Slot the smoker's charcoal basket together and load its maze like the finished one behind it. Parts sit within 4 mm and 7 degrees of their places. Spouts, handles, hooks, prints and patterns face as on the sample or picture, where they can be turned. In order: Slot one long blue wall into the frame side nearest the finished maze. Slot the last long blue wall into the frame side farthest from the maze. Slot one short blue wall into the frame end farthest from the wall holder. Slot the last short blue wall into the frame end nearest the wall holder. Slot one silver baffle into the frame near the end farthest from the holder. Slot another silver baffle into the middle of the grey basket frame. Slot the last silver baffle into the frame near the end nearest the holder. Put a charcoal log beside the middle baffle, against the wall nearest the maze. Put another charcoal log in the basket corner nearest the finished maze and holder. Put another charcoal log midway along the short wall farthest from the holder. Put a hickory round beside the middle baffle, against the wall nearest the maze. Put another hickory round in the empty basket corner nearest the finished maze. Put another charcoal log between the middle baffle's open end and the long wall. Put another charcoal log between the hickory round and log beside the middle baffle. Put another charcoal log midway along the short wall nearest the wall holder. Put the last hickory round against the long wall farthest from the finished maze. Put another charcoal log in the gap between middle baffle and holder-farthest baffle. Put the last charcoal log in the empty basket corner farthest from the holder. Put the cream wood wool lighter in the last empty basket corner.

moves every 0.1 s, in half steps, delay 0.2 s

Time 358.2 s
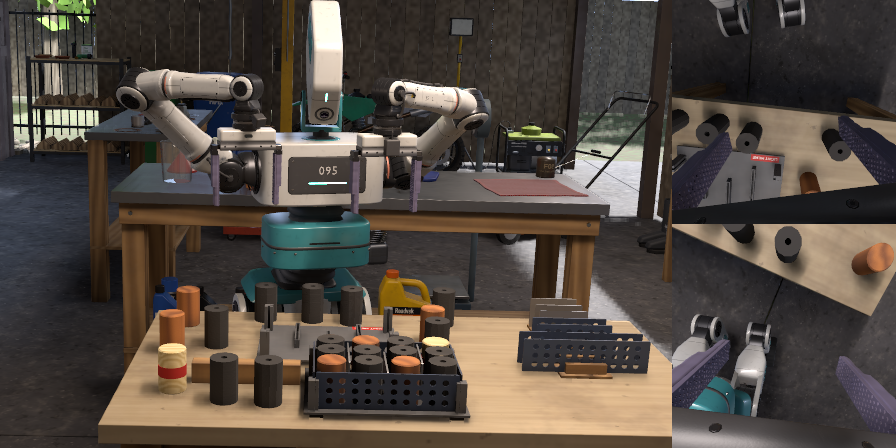C513 R452615797500600500404500474128e384553828 L532614780500600500596500527128e584559832

hold
R500496500 L500496500
R500484500e500484500 L500484500e500484500
R500470500e500468500 L500470500e500468500
R500458500e500458500 L500458500e500458500
R500448500e502456502 L500450500e498456500
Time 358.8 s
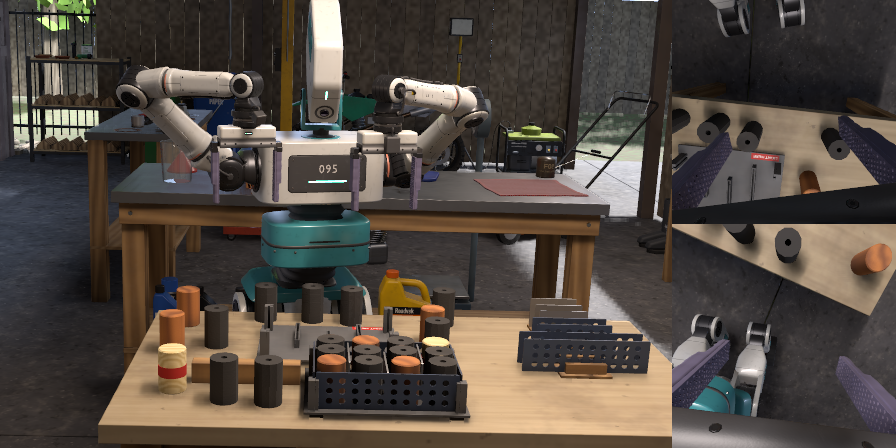C513 R452612797500600500404500474128e384551828 L532611780500600500596500527128e584558832

R500448500e502456502 L500448500e498456500
R500458500e500458500 L500456502e500458500
R500460500e500458500 L500458500e500458500
R500460500e500458500 L500460498e500458500
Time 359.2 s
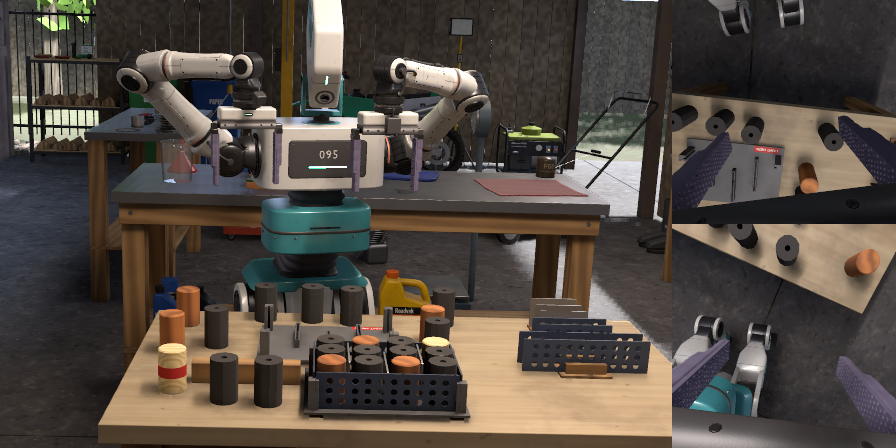C513 R452602797500600500404500474128e384542829 L532600780500600500596500527128e583549832

R500458500e500458500 L500460500e500458500
R500458500e500458500 L500460500e500458500
R500458500e500460500 L500458500e500458500
R500462500e500460500 L500462500e500460500
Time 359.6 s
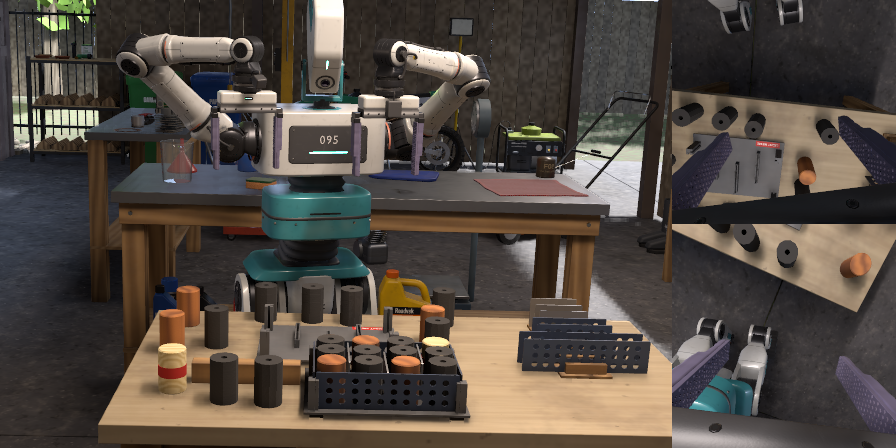C513 R452592797500600500404500474128e385533829 L532591780500600500596500527128e583539833

R500474500e498464498 L500472500e504464498
R500488500e498478498 L500488500e504478498
L500498500
hold
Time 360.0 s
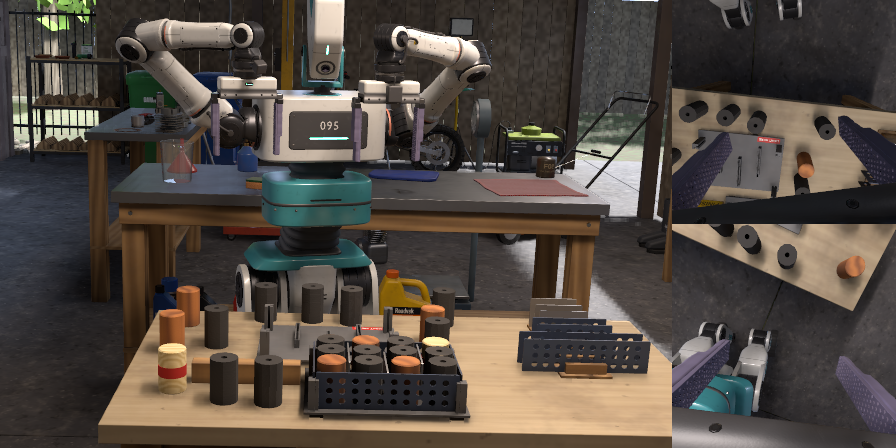C513 R452585797500600500404500474128e384524829 L532584780500600500596500527128e584531832

hold
hold
hold
B501500492
B503500475
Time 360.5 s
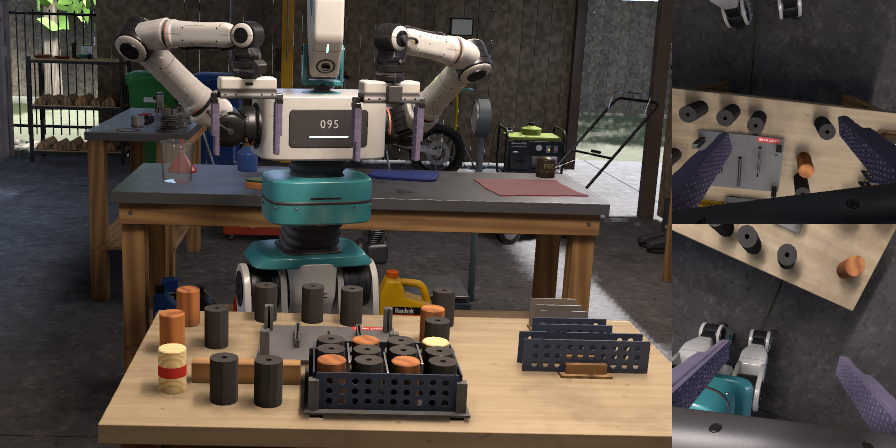C513 R452585797500600500404500474128e384523828 L532584780500600500596500527128e584530832

R498500500 L498500500 B504500459
L496500498 B505500451
B505500455
B503500470
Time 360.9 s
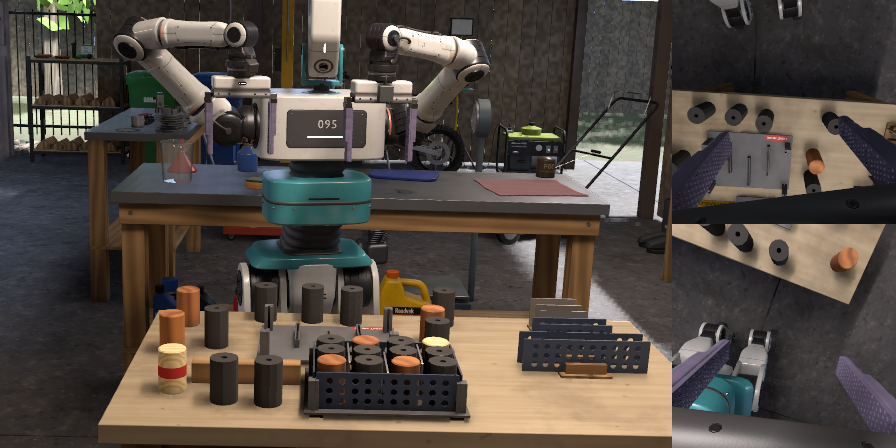C513 R447585798500600500402500480128e381523835 L525584776500600500598500520128e581530825

B503500488
L504500502 B509500499
B521500502
B534500501
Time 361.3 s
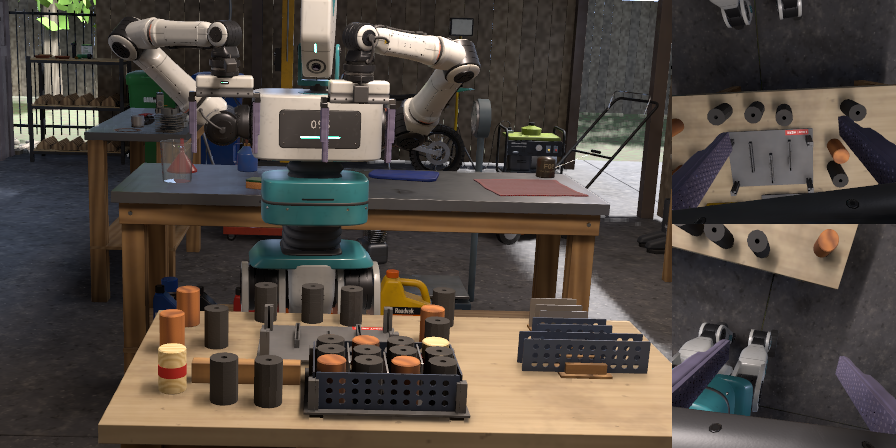C513 R439585801500600500401500490128e377523844 L515584772500600500599500511128e575530815

B546500501
B554500500
B560500500
B562500500
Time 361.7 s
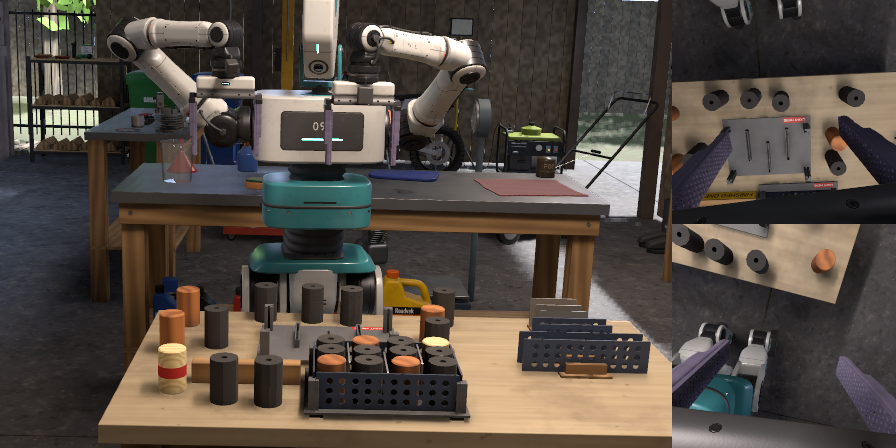C513 R441585788500600500401500489128e379523830 L517584759500600500599500511128e577530802

B561500500
B557500500
B550500500
B540500500
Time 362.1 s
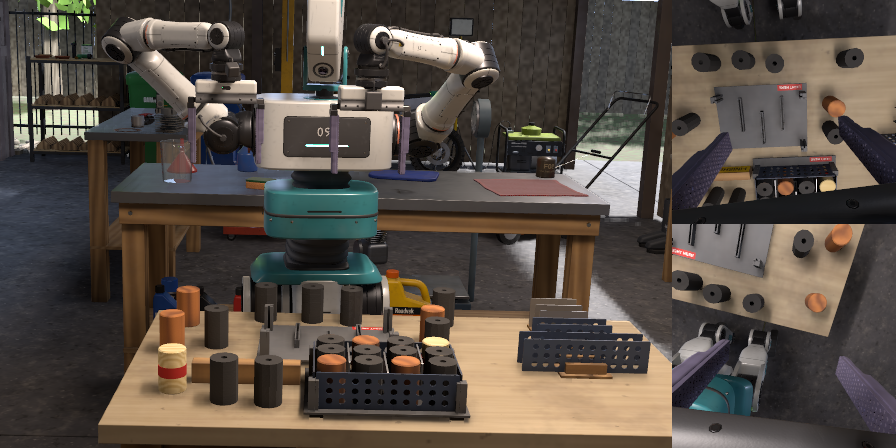C513 R444585761500600500401500489128e382523803 L520584732500600500599500511128e580530776

B529500500
R500498504 B516500501
B505500496
B502500484
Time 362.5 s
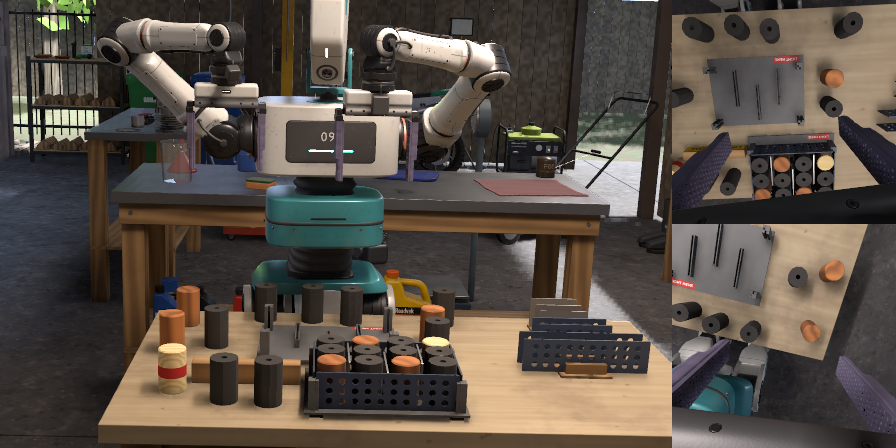C513 R446586742500600500401500489128e384523785 L522584713500600500599500511128e582530757

B504500470
L496500498 B506500465
B505500475
hold
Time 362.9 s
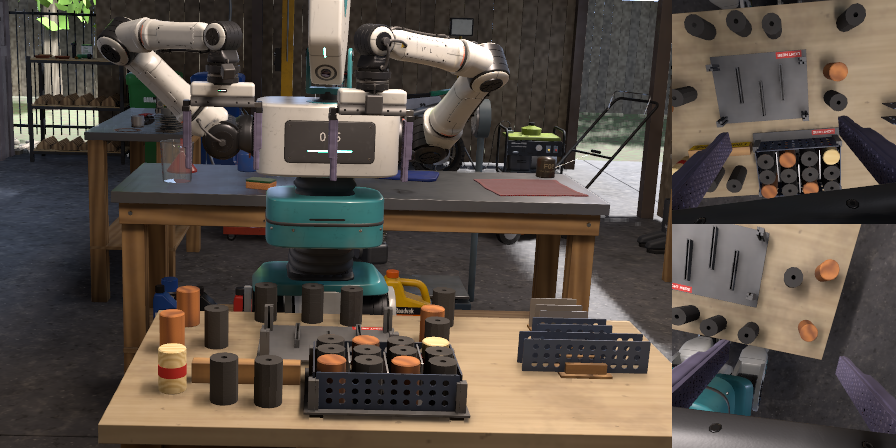C513 R443585743500600500400500494128e383523788 L517584711500600500600500506128e579530751

L504498501
L504500501
hold
hold
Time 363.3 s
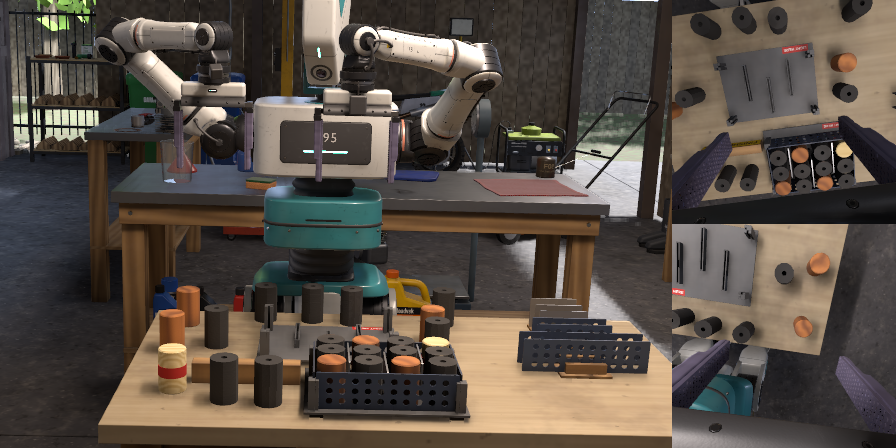C513 R440585744500600500400500498128e382523792 L512584708500600500600500502128e576530746

hold
hold
E507503
E528514
E554527
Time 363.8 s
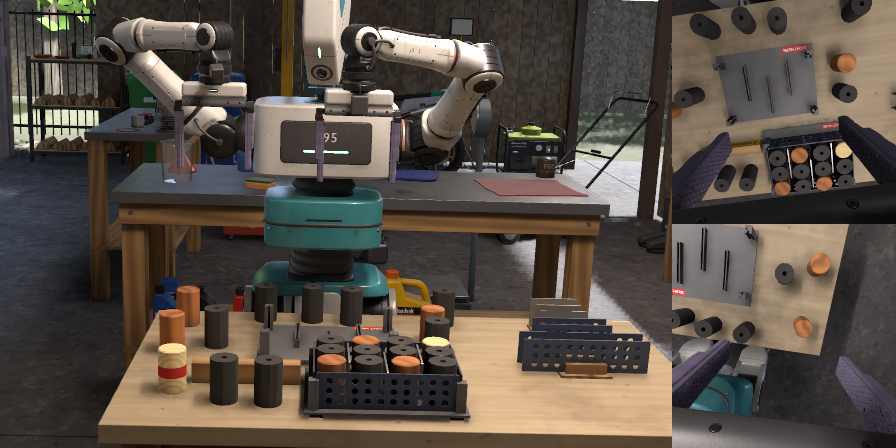C513 R440585744500600500400500498128e382523792 L513584709500600500600500502128e576530747

E571536
E566533
hold
hold
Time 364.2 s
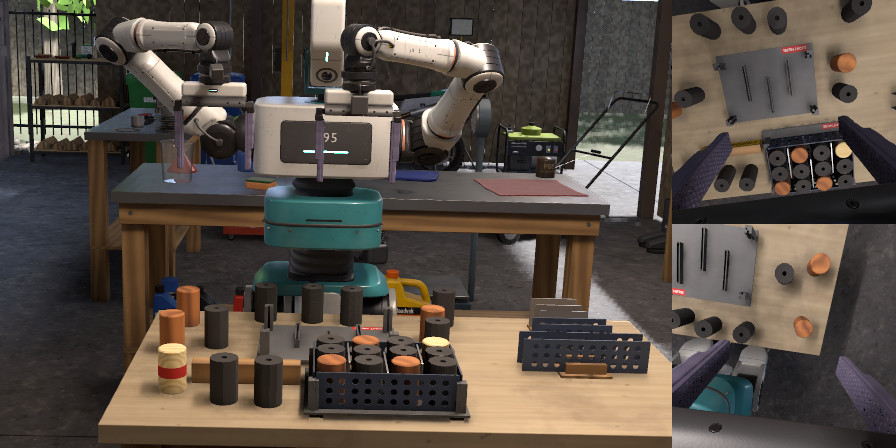C513 R440585744500600500400500498128e382523792 L513584708500600500600500502128e576530747

hold
hold
hold
hold
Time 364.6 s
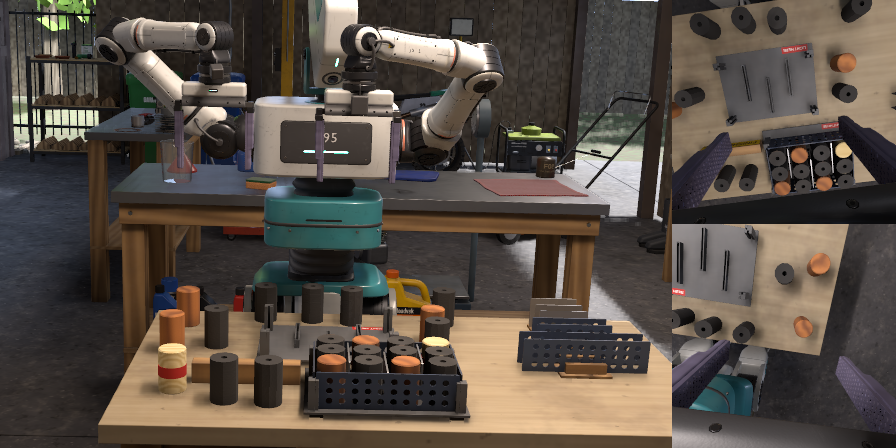C513 R440585744500600500400500498128e382523792 L513584708500600500600500502128e576530747

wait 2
R498500500
R494498497498502500500
R489496494498506500500
R483496493498508498500e493504515
R477496492496508497500e492504523
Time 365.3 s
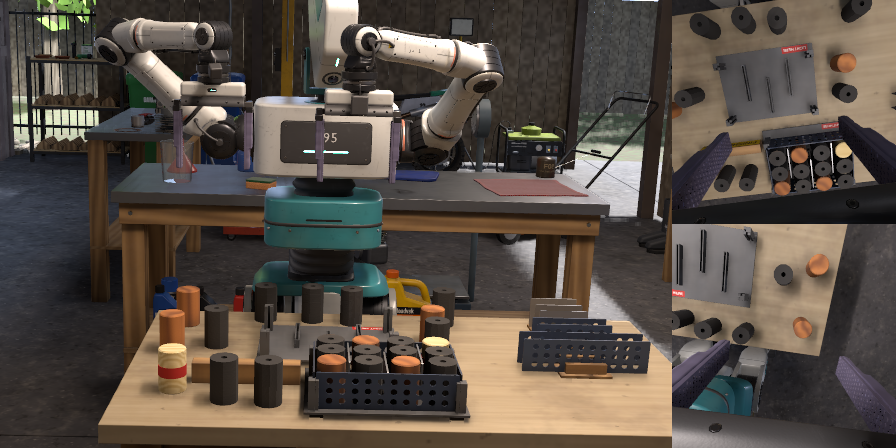C513 R439585744500600499400500499128e381524792 L513584708500600500600500502128e576530747

R473494489494510497500e490508525
R468494488495512495500e487512526
R462494487495514495500e485514530
R458494486493516495500e484516532
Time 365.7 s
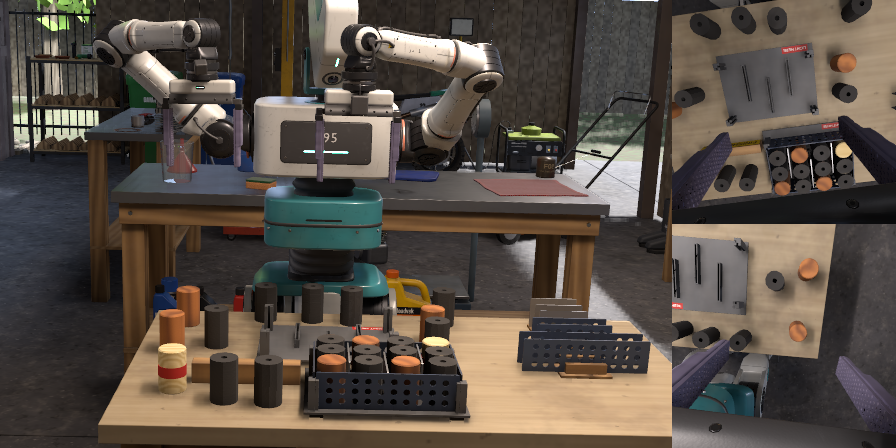C513 R434584742503600496400503507128e379525796 L513584709500600500600500502128e576530747

R455496488493516495500e482520533
R451498489493518493500e482526533
R447500489495518491500e480530533
R447502491495518491500e480532533
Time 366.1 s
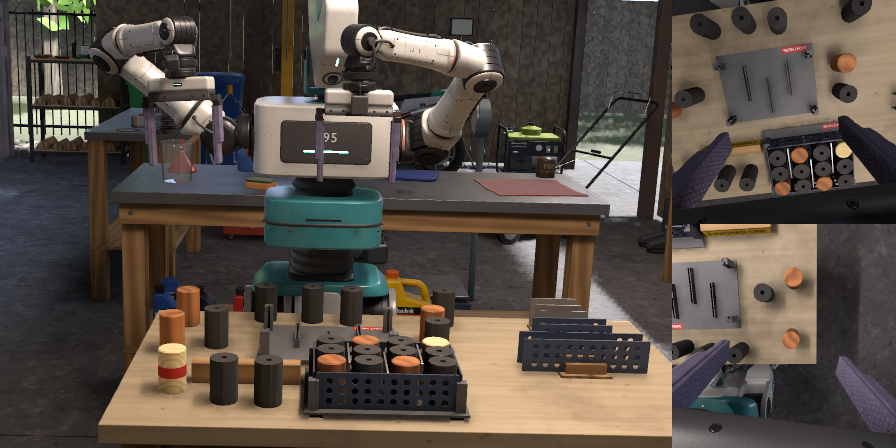C513 R424583739507599491402509518128e375529803 L513584709500600500600500502128e576530747

R446506493494518491500e480536533
R448512493494518489500e478542533
R448518493496516487500e479544527
R450522493498514487500e480546521
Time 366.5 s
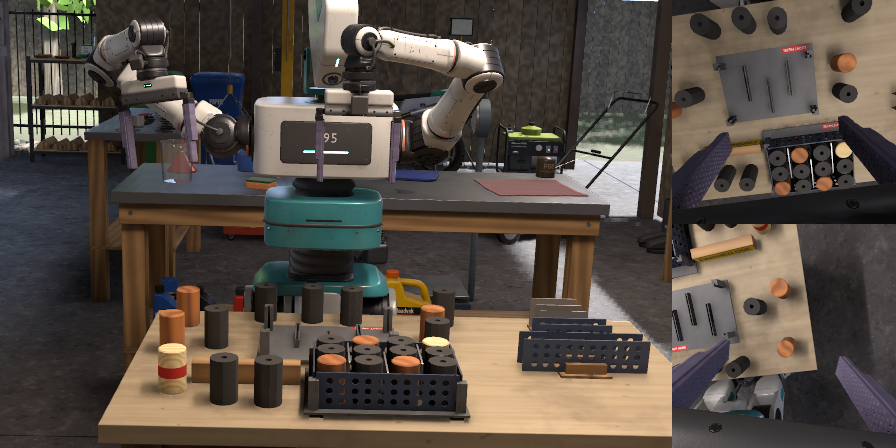C513 R413584737514598485407518531128e370537810 L513584708500600500600500502128e576530747

R455528492498512487500e481550517
R461534491498510486500e482552511
R468538488500508486500e481556505
R474542487500506488500e483556493
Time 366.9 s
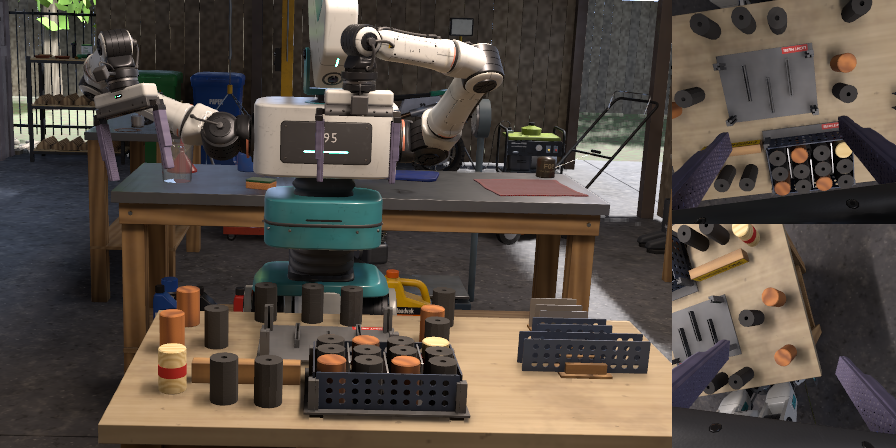C513 R402589735523595481413529539128e366548815 L513584708500600500600500502128e576530747

R482546485502504488500e485552491
R489546484504502491500e487550483
R495548481503500492500e488552476
R502548478503496492500e491544472
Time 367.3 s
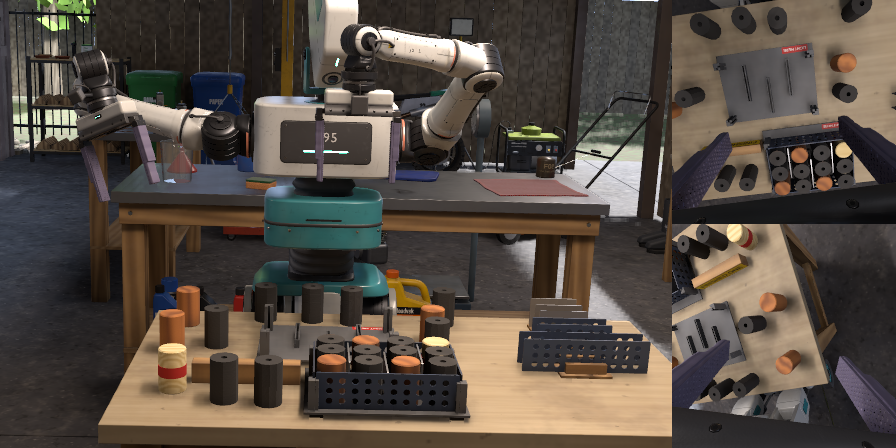C513 R397599732533592481418538543128e362560815 L513584709500600500600500502128e576530747

R506548477505494495500e492538464
R510544475504494499500e493534460
R513542474504492501500e495526459
R512540476506490503500e497518457
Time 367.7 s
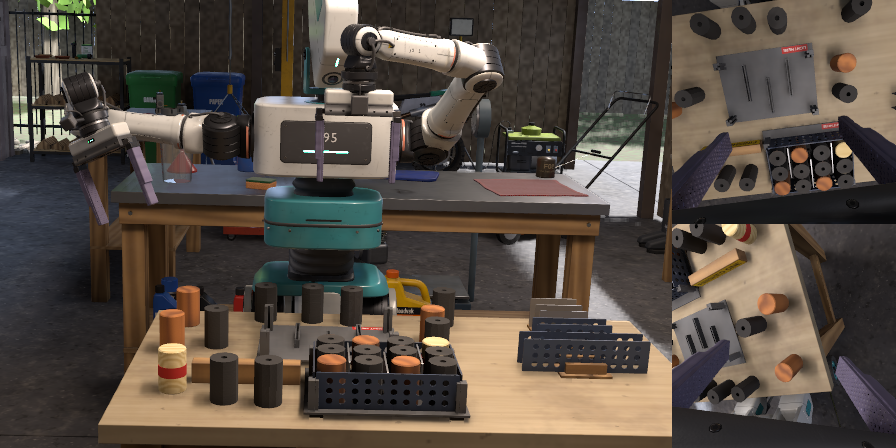C513 R398609727538591485419541541128e360570809 L513584708500600500600500502128e576530747

R512536476505490505500
R510532475503490507500
R508528477502490511500e505506458
R506524479504490513500e505494460 Le500498500
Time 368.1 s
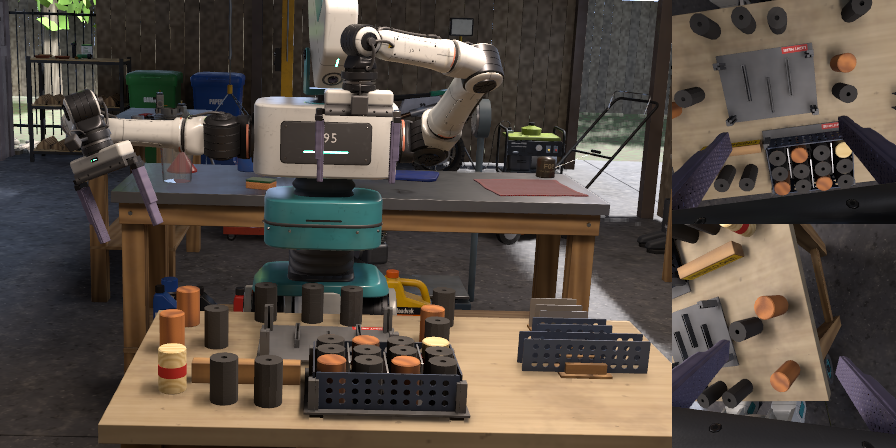C513 R401617722537593491415537537128e360574799 L513584708500600500600500502128e576530747

R502520480504490513500e509488463
R496516477503490517500e509482461
R493514481503492517500e508478467 Le500498502
R489512484503494517500e506480477
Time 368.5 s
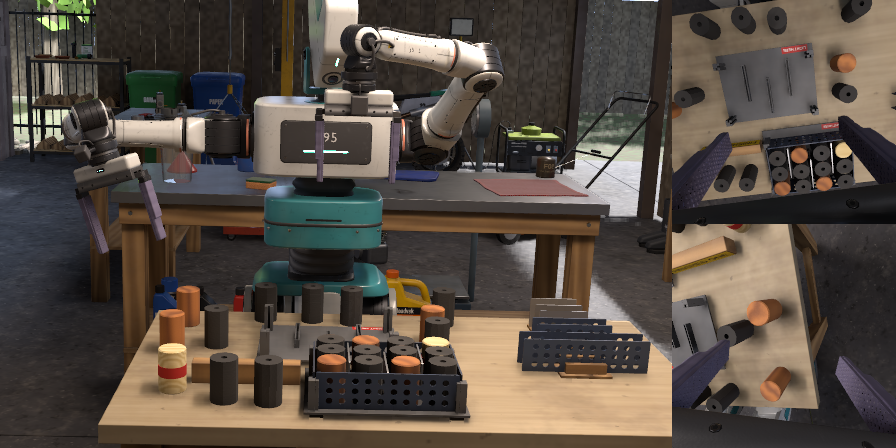C513 R402622717529596496409529531128e360574791 L513584709500600500600500502128e576530747

R484506485501494516500e508478477
R484504487502494514500e507476481
R482502489502496514500e507478483
R481500491502498514500e507480485
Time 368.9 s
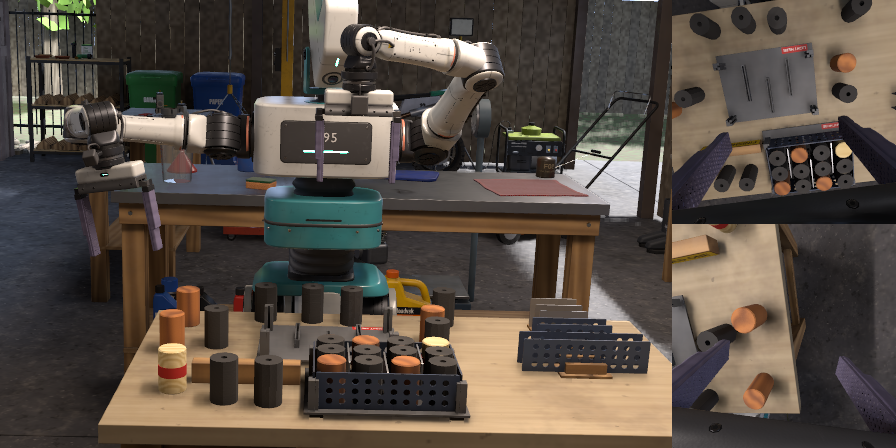C513 R399624713517599499405517527128e362570784 L513584708500600500600500502128e576529747

R481498493500498514500e506482489
R481496493500498512500e506482491
R485496495500498510500e505482493
R487498496501500508500
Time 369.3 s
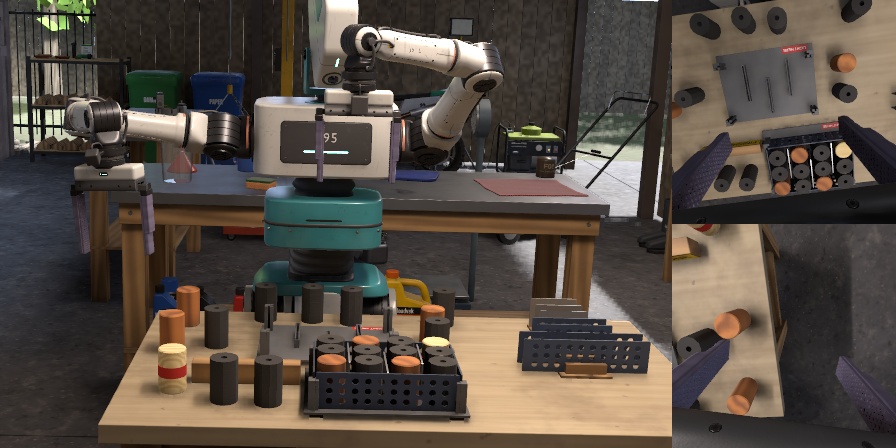C513 R395624711506600500403506525128e364565781 L513584708500600500600500502128e576530747

R489498496499500506500
R492498497499500504500
R496498499
hold
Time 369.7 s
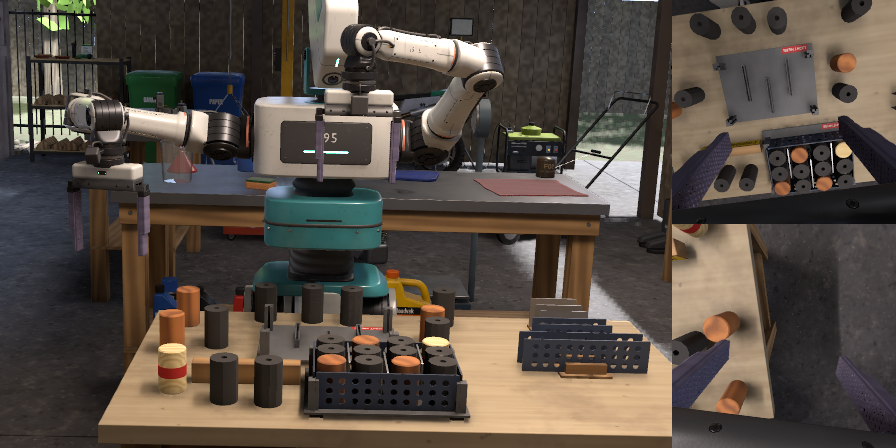C513 R392623710501600500403501524128e364563780 L513584708500600500600500502128e576530747

hold
L502502500500500500460
L513506498500504500460
R500500500 L525512494502510500460
L550524491502520500500
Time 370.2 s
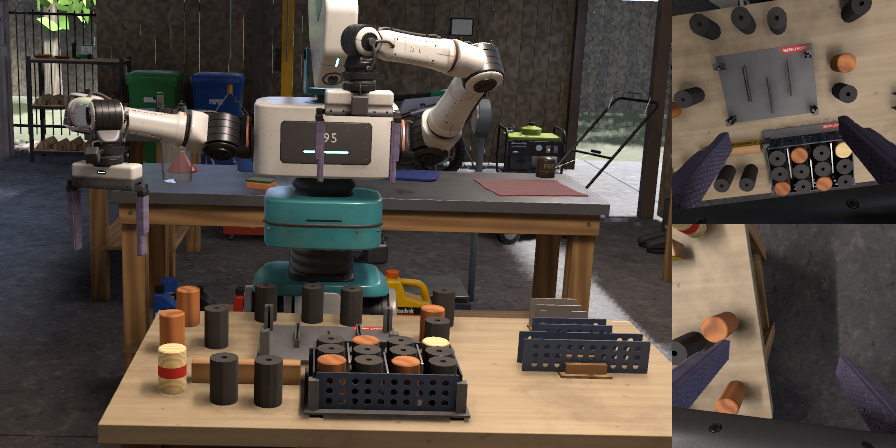C513 R392623710500600500403500524128e364563780 L513584709500600500600500502128e576530747

L571534488504528499460
L586540485504532499460
L594544484504534499460
L596546485504536499462e561536513
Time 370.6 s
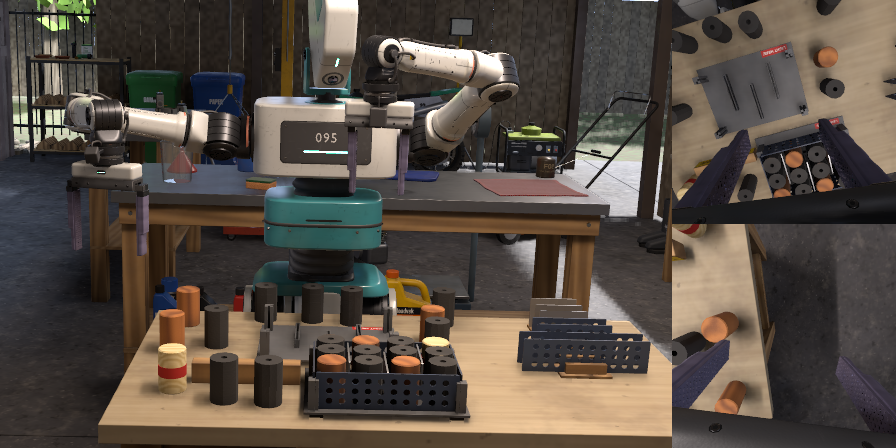C513 R392623710501600500403501524128e364563780 L525590706500600502599500485071e585534747

L597546483505536497500e554532516
L597546483505536497500e550534515
L597546483505538497500e548536517
L597546483505538497500e542534518
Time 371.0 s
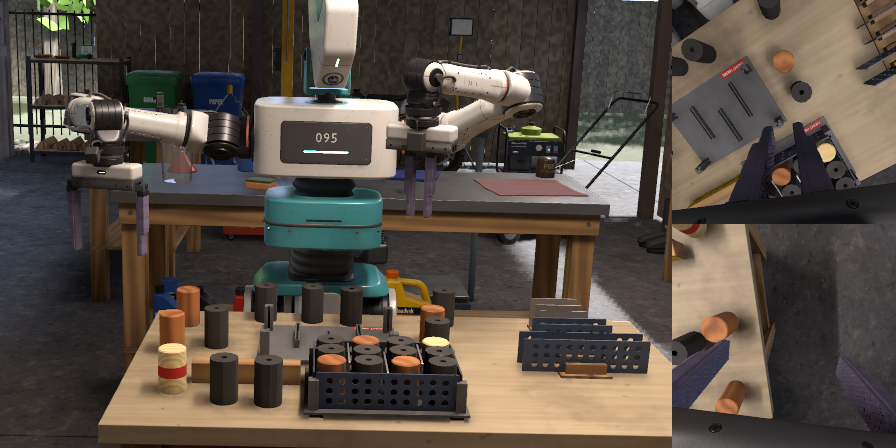C513 R392623710501600500403501524128e364563780 L546600703502600505591500459023e598543749

L597546483503536496500e538532517
L597544483503536496500e535530518
L597544483503536494500e531528518
L597546483503536494500e527526517
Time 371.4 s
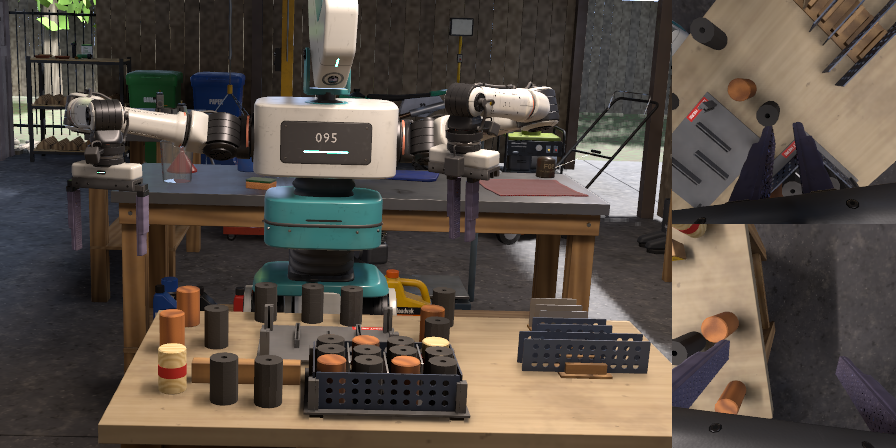C513 R392623710501600500403501524128e364563780 L567610699505600507577501436023e608550753

L597546481503538494500e524524516
L597546483503538494500
L597544481501538496500
L597544481501536496500
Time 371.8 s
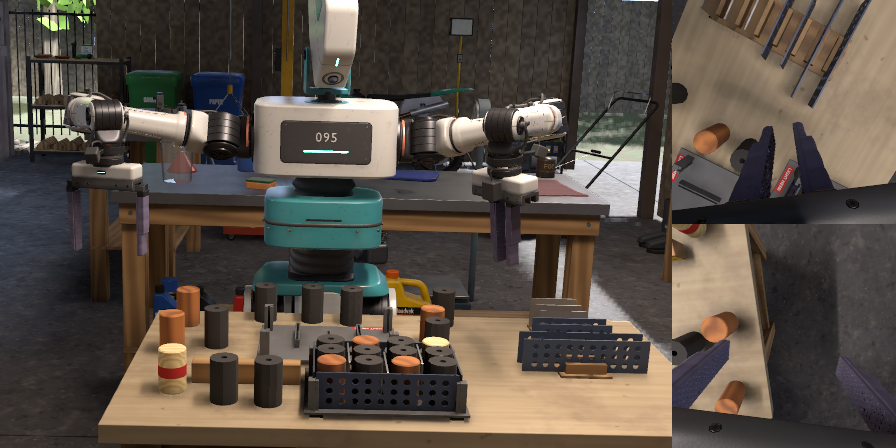C513 R392623710501600500403501524128e364562780 L589621695511599508556501417023e614556757

L597544481501536494500
L597546481501538494500e511516508
L597546481499538494500
L593542480499536494500
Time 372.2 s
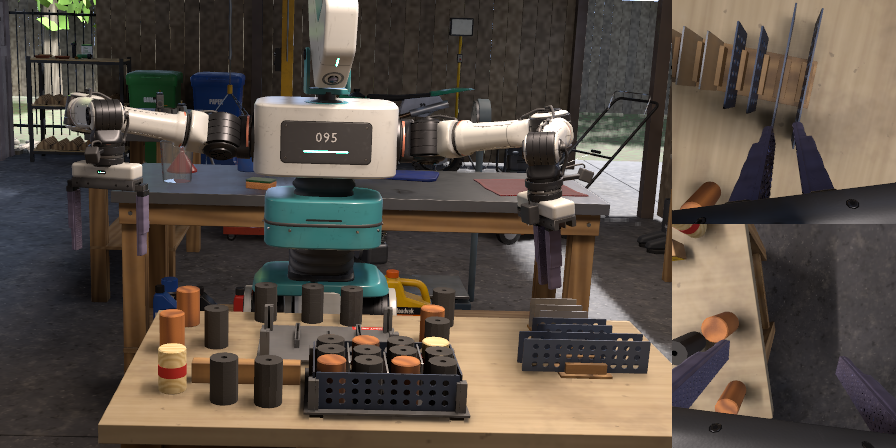C513 R392623710501600500403501524128e364562780 L610630691515599506531501405023e618562759

L584542482499532496500
L566542485499526496500
L544540490499518496500
L521532494
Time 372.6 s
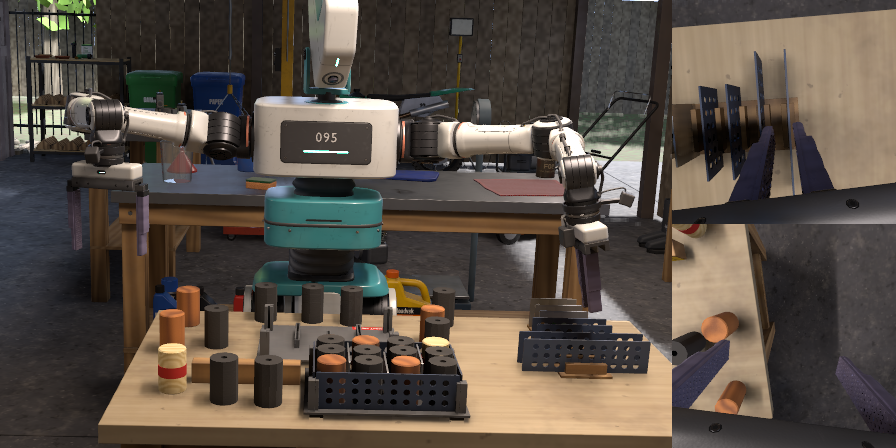C513 R392623710501600500403501524128e364562780 L629640687519598502506500400023e620567761

L507522497498504500500
L500510498
L500504500500500500500
hold
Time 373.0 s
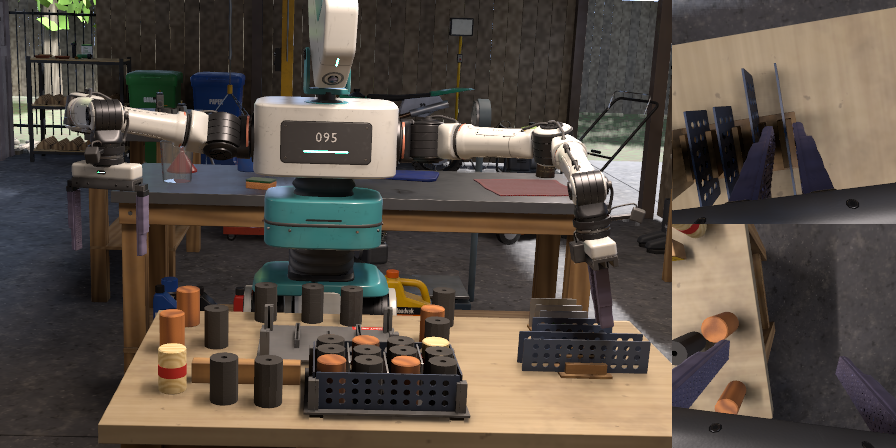C513 R392623710501600500403501524128e364562780 L634646686521598500500500400023e620570761

hold
L496504499499500504500
L490508500501500508500
L482516501500498514500
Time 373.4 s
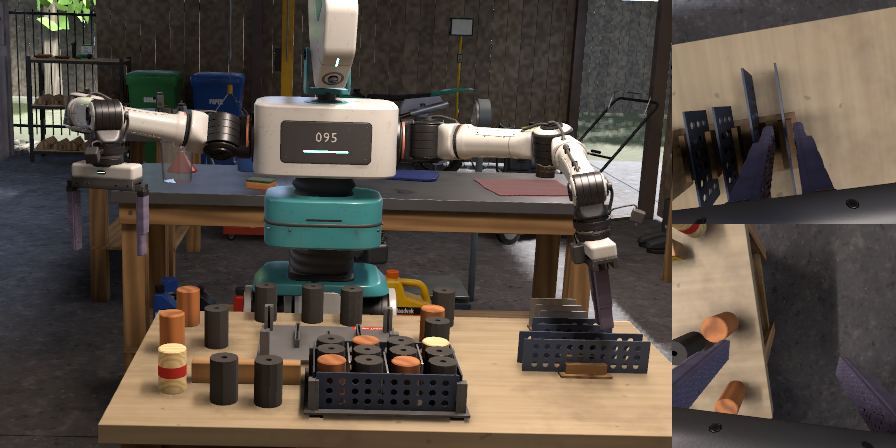C513 R392623710500600500403501524128e364562780 L634647686520598500500500400023e620570760

L472524499500498520500
L470534499500500522500
L472540497498500520500e497512495
L484542499500498514500e496512497
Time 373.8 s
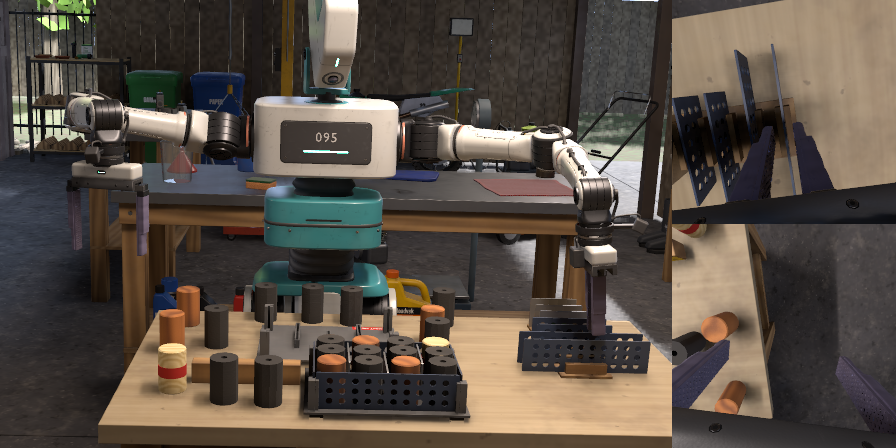C513 R392623710500600500403501524128e364562780 L629651686508600500501500400023e620572760

L494540499
L500532500
L500520500
hold
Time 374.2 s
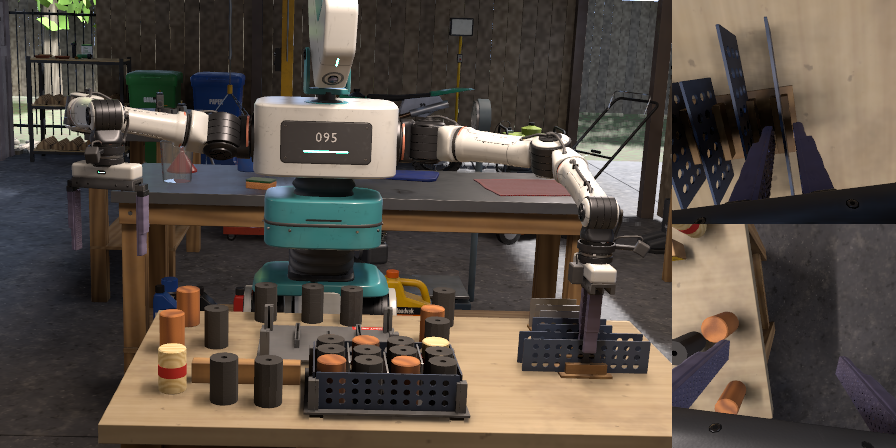C513 R392623710500600500403501524128e364562780 L626660686500600500501500400023e619576759

L500502500
hold
hold
L500500500500500500477
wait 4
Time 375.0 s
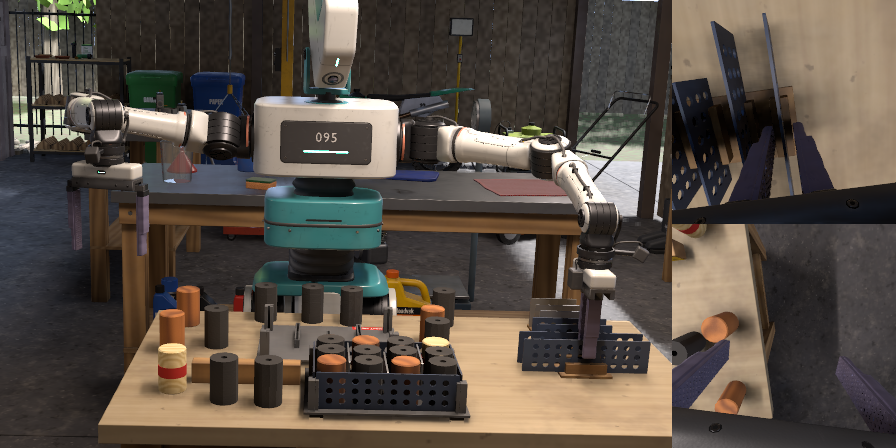C513 R392623710500600500403501524128e364562780 L626662686500600500501500400023e619577759

hold
L500492498
L500480498
L498456498
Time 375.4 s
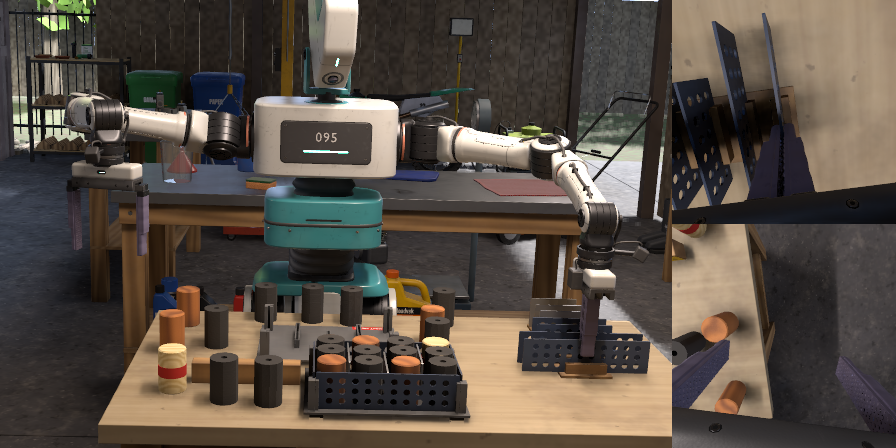C513 R392623710500600500403501524128e364562780 L626662686500600500501500400003e619577759

L498430498
L498416498
L500410502
L481418503e501466506
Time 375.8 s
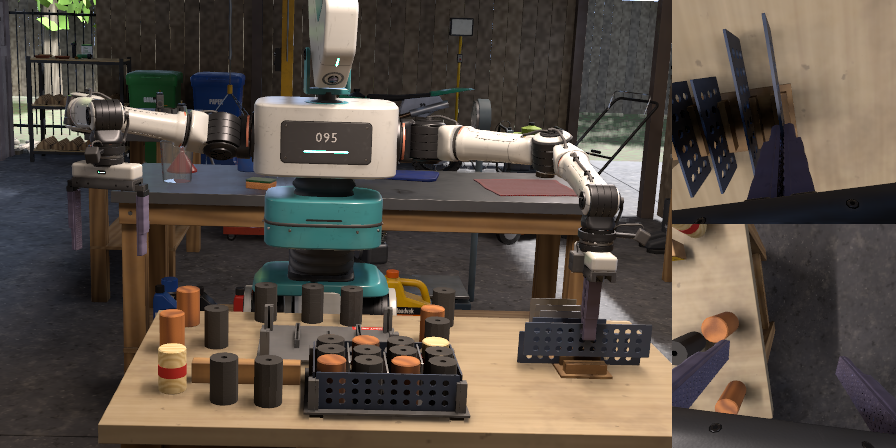C513 R392623710500600500403500524128e364562780 L626651686500600500501500400003e620574760

L451438503e501470508
L420462504e499476506
L402482505
L393496506
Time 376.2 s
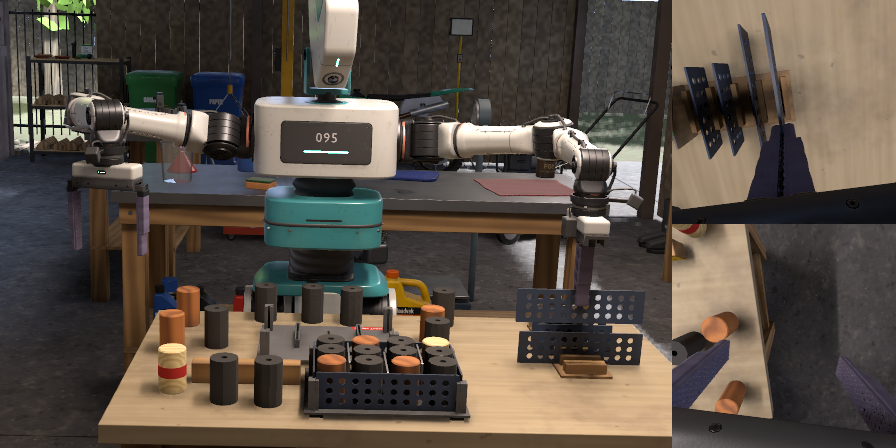C513 R392623710500600500403500524128e364563780 L619636686500600500502500400003e620567761

L393500508
L393498507
L393498507e478488476
L391498507e473486471
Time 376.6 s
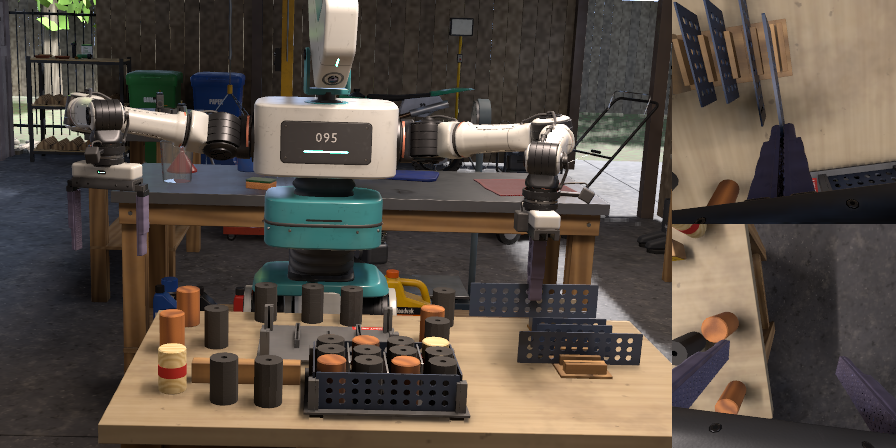C513 R392623710500600500403500524128e364562780 L596635687501600500502500400003e619565760

L391498507e469490468
L393498506e465494465
L393500506e458492462
L393498506e450490459
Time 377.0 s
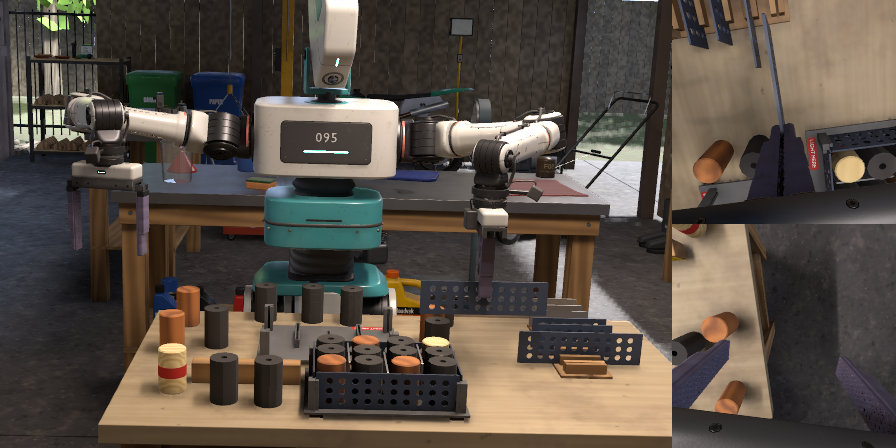C513 R392623710500600500403500524128e364562780 L572635689500600500502500400003e613563754

L393498507e448492460
L393498507e446494462
L393498506e438496461
L393498506e433492464
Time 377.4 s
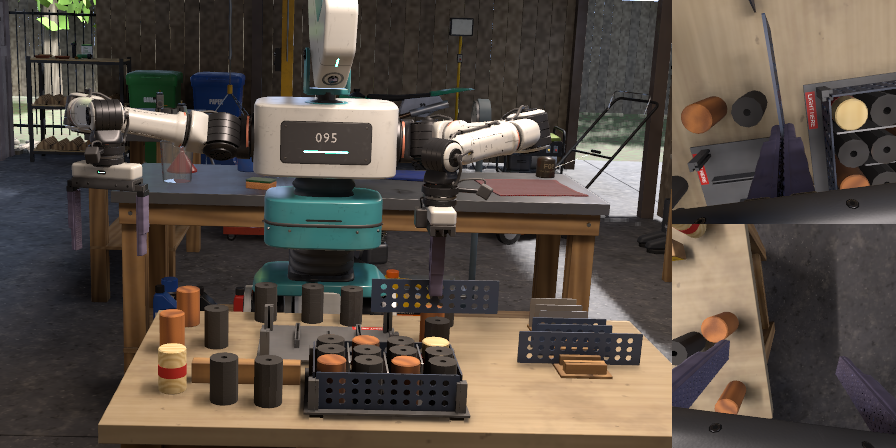C513 R392623710500600500403500524128e364563780 L549635690501600500502500400003e603561745

L393498506
L393496507
L393498507
L401502507e419500476
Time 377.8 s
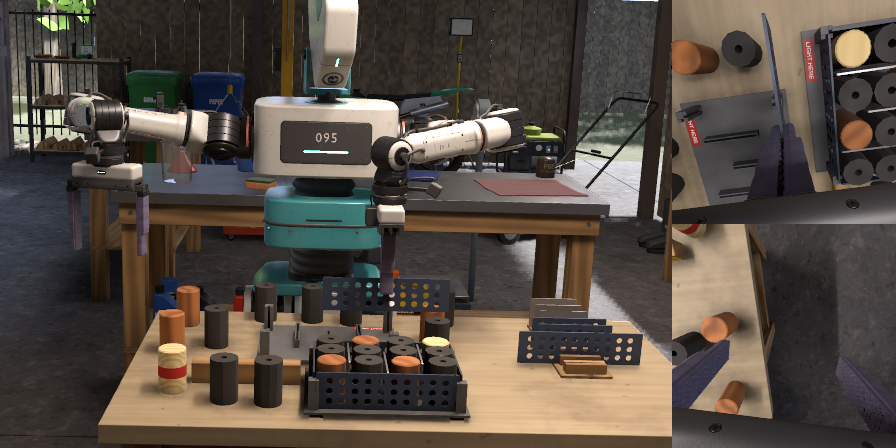C513 R392623710500600500403500524128e364562780 L526635692500600500502500400003e588560737

L412508505e428500483
L437516503
L465528502
L486530500
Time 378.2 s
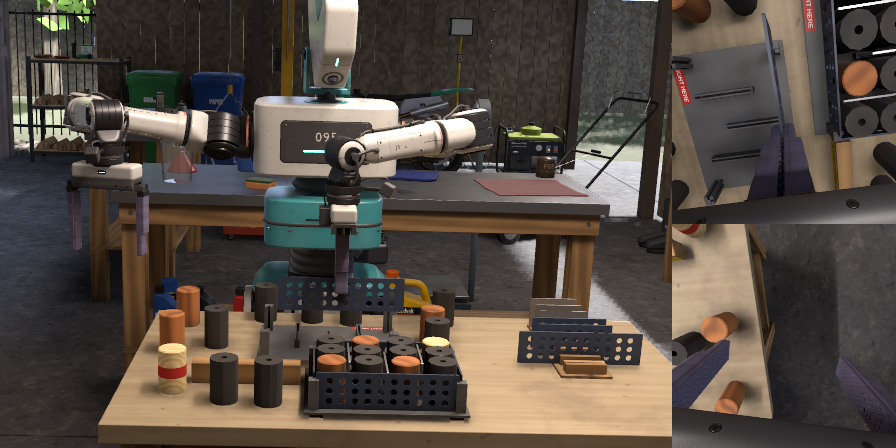C513 R392623710500600500403500524128e364562780 L505636693500600500501500400003e571561731

L496524499
L500516500
L502512500
L502508500
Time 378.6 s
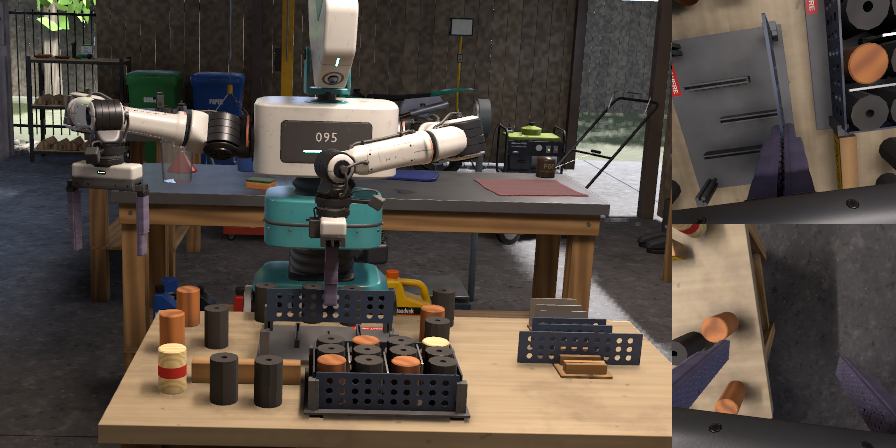C513 R392623710500600500403500524128e364562780 L502642693500600500502500400003e566564730

hold
hold
L500498502
hold
L500498500
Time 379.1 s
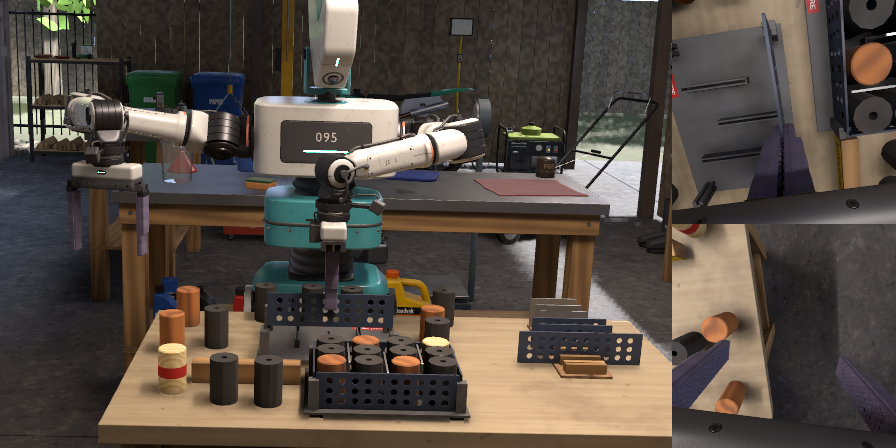C513 R392623710500600500403501524128e364562780 L502644693500600500501500400003e567565730

hold
hold
L498502502500502500500
L498506502
L500508500
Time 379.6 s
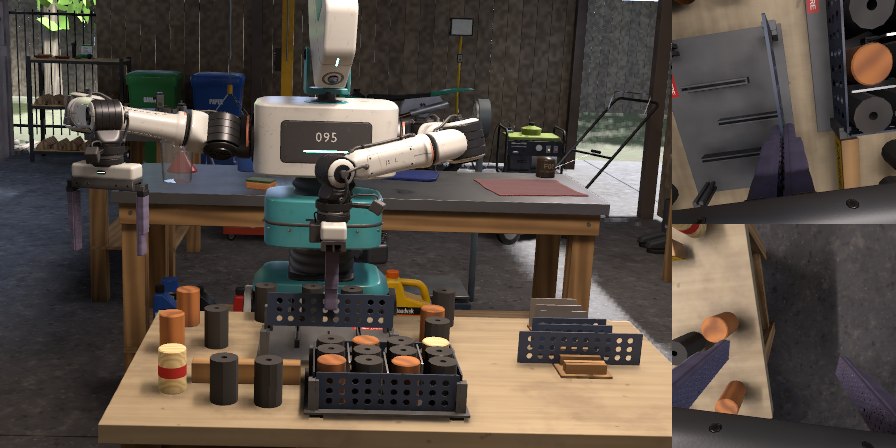C513 R392623710500600500403501524128e364562780 L502644693500600500502500400003e567565730

L500508500
L500508500
L500510500
L500510500
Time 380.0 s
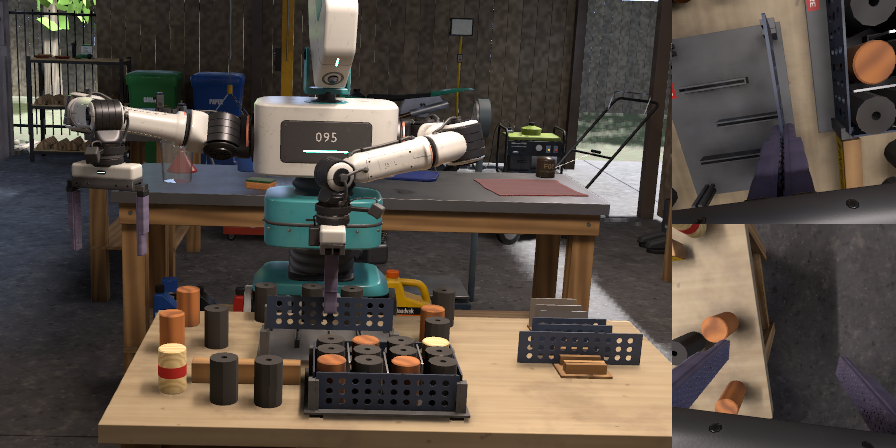C513 R392623710500600500403501524128e364562780 L502646693500600500501500400003e566566730

L500510500
L500510500
L500510500
L500508500
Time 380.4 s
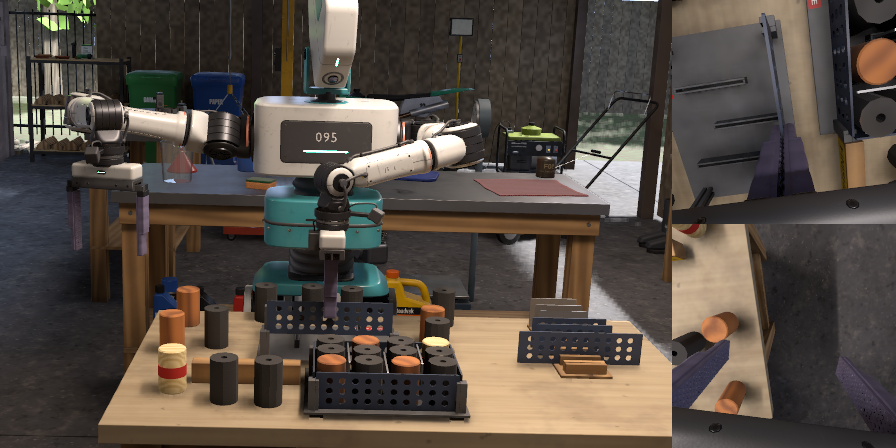C513 R392623710500600500403501524128e364562780 L502649693500600500501500400003e566568729

L500508500
L500510500
L500510500
L502510500e498498500
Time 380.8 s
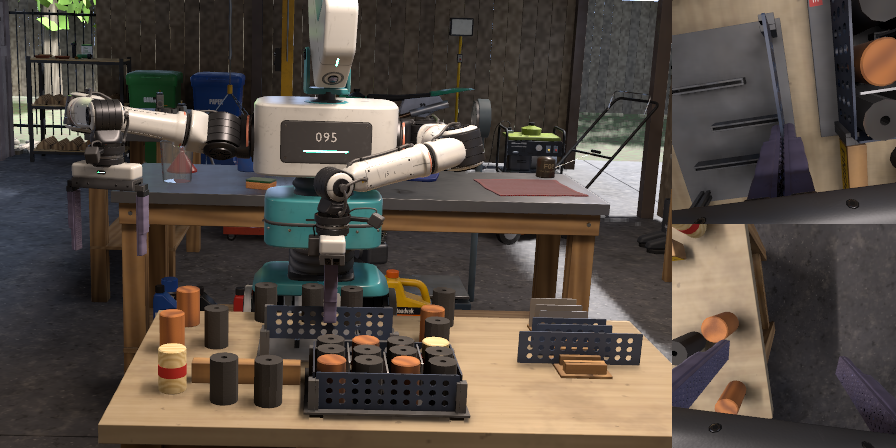C513 R392623710500600500403501524128e364562780 L502651693500600500501500400003e566569729

L502510500
L500508500
L500510500
L500510500
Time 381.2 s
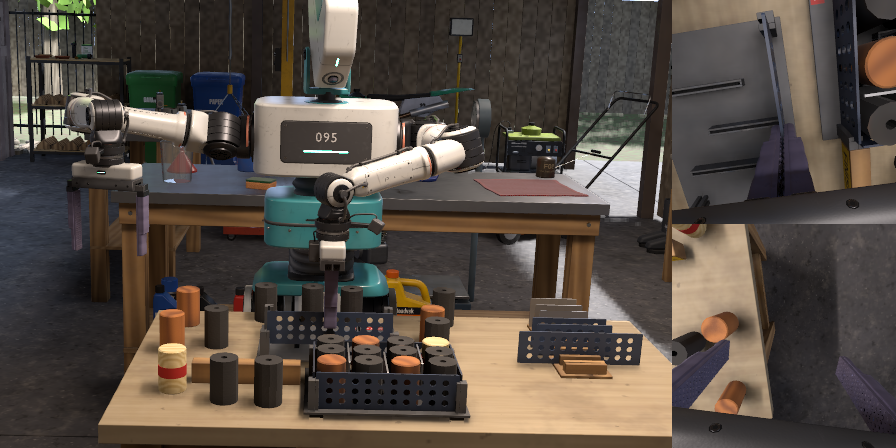C513 R392623710500600500403501524128e364562780 L502654693500600500501500400003e566570729

L500510500
L500508500
L500508500
L500510500
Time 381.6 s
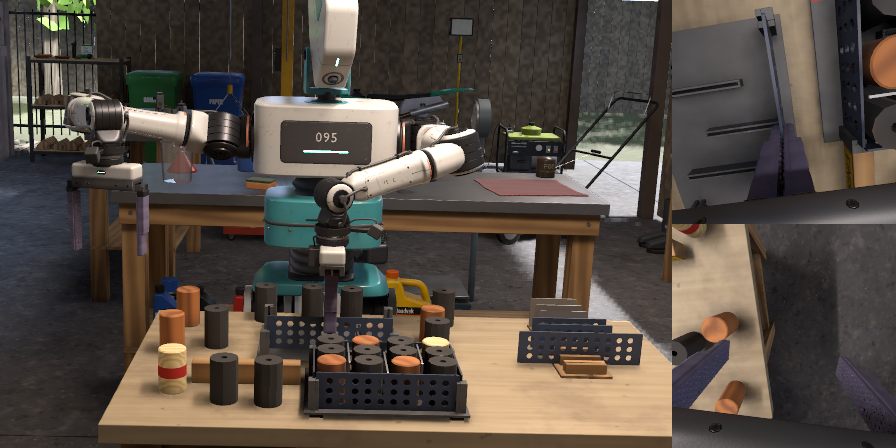C513 R392623710500600500403501524128e364562780 L502656693500600500501500400003e566571729

L500510500
L500510500
L500508500
L500508500
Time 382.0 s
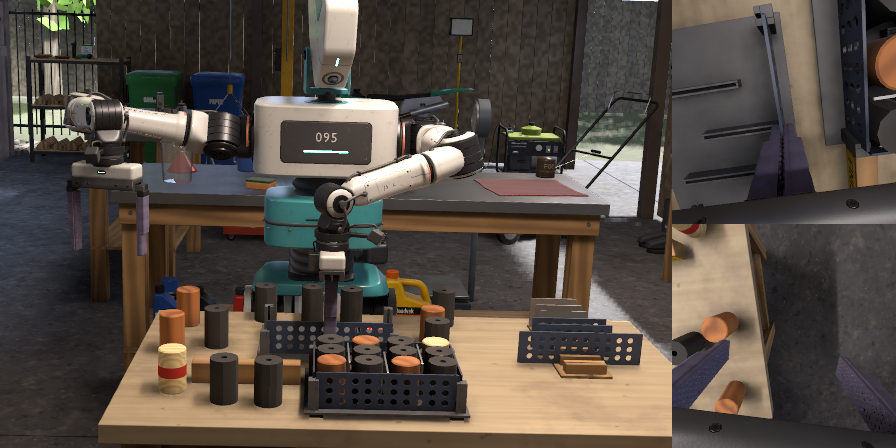C513 R392623710500600500403501524128e364562780 L502659693500600500501500400003e565573729

hold
L500502500
hold
hold
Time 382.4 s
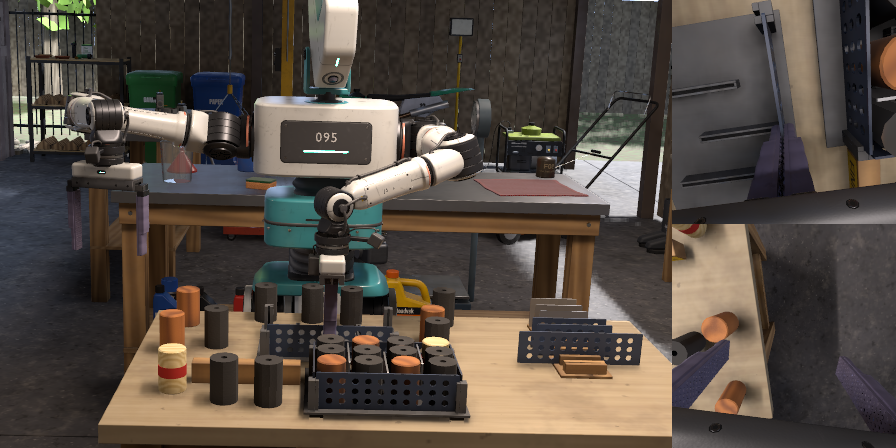C513 R392623710500600500403501524128e364562780 L502660693500600500501500400003e565574729

L500498500
hold
hold
hold
L500500500500500500520
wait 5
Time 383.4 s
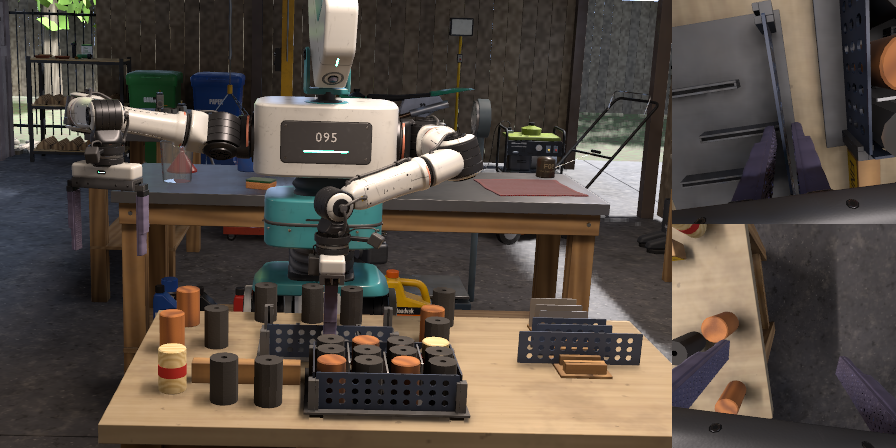C513 R392623710500600500403501524128e364562780 L502660693500600500501500400023e565574729

L500498500
L500488500
L500470500
L502444500
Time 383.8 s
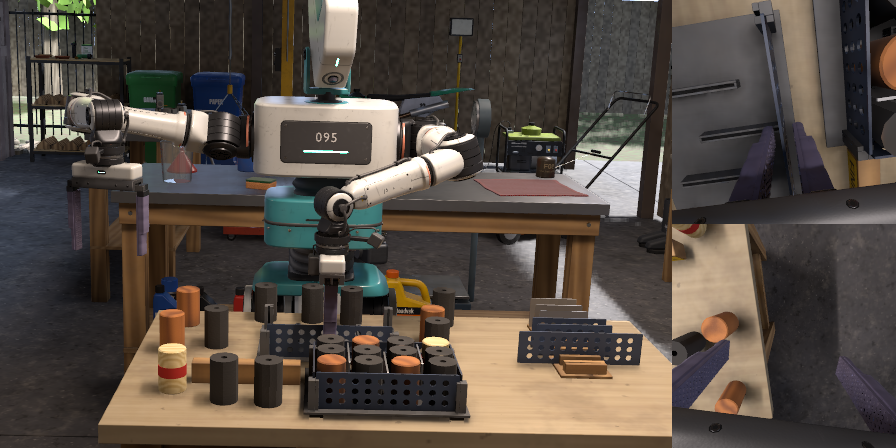C513 R392623710500600500403501524128e364562780 L502660693500600500501500400023e565574729

L516428501
L551438501500500498500e541460509
L581460502501500496500
L599482503501500494500
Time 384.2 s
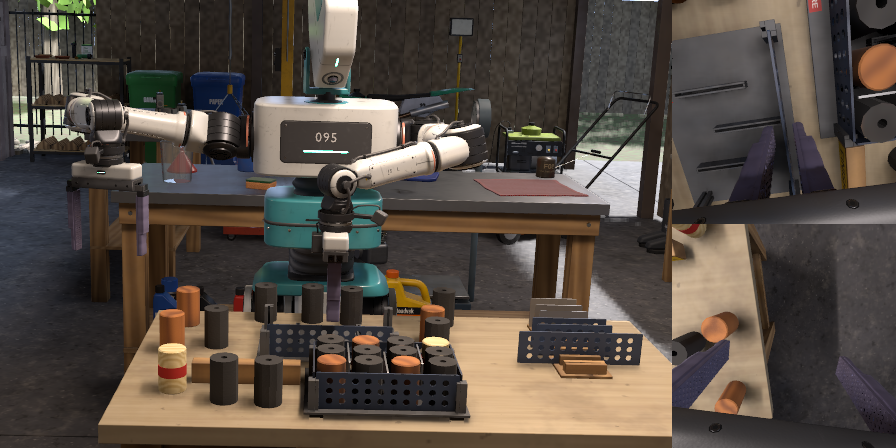C513 R392623710501600500403501524128e364562780 L505647693500600500501500400023e568568730

L605494502501500494500
L607498503501500494500e576492530
L607498503501500494500e571490533
L607498503501500494500e565494534
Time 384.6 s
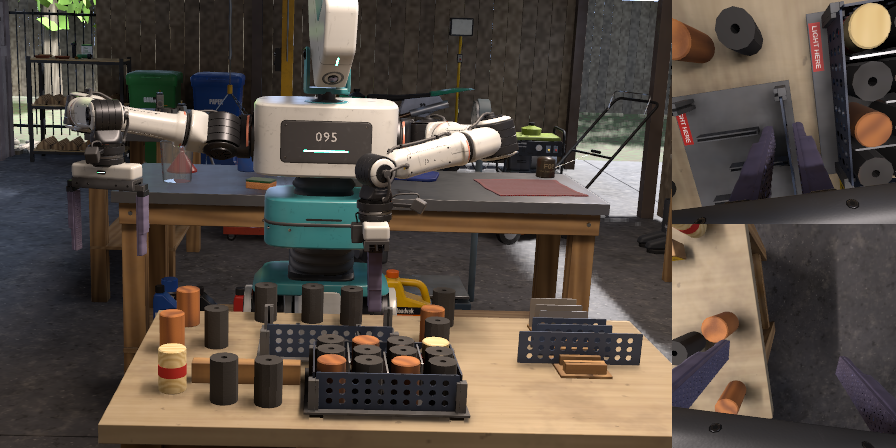C513 R392623710501600500403501524128e364562780 L526644694503600500501500400023e584564734

L607498503501500494500e564498538
L605498502499500494500e560498539
L605498504499500494500e556498540
L605498504501502494500
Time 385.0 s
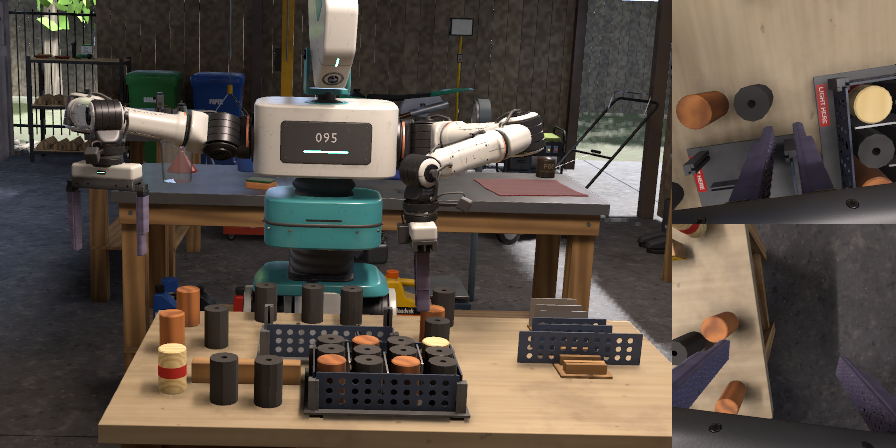C513 R392623710501600500403501524128e364563780 L550643694507600500501500400023e599563742

L607498503501502494500
L607498503501500494500
L607498503501500494500
L605498502499500494500e535502541
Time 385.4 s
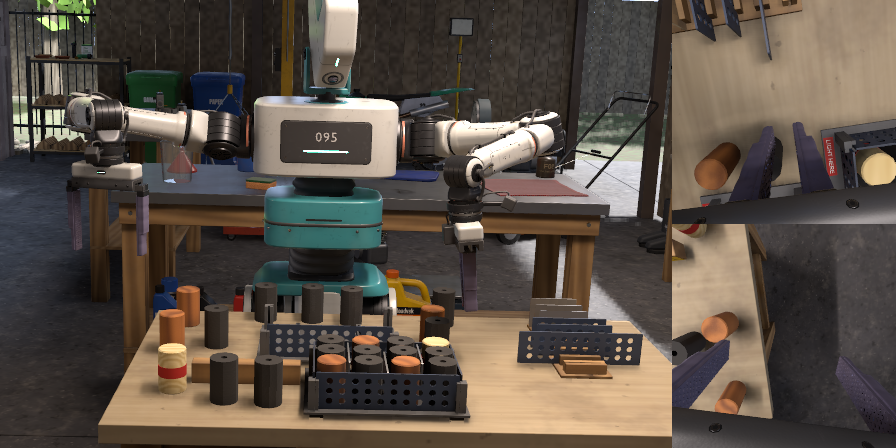C513 R392623710501600500403501524128e364562780 L573643695511599500500500400023e611563751

L605498502499500494500e532498540
L607496503499500494500
L607498503501500494500
L607498503501500494500
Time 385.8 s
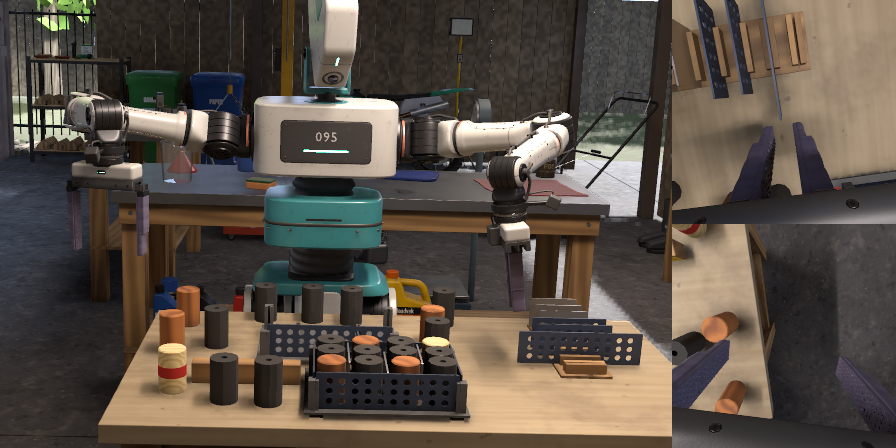C513 R392623710501600500403501524128e364562780 L596642696515599500500500400023e620564761

L603498502499500494500
L599498501
L589502502499500496500e509502516
L571512502501500494500e505502509
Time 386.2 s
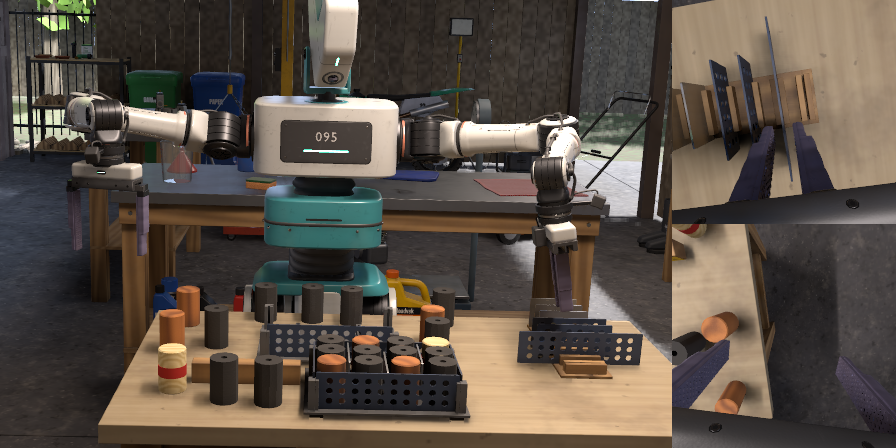C513 R392623710501600500403501524128e364562780 L619642696518598500500500400023e625567768

L549518500e502504502
L527520499
L510518500
hold
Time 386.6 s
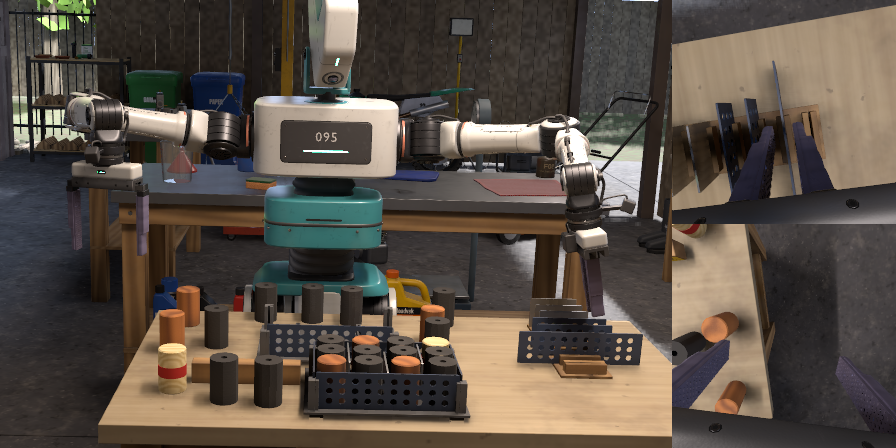C513 R392623710501600500403501524128e364562780 L633645697520598500500500400023e626567771

hold
hold
L496504501499500504500
L490510500499498508500
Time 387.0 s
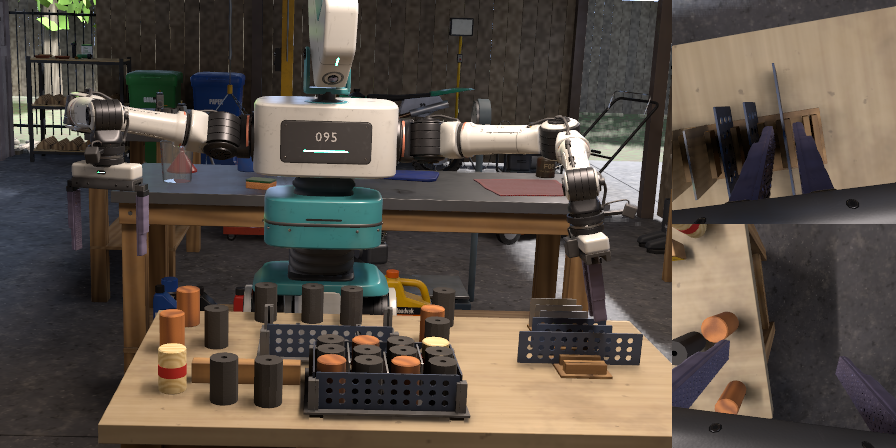C513 R392623710500600500403501524128e364562780 L634646697521598500500500400023e626568771

L482518501500498514500
L471526501500498520500
L469534501500500522500
L473540501498500522500
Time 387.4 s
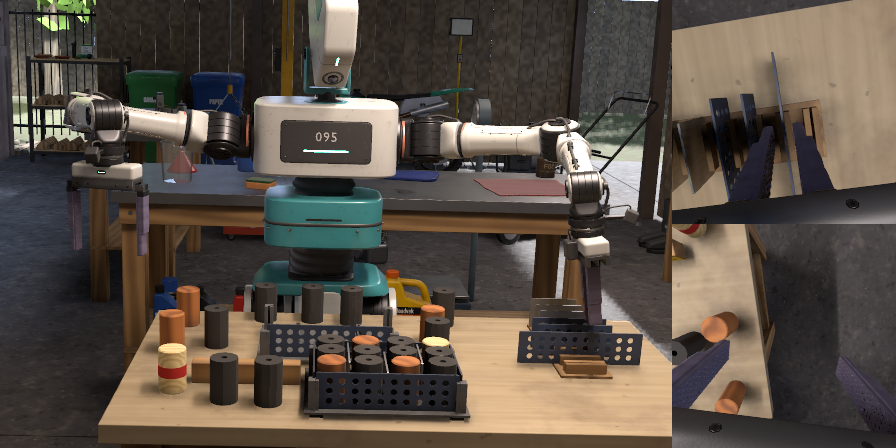C513 R392623710500600500403501524128e364562780 L631649697513599500501500400023e626569771

L484544499498498514500
L494542499499498506500
L498530500
L500518500
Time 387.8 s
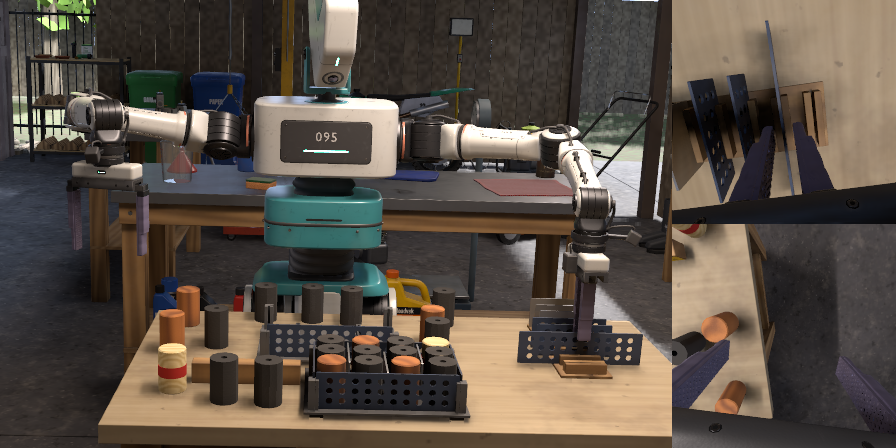C513 R392623710500600500403501524128e364562780 L626658697500600499502499400023e627573771

L500508500
hold
L500500500
hold
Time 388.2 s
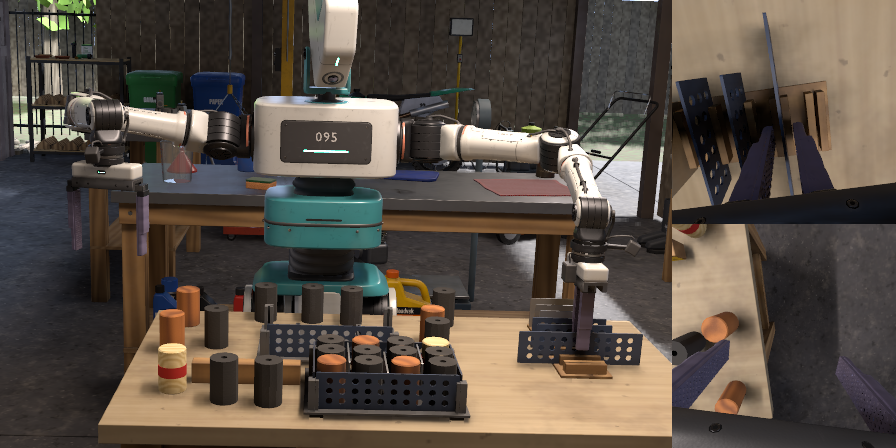C513 R392623710500600500403501524128e364562780 L626662697500600499502499400023e626574770

L502500500500500500478
hold
L500500500
hold
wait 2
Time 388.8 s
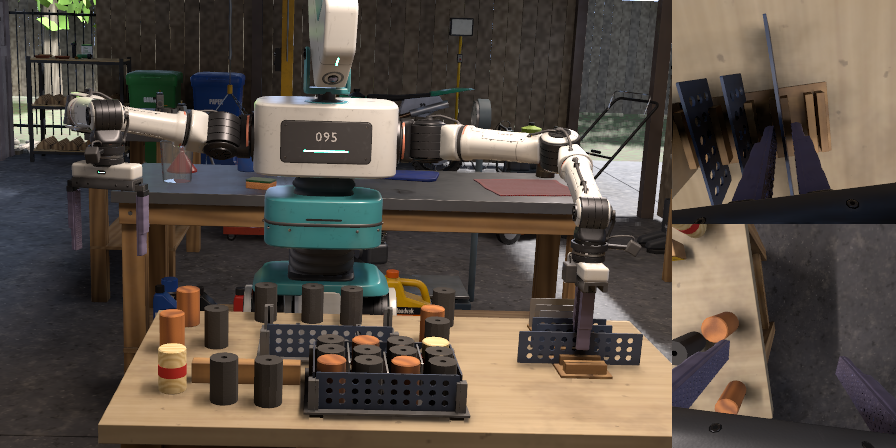C513 R392623710500600500403501524128e364562780 L626662697500600499502499400008e626574770

L498498498
L498488498
L498472498
L500446498
L500426498e503472507
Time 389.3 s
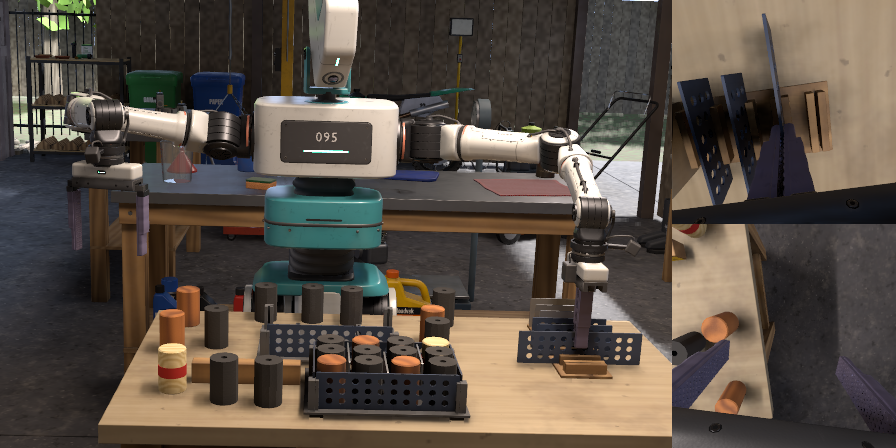C513 R392623710500600500403500524128e364562780 L626661697500600500501500400003e626574770

L500414498
L495412503
L472424509
L446444517
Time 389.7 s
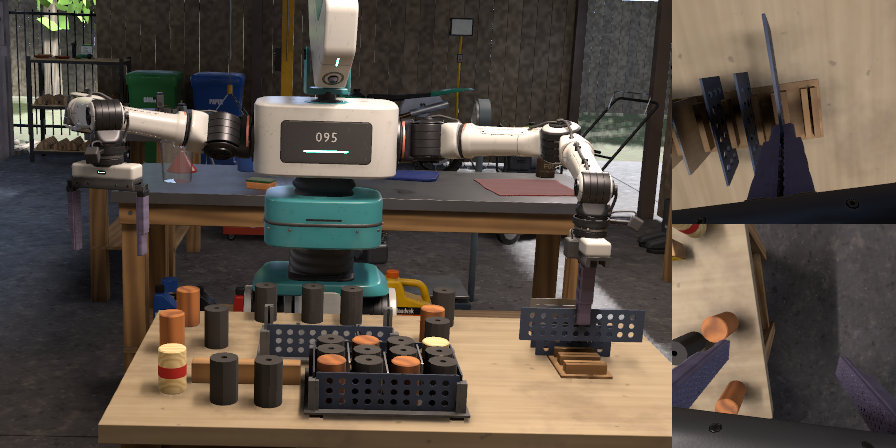C513 R392623710500600500403500524128e364562780 L626647697500600499502499400003e627569772

L421470523
L406490528
L399498529e500492502
L399498529e495488493
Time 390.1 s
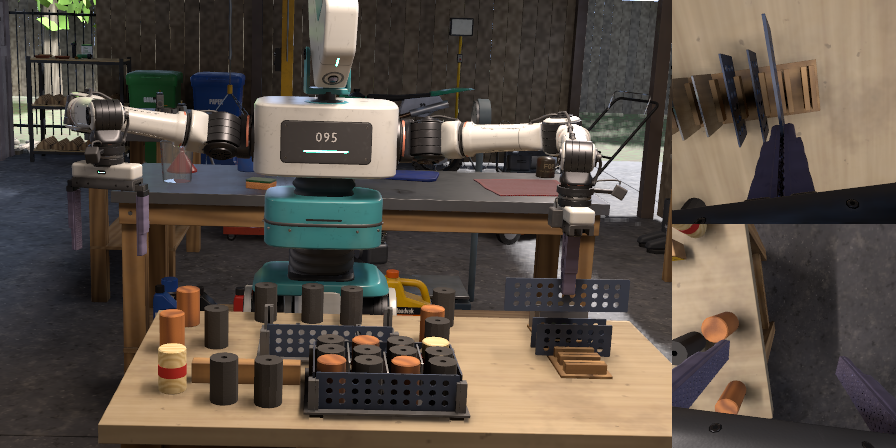C513 R392623710500600500403500524128e364562780 L615635700500600499502499400003e628567775

L399498529e492490486
L399500531e489494480
L399500529e484490473
L399500529e481488468
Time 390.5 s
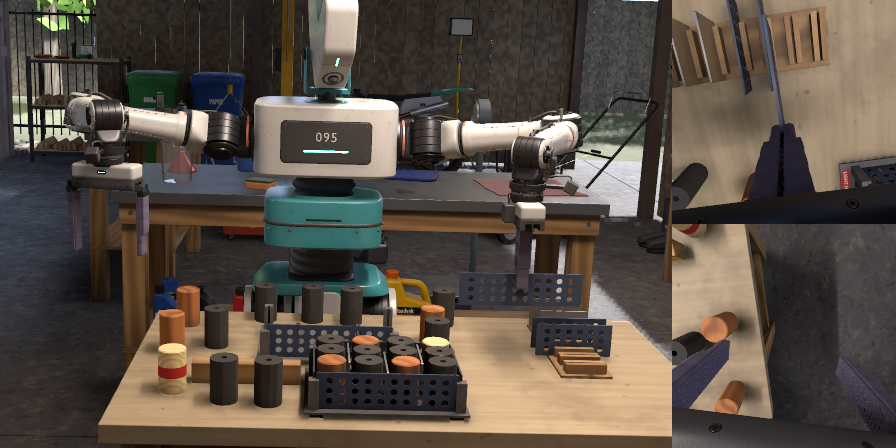C513 R392623710500600500403500524128e364562780 L594635706501600499502499400003e627565774

L399498529e476484463
L399498529e471484458
L399498529e466484453
L399498529e456484448
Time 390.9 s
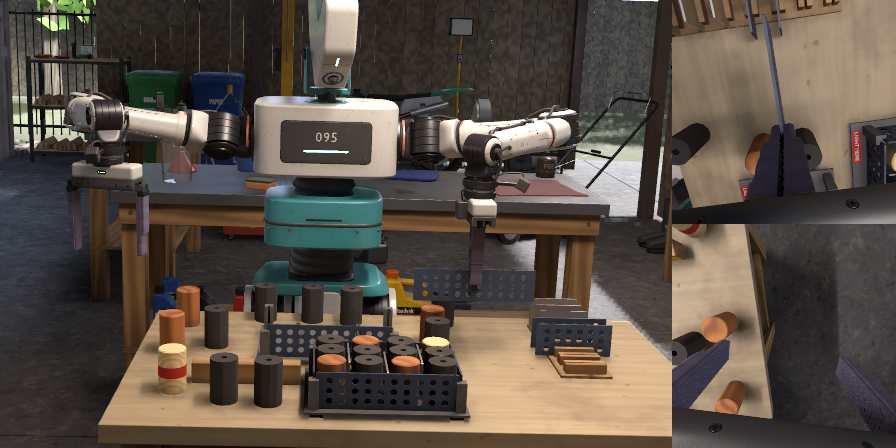C513 R392623710500600500403500524128e364562780 L572635713501600499502499400003e623562767

L399498529e453482447
L401500529e443482445
L399498529e438482446
L399498529e432484447
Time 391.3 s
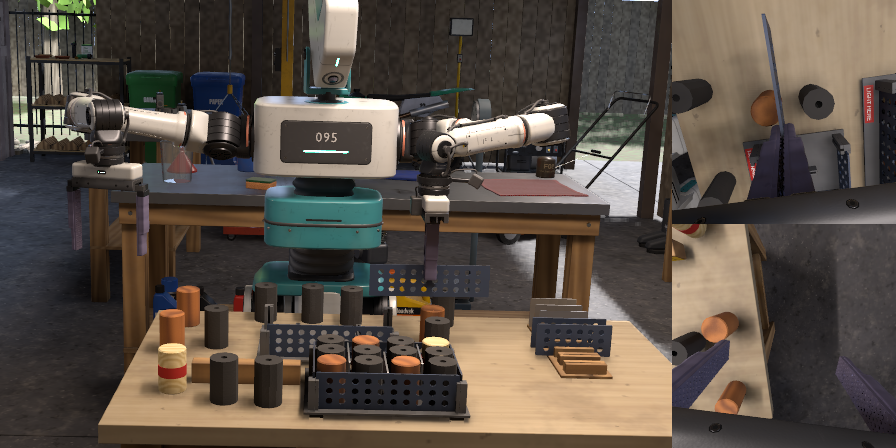C513 R392623710500600500403500524128e364562780 L550635719501600499502499400003e614558756

L399498529e426486448
L401498529e419488451
L402498527e414488456
L404500528e413492462
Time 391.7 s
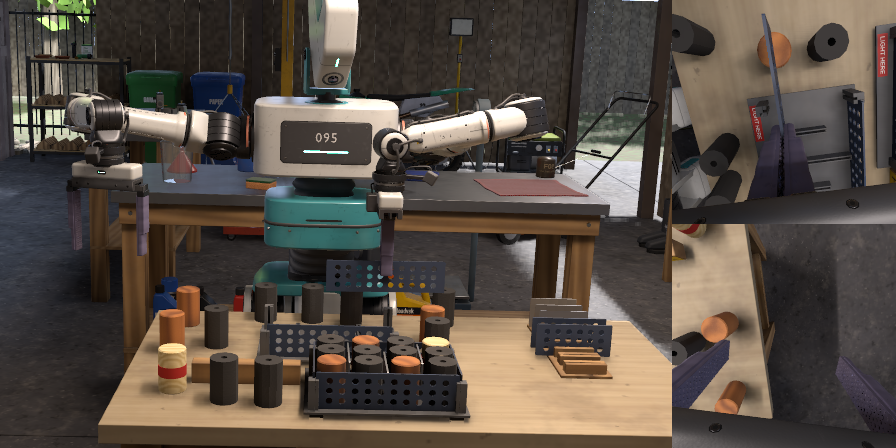C513 R392623710500600500403500524128e364562780 L528635726501600499502499400003e599555744

L414506525e420494472
L431514520
L459522511
L483528503
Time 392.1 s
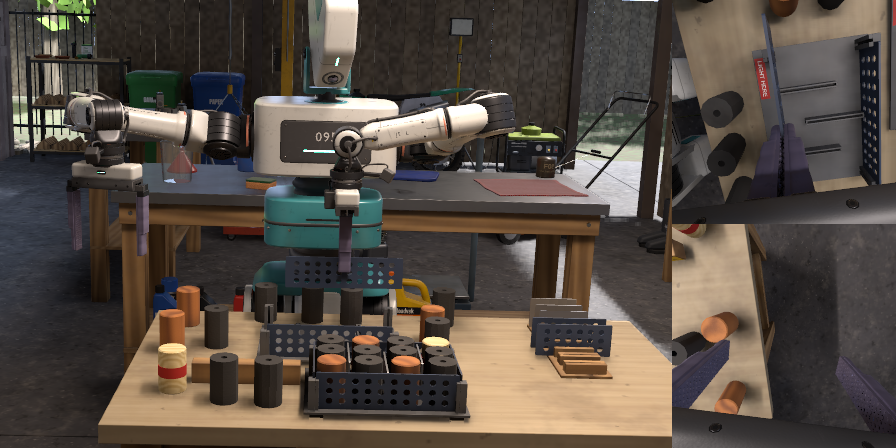C513 R392623710500600500403500524128e364562780 L507636732501600499502499400003e580553736

L496526501
L498520500
L500514500
L502510500
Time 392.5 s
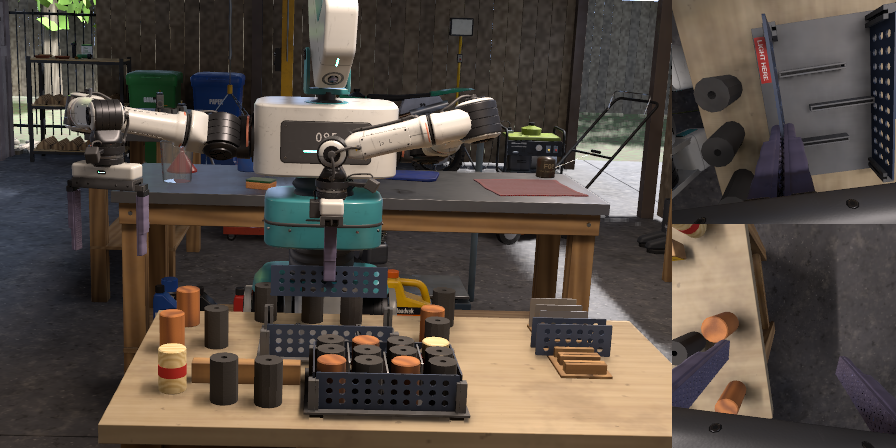C513 R392623710500600500403500524128e364562780 L501642733500600499502499400003e574556733

L502506500
hold
hold
hold
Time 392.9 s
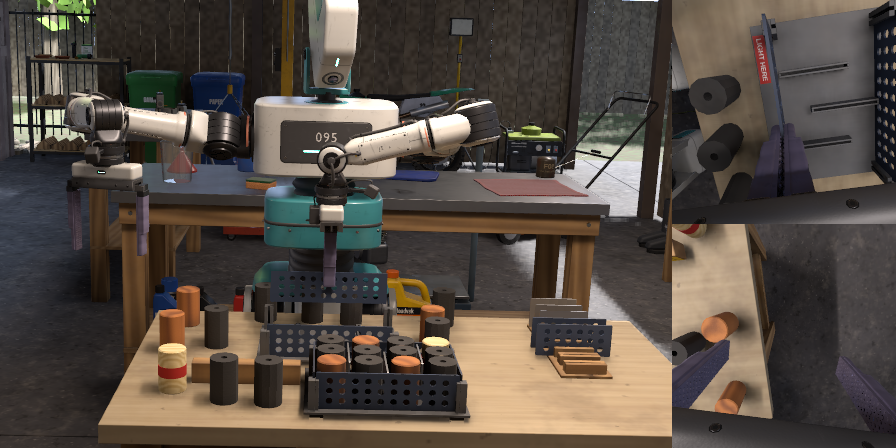C513 R392623710500600500403501524128e364562780 L501644733500600499502499400003e574557733

hold
L500500502502502500500
L500504502
L500508502
L500510500
L500510500
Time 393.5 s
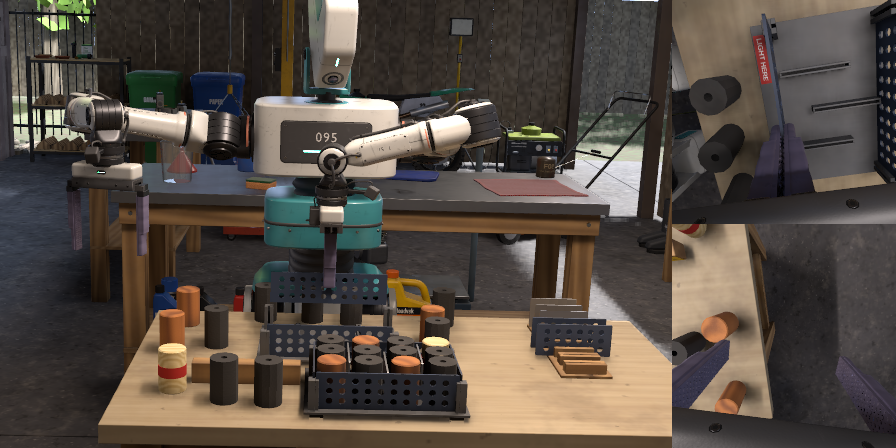C513 R392623710500600500403501524128e364562780 L501645733500600500501500400003e574558733

L500510500
L500510500
L500496500
hold
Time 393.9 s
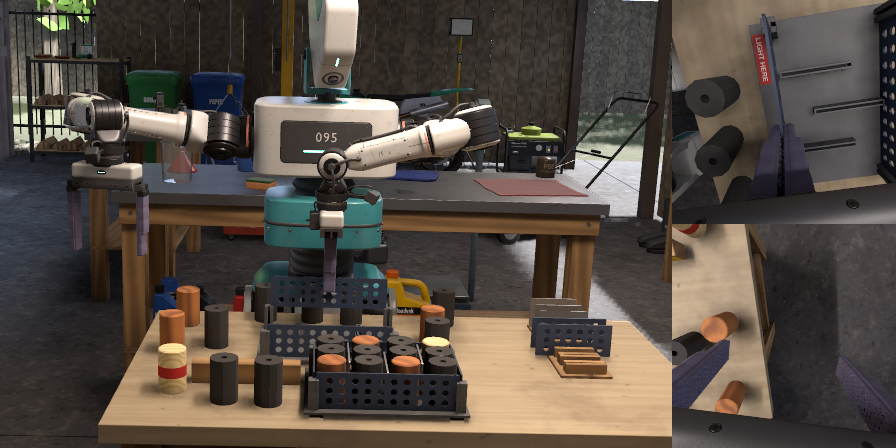C513 R392623710500600500403500524128e364562780 L501647733499600500501500400003e574559732

L498496500
hold
hold
hold
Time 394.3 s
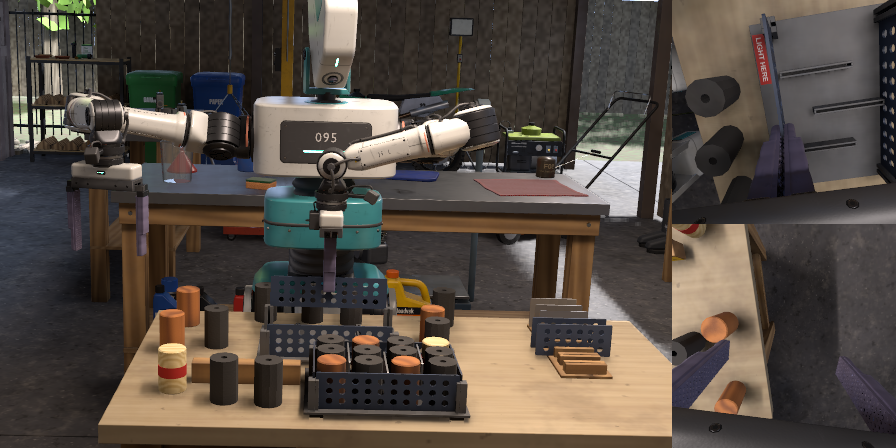C513 R392623710501600500403501524128e364562780 L501647733500600500501500400003e574559732

L500492500
L500484500
L502482500
L502486500500500498500
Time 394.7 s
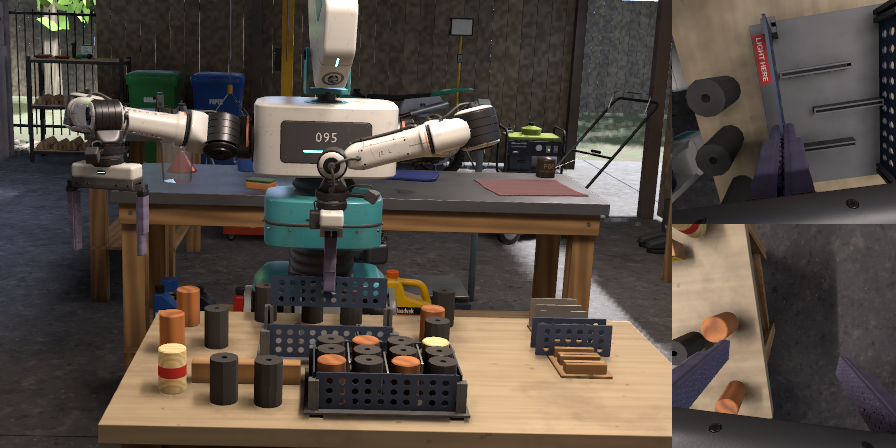C513 R392623710500600500403501524128e364562780 L501646733500600500501500400003e574559732

hold
hold
hold
hold
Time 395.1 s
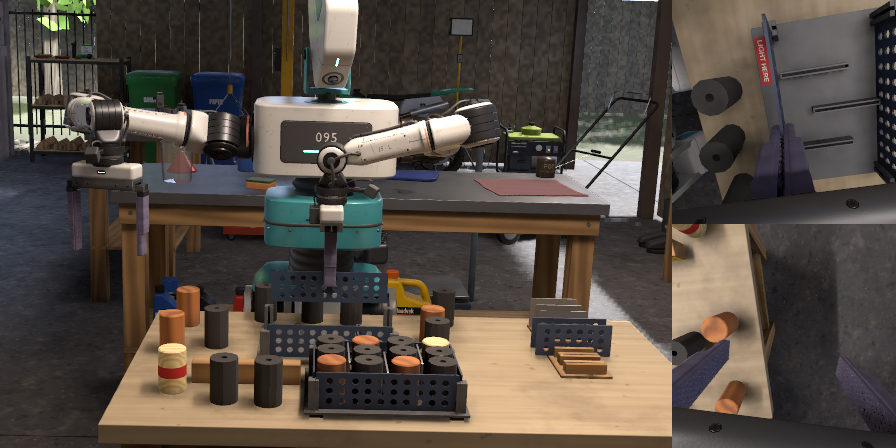C513 R392623710500600500403501524128e364562780 L502644733501600500501500400003e574558733

L502502500498498500500
L502506500
L500508500
L500508500
L500508500
L500510500500500502500
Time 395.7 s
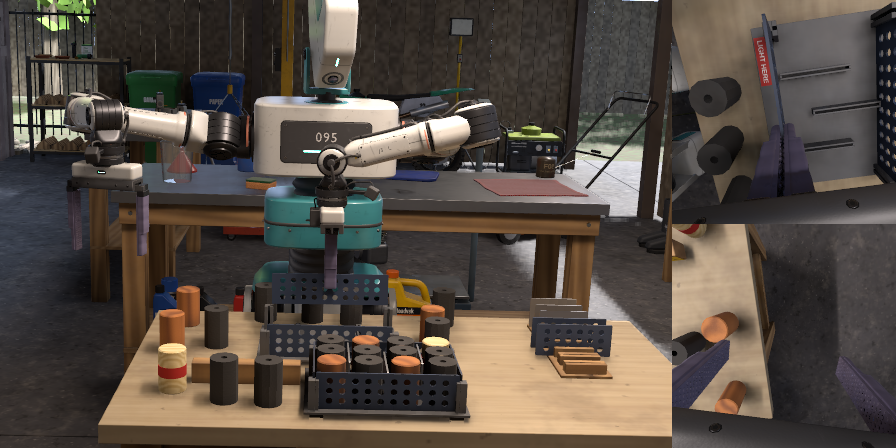C513 R392623710500600500403500524128e364562780 L502646733501600500502500400003e574558732

L500510500
L500510500
L500510500
L500510500
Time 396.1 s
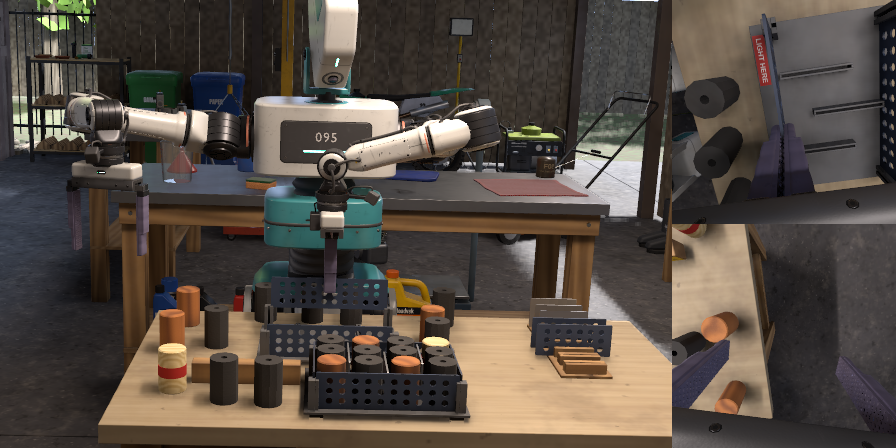C513 R392623710500600500403501524128e364562780 L502648733500600500501500400003e574560732

L500510500
L500510500
L500508500
L500508500
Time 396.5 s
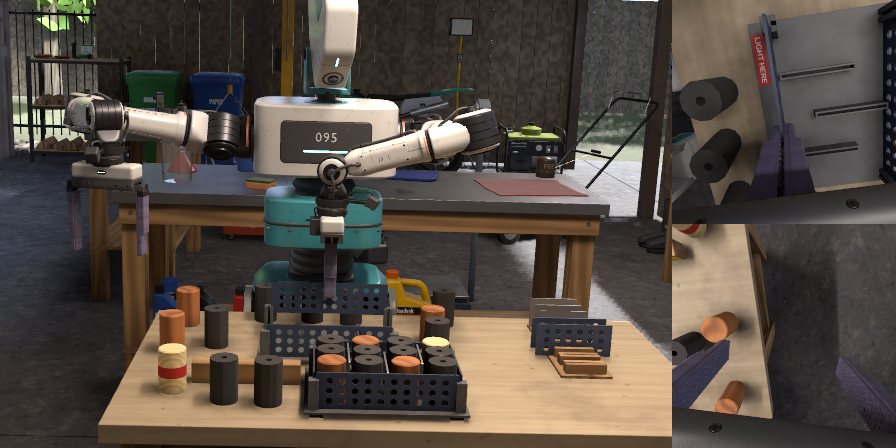C513 R392623710500600500403501524128e364562780 L502651733500600500501500400003e574561732

L500510500
L500510500
L500510500
L500510500
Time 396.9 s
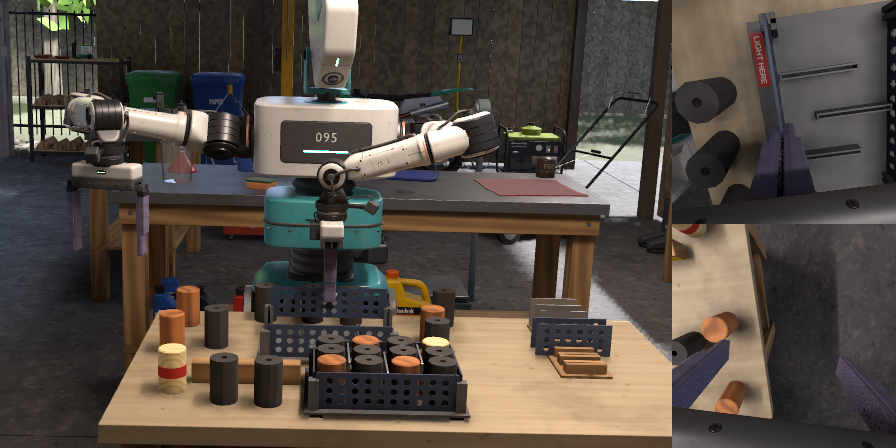C513 R392623710500600500403501524128e364562780 L502653733500600499502499400003e573562731

L500508500
L500508500
L500510500
L500510500
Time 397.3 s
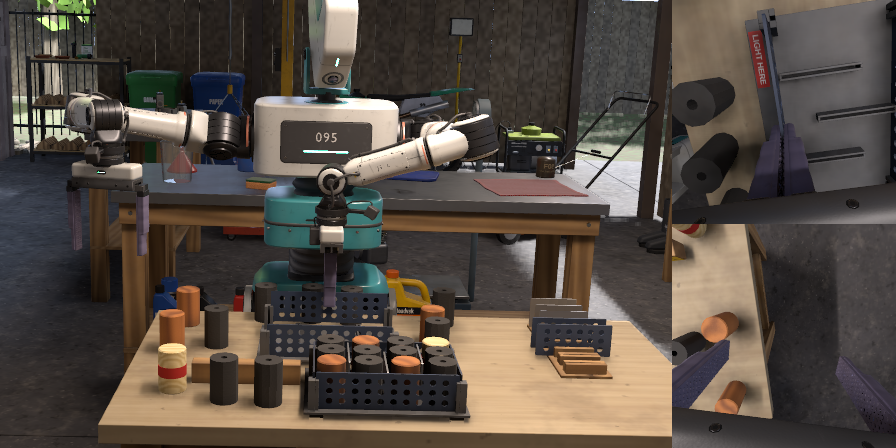C513 R392623710500600500403501524128e364562780 L502655733500600500502500400003e573564731

L500508500
L500508500
L500510500e496500499
L500510500e496500499
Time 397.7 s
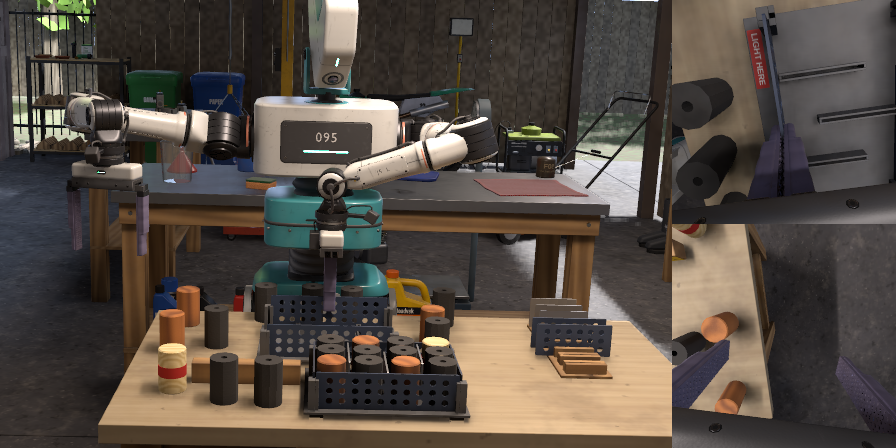C513 R392623710500600500403501524128e364562780 L502658733500600500502500400003e573565731

L500508500e496502499
L500506500
L500498500
hold
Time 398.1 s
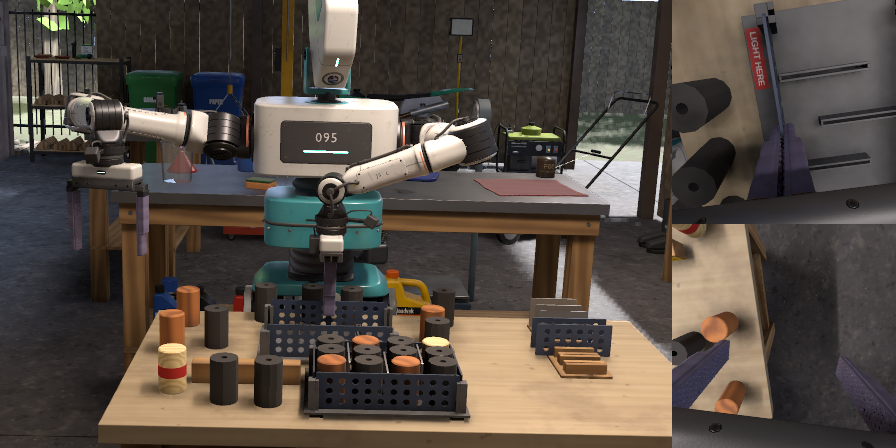C513 R392623710500600500403501524128e364562780 L502660733500600500502500400003e572566731

hold
hold
hold
hold
L500498500500500500520
L500500500
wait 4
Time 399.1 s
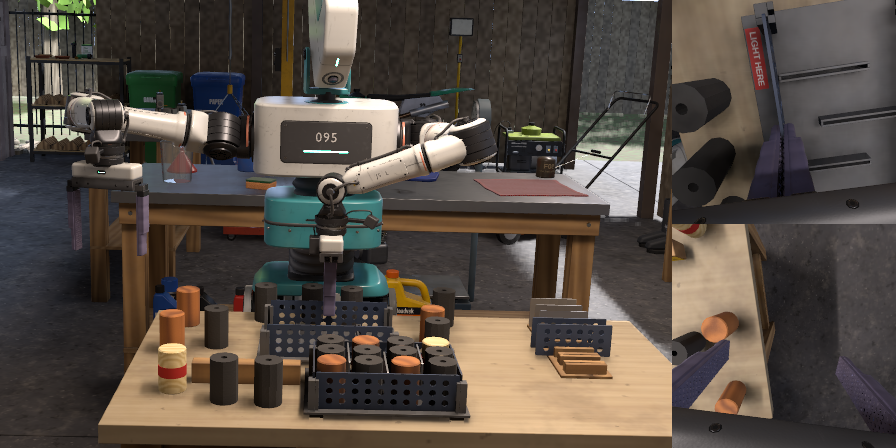C513 R392623710500600500403501524128e364562780 L502660733500600500501500400011e572566731

hold
L500492500
L502480500
L502460498
L504436499
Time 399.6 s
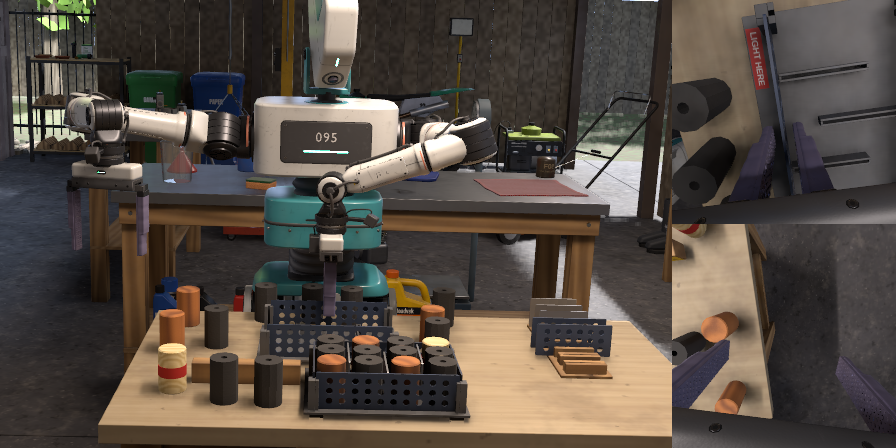C513 R392623710500600500403501524128e364562780 L502659733500600500501500400023e572566731

L527432495
L561448488
L586470483e585482533
L597488483e590492540
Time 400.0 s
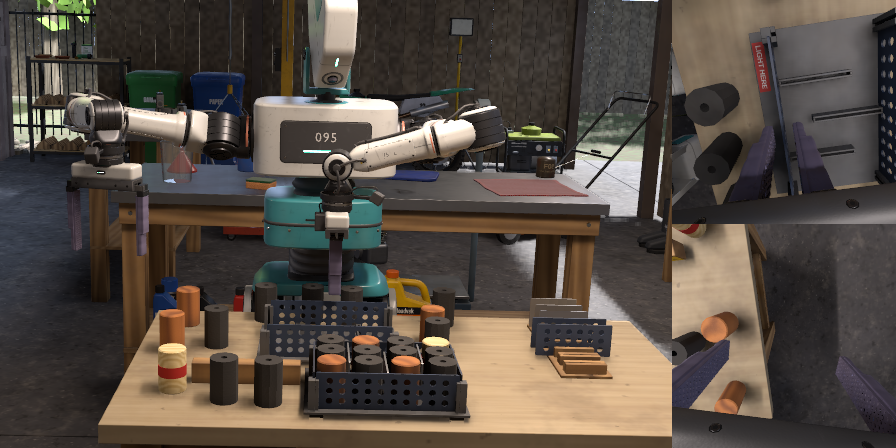C513 R392623710501600500403501524128e364562780 L506646733500600499501499400023e577560733

L601498481e589502546
L601500481e585510550
L601498479e580510555
L601498479e575510560
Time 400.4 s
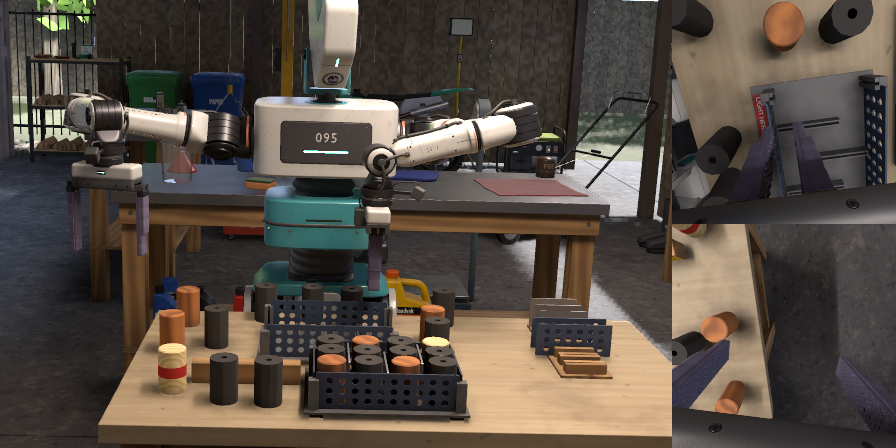C513 R392623710501600500403501524128e364563780 L527644728500600499501499400023e597558742

L601498479e568512563
L601498481500502498500e562514564
L601498481e554514564
L601498479
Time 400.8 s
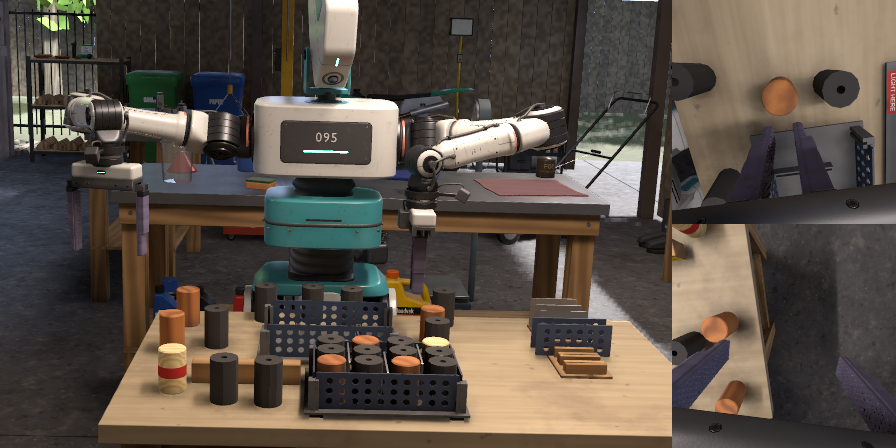C513 R392623710501600500403501524128e364562780 L549643724500600500501500400023e614560755

L599496479
L601498481
L601498481
L601498479
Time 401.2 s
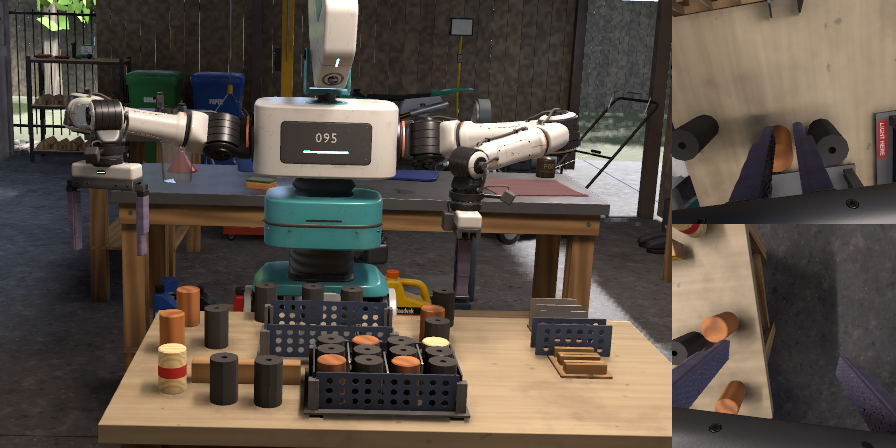C513 R392623710501600500403501524128e364563780 L571643720500600500500500400023e625564769

L599498479e516506537
L599498481
L599498479
L601498479
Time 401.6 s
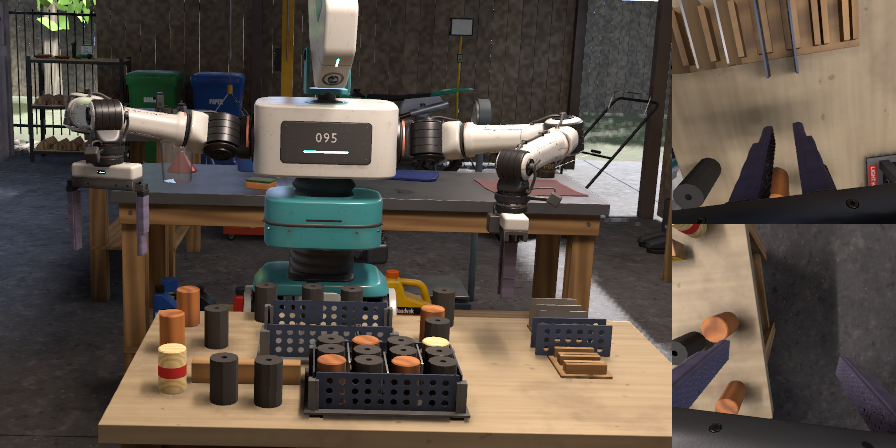C513 R392623710501600500403501524128e364563780 L593642715500600500501500400023e630568780

L599498481
L593498482
L578506485
L557518488
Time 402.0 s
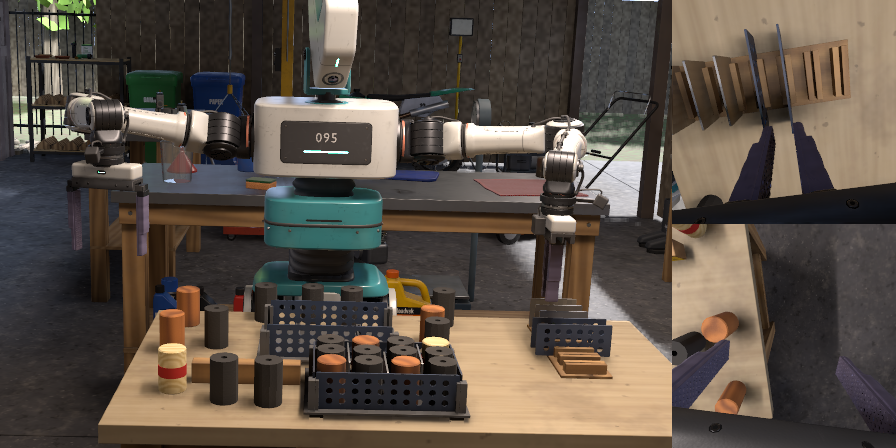C513 R392623710501600500403501524128e364563780 L615642711500600500501500400023e632570784

L534522492
L515520497
L504512499
hold
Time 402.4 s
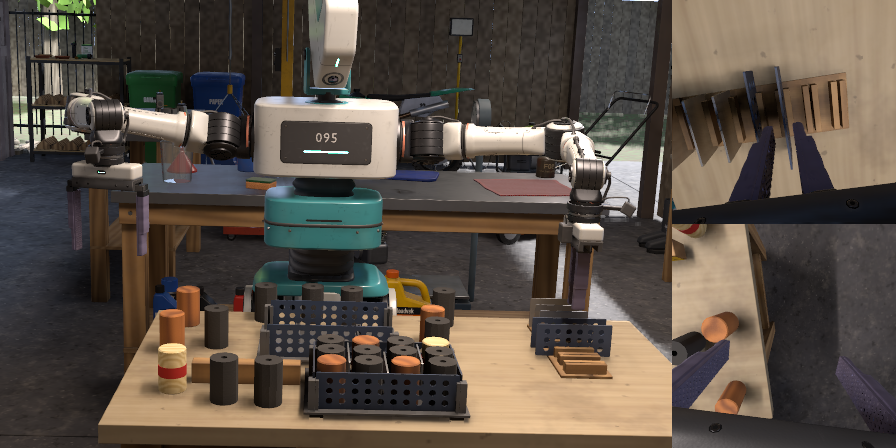C513 R392623710500600500403501524128e364563780 L626645709500600500500500400023e632571784

L500502500
Le498490498
hold
hold
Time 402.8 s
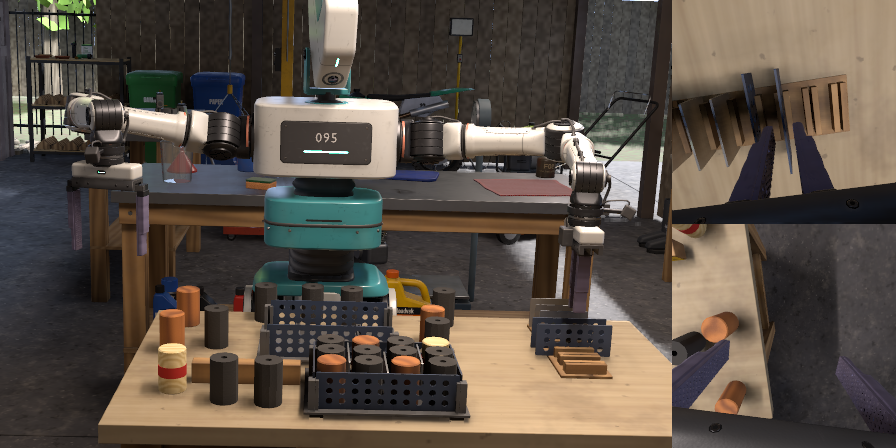C513 R392623710500600500403501524128e364563780 L626647709500600500501500400023e632571784

hold
L500510500
L498522502
L498538502
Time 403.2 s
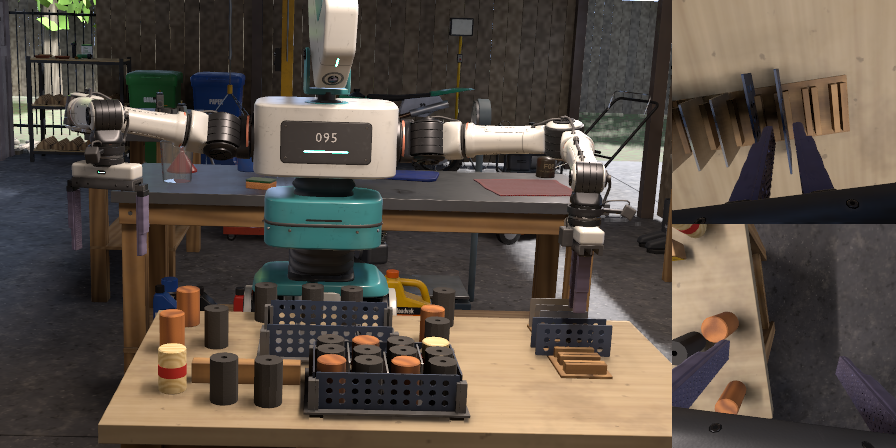C513 R392623710500600500403501524128e364562780 L626647709500600500501500400023e632570783

L498550500500500502500
L500550500
L500544500
L500530500
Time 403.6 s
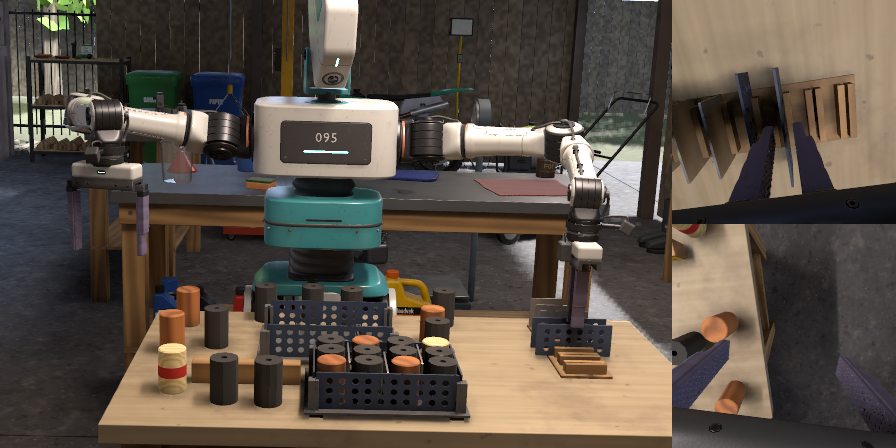C513 R392623710500600500403501524128e364562780 L626656709500600500501500400023e631571783

L500518500
L500508500
hold
hold
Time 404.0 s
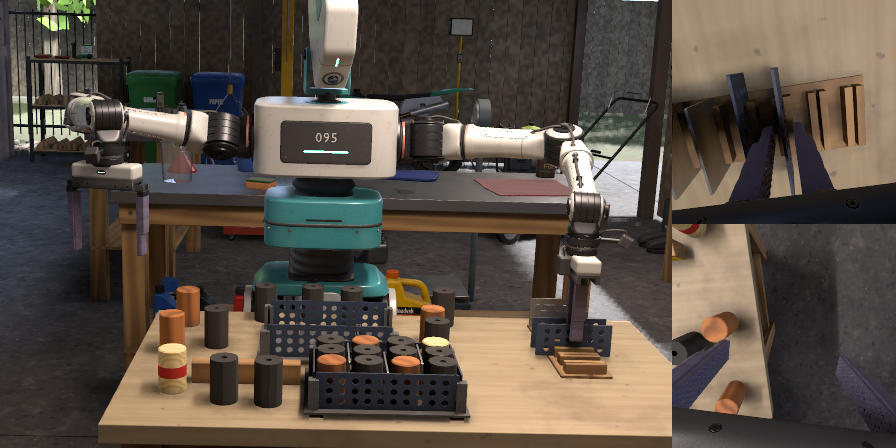C513 R392623710500600500403501524128e364562780 L626662709500600500500500400023e631573781

L500500500500500500478
hold
hold
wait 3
L500498502
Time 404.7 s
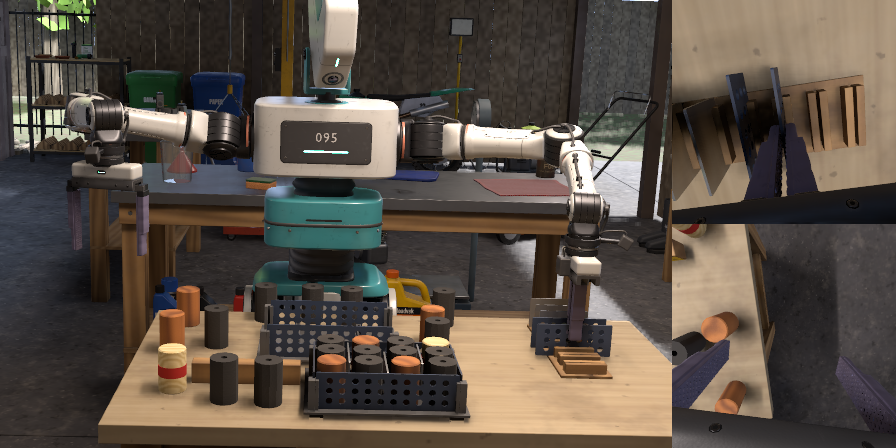C513 R392623710500600500403501524128e364562780 L626662709500600499500499400003e631573781

L500488502
L500472502
L500446502
L500424502
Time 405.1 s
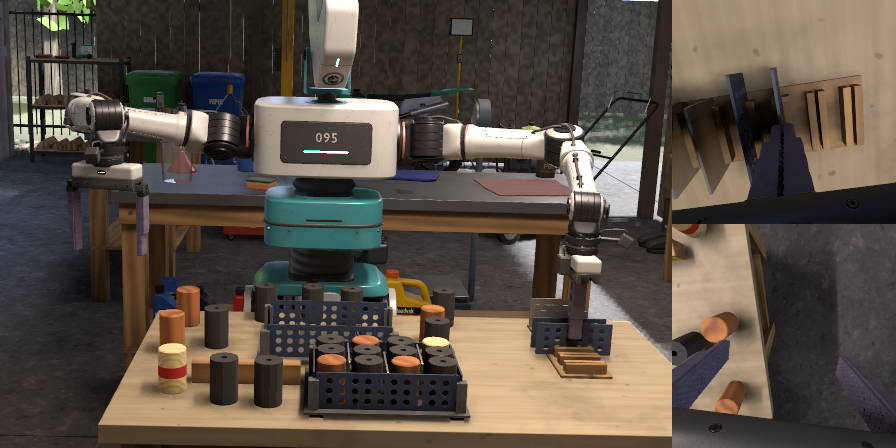C513 R392623710500600500403500524128e364563780 L626660709500600500501500400003e631573781

L500412502
L494412499500502500500
L470428499502508500500
L439448501502518500500e495482491
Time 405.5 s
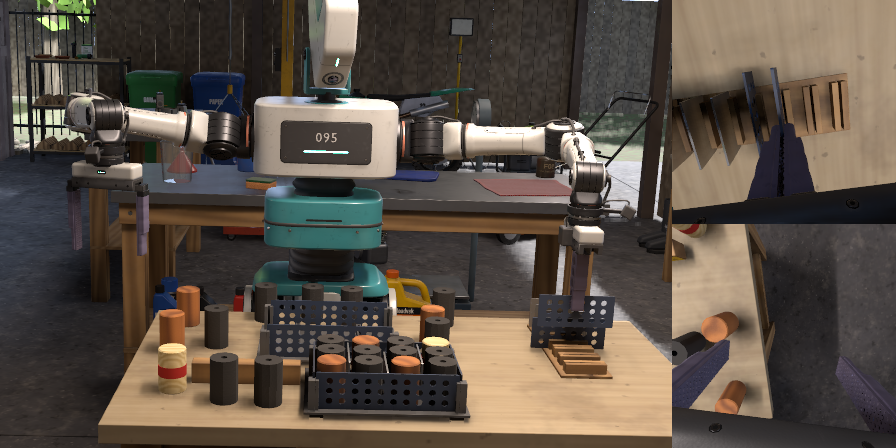C513 R392623710500600500403500524128e364562780 L626644709500600500500500400003e632571784

L414472503500526500500e494482487
L400490503500528500500e491484480
L394500502500530500500
L394500504500530500500
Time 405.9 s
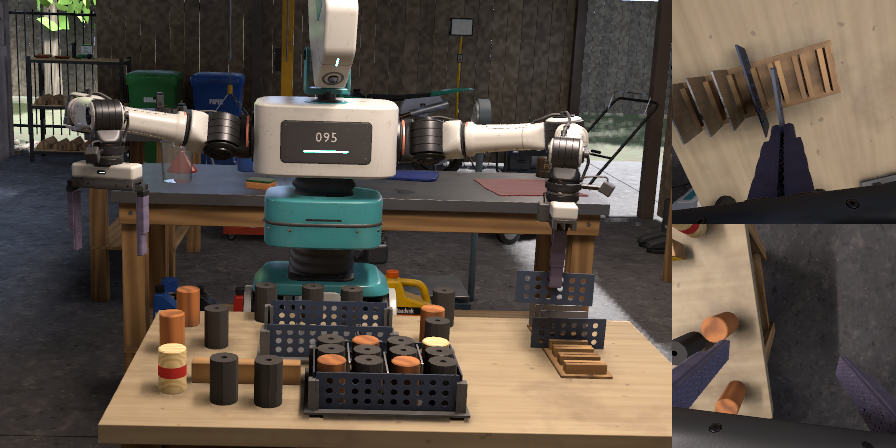C513 R392623710500600500403500524128e364562780 L611635710500600500486500401003e631567783

L394498504500530502500
L394498504500530502500
L394500504502530502500e472480450
L394500504502532502500e467476447
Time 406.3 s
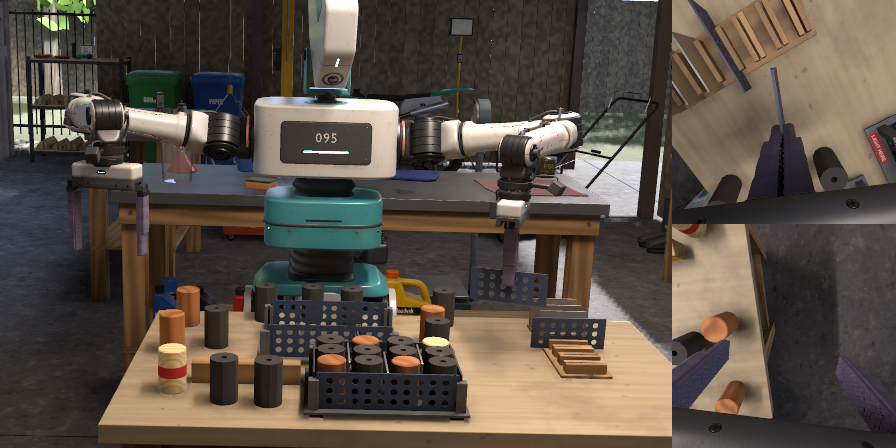C513 R392623710500600500403500524128e364563780 L588635710500600500464500407003e628565776

L394498504500532502500
L396498504498530500500
L396498504500530500500
L396498504500530502500e443484441
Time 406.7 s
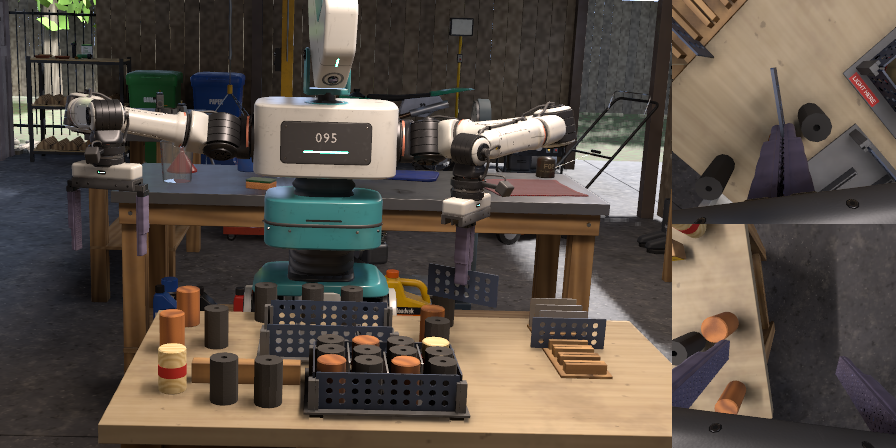C513 R392623710500600500403500524128e364563780 L565635711500600500443500418003e621561764

L394498502500530502500e439484443
L394498502500530502500e433488443
L396498504500530502500e426490446
L396498504500530502500e422494450
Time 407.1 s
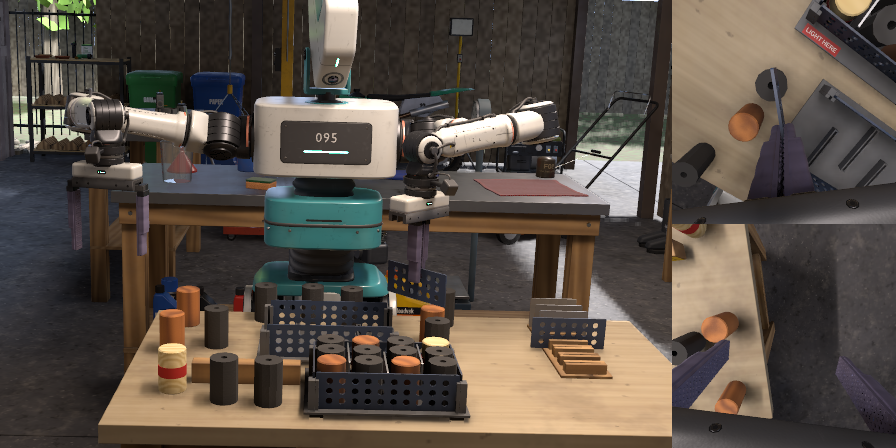C513 R392623710500600500403500524128e364562780 L542635712500600500425500433003e608557750

L394498504500530500500e417496453
L394498504500530500500e414498458
L396498502500530502500e415498467
L396498502500530502500
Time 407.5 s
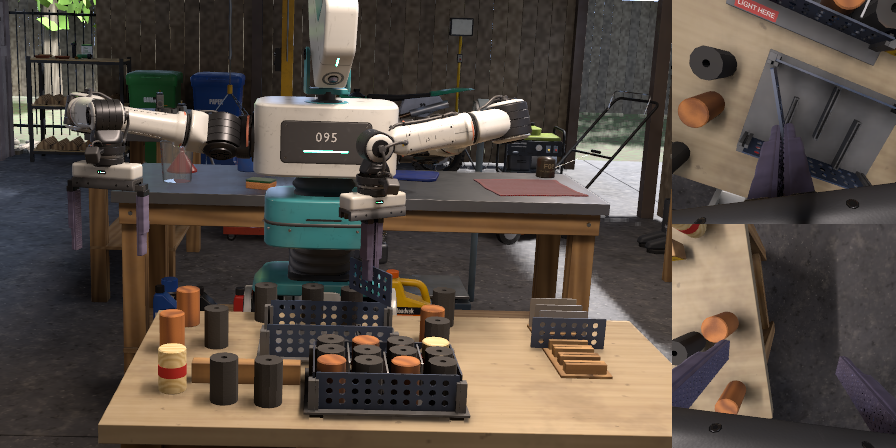C513 R392623710500600500403500524128e364562780 L519634713501600501412501452003e591556739

L396498504498530502500
L394500504498532502500
L394498504500532502500e402508489
L398500504500530500500e403506497
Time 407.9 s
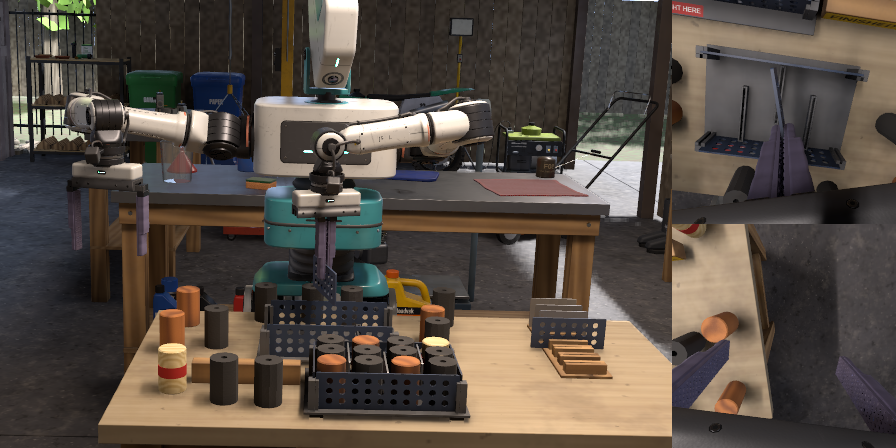C513 R392623710500600500403500524128e364562780 L496634713500600500403500474003e570557732

L410504502498526502500e414512501
L427512501498520502500e430516504
L456524498500512502500e457518503
L480532498500506502500
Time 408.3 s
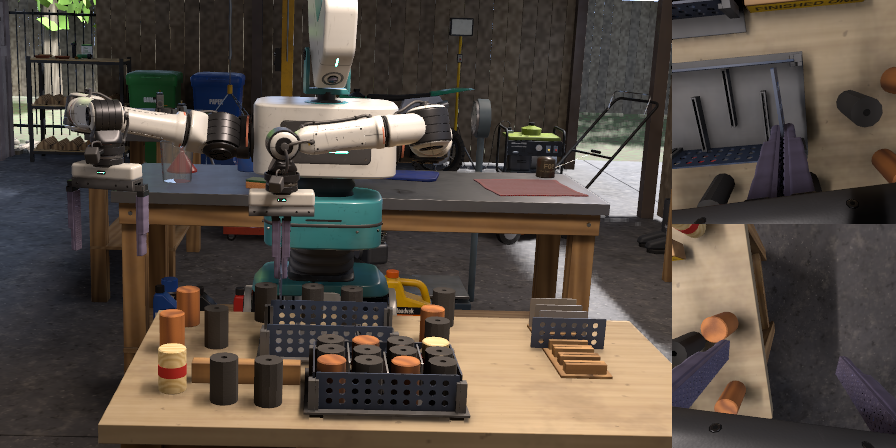C513 R392623710500600500403500524128e364562780 L475635714500600500400500495003e549559731

L494528499
L500520500
L500514500
L500512500
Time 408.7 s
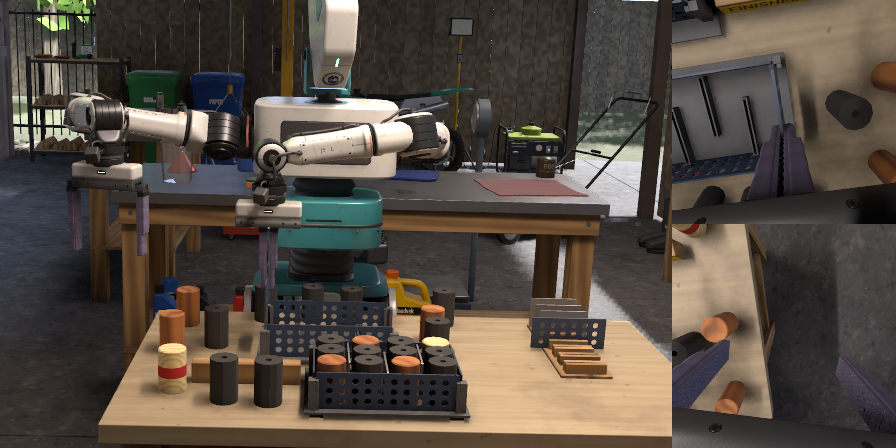C513 R392623710500600500403500524128e364563780 L470641714499600500400499499003e543563731

hold
hold
hold
L502500498
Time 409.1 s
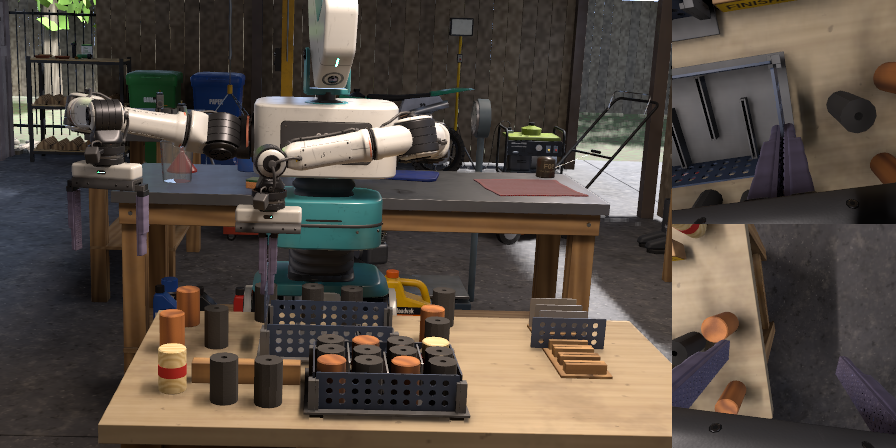C513 R392623710500600500403501524128e364563780 L470644714499600500400499499003e543565731

L503502494500500498500
L501506494
L500508498
L500510500
L500510500
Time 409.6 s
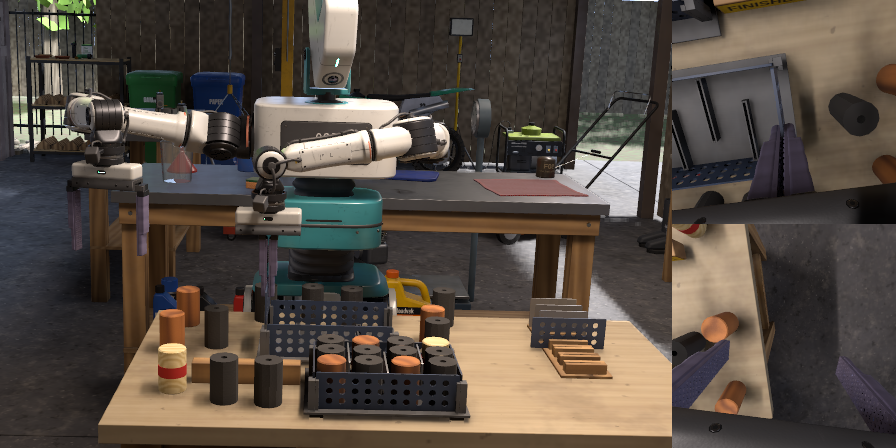C513 R392623710500600500403501524128e364563780 L470645713500600500400500499003e542565731

L500510500
L500510500
L500510500
L500510500
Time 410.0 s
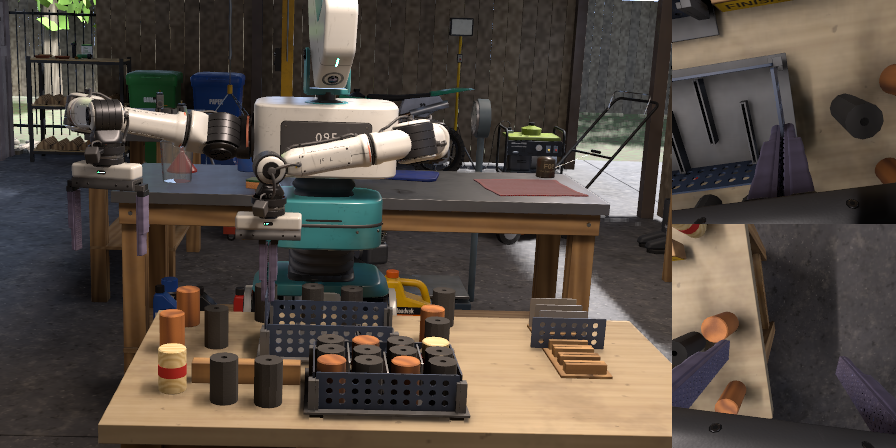C513 R392623710500600500403501524128e364563780 L470647713500600500400500499003e542567731

L500510500
L500510500
L500510500
L500510500
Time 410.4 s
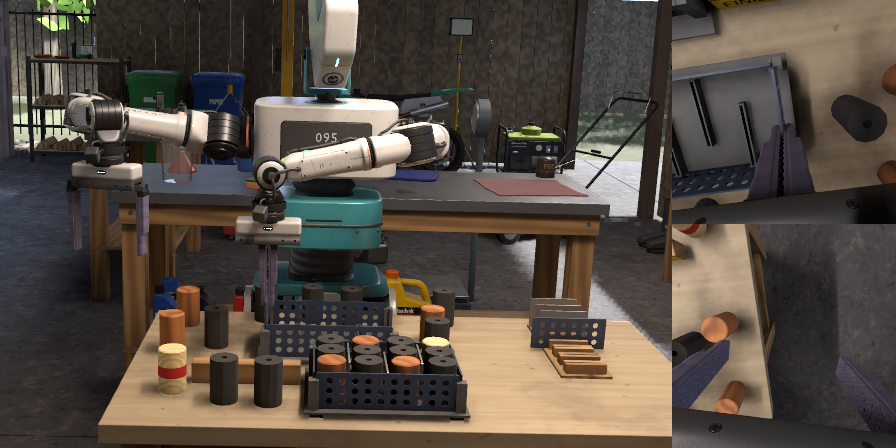C513 R392623710500600500403501524128e364563780 L470650713500600500400500499003e542568731

L500510500
L500510500
L500510500
L500510500
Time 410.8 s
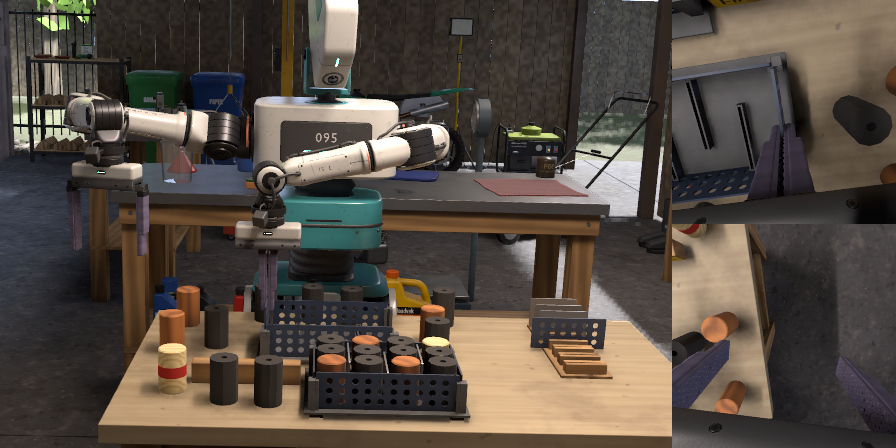C513 R392623710500600500403501524128e364563780 L470652713500600500400500499003e542569731

L500510500e498496502
L500510500e498496502
L500510500e500504500
L500510500
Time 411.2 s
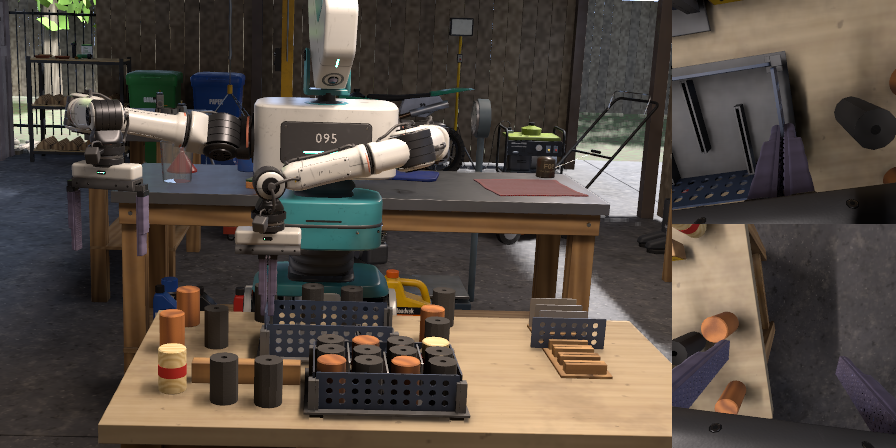C513 R392623710500600500403501524128e364563780 L470655713500600500400500499003e541570731

L500510500
L500510500
L500510500
L500510500
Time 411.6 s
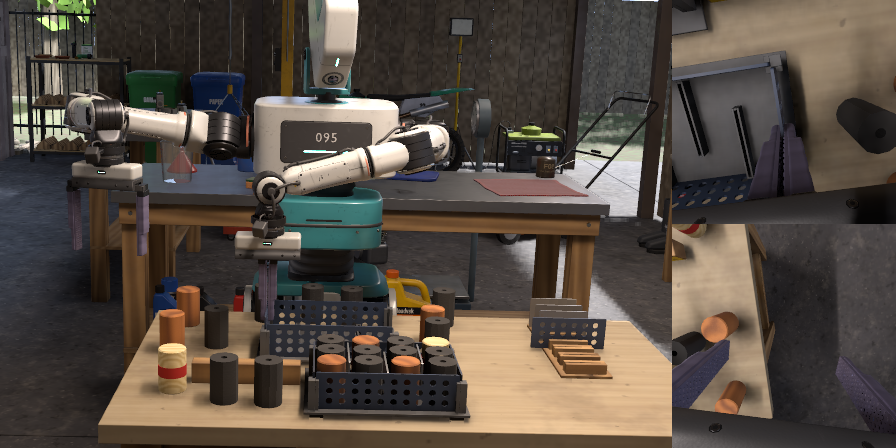C513 R392623710500600500403500524128e364562780 L470657713500600500400500499003e541571731

L500510500
L500510500
L502510500
hold
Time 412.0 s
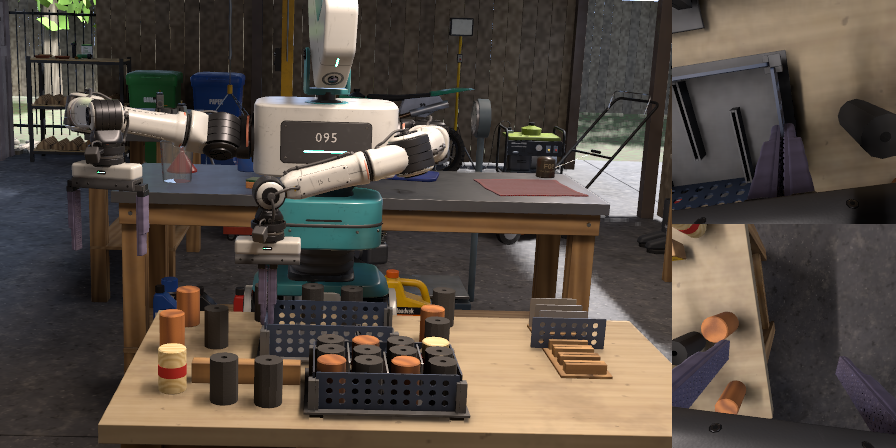C513 R392623710500600500403500524128e364562780 L470660713500600500400500499003e541573730

L500498500
hold
hold
hold
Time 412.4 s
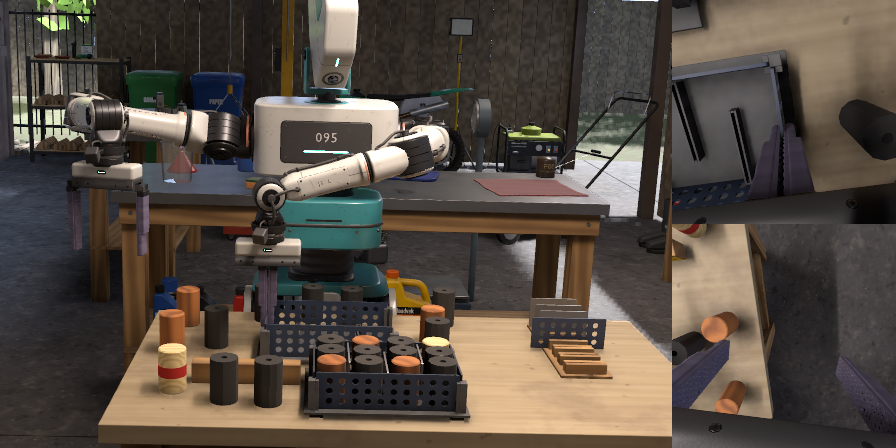C513 R392623710500600500403501524128e364562780 L470660713500600500400500499003e541574730

hold
hold
L500500500500500500520
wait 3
L502498500
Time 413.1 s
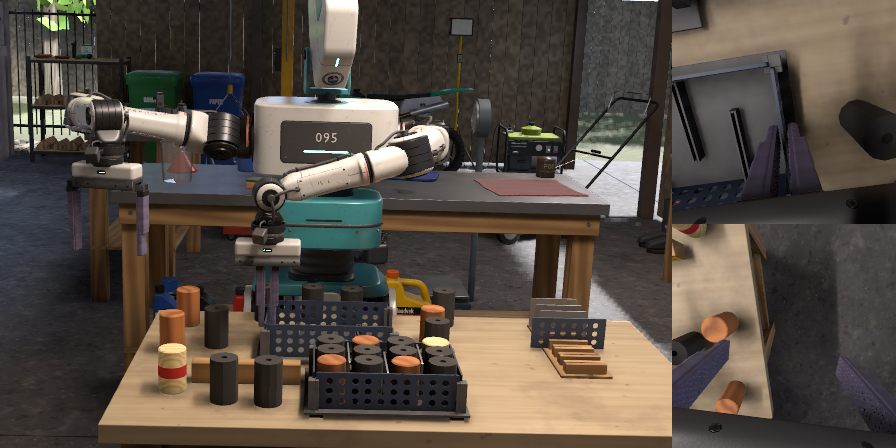C513 R392623710500600500403501524128e364562780 L470660713500600500400500499021e541574730

L502486500
L500468500
L504444501500498500500
L516428501500494500500
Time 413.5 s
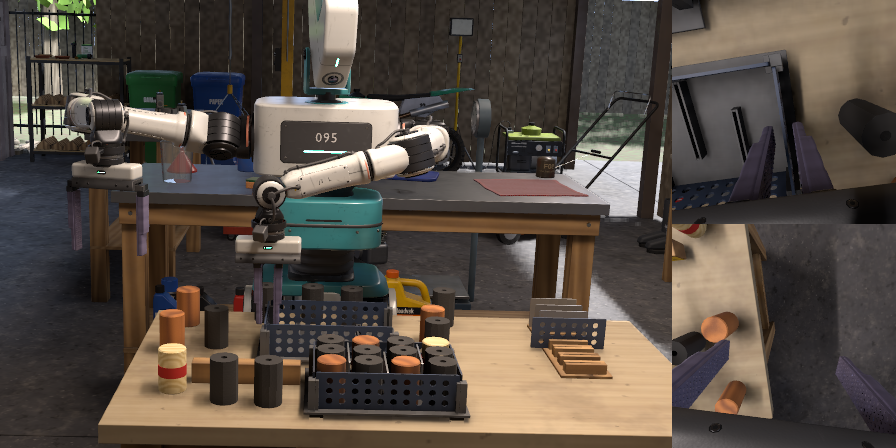C513 R392623710500600500403501524128e364562780 L471658713500600500400500499023e541573730

L550440503500486500500e558458496
L583464502500478500500e582462496
L601484504502472500500e598476499
L607496505502470500500e601482506
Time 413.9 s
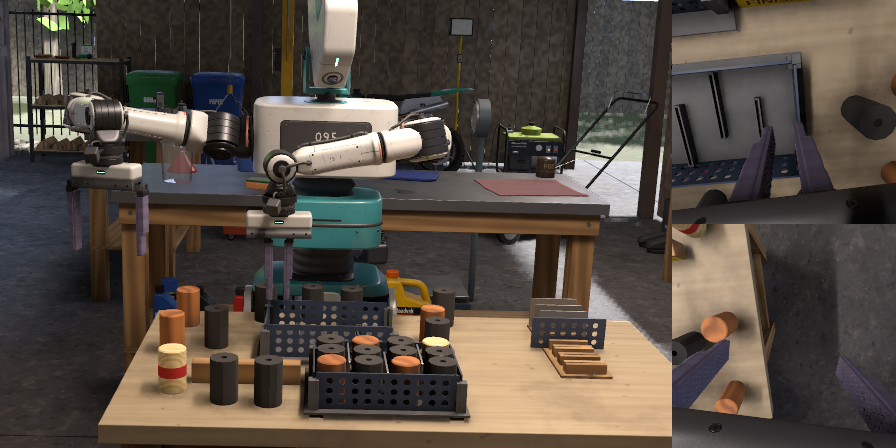C513 R392623710501600500403501524128e364562780 L478645714500600499400500492023e548565730

L607500505502468498500
L606500507502468498500
L607498505500470498500
L607500505500470498500e594492533
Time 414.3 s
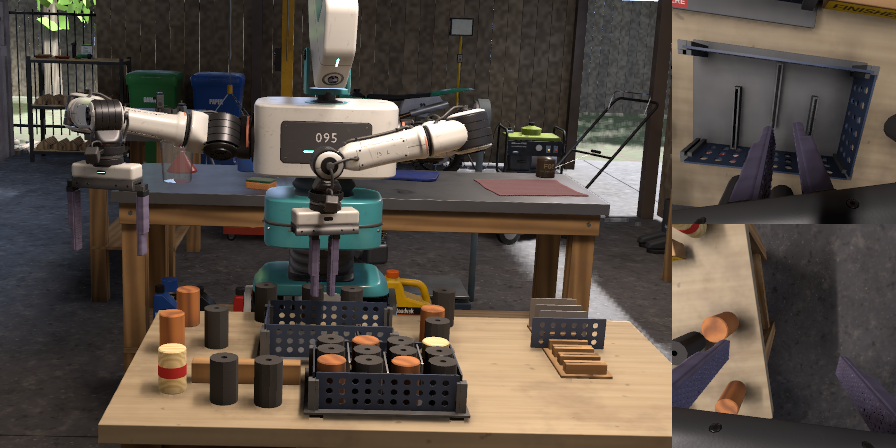C513 R392623710501600500403501524128e364563780 L501644714499600500405500469023e570561731

L607500505500470500500e590490540
L607498505502470500500
L605498504502470498500
L605500504500470498500
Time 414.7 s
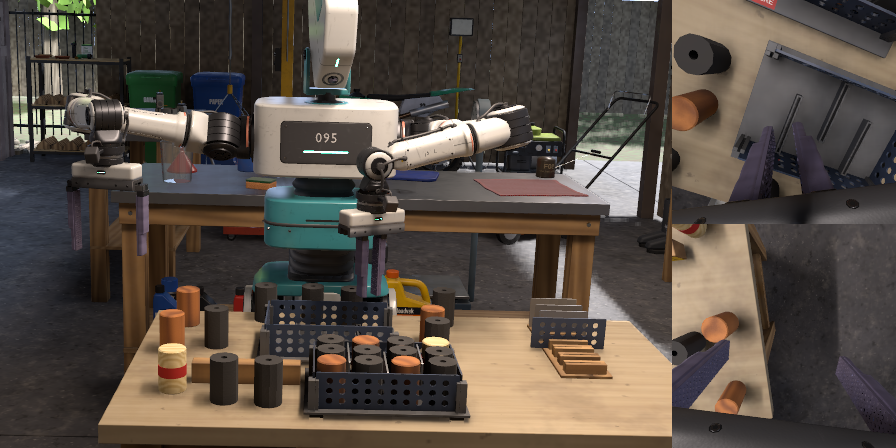C513 R392623710501600500403501524128e364563780 L524643716499600499414499448023e592559738

L605498504500468498500
L607498505500468498500e568502565
L607500505500470498500
L605498504500470500500
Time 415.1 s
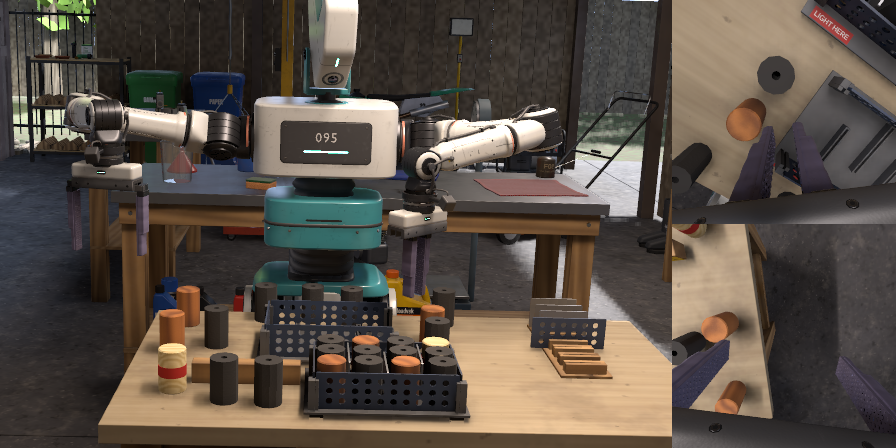C513 R392623710501600500403501524128e364563780 L547643716499600500429499429023e610561751

L607498505502470498500
L607498503500470498500
L607500503500470498500
L605500504500470498500e531516564
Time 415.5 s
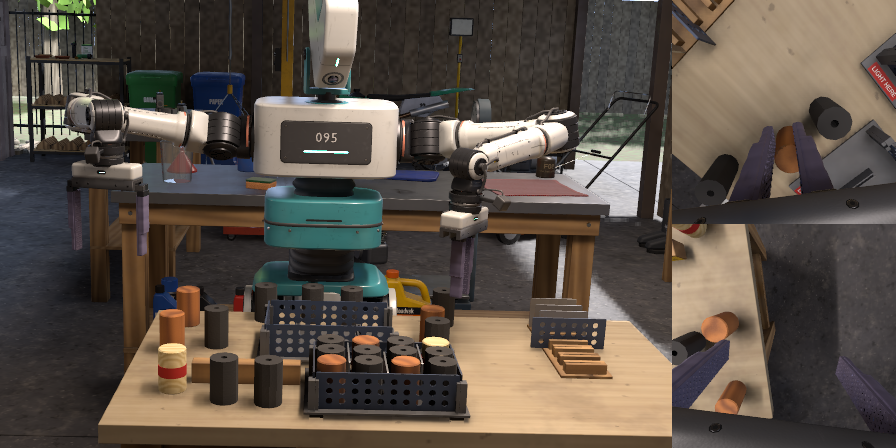C513 R392623710501600500403501524128e364563780 L571643718499600500447500415023e624564767

L605498504500470498500e524514559
L607498505500470498500e520518556
L607498505500470500500e515516551
L605500504500470500500
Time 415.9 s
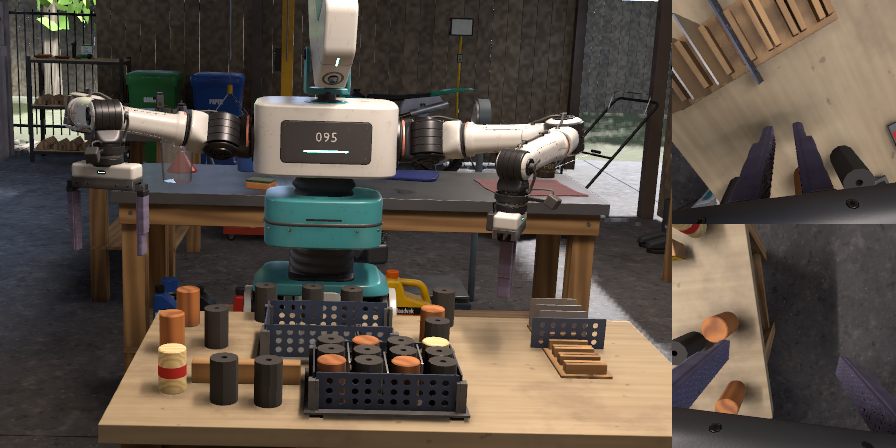C513 R392623710501600500403501524128e364562780 L594643718499600500468500405023e631568782

L601500504500470498500
L593502504500472498500
L573510503500478498500
L553520501500486498500
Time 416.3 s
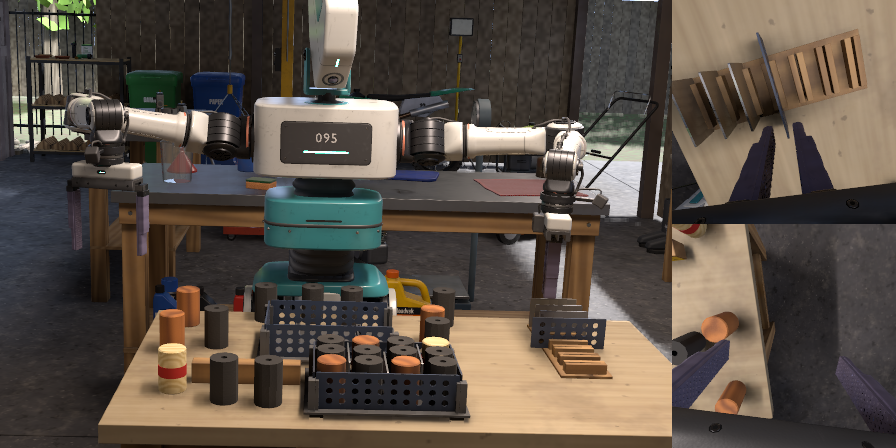C513 R392623710501600500403501524128e364563780 L616643719499600500491500400023e634572792

L528522501500492498500
L510518500
L502510498
hold
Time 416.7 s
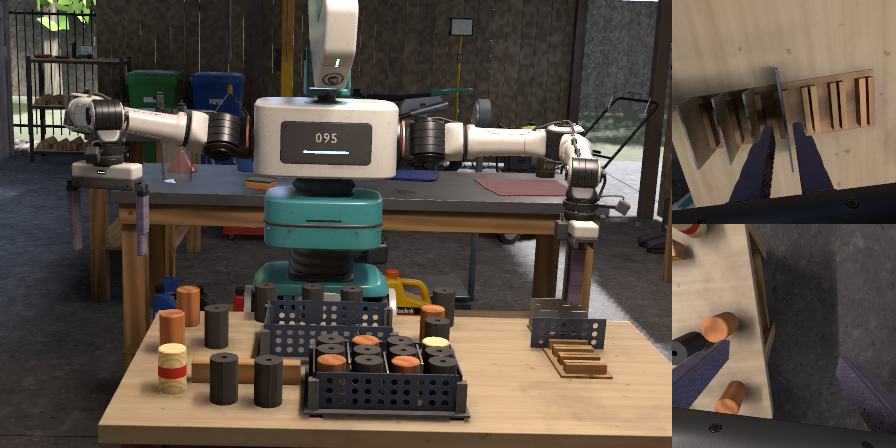C513 R392623710500600500403501524128e364563780 L626646720499600500500500400023e634573794

hold
L498500500
L498508500
L498520500
L498536500
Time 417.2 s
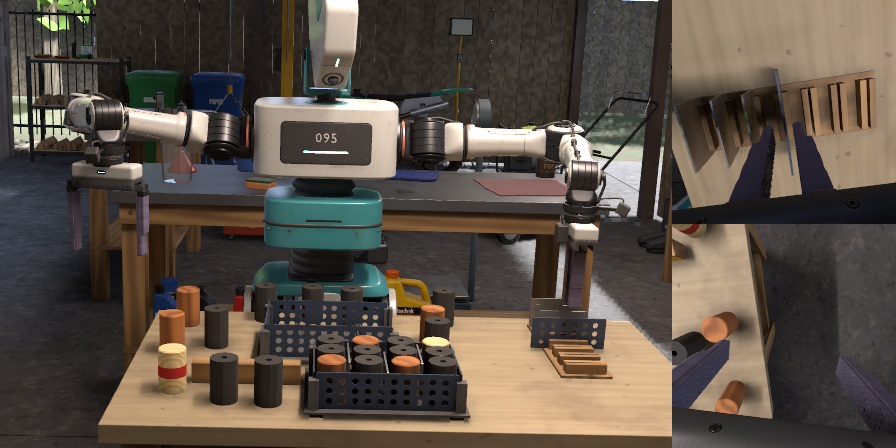C513 R392623710500600500403501524128e364563780 L626647720500600500500500400023e634573794

L498548500500498500500
L498548500
L498542500
L500530500
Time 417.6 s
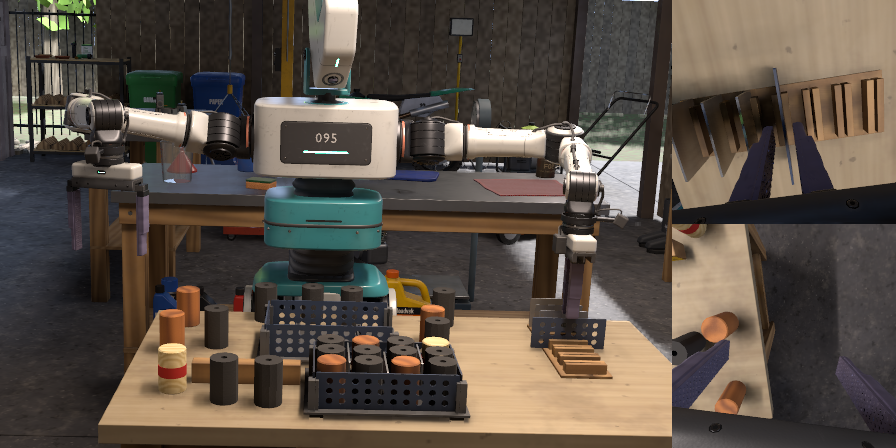C513 R392623710500600500403501524128e364563780 L626654720500600500501500400023e634574793

L500518498
hold
L500502500
hold
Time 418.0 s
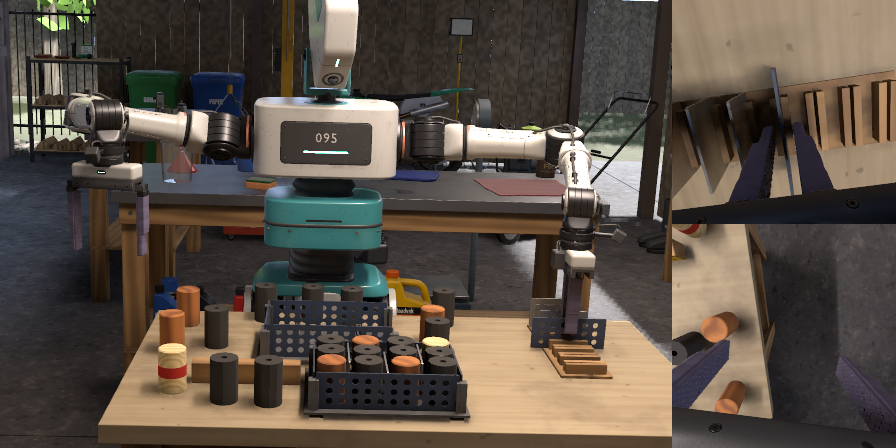C513 R392623710500600500403501524128e364563780 L626661719500600500501500400023e634575792

hold
L500500500500500500478
hold
hold
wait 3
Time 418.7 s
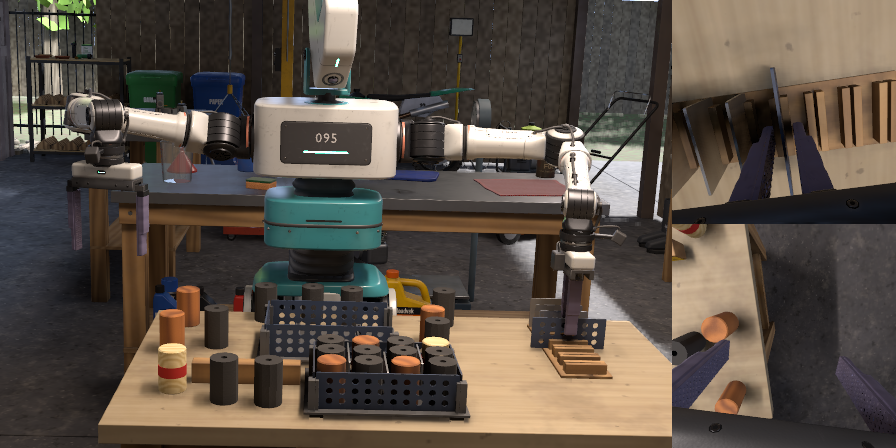C513 R392623710500600500403501524128e364563780 L626662719500600500501500400014e634575792

L500492498
L500480498498500500500
L500456498
L498430498
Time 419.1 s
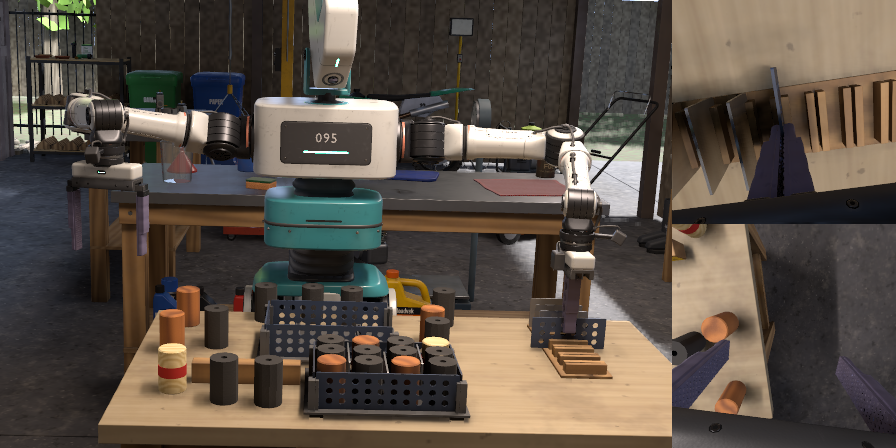C513 R392623710500600500403500524128e364563780 L626661720500600501501501400003e634575792

L498414498
L500408502
L484420501502508500500e496482497
L456442498502522500500
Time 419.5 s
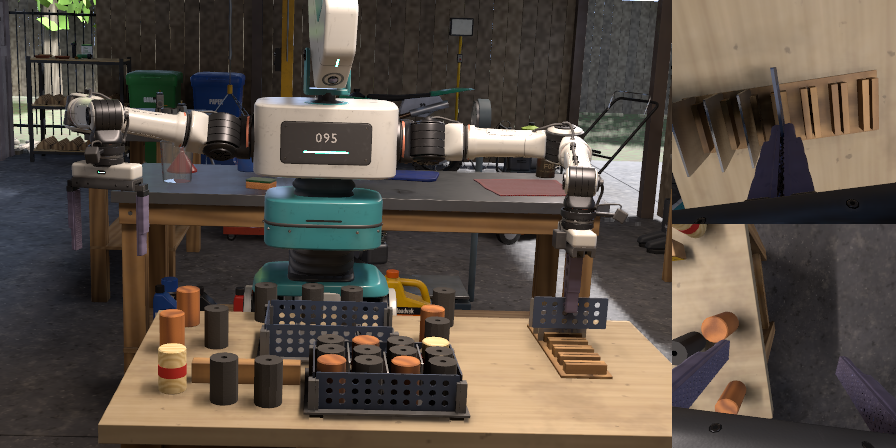C513 R392623710500600500403501524128e364563780 L626648719500600499501499400003e634574794

L434466494500532498500
L423486497500536500500
L421498496500538500500
L424500495500538502500
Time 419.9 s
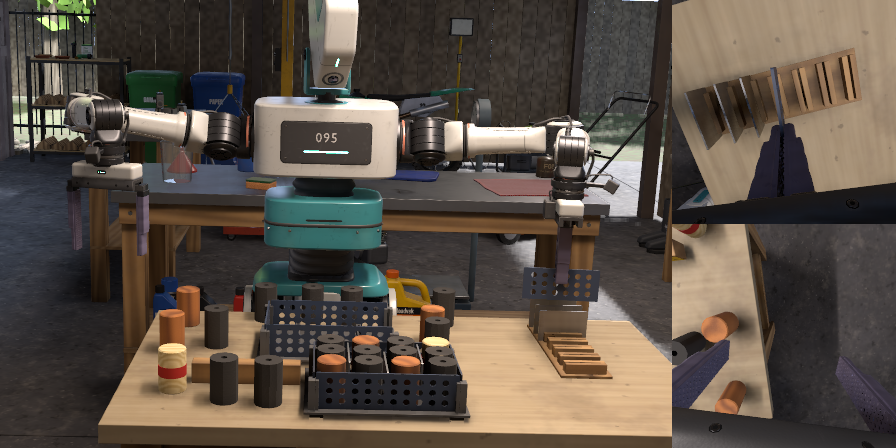C513 R392623710500600500403500524128e364563780 L617635719501600500487500401003e634571792

L422500494500538502500
L421500496500538500500
L421498496500538500500e485476461
L422498494500538502500
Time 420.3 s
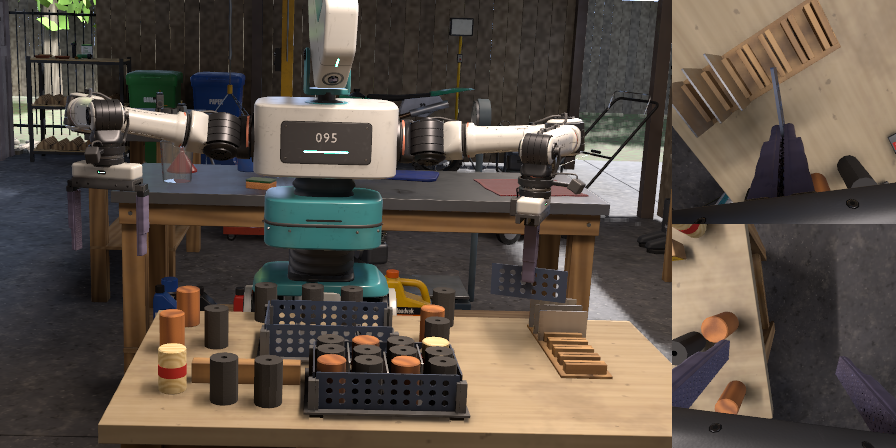C513 R392623710500600500403500524128e364563780 L600635718500600500459500409003e632568786

L424498495500536502500
L423500497500536500500
L423500497500538500500
L421498496500538500500
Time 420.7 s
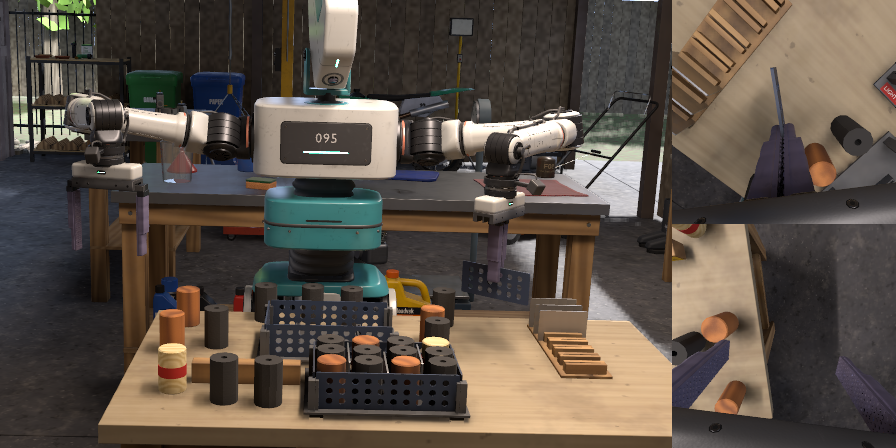C513 R392623710500600500403500524128e364563780 L583635717500600499435500424003e629564777

L421498496500538500500
L422498494500538502500e462480449
L422498494500538502500
L423498497500536500500
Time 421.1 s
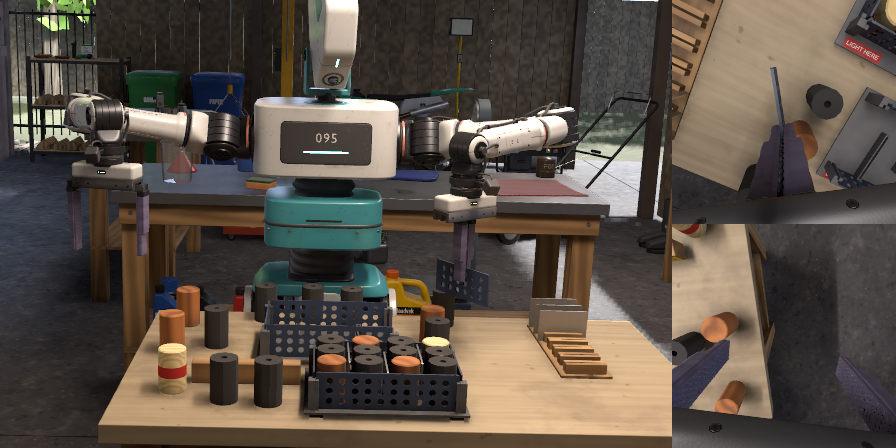C513 R392623710500600500403500524128e364563780 L566635716501600500416501446003e622561766

L421500496500536500500
L422500494500538502500
L428502495500536502500e451492457
L434506496500532500500e452492461
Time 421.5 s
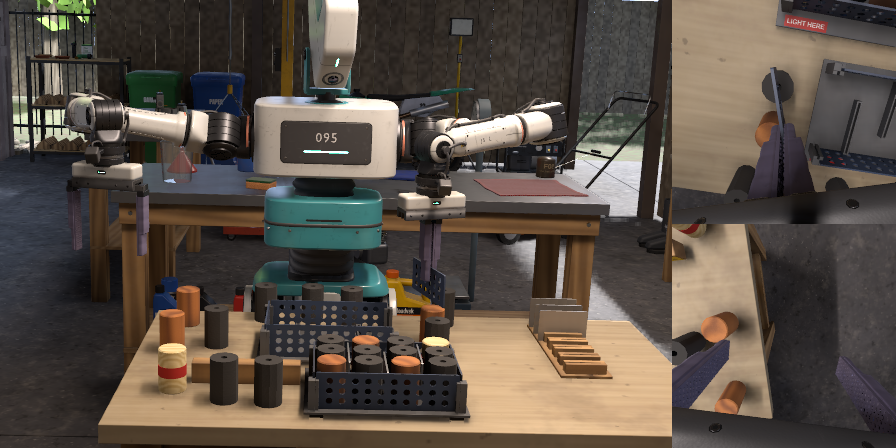C513 R392623710500600500403500524128e364563780 L549635715501600500404501472003e612558754

L450514497500524500500
L468528498500516502500
L486532500500508502500
L496524499
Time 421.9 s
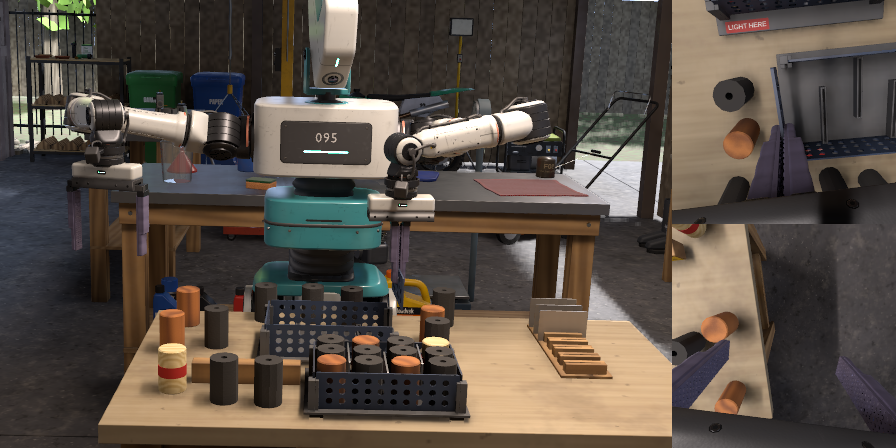C513 R392623710500600500403500524128e364563780 L535637715501600500400501496003e602557745

L500518500
L500514500
L500510500
hold
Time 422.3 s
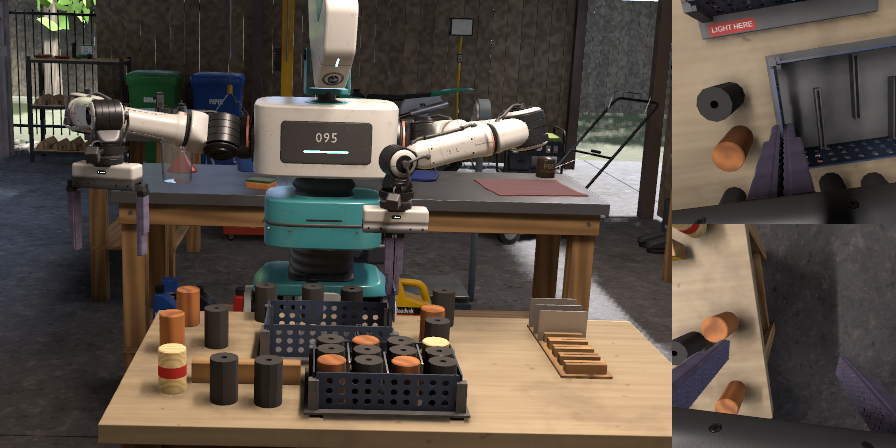C513 R392623710500600500403500524128e364563780 L533643714500600500400500499003e601560744

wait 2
L500500500
L502502498
L502506498
L502508498
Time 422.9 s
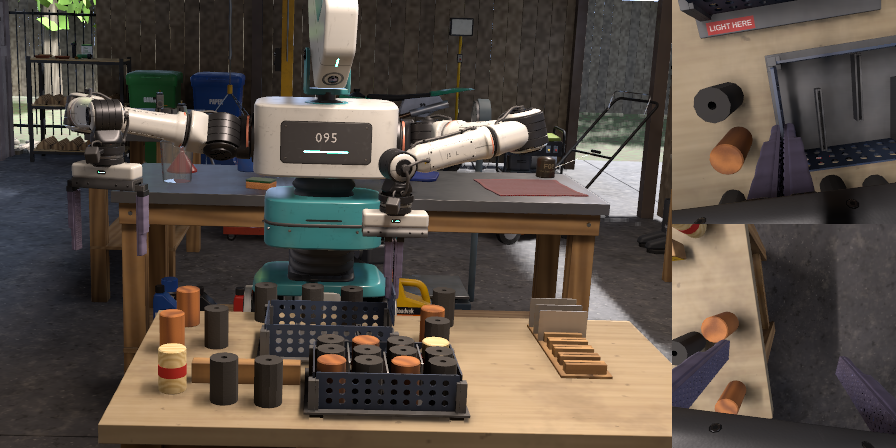C513 R392623710500600500403501524128e364563780 L533644714500600500400500499003e601561743

L500510500
L500510500
L500510500
L500510500
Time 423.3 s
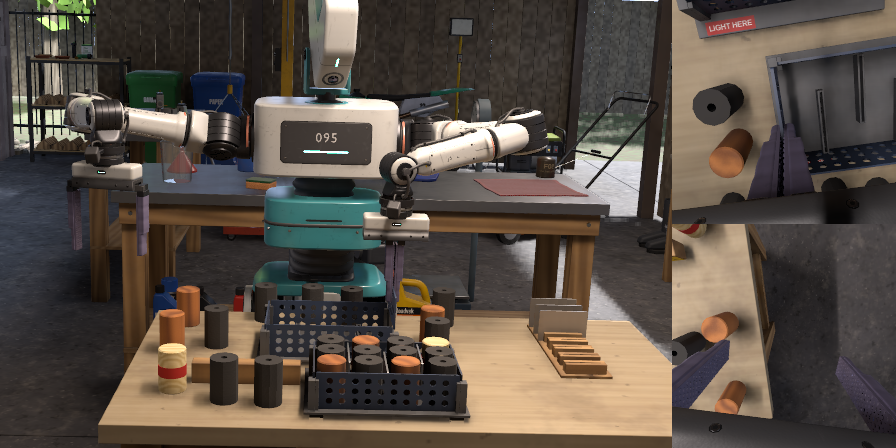C513 R392623710500600500403501524128e364563780 L533646714500600500400500499003e601562743

L500510500
L500510500
L500510502
L500510502
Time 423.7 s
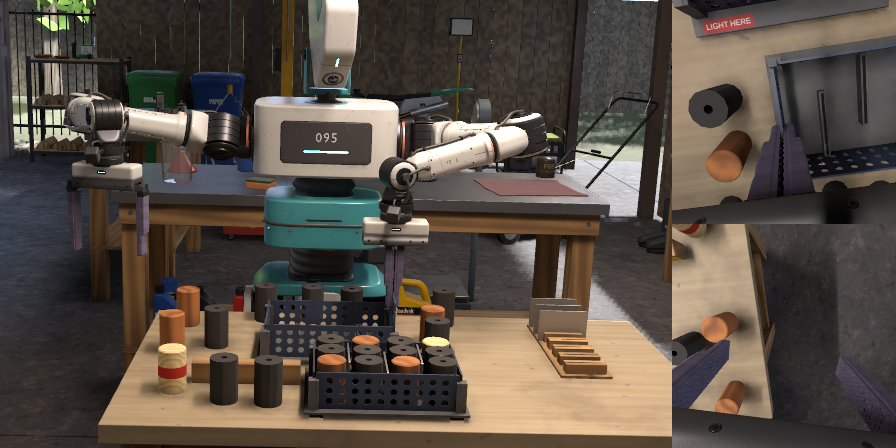C513 R392623710500600500403501524128e364563780 L533648714500600500400500499003e601563743

L500510500e494498497
L500510500
L500510500
L500510500
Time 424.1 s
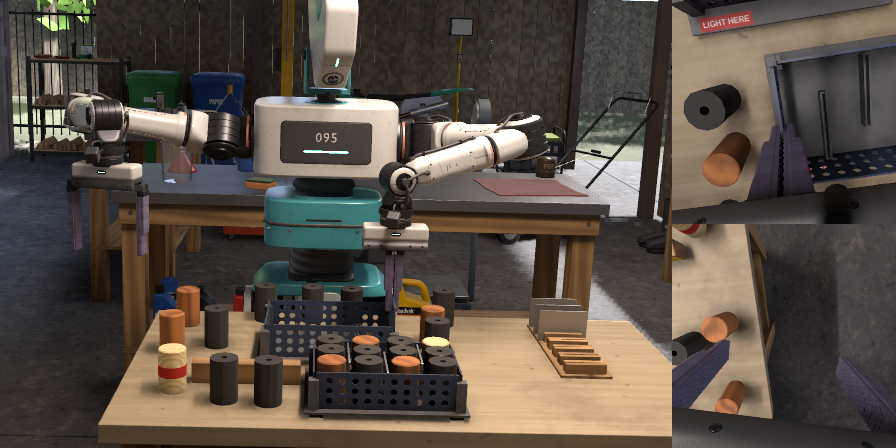C513 R392623710500600500403501524128e364562780 L533651714500600500400500499003e600564742

L500510500
L500510500
L500510500
L500510500
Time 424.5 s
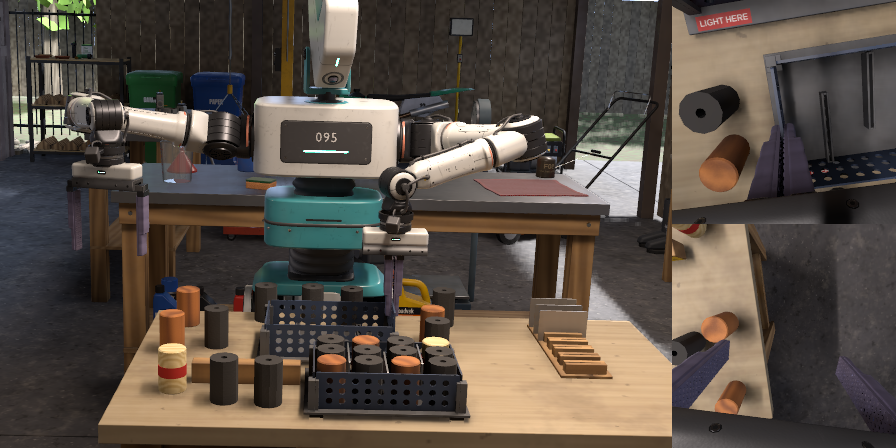C513 R392623710500600500403500524128e364562780 L533653714500600500400500499003e600565742

L500510500
L500510500
L500510500
L500510500
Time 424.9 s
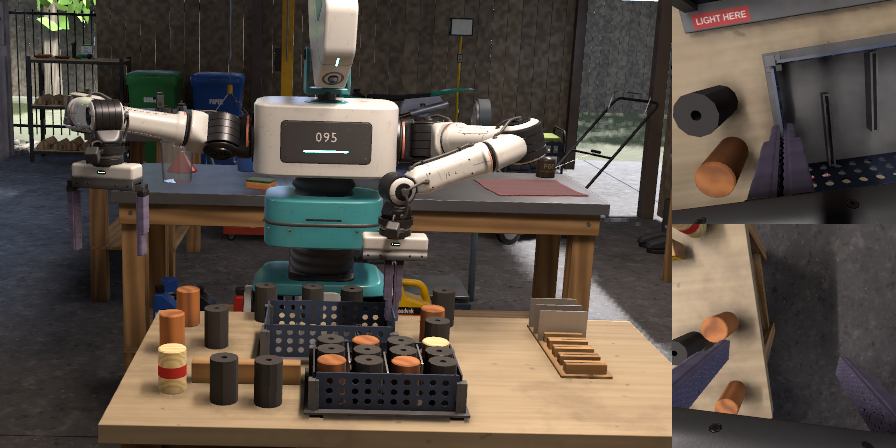C513 R392623710500600500403501524128e364562780 L533656714500600500400500499003e600566742

L500510500
L500510500
L500510500
L500510500
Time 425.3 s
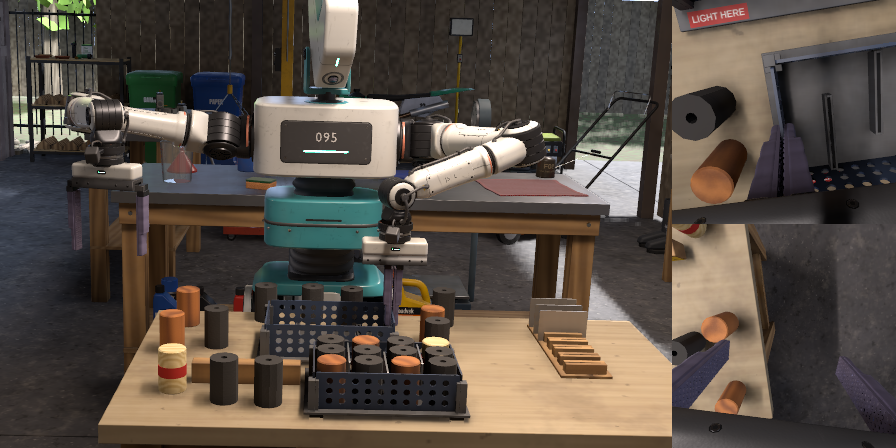C513 R392623710500600500403501524128e364562780 L533658714500600500400500499003e600568741

L500506500
hold
L500504502500500500500
hold
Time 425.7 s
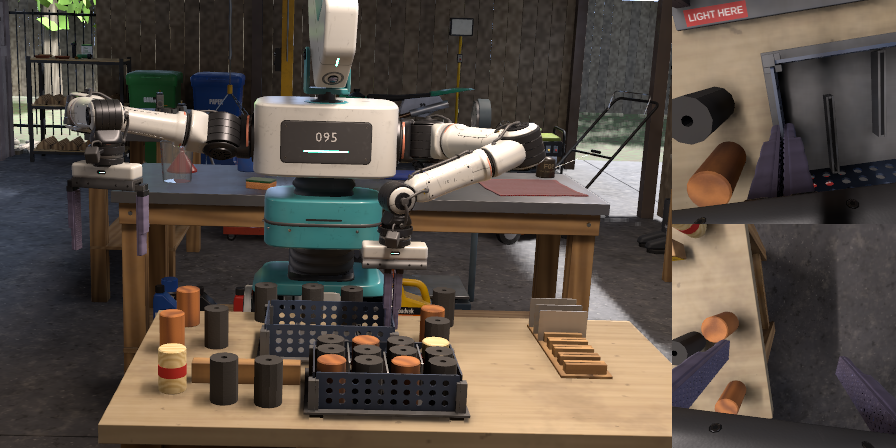C513 R392623710500600500403501524128e364562780 L533660714500600500400500499003e599569741

L500500500
hold
hold
hold
L500500500500500500520
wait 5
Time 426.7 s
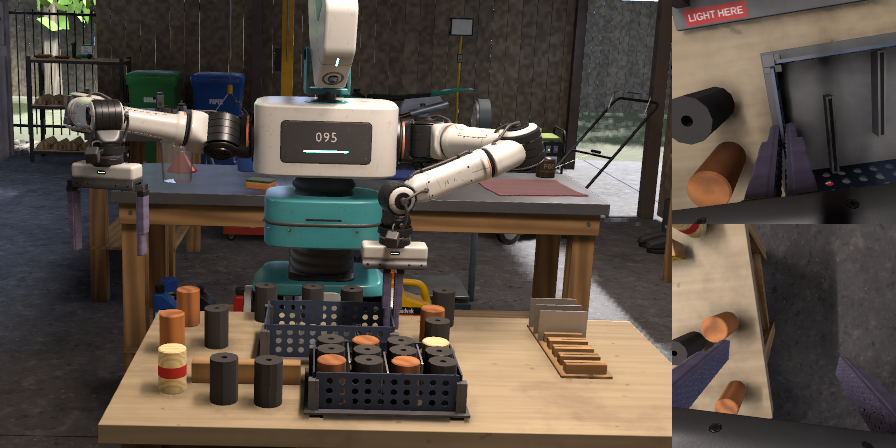C513 R392623710500600500403501524128e364562780 L533660714500600500400500499017e599569741

hold
L500494500
L500484500
L502460500
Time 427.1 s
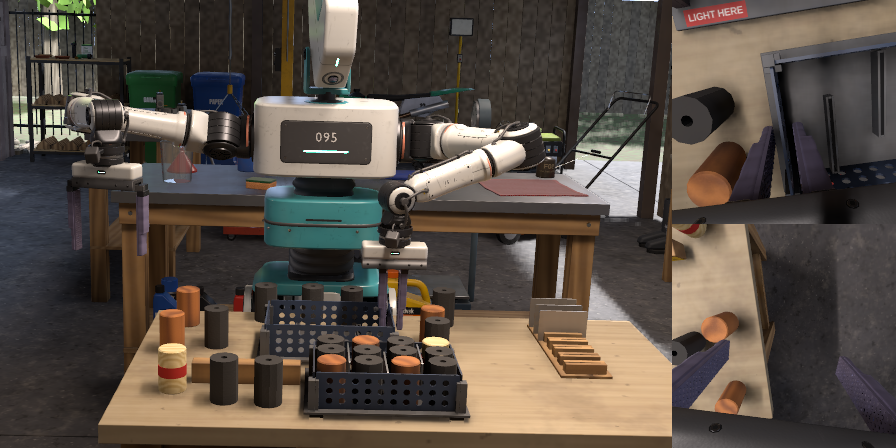C513 R392623710500600500403501524128e364562780 L533660714500600500400500499023e599569741

L504434501500498500500
L521432506500488500500
L547446510500476500500
L567468512502468500500e551482546
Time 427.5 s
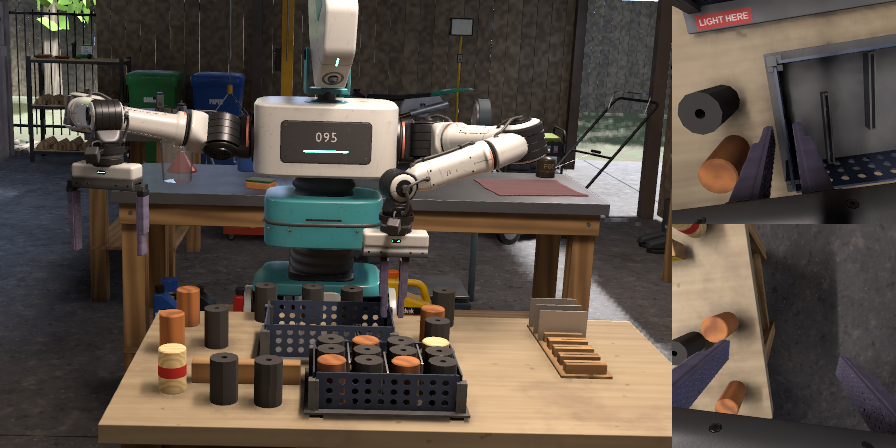C513 R392623710500600500403501524128e364562780 L534652714500600500400500499023e601565743

L573486515502466500500
L573496515500464498500
L574500515500464498500
L575500513500464498500
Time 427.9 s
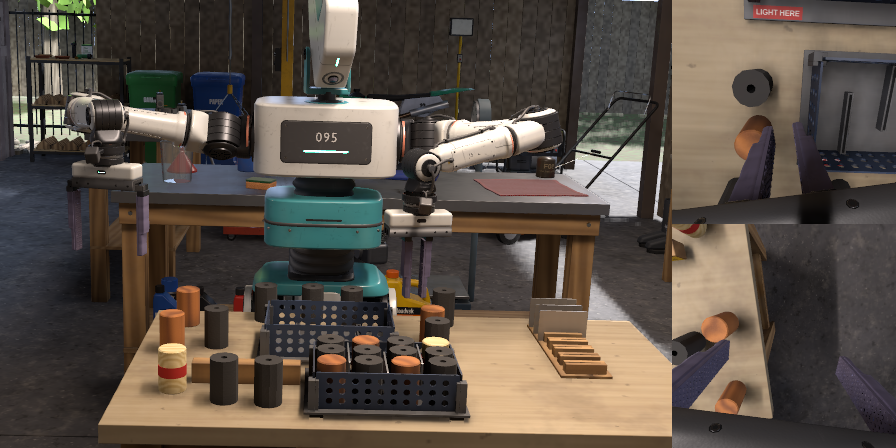C513 R392623710501600500403501524128e364562780 L546644716499600500403499477023e611561752

L575498513500464500500
L575498513500464500500
L574498515500464498500e534506559
L573498515500466498500
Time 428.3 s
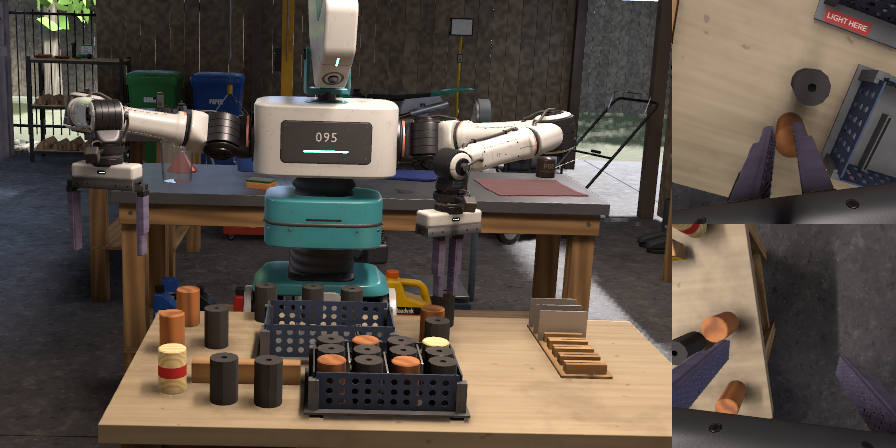C513 R392623710501600500403501524128e364562780 L563643720500600500413499451023e622564765

L573498513500466500500
L575498513502464500500
L575498513500464498500
L575498513500464498500
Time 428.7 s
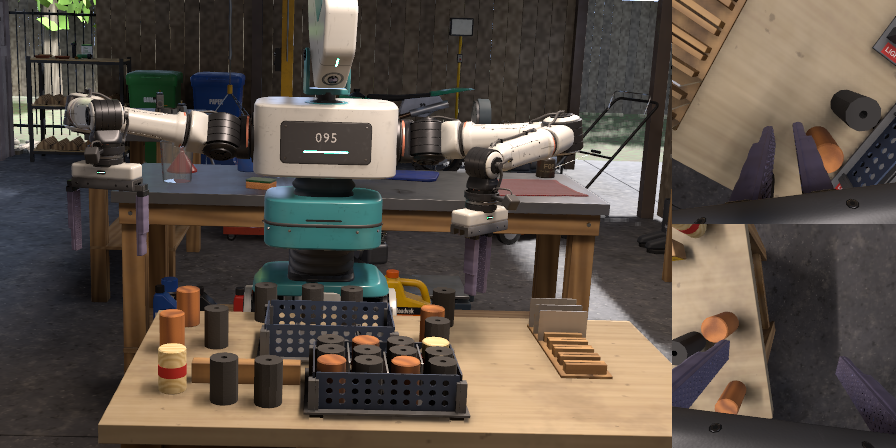C513 R392623710501600500403501524128e364563780 L579643723500600499429499430023e629567778

L574498515500464500500
L574498515500464498500
L573498513500464498500
L573498513500466500500
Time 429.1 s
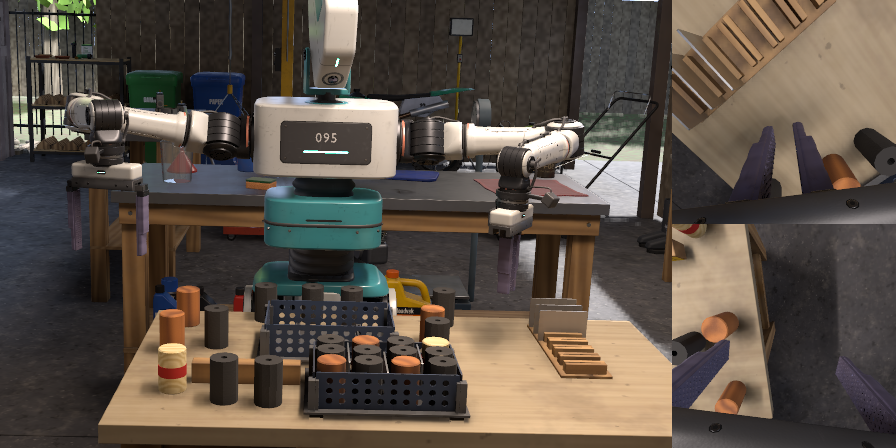C513 R392623710501600500403501524128e364563780 L595642726499600500451499413023e634572791

L575498513500466500500
L573498515502466498500
L567500512500466498500
L557508510500472498500
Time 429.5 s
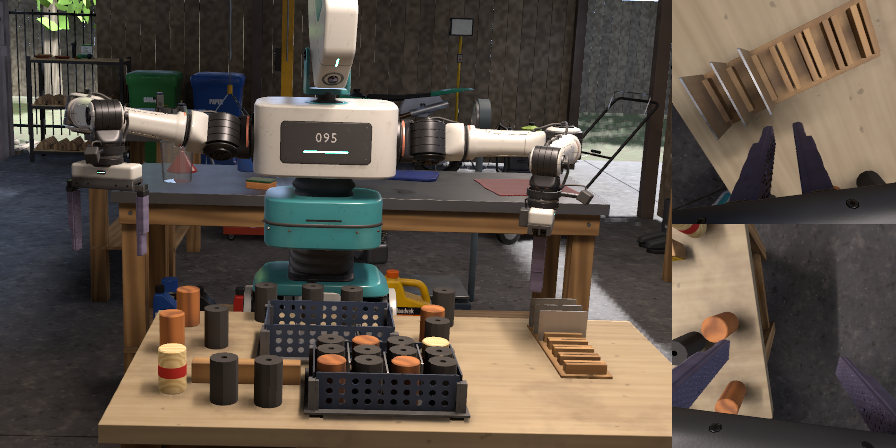C513 R392623710501600500403501524128e364563780 L611642729499600499476499403023e635575801

L547516510500478498500
L532520506500486500500
L514520502500494500500
L504514501
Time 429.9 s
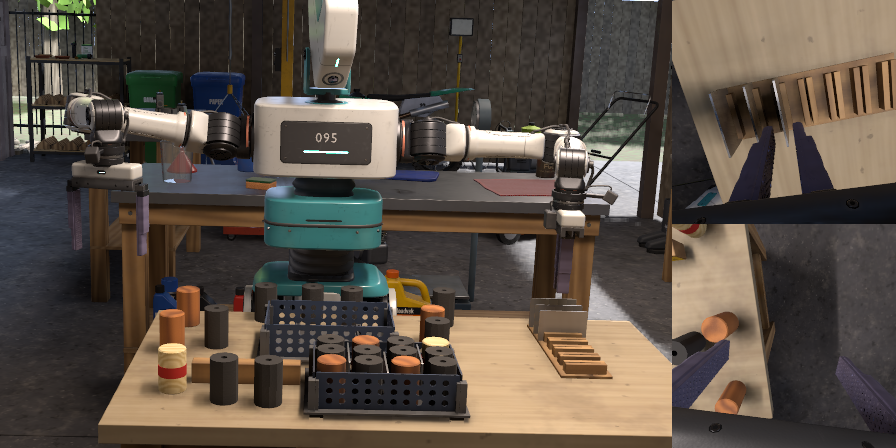C513 R392623710501600500403501524128e364563780 L624643731500600500497500400023e635577806

L500506500
hold
hold
L500502500
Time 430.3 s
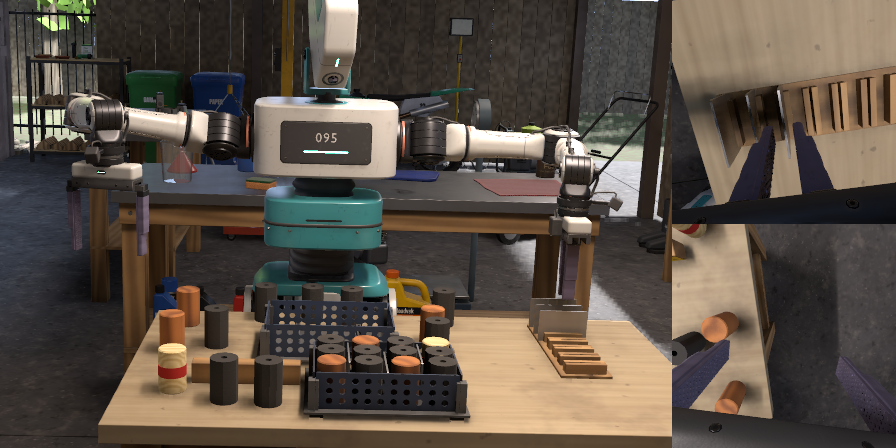C513 R392623710500600500403501524128e364563780 L626647732500600500500500400023e635578806

L498510500500498500500
L498522500
L498538500
L498550500500498500500
L498550500
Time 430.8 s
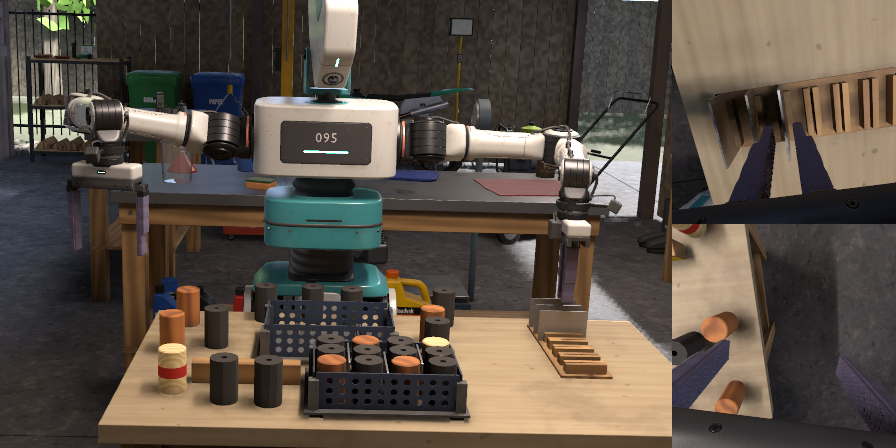C513 R392623710500600500403501524128e364563780 L626649732500600500501500400023e635578806

L500544500
L500532500
L500520500
hold
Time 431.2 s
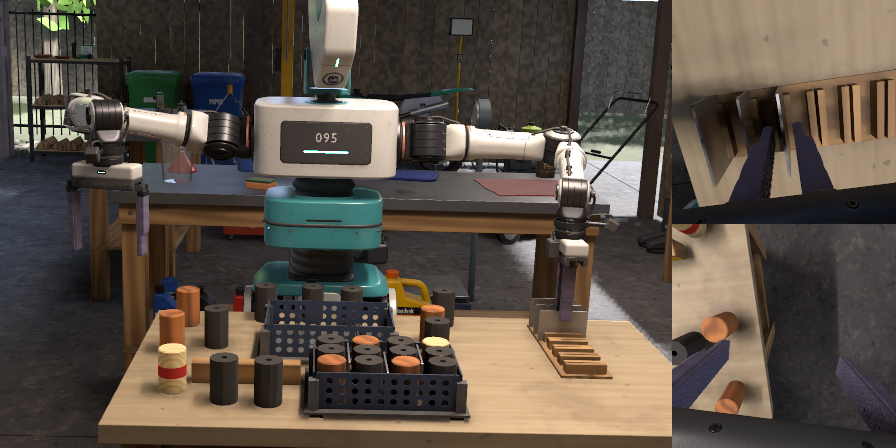C513 R392623710500600500403501524128e364563780 L625659732500600500501500400023e635578805

L500502500
hold
hold
L500500500500500500478
hold
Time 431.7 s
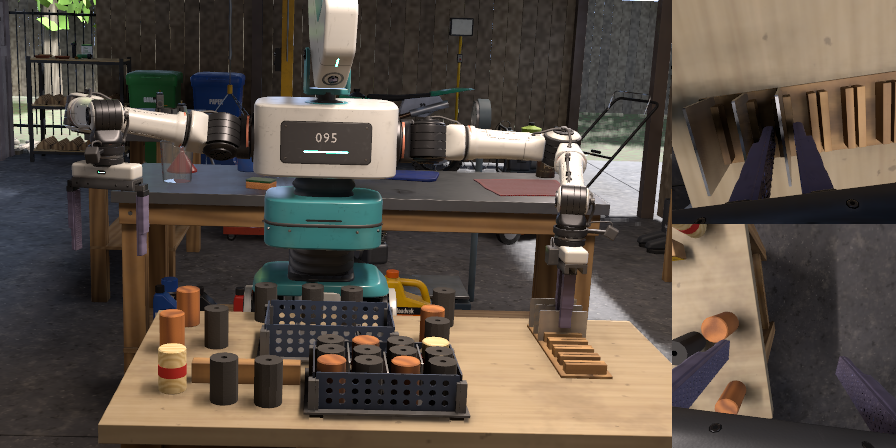C513 R392623710500600500403501524128e364563780 L626662732500600500502500400023e635578804

hold
hold
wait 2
L500494502
L500480502
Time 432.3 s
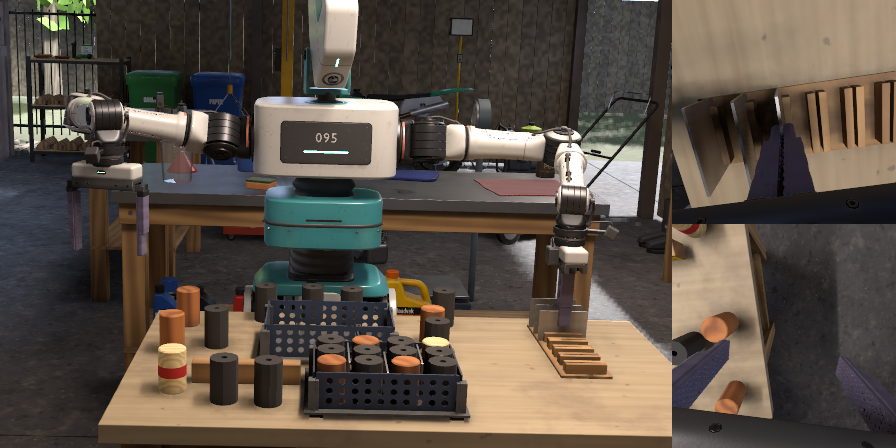C513 R392623710500600500403500524128e364563780 L626662731500600500501500400003e635578804

L500458502
L500434502
L500420502
L498412498
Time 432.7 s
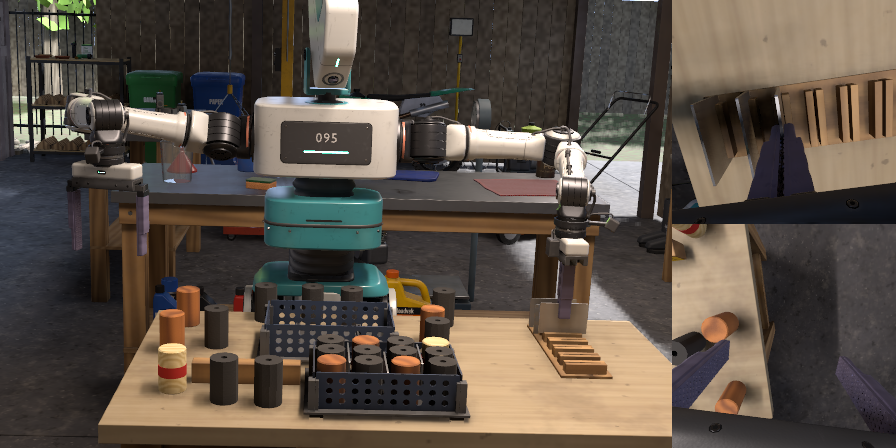C513 R392623710500600500403500524128e364563780 L626656732500600500501500400002e635578805

L482420497500496500500
L456436494500486500500
L428458493500476500500
L406482492500470500500
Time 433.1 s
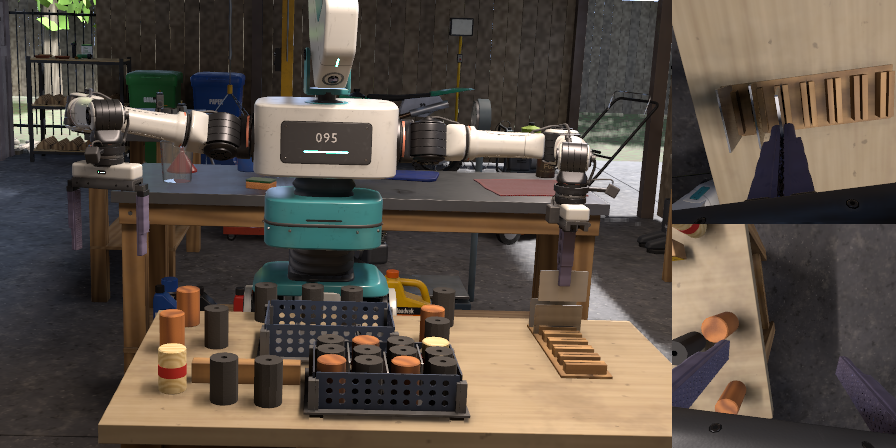C513 R392623710500600500403500524128e364563780 L623638731500600500504500400002e635577806

L396496490502468500500e496476455
Re502492500 L394500489502466502500e493470446
L392500489500464502500e490466443
L394500489500464502500e485470436
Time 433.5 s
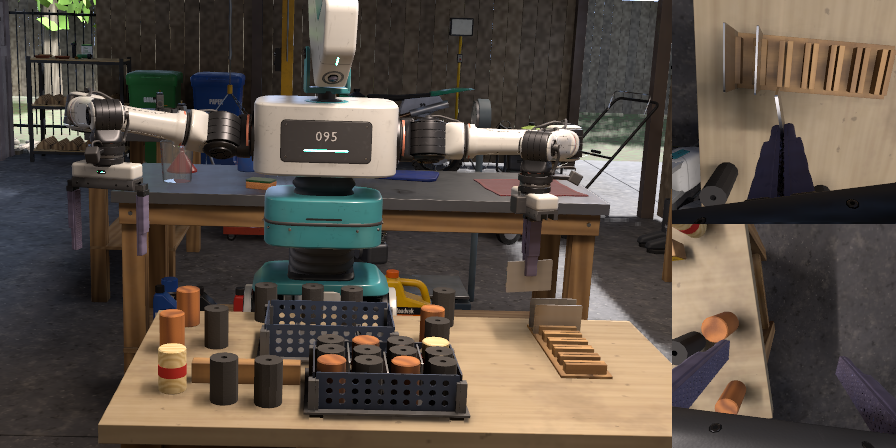C513 R392623710500600500403500524128e364562780 L602635729501600500526500404002e635574798

L394500489500466502500
L394500489500466502500
L392500489500466502500
L392500489500464502500e452464414
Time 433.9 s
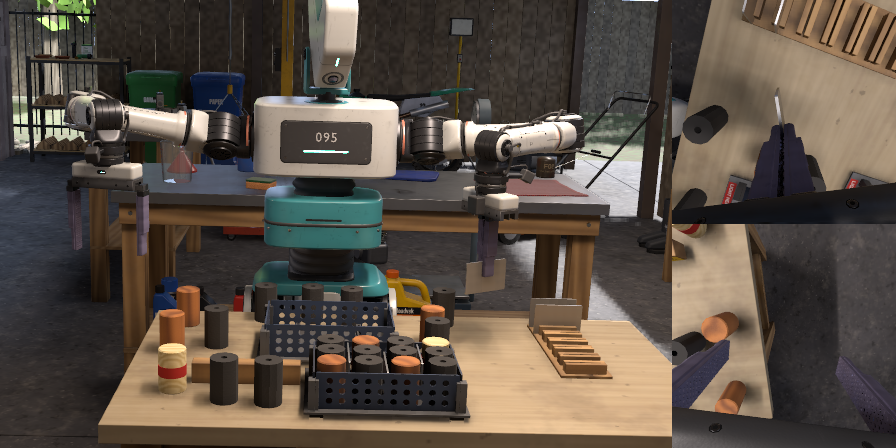C513 R392623710500600500403500524128e364562780 L579635727501600500550499414002e631567784

L394500489500464500500
L394498489500466502500
L394498489500466502500
L394498489500464502500e422476425
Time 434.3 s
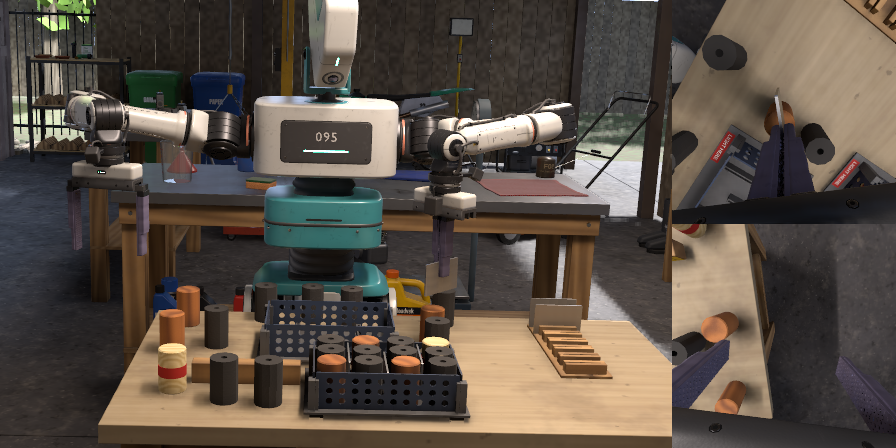C513 R392623710500600500403500524128e364561780 L556635725501600500571499430002e621559765

L394500489500464502500e418476433
L394500489498466502500e412482438
L394498489500466502500e412484446
L394498489500466502500
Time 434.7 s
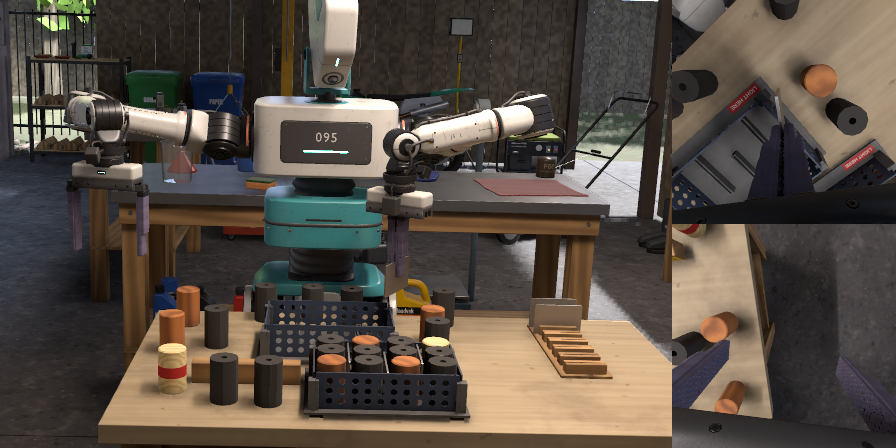C513 R392623710500600500403500524128e364562780 L533635723501600500587499451002e605554748

L394498489500466502500
L394500489498466502500
L397500488498466502500e401494474
L396500490500466502500e400496482
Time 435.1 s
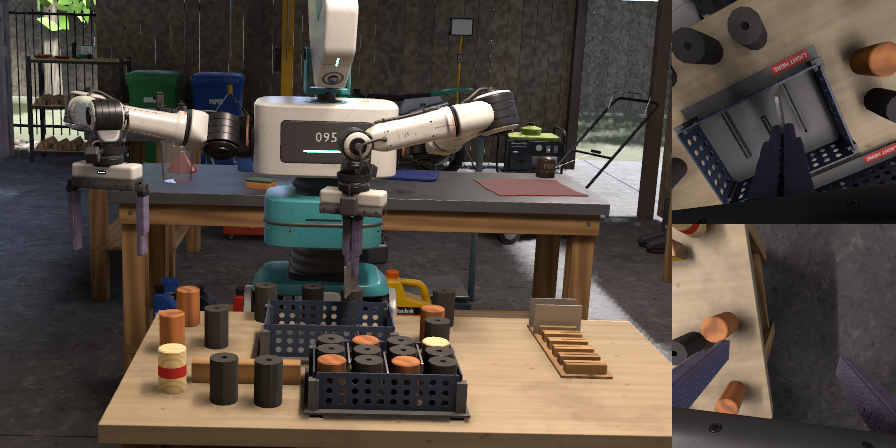C513 R392623710500600500403500524128e364561780 L510635720501600500597499474002e584552737

L410508490500470502500
L434528494500478502500
L464542496498488502500
L486548498
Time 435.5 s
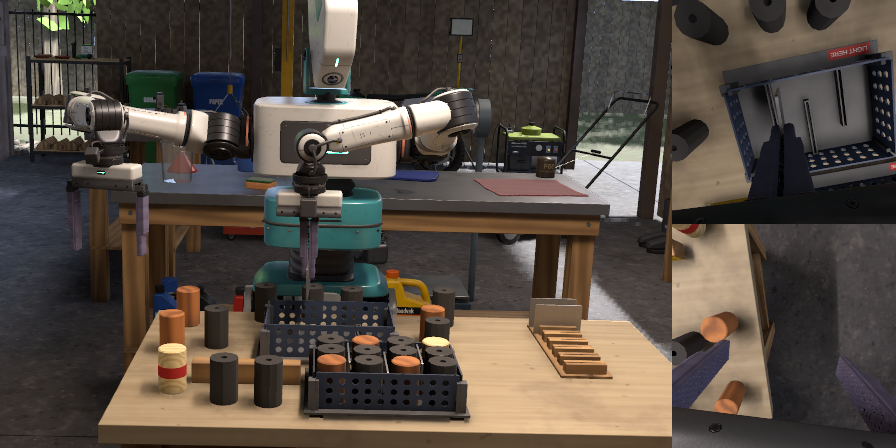C513 R392623710500600500403500524128e364562780 L489637719501600500600499498002e562552733

L498546498
L502542500
L502534498
L500524500e494510497
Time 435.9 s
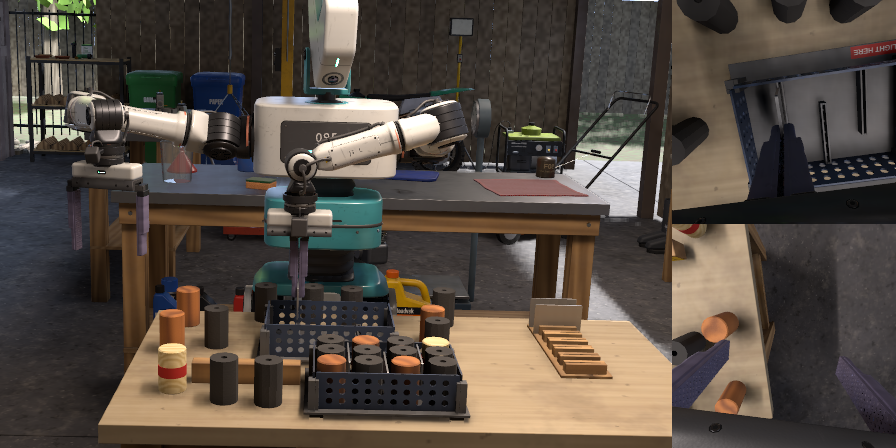C513 R392623710500600500403500524128e364562780 L486647718500600500600500501002e557557731

L500516500e494502499
L502514500
L500510500
hold
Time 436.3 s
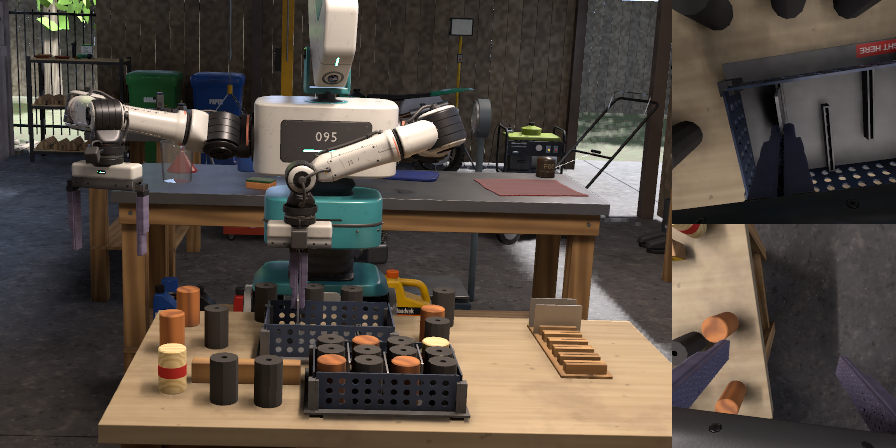C513 R392623710500600500403501524128e364561780 L486652718500600500600500501002e556560730

hold
hold
L502500502
L501502504
L501506504502500500500
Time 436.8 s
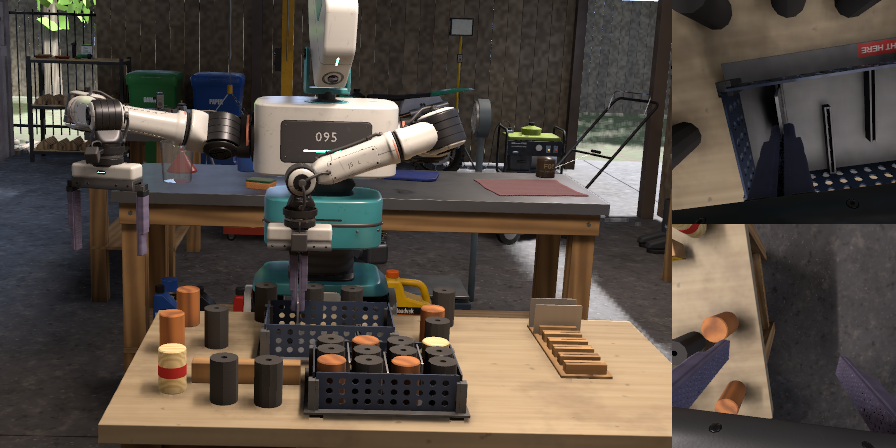C513 R392623710500600500403501524128e364561780 L486653718500600500600500501002e556561730

L499508504
L500510502
L500510500
L500510500
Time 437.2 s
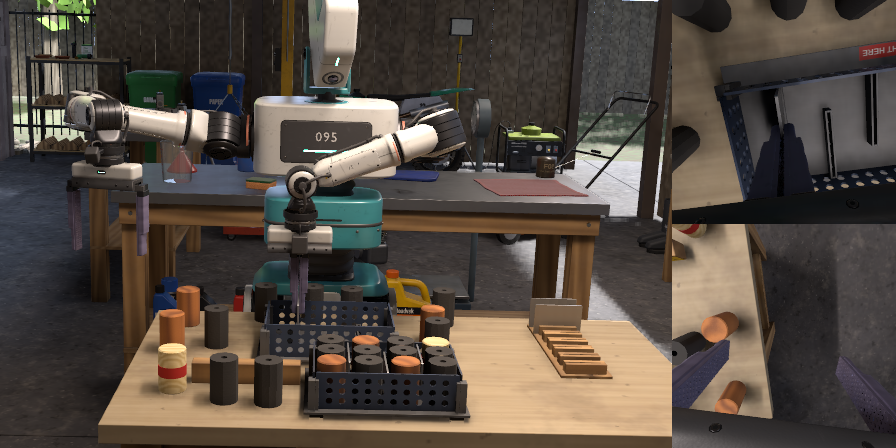C513 R392623710500600500403501524128e364561780 L486655719500600501600500501002e556562730

L500510500
L500512500
L500512500
L500510500
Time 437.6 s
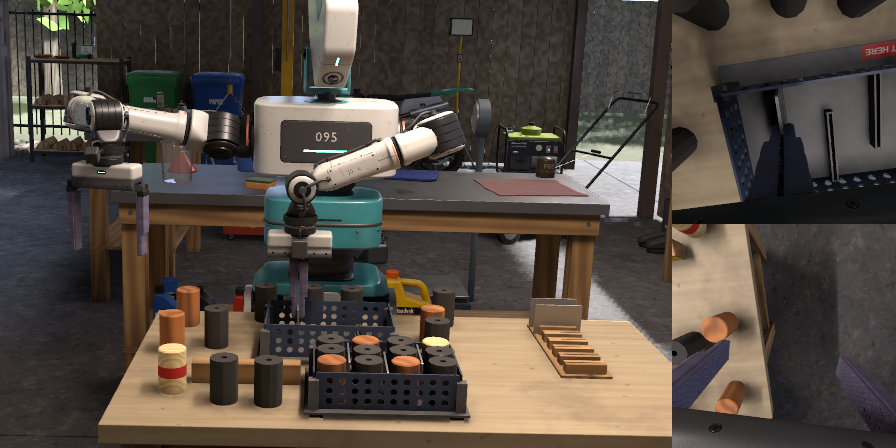C513 R392623710500600500403501524128e364561780 L486657719500600500600500501002e555563730

L500510500
L500510500
L500508500
hold
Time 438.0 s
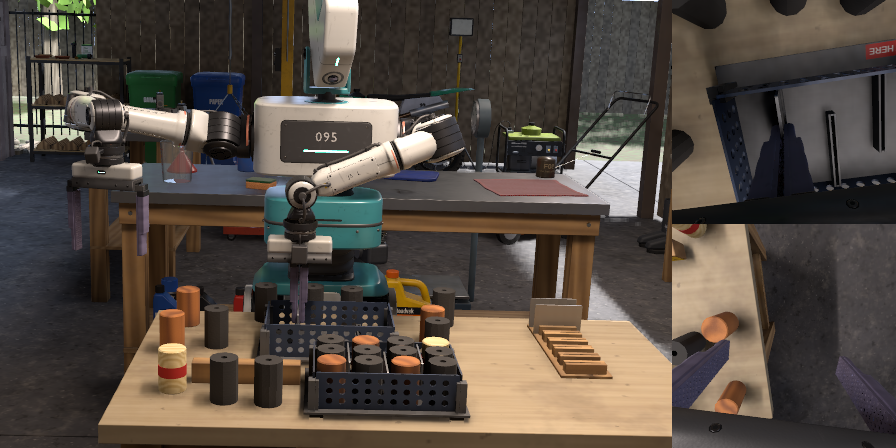C513 R392623710500600500403501524128e364561780 L486660719500600500600500501002e555565729

hold
L500502502500500500520
hold
hold
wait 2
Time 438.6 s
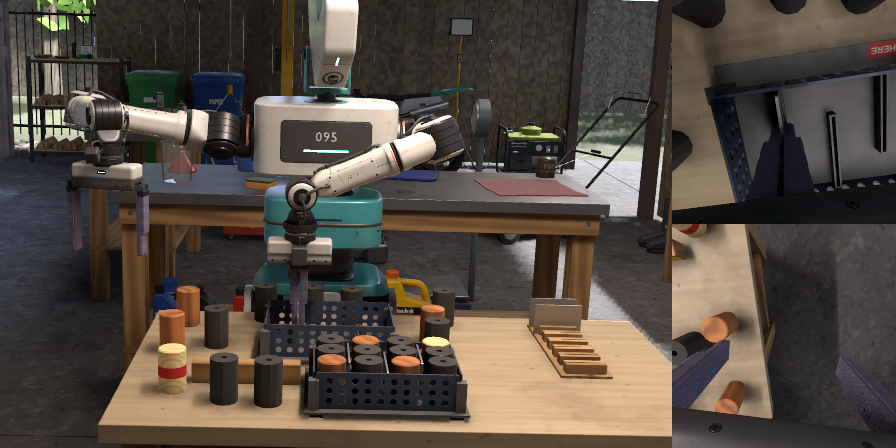C513 R392623710500600500403501524128e364561780 L486661719500600500600500501002e555565729

hold
L500496500
L500486498
L500472498
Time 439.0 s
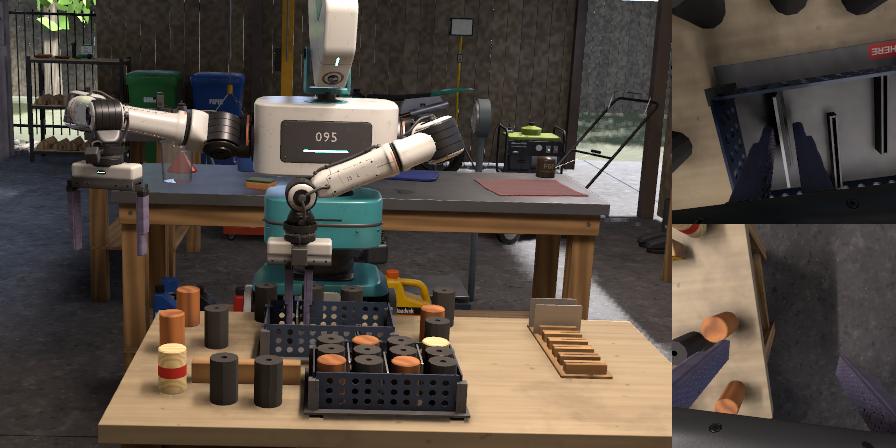C513 R392623710500600500403501524128e364561780 L486661719500600500600500501022e555565729

L502446500e507468505
L510428502500504500500e517454509
L542434505500514500500
L575456513500524498500
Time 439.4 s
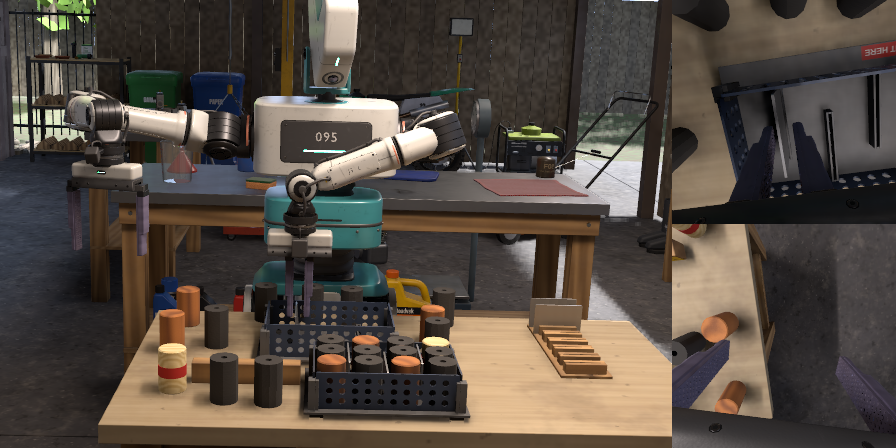C513 R392623710500600500403501524128e364561780 L486654719500600500600500501022e556561730

L597478517500530498500
L602492518502532500500e600490522
L605498516502534500500e600494530
L605498516500534498500e597500535
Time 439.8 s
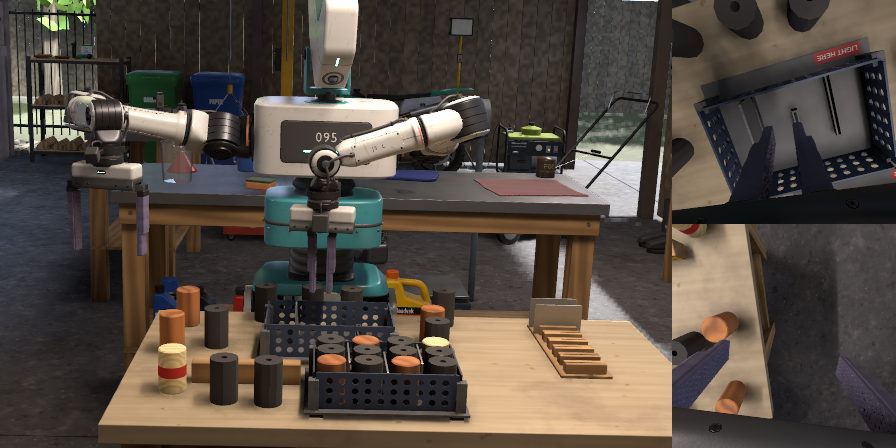C513 R392623710501600500403501524128e364562780 L500644721500600500599500485022e571555733

L604500518500534498500e598502544
L605498516500534498500
L605498516502534498500
L604500518502534498500
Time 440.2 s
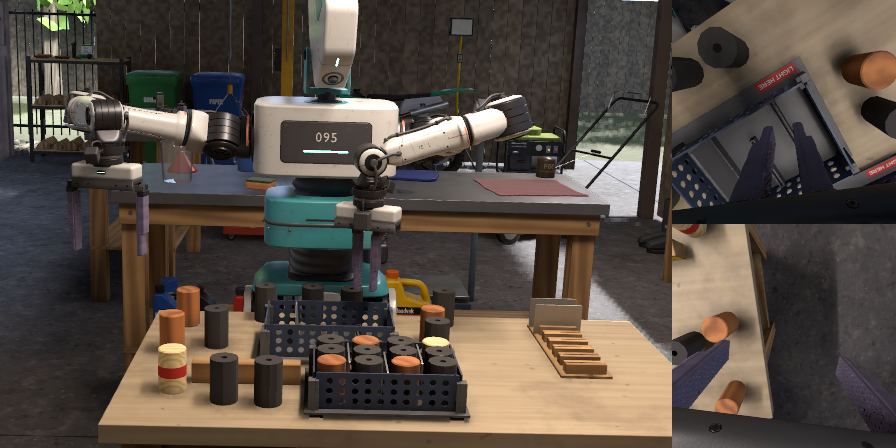C513 R392623710501600500403501524128e364562780 L523643725499600500592500460022e593554741

L604498518500532498500
L604498518500532498500e579514583
L602498518500534498500e570518587
L603498516500534498500e563524592
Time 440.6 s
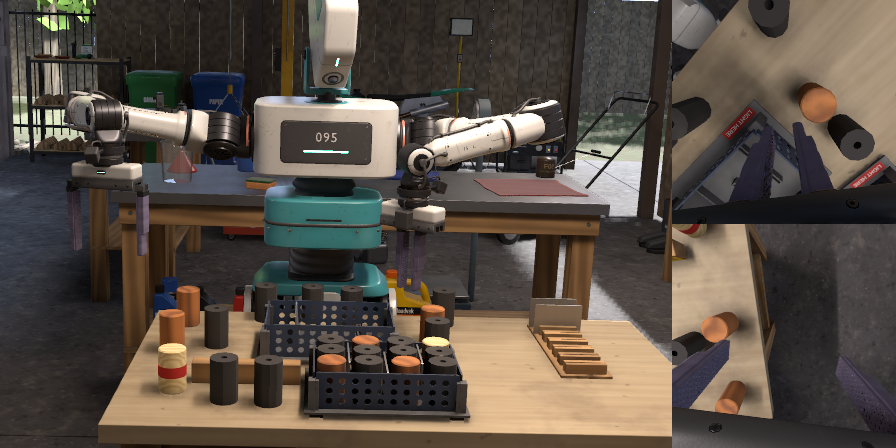C513 R392623710501600500403501524128e364562780 L546643729499600500579500439022e614558756

L605498516500534498500
L605498516500534498500
L605498516500534498500
L605498516500534498500
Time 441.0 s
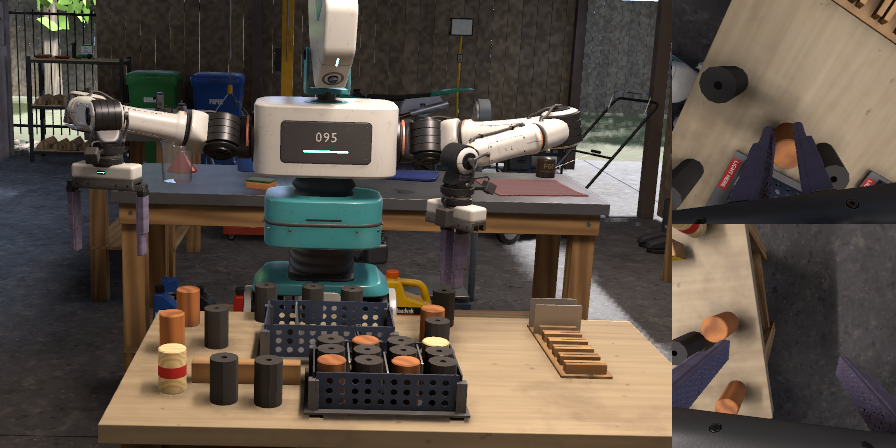C513 R392623710501600500403501524128e364562780 L568642733499600500561500421022e629564777

L605498516500534498500
L605498516500534498500
L607498517500534498500
L605496515500534498500
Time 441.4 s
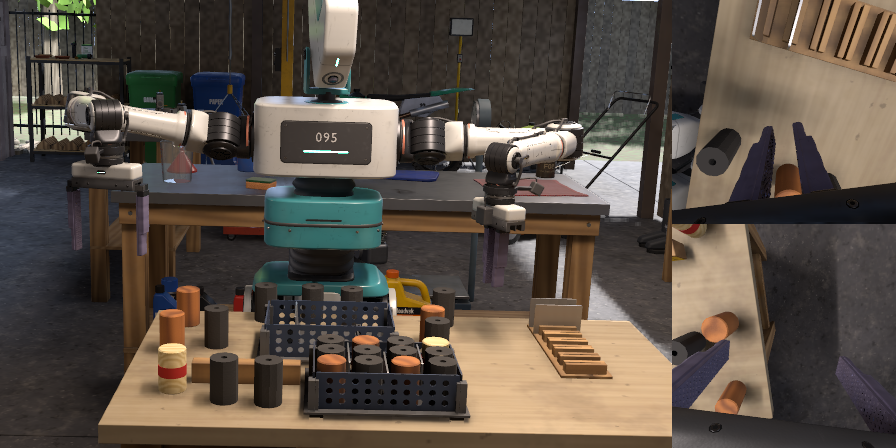C513 R392623710501600500403501524128e364562780 L591642737499600500539500408022e635574798

L601498516500532498500
L593500514500530498500e495526540
L575510511501526496500
L554520507500518498500
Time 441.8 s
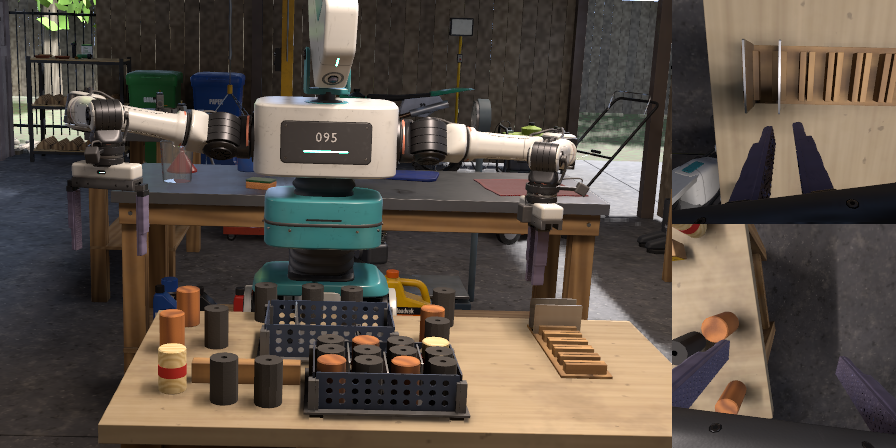C513 R392623710501600500403501524128e364562780 L613642741499600500515500401022e635581812

L532522504500510498500
L512518500
hold
hold
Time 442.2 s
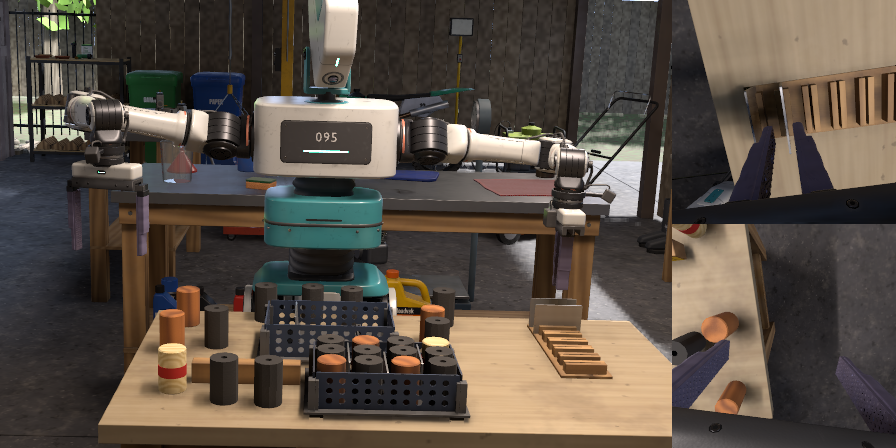C513 R392623710501600500403501524128e364562780 L626645743499600501501501400022e634584817

L500500500
hold
L500502500
L498510500
L498522500
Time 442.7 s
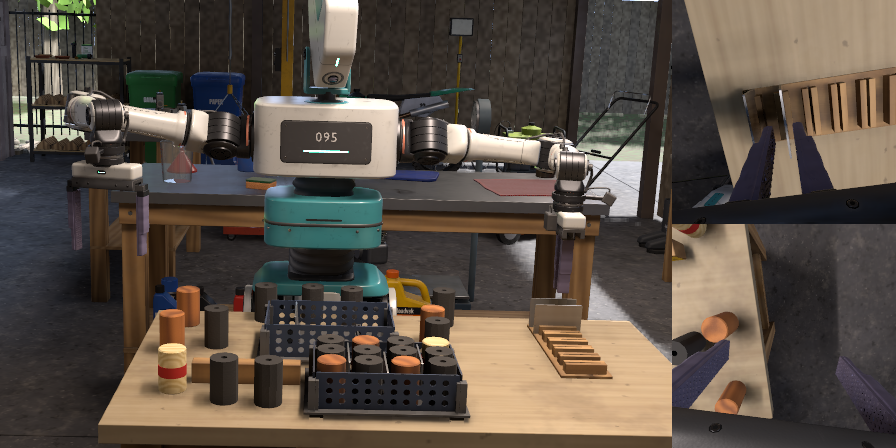C513 R392623710500600500403501524128e364562780 L626646743500600500500500400022e634583817

L498538498498500500500
L498552498498498500500
L498554498
L498546498
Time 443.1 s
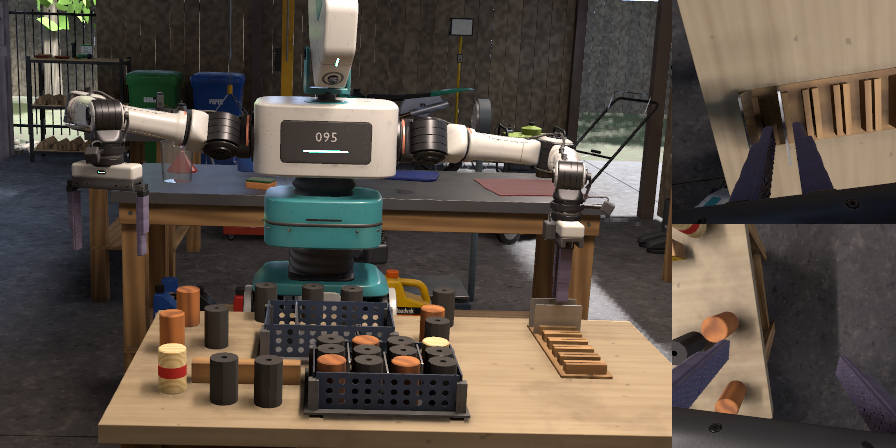C513 R392623710500600500403501524128e364562780 L626653742500600500501500400022e634583817

L500532500
L500520500
hold
hold
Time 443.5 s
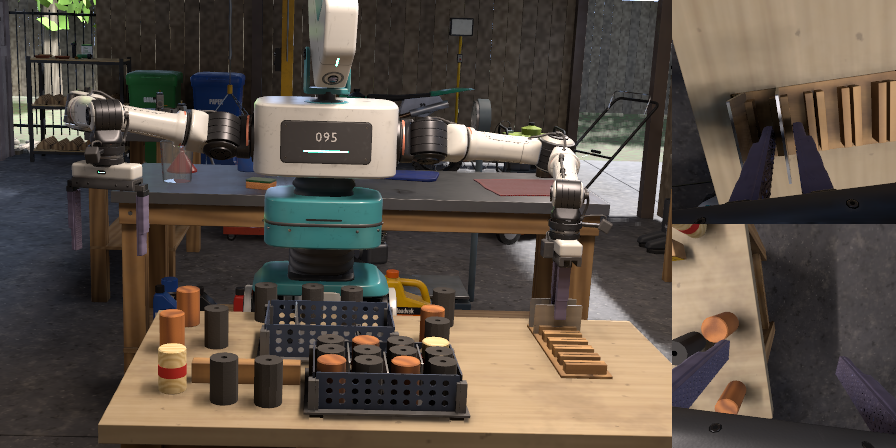C513 R392623710500600500403501524128e364561780 L625661742500600500501500400022e634582816

hold
L500500500500500500478
hold
hold
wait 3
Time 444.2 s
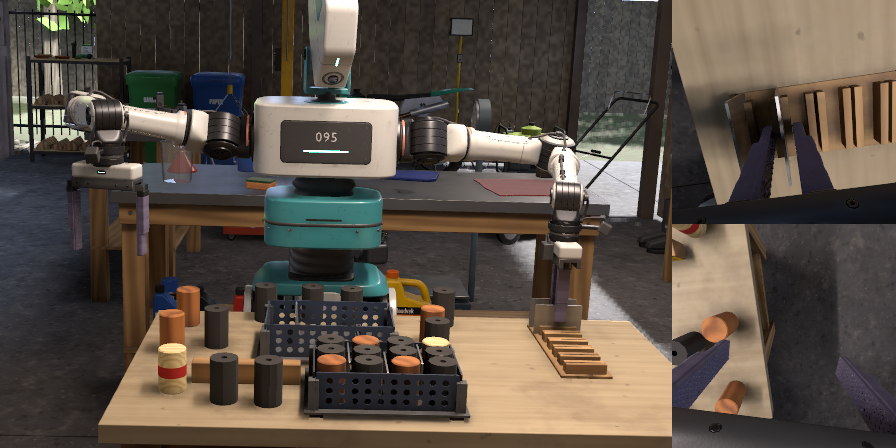C513 R392623710500600500403501524128e364562780 L625662742500600500501500400022e634582816

L500492498
L500480498
L500458498
L500434498
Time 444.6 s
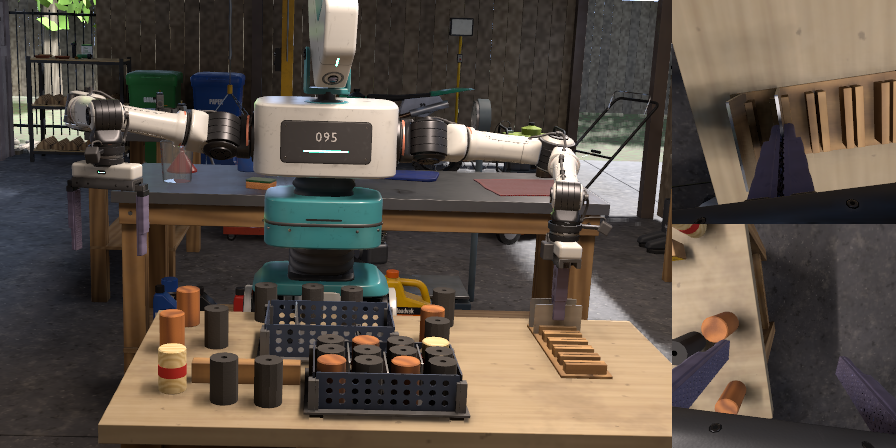C513 R392623710500600500403500524128e364562780 L625662742500600500501500400002e634582816

L498418498
L498412502e500504500
L482420497500494500500e502502490
L455438488500484500500
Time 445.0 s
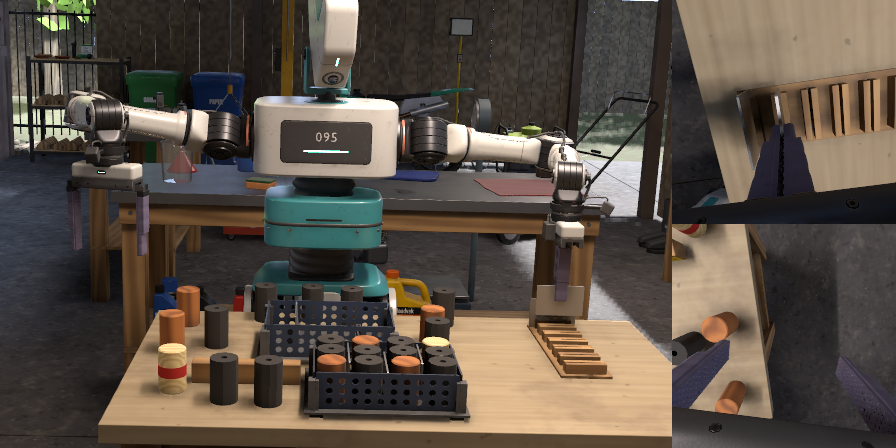C513 R392623710500600500403501524128e364561780 L626649742500600499501499400002e634582817

L429460479502474500500
L409482474502468502500
L399496472500464502500
L397500472500462502500
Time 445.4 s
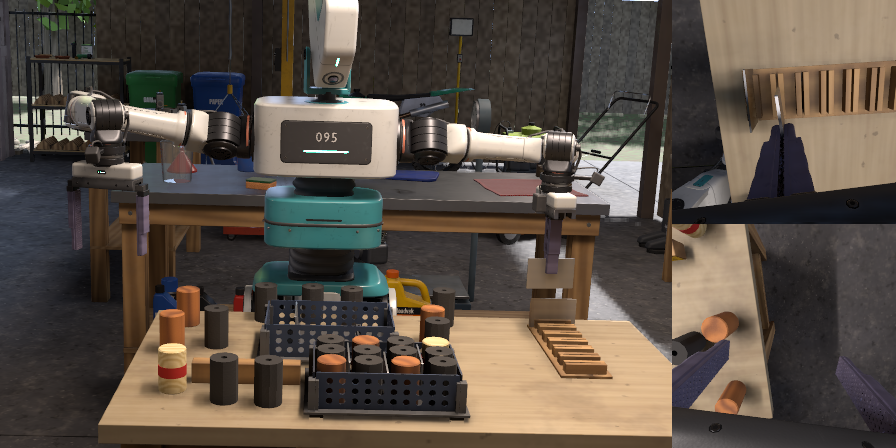C513 R392623710500600500403500524128e364562780 L617635740501600500513499401002e635580812

L397500472500462502500
L397500472500462502500
L399500472500462502500e480454417
L399500472500462502500
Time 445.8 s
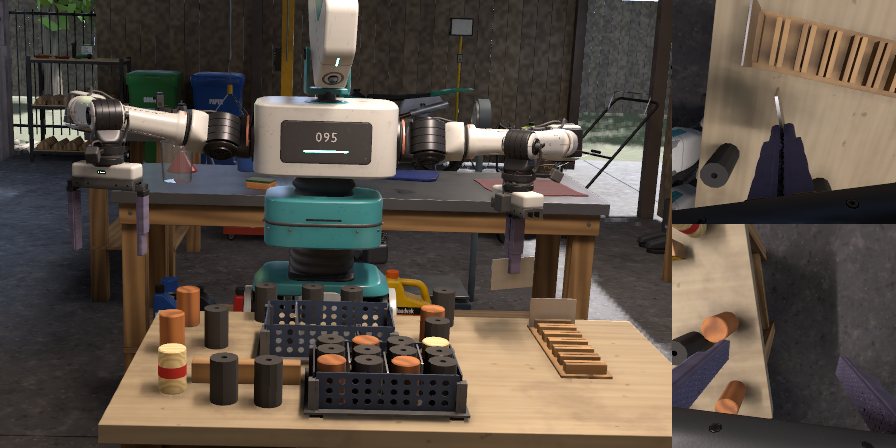C513 R392623710500600500403500524128e364562780 L595635734501600500539500408002e635573797

L400498470498462500500
L397500472500464502500
L397500472500464502500e445460411
L398498470500462502500
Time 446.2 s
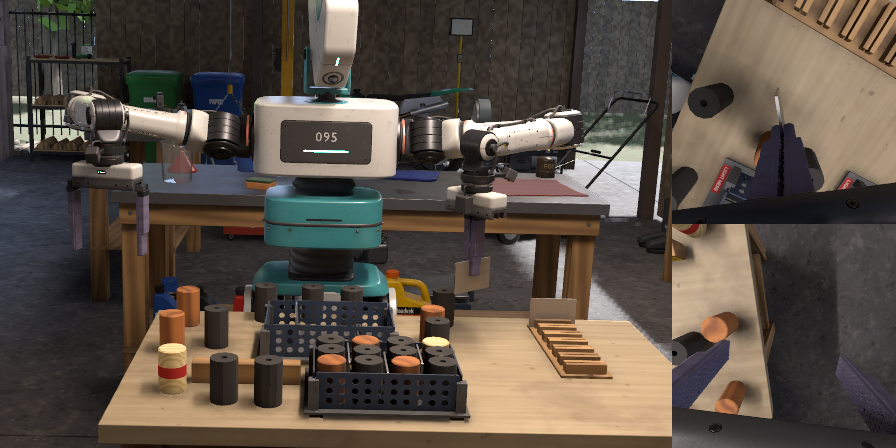C513 R392623710500600500403500524128e364561780 L573635728501600500563499423002e628563777

L398498470498462502500
L397500472500462502500
L400498470500462502500
L400498470498462502500e415480438
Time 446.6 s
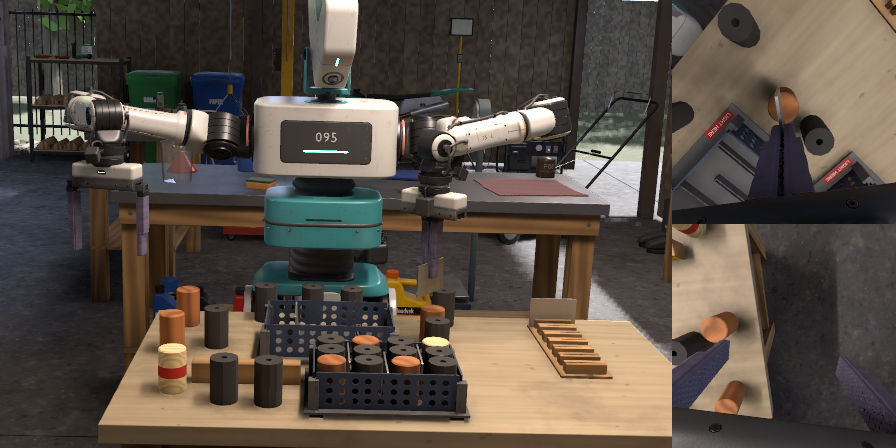C513 R392623710500600500403500524128e364562780 L550635721501600500582499443002e615556757

L400498470498462502500e410484444
L399498472500462502500e409486451
L399500472500464502500
L401500472498464500500
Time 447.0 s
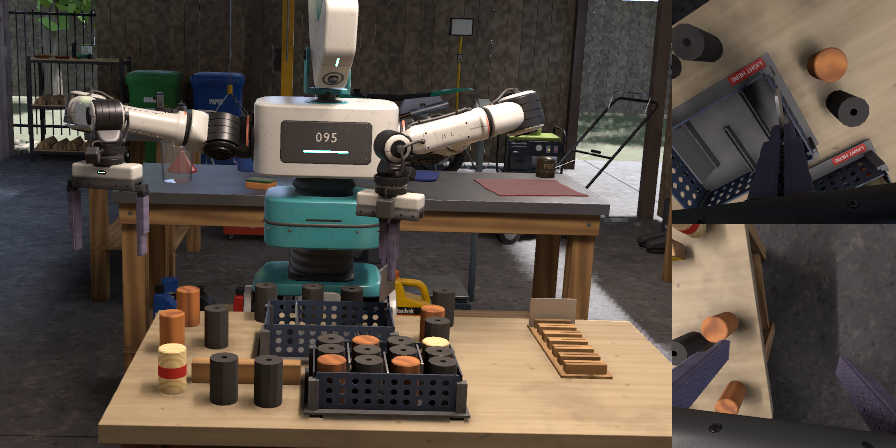C513 R392623710500600500403500524128e364561780 L528635715501600500595499468002e596552743

L413508474498468502500
L434526480498476502500
L463542489500486502500
L487548496
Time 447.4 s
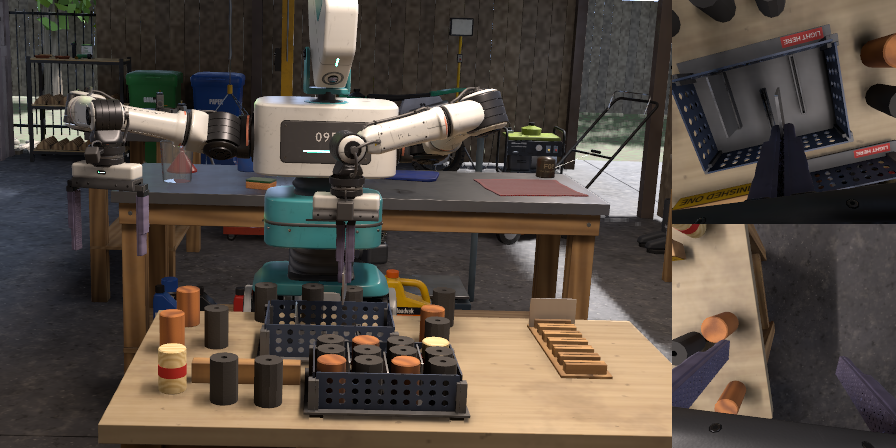C513 R392623710500600500403500524128e364561780 L507636709501600500600499495002e575552735

L498546498e495516495
L502542500
L502534500
L500524500
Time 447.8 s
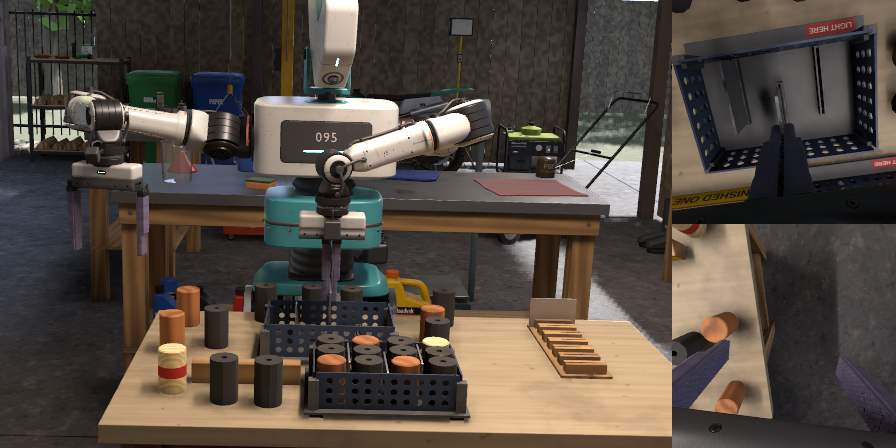C513 R392623710500600500403500524128e364562780 L502646708500600500600500501002e570557732

L500518500
L500514500
L500508500
L500504500
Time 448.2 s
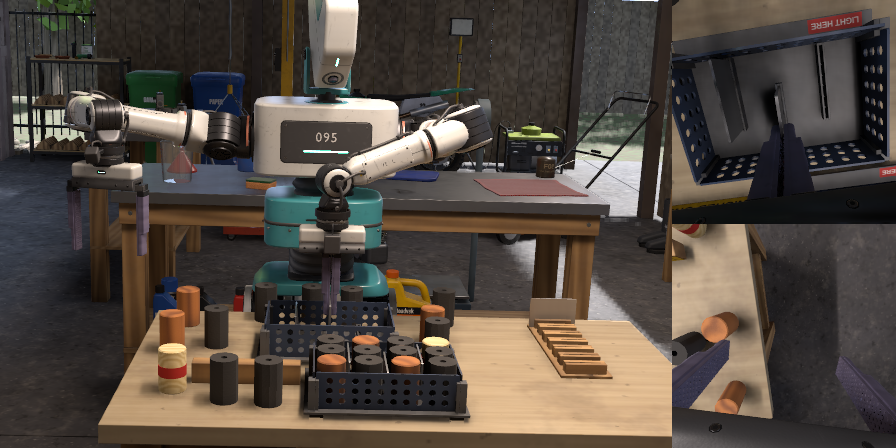C513 R392623710500600500403501524128e364562780 L502652708500600500600500501002e569560731

L500500500
hold
hold
L500500500
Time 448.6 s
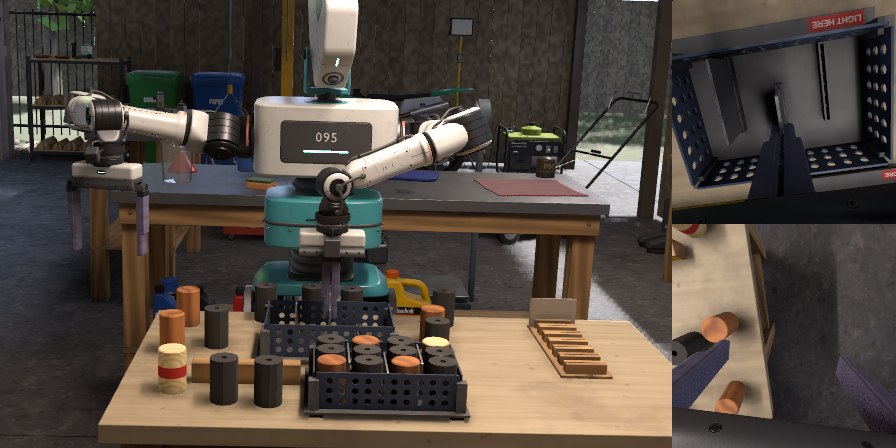C513 R392623710500600500403501524128e364562780 L502653708500600500600500501002e569561731

L500502500500498500500
L500506500
L500510500
L500510500
L500510500
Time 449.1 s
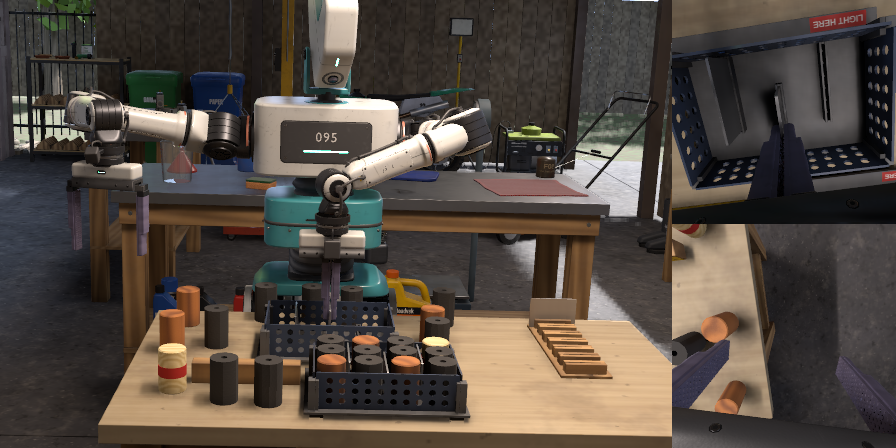C513 R392623710500600500403501524128e364562780 L502654708500600500600500502002e569561731

L500510500
L500510500
L500510500
L500510500
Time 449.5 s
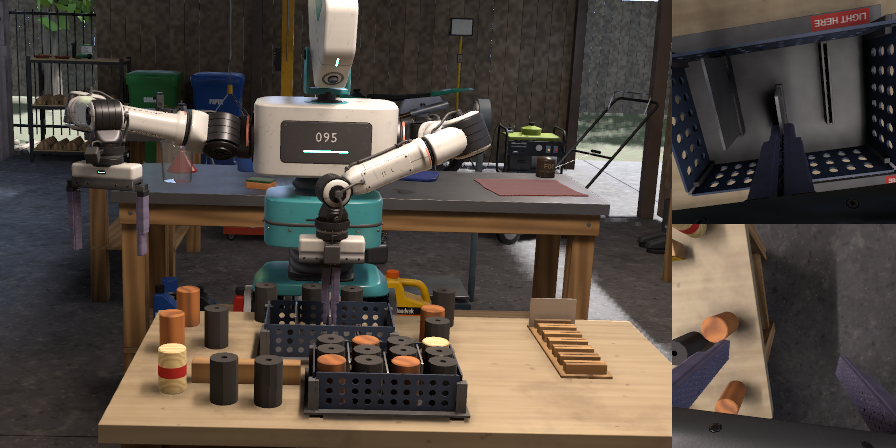C513 R392623710500600500403501524128e364562780 L502657708500600500600500502002e569562731

L500510500
L500510500
L500510500
L500508500
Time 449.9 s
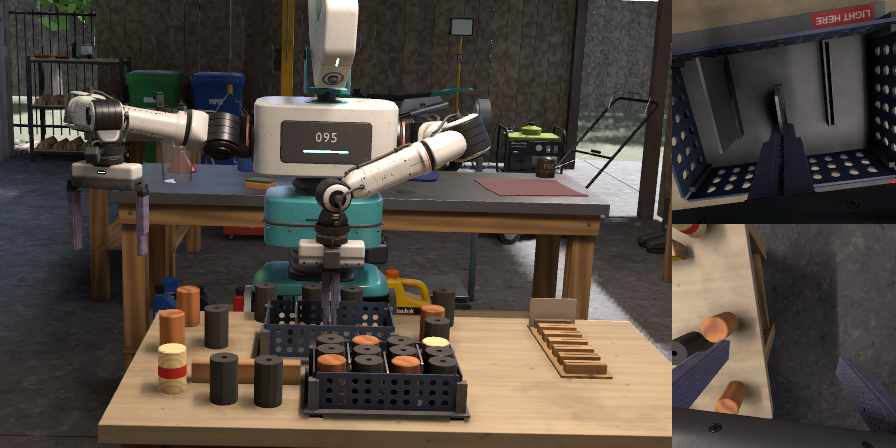C513 R392623710500600500403501524128e364562780 L502659708500600500600500502002e568564730

hold
hold
hold
L500500500500500500520
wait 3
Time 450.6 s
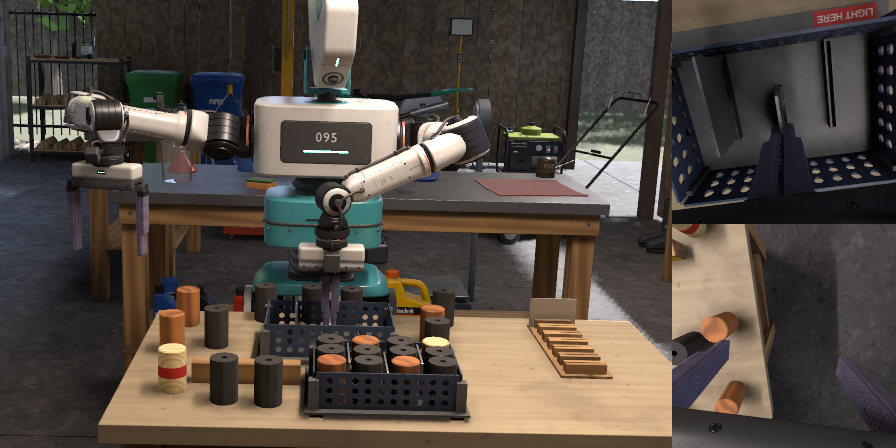C513 R392623710500600500403501524128e364562780 L502661708500600500600500502002e568565730

hold
hold
L500494500
L500482500
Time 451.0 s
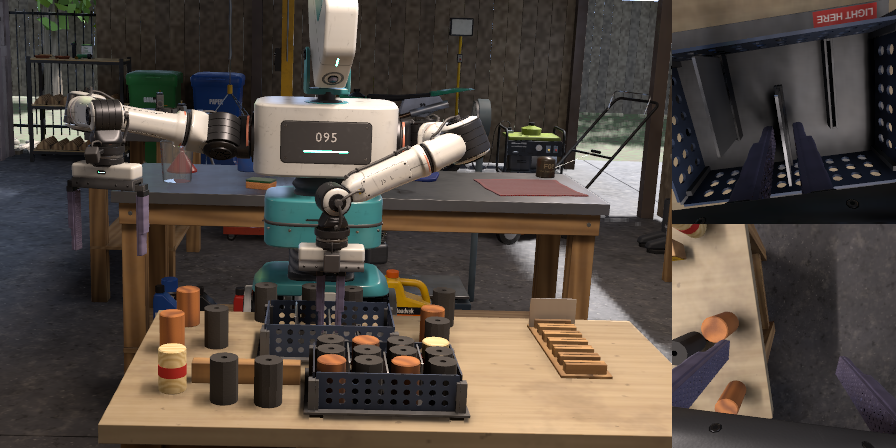C513 R392623710500600500403501524128e364562780 L502661708500600500600500502022e568565730

L502462500
L504436501500502500500e512458510
L521428508500508500500
L553444522500520500500
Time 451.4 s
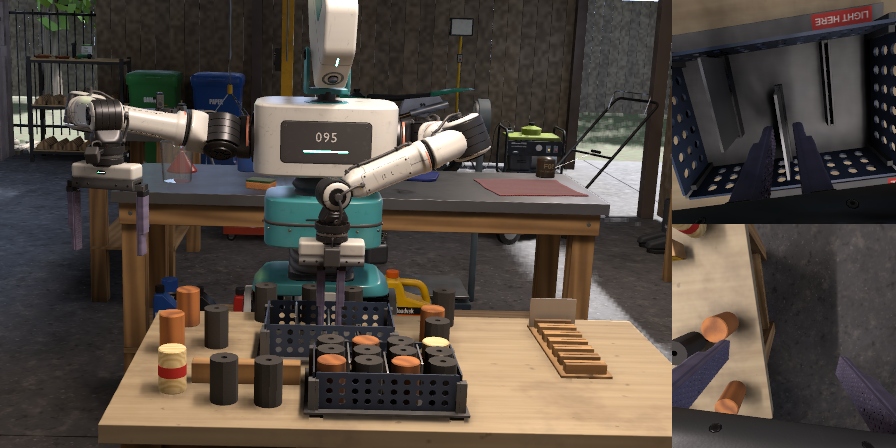C513 R392623710501600500403501524128e364562780 L502656708500600500600500502022e569563731

L582466533502530500500
L595486537502534498500
L597496535500536498500e590492540
L599498538500536498500e591494549
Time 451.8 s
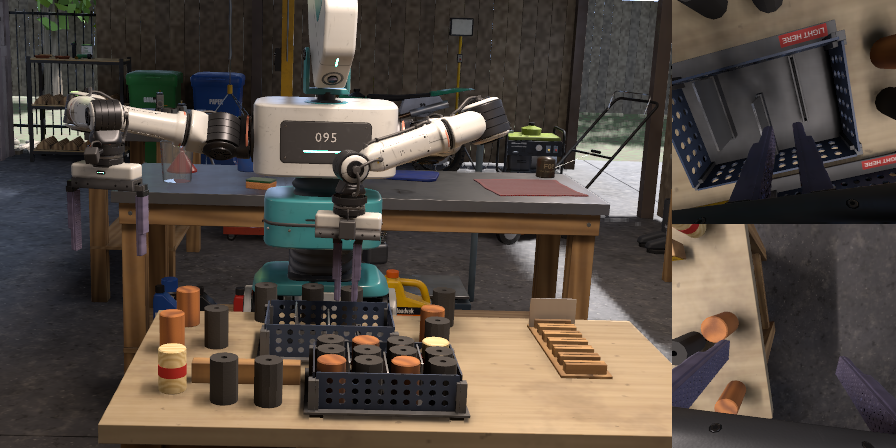C513 R392623710501600500403501524128e364562780 L512644712499600500599500488022e581555735

L599498538502536498500e592504555
L601500538502538498500e588510562
L601500538500538498500e587512572
L599498538500536498500e583516580
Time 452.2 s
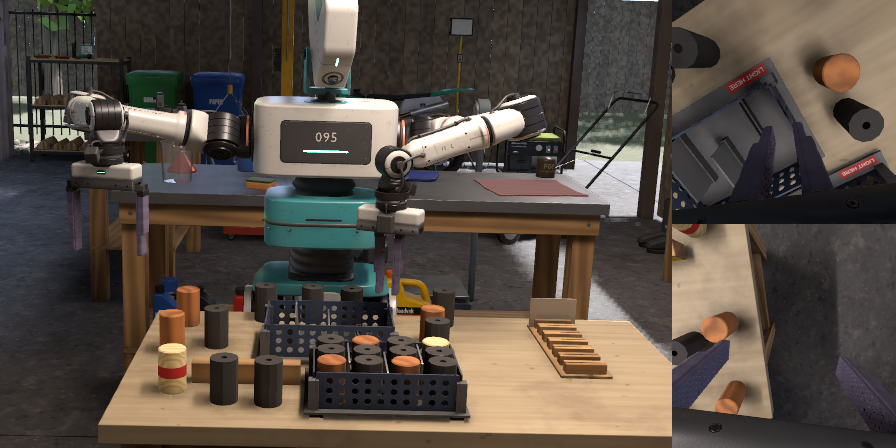C513 R392623710501600500403501524128e364562780 L534643720500600500592500461022e602555746

L599498538502536498500e578522587
L599498538502536498500e571528594
L599498538500536498500e561532600
L599498538500536498500
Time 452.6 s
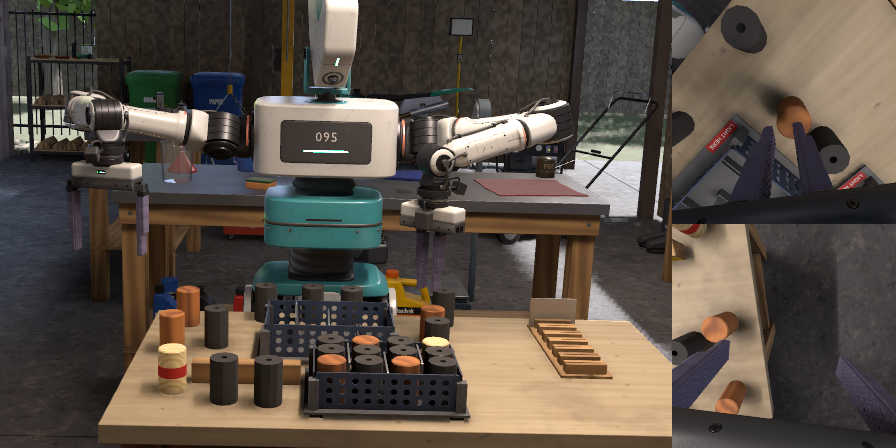C513 R392623710501600500403501524128e364561780 L556643728499600500578500437022e620559764

L599498538500538498500
L599498538500538498500
L601498536500536498500
L601498536500536498500
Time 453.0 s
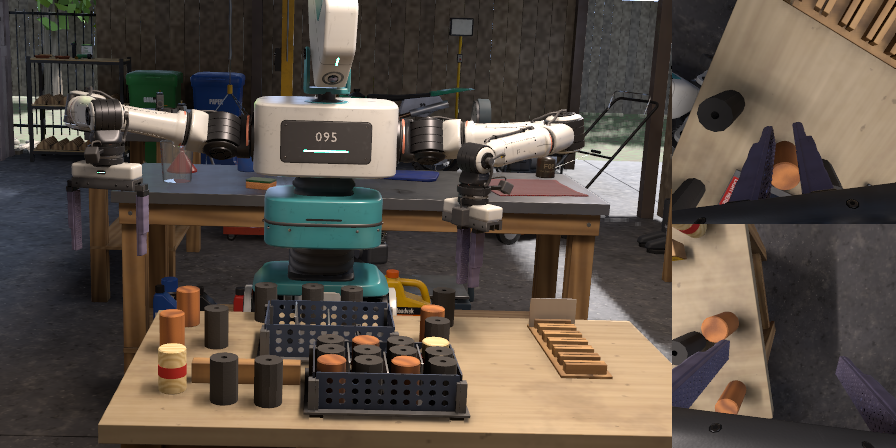C513 R392623710501600500403501524128e364561780 L577643737499600499558500418022e633568788

L601498536501536496500
L601496536501536496500e491554584
L599498536500536498500e485552573
L595498535502534498500e485540562
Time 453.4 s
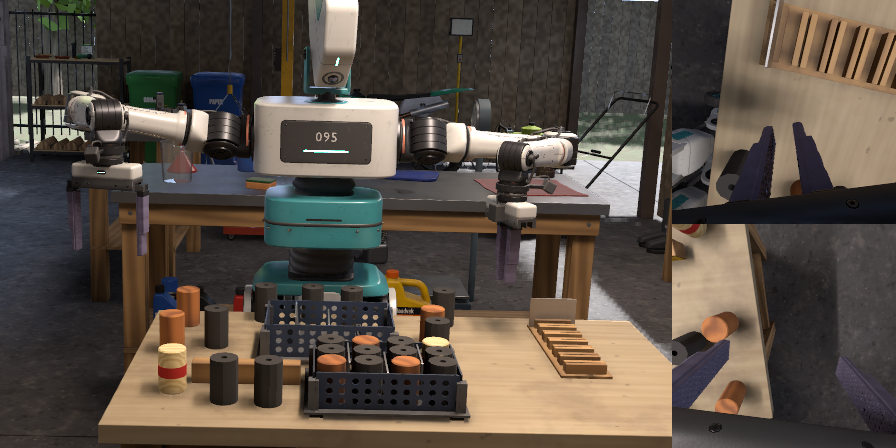C513 R392623710501600500403501524128e364561780 L599642745499600499533499406022e635580811

L586502531503530496500e486526544
L567514524500524498500
L546520514500516498500
L523520508500508498500
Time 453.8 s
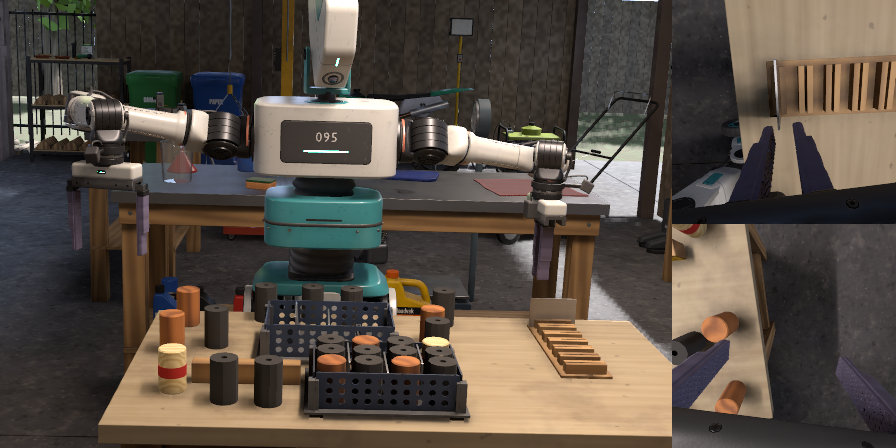C513 R392623710501600500403501524128e364562780 L618642753499600500508500400022e632590825

L508516501
hold
hold
hold
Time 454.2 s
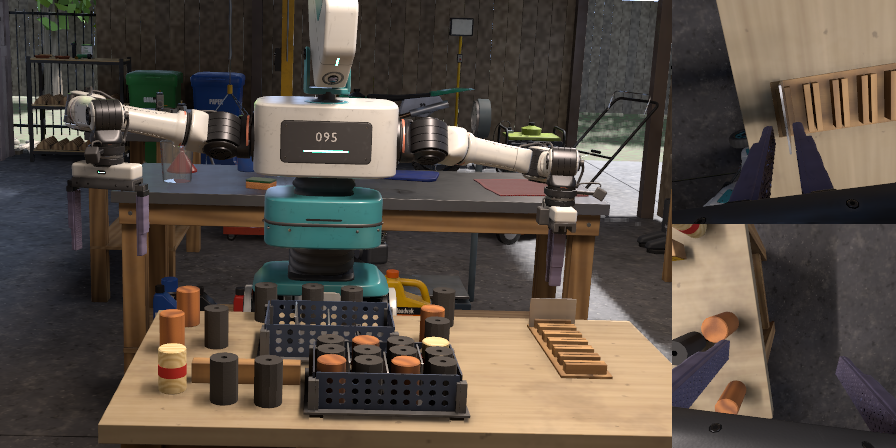C513 R392623710501600500403501524128e364561780 L625646755500600500500500400022e630591829

L500510498
L502522498
L503538496
L503550496e500500502
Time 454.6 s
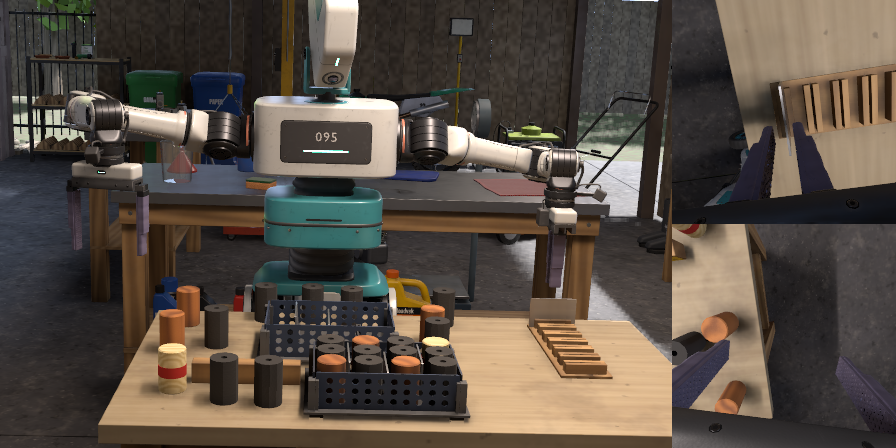C513 R392623710500600500403501524128e364561780 L625647755500600500500500400022e630591829

L503550496e500502502
L502544498500498500500e500502500
L500532500e500502500
L500520500
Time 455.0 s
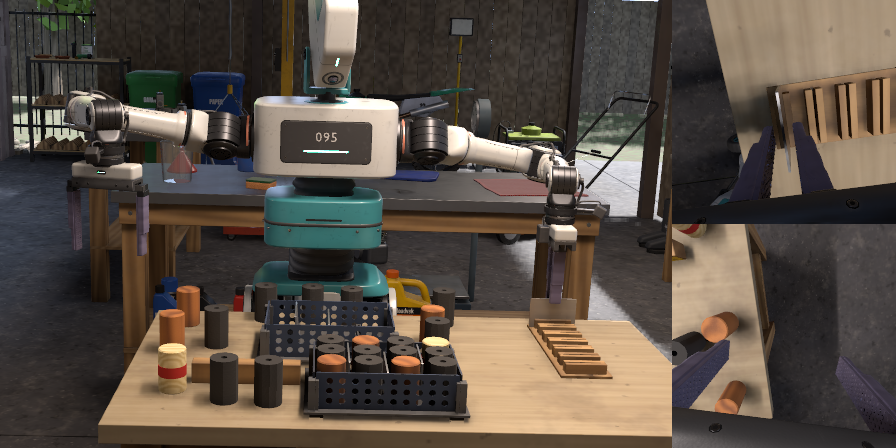C513 R392623710500600500403501524128e364562780 L625657754500600500501500400022e630591829

L500508500
hold
hold
L500500500500500500478
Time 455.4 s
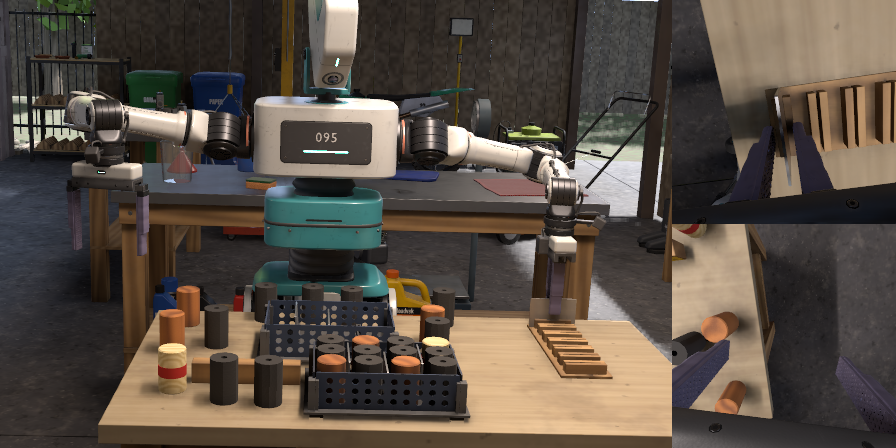C513 R392623710500600500403501524128e364562780 L625662754500600500501500400022e630591829

hold
hold
hold
hold
hold
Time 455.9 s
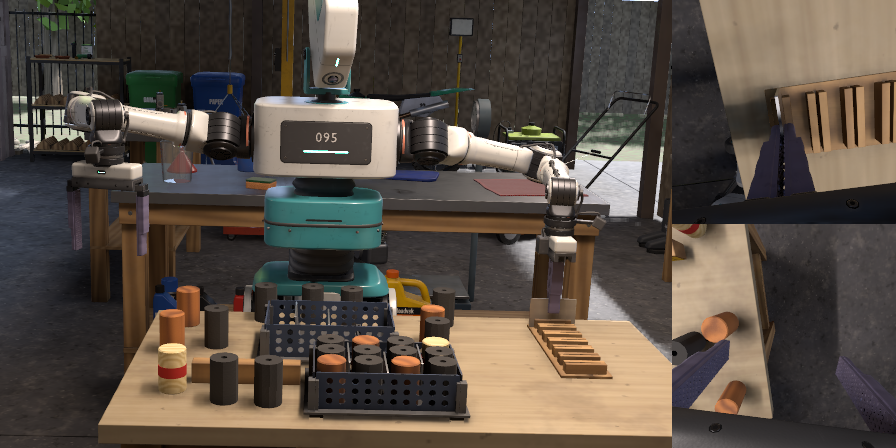C513 R392623710500600500403501524128e364562780 L625662754500600500501500400003e630591829

R502500498500502500460 L500492502
R509502494500506500460 L500480502
R519504485502514498460 L500460502
R530508477504524499500 L500436502
R540510470504530499500 L500420500e502504490
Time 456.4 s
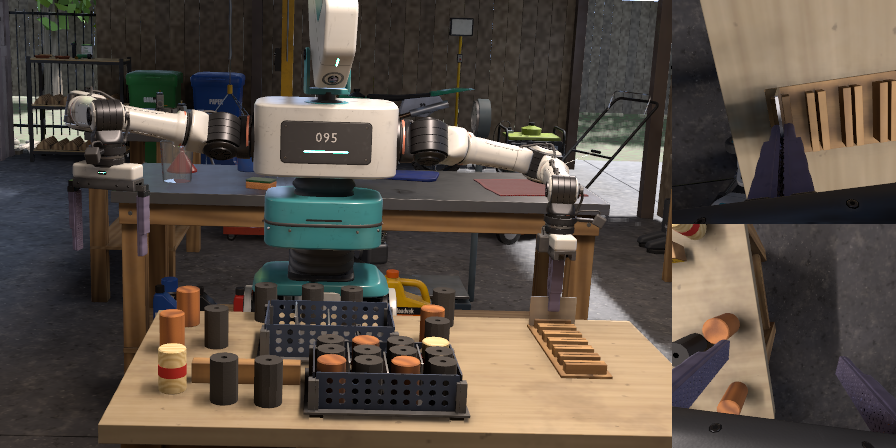C513 R393623710500600500404500526128e365561780 L625660754500600500501500400002e630591829

R547510466504534499500 L498412498e505494485
R549512464505536497500 L485418495500508500500e509476481
R549512462505536497500 L460436487500518500500
R549510462503536494460 L435460478500526500500
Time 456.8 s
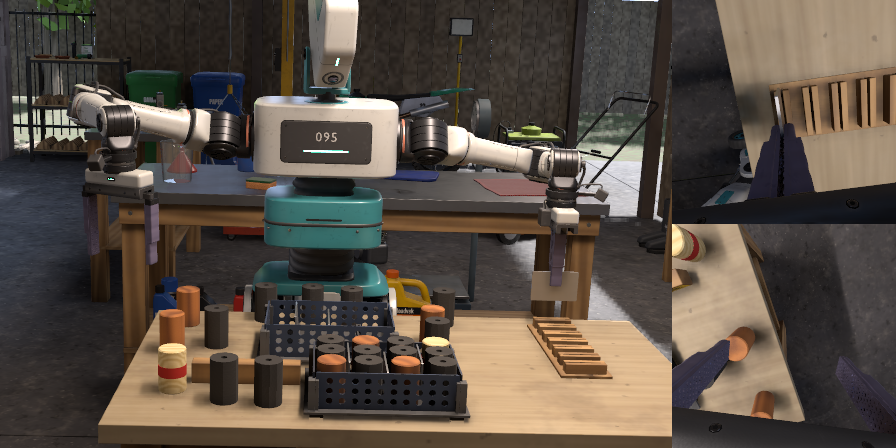C513 R401625704502600503411500546128e370557770 L625644754500600500502500400002e631590828

R549510462503536494474 L420484472500534500500
R549512462503536496500 L414498471500536500500
R549512462503536496500 L411500472502536500500
R549510462503536494500 L411500472500538502500
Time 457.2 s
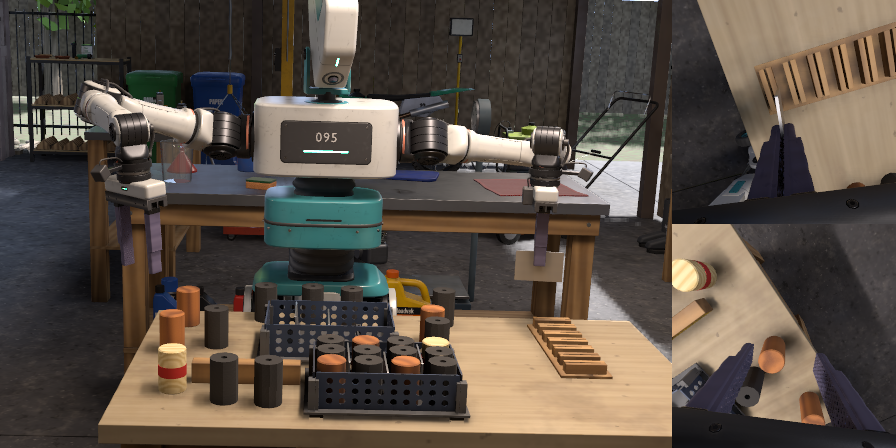C513 R412628695506600506428500569072e377555760 L613635750501600500483500402002e634584820

R549510462503536494500 L410500472500538502500
R549510462501536494500 L412500470500536502500
R550512460501536494500 L412500470500536502500
R549512462501536494500 L412498470500536502500e483454412
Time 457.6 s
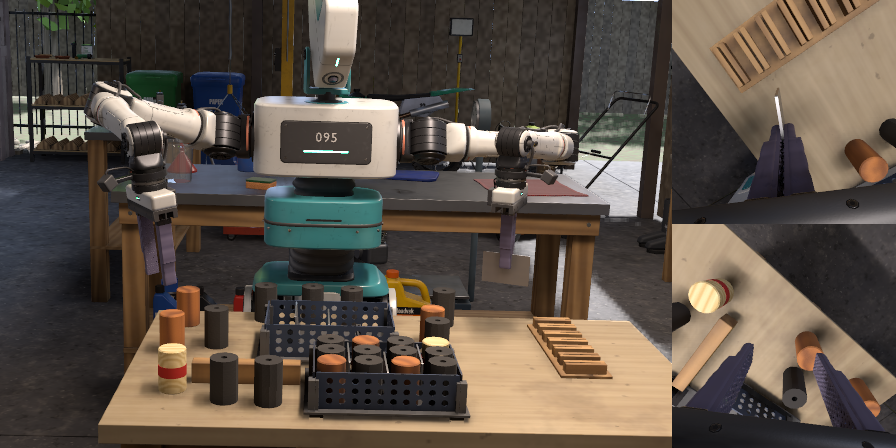C513 R423630687511599507449499586072e385555751 L593635744501600500456501410002e635576805

R550510460501536494500 L412498470500536502500e474450408
R548510460501536494500 L412498468498536502500
R548510460499536494500 L412500470500538502500
R549512462499536494500 L414500471500538502500
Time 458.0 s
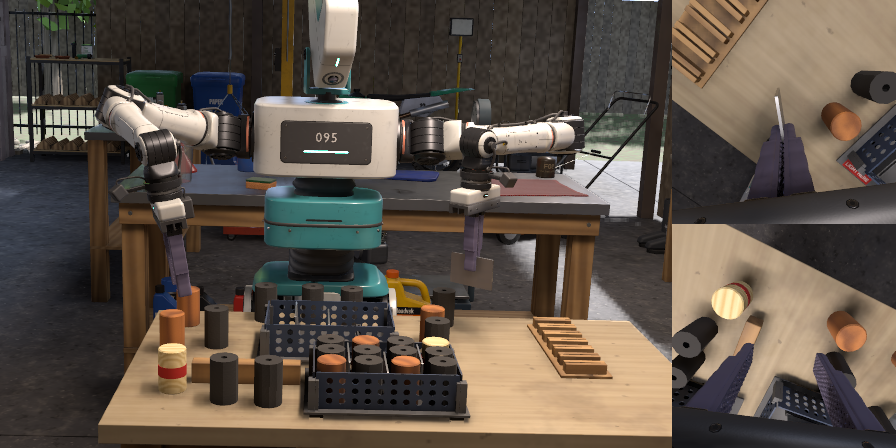C513 R434633679517599505475500597072e392556744 L574635737501600500433501426002e632566785

R550510460499536494500 L412500470500536502500
R550510458499536494500 L412498470498536502500e439472420
R550510458499536494500 L412498470498536502500
R548512460497536495500 L412498470500536500500
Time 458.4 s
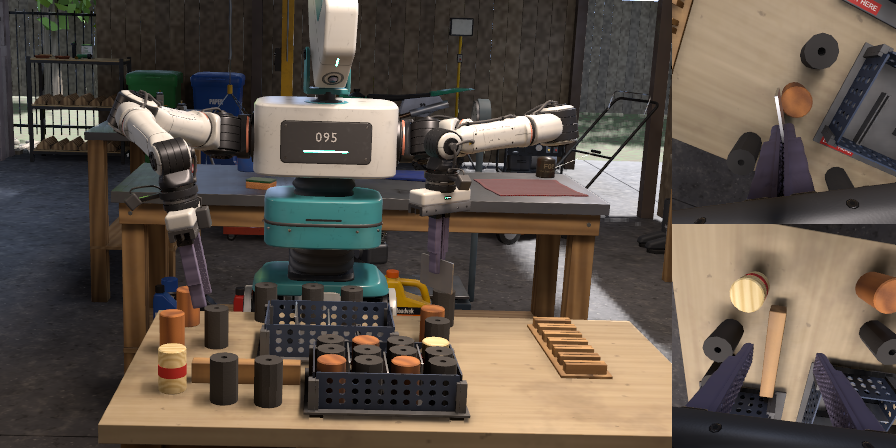C513 R444635670521598500502500600072e400558738 L555635731501600501415501447002e621560765

R548512460497536495500 L414500471500536500500
R548510460497536493500 L414500471500538502500
R548510458497536493500 L414500471500536502500e426494450
R548510458497536495500 L425510475500530502500e432496460
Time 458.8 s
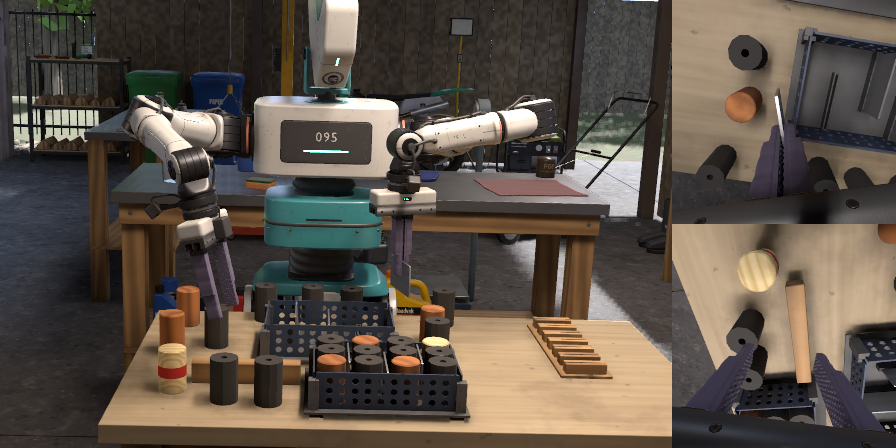C513 R455637661524597493530500596072e408560733 L536635725501600500404501473002e605556748

R548510458495536495500 L444528482498524502500e449512469
R548510460495536495500 L467542490498516502500e469524478
R545510461497534495500 L487548496e486526487
R538508466497530495500 L498546498e495522493
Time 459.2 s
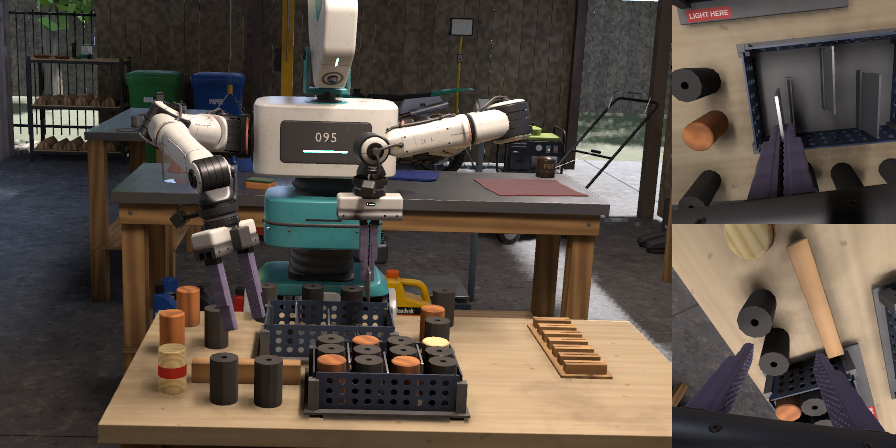C513 R466640652525595484554500584072e418562730 L519638720501600500400501496002e590557739

R532508471496524497500 L500540500
R522508480496518499500 L500532500
R513508486496512499500 L500524500
R505506493498506500500 L502518500
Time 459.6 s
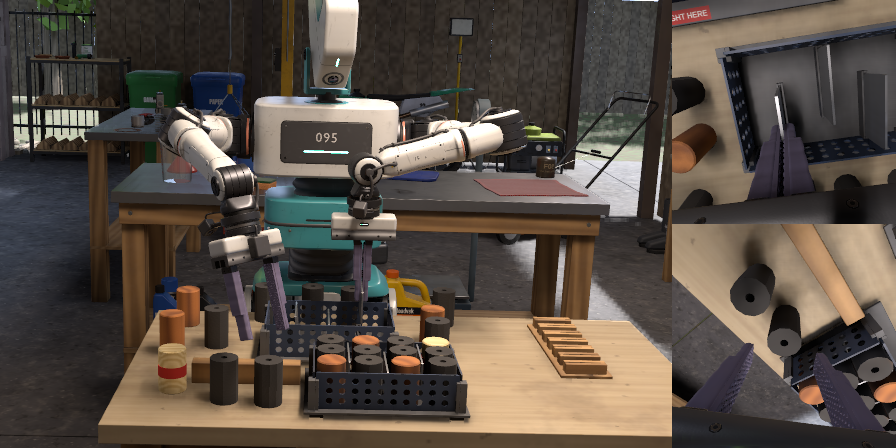C513 R474642644523594477572499569072e428565727 L518648719500600500400500499002e588562736

L500514500
L500510500
R500500500
hold
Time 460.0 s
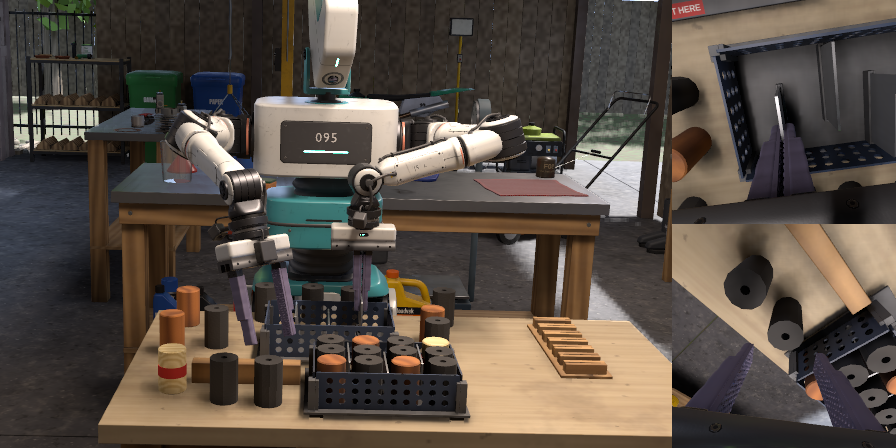C513 R476643642522594474576500565072e430566727 L518653719500600500400500499002e588564736

hold
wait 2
L500502500502500500500
L500506502
L500508502
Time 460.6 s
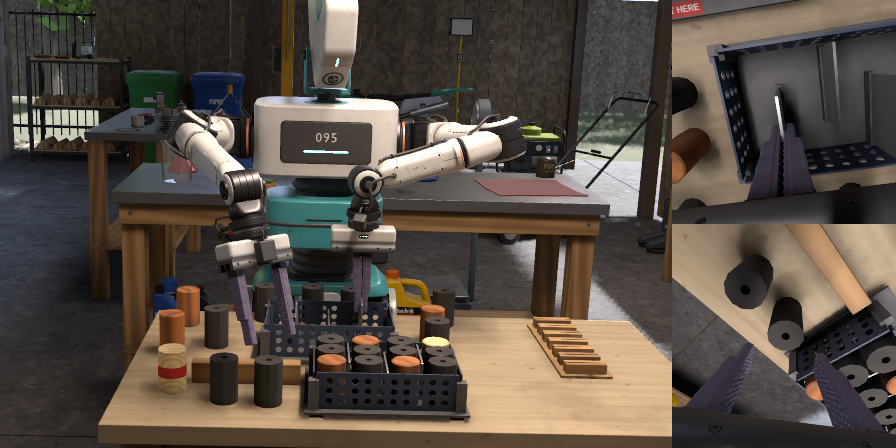C513 R476643642522594474576500565072e430566727 L518653719500600500400500499002e588565736

L500510500
L500512500
L500512500
L500510500
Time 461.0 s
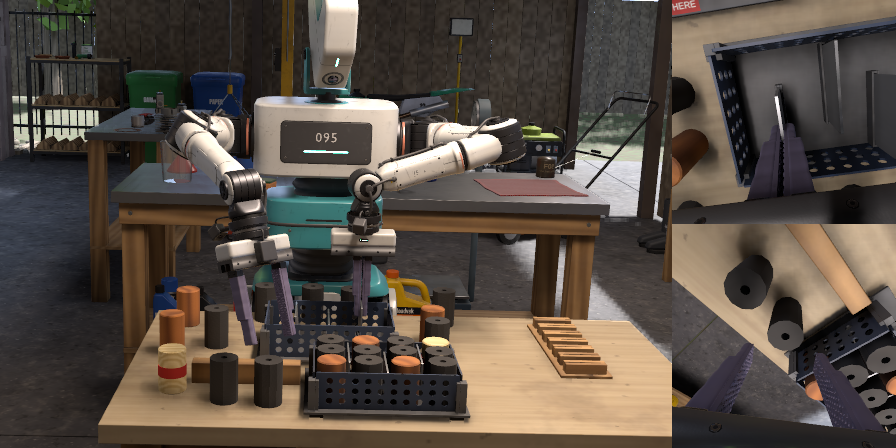C513 R476643642522594474576500565072e430566727 L518655719500600501400500499002e588566735

L500510500
L500510500
L500510500
L500510500
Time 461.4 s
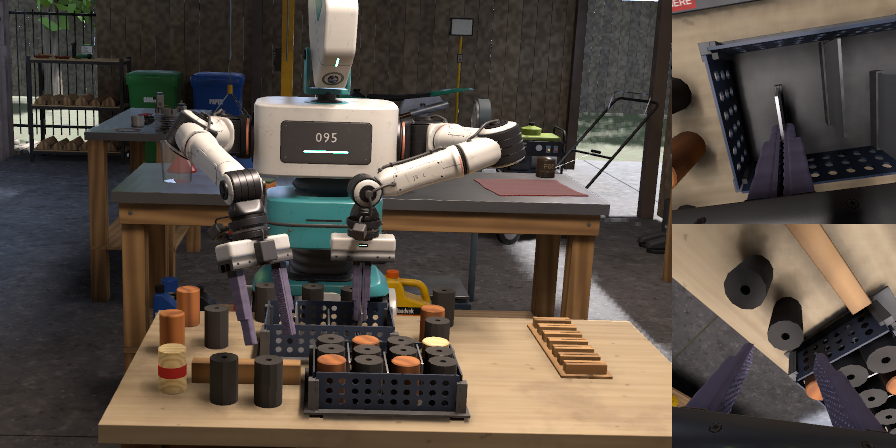C513 R476643642522594474576500565072e430566727 L518658719500600501400500499002e587567735

L500510500
L500506500
L500502500
hold
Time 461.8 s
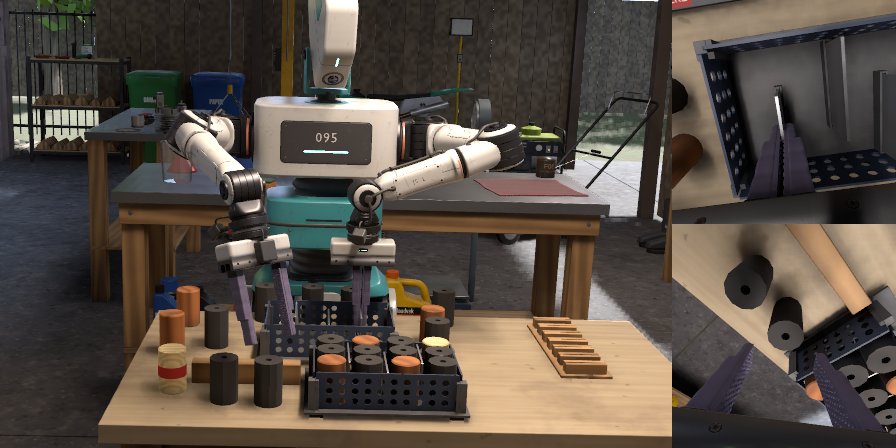C513 R476643642522594474576500565072e430566727 L518660719500600501400500499002e587569735

hold
R500512500
R500526500500498500500
R500542498500496498500
R500546498500496498500
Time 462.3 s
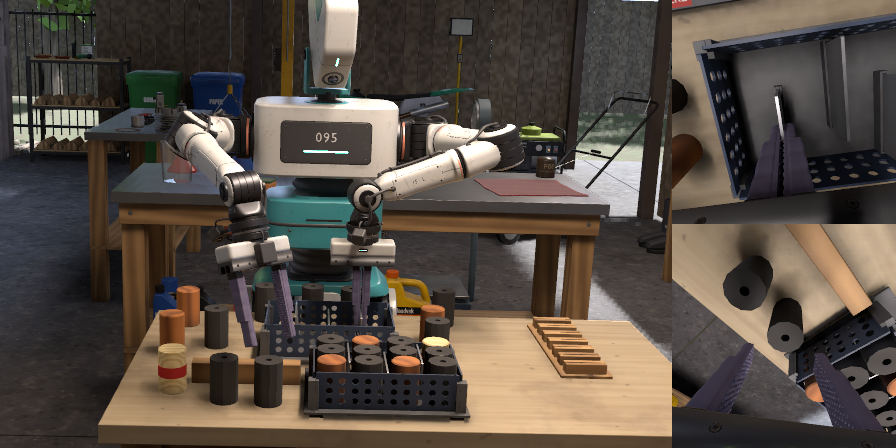C513 R476645642522594474576500565072e430567727 L518660719500600500400500499002e587569735

R500538500
R502524500
R500510498
hold
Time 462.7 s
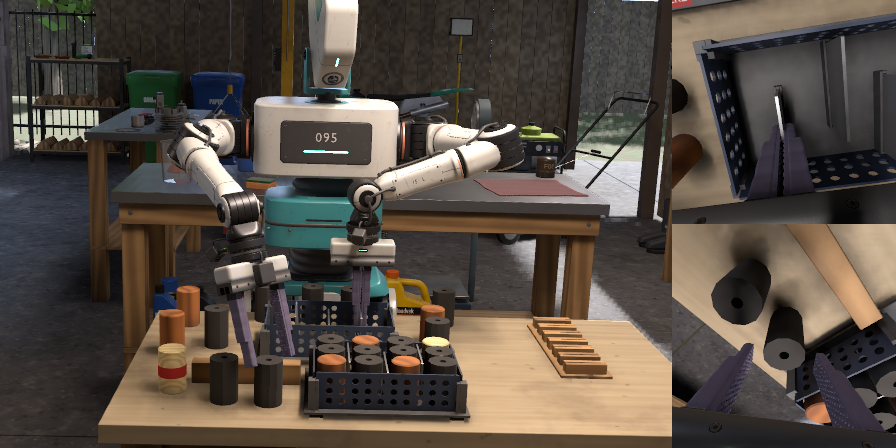C513 R476653642523594475574499567072e431573726 L518660719500600500400500499002e587569735

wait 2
R500500500500500500460 L500502500500500500520
R500500500500500500460
R500500500500500500460
hold
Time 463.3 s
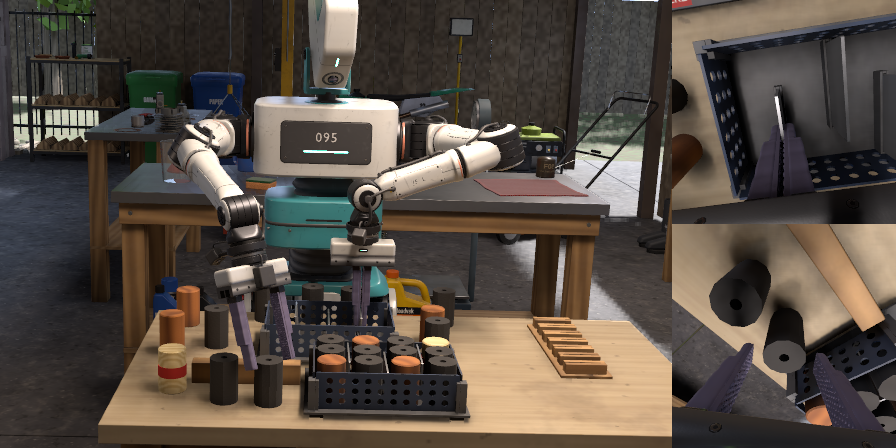C513 R476654642523594475574500567072e432573726 L518660719500600500400500499002e587569735

hold
R500500500500500500479
hold
hold
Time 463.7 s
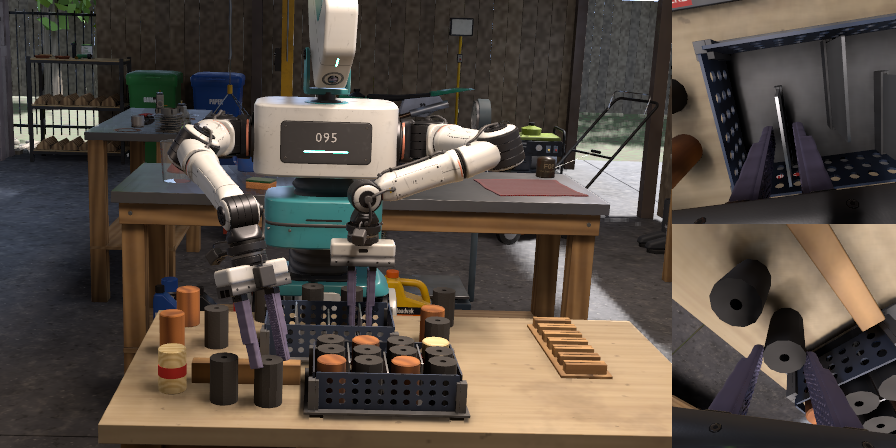C513 R476654642523594475574499567049e432573726 L518661719500600500400500499022e587569735

R500494500 L500494500
R500484500 L500484500
R500462500 L500464500e505472505
R500438500 L500440500
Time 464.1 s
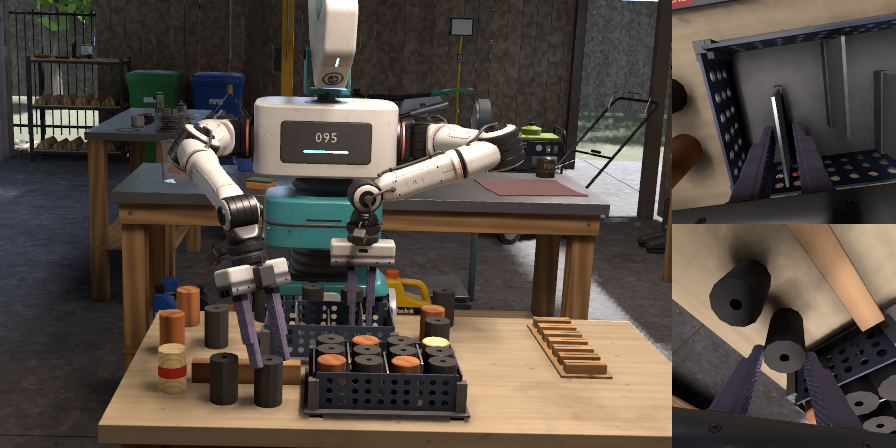C513 R476654642523594475574499567049e431573726 L518660719500600500400500499022e587569735

R500418500 L511428496500496500500
R500410500 L530428489500488500500
R503410507e498444510 L554446481500480498540
R505414519 L572476472500472498540
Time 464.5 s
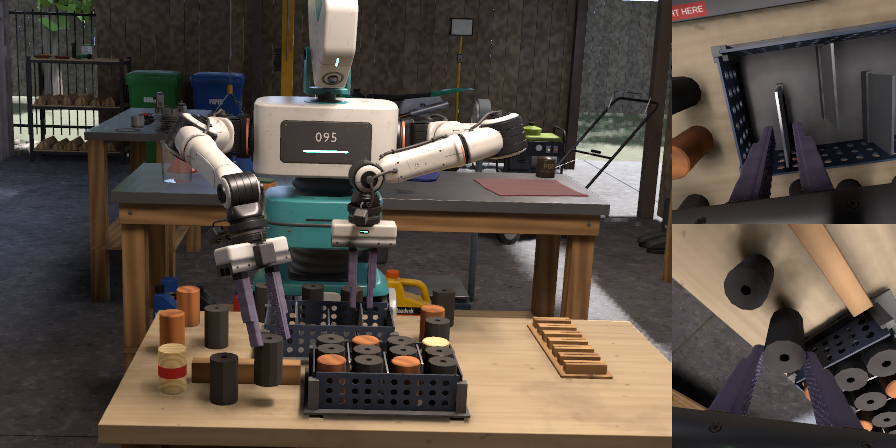C513 R476642642523594475574500567049e430567727 L518649719500600500400500498022e589562737

R513436543500502500500 L583498468500466500540
R524468571 L587504467500466500540e555504536
R531492591500504500500 L585502468500468500540e547502535
R530498597502504500500 L579502469500470500533e539504531
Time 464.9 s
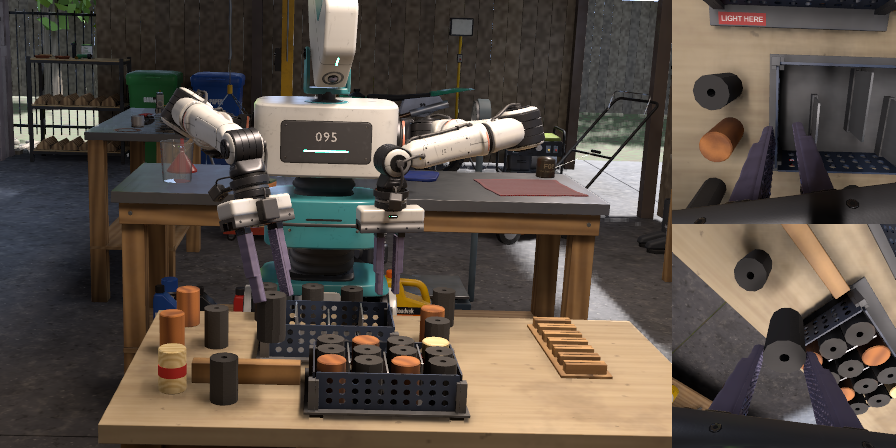C513 R478624647523594474575500566049e427554730 L533642713500600500402500478022e600560743

R531500599502502500500 L568504473500472498500
R532500597502502500500 L555504477500478498500
R532498597502504500500 L539506485500486500500
R532498597502504500500 L524508492498492500500
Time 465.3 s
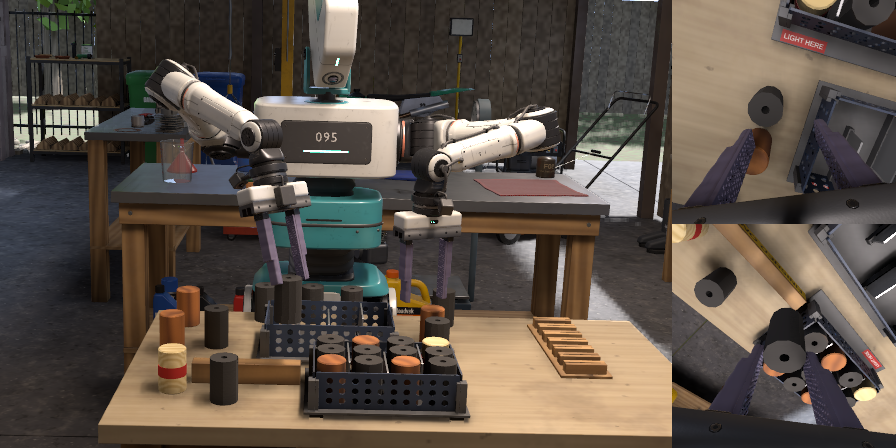C513 R484623667522594473577500564049e418541737 L550642706500600500410500456072e609561750

R530500595502504500500 L511508496
R527500586e515456529 L502504498500498498500
R522508569502502500500
R516522549 L500498500500500500500
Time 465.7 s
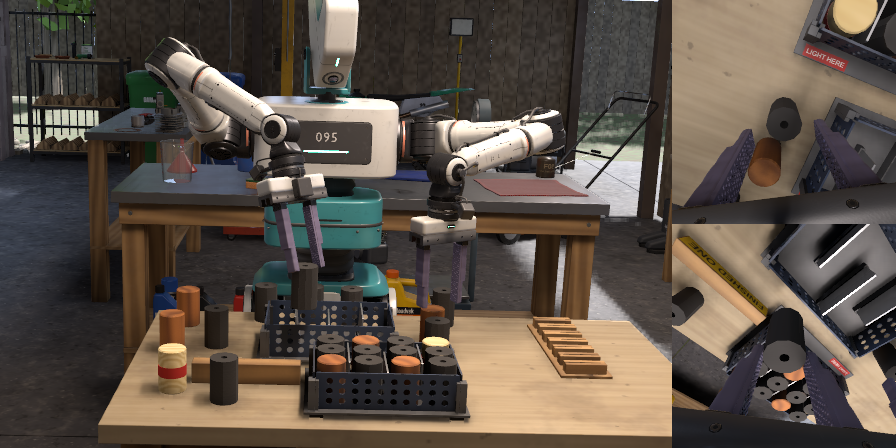C513 R491623688521594472579500562049e418531744 L556644704500600500414500449072e612562752

R509528528
R504524511e504508491
R502514502e496512489
hold
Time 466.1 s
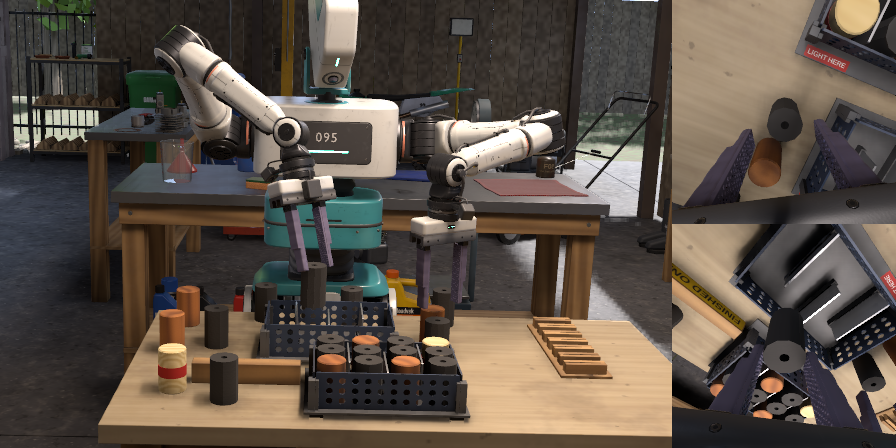C513 R495627699521594473579500561049e422526746 L556644704500600500414500449072e612562752

R500500500
hold
hold
R500502500 L498512500
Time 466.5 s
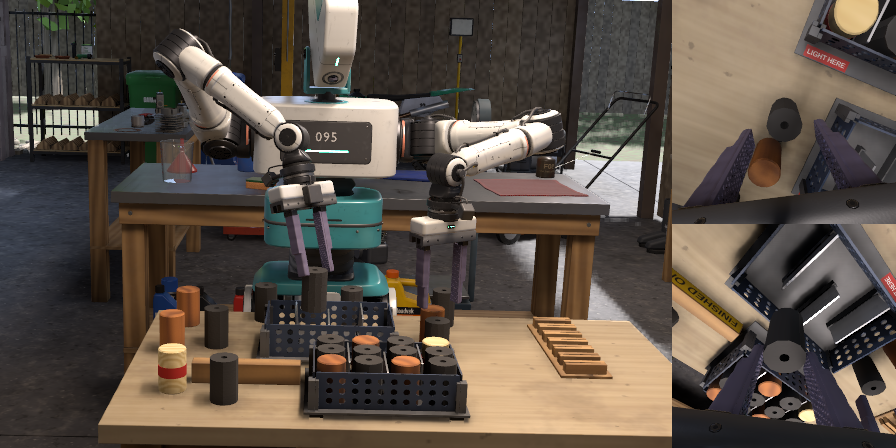C513 R495629699521594473579500561049e422528745 L556644704500600500414500449072e612562752

R500506500 L498526500
R500514500e495514491 L500542502
R500526500e491526484 L500548502
R498540500e492534478 L500538500498500500500
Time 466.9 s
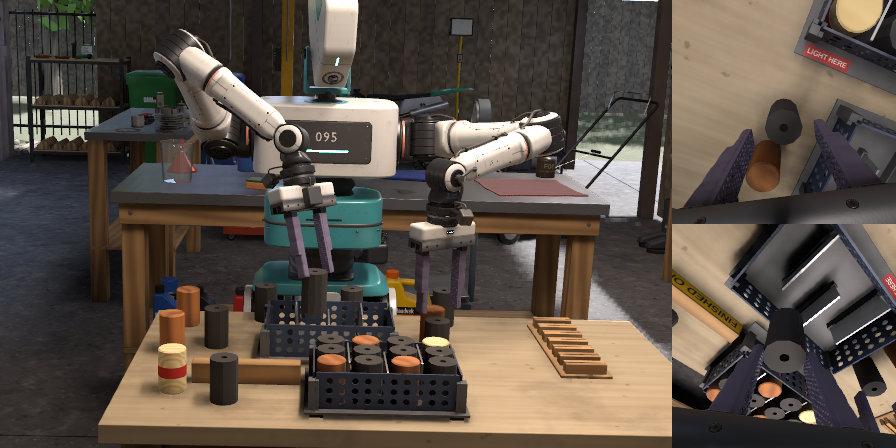C513 R495630699521594473579500561049e422528745 L556648704500600500414500449072e611564752

R500550500e493540472 L500524500
R500554500e497546471
R500554500e496546475 L500504500
R500548500e500538480
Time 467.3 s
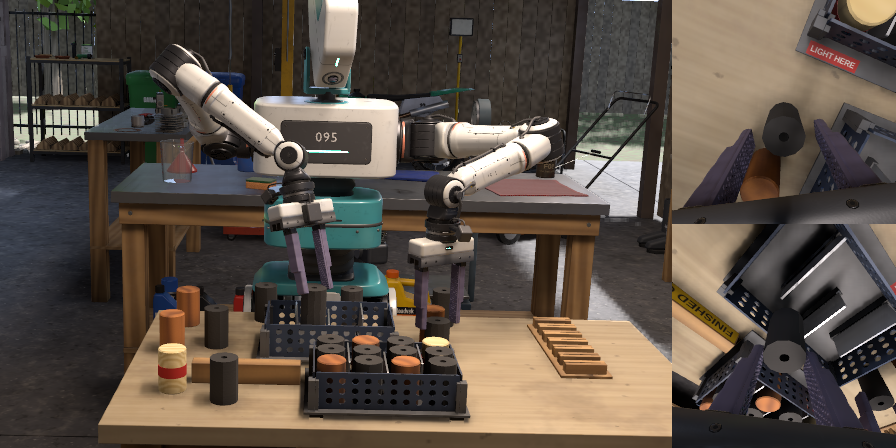C513 R495639699521594473579500561049e421535740 L556655704500600500414500449072e611567751

R500540500e499534484
R500530500e496530487
R500518500e494524491
R500508500e495512495
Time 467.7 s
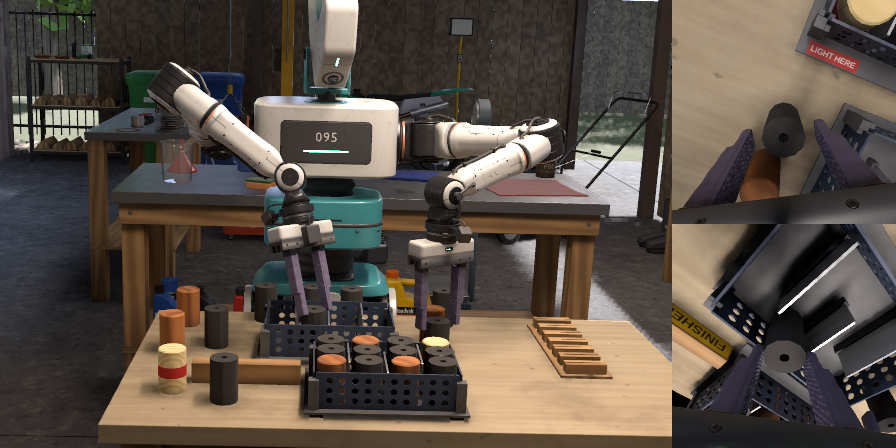C513 R495649699521594473579500561049e420544735 L556655704500600500414500449072e611567751

hold
hold
hold
R500500500500500500510 L500500500500500500460
R500500500500500500508 L500500500500500500460
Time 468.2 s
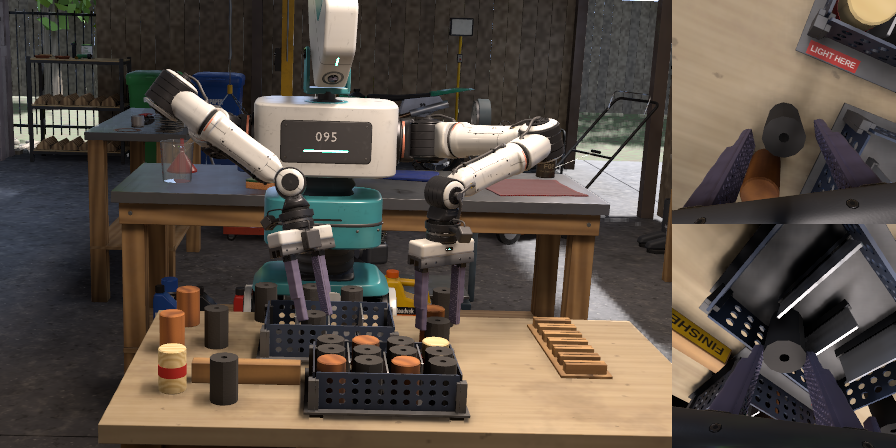C513 R495651699521594473579500561049e419547734 L556655704500600500414500449072e611567751

L500500500500500500460
hold
L500500500500500500464
hold
hold
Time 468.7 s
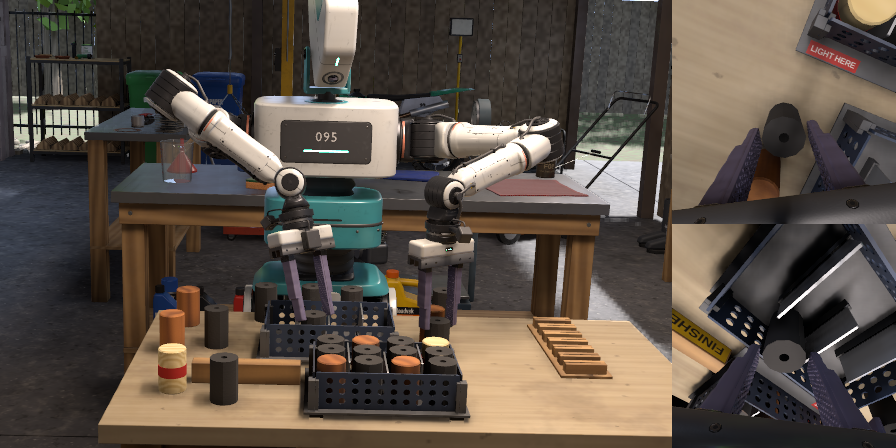C513 R495651699521594473579500561057e419547734 L556655704500600500414500449049e611567751

hold
R500494500 L500492500
R500484500 L500480500
R491468505500498500500 L500460500
R474452510504492503500 L500436502
R451456516507484507515 L500416500e502464511
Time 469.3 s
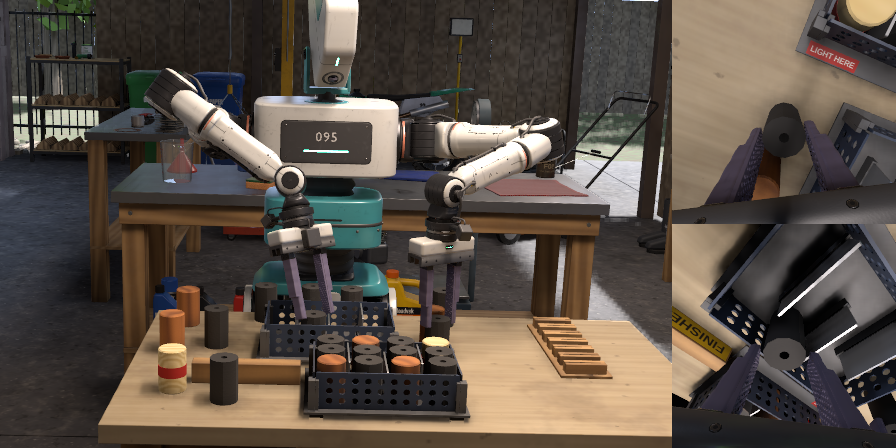C513 R495649699521594473579500561057e419546734 L556653704500600500414500449049e611566751

R428480526512476510500 L498408500e500456512
R414498529514472513500 L488410498
R407504530514470515500 L472418497502496500500
R407504530512470514500 L446440493500494500500
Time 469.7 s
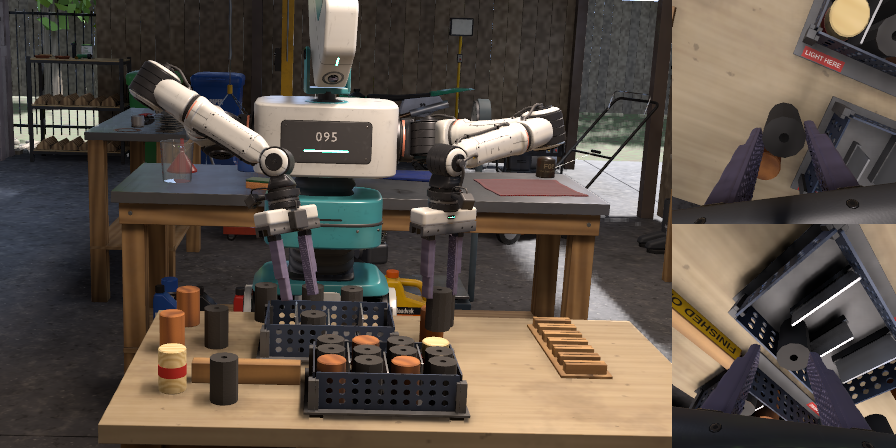C513 R485642703519596480572500570057e408544739 L556637704500600499414500449049e612559753

R408504528511470516500 L419472490500490500500
R410504527509470516500 L404492489500488500500e431480453
R414504525509472516500e452520528 L405498487500490500500e428482457
R425504523507476516500 L421506490498492500500e439494465
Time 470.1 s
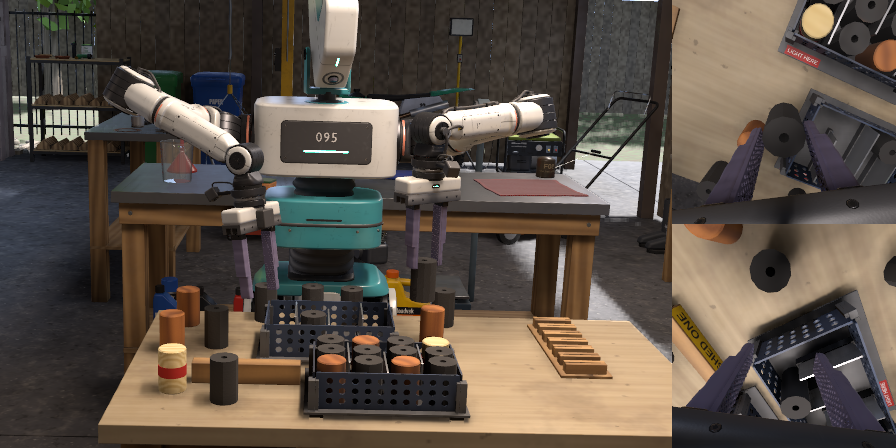C513 R465642709512599492554500584072e394547746 L545624703500600500416500445049e604554748

R438504517506480513500 L444522494500494502500e460506475
R457504511503486509500 L470528495500496502500
R474508508501492506500e489512506 L489522496
R487508504501496504500e492516501 L496514499
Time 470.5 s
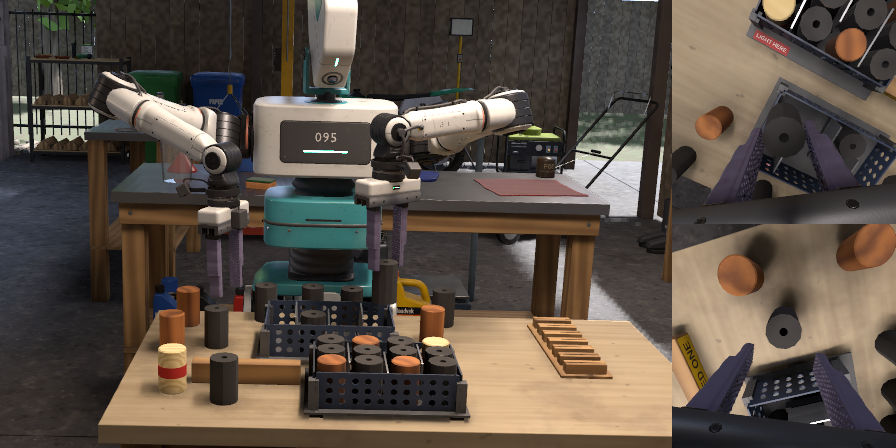C513 R448643714503600499538500593072e386550752 L527626701501600500420500440049e591552740

R496504501 L500506502
hold
hold
hold
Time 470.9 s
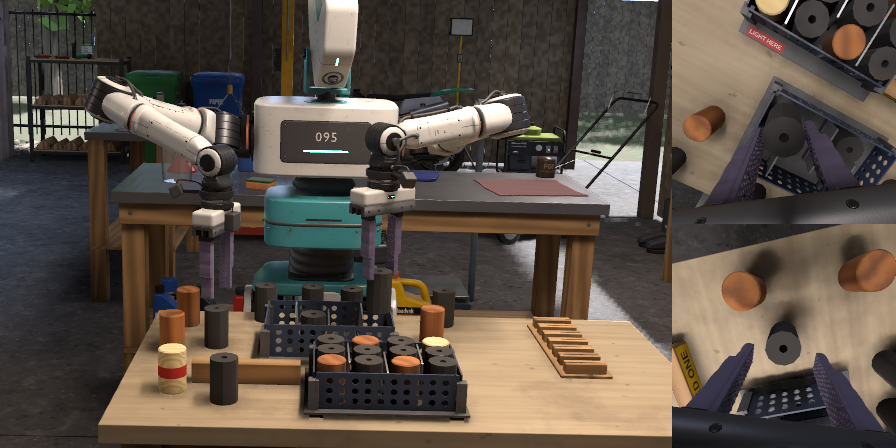C513 R445644715500600500534500594072e384552752 L526630701500600500421500439049e590553739

R500512500500502500500 L500502498
R500526500500504500500 L500506498
R500538498500504500500e500526490 L500514498
R500544498500504500500e498536487 L500524500
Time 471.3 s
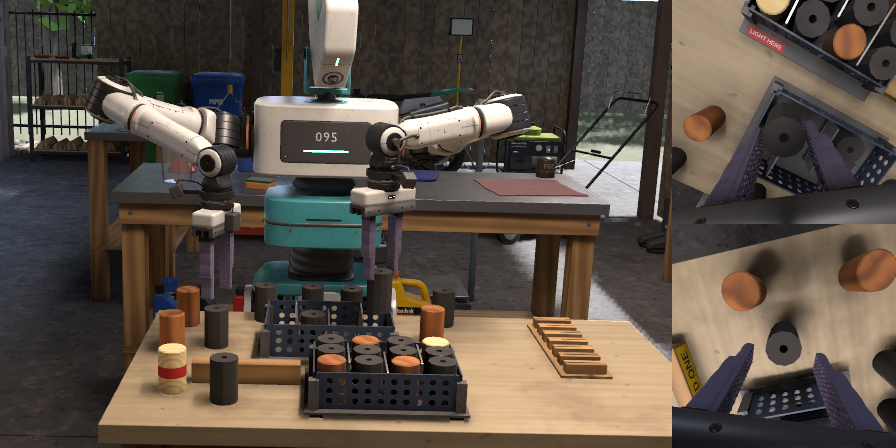C513 R445645715500600500534500594072e384552752 L526630701500600500421500439049e590554739

R500538500e497530491 L500540500
R500524500 L500552500
R500510500 L500556500
L500554500
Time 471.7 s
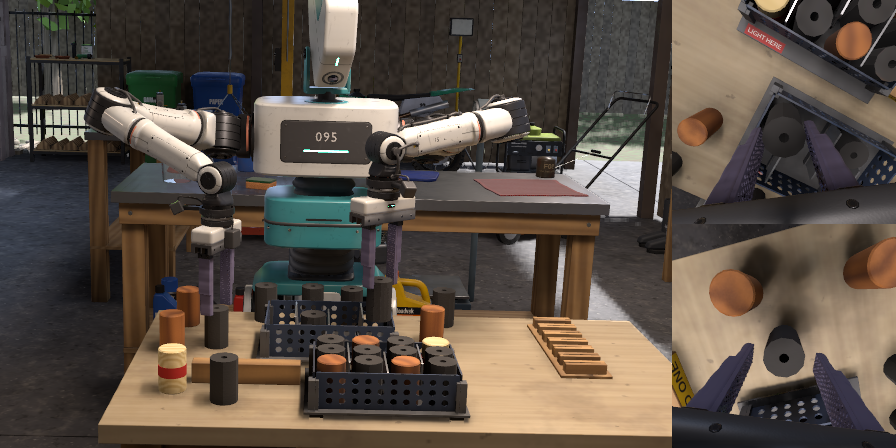C513 R445654715500600500537500593072e384558750 L526635700500600500421500439049e590556738

L500548500e495520493
L500542500e497514495
L500530500
L502518500
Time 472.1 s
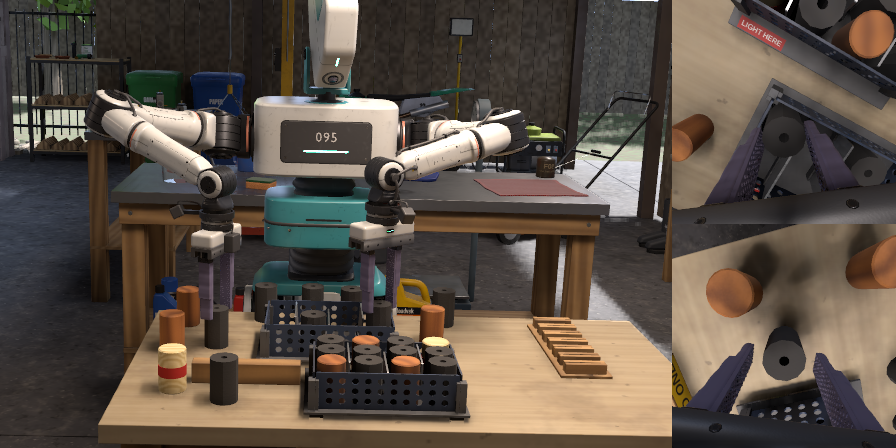C513 R445655715500600500537500593072e384559750 L526647700500600500421500439049e589562737

L500508500
hold
hold
R500500500500500500460 L500500500500500500510
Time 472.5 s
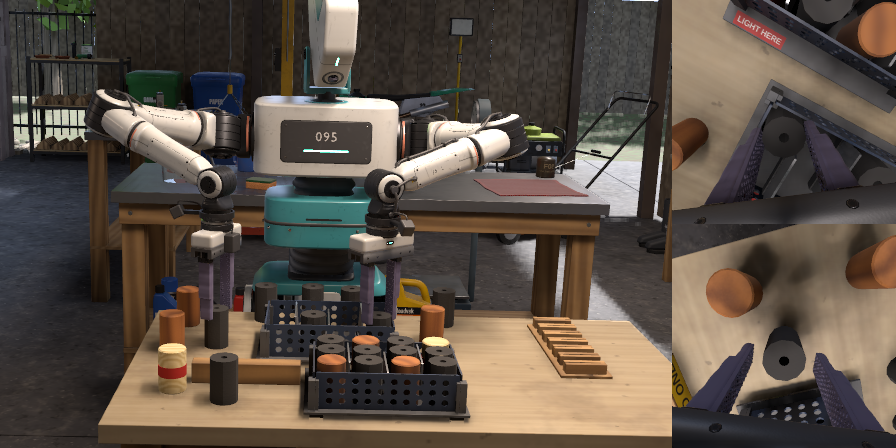C513 R445655715500600500537500593072e384559750 L526652700500600500421500439049e589564736

R500500500500500500460 L500500500500500500508
R500500500500500500460
R500500500500500500462
hold
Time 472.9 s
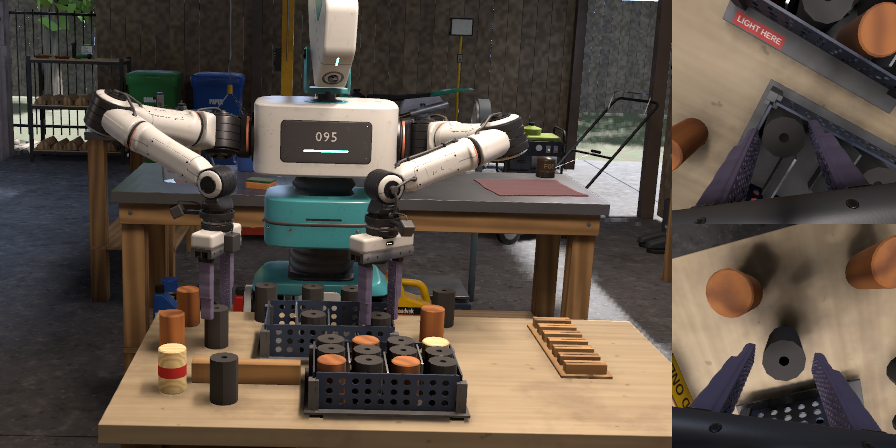C513 R445655715500600500537500593057e384559750 L526652700500600500421500439059e589564736

hold
R500498500 L500498500
R500488500 L500488500
R500470500 L502476502
R500444500 L509458508
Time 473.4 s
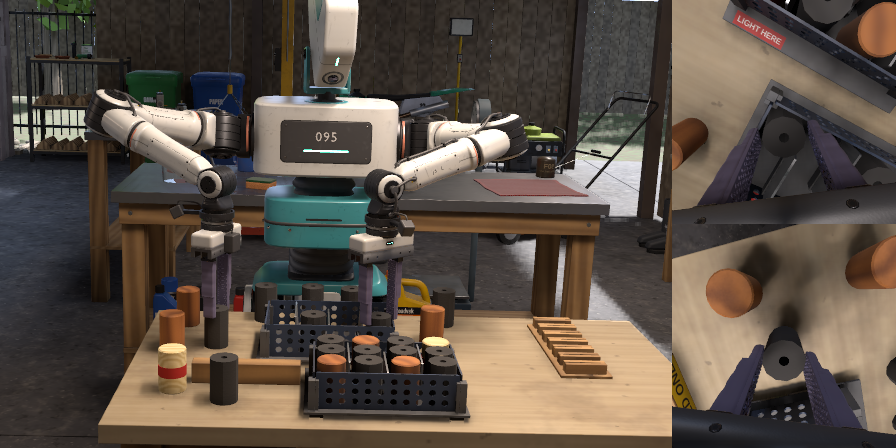C513 R444655715500600500537500593048e384559750 L526652700500600500421500439057e589564736

R500420500 L520448516500498500515
R500406500 L542462536e545476530
R504404501 L564484554500496500500e567484544
R527416499 L574498562e574496552
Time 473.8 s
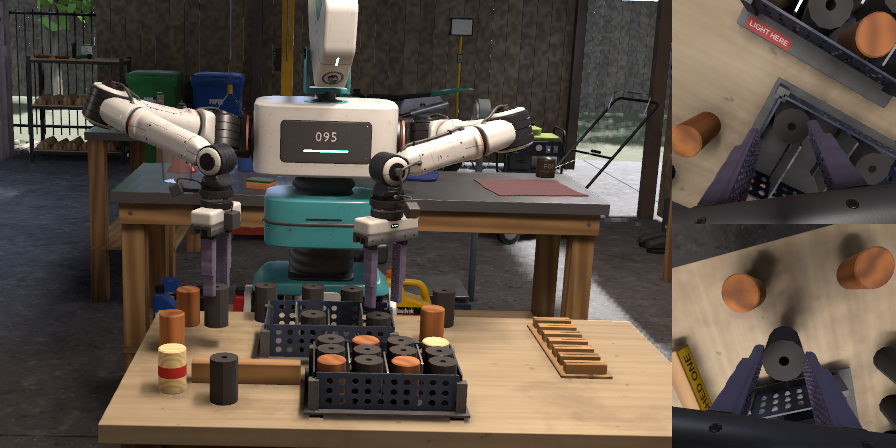C513 R444641715500600500537500593048e383555752 L529643703500600499421500439060e592560738

R553434497500496500500 L574502562502496500500e573498558
R580462496500494500500 L567504557502496500500e565504556
R596486495500494500500 L560504551502496498500
R601498493500494500500e584478450 L552504542
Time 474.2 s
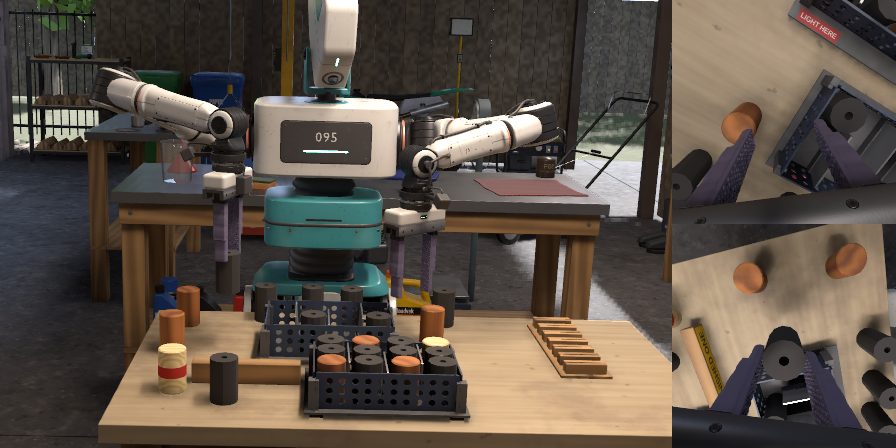C513 R452625714500600500535500594048e386548753 L545642716499600499423499436072e608558750

R596500495500494500500 L539506531502498500500
R574512497 L525508521
R549526499500496498500 L512508510
R523528498 L503506505500500498500
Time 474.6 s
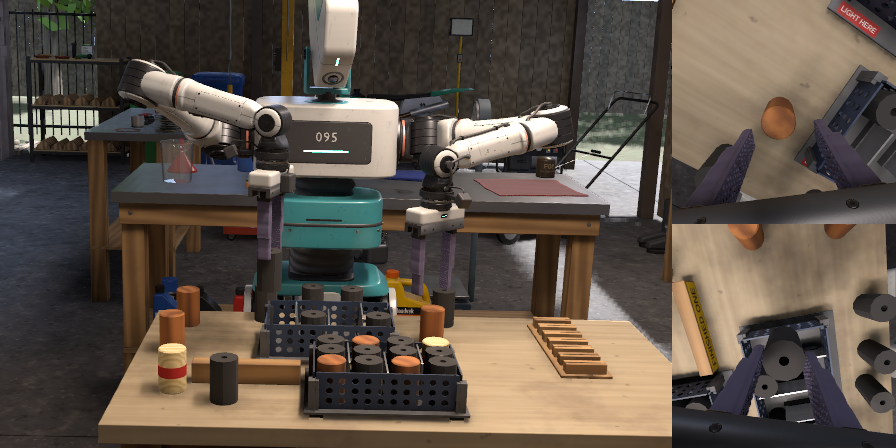C513 R473624713499600500531500595048e404543742 L555643724499600500424499435072e618560760

R506520499
R500510500
hold
hold
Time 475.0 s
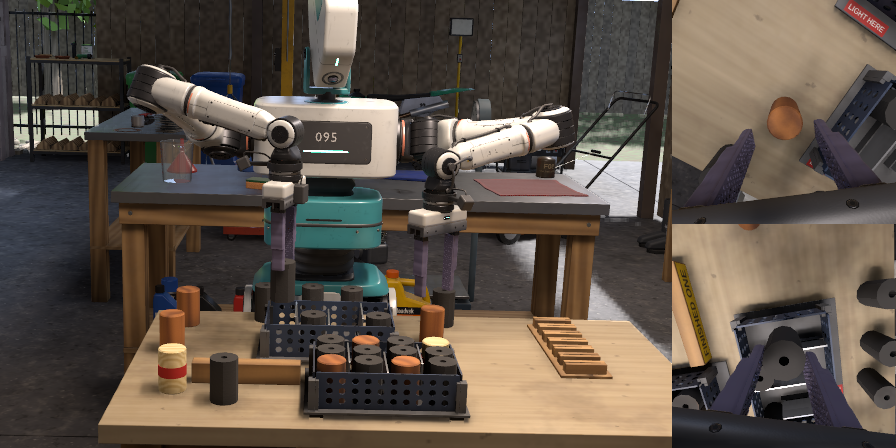C513 R478629713500600500530500595048e409545738 L556644725500600500424500435072e620561762

hold
R498502500 L500512498
R496506499498500500500 L500524498
R498516500 L500538498
R498524500 L500546498
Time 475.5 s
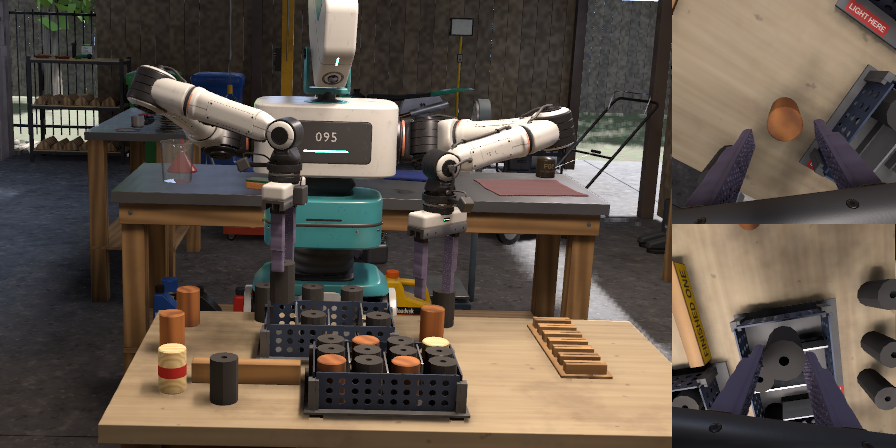C513 R478630713500600500530500595048e409545738 L556646725500600500424500435072e620561762

R500538500 L500538500
R502550500 L500524500
R502556500e512520488 L498510500
R502554500 Le496496497
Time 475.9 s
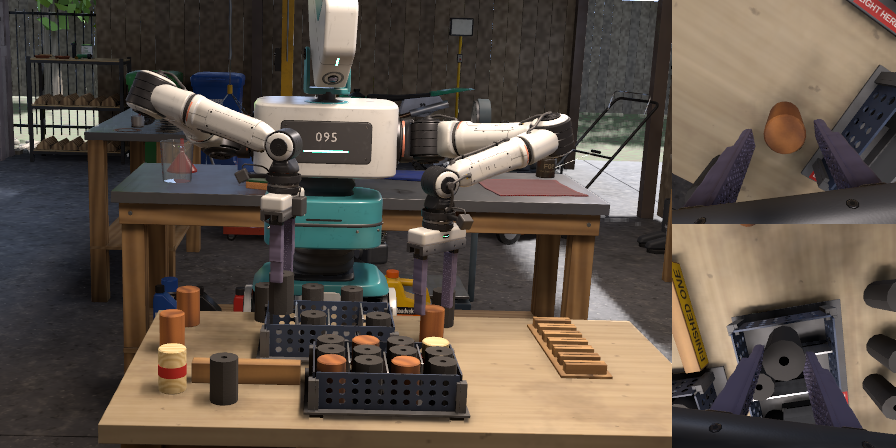C513 R477637713500600500530500595048e409547737 L556654725500600500424500435072e619565760

R502548500
R500542500
R500530500
R500518500
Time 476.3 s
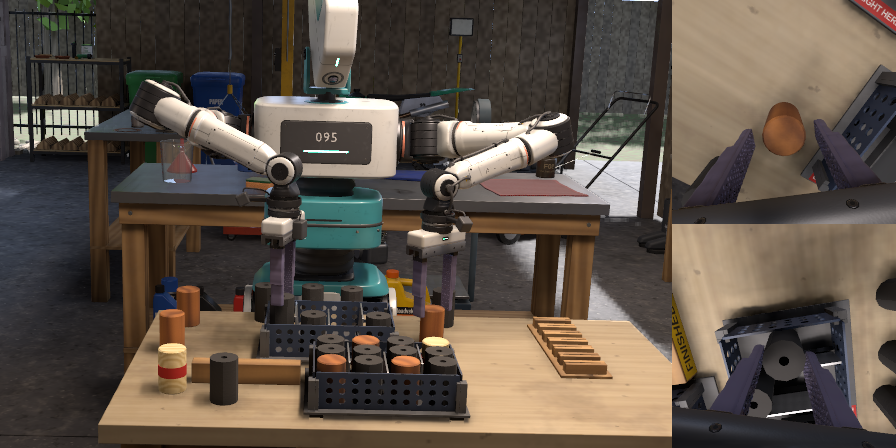C513 R478648713500600500530500595048e411552735 L556655725500600500424500435072e618565759

hold
hold
hold
R500500500500500500510 L500500500500500500460
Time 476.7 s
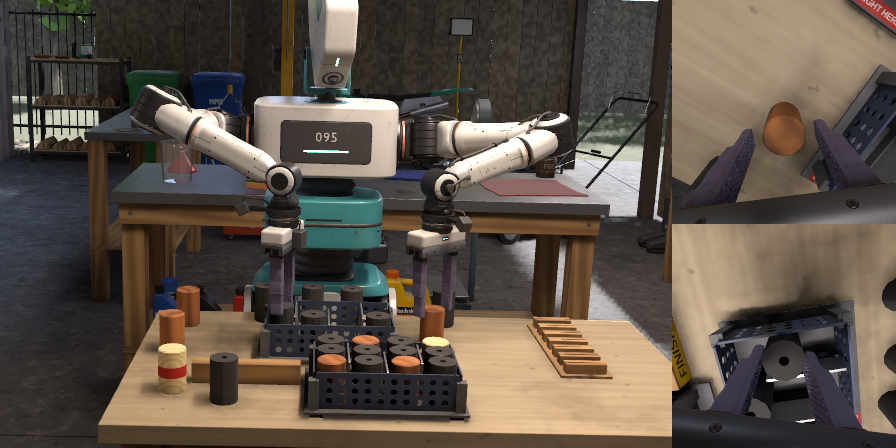C513 R478652713500600500530500595048e412555734 L556655725500600500424500435072e619565759

L500500500500500500460
L500500500500500500460
L500500500500500500471
hold
hold
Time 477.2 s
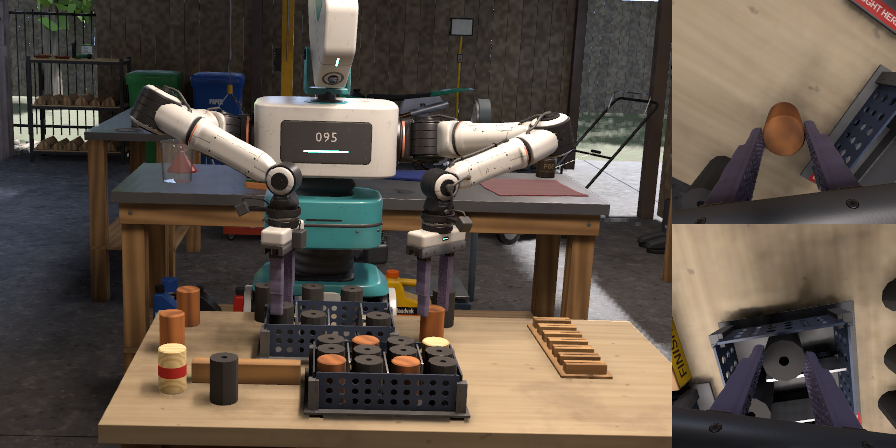C513 R478652713500600500530500595053e412555734 L556655725500600500424500435049e619565759

R500494500 L500494500
R500482500 L500482500
R492466499500502500500 L500460500
R476448498500508500500 L500438500
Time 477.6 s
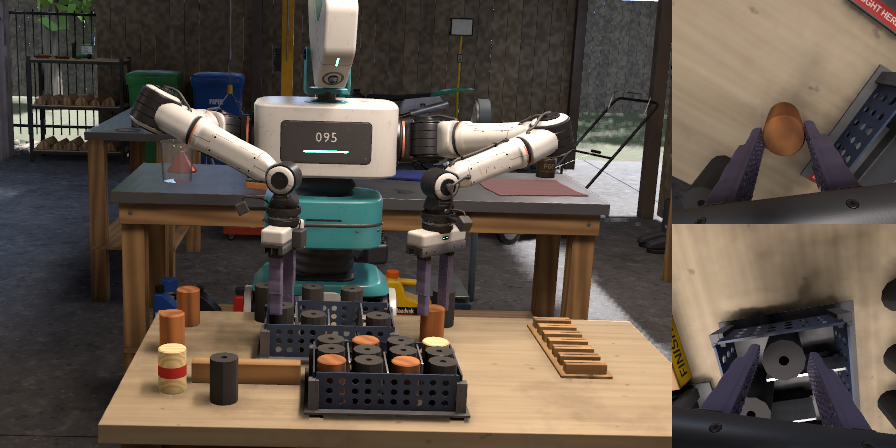C513 R478651713500600500530500595058e411554734 L556654725500600500424500435049e619565759

R450454493500516500514 L500418500
R421476490500524500500 L500408500e501462516
R403496487500528500500 L491410496e495460507
R397502486502530500500 L476418488e480462488
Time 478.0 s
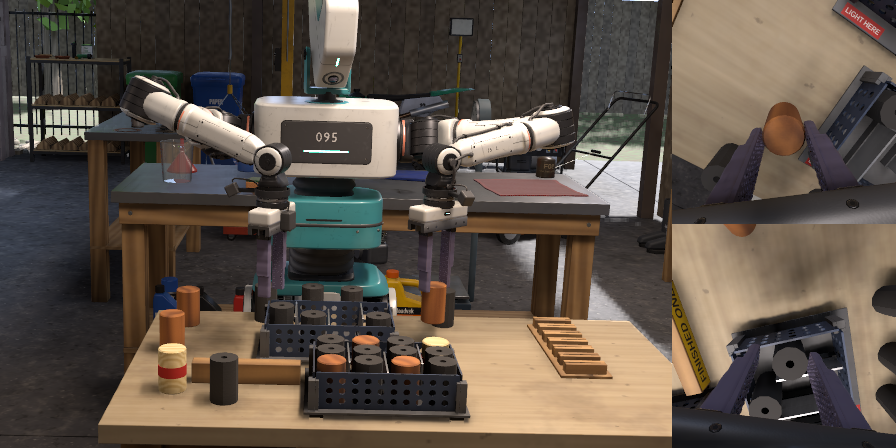C513 R470642712500600499538501593058e405550738 L556639725500600500424500435049e620561762

R397502486502530502500 L456442476e461462467
R399502486500530502500 L430472461500502500500
R401502487500528500500e447510547 L413492452500504500500
R407502486500526500500e454512545 L407498451
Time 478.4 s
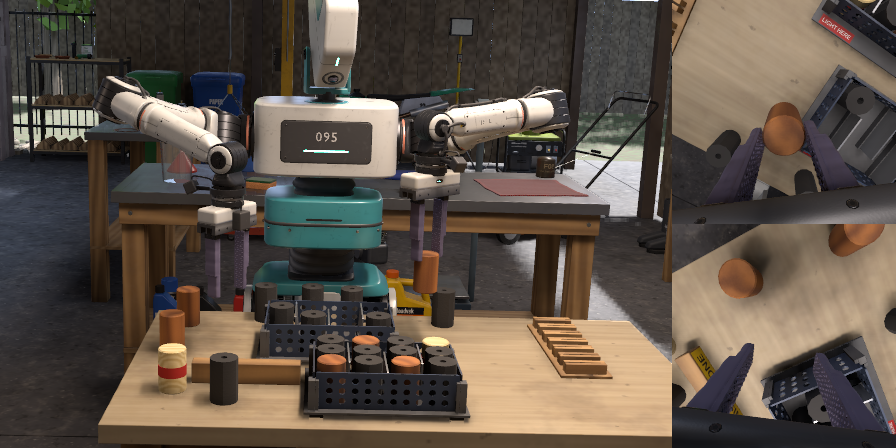C513 R448642709500600500558500582072e389552747 L549624721500600500424500435049e615552760

R421504488500524502500e459524537 L409498451500502502500
R435504490500520502500e466528531 L411498450498504502500
R452506494500514502500 L413498452
R472508495500508500500 L417498455498502502500
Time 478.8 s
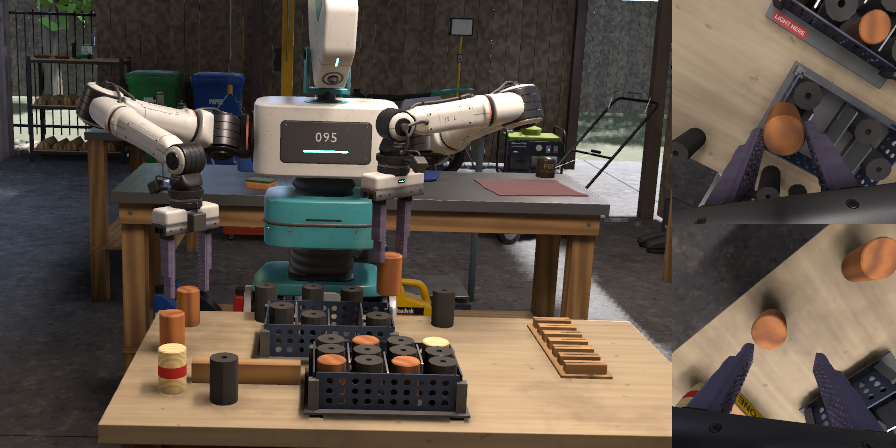C513 R429643706500600500572500569072e378556757 L529624710500600501422501437049e597549745

R486506498 L433508464
L456522474498502500500e453512479
R500500500500500502500 L474528485e472508489
R502500500 L489524494
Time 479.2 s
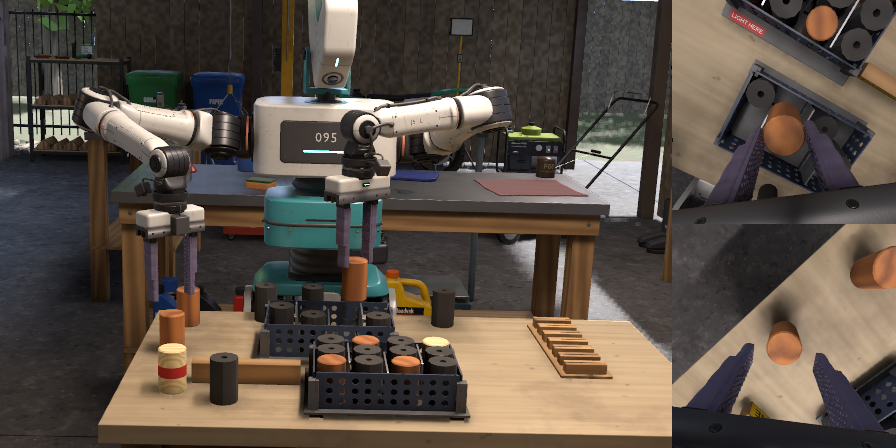C513 R423644705501600500576500565072e375559761 L512625702500600500421500438049e580550737

L498514498500500502500
hold
hold
hold
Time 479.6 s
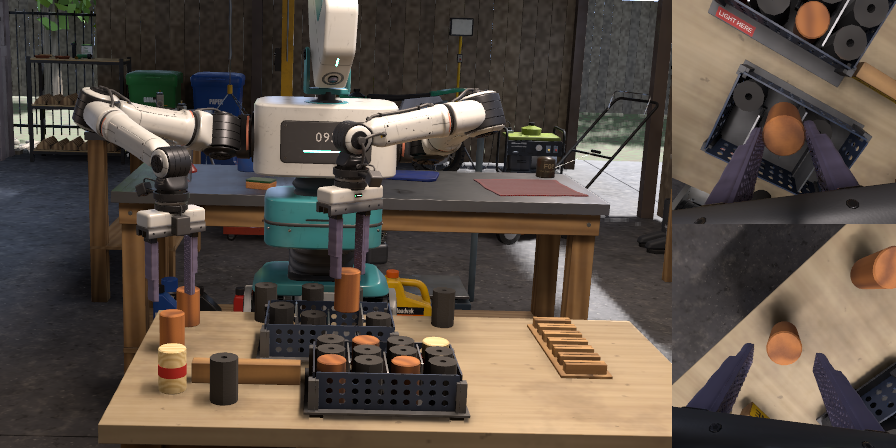C513 R423644705500600500576500565072e375558760 L510629700500600500421500439049e576552735

R500512500 L500502500
R500526500 L500506500500500498500
R500540500 L500516502
R500546500 L498526500
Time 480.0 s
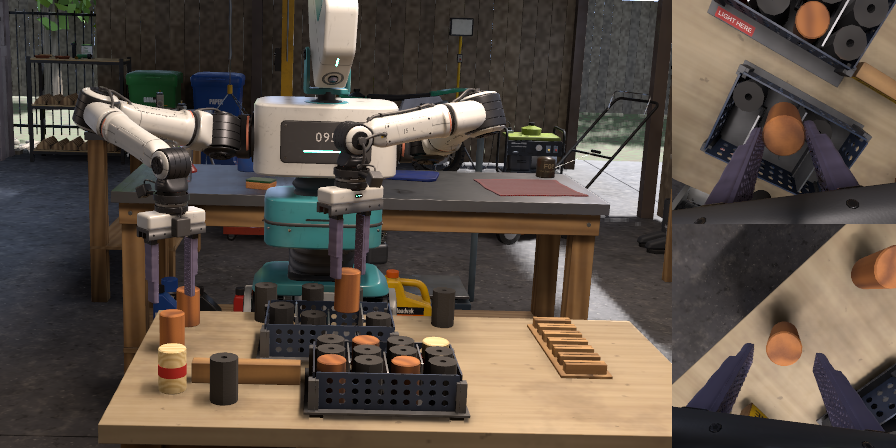C513 R423646705500600499576501565072e375559760 L510630700500600500421500439049e576552735

R500538500 L500540500
R500524500 L500550500
R500512500 L500554500e497522493
L500554502e495522493
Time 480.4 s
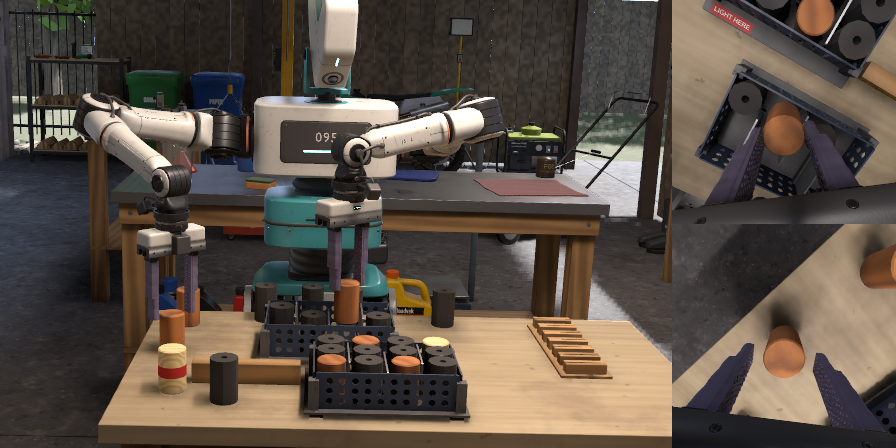C513 R423654705500600500576500565072e376562758 L510637700501600500421501439049e576555734

L502550500e499518496
L500542500e499520496
L500530500e497518495
L500518500e498510498
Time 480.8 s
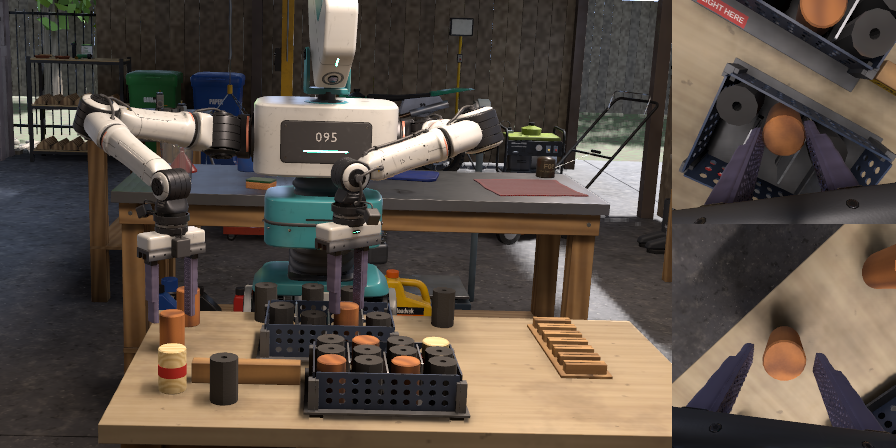C513 R423655705500600500576500565072e376562758 L510648700501600500421501439049e575560732

L500508500
hold
hold
hold
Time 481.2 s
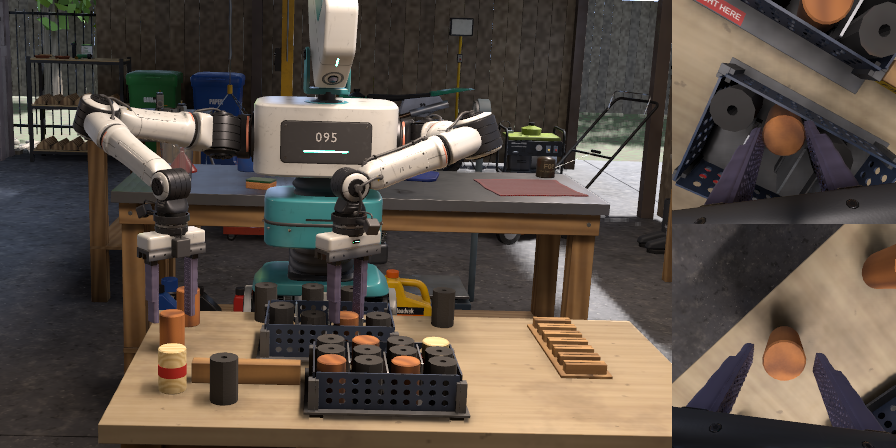C513 R423655705500600499576500565072e376562758 L510652700500600500421500439049e575563732

R500500500502500500460 L500500500500500500510
R500500500502500500460 L500500500500500500508
R502500500500500500460
hold
R500500500500500500464
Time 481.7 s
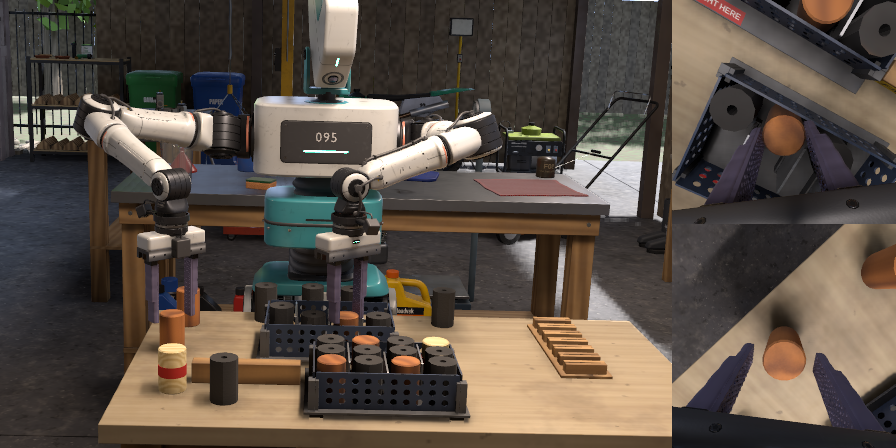C513 R423655705500600500576500565072e376562758 L510652700500600500421500439052e574563732

hold
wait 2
R500492500 L500492500
R500480500 L500482500
R500458500 L500466510500502500500
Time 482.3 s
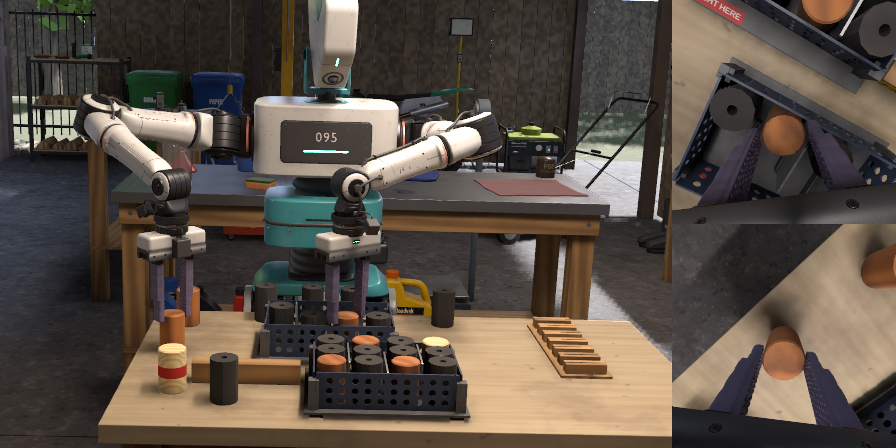C513 R424655705500600500576500565049e376562758 L510652700500600500421500439057e574563732

R500434500 L503450529500506500500
R500416500e497468516 L505454554500514500515
R500406500 L506476580500520500500e528472515
R512410500 L509496597500524500500e530478515
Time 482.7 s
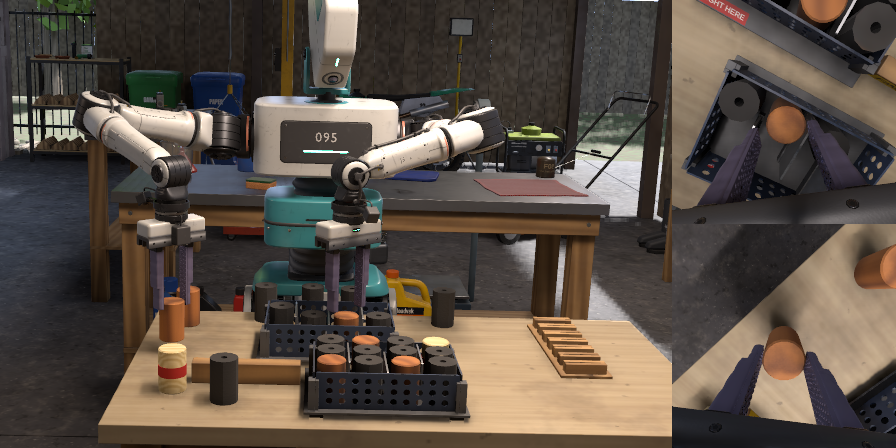C513 R423647705500600500576500565049e375560760 L510645703500600500420500440057e577559733

R533422498 L510502603502526500500e526486513
R560444494500502500500 L508502603502526500500e518486511
R587474491500504500500 L508502603502524500500
R601494489 L509502601502524498500
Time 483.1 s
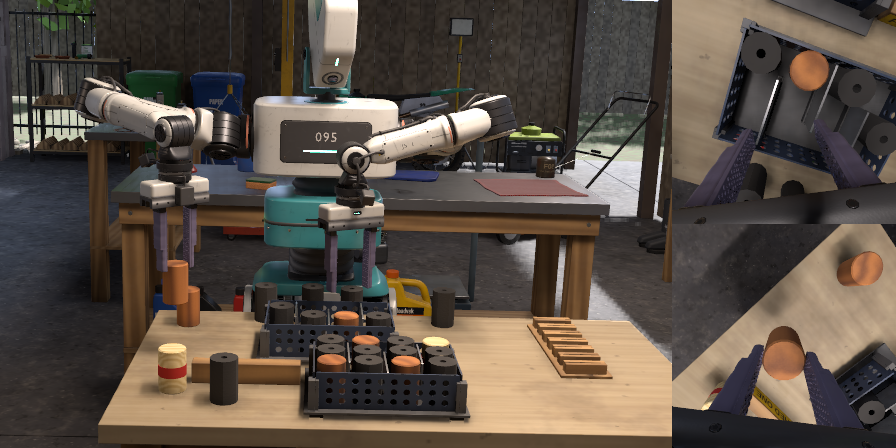C513 R427628705500600500576500565049e377552761 L512642723500600499411500455072e583554736

R606498488500502500500 L508502595502524500500
R605498490500504498500 L508504583502520500500
R605498490498504498500e575482454 L506504568502516500500e490490500
R601498489e578482459 L503506549502512500500
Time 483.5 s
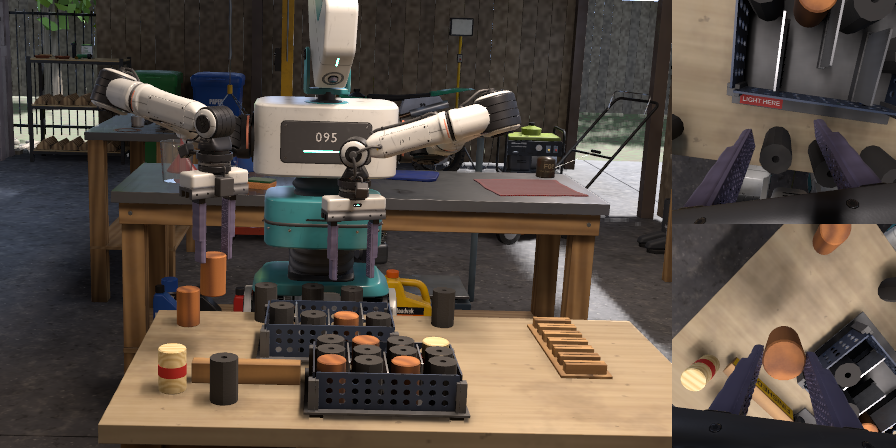C513 R447624703499600501577500563049e390547750 L514642745500600499404500473072e585552738

R595498490498502500500 L501508529
R583506492 L500508514502502500500
R558520494500502498500
R533528496
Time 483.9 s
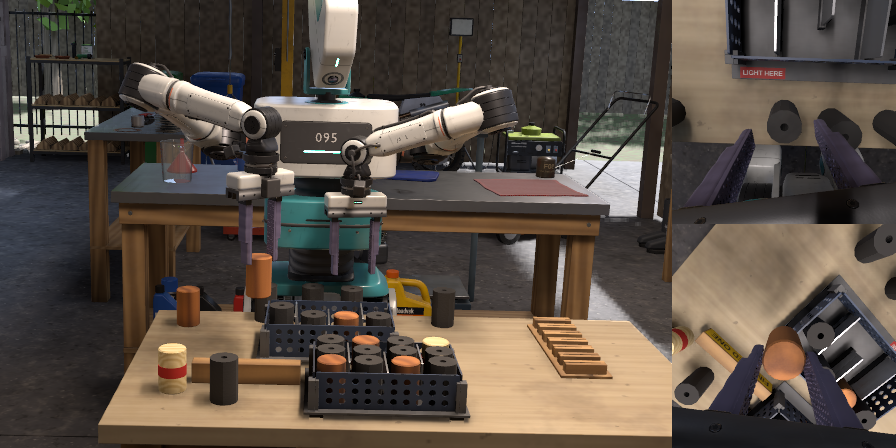C513 R469624701500600500579500562049e407544740 L514644756500600500402500481072e583551737

R513524498
R502514498
hold
hold
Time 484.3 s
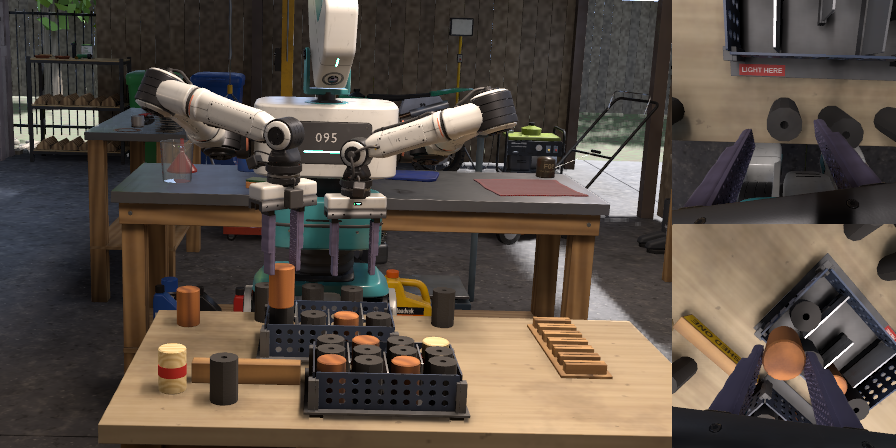C513 R478629700500600500579500561049e414546736 L514644756500600500402500481072e583551737

hold
R500502500 L500512500500504500500
R500506500500500502500 L500526500498506498500
R500516500 L500540500498506498500
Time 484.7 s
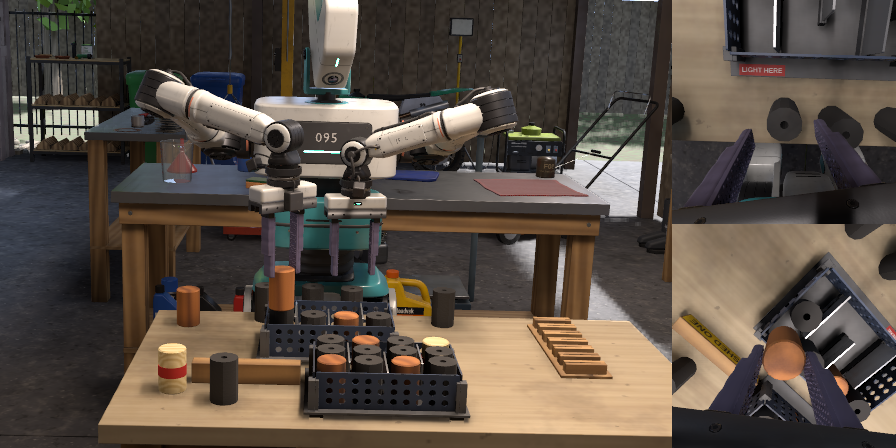C513 R478629700500600500579499561049e413547736 L514644756500600500402500481072e583551737

R500526500 L500546500500504500500
R500540500 L500538500
R500550500 L500522500
R500556500 L500510500
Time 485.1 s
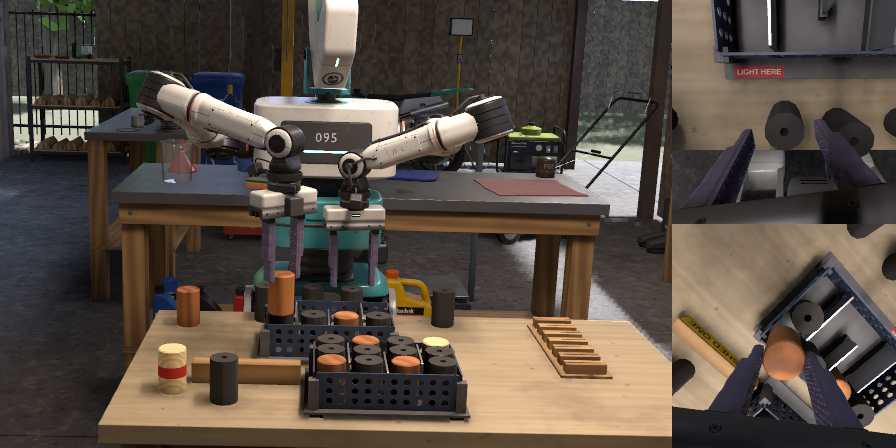C513 R478633700500600500579500561049e414548735 L514652756501600500401501485072e580556735

R500554500
R500550500e505516493
R500542500
R498530500
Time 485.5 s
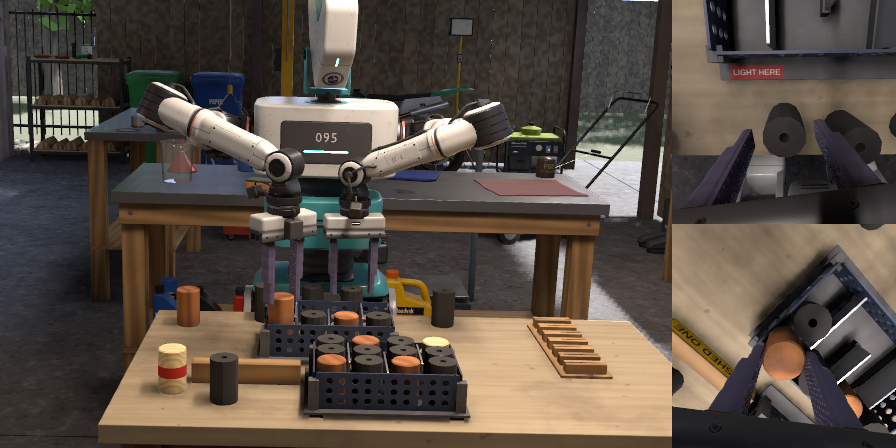C513 R478645700499600500579500561049e415554733 L514655756501600500401501485072e579558734

R500518500
R500508500
hold
hold
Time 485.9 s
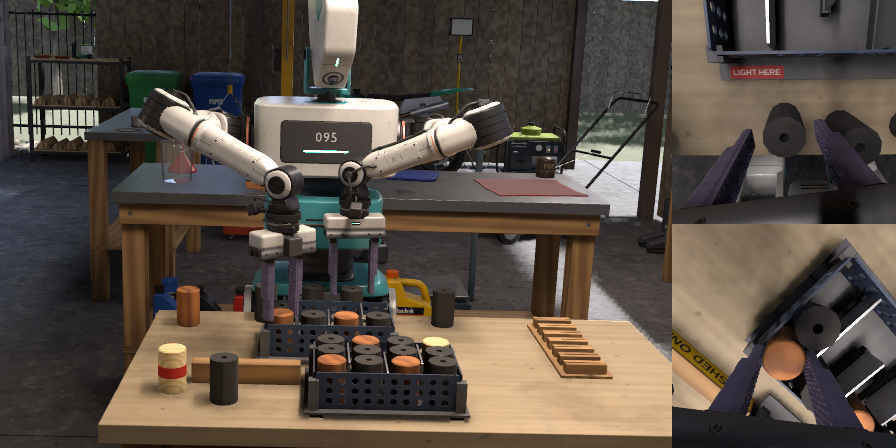C513 R478652700500600500579500561049e416556732 L514655756501600500401500485072e579558734

R500500500500500500510 L500500500500500500460
R500500500500500500508 L500500500500500500460
L500500500500500500460
hold
hold
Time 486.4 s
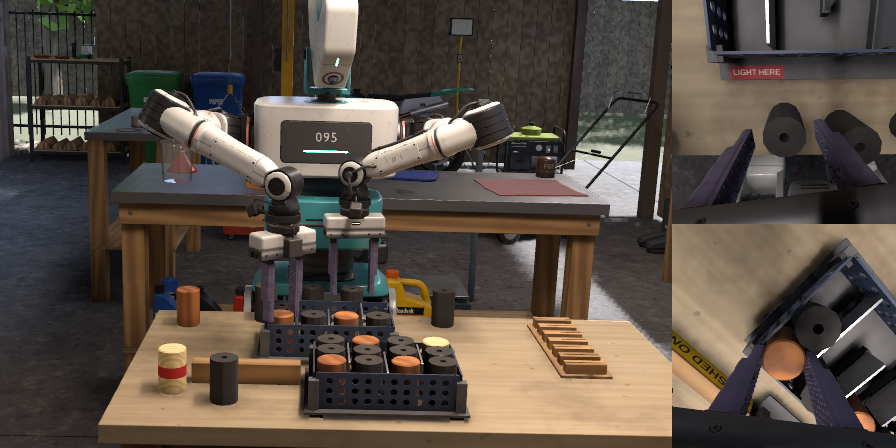C513 R478652700500600500579500561058e416557732 L514655756500600500401500485072e579558734

L500500500500500500475
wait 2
R500498500 L500498500
R500486500 L500488500
R498472498 L500472500
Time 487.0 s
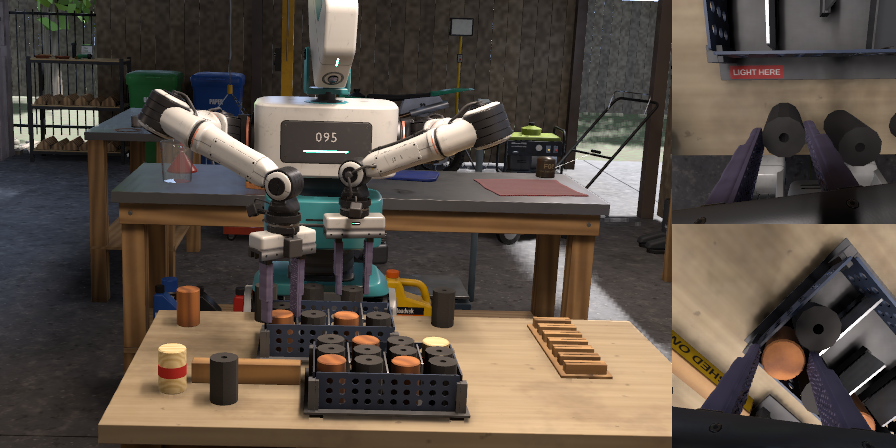C513 R478652700500600500579500561057e416557732 L514655756501600500401501485049e579558734

R493456483498506498500 L500446502
R485448461496514497515 L500424502
R473464432492522497500 L498412500e520448526
R465488411491530494500 L499410496e519448528
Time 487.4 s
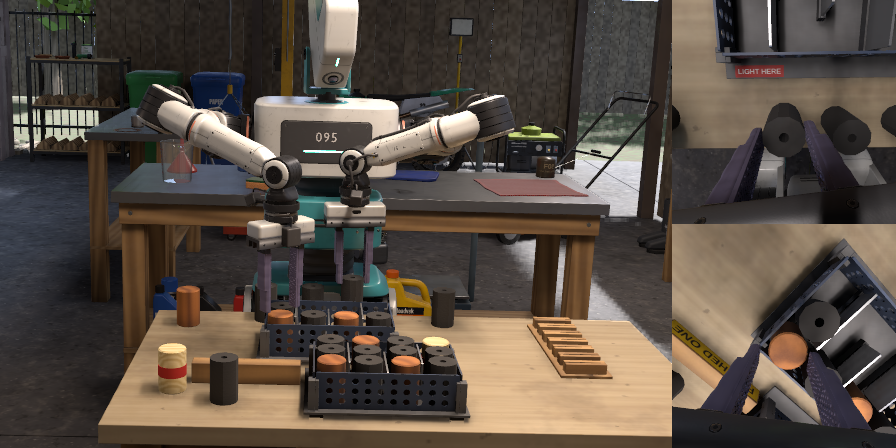C513 R477645697501600499581500558057e415554733 L514646756500600500401500485049e581554735

R461502398491534494500 L498416479500496500500
R460502395491534496500 L493428460500492500500
R461502398488534498500 L488456431500486500500
R461502400486534498500 L486482408500482500500e495506495
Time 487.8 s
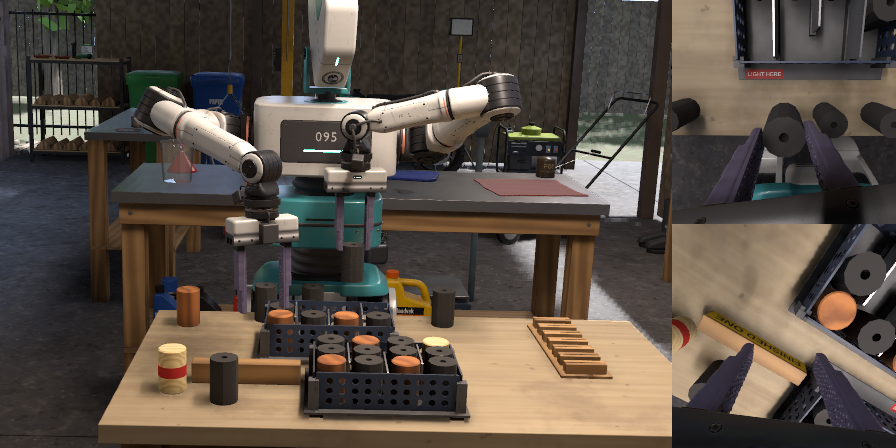C513 R469642678503600493592500539072e414555733 L514628754500600500401500483049e586544741

R461502402488532498500 L486498404500482500500e487510492
R463502408488528500500 L485502410498482500500e484510489
R469502423490524500500 L490514431498486500500e484514487
R476502439492520501500 L494526456498492500500e488514488
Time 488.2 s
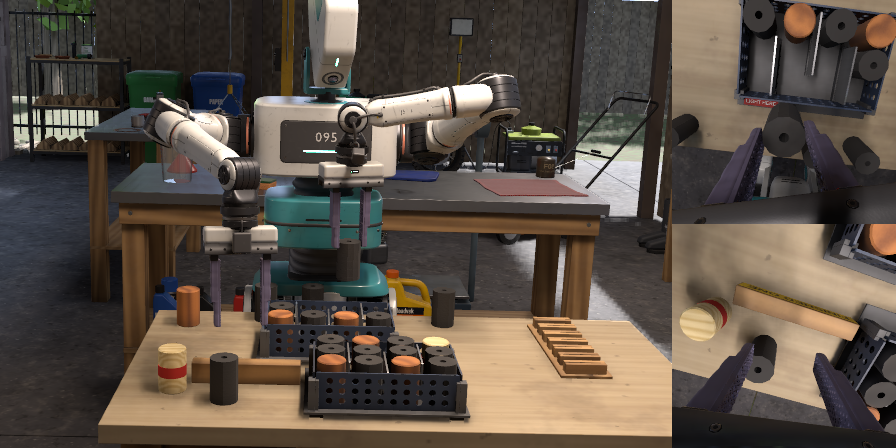C513 R461642656503599485599500515072e419561730 L511624735501600501404501471049e585544741

R485504459494514501500 L496528479498496502500
R492506478496508501500 L497520493
R497504491 L500510498
R499500496498500500500
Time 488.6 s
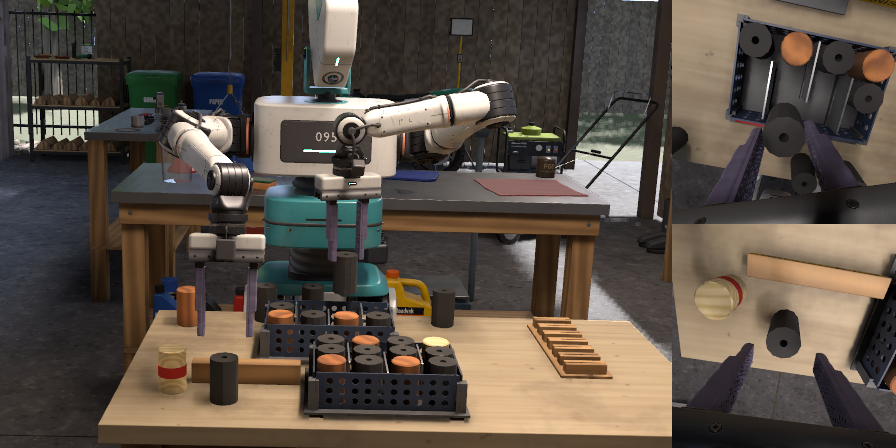C513 R456643645500598480600500502072e427566727 L509629726500600500406500465049e582547738

hold
R500500500
R502502500
R500512500 L500502502
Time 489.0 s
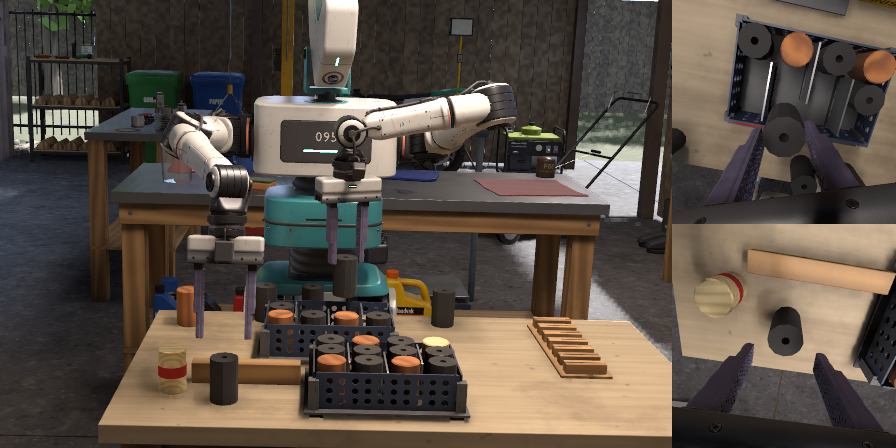C513 R456643644500598479600500501072e428567727 L510630726500600500406500465049e583548738

R500526500 L500506502500500498500
R500540498 L500514500
R500548498 L500524500
R500538500 L500540500
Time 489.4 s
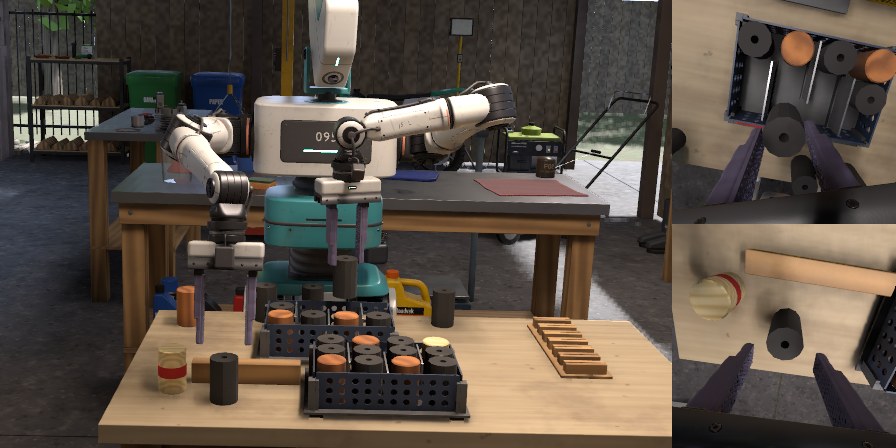C513 R456647644500598479600500501072e428568727 L510631727501600500406501465049e582548738

R502524500 L500552500
R500510500 L500556500e495522491
R500504500 L500554500
L500548500
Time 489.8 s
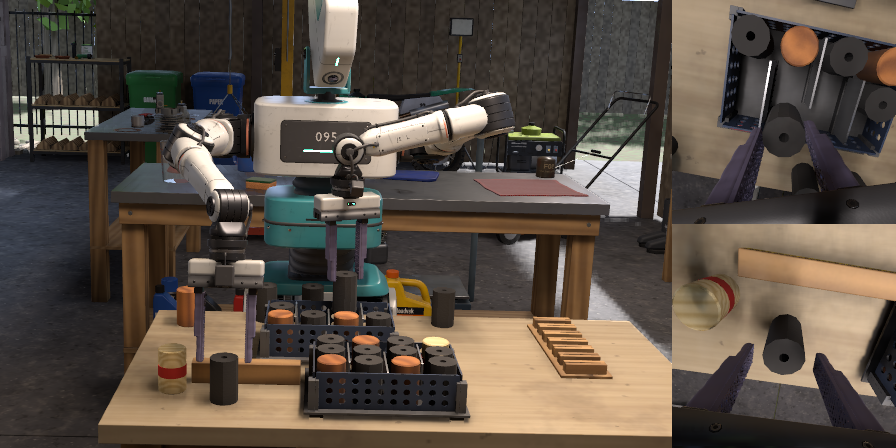C513 R456654644500598479600500501072e429573727 L510640726501600500406501465049e581553736

L502542500
L500530500
L500518500
hold
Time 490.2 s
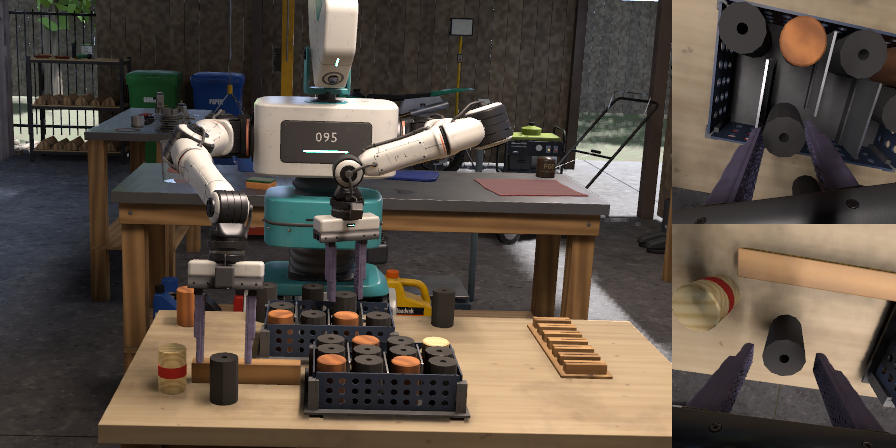C513 R456654644500598479600500501072e429573727 L510650726501600500406501465049e580558734

hold
L500498500
hold
R500500500500500500460 L500500500500500500510
R500500500500500500460 L500500500500500500509
R500500500500500500460
hold
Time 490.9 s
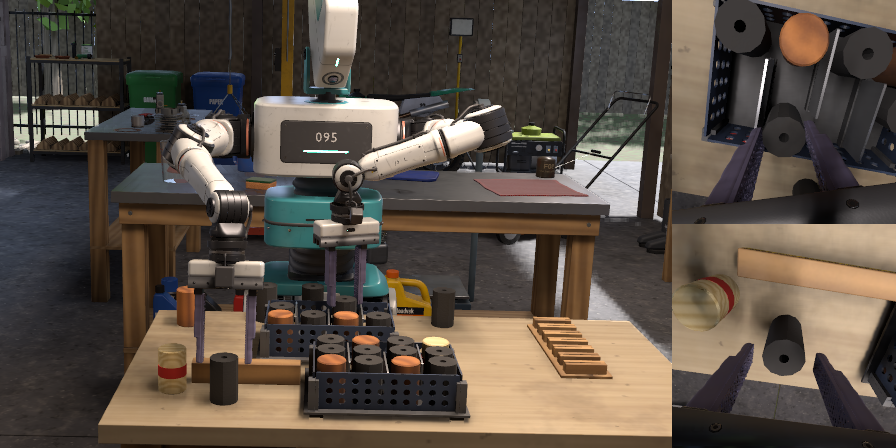C513 R456654644500598479600500501072e429573727 L510652726501600500406501465049e580559734

R500500500500500500468
hold
R500498500 L500498500
R500488500 L500488500
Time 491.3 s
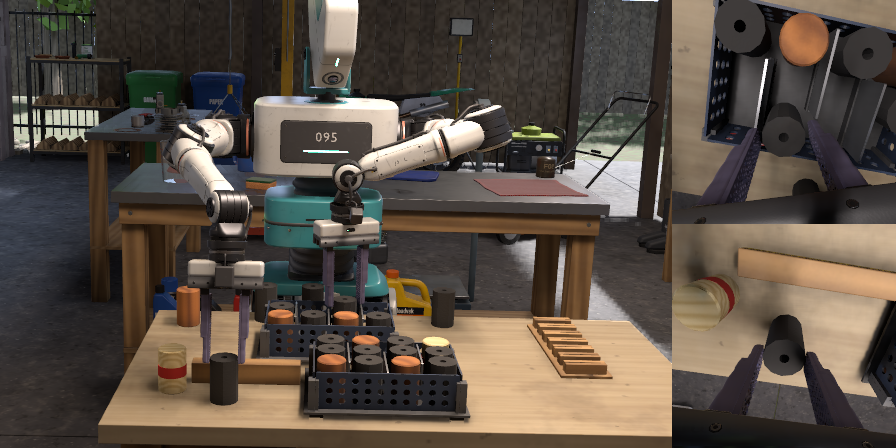C513 R456654644500598479600500501049e429573727 L510652726501600500406501465058e580559734

R500472500 L502476502
R500446500 L513458508502504500500
R500422500 L529448517504510501514e539472521
R502408500 L553462532509520504500e562484529
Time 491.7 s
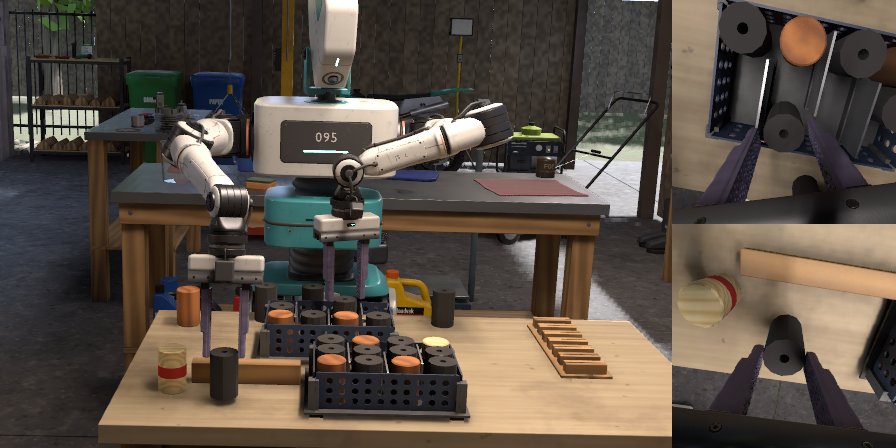C513 R456651644500598479600500501049e428572727 L510648727501600500406501466058e580558734

R503406505 L575486546513528504500e581504537
R513414517 L586500552516530503500e588512544
R525430533 L588502554518530501500
R541458554 L586500552518530499500
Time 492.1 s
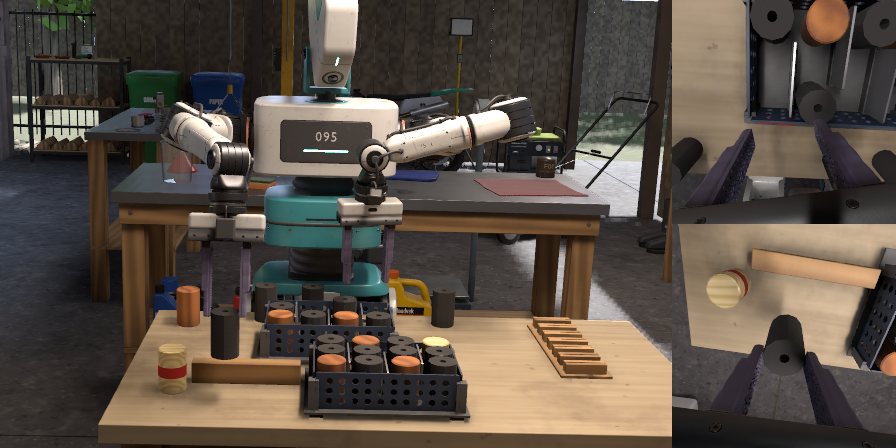C513 R456631644500598479600500501049e428562728 L523642734499600507402500482072e593555740

R558484573e472452519 L586500552516530499500
R565498583e480456519 L588502552516532499500
R564500584e491464515 L588502552516532499500
R565500583e498470514 L585500548515528497500
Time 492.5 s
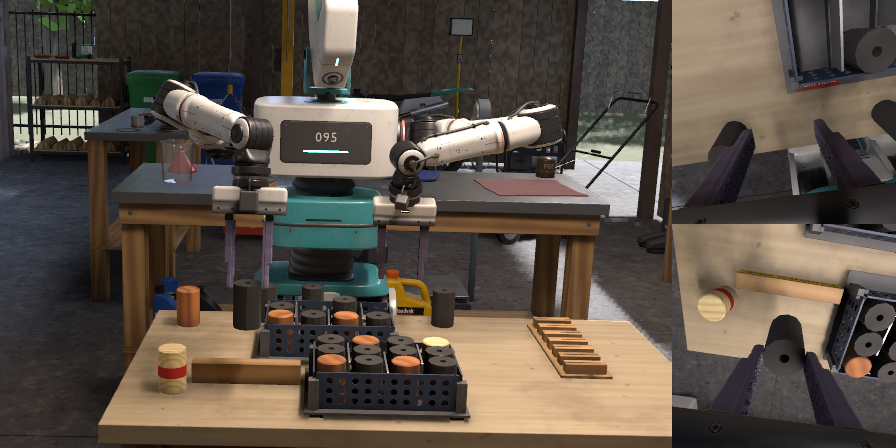C513 R467624657500598478600500501049e423552732 L542642746501598519400500505072e610559751

R565498583e508470512 L578500542515526495500
R565498583 L565500536513522496500
R565500583 L550502529509518495500
R565498581 L533504518505512497500
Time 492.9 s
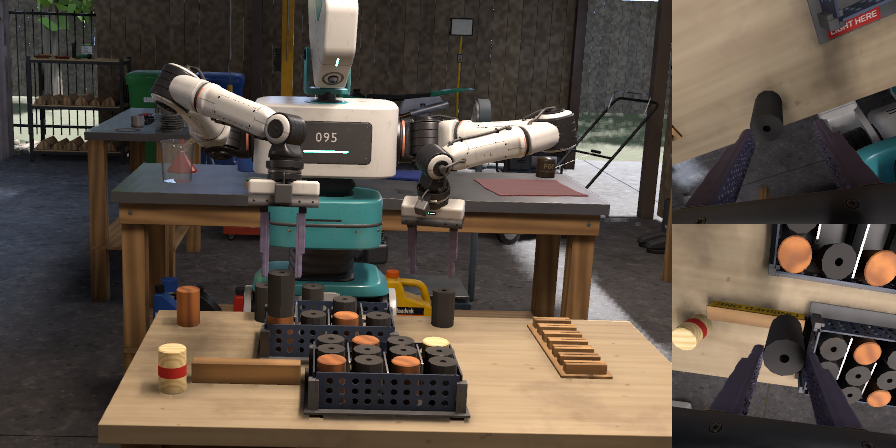C513 R481623675500598478600500501049e422544735 L560642756508595530403500525072e621563764

R565498581 L519506509502506498500
R565498581 L508504503502502498500
R565500583
R559500578
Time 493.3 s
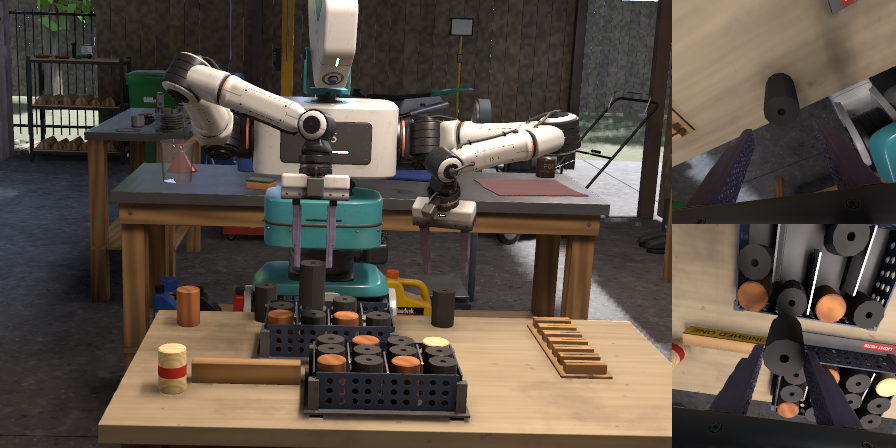C513 R495623693500598478600500501049e427538737 L566643759511594532406500533072e625565770

R555502571
R541514554e537490507
R529526533e530498501
R513526517
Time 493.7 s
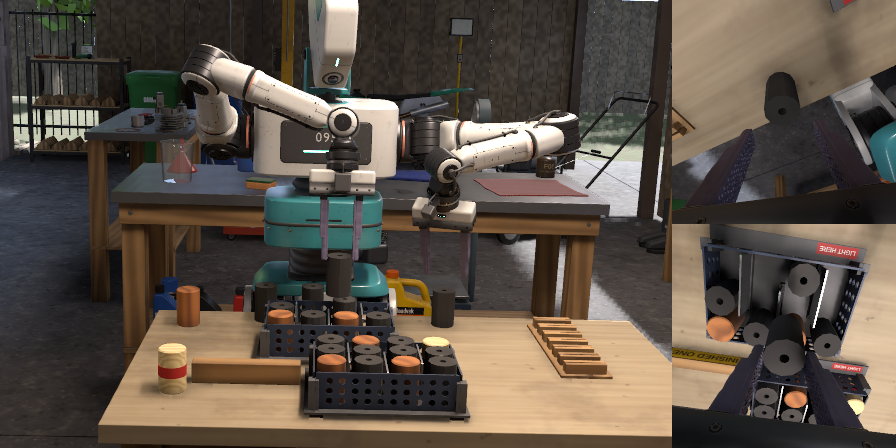C513 R507624709500598479600500501049e437535738 L566643759512594532406500533072e625565769

R505520505 L500500500
R500510500
hold
hold
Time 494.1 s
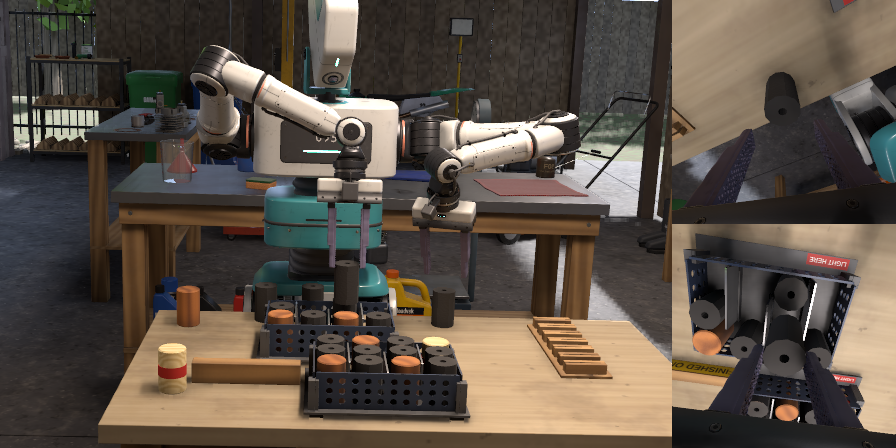C513 R510629713500598479600500501049e441535738 L566643759512594532406500533072e625565769

R500500500
L500502500
R500502500 L500512500500498500500
R498506500 L498524500500496500500
R498514500 L498538498500496502500
R500524500 L498546500500496502500e497512493
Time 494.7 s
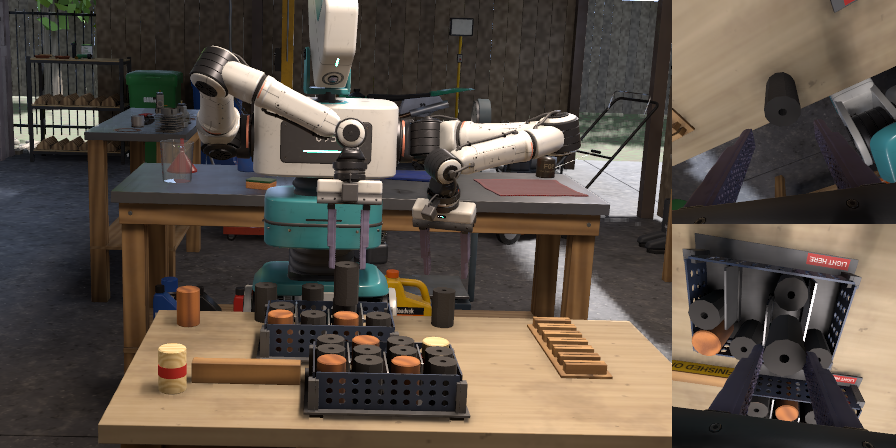C513 R510629713500598479600500501049e441535738 L566644759511594532405500532072e625566769

R500540500 L500540500
R500550500 L500524498
R500554500 L500510498
R500554502
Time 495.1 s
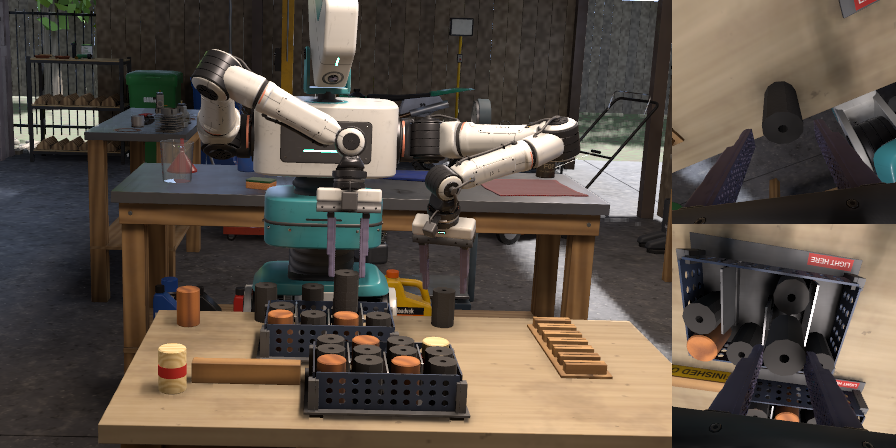C513 R510635712500598479600500501049e442537736 L566653759510594533404500530072e625568768

R500550502
R500542500
R500528500
R500516500
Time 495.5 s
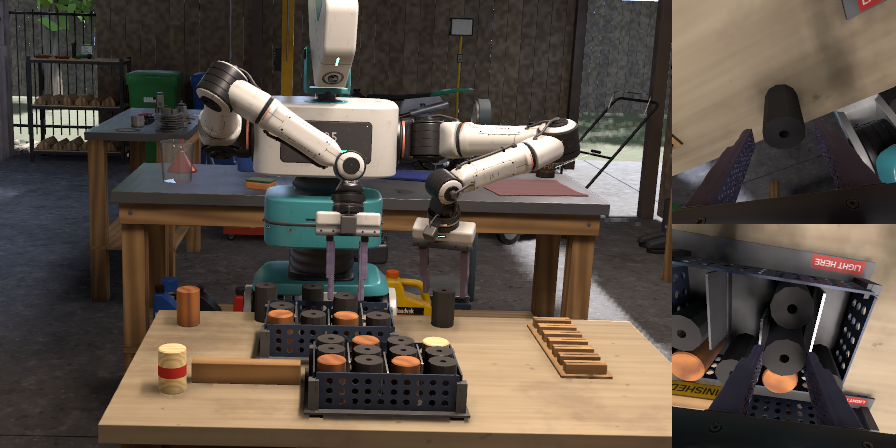C513 R510647713500598479600500501049e445543734 L566654759510594533404500530072e625569767

R500508500
hold
hold
R500500500500500500510 L500502500500500500460
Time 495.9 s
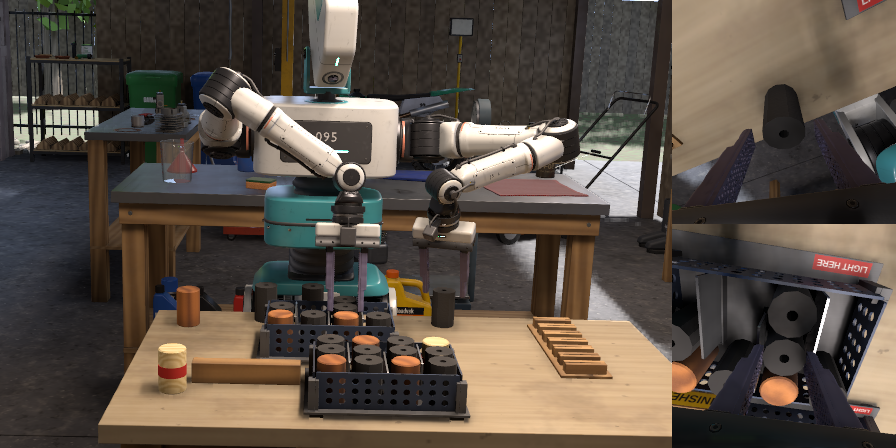C513 R510651712500598479600500501049e447545733 L566654759510594533405500530072e625569767

R500500500500500500508 L500502500500500500460
L500500500500500500460
L500500500500500500460
hold
hold
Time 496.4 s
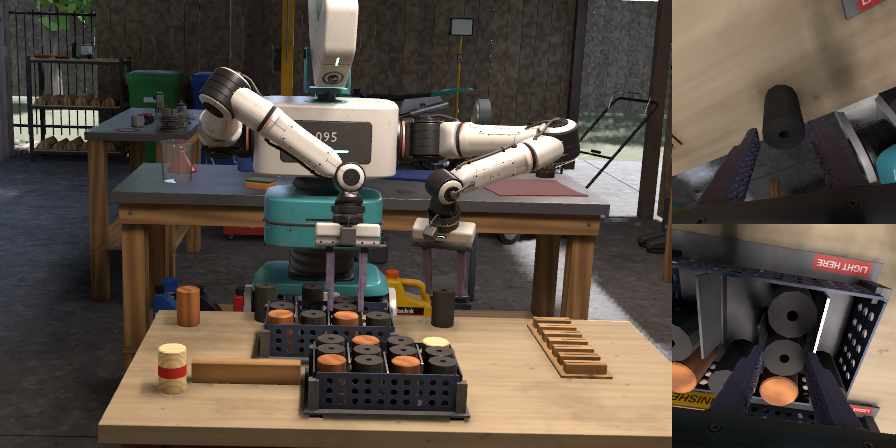C513 R510651712500598479600500501049e446545733 L566654759510594533404500530049e625569767

R500494500 L500494500
R500482500 L500482502
R491466505 L500462500
R474452512502502500500 L500440500
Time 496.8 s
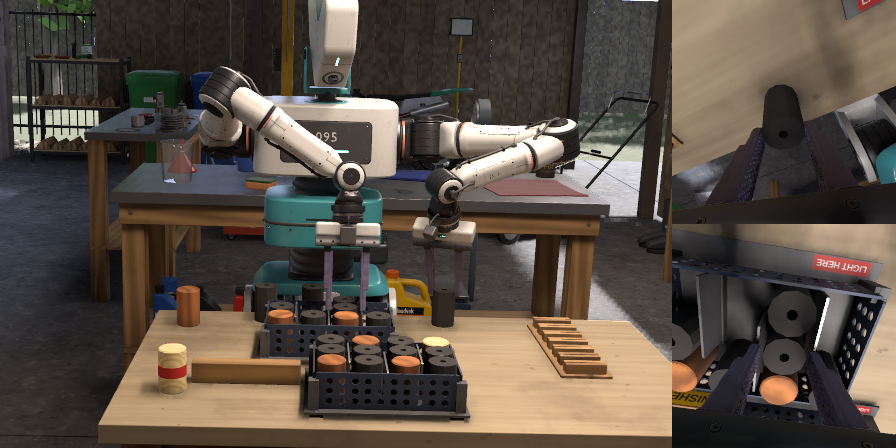C513 R510650712500598479600500501057e446545733 L566653759510594533405500530048e625569768

R448456521508504499515 L498422500
R421478533512504500500 L500412500e502466514
R406498540514506500500e414484515 L495412495e495462505
R403502542514506500500 L488416488500502498500e486462489
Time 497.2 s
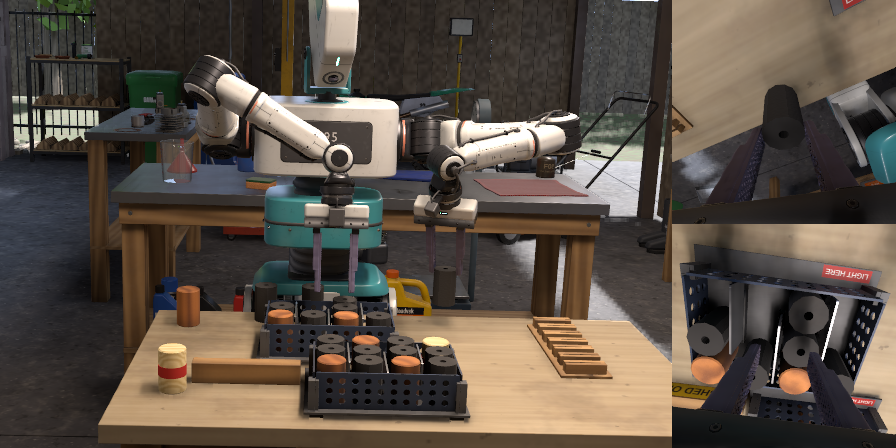C513 R502642716500598482600500499057e438540735 L566639759509594532404499530048e626565770

R403502542514506500500 L471436468500508498500e468464460
R403502542514506500500 L451468445500512500500e445468431
R403504542516506499500 L437490430502516500500e431472419
R404502540516506499500 L434498425500516500500e426478422
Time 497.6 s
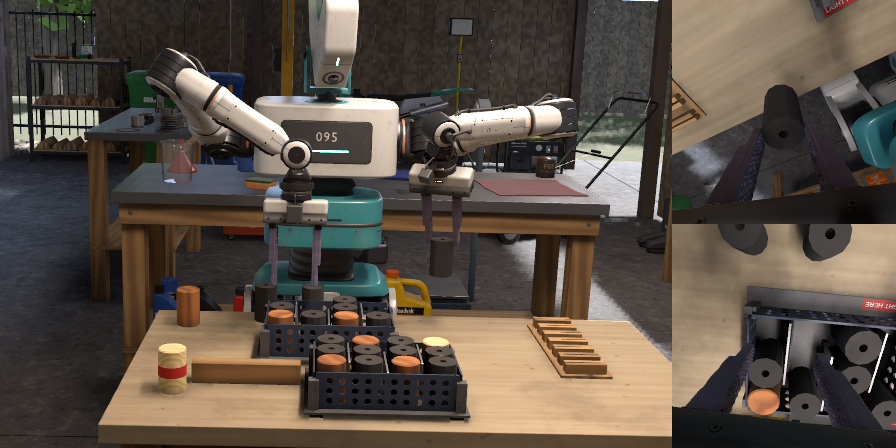C513 R481642725500600492600500495072e419537739 L561624754511594532406500533048e623557768

R403502542516506501500e399530543 L434498425498516500500e423486430
R405502542514506500500e396548551 L434498425498516500500e422492435
R403502542514506500500e394562560 L434500425498516502500e421496443
R403502542514506500500e398570571 L434500425498516502500e418498449
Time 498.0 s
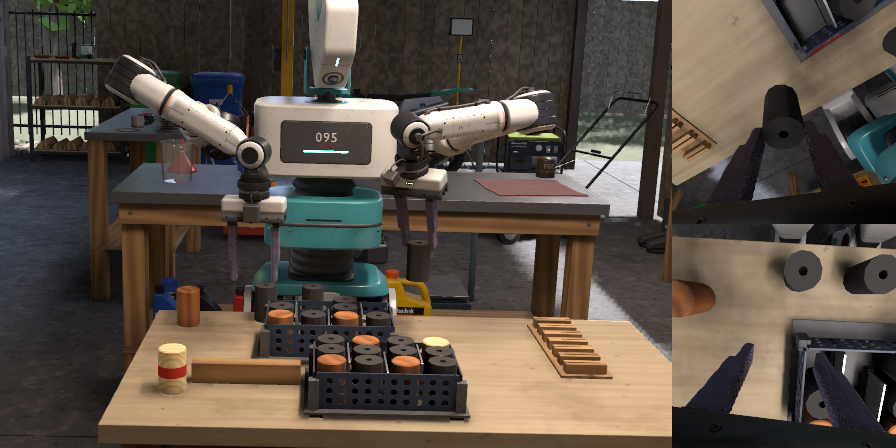C513 R460642734501600504600499491072e396541748 L547623738516594531411500545048e606552751

R406500538514506500500e413566578 L438498426498516502500e419502455
R412500537514504500500e428564583 L441500431498516500500e421506462
R423502533512504500500e446558576 L453510445498512500500e436508472
R434504527510504502500 L468524462498508500500
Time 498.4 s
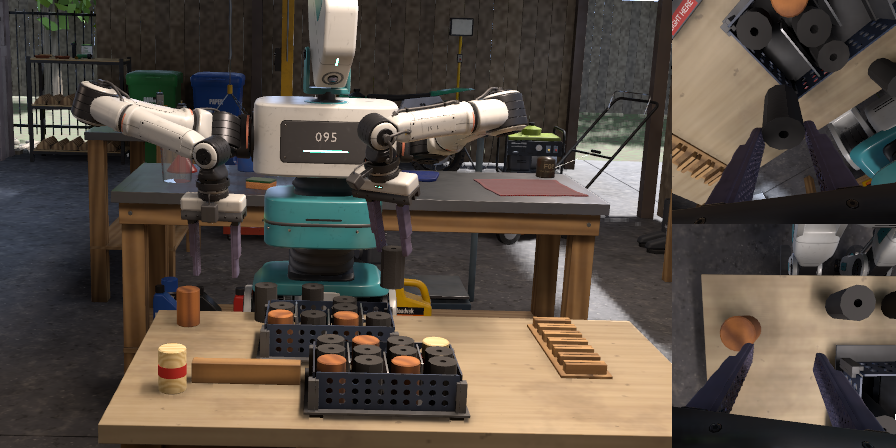C513 R439643743503599514599499486072e374555764 L533622722519594529417500555048e588552739

R454502518506502501500 L484528477
R474504510504502501500 L496524489500502502500
R487506504 L501514496
R494504501
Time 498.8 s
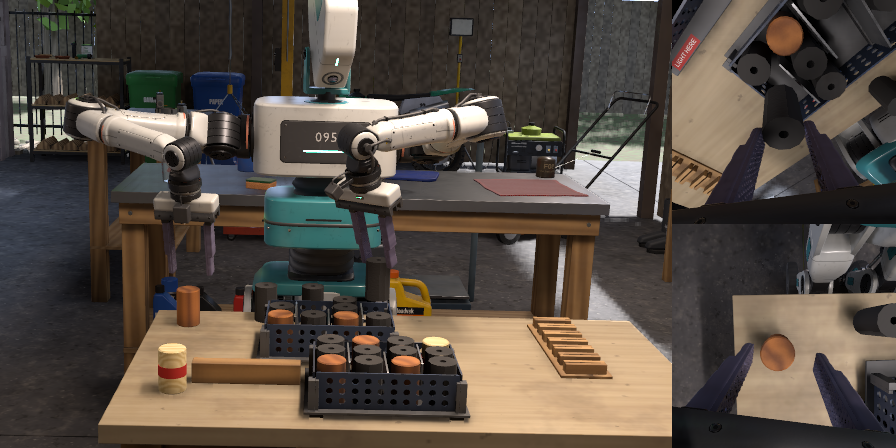C513 R427643748504598520599499484072e364565778 L526627715521594527420500559048e577555734

hold
hold
hold
R502510500 L502502500
R502524500 L502506498
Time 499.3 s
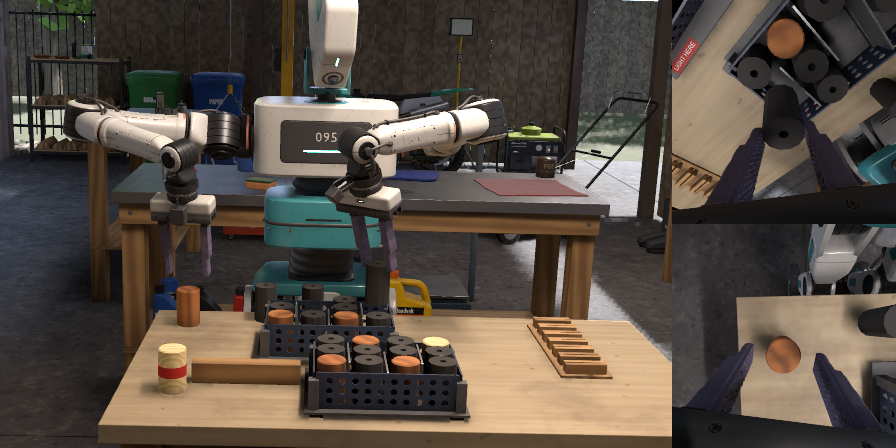C513 R425644749504598520599500483072e364567780 L526628715520594527420500560048e578556734

R500538500502500500500e499514492 L502516498500500498500
R500544500 L500526500
R500536500 L498540500
R500522500 L498550500
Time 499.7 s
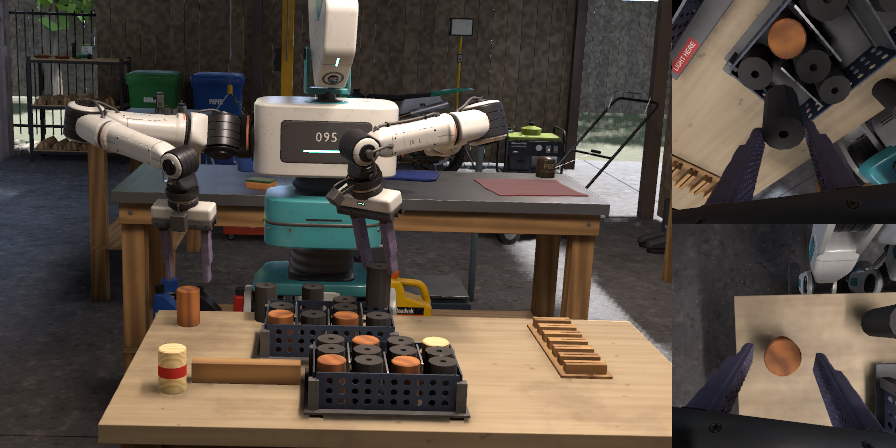C513 R426649749503598521599500483072e364568779 L527630715521594527420500560048e577557734

R500510500 L500554500e499522496
R500504500 L500556500e497522495
L500550500e497522495
L500542500e495522495
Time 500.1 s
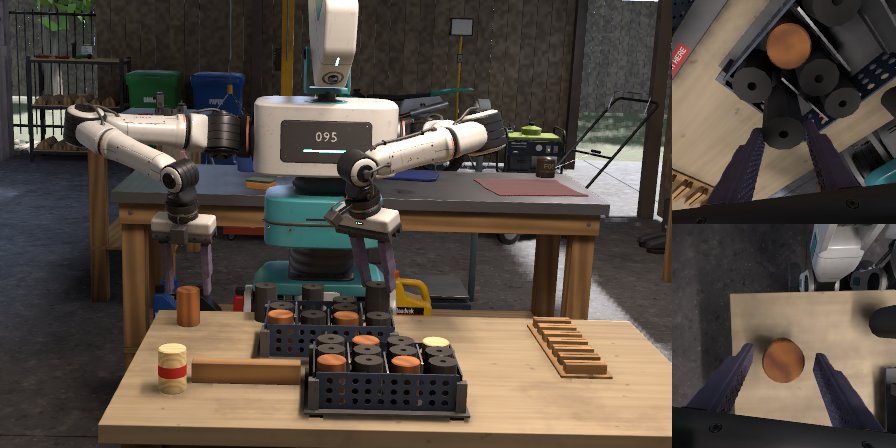C513 R426654749503598521599500483072e364569777 L527640715521594527420501560048e577562732

L498530500e498516498
L500518502e496510497
L500508500
hold
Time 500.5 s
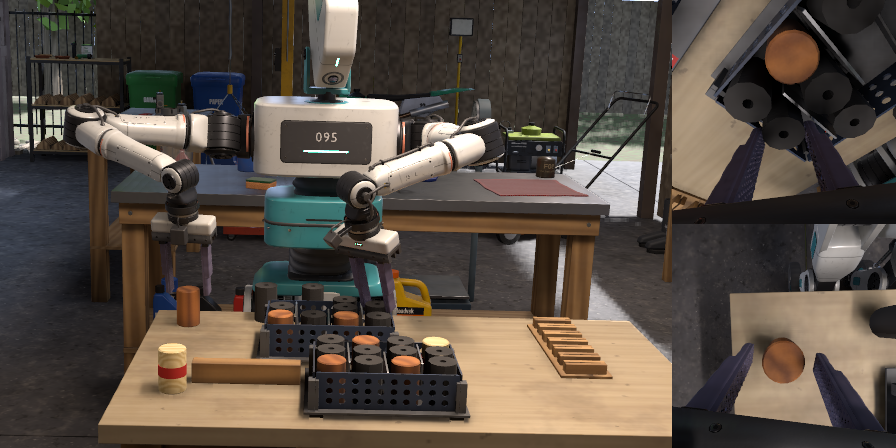C513 R426654749503598521599500483072e364570777 L527650715521594527420500560048e576566731

hold
R500500500500500500460 L500500500500500500510
R500500500500500500460 L500500500500500500509
R500500500500500500460
hold
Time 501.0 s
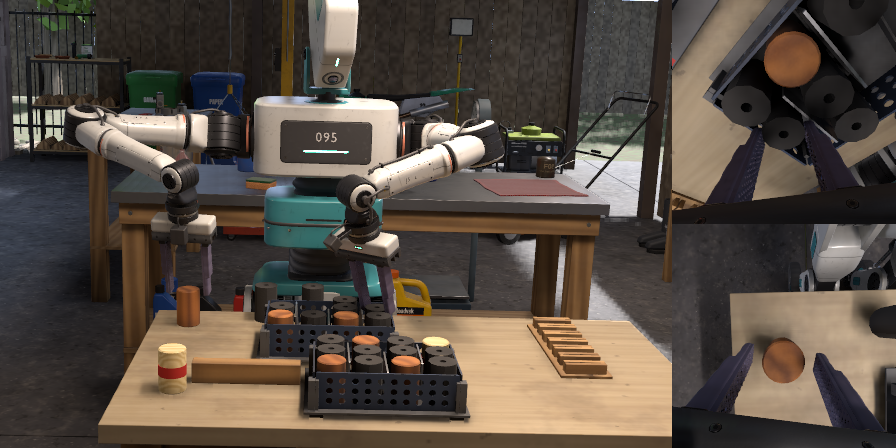C513 R426654749503598521599500483072e364570777 L527651715521594527420500560048e576567731

R500500500500500500466
hold
R500498500 L500498500
R500486500 L500486500
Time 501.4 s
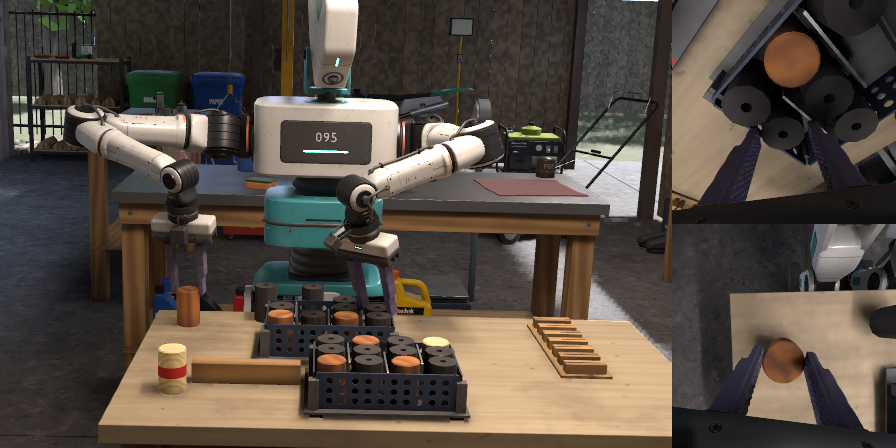C513 R426654749503598521599500483049e364570777 L527651715521594527420500560057e576567731

R500470500 L504470501
R500442500 L517452505495494505500
R500418500 L534442512488488508515
R502406500 L557450520484482511500e599460548
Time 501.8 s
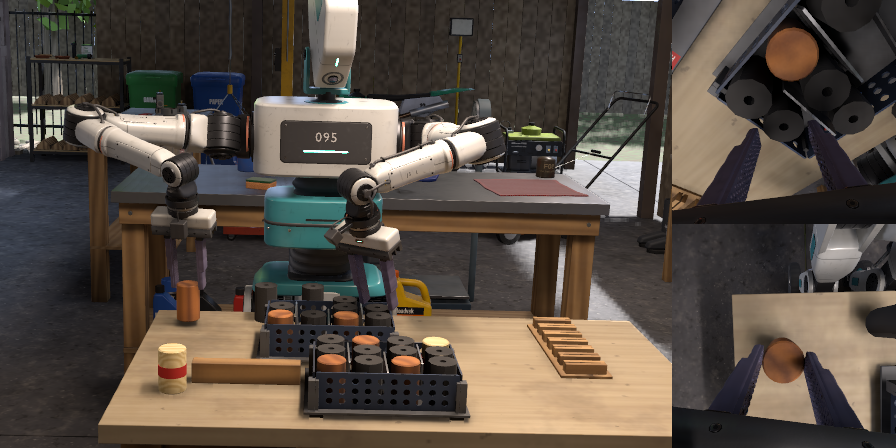C513 R426650749503598521599500483049e364569778 L527647715520594527420501559057e577565732

R506406499 L571468525479478513500e616468565
R528418491500508500500 L575478525478476512500e617486575
R556438481500518502500 L571480523478478512500e603494581
R582466474502528502500e543442430 L562482519482482509500
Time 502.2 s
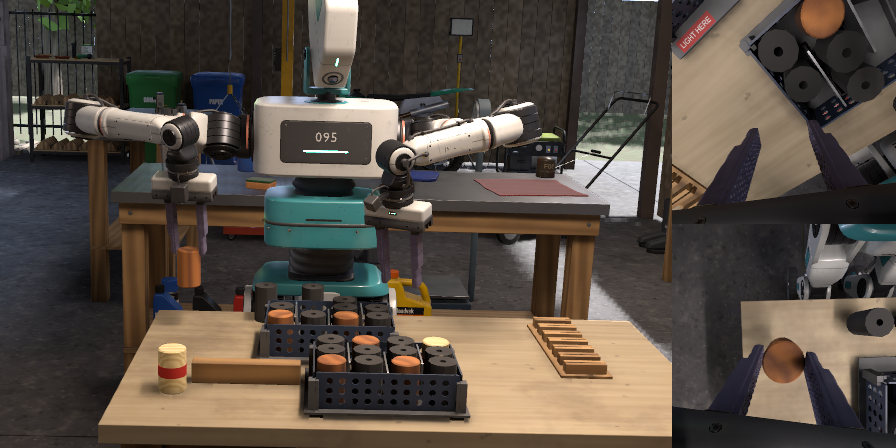C513 R427630748504598520598500483049e364565780 L540637719509599515412501547065e597558742

R599488469502532500500 L550486515485484505500
R606498466500534498500 L533492510489490502500
R608500466498536498500 L519496505496494501500
R608500466498536498500 L508496501
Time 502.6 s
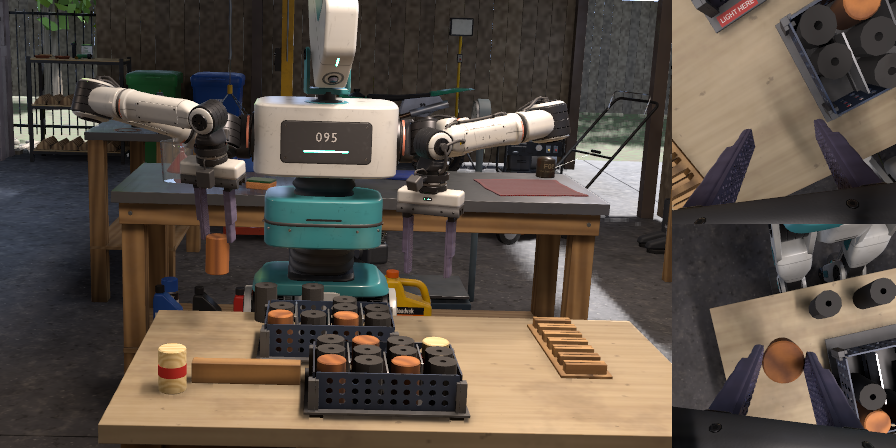C513 R445623743506598520593502463049e373554766 L552634723501600501406500535072e616557758

R608500464498536498500e576468438 L502498500500500500500
R608500464498536498500e583468444
R606500466498536498500 L500500500500500500500
R602500465498534498500
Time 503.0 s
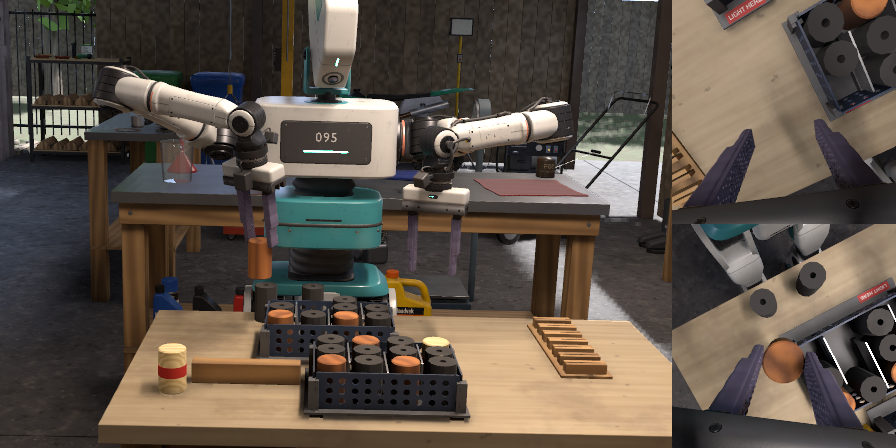C513 R469623735512598517580501439049e389547751 L554633724500600500406500533072e618558761

R595504466498532500500
R574516474498524500500
R550526482498516498500
R524528490500510498500
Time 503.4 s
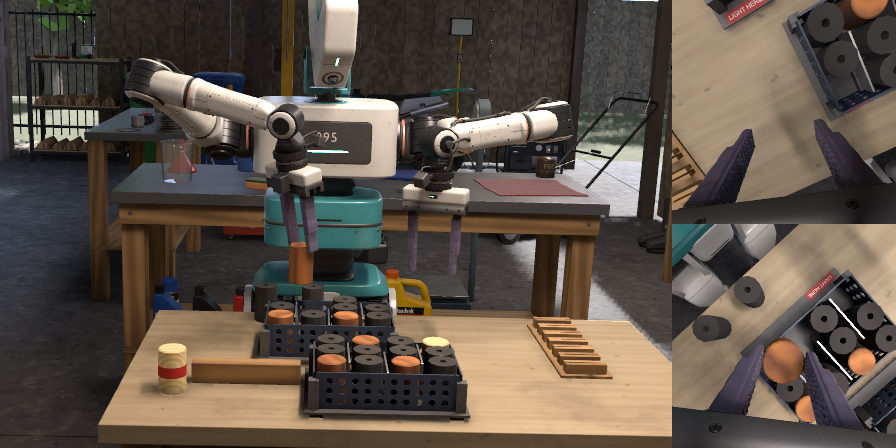C513 R490624729515598513563501422049e407542741 L554633724500600500406500533072e618558761

R507522495
R500512498
hold
hold
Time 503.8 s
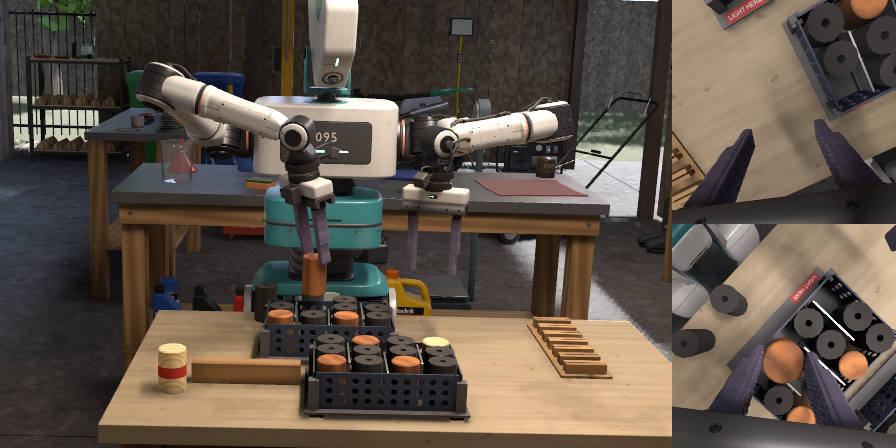C513 R495629727516598513558501418049e413543737 L554633724500600500406500533072e618558761

hold
R500500500498500498500
R500504500
R500514500
R500526500
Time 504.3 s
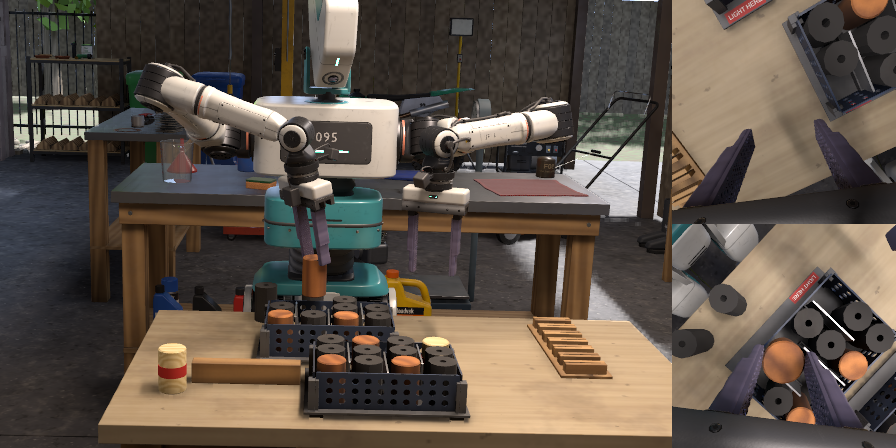C513 R495629727517598512558500418049e413544737 L554633724500600500406500533072e618558761

R500540500
R500550500
R500554500
R500554498
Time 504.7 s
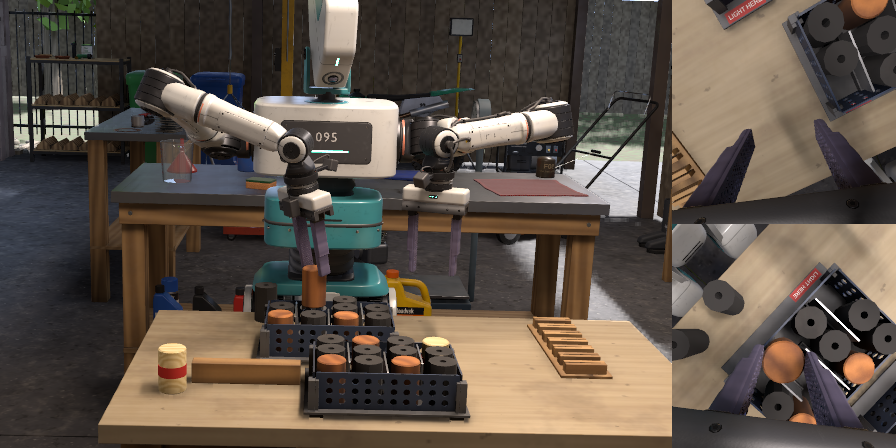C513 R495636727517598512558500419049e413546736 L554633724500600500406500533072e618558761

R500548498
R500542500
R500530500
R500518500
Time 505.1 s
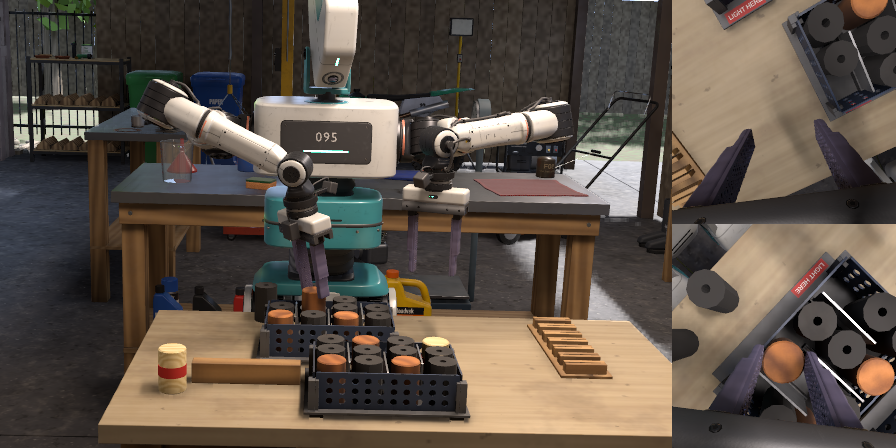C513 R495648727517598512558500418049e415552733 L554633724500600500406500533072e618558761

hold
R500500500
R500500500
hold
R500500500500500500510
R500500500500500500508
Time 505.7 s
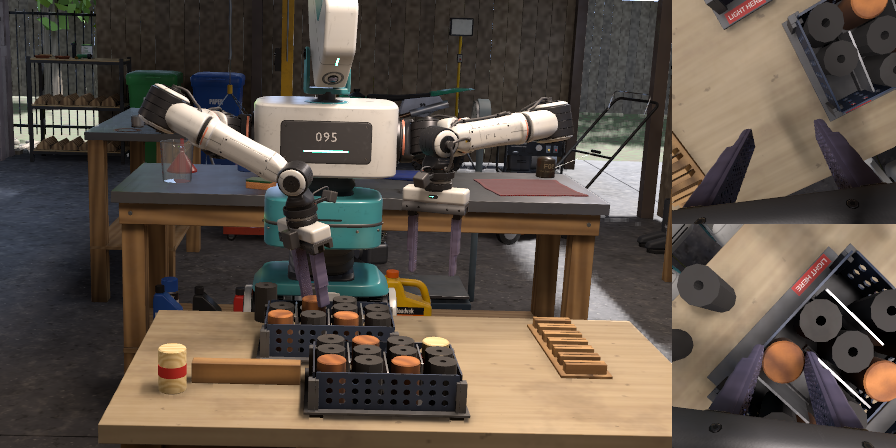C513 R495651727518598512558500418049e416554732 L554633724500600500406500533072e618558761

hold
hold
R500498500 L498502502
R500486500 L491502506500502500500
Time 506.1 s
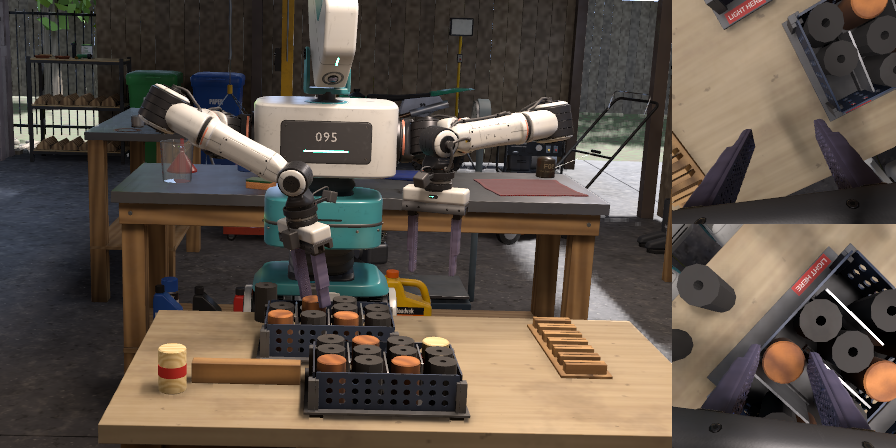C513 R495651727518598512558499418057e416554732 L554633724500600500406500533072e618558761

R498472498 L479504513500506500500
R486458485500498502500e488476512 L459506523500510500500
R469452468497496504515 L439508536500514500500
R451466445497494504500 L423512543500518500500
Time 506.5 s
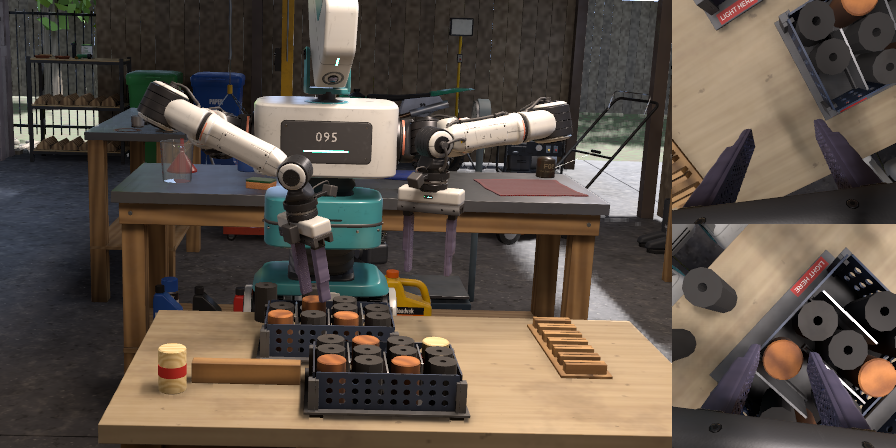C513 R494647726517598512558500419057e415553733 L551634726500600500407500536072e617558760

R436490428497492504500 L416514548500520500500e444484449
R429502420497492506500 L414514550502522500500e436480448
R429502420495492505500 L414512550502522502500
R429502420495490507500 L414512550500520502500
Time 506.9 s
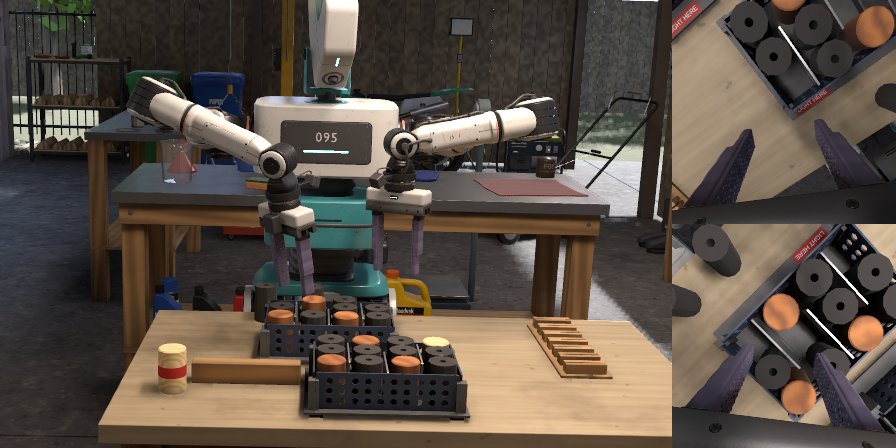C513 R483642713514598511562500422072e409551736 L534636735501600500413501549072e608555751

R429502420495490507500 L414514550500520502500
R429502418493492505500 L416514550502522500500
R429502418493492505500 L416512548502522500500e401498464
R429502420495492507500 L419512547500518502500e403498473
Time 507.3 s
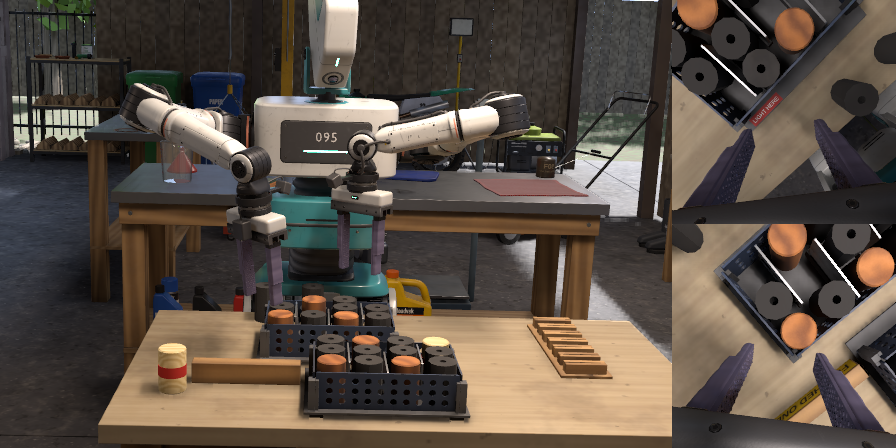C513 R467642696509599508567500426072e405554736 L515639746501600500422501562072e590554739

R431500421495492507500 L426512542500518502500e410502480
R431500419493492505500 L439512534502516502500
R431502419493490505500 L453510526502510502500
R432502423493492505500 L471510517500506502500
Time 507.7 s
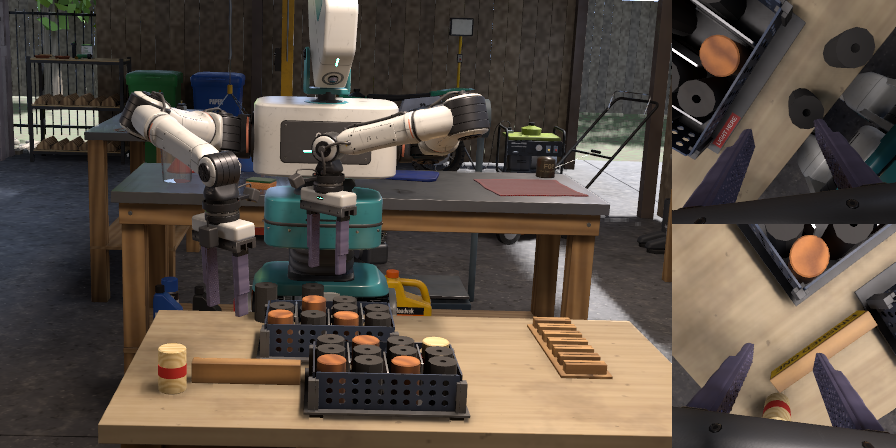C513 R452642678505600505572500430072e406558735 L498642756501600500432501573072e568553733

R440500428493492505500 L486510510
R448502438495494505500 L495506503500502500500
R462504451495494503500
R475506469495496503500
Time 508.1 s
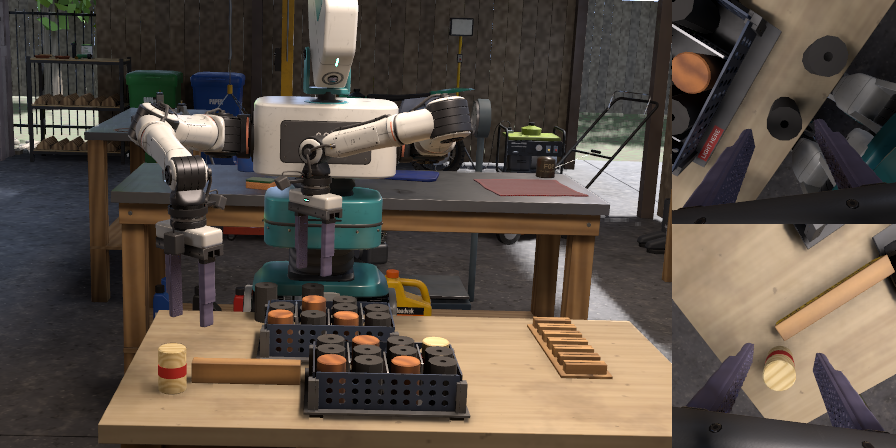C513 R437642662502600502576500435072e411563732 L493644759500600500435500576072e559555731

R487508483
R493506493
R499502496
hold
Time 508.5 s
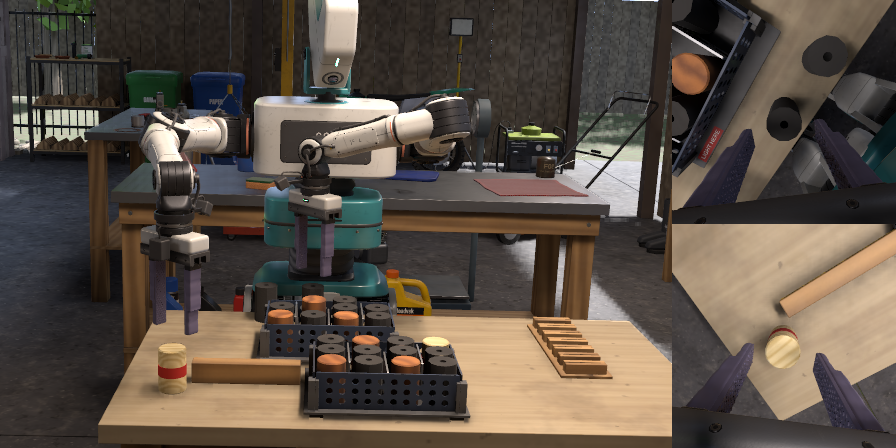C513 R432644656500600500577500437072e416568729 L493644759501600500435501576072e559555731

hold
L500512500
L500526500
L500540500500500502500
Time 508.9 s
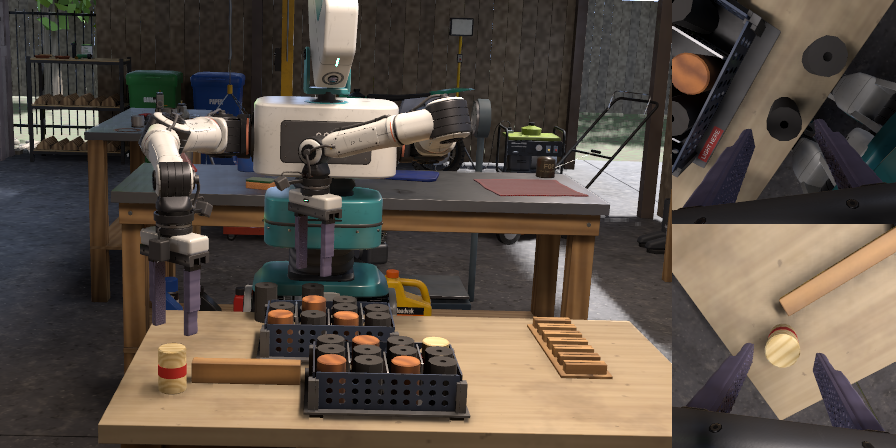C513 R432644656500600500577500437072e417568729 L493644759501600500435500576072e559555731

L500546500
L500536502
L498522500
L500512500
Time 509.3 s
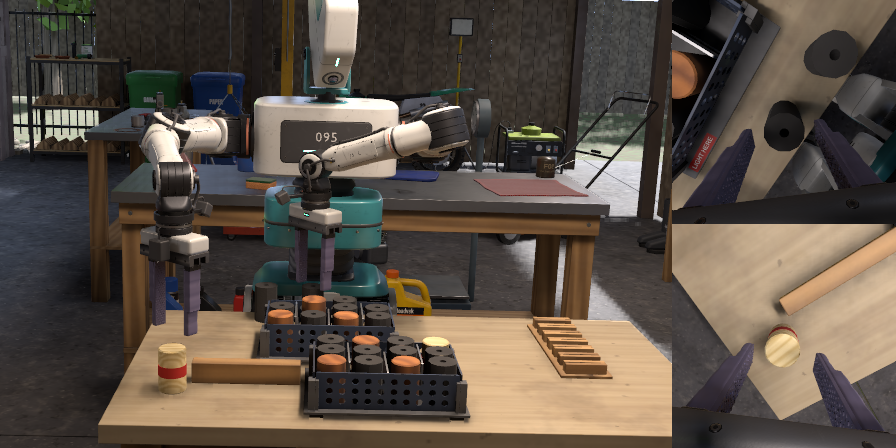C513 R432644656500600500577500437072e417568729 L493653759500600500435500576072e558560730

L500504500
hold
hold
L500498500500500500460
L500500500500500500460
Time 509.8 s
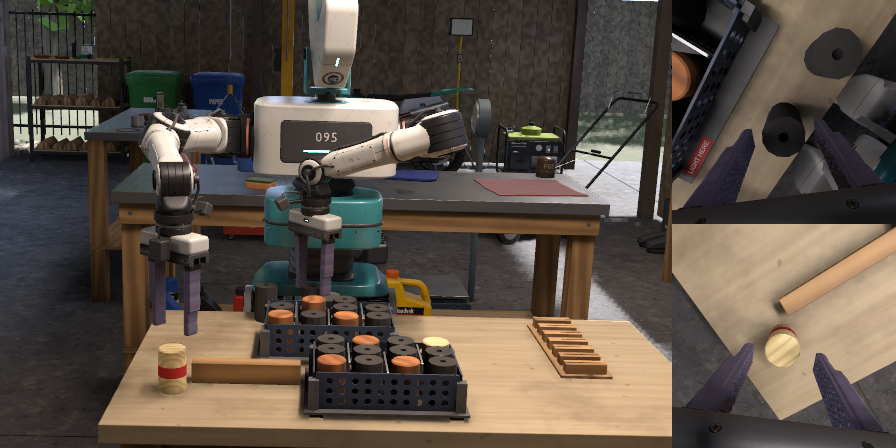C513 R432644656500600500577500437072e417568729 L493655759500600500435500576072e557562730

L500500500500500500460
hold
L500500500500500500466
hold
L500492500
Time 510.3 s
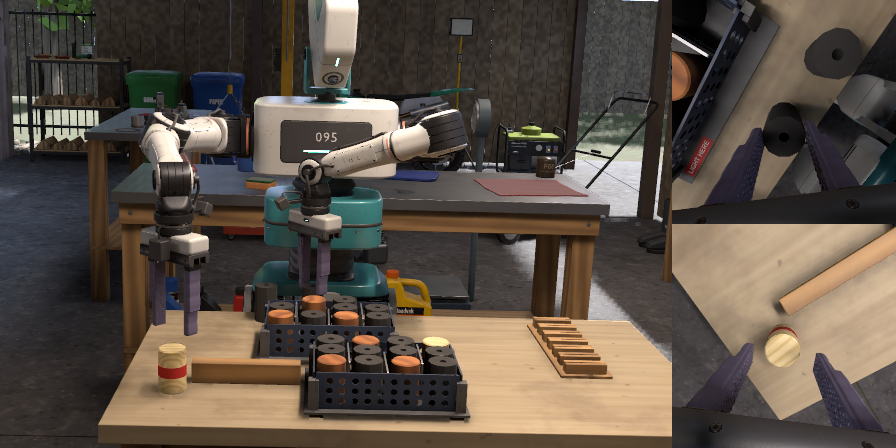C513 R432644656500600500577500437072e417568729 L493655759500600500435500576049e557562730

L500480500
L500458498e511468506
L500430500
L500412500
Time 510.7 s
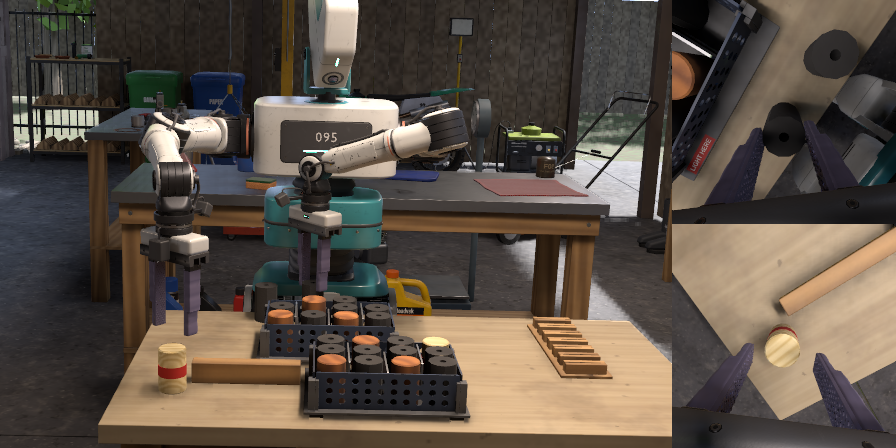C513 R432644656500600500577500437072e417568729 L493652759500600500435500576049e557561730

L502404500
L500410486502498500500
L501426460502494500500e524470514
L502450431500490500500
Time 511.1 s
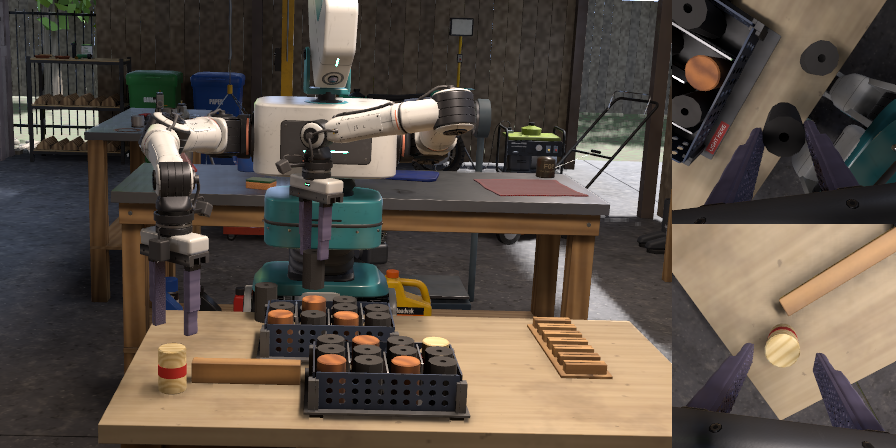C513 R432644656500600500577500437072e417568729 L493633759499600500435500576049e561551733

L502476407500488500500
L502494395500486500500
L503500391498484500500e509512497
L503498393498484500500e500506498
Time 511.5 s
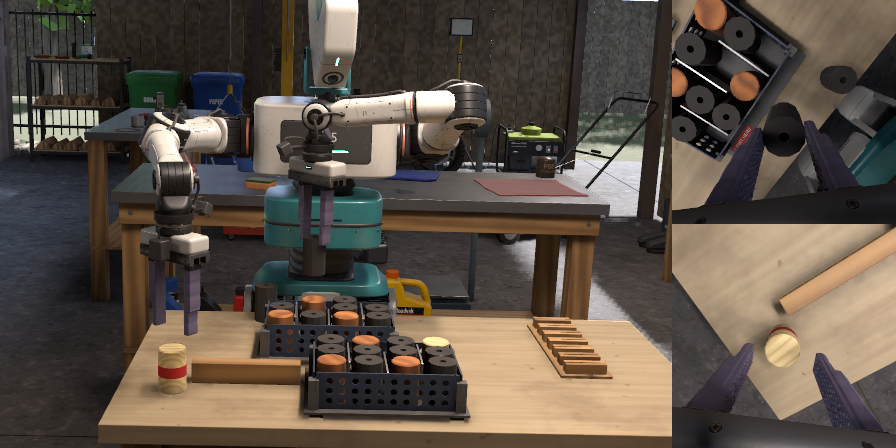C513 R433644656500600499577500437072e417568729 L493624743500600501429499571049e568548734

L502498397498486500500e493510495
L501506413498488500500e489514494
L501522437498490500500e489516494
L500528464
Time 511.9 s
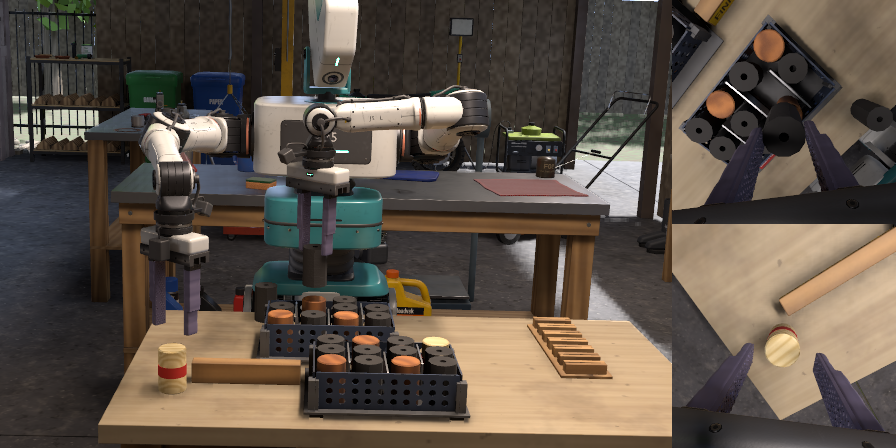C513 R432644656500600499577500437072e416568729 L494624720500600501422499562049e568551733

L499524484
L499516496
hold
hold
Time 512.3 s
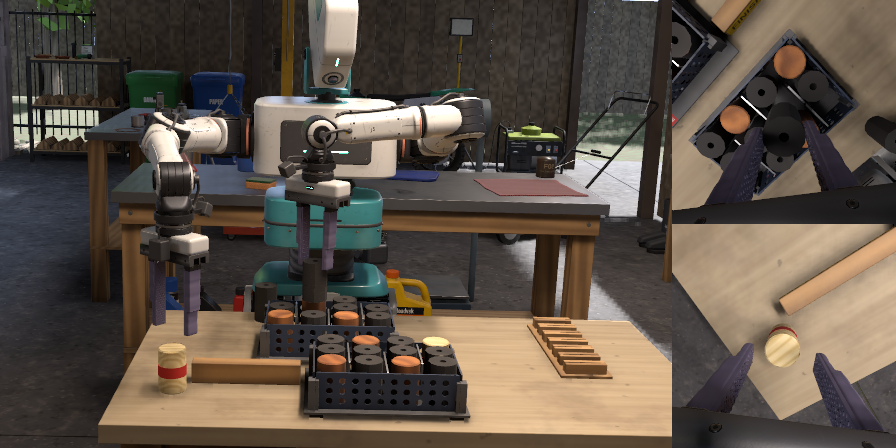C513 R432644656500600499577500437072e417568729 L494629713500600500420500560049e567555732

hold
L500500500498500500500
L500506500
L500516500
L498526500
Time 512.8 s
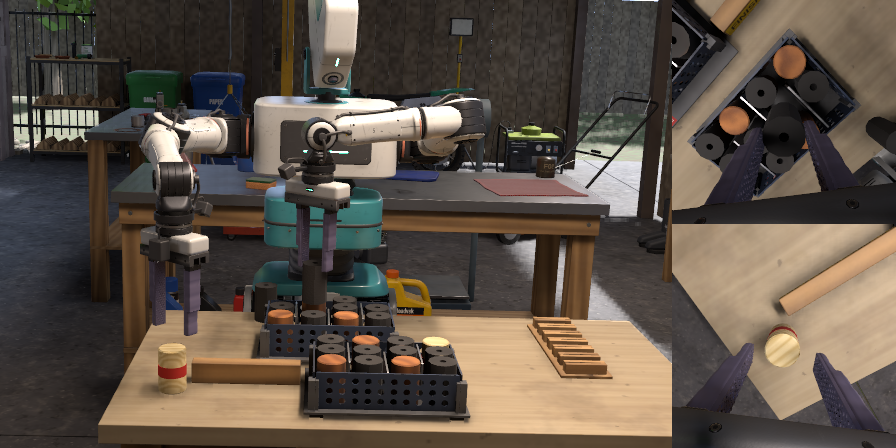C513 R432644656500600500577500437072e417568729 L494630713500600500420500560049e567555732

L498538500
L500550500
L500556500
L500556502e497522495
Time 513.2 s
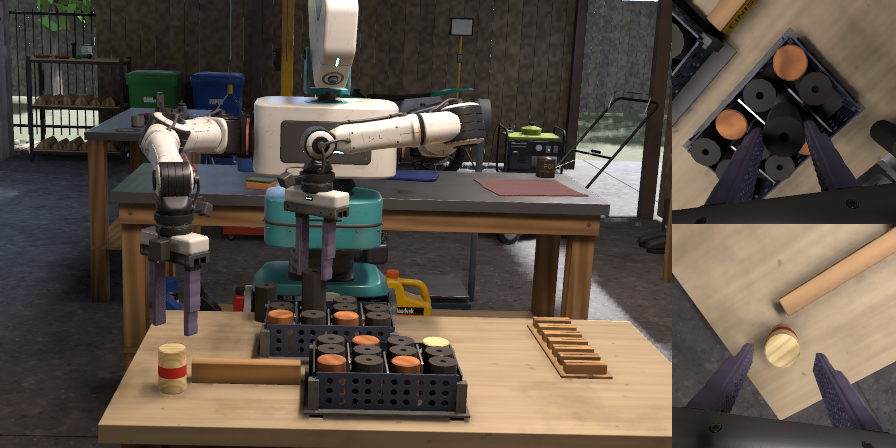C513 R432644656500600500577500437072e417568729 L494635713500600500420500560049e566558731

L500548500
L500540500
L500530500
L502520500
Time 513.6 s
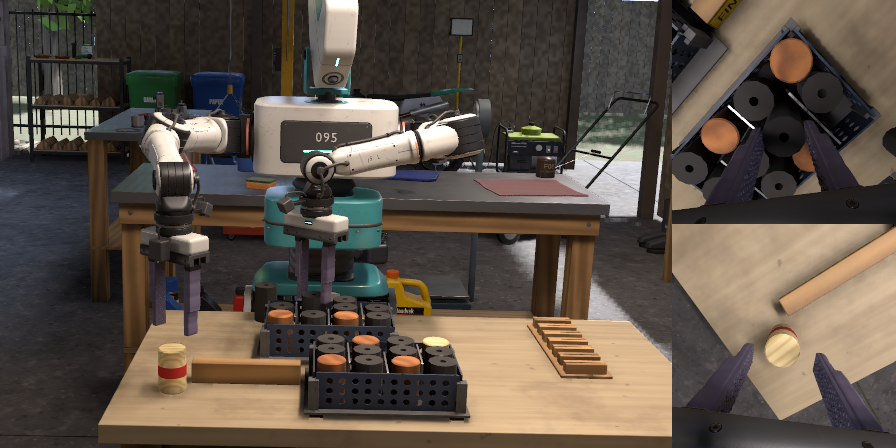C513 R432644656500600500577500437072e417568729 L494647713500600500420500560049e565564730

hold
L500500500
hold
hold
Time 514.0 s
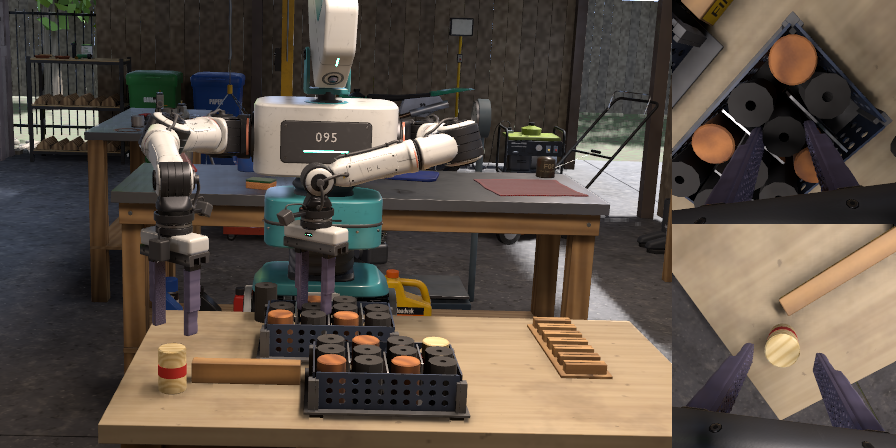C513 R432644656500600500577500437072e417568729 L494652713500600500420500560049e565567730

L500500500500500500510
L500500500500500500508
hold
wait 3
L500494500
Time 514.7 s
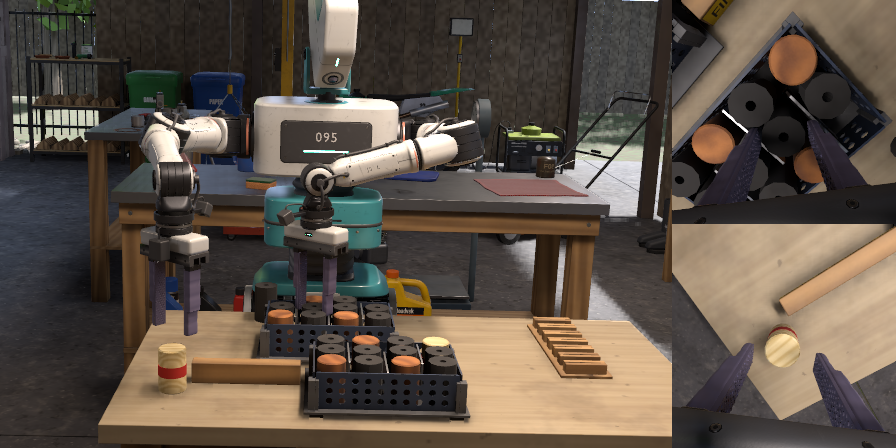C513 R432644656500600500577500437072e417568729 L494652713500600499420500560057e565567730

L500484500
L497466508500498500500
L489450518
L477454541500496500515e483464505
L460476566500494500500
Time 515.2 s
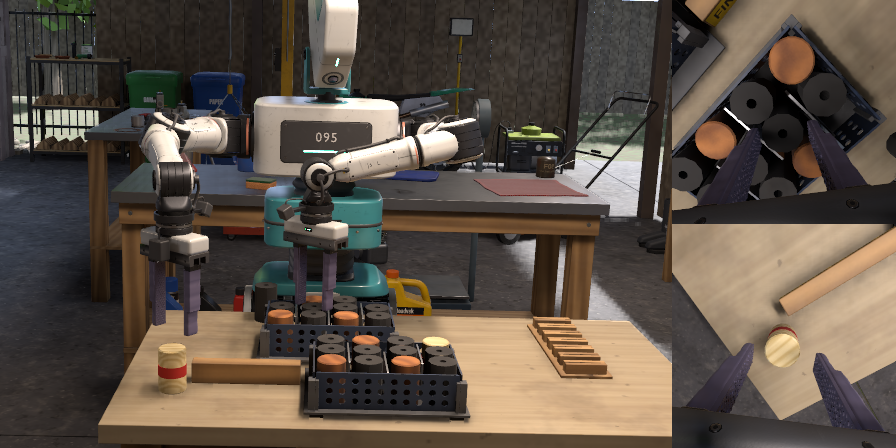C513 R432644656500600500577500437072e417568729 L493648714500600500419500559057e565565730

L451494583500494500500
L448502586500494500500
L448502586500494500500
L448502586502494500500e440490506
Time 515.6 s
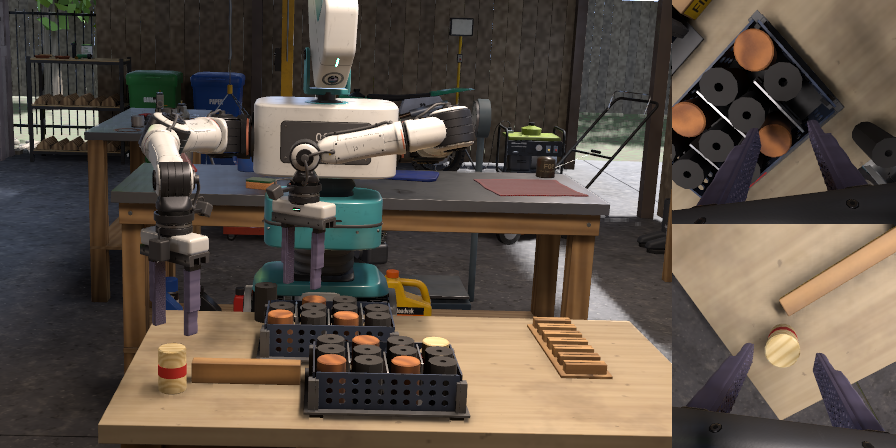C513 R432644656500600500577500437072e417568729 L486642726500600499417500556067e560559730

L451502583502494500500
L454502577500494500500
L460504568500494500500
L468504555502496500500
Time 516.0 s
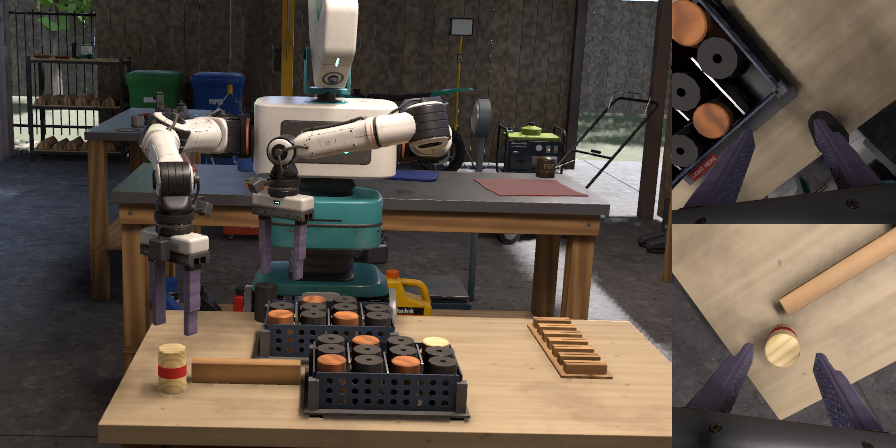C513 R432644656500600500577500437072e417568729 L475642745500600499415501552072e547558732

L477506539502496500500
L486508522
L492508509
L497504504
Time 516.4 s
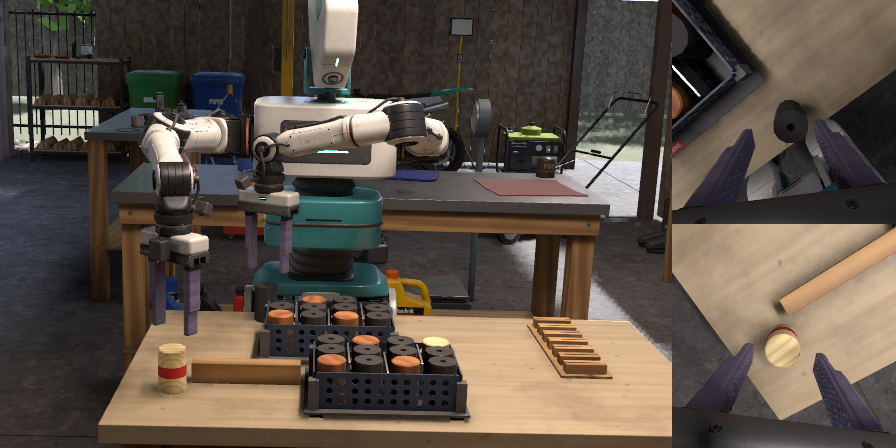C513 R432644656500600500577500437072e417568729 L467643757501600499413501549072e536558734

hold
hold
hold
L502512500e500498500
L502526500
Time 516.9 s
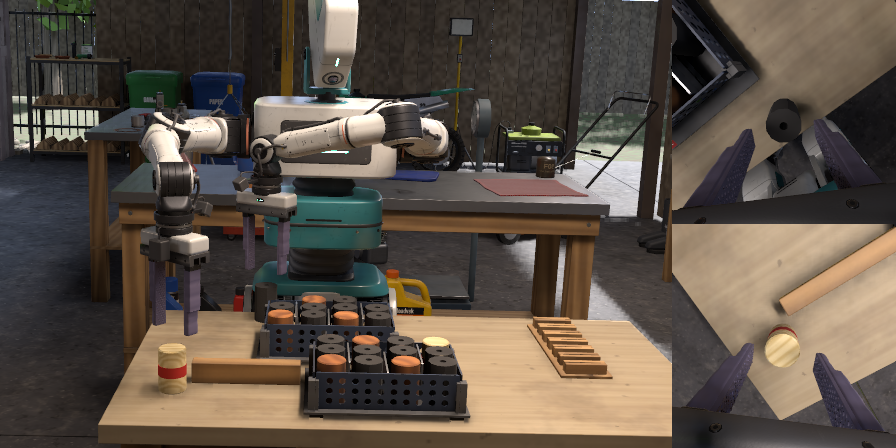C513 R432644656500600500577500437072e417568729 L467644759500600500413500549072e535559734

L502538500
L500544500500500502500
L502536500
L500524500
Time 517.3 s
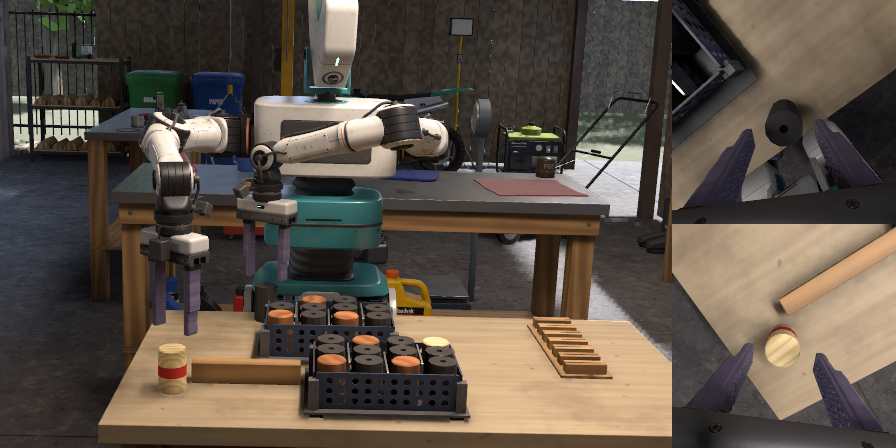C513 R432644656500600499577500437072e417568729 L467649759500600500413500549072e534560734

hold
L500504500
hold
hold
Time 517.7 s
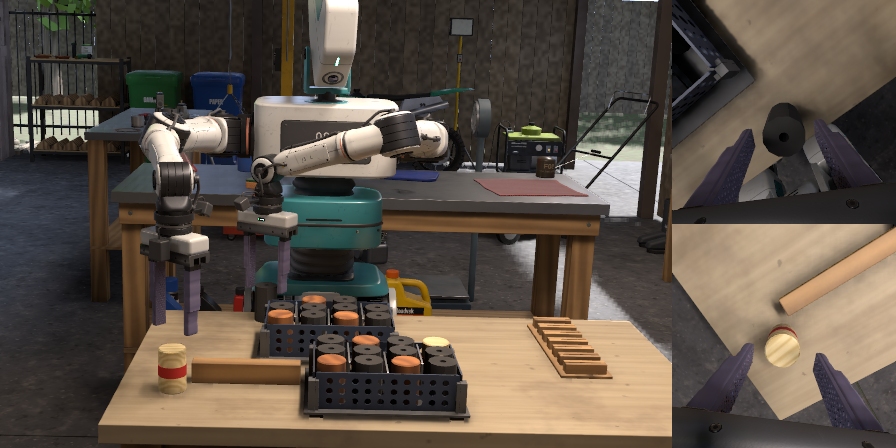C513 R432644656500600500577500437072e417568729 L467655759500600500413500549072e534563733

L500498500500500500460
L500498500500500500460
L500500500500500500460
hold
L500500500500500500475
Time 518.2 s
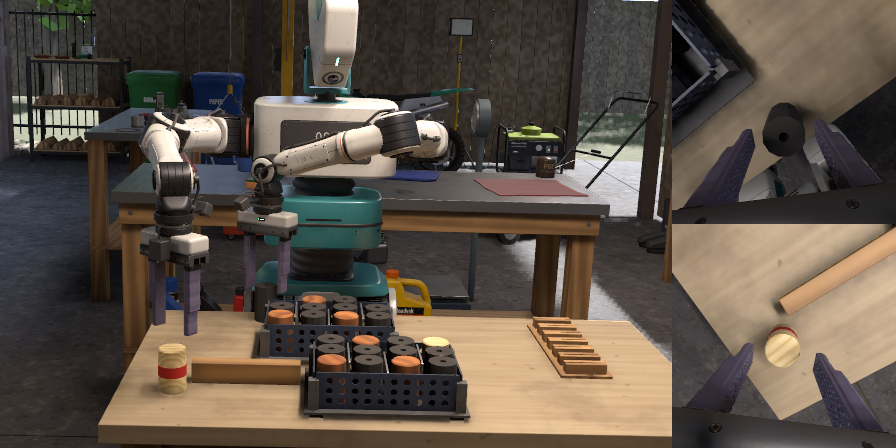C513 R432644656500600500577500437072e417568729 L467655759499600499413500549072e534563733

hold
L500498500
L500486500
L500470500
L500444500
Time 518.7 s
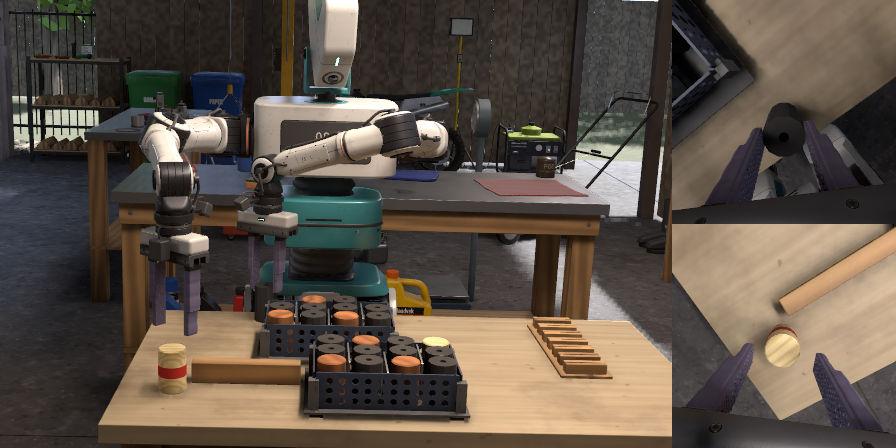C513 R432644656500600500577500437072e417568729 L467655759499600499413500549049e534563733

L500420500e513456506
L500406498e515450509
L503404496e517454509
L508416475502502500500
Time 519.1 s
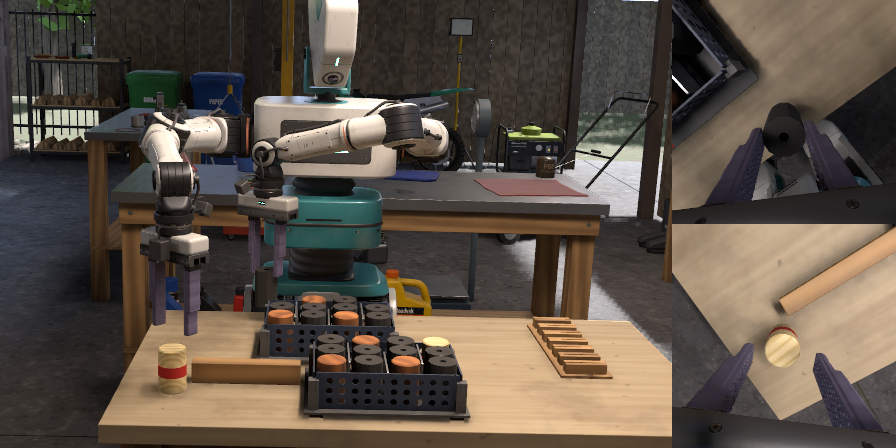C513 R432644656500600500577500437072e417568729 L467643759499600499413500549049e536558734

L517436448502506500500
L526464419500510498500
L531488404500512498500e544508490
L532498400500510500500e543512489
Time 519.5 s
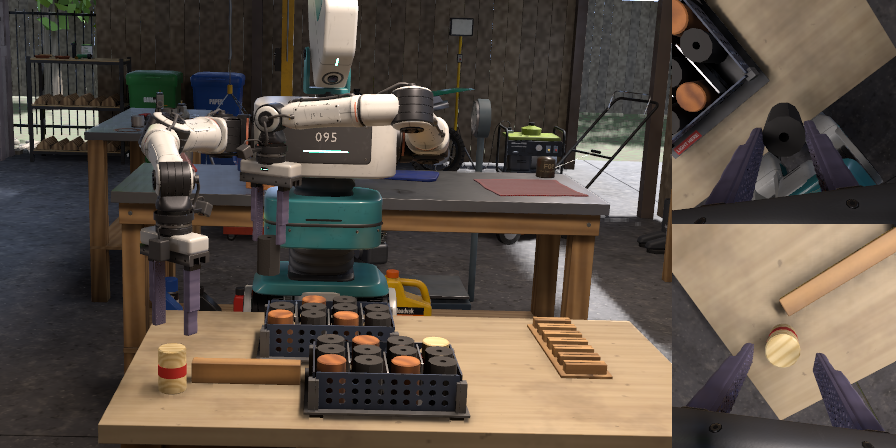C513 R432644656500600499577500437072e417568729 L469625753499600500414499551049e542551735

L531500408498510500500e534512492
L525512429498508500500e521514494
L515526452498506500500
L506528475
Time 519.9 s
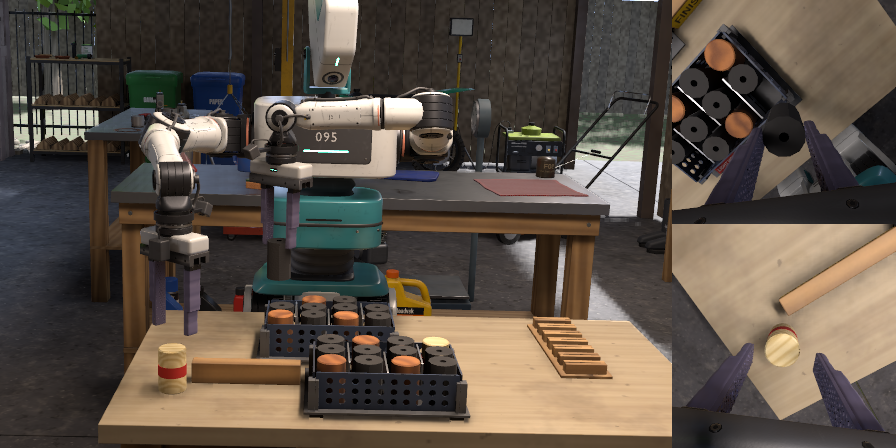C513 R433644656500600499577500437072e416568729 L476624733500600501418499558049e551553732

L501520492
L500510500
hold
hold
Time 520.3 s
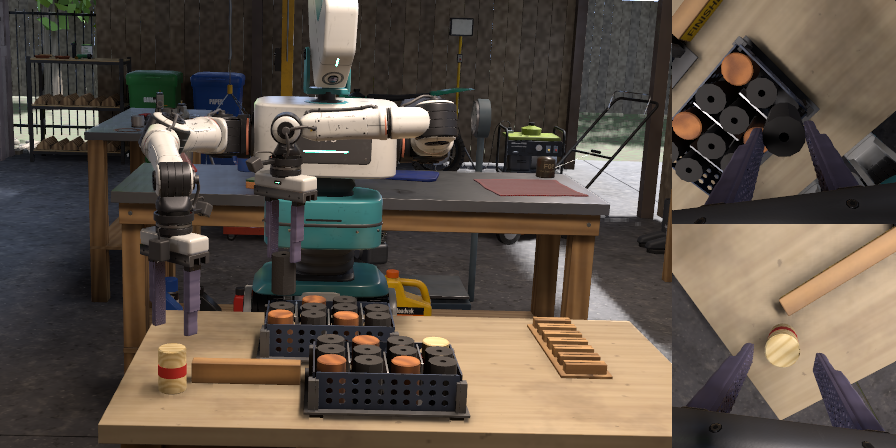C513 R432644656500600500577500437072e416568729 L478629726500600500420500560049e553557731

hold
R498512500 L498502502
R496526497 L498506502500500502500
R495540495 L498514500
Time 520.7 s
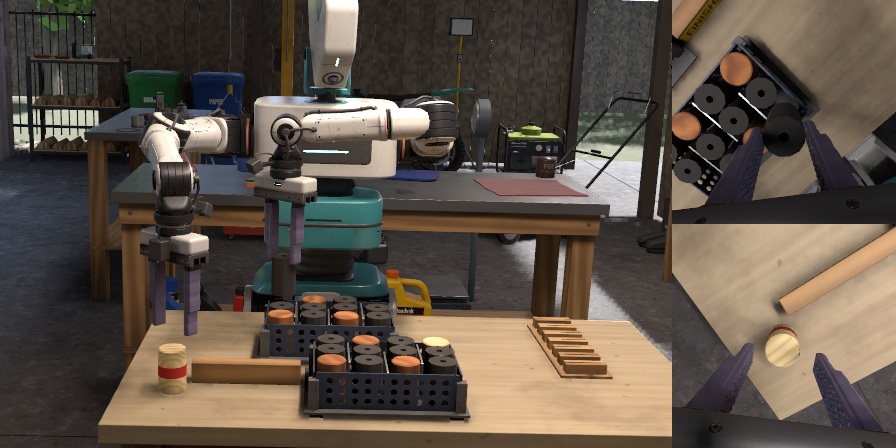C513 R432644656500600499577500437072e417568729 L478630726500600500420500560049e553557731

R496548497 L500524500
R498540500 L500538500
R498524498500500500500 L500550500
R498510500 L500556500
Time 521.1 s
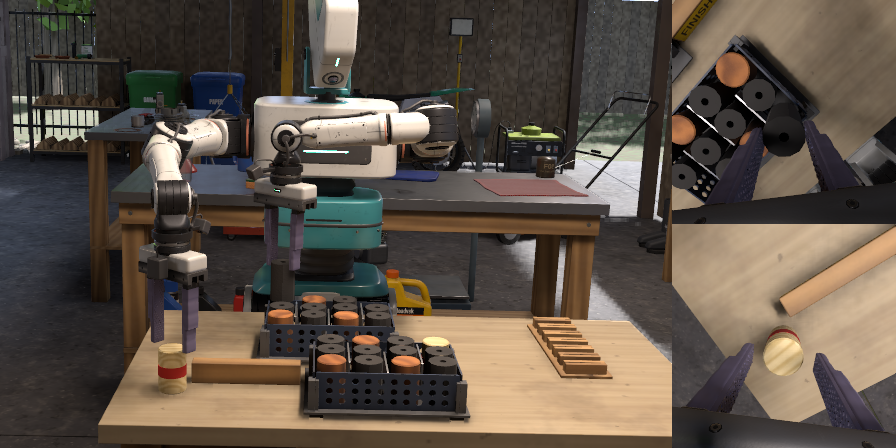C513 R432653656500600500577500437072e418572729 L477634726499600500420499560049e553559731

L502554500e494520497
L502548500
R500500500 L500542500
L500530500
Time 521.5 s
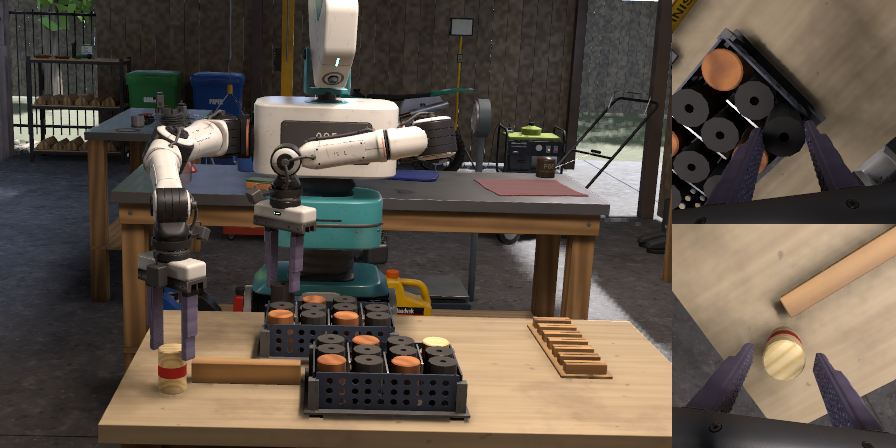C513 R431655655500600500578500437072e418575728 L478646726499600500420500560049e552564730

L500518500
L500508500
hold
hold
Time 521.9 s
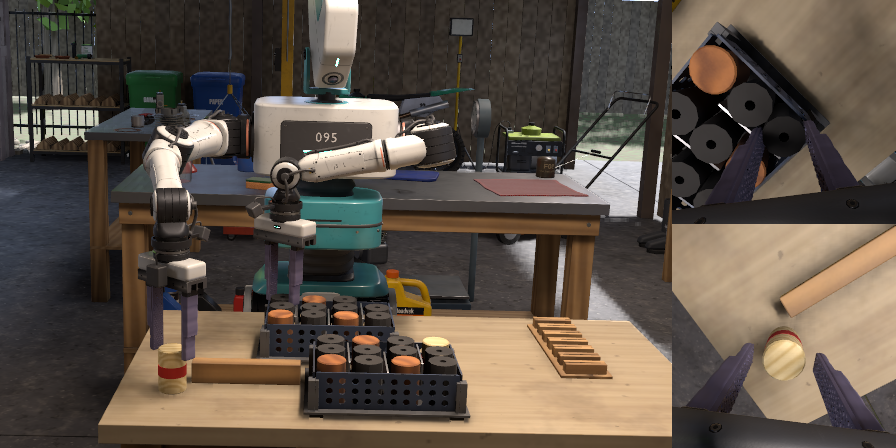C513 R431655655500600500577500437072e418575728 L477652726499600500420499560049e552568729

R500500500500500500473 L500500500500500500510
L500500500500500500509
hold
hold
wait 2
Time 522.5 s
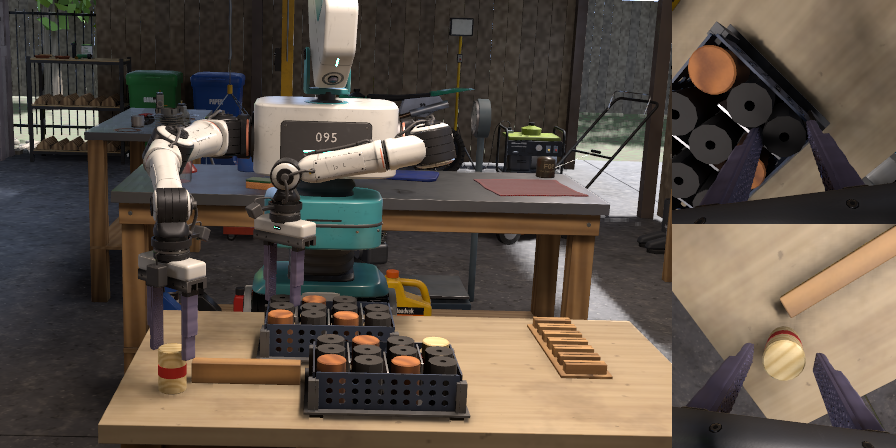C513 R431655655500600500577500437072e418575728 L477652726499600500420499560059e551568729

R500496500 L502498500
R500486500 L502486500
R500470500 L502472498
R500444500 L517454495500496500500
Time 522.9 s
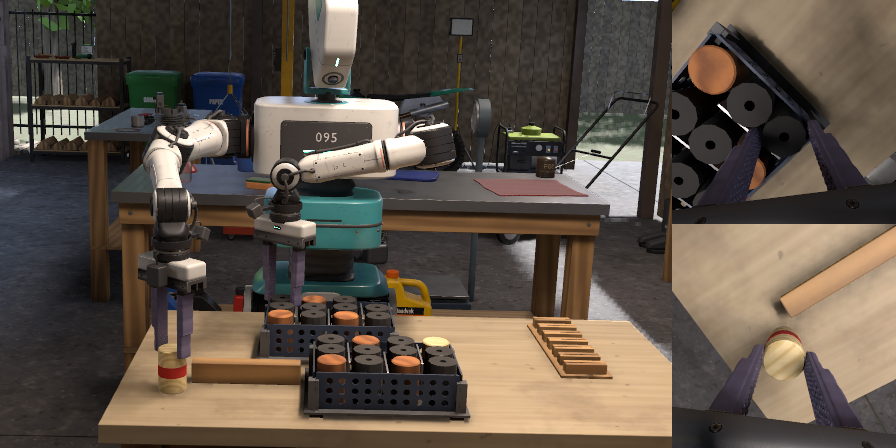C513 R432655655500600500577500437049e418574728 L478652726499600500420499560058e552568729

R500420500 L539446489500494500515
R500404500 L567458479500490500500e564470505
R503404505 L590480471500486500500
R523418518 L601492469500484498500
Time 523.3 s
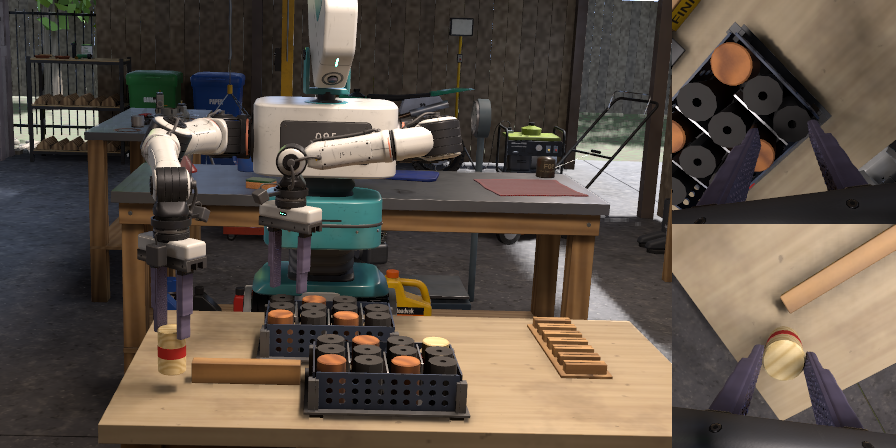C513 R431643655500600500577499437049e417569729 L482643725499600499418500558058e557564730

R545438534e483446513 L601494467502486498500
R566466550e478448519 L601492469502486498500
R579490561502498500500e478464519 L601492469500484500500
R586500566e485476514 L601492467500484500500
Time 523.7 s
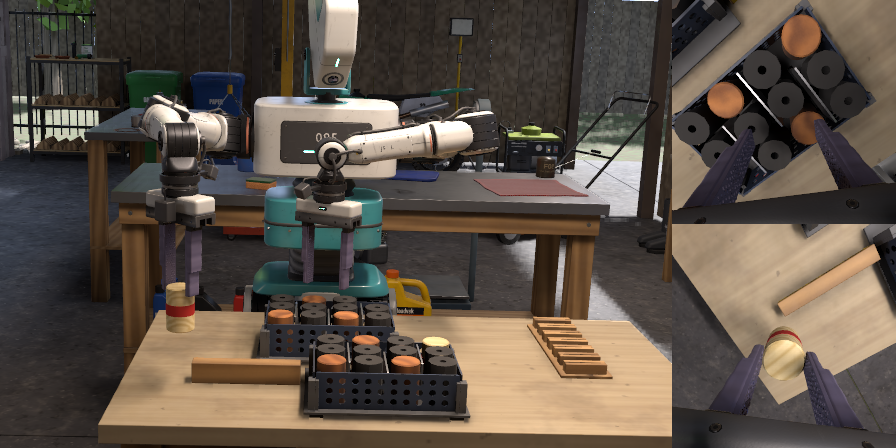C513 R436626659500600499578500437049e416558732 L502640718499600500413499549073e576561732

R588498566e494476513 L601492467500484498500
R588498566500498498500e505476507 L599492469500486498500
R588500566 L599492469500486498500
R588500566 L601492467500484498500e558500541
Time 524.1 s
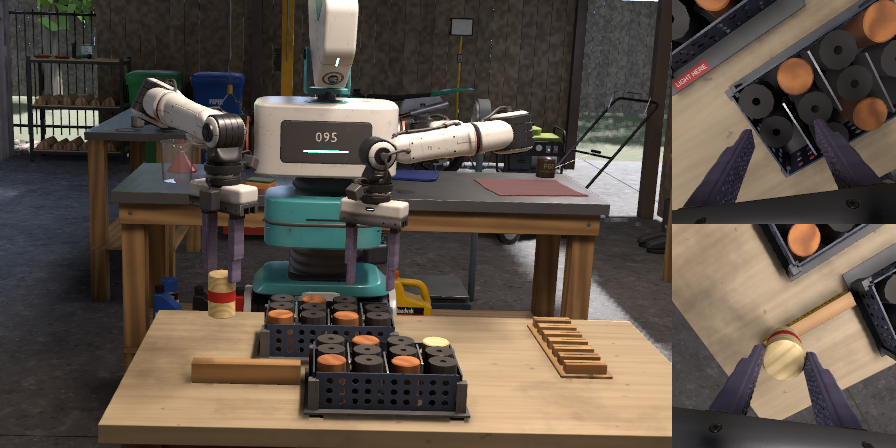C513 R454624673499600499578500437049e412550735 L524638711499600500407499538073e594561739

R588500566 L601492467500484498500e550498539
R588498566502498500500 L601492467500486498500
R586498566 L599492469500486498500
R586498566 L595492470500486500500
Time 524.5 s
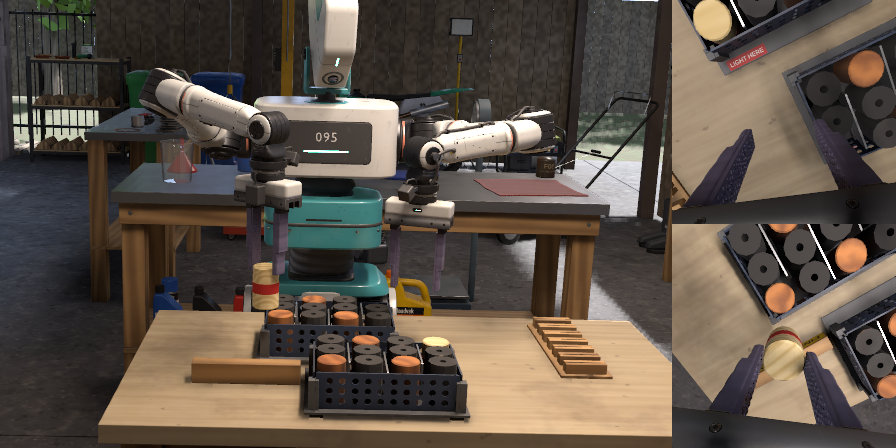C513 R474624687500600499579500438049e417546735 L546636704499600500404499527073e607562748

R586498566500498498500 L588492471498486500500
R588498564 L576494475498488498500e519498522
R586500564 L558496482500490498500
R586500566 L539496487
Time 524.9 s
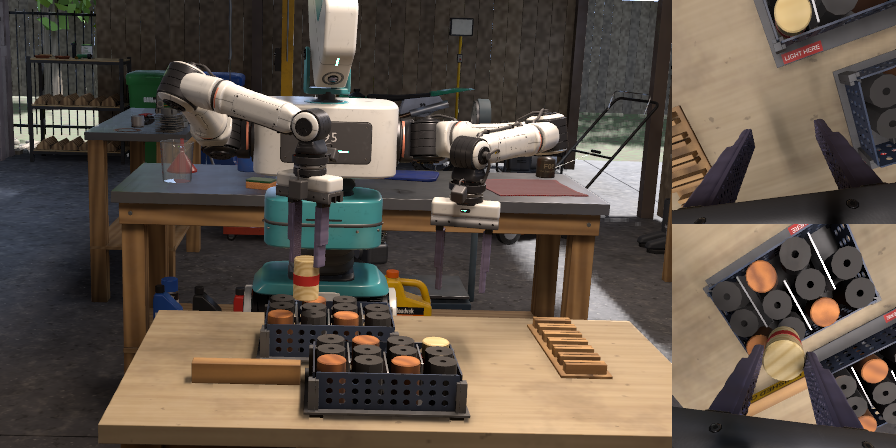C513 R493624702500600500579500439049e426542735 L567634697499600500401499517073e615564756

R586498566500498498500 L524498492500496500500
R585498562 L511500498
R577502558502498500500
R559514545 L500500500
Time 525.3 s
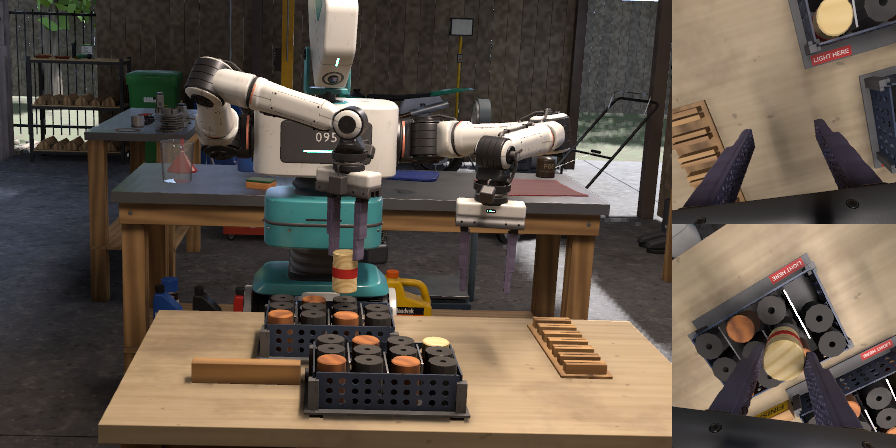C513 R512624716500600500580500440049e440540735 L577634694499600500401499512073e617564758

R539526529
R520528514
R506522503
R500512500
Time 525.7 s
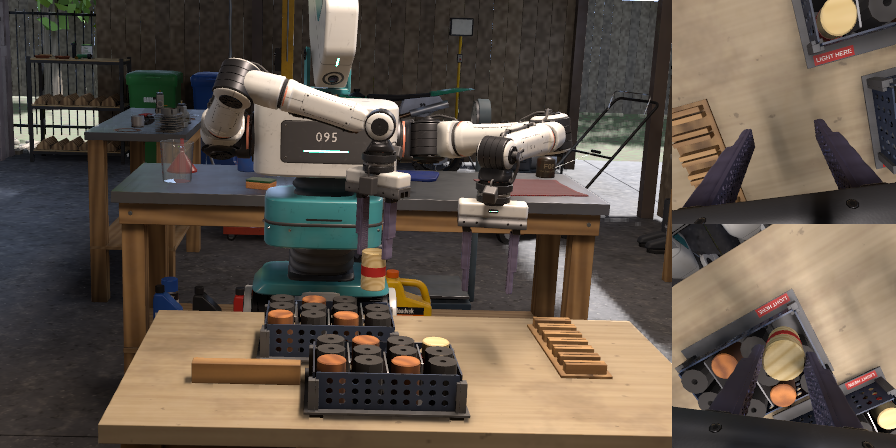C513 R525626726499600500580501440049e453541736 L577634694499600500401499511073e617564758

hold
hold
R502502500498500500500
R502506500
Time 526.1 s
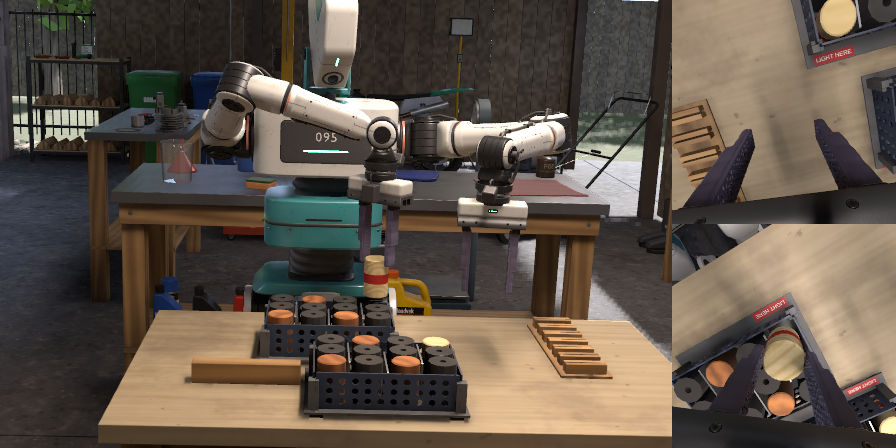C513 R526630727500600500580500440049e454542736 L577634694499600500401499511073e617564758

R502514500
R500526500
R498540500
R498550500
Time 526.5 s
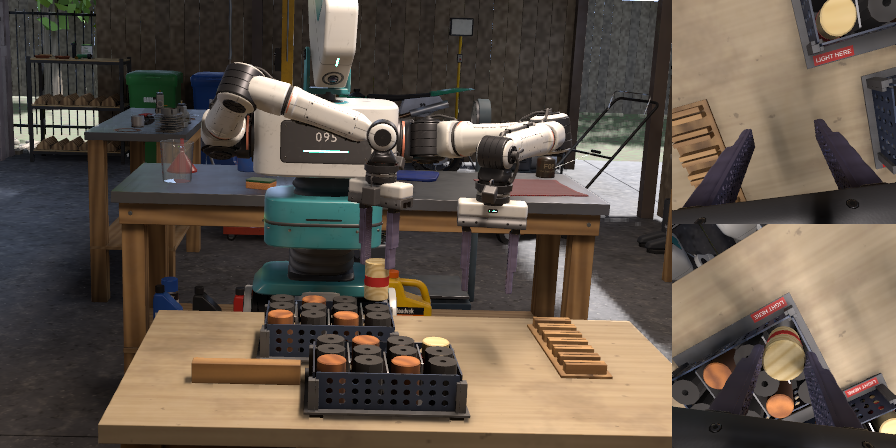C513 R526632727500600500580500440049e454543736 L577634694499600500401499511073e617564758

R500556500
R500556500e513518496
R500550500e511518496
R500540500e507518495
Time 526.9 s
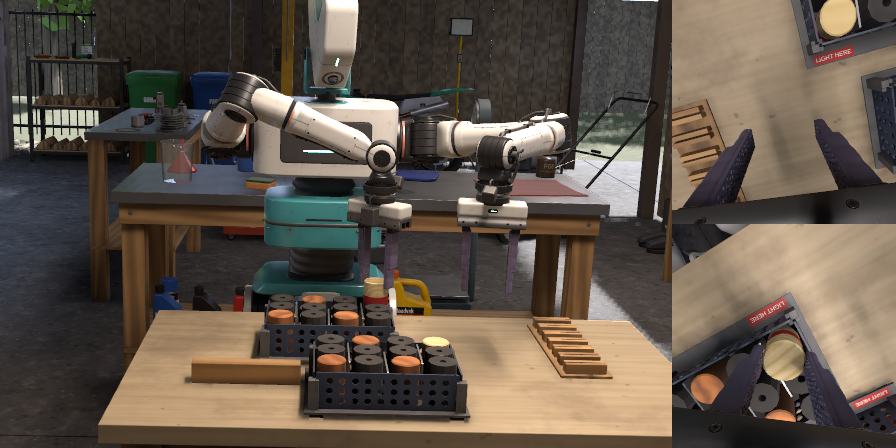C513 R526643727500600500580500440049e456547734 L577634694499600500401499511073e617564758

R500530500
R500520500
hold
hold
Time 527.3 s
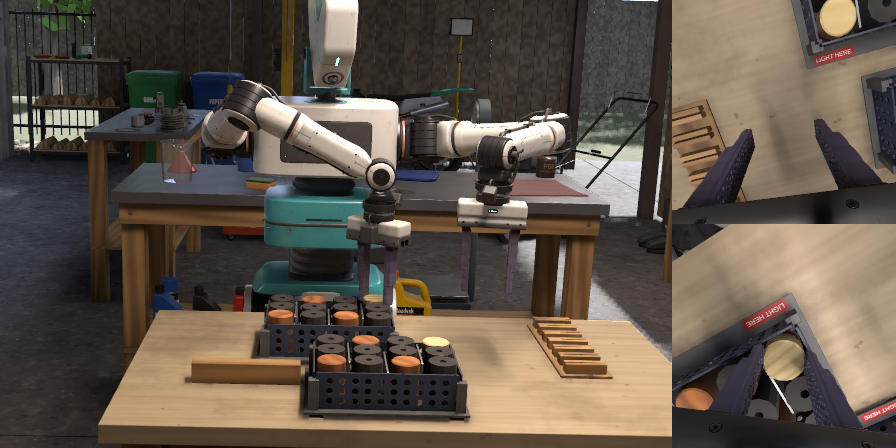C513 R526651727500600500580500440049e458551733 L577634694499600500401499511073e617564758

hold
R500500500500500500510
R500500500500500500508
hold
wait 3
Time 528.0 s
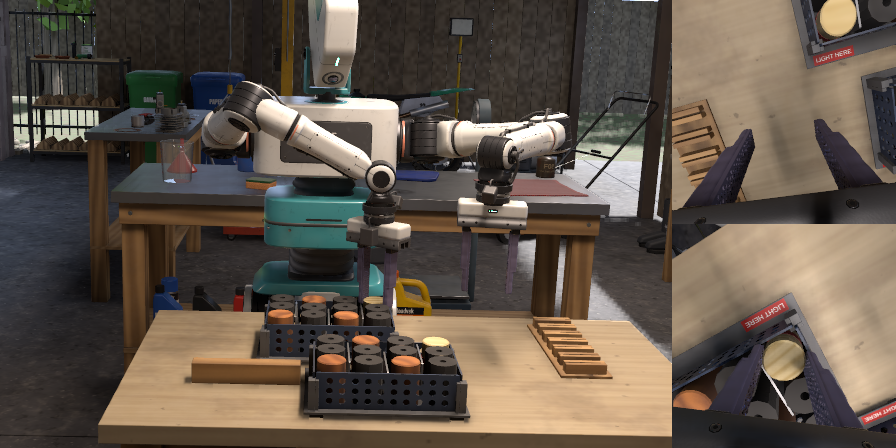C513 R526652727500600499580500440049e458552733 L577634694499600500401499511073e617564758

R500494500
R500482500
R492464501
R476444500
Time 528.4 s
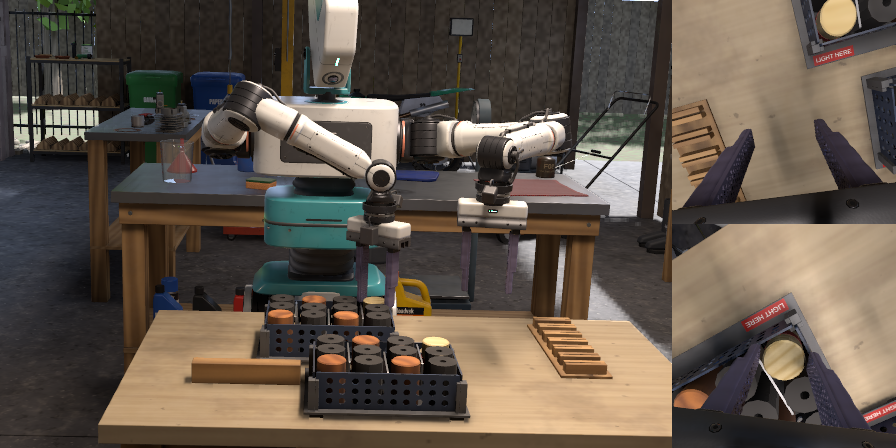C513 R526651727500600500580500440057e458552733 L577634694499600500401499511073e617564758

R449444499500500500515
R421462498
R403478499
R396484500
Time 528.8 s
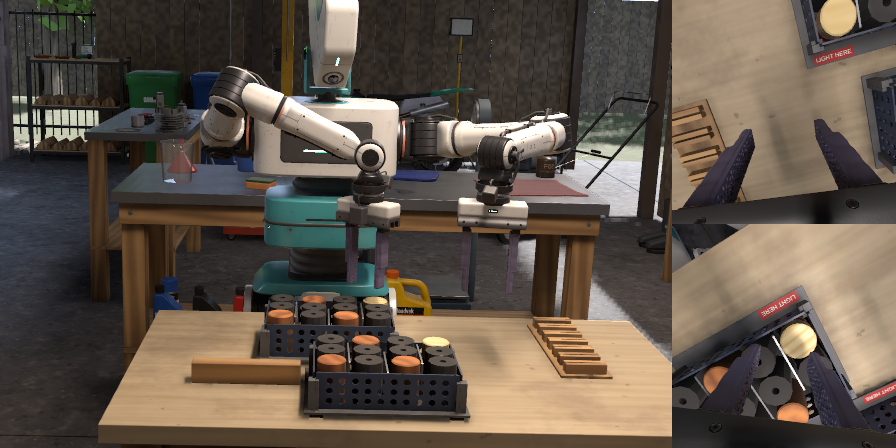C513 R518640727500600499580499440057e451545734 L577634694499600500401499511073e617564758

R396486500
R398484500
R396484500
R396484500
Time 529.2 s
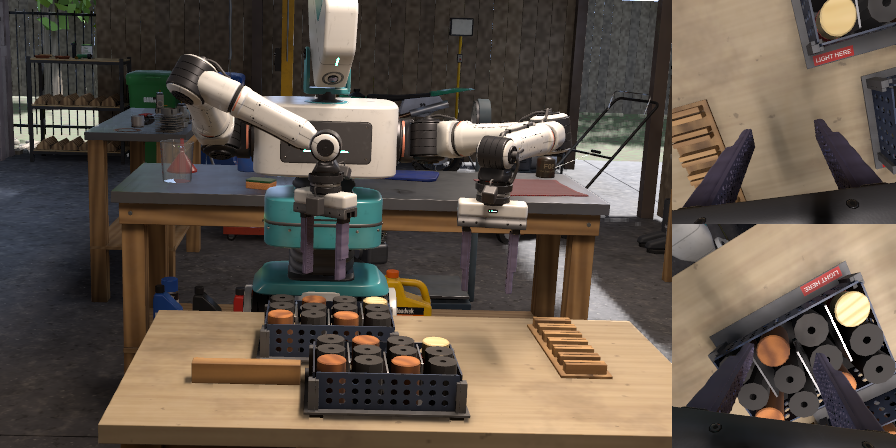C513 R496637726501600499580499441072e430539736 L577634694499600500401499511073e617564758

R397484498
R397484498
R398484500e409504553
R398484500e414508560
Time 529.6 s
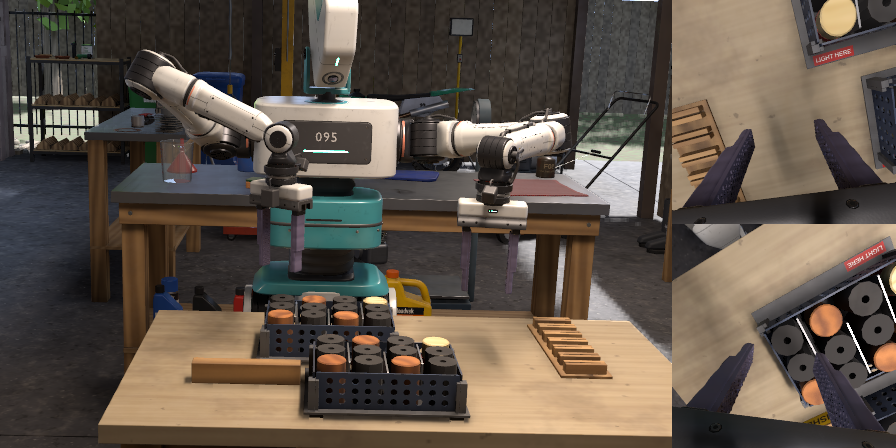C513 R473633726501600499580499441072e407538743 L577634694499600500401499511073e617564758

R401484499e416516562
R405484499e424522562
R417486500e438528554
R433490498e450536542
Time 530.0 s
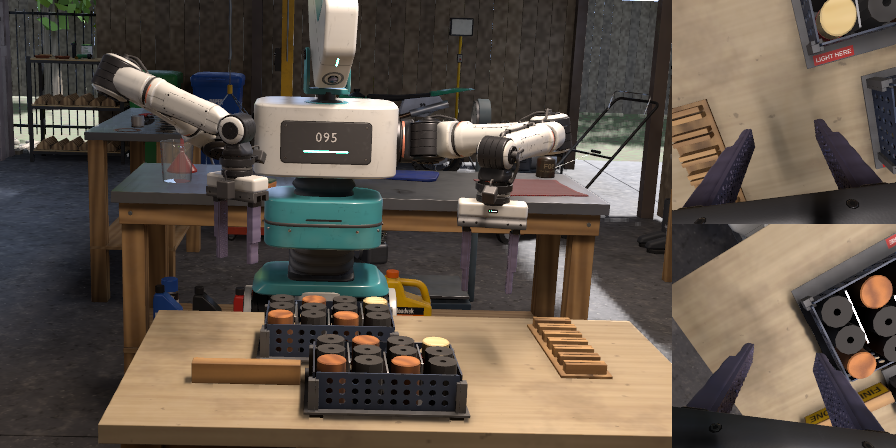C513 R451629726501600499580499441072e387541756 L577633694499600500401499511073e617564758

R452494498e465532528
R468496498
R484496499
R494498499
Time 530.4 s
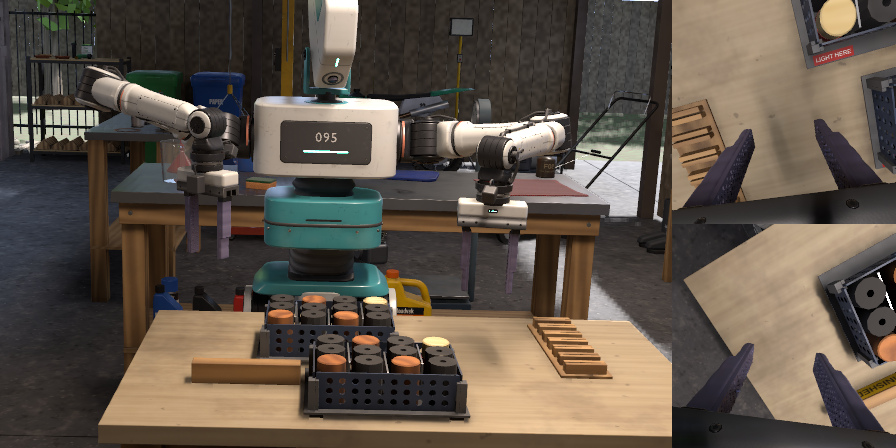C513 R438627726501600499580499441072e375548766 L577633694499600500401499511073e617564758

hold
hold
hold
hold
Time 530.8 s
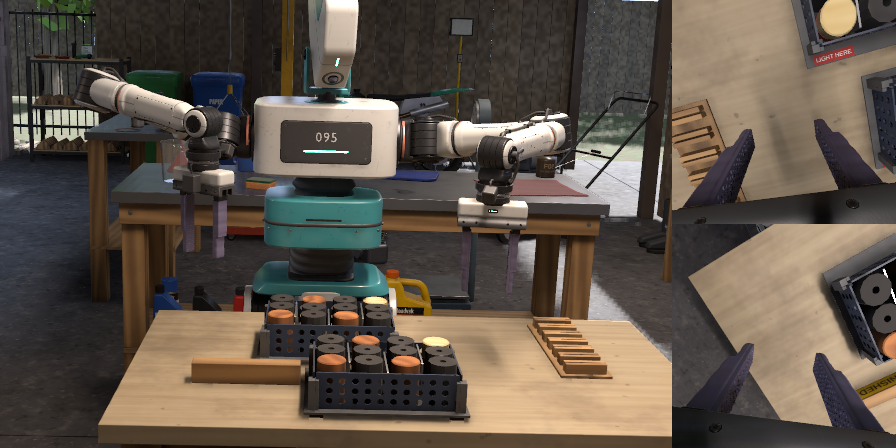C513 R436627726500600499580499441072e374549767 L577634694499600500401499511073e617564758

hold
hold
hold
hold
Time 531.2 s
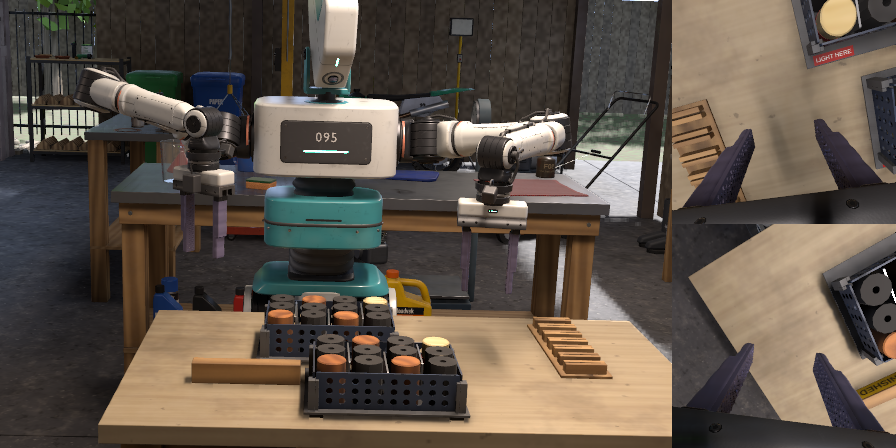C513 R436627726500600499580500440072e374549767 L577634694499600500401499511073e617564758

hold
hold
hold
hold
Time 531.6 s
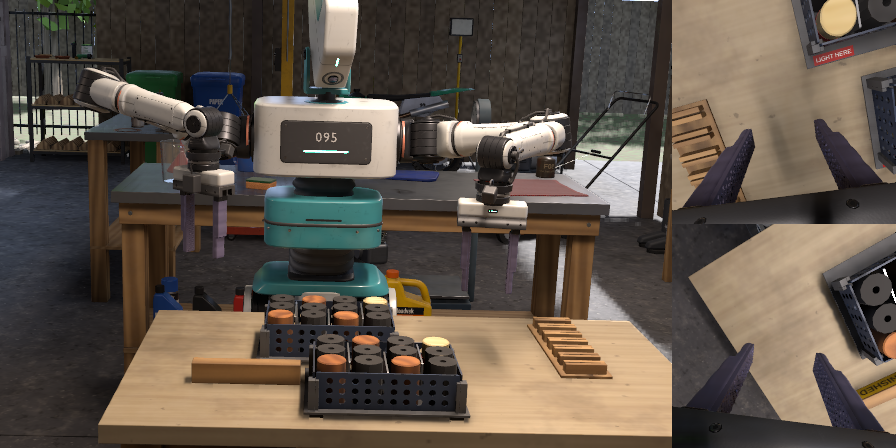C513 R436627726500600499580500440072e374549767 L577634694499600500401499511073e617564758

done
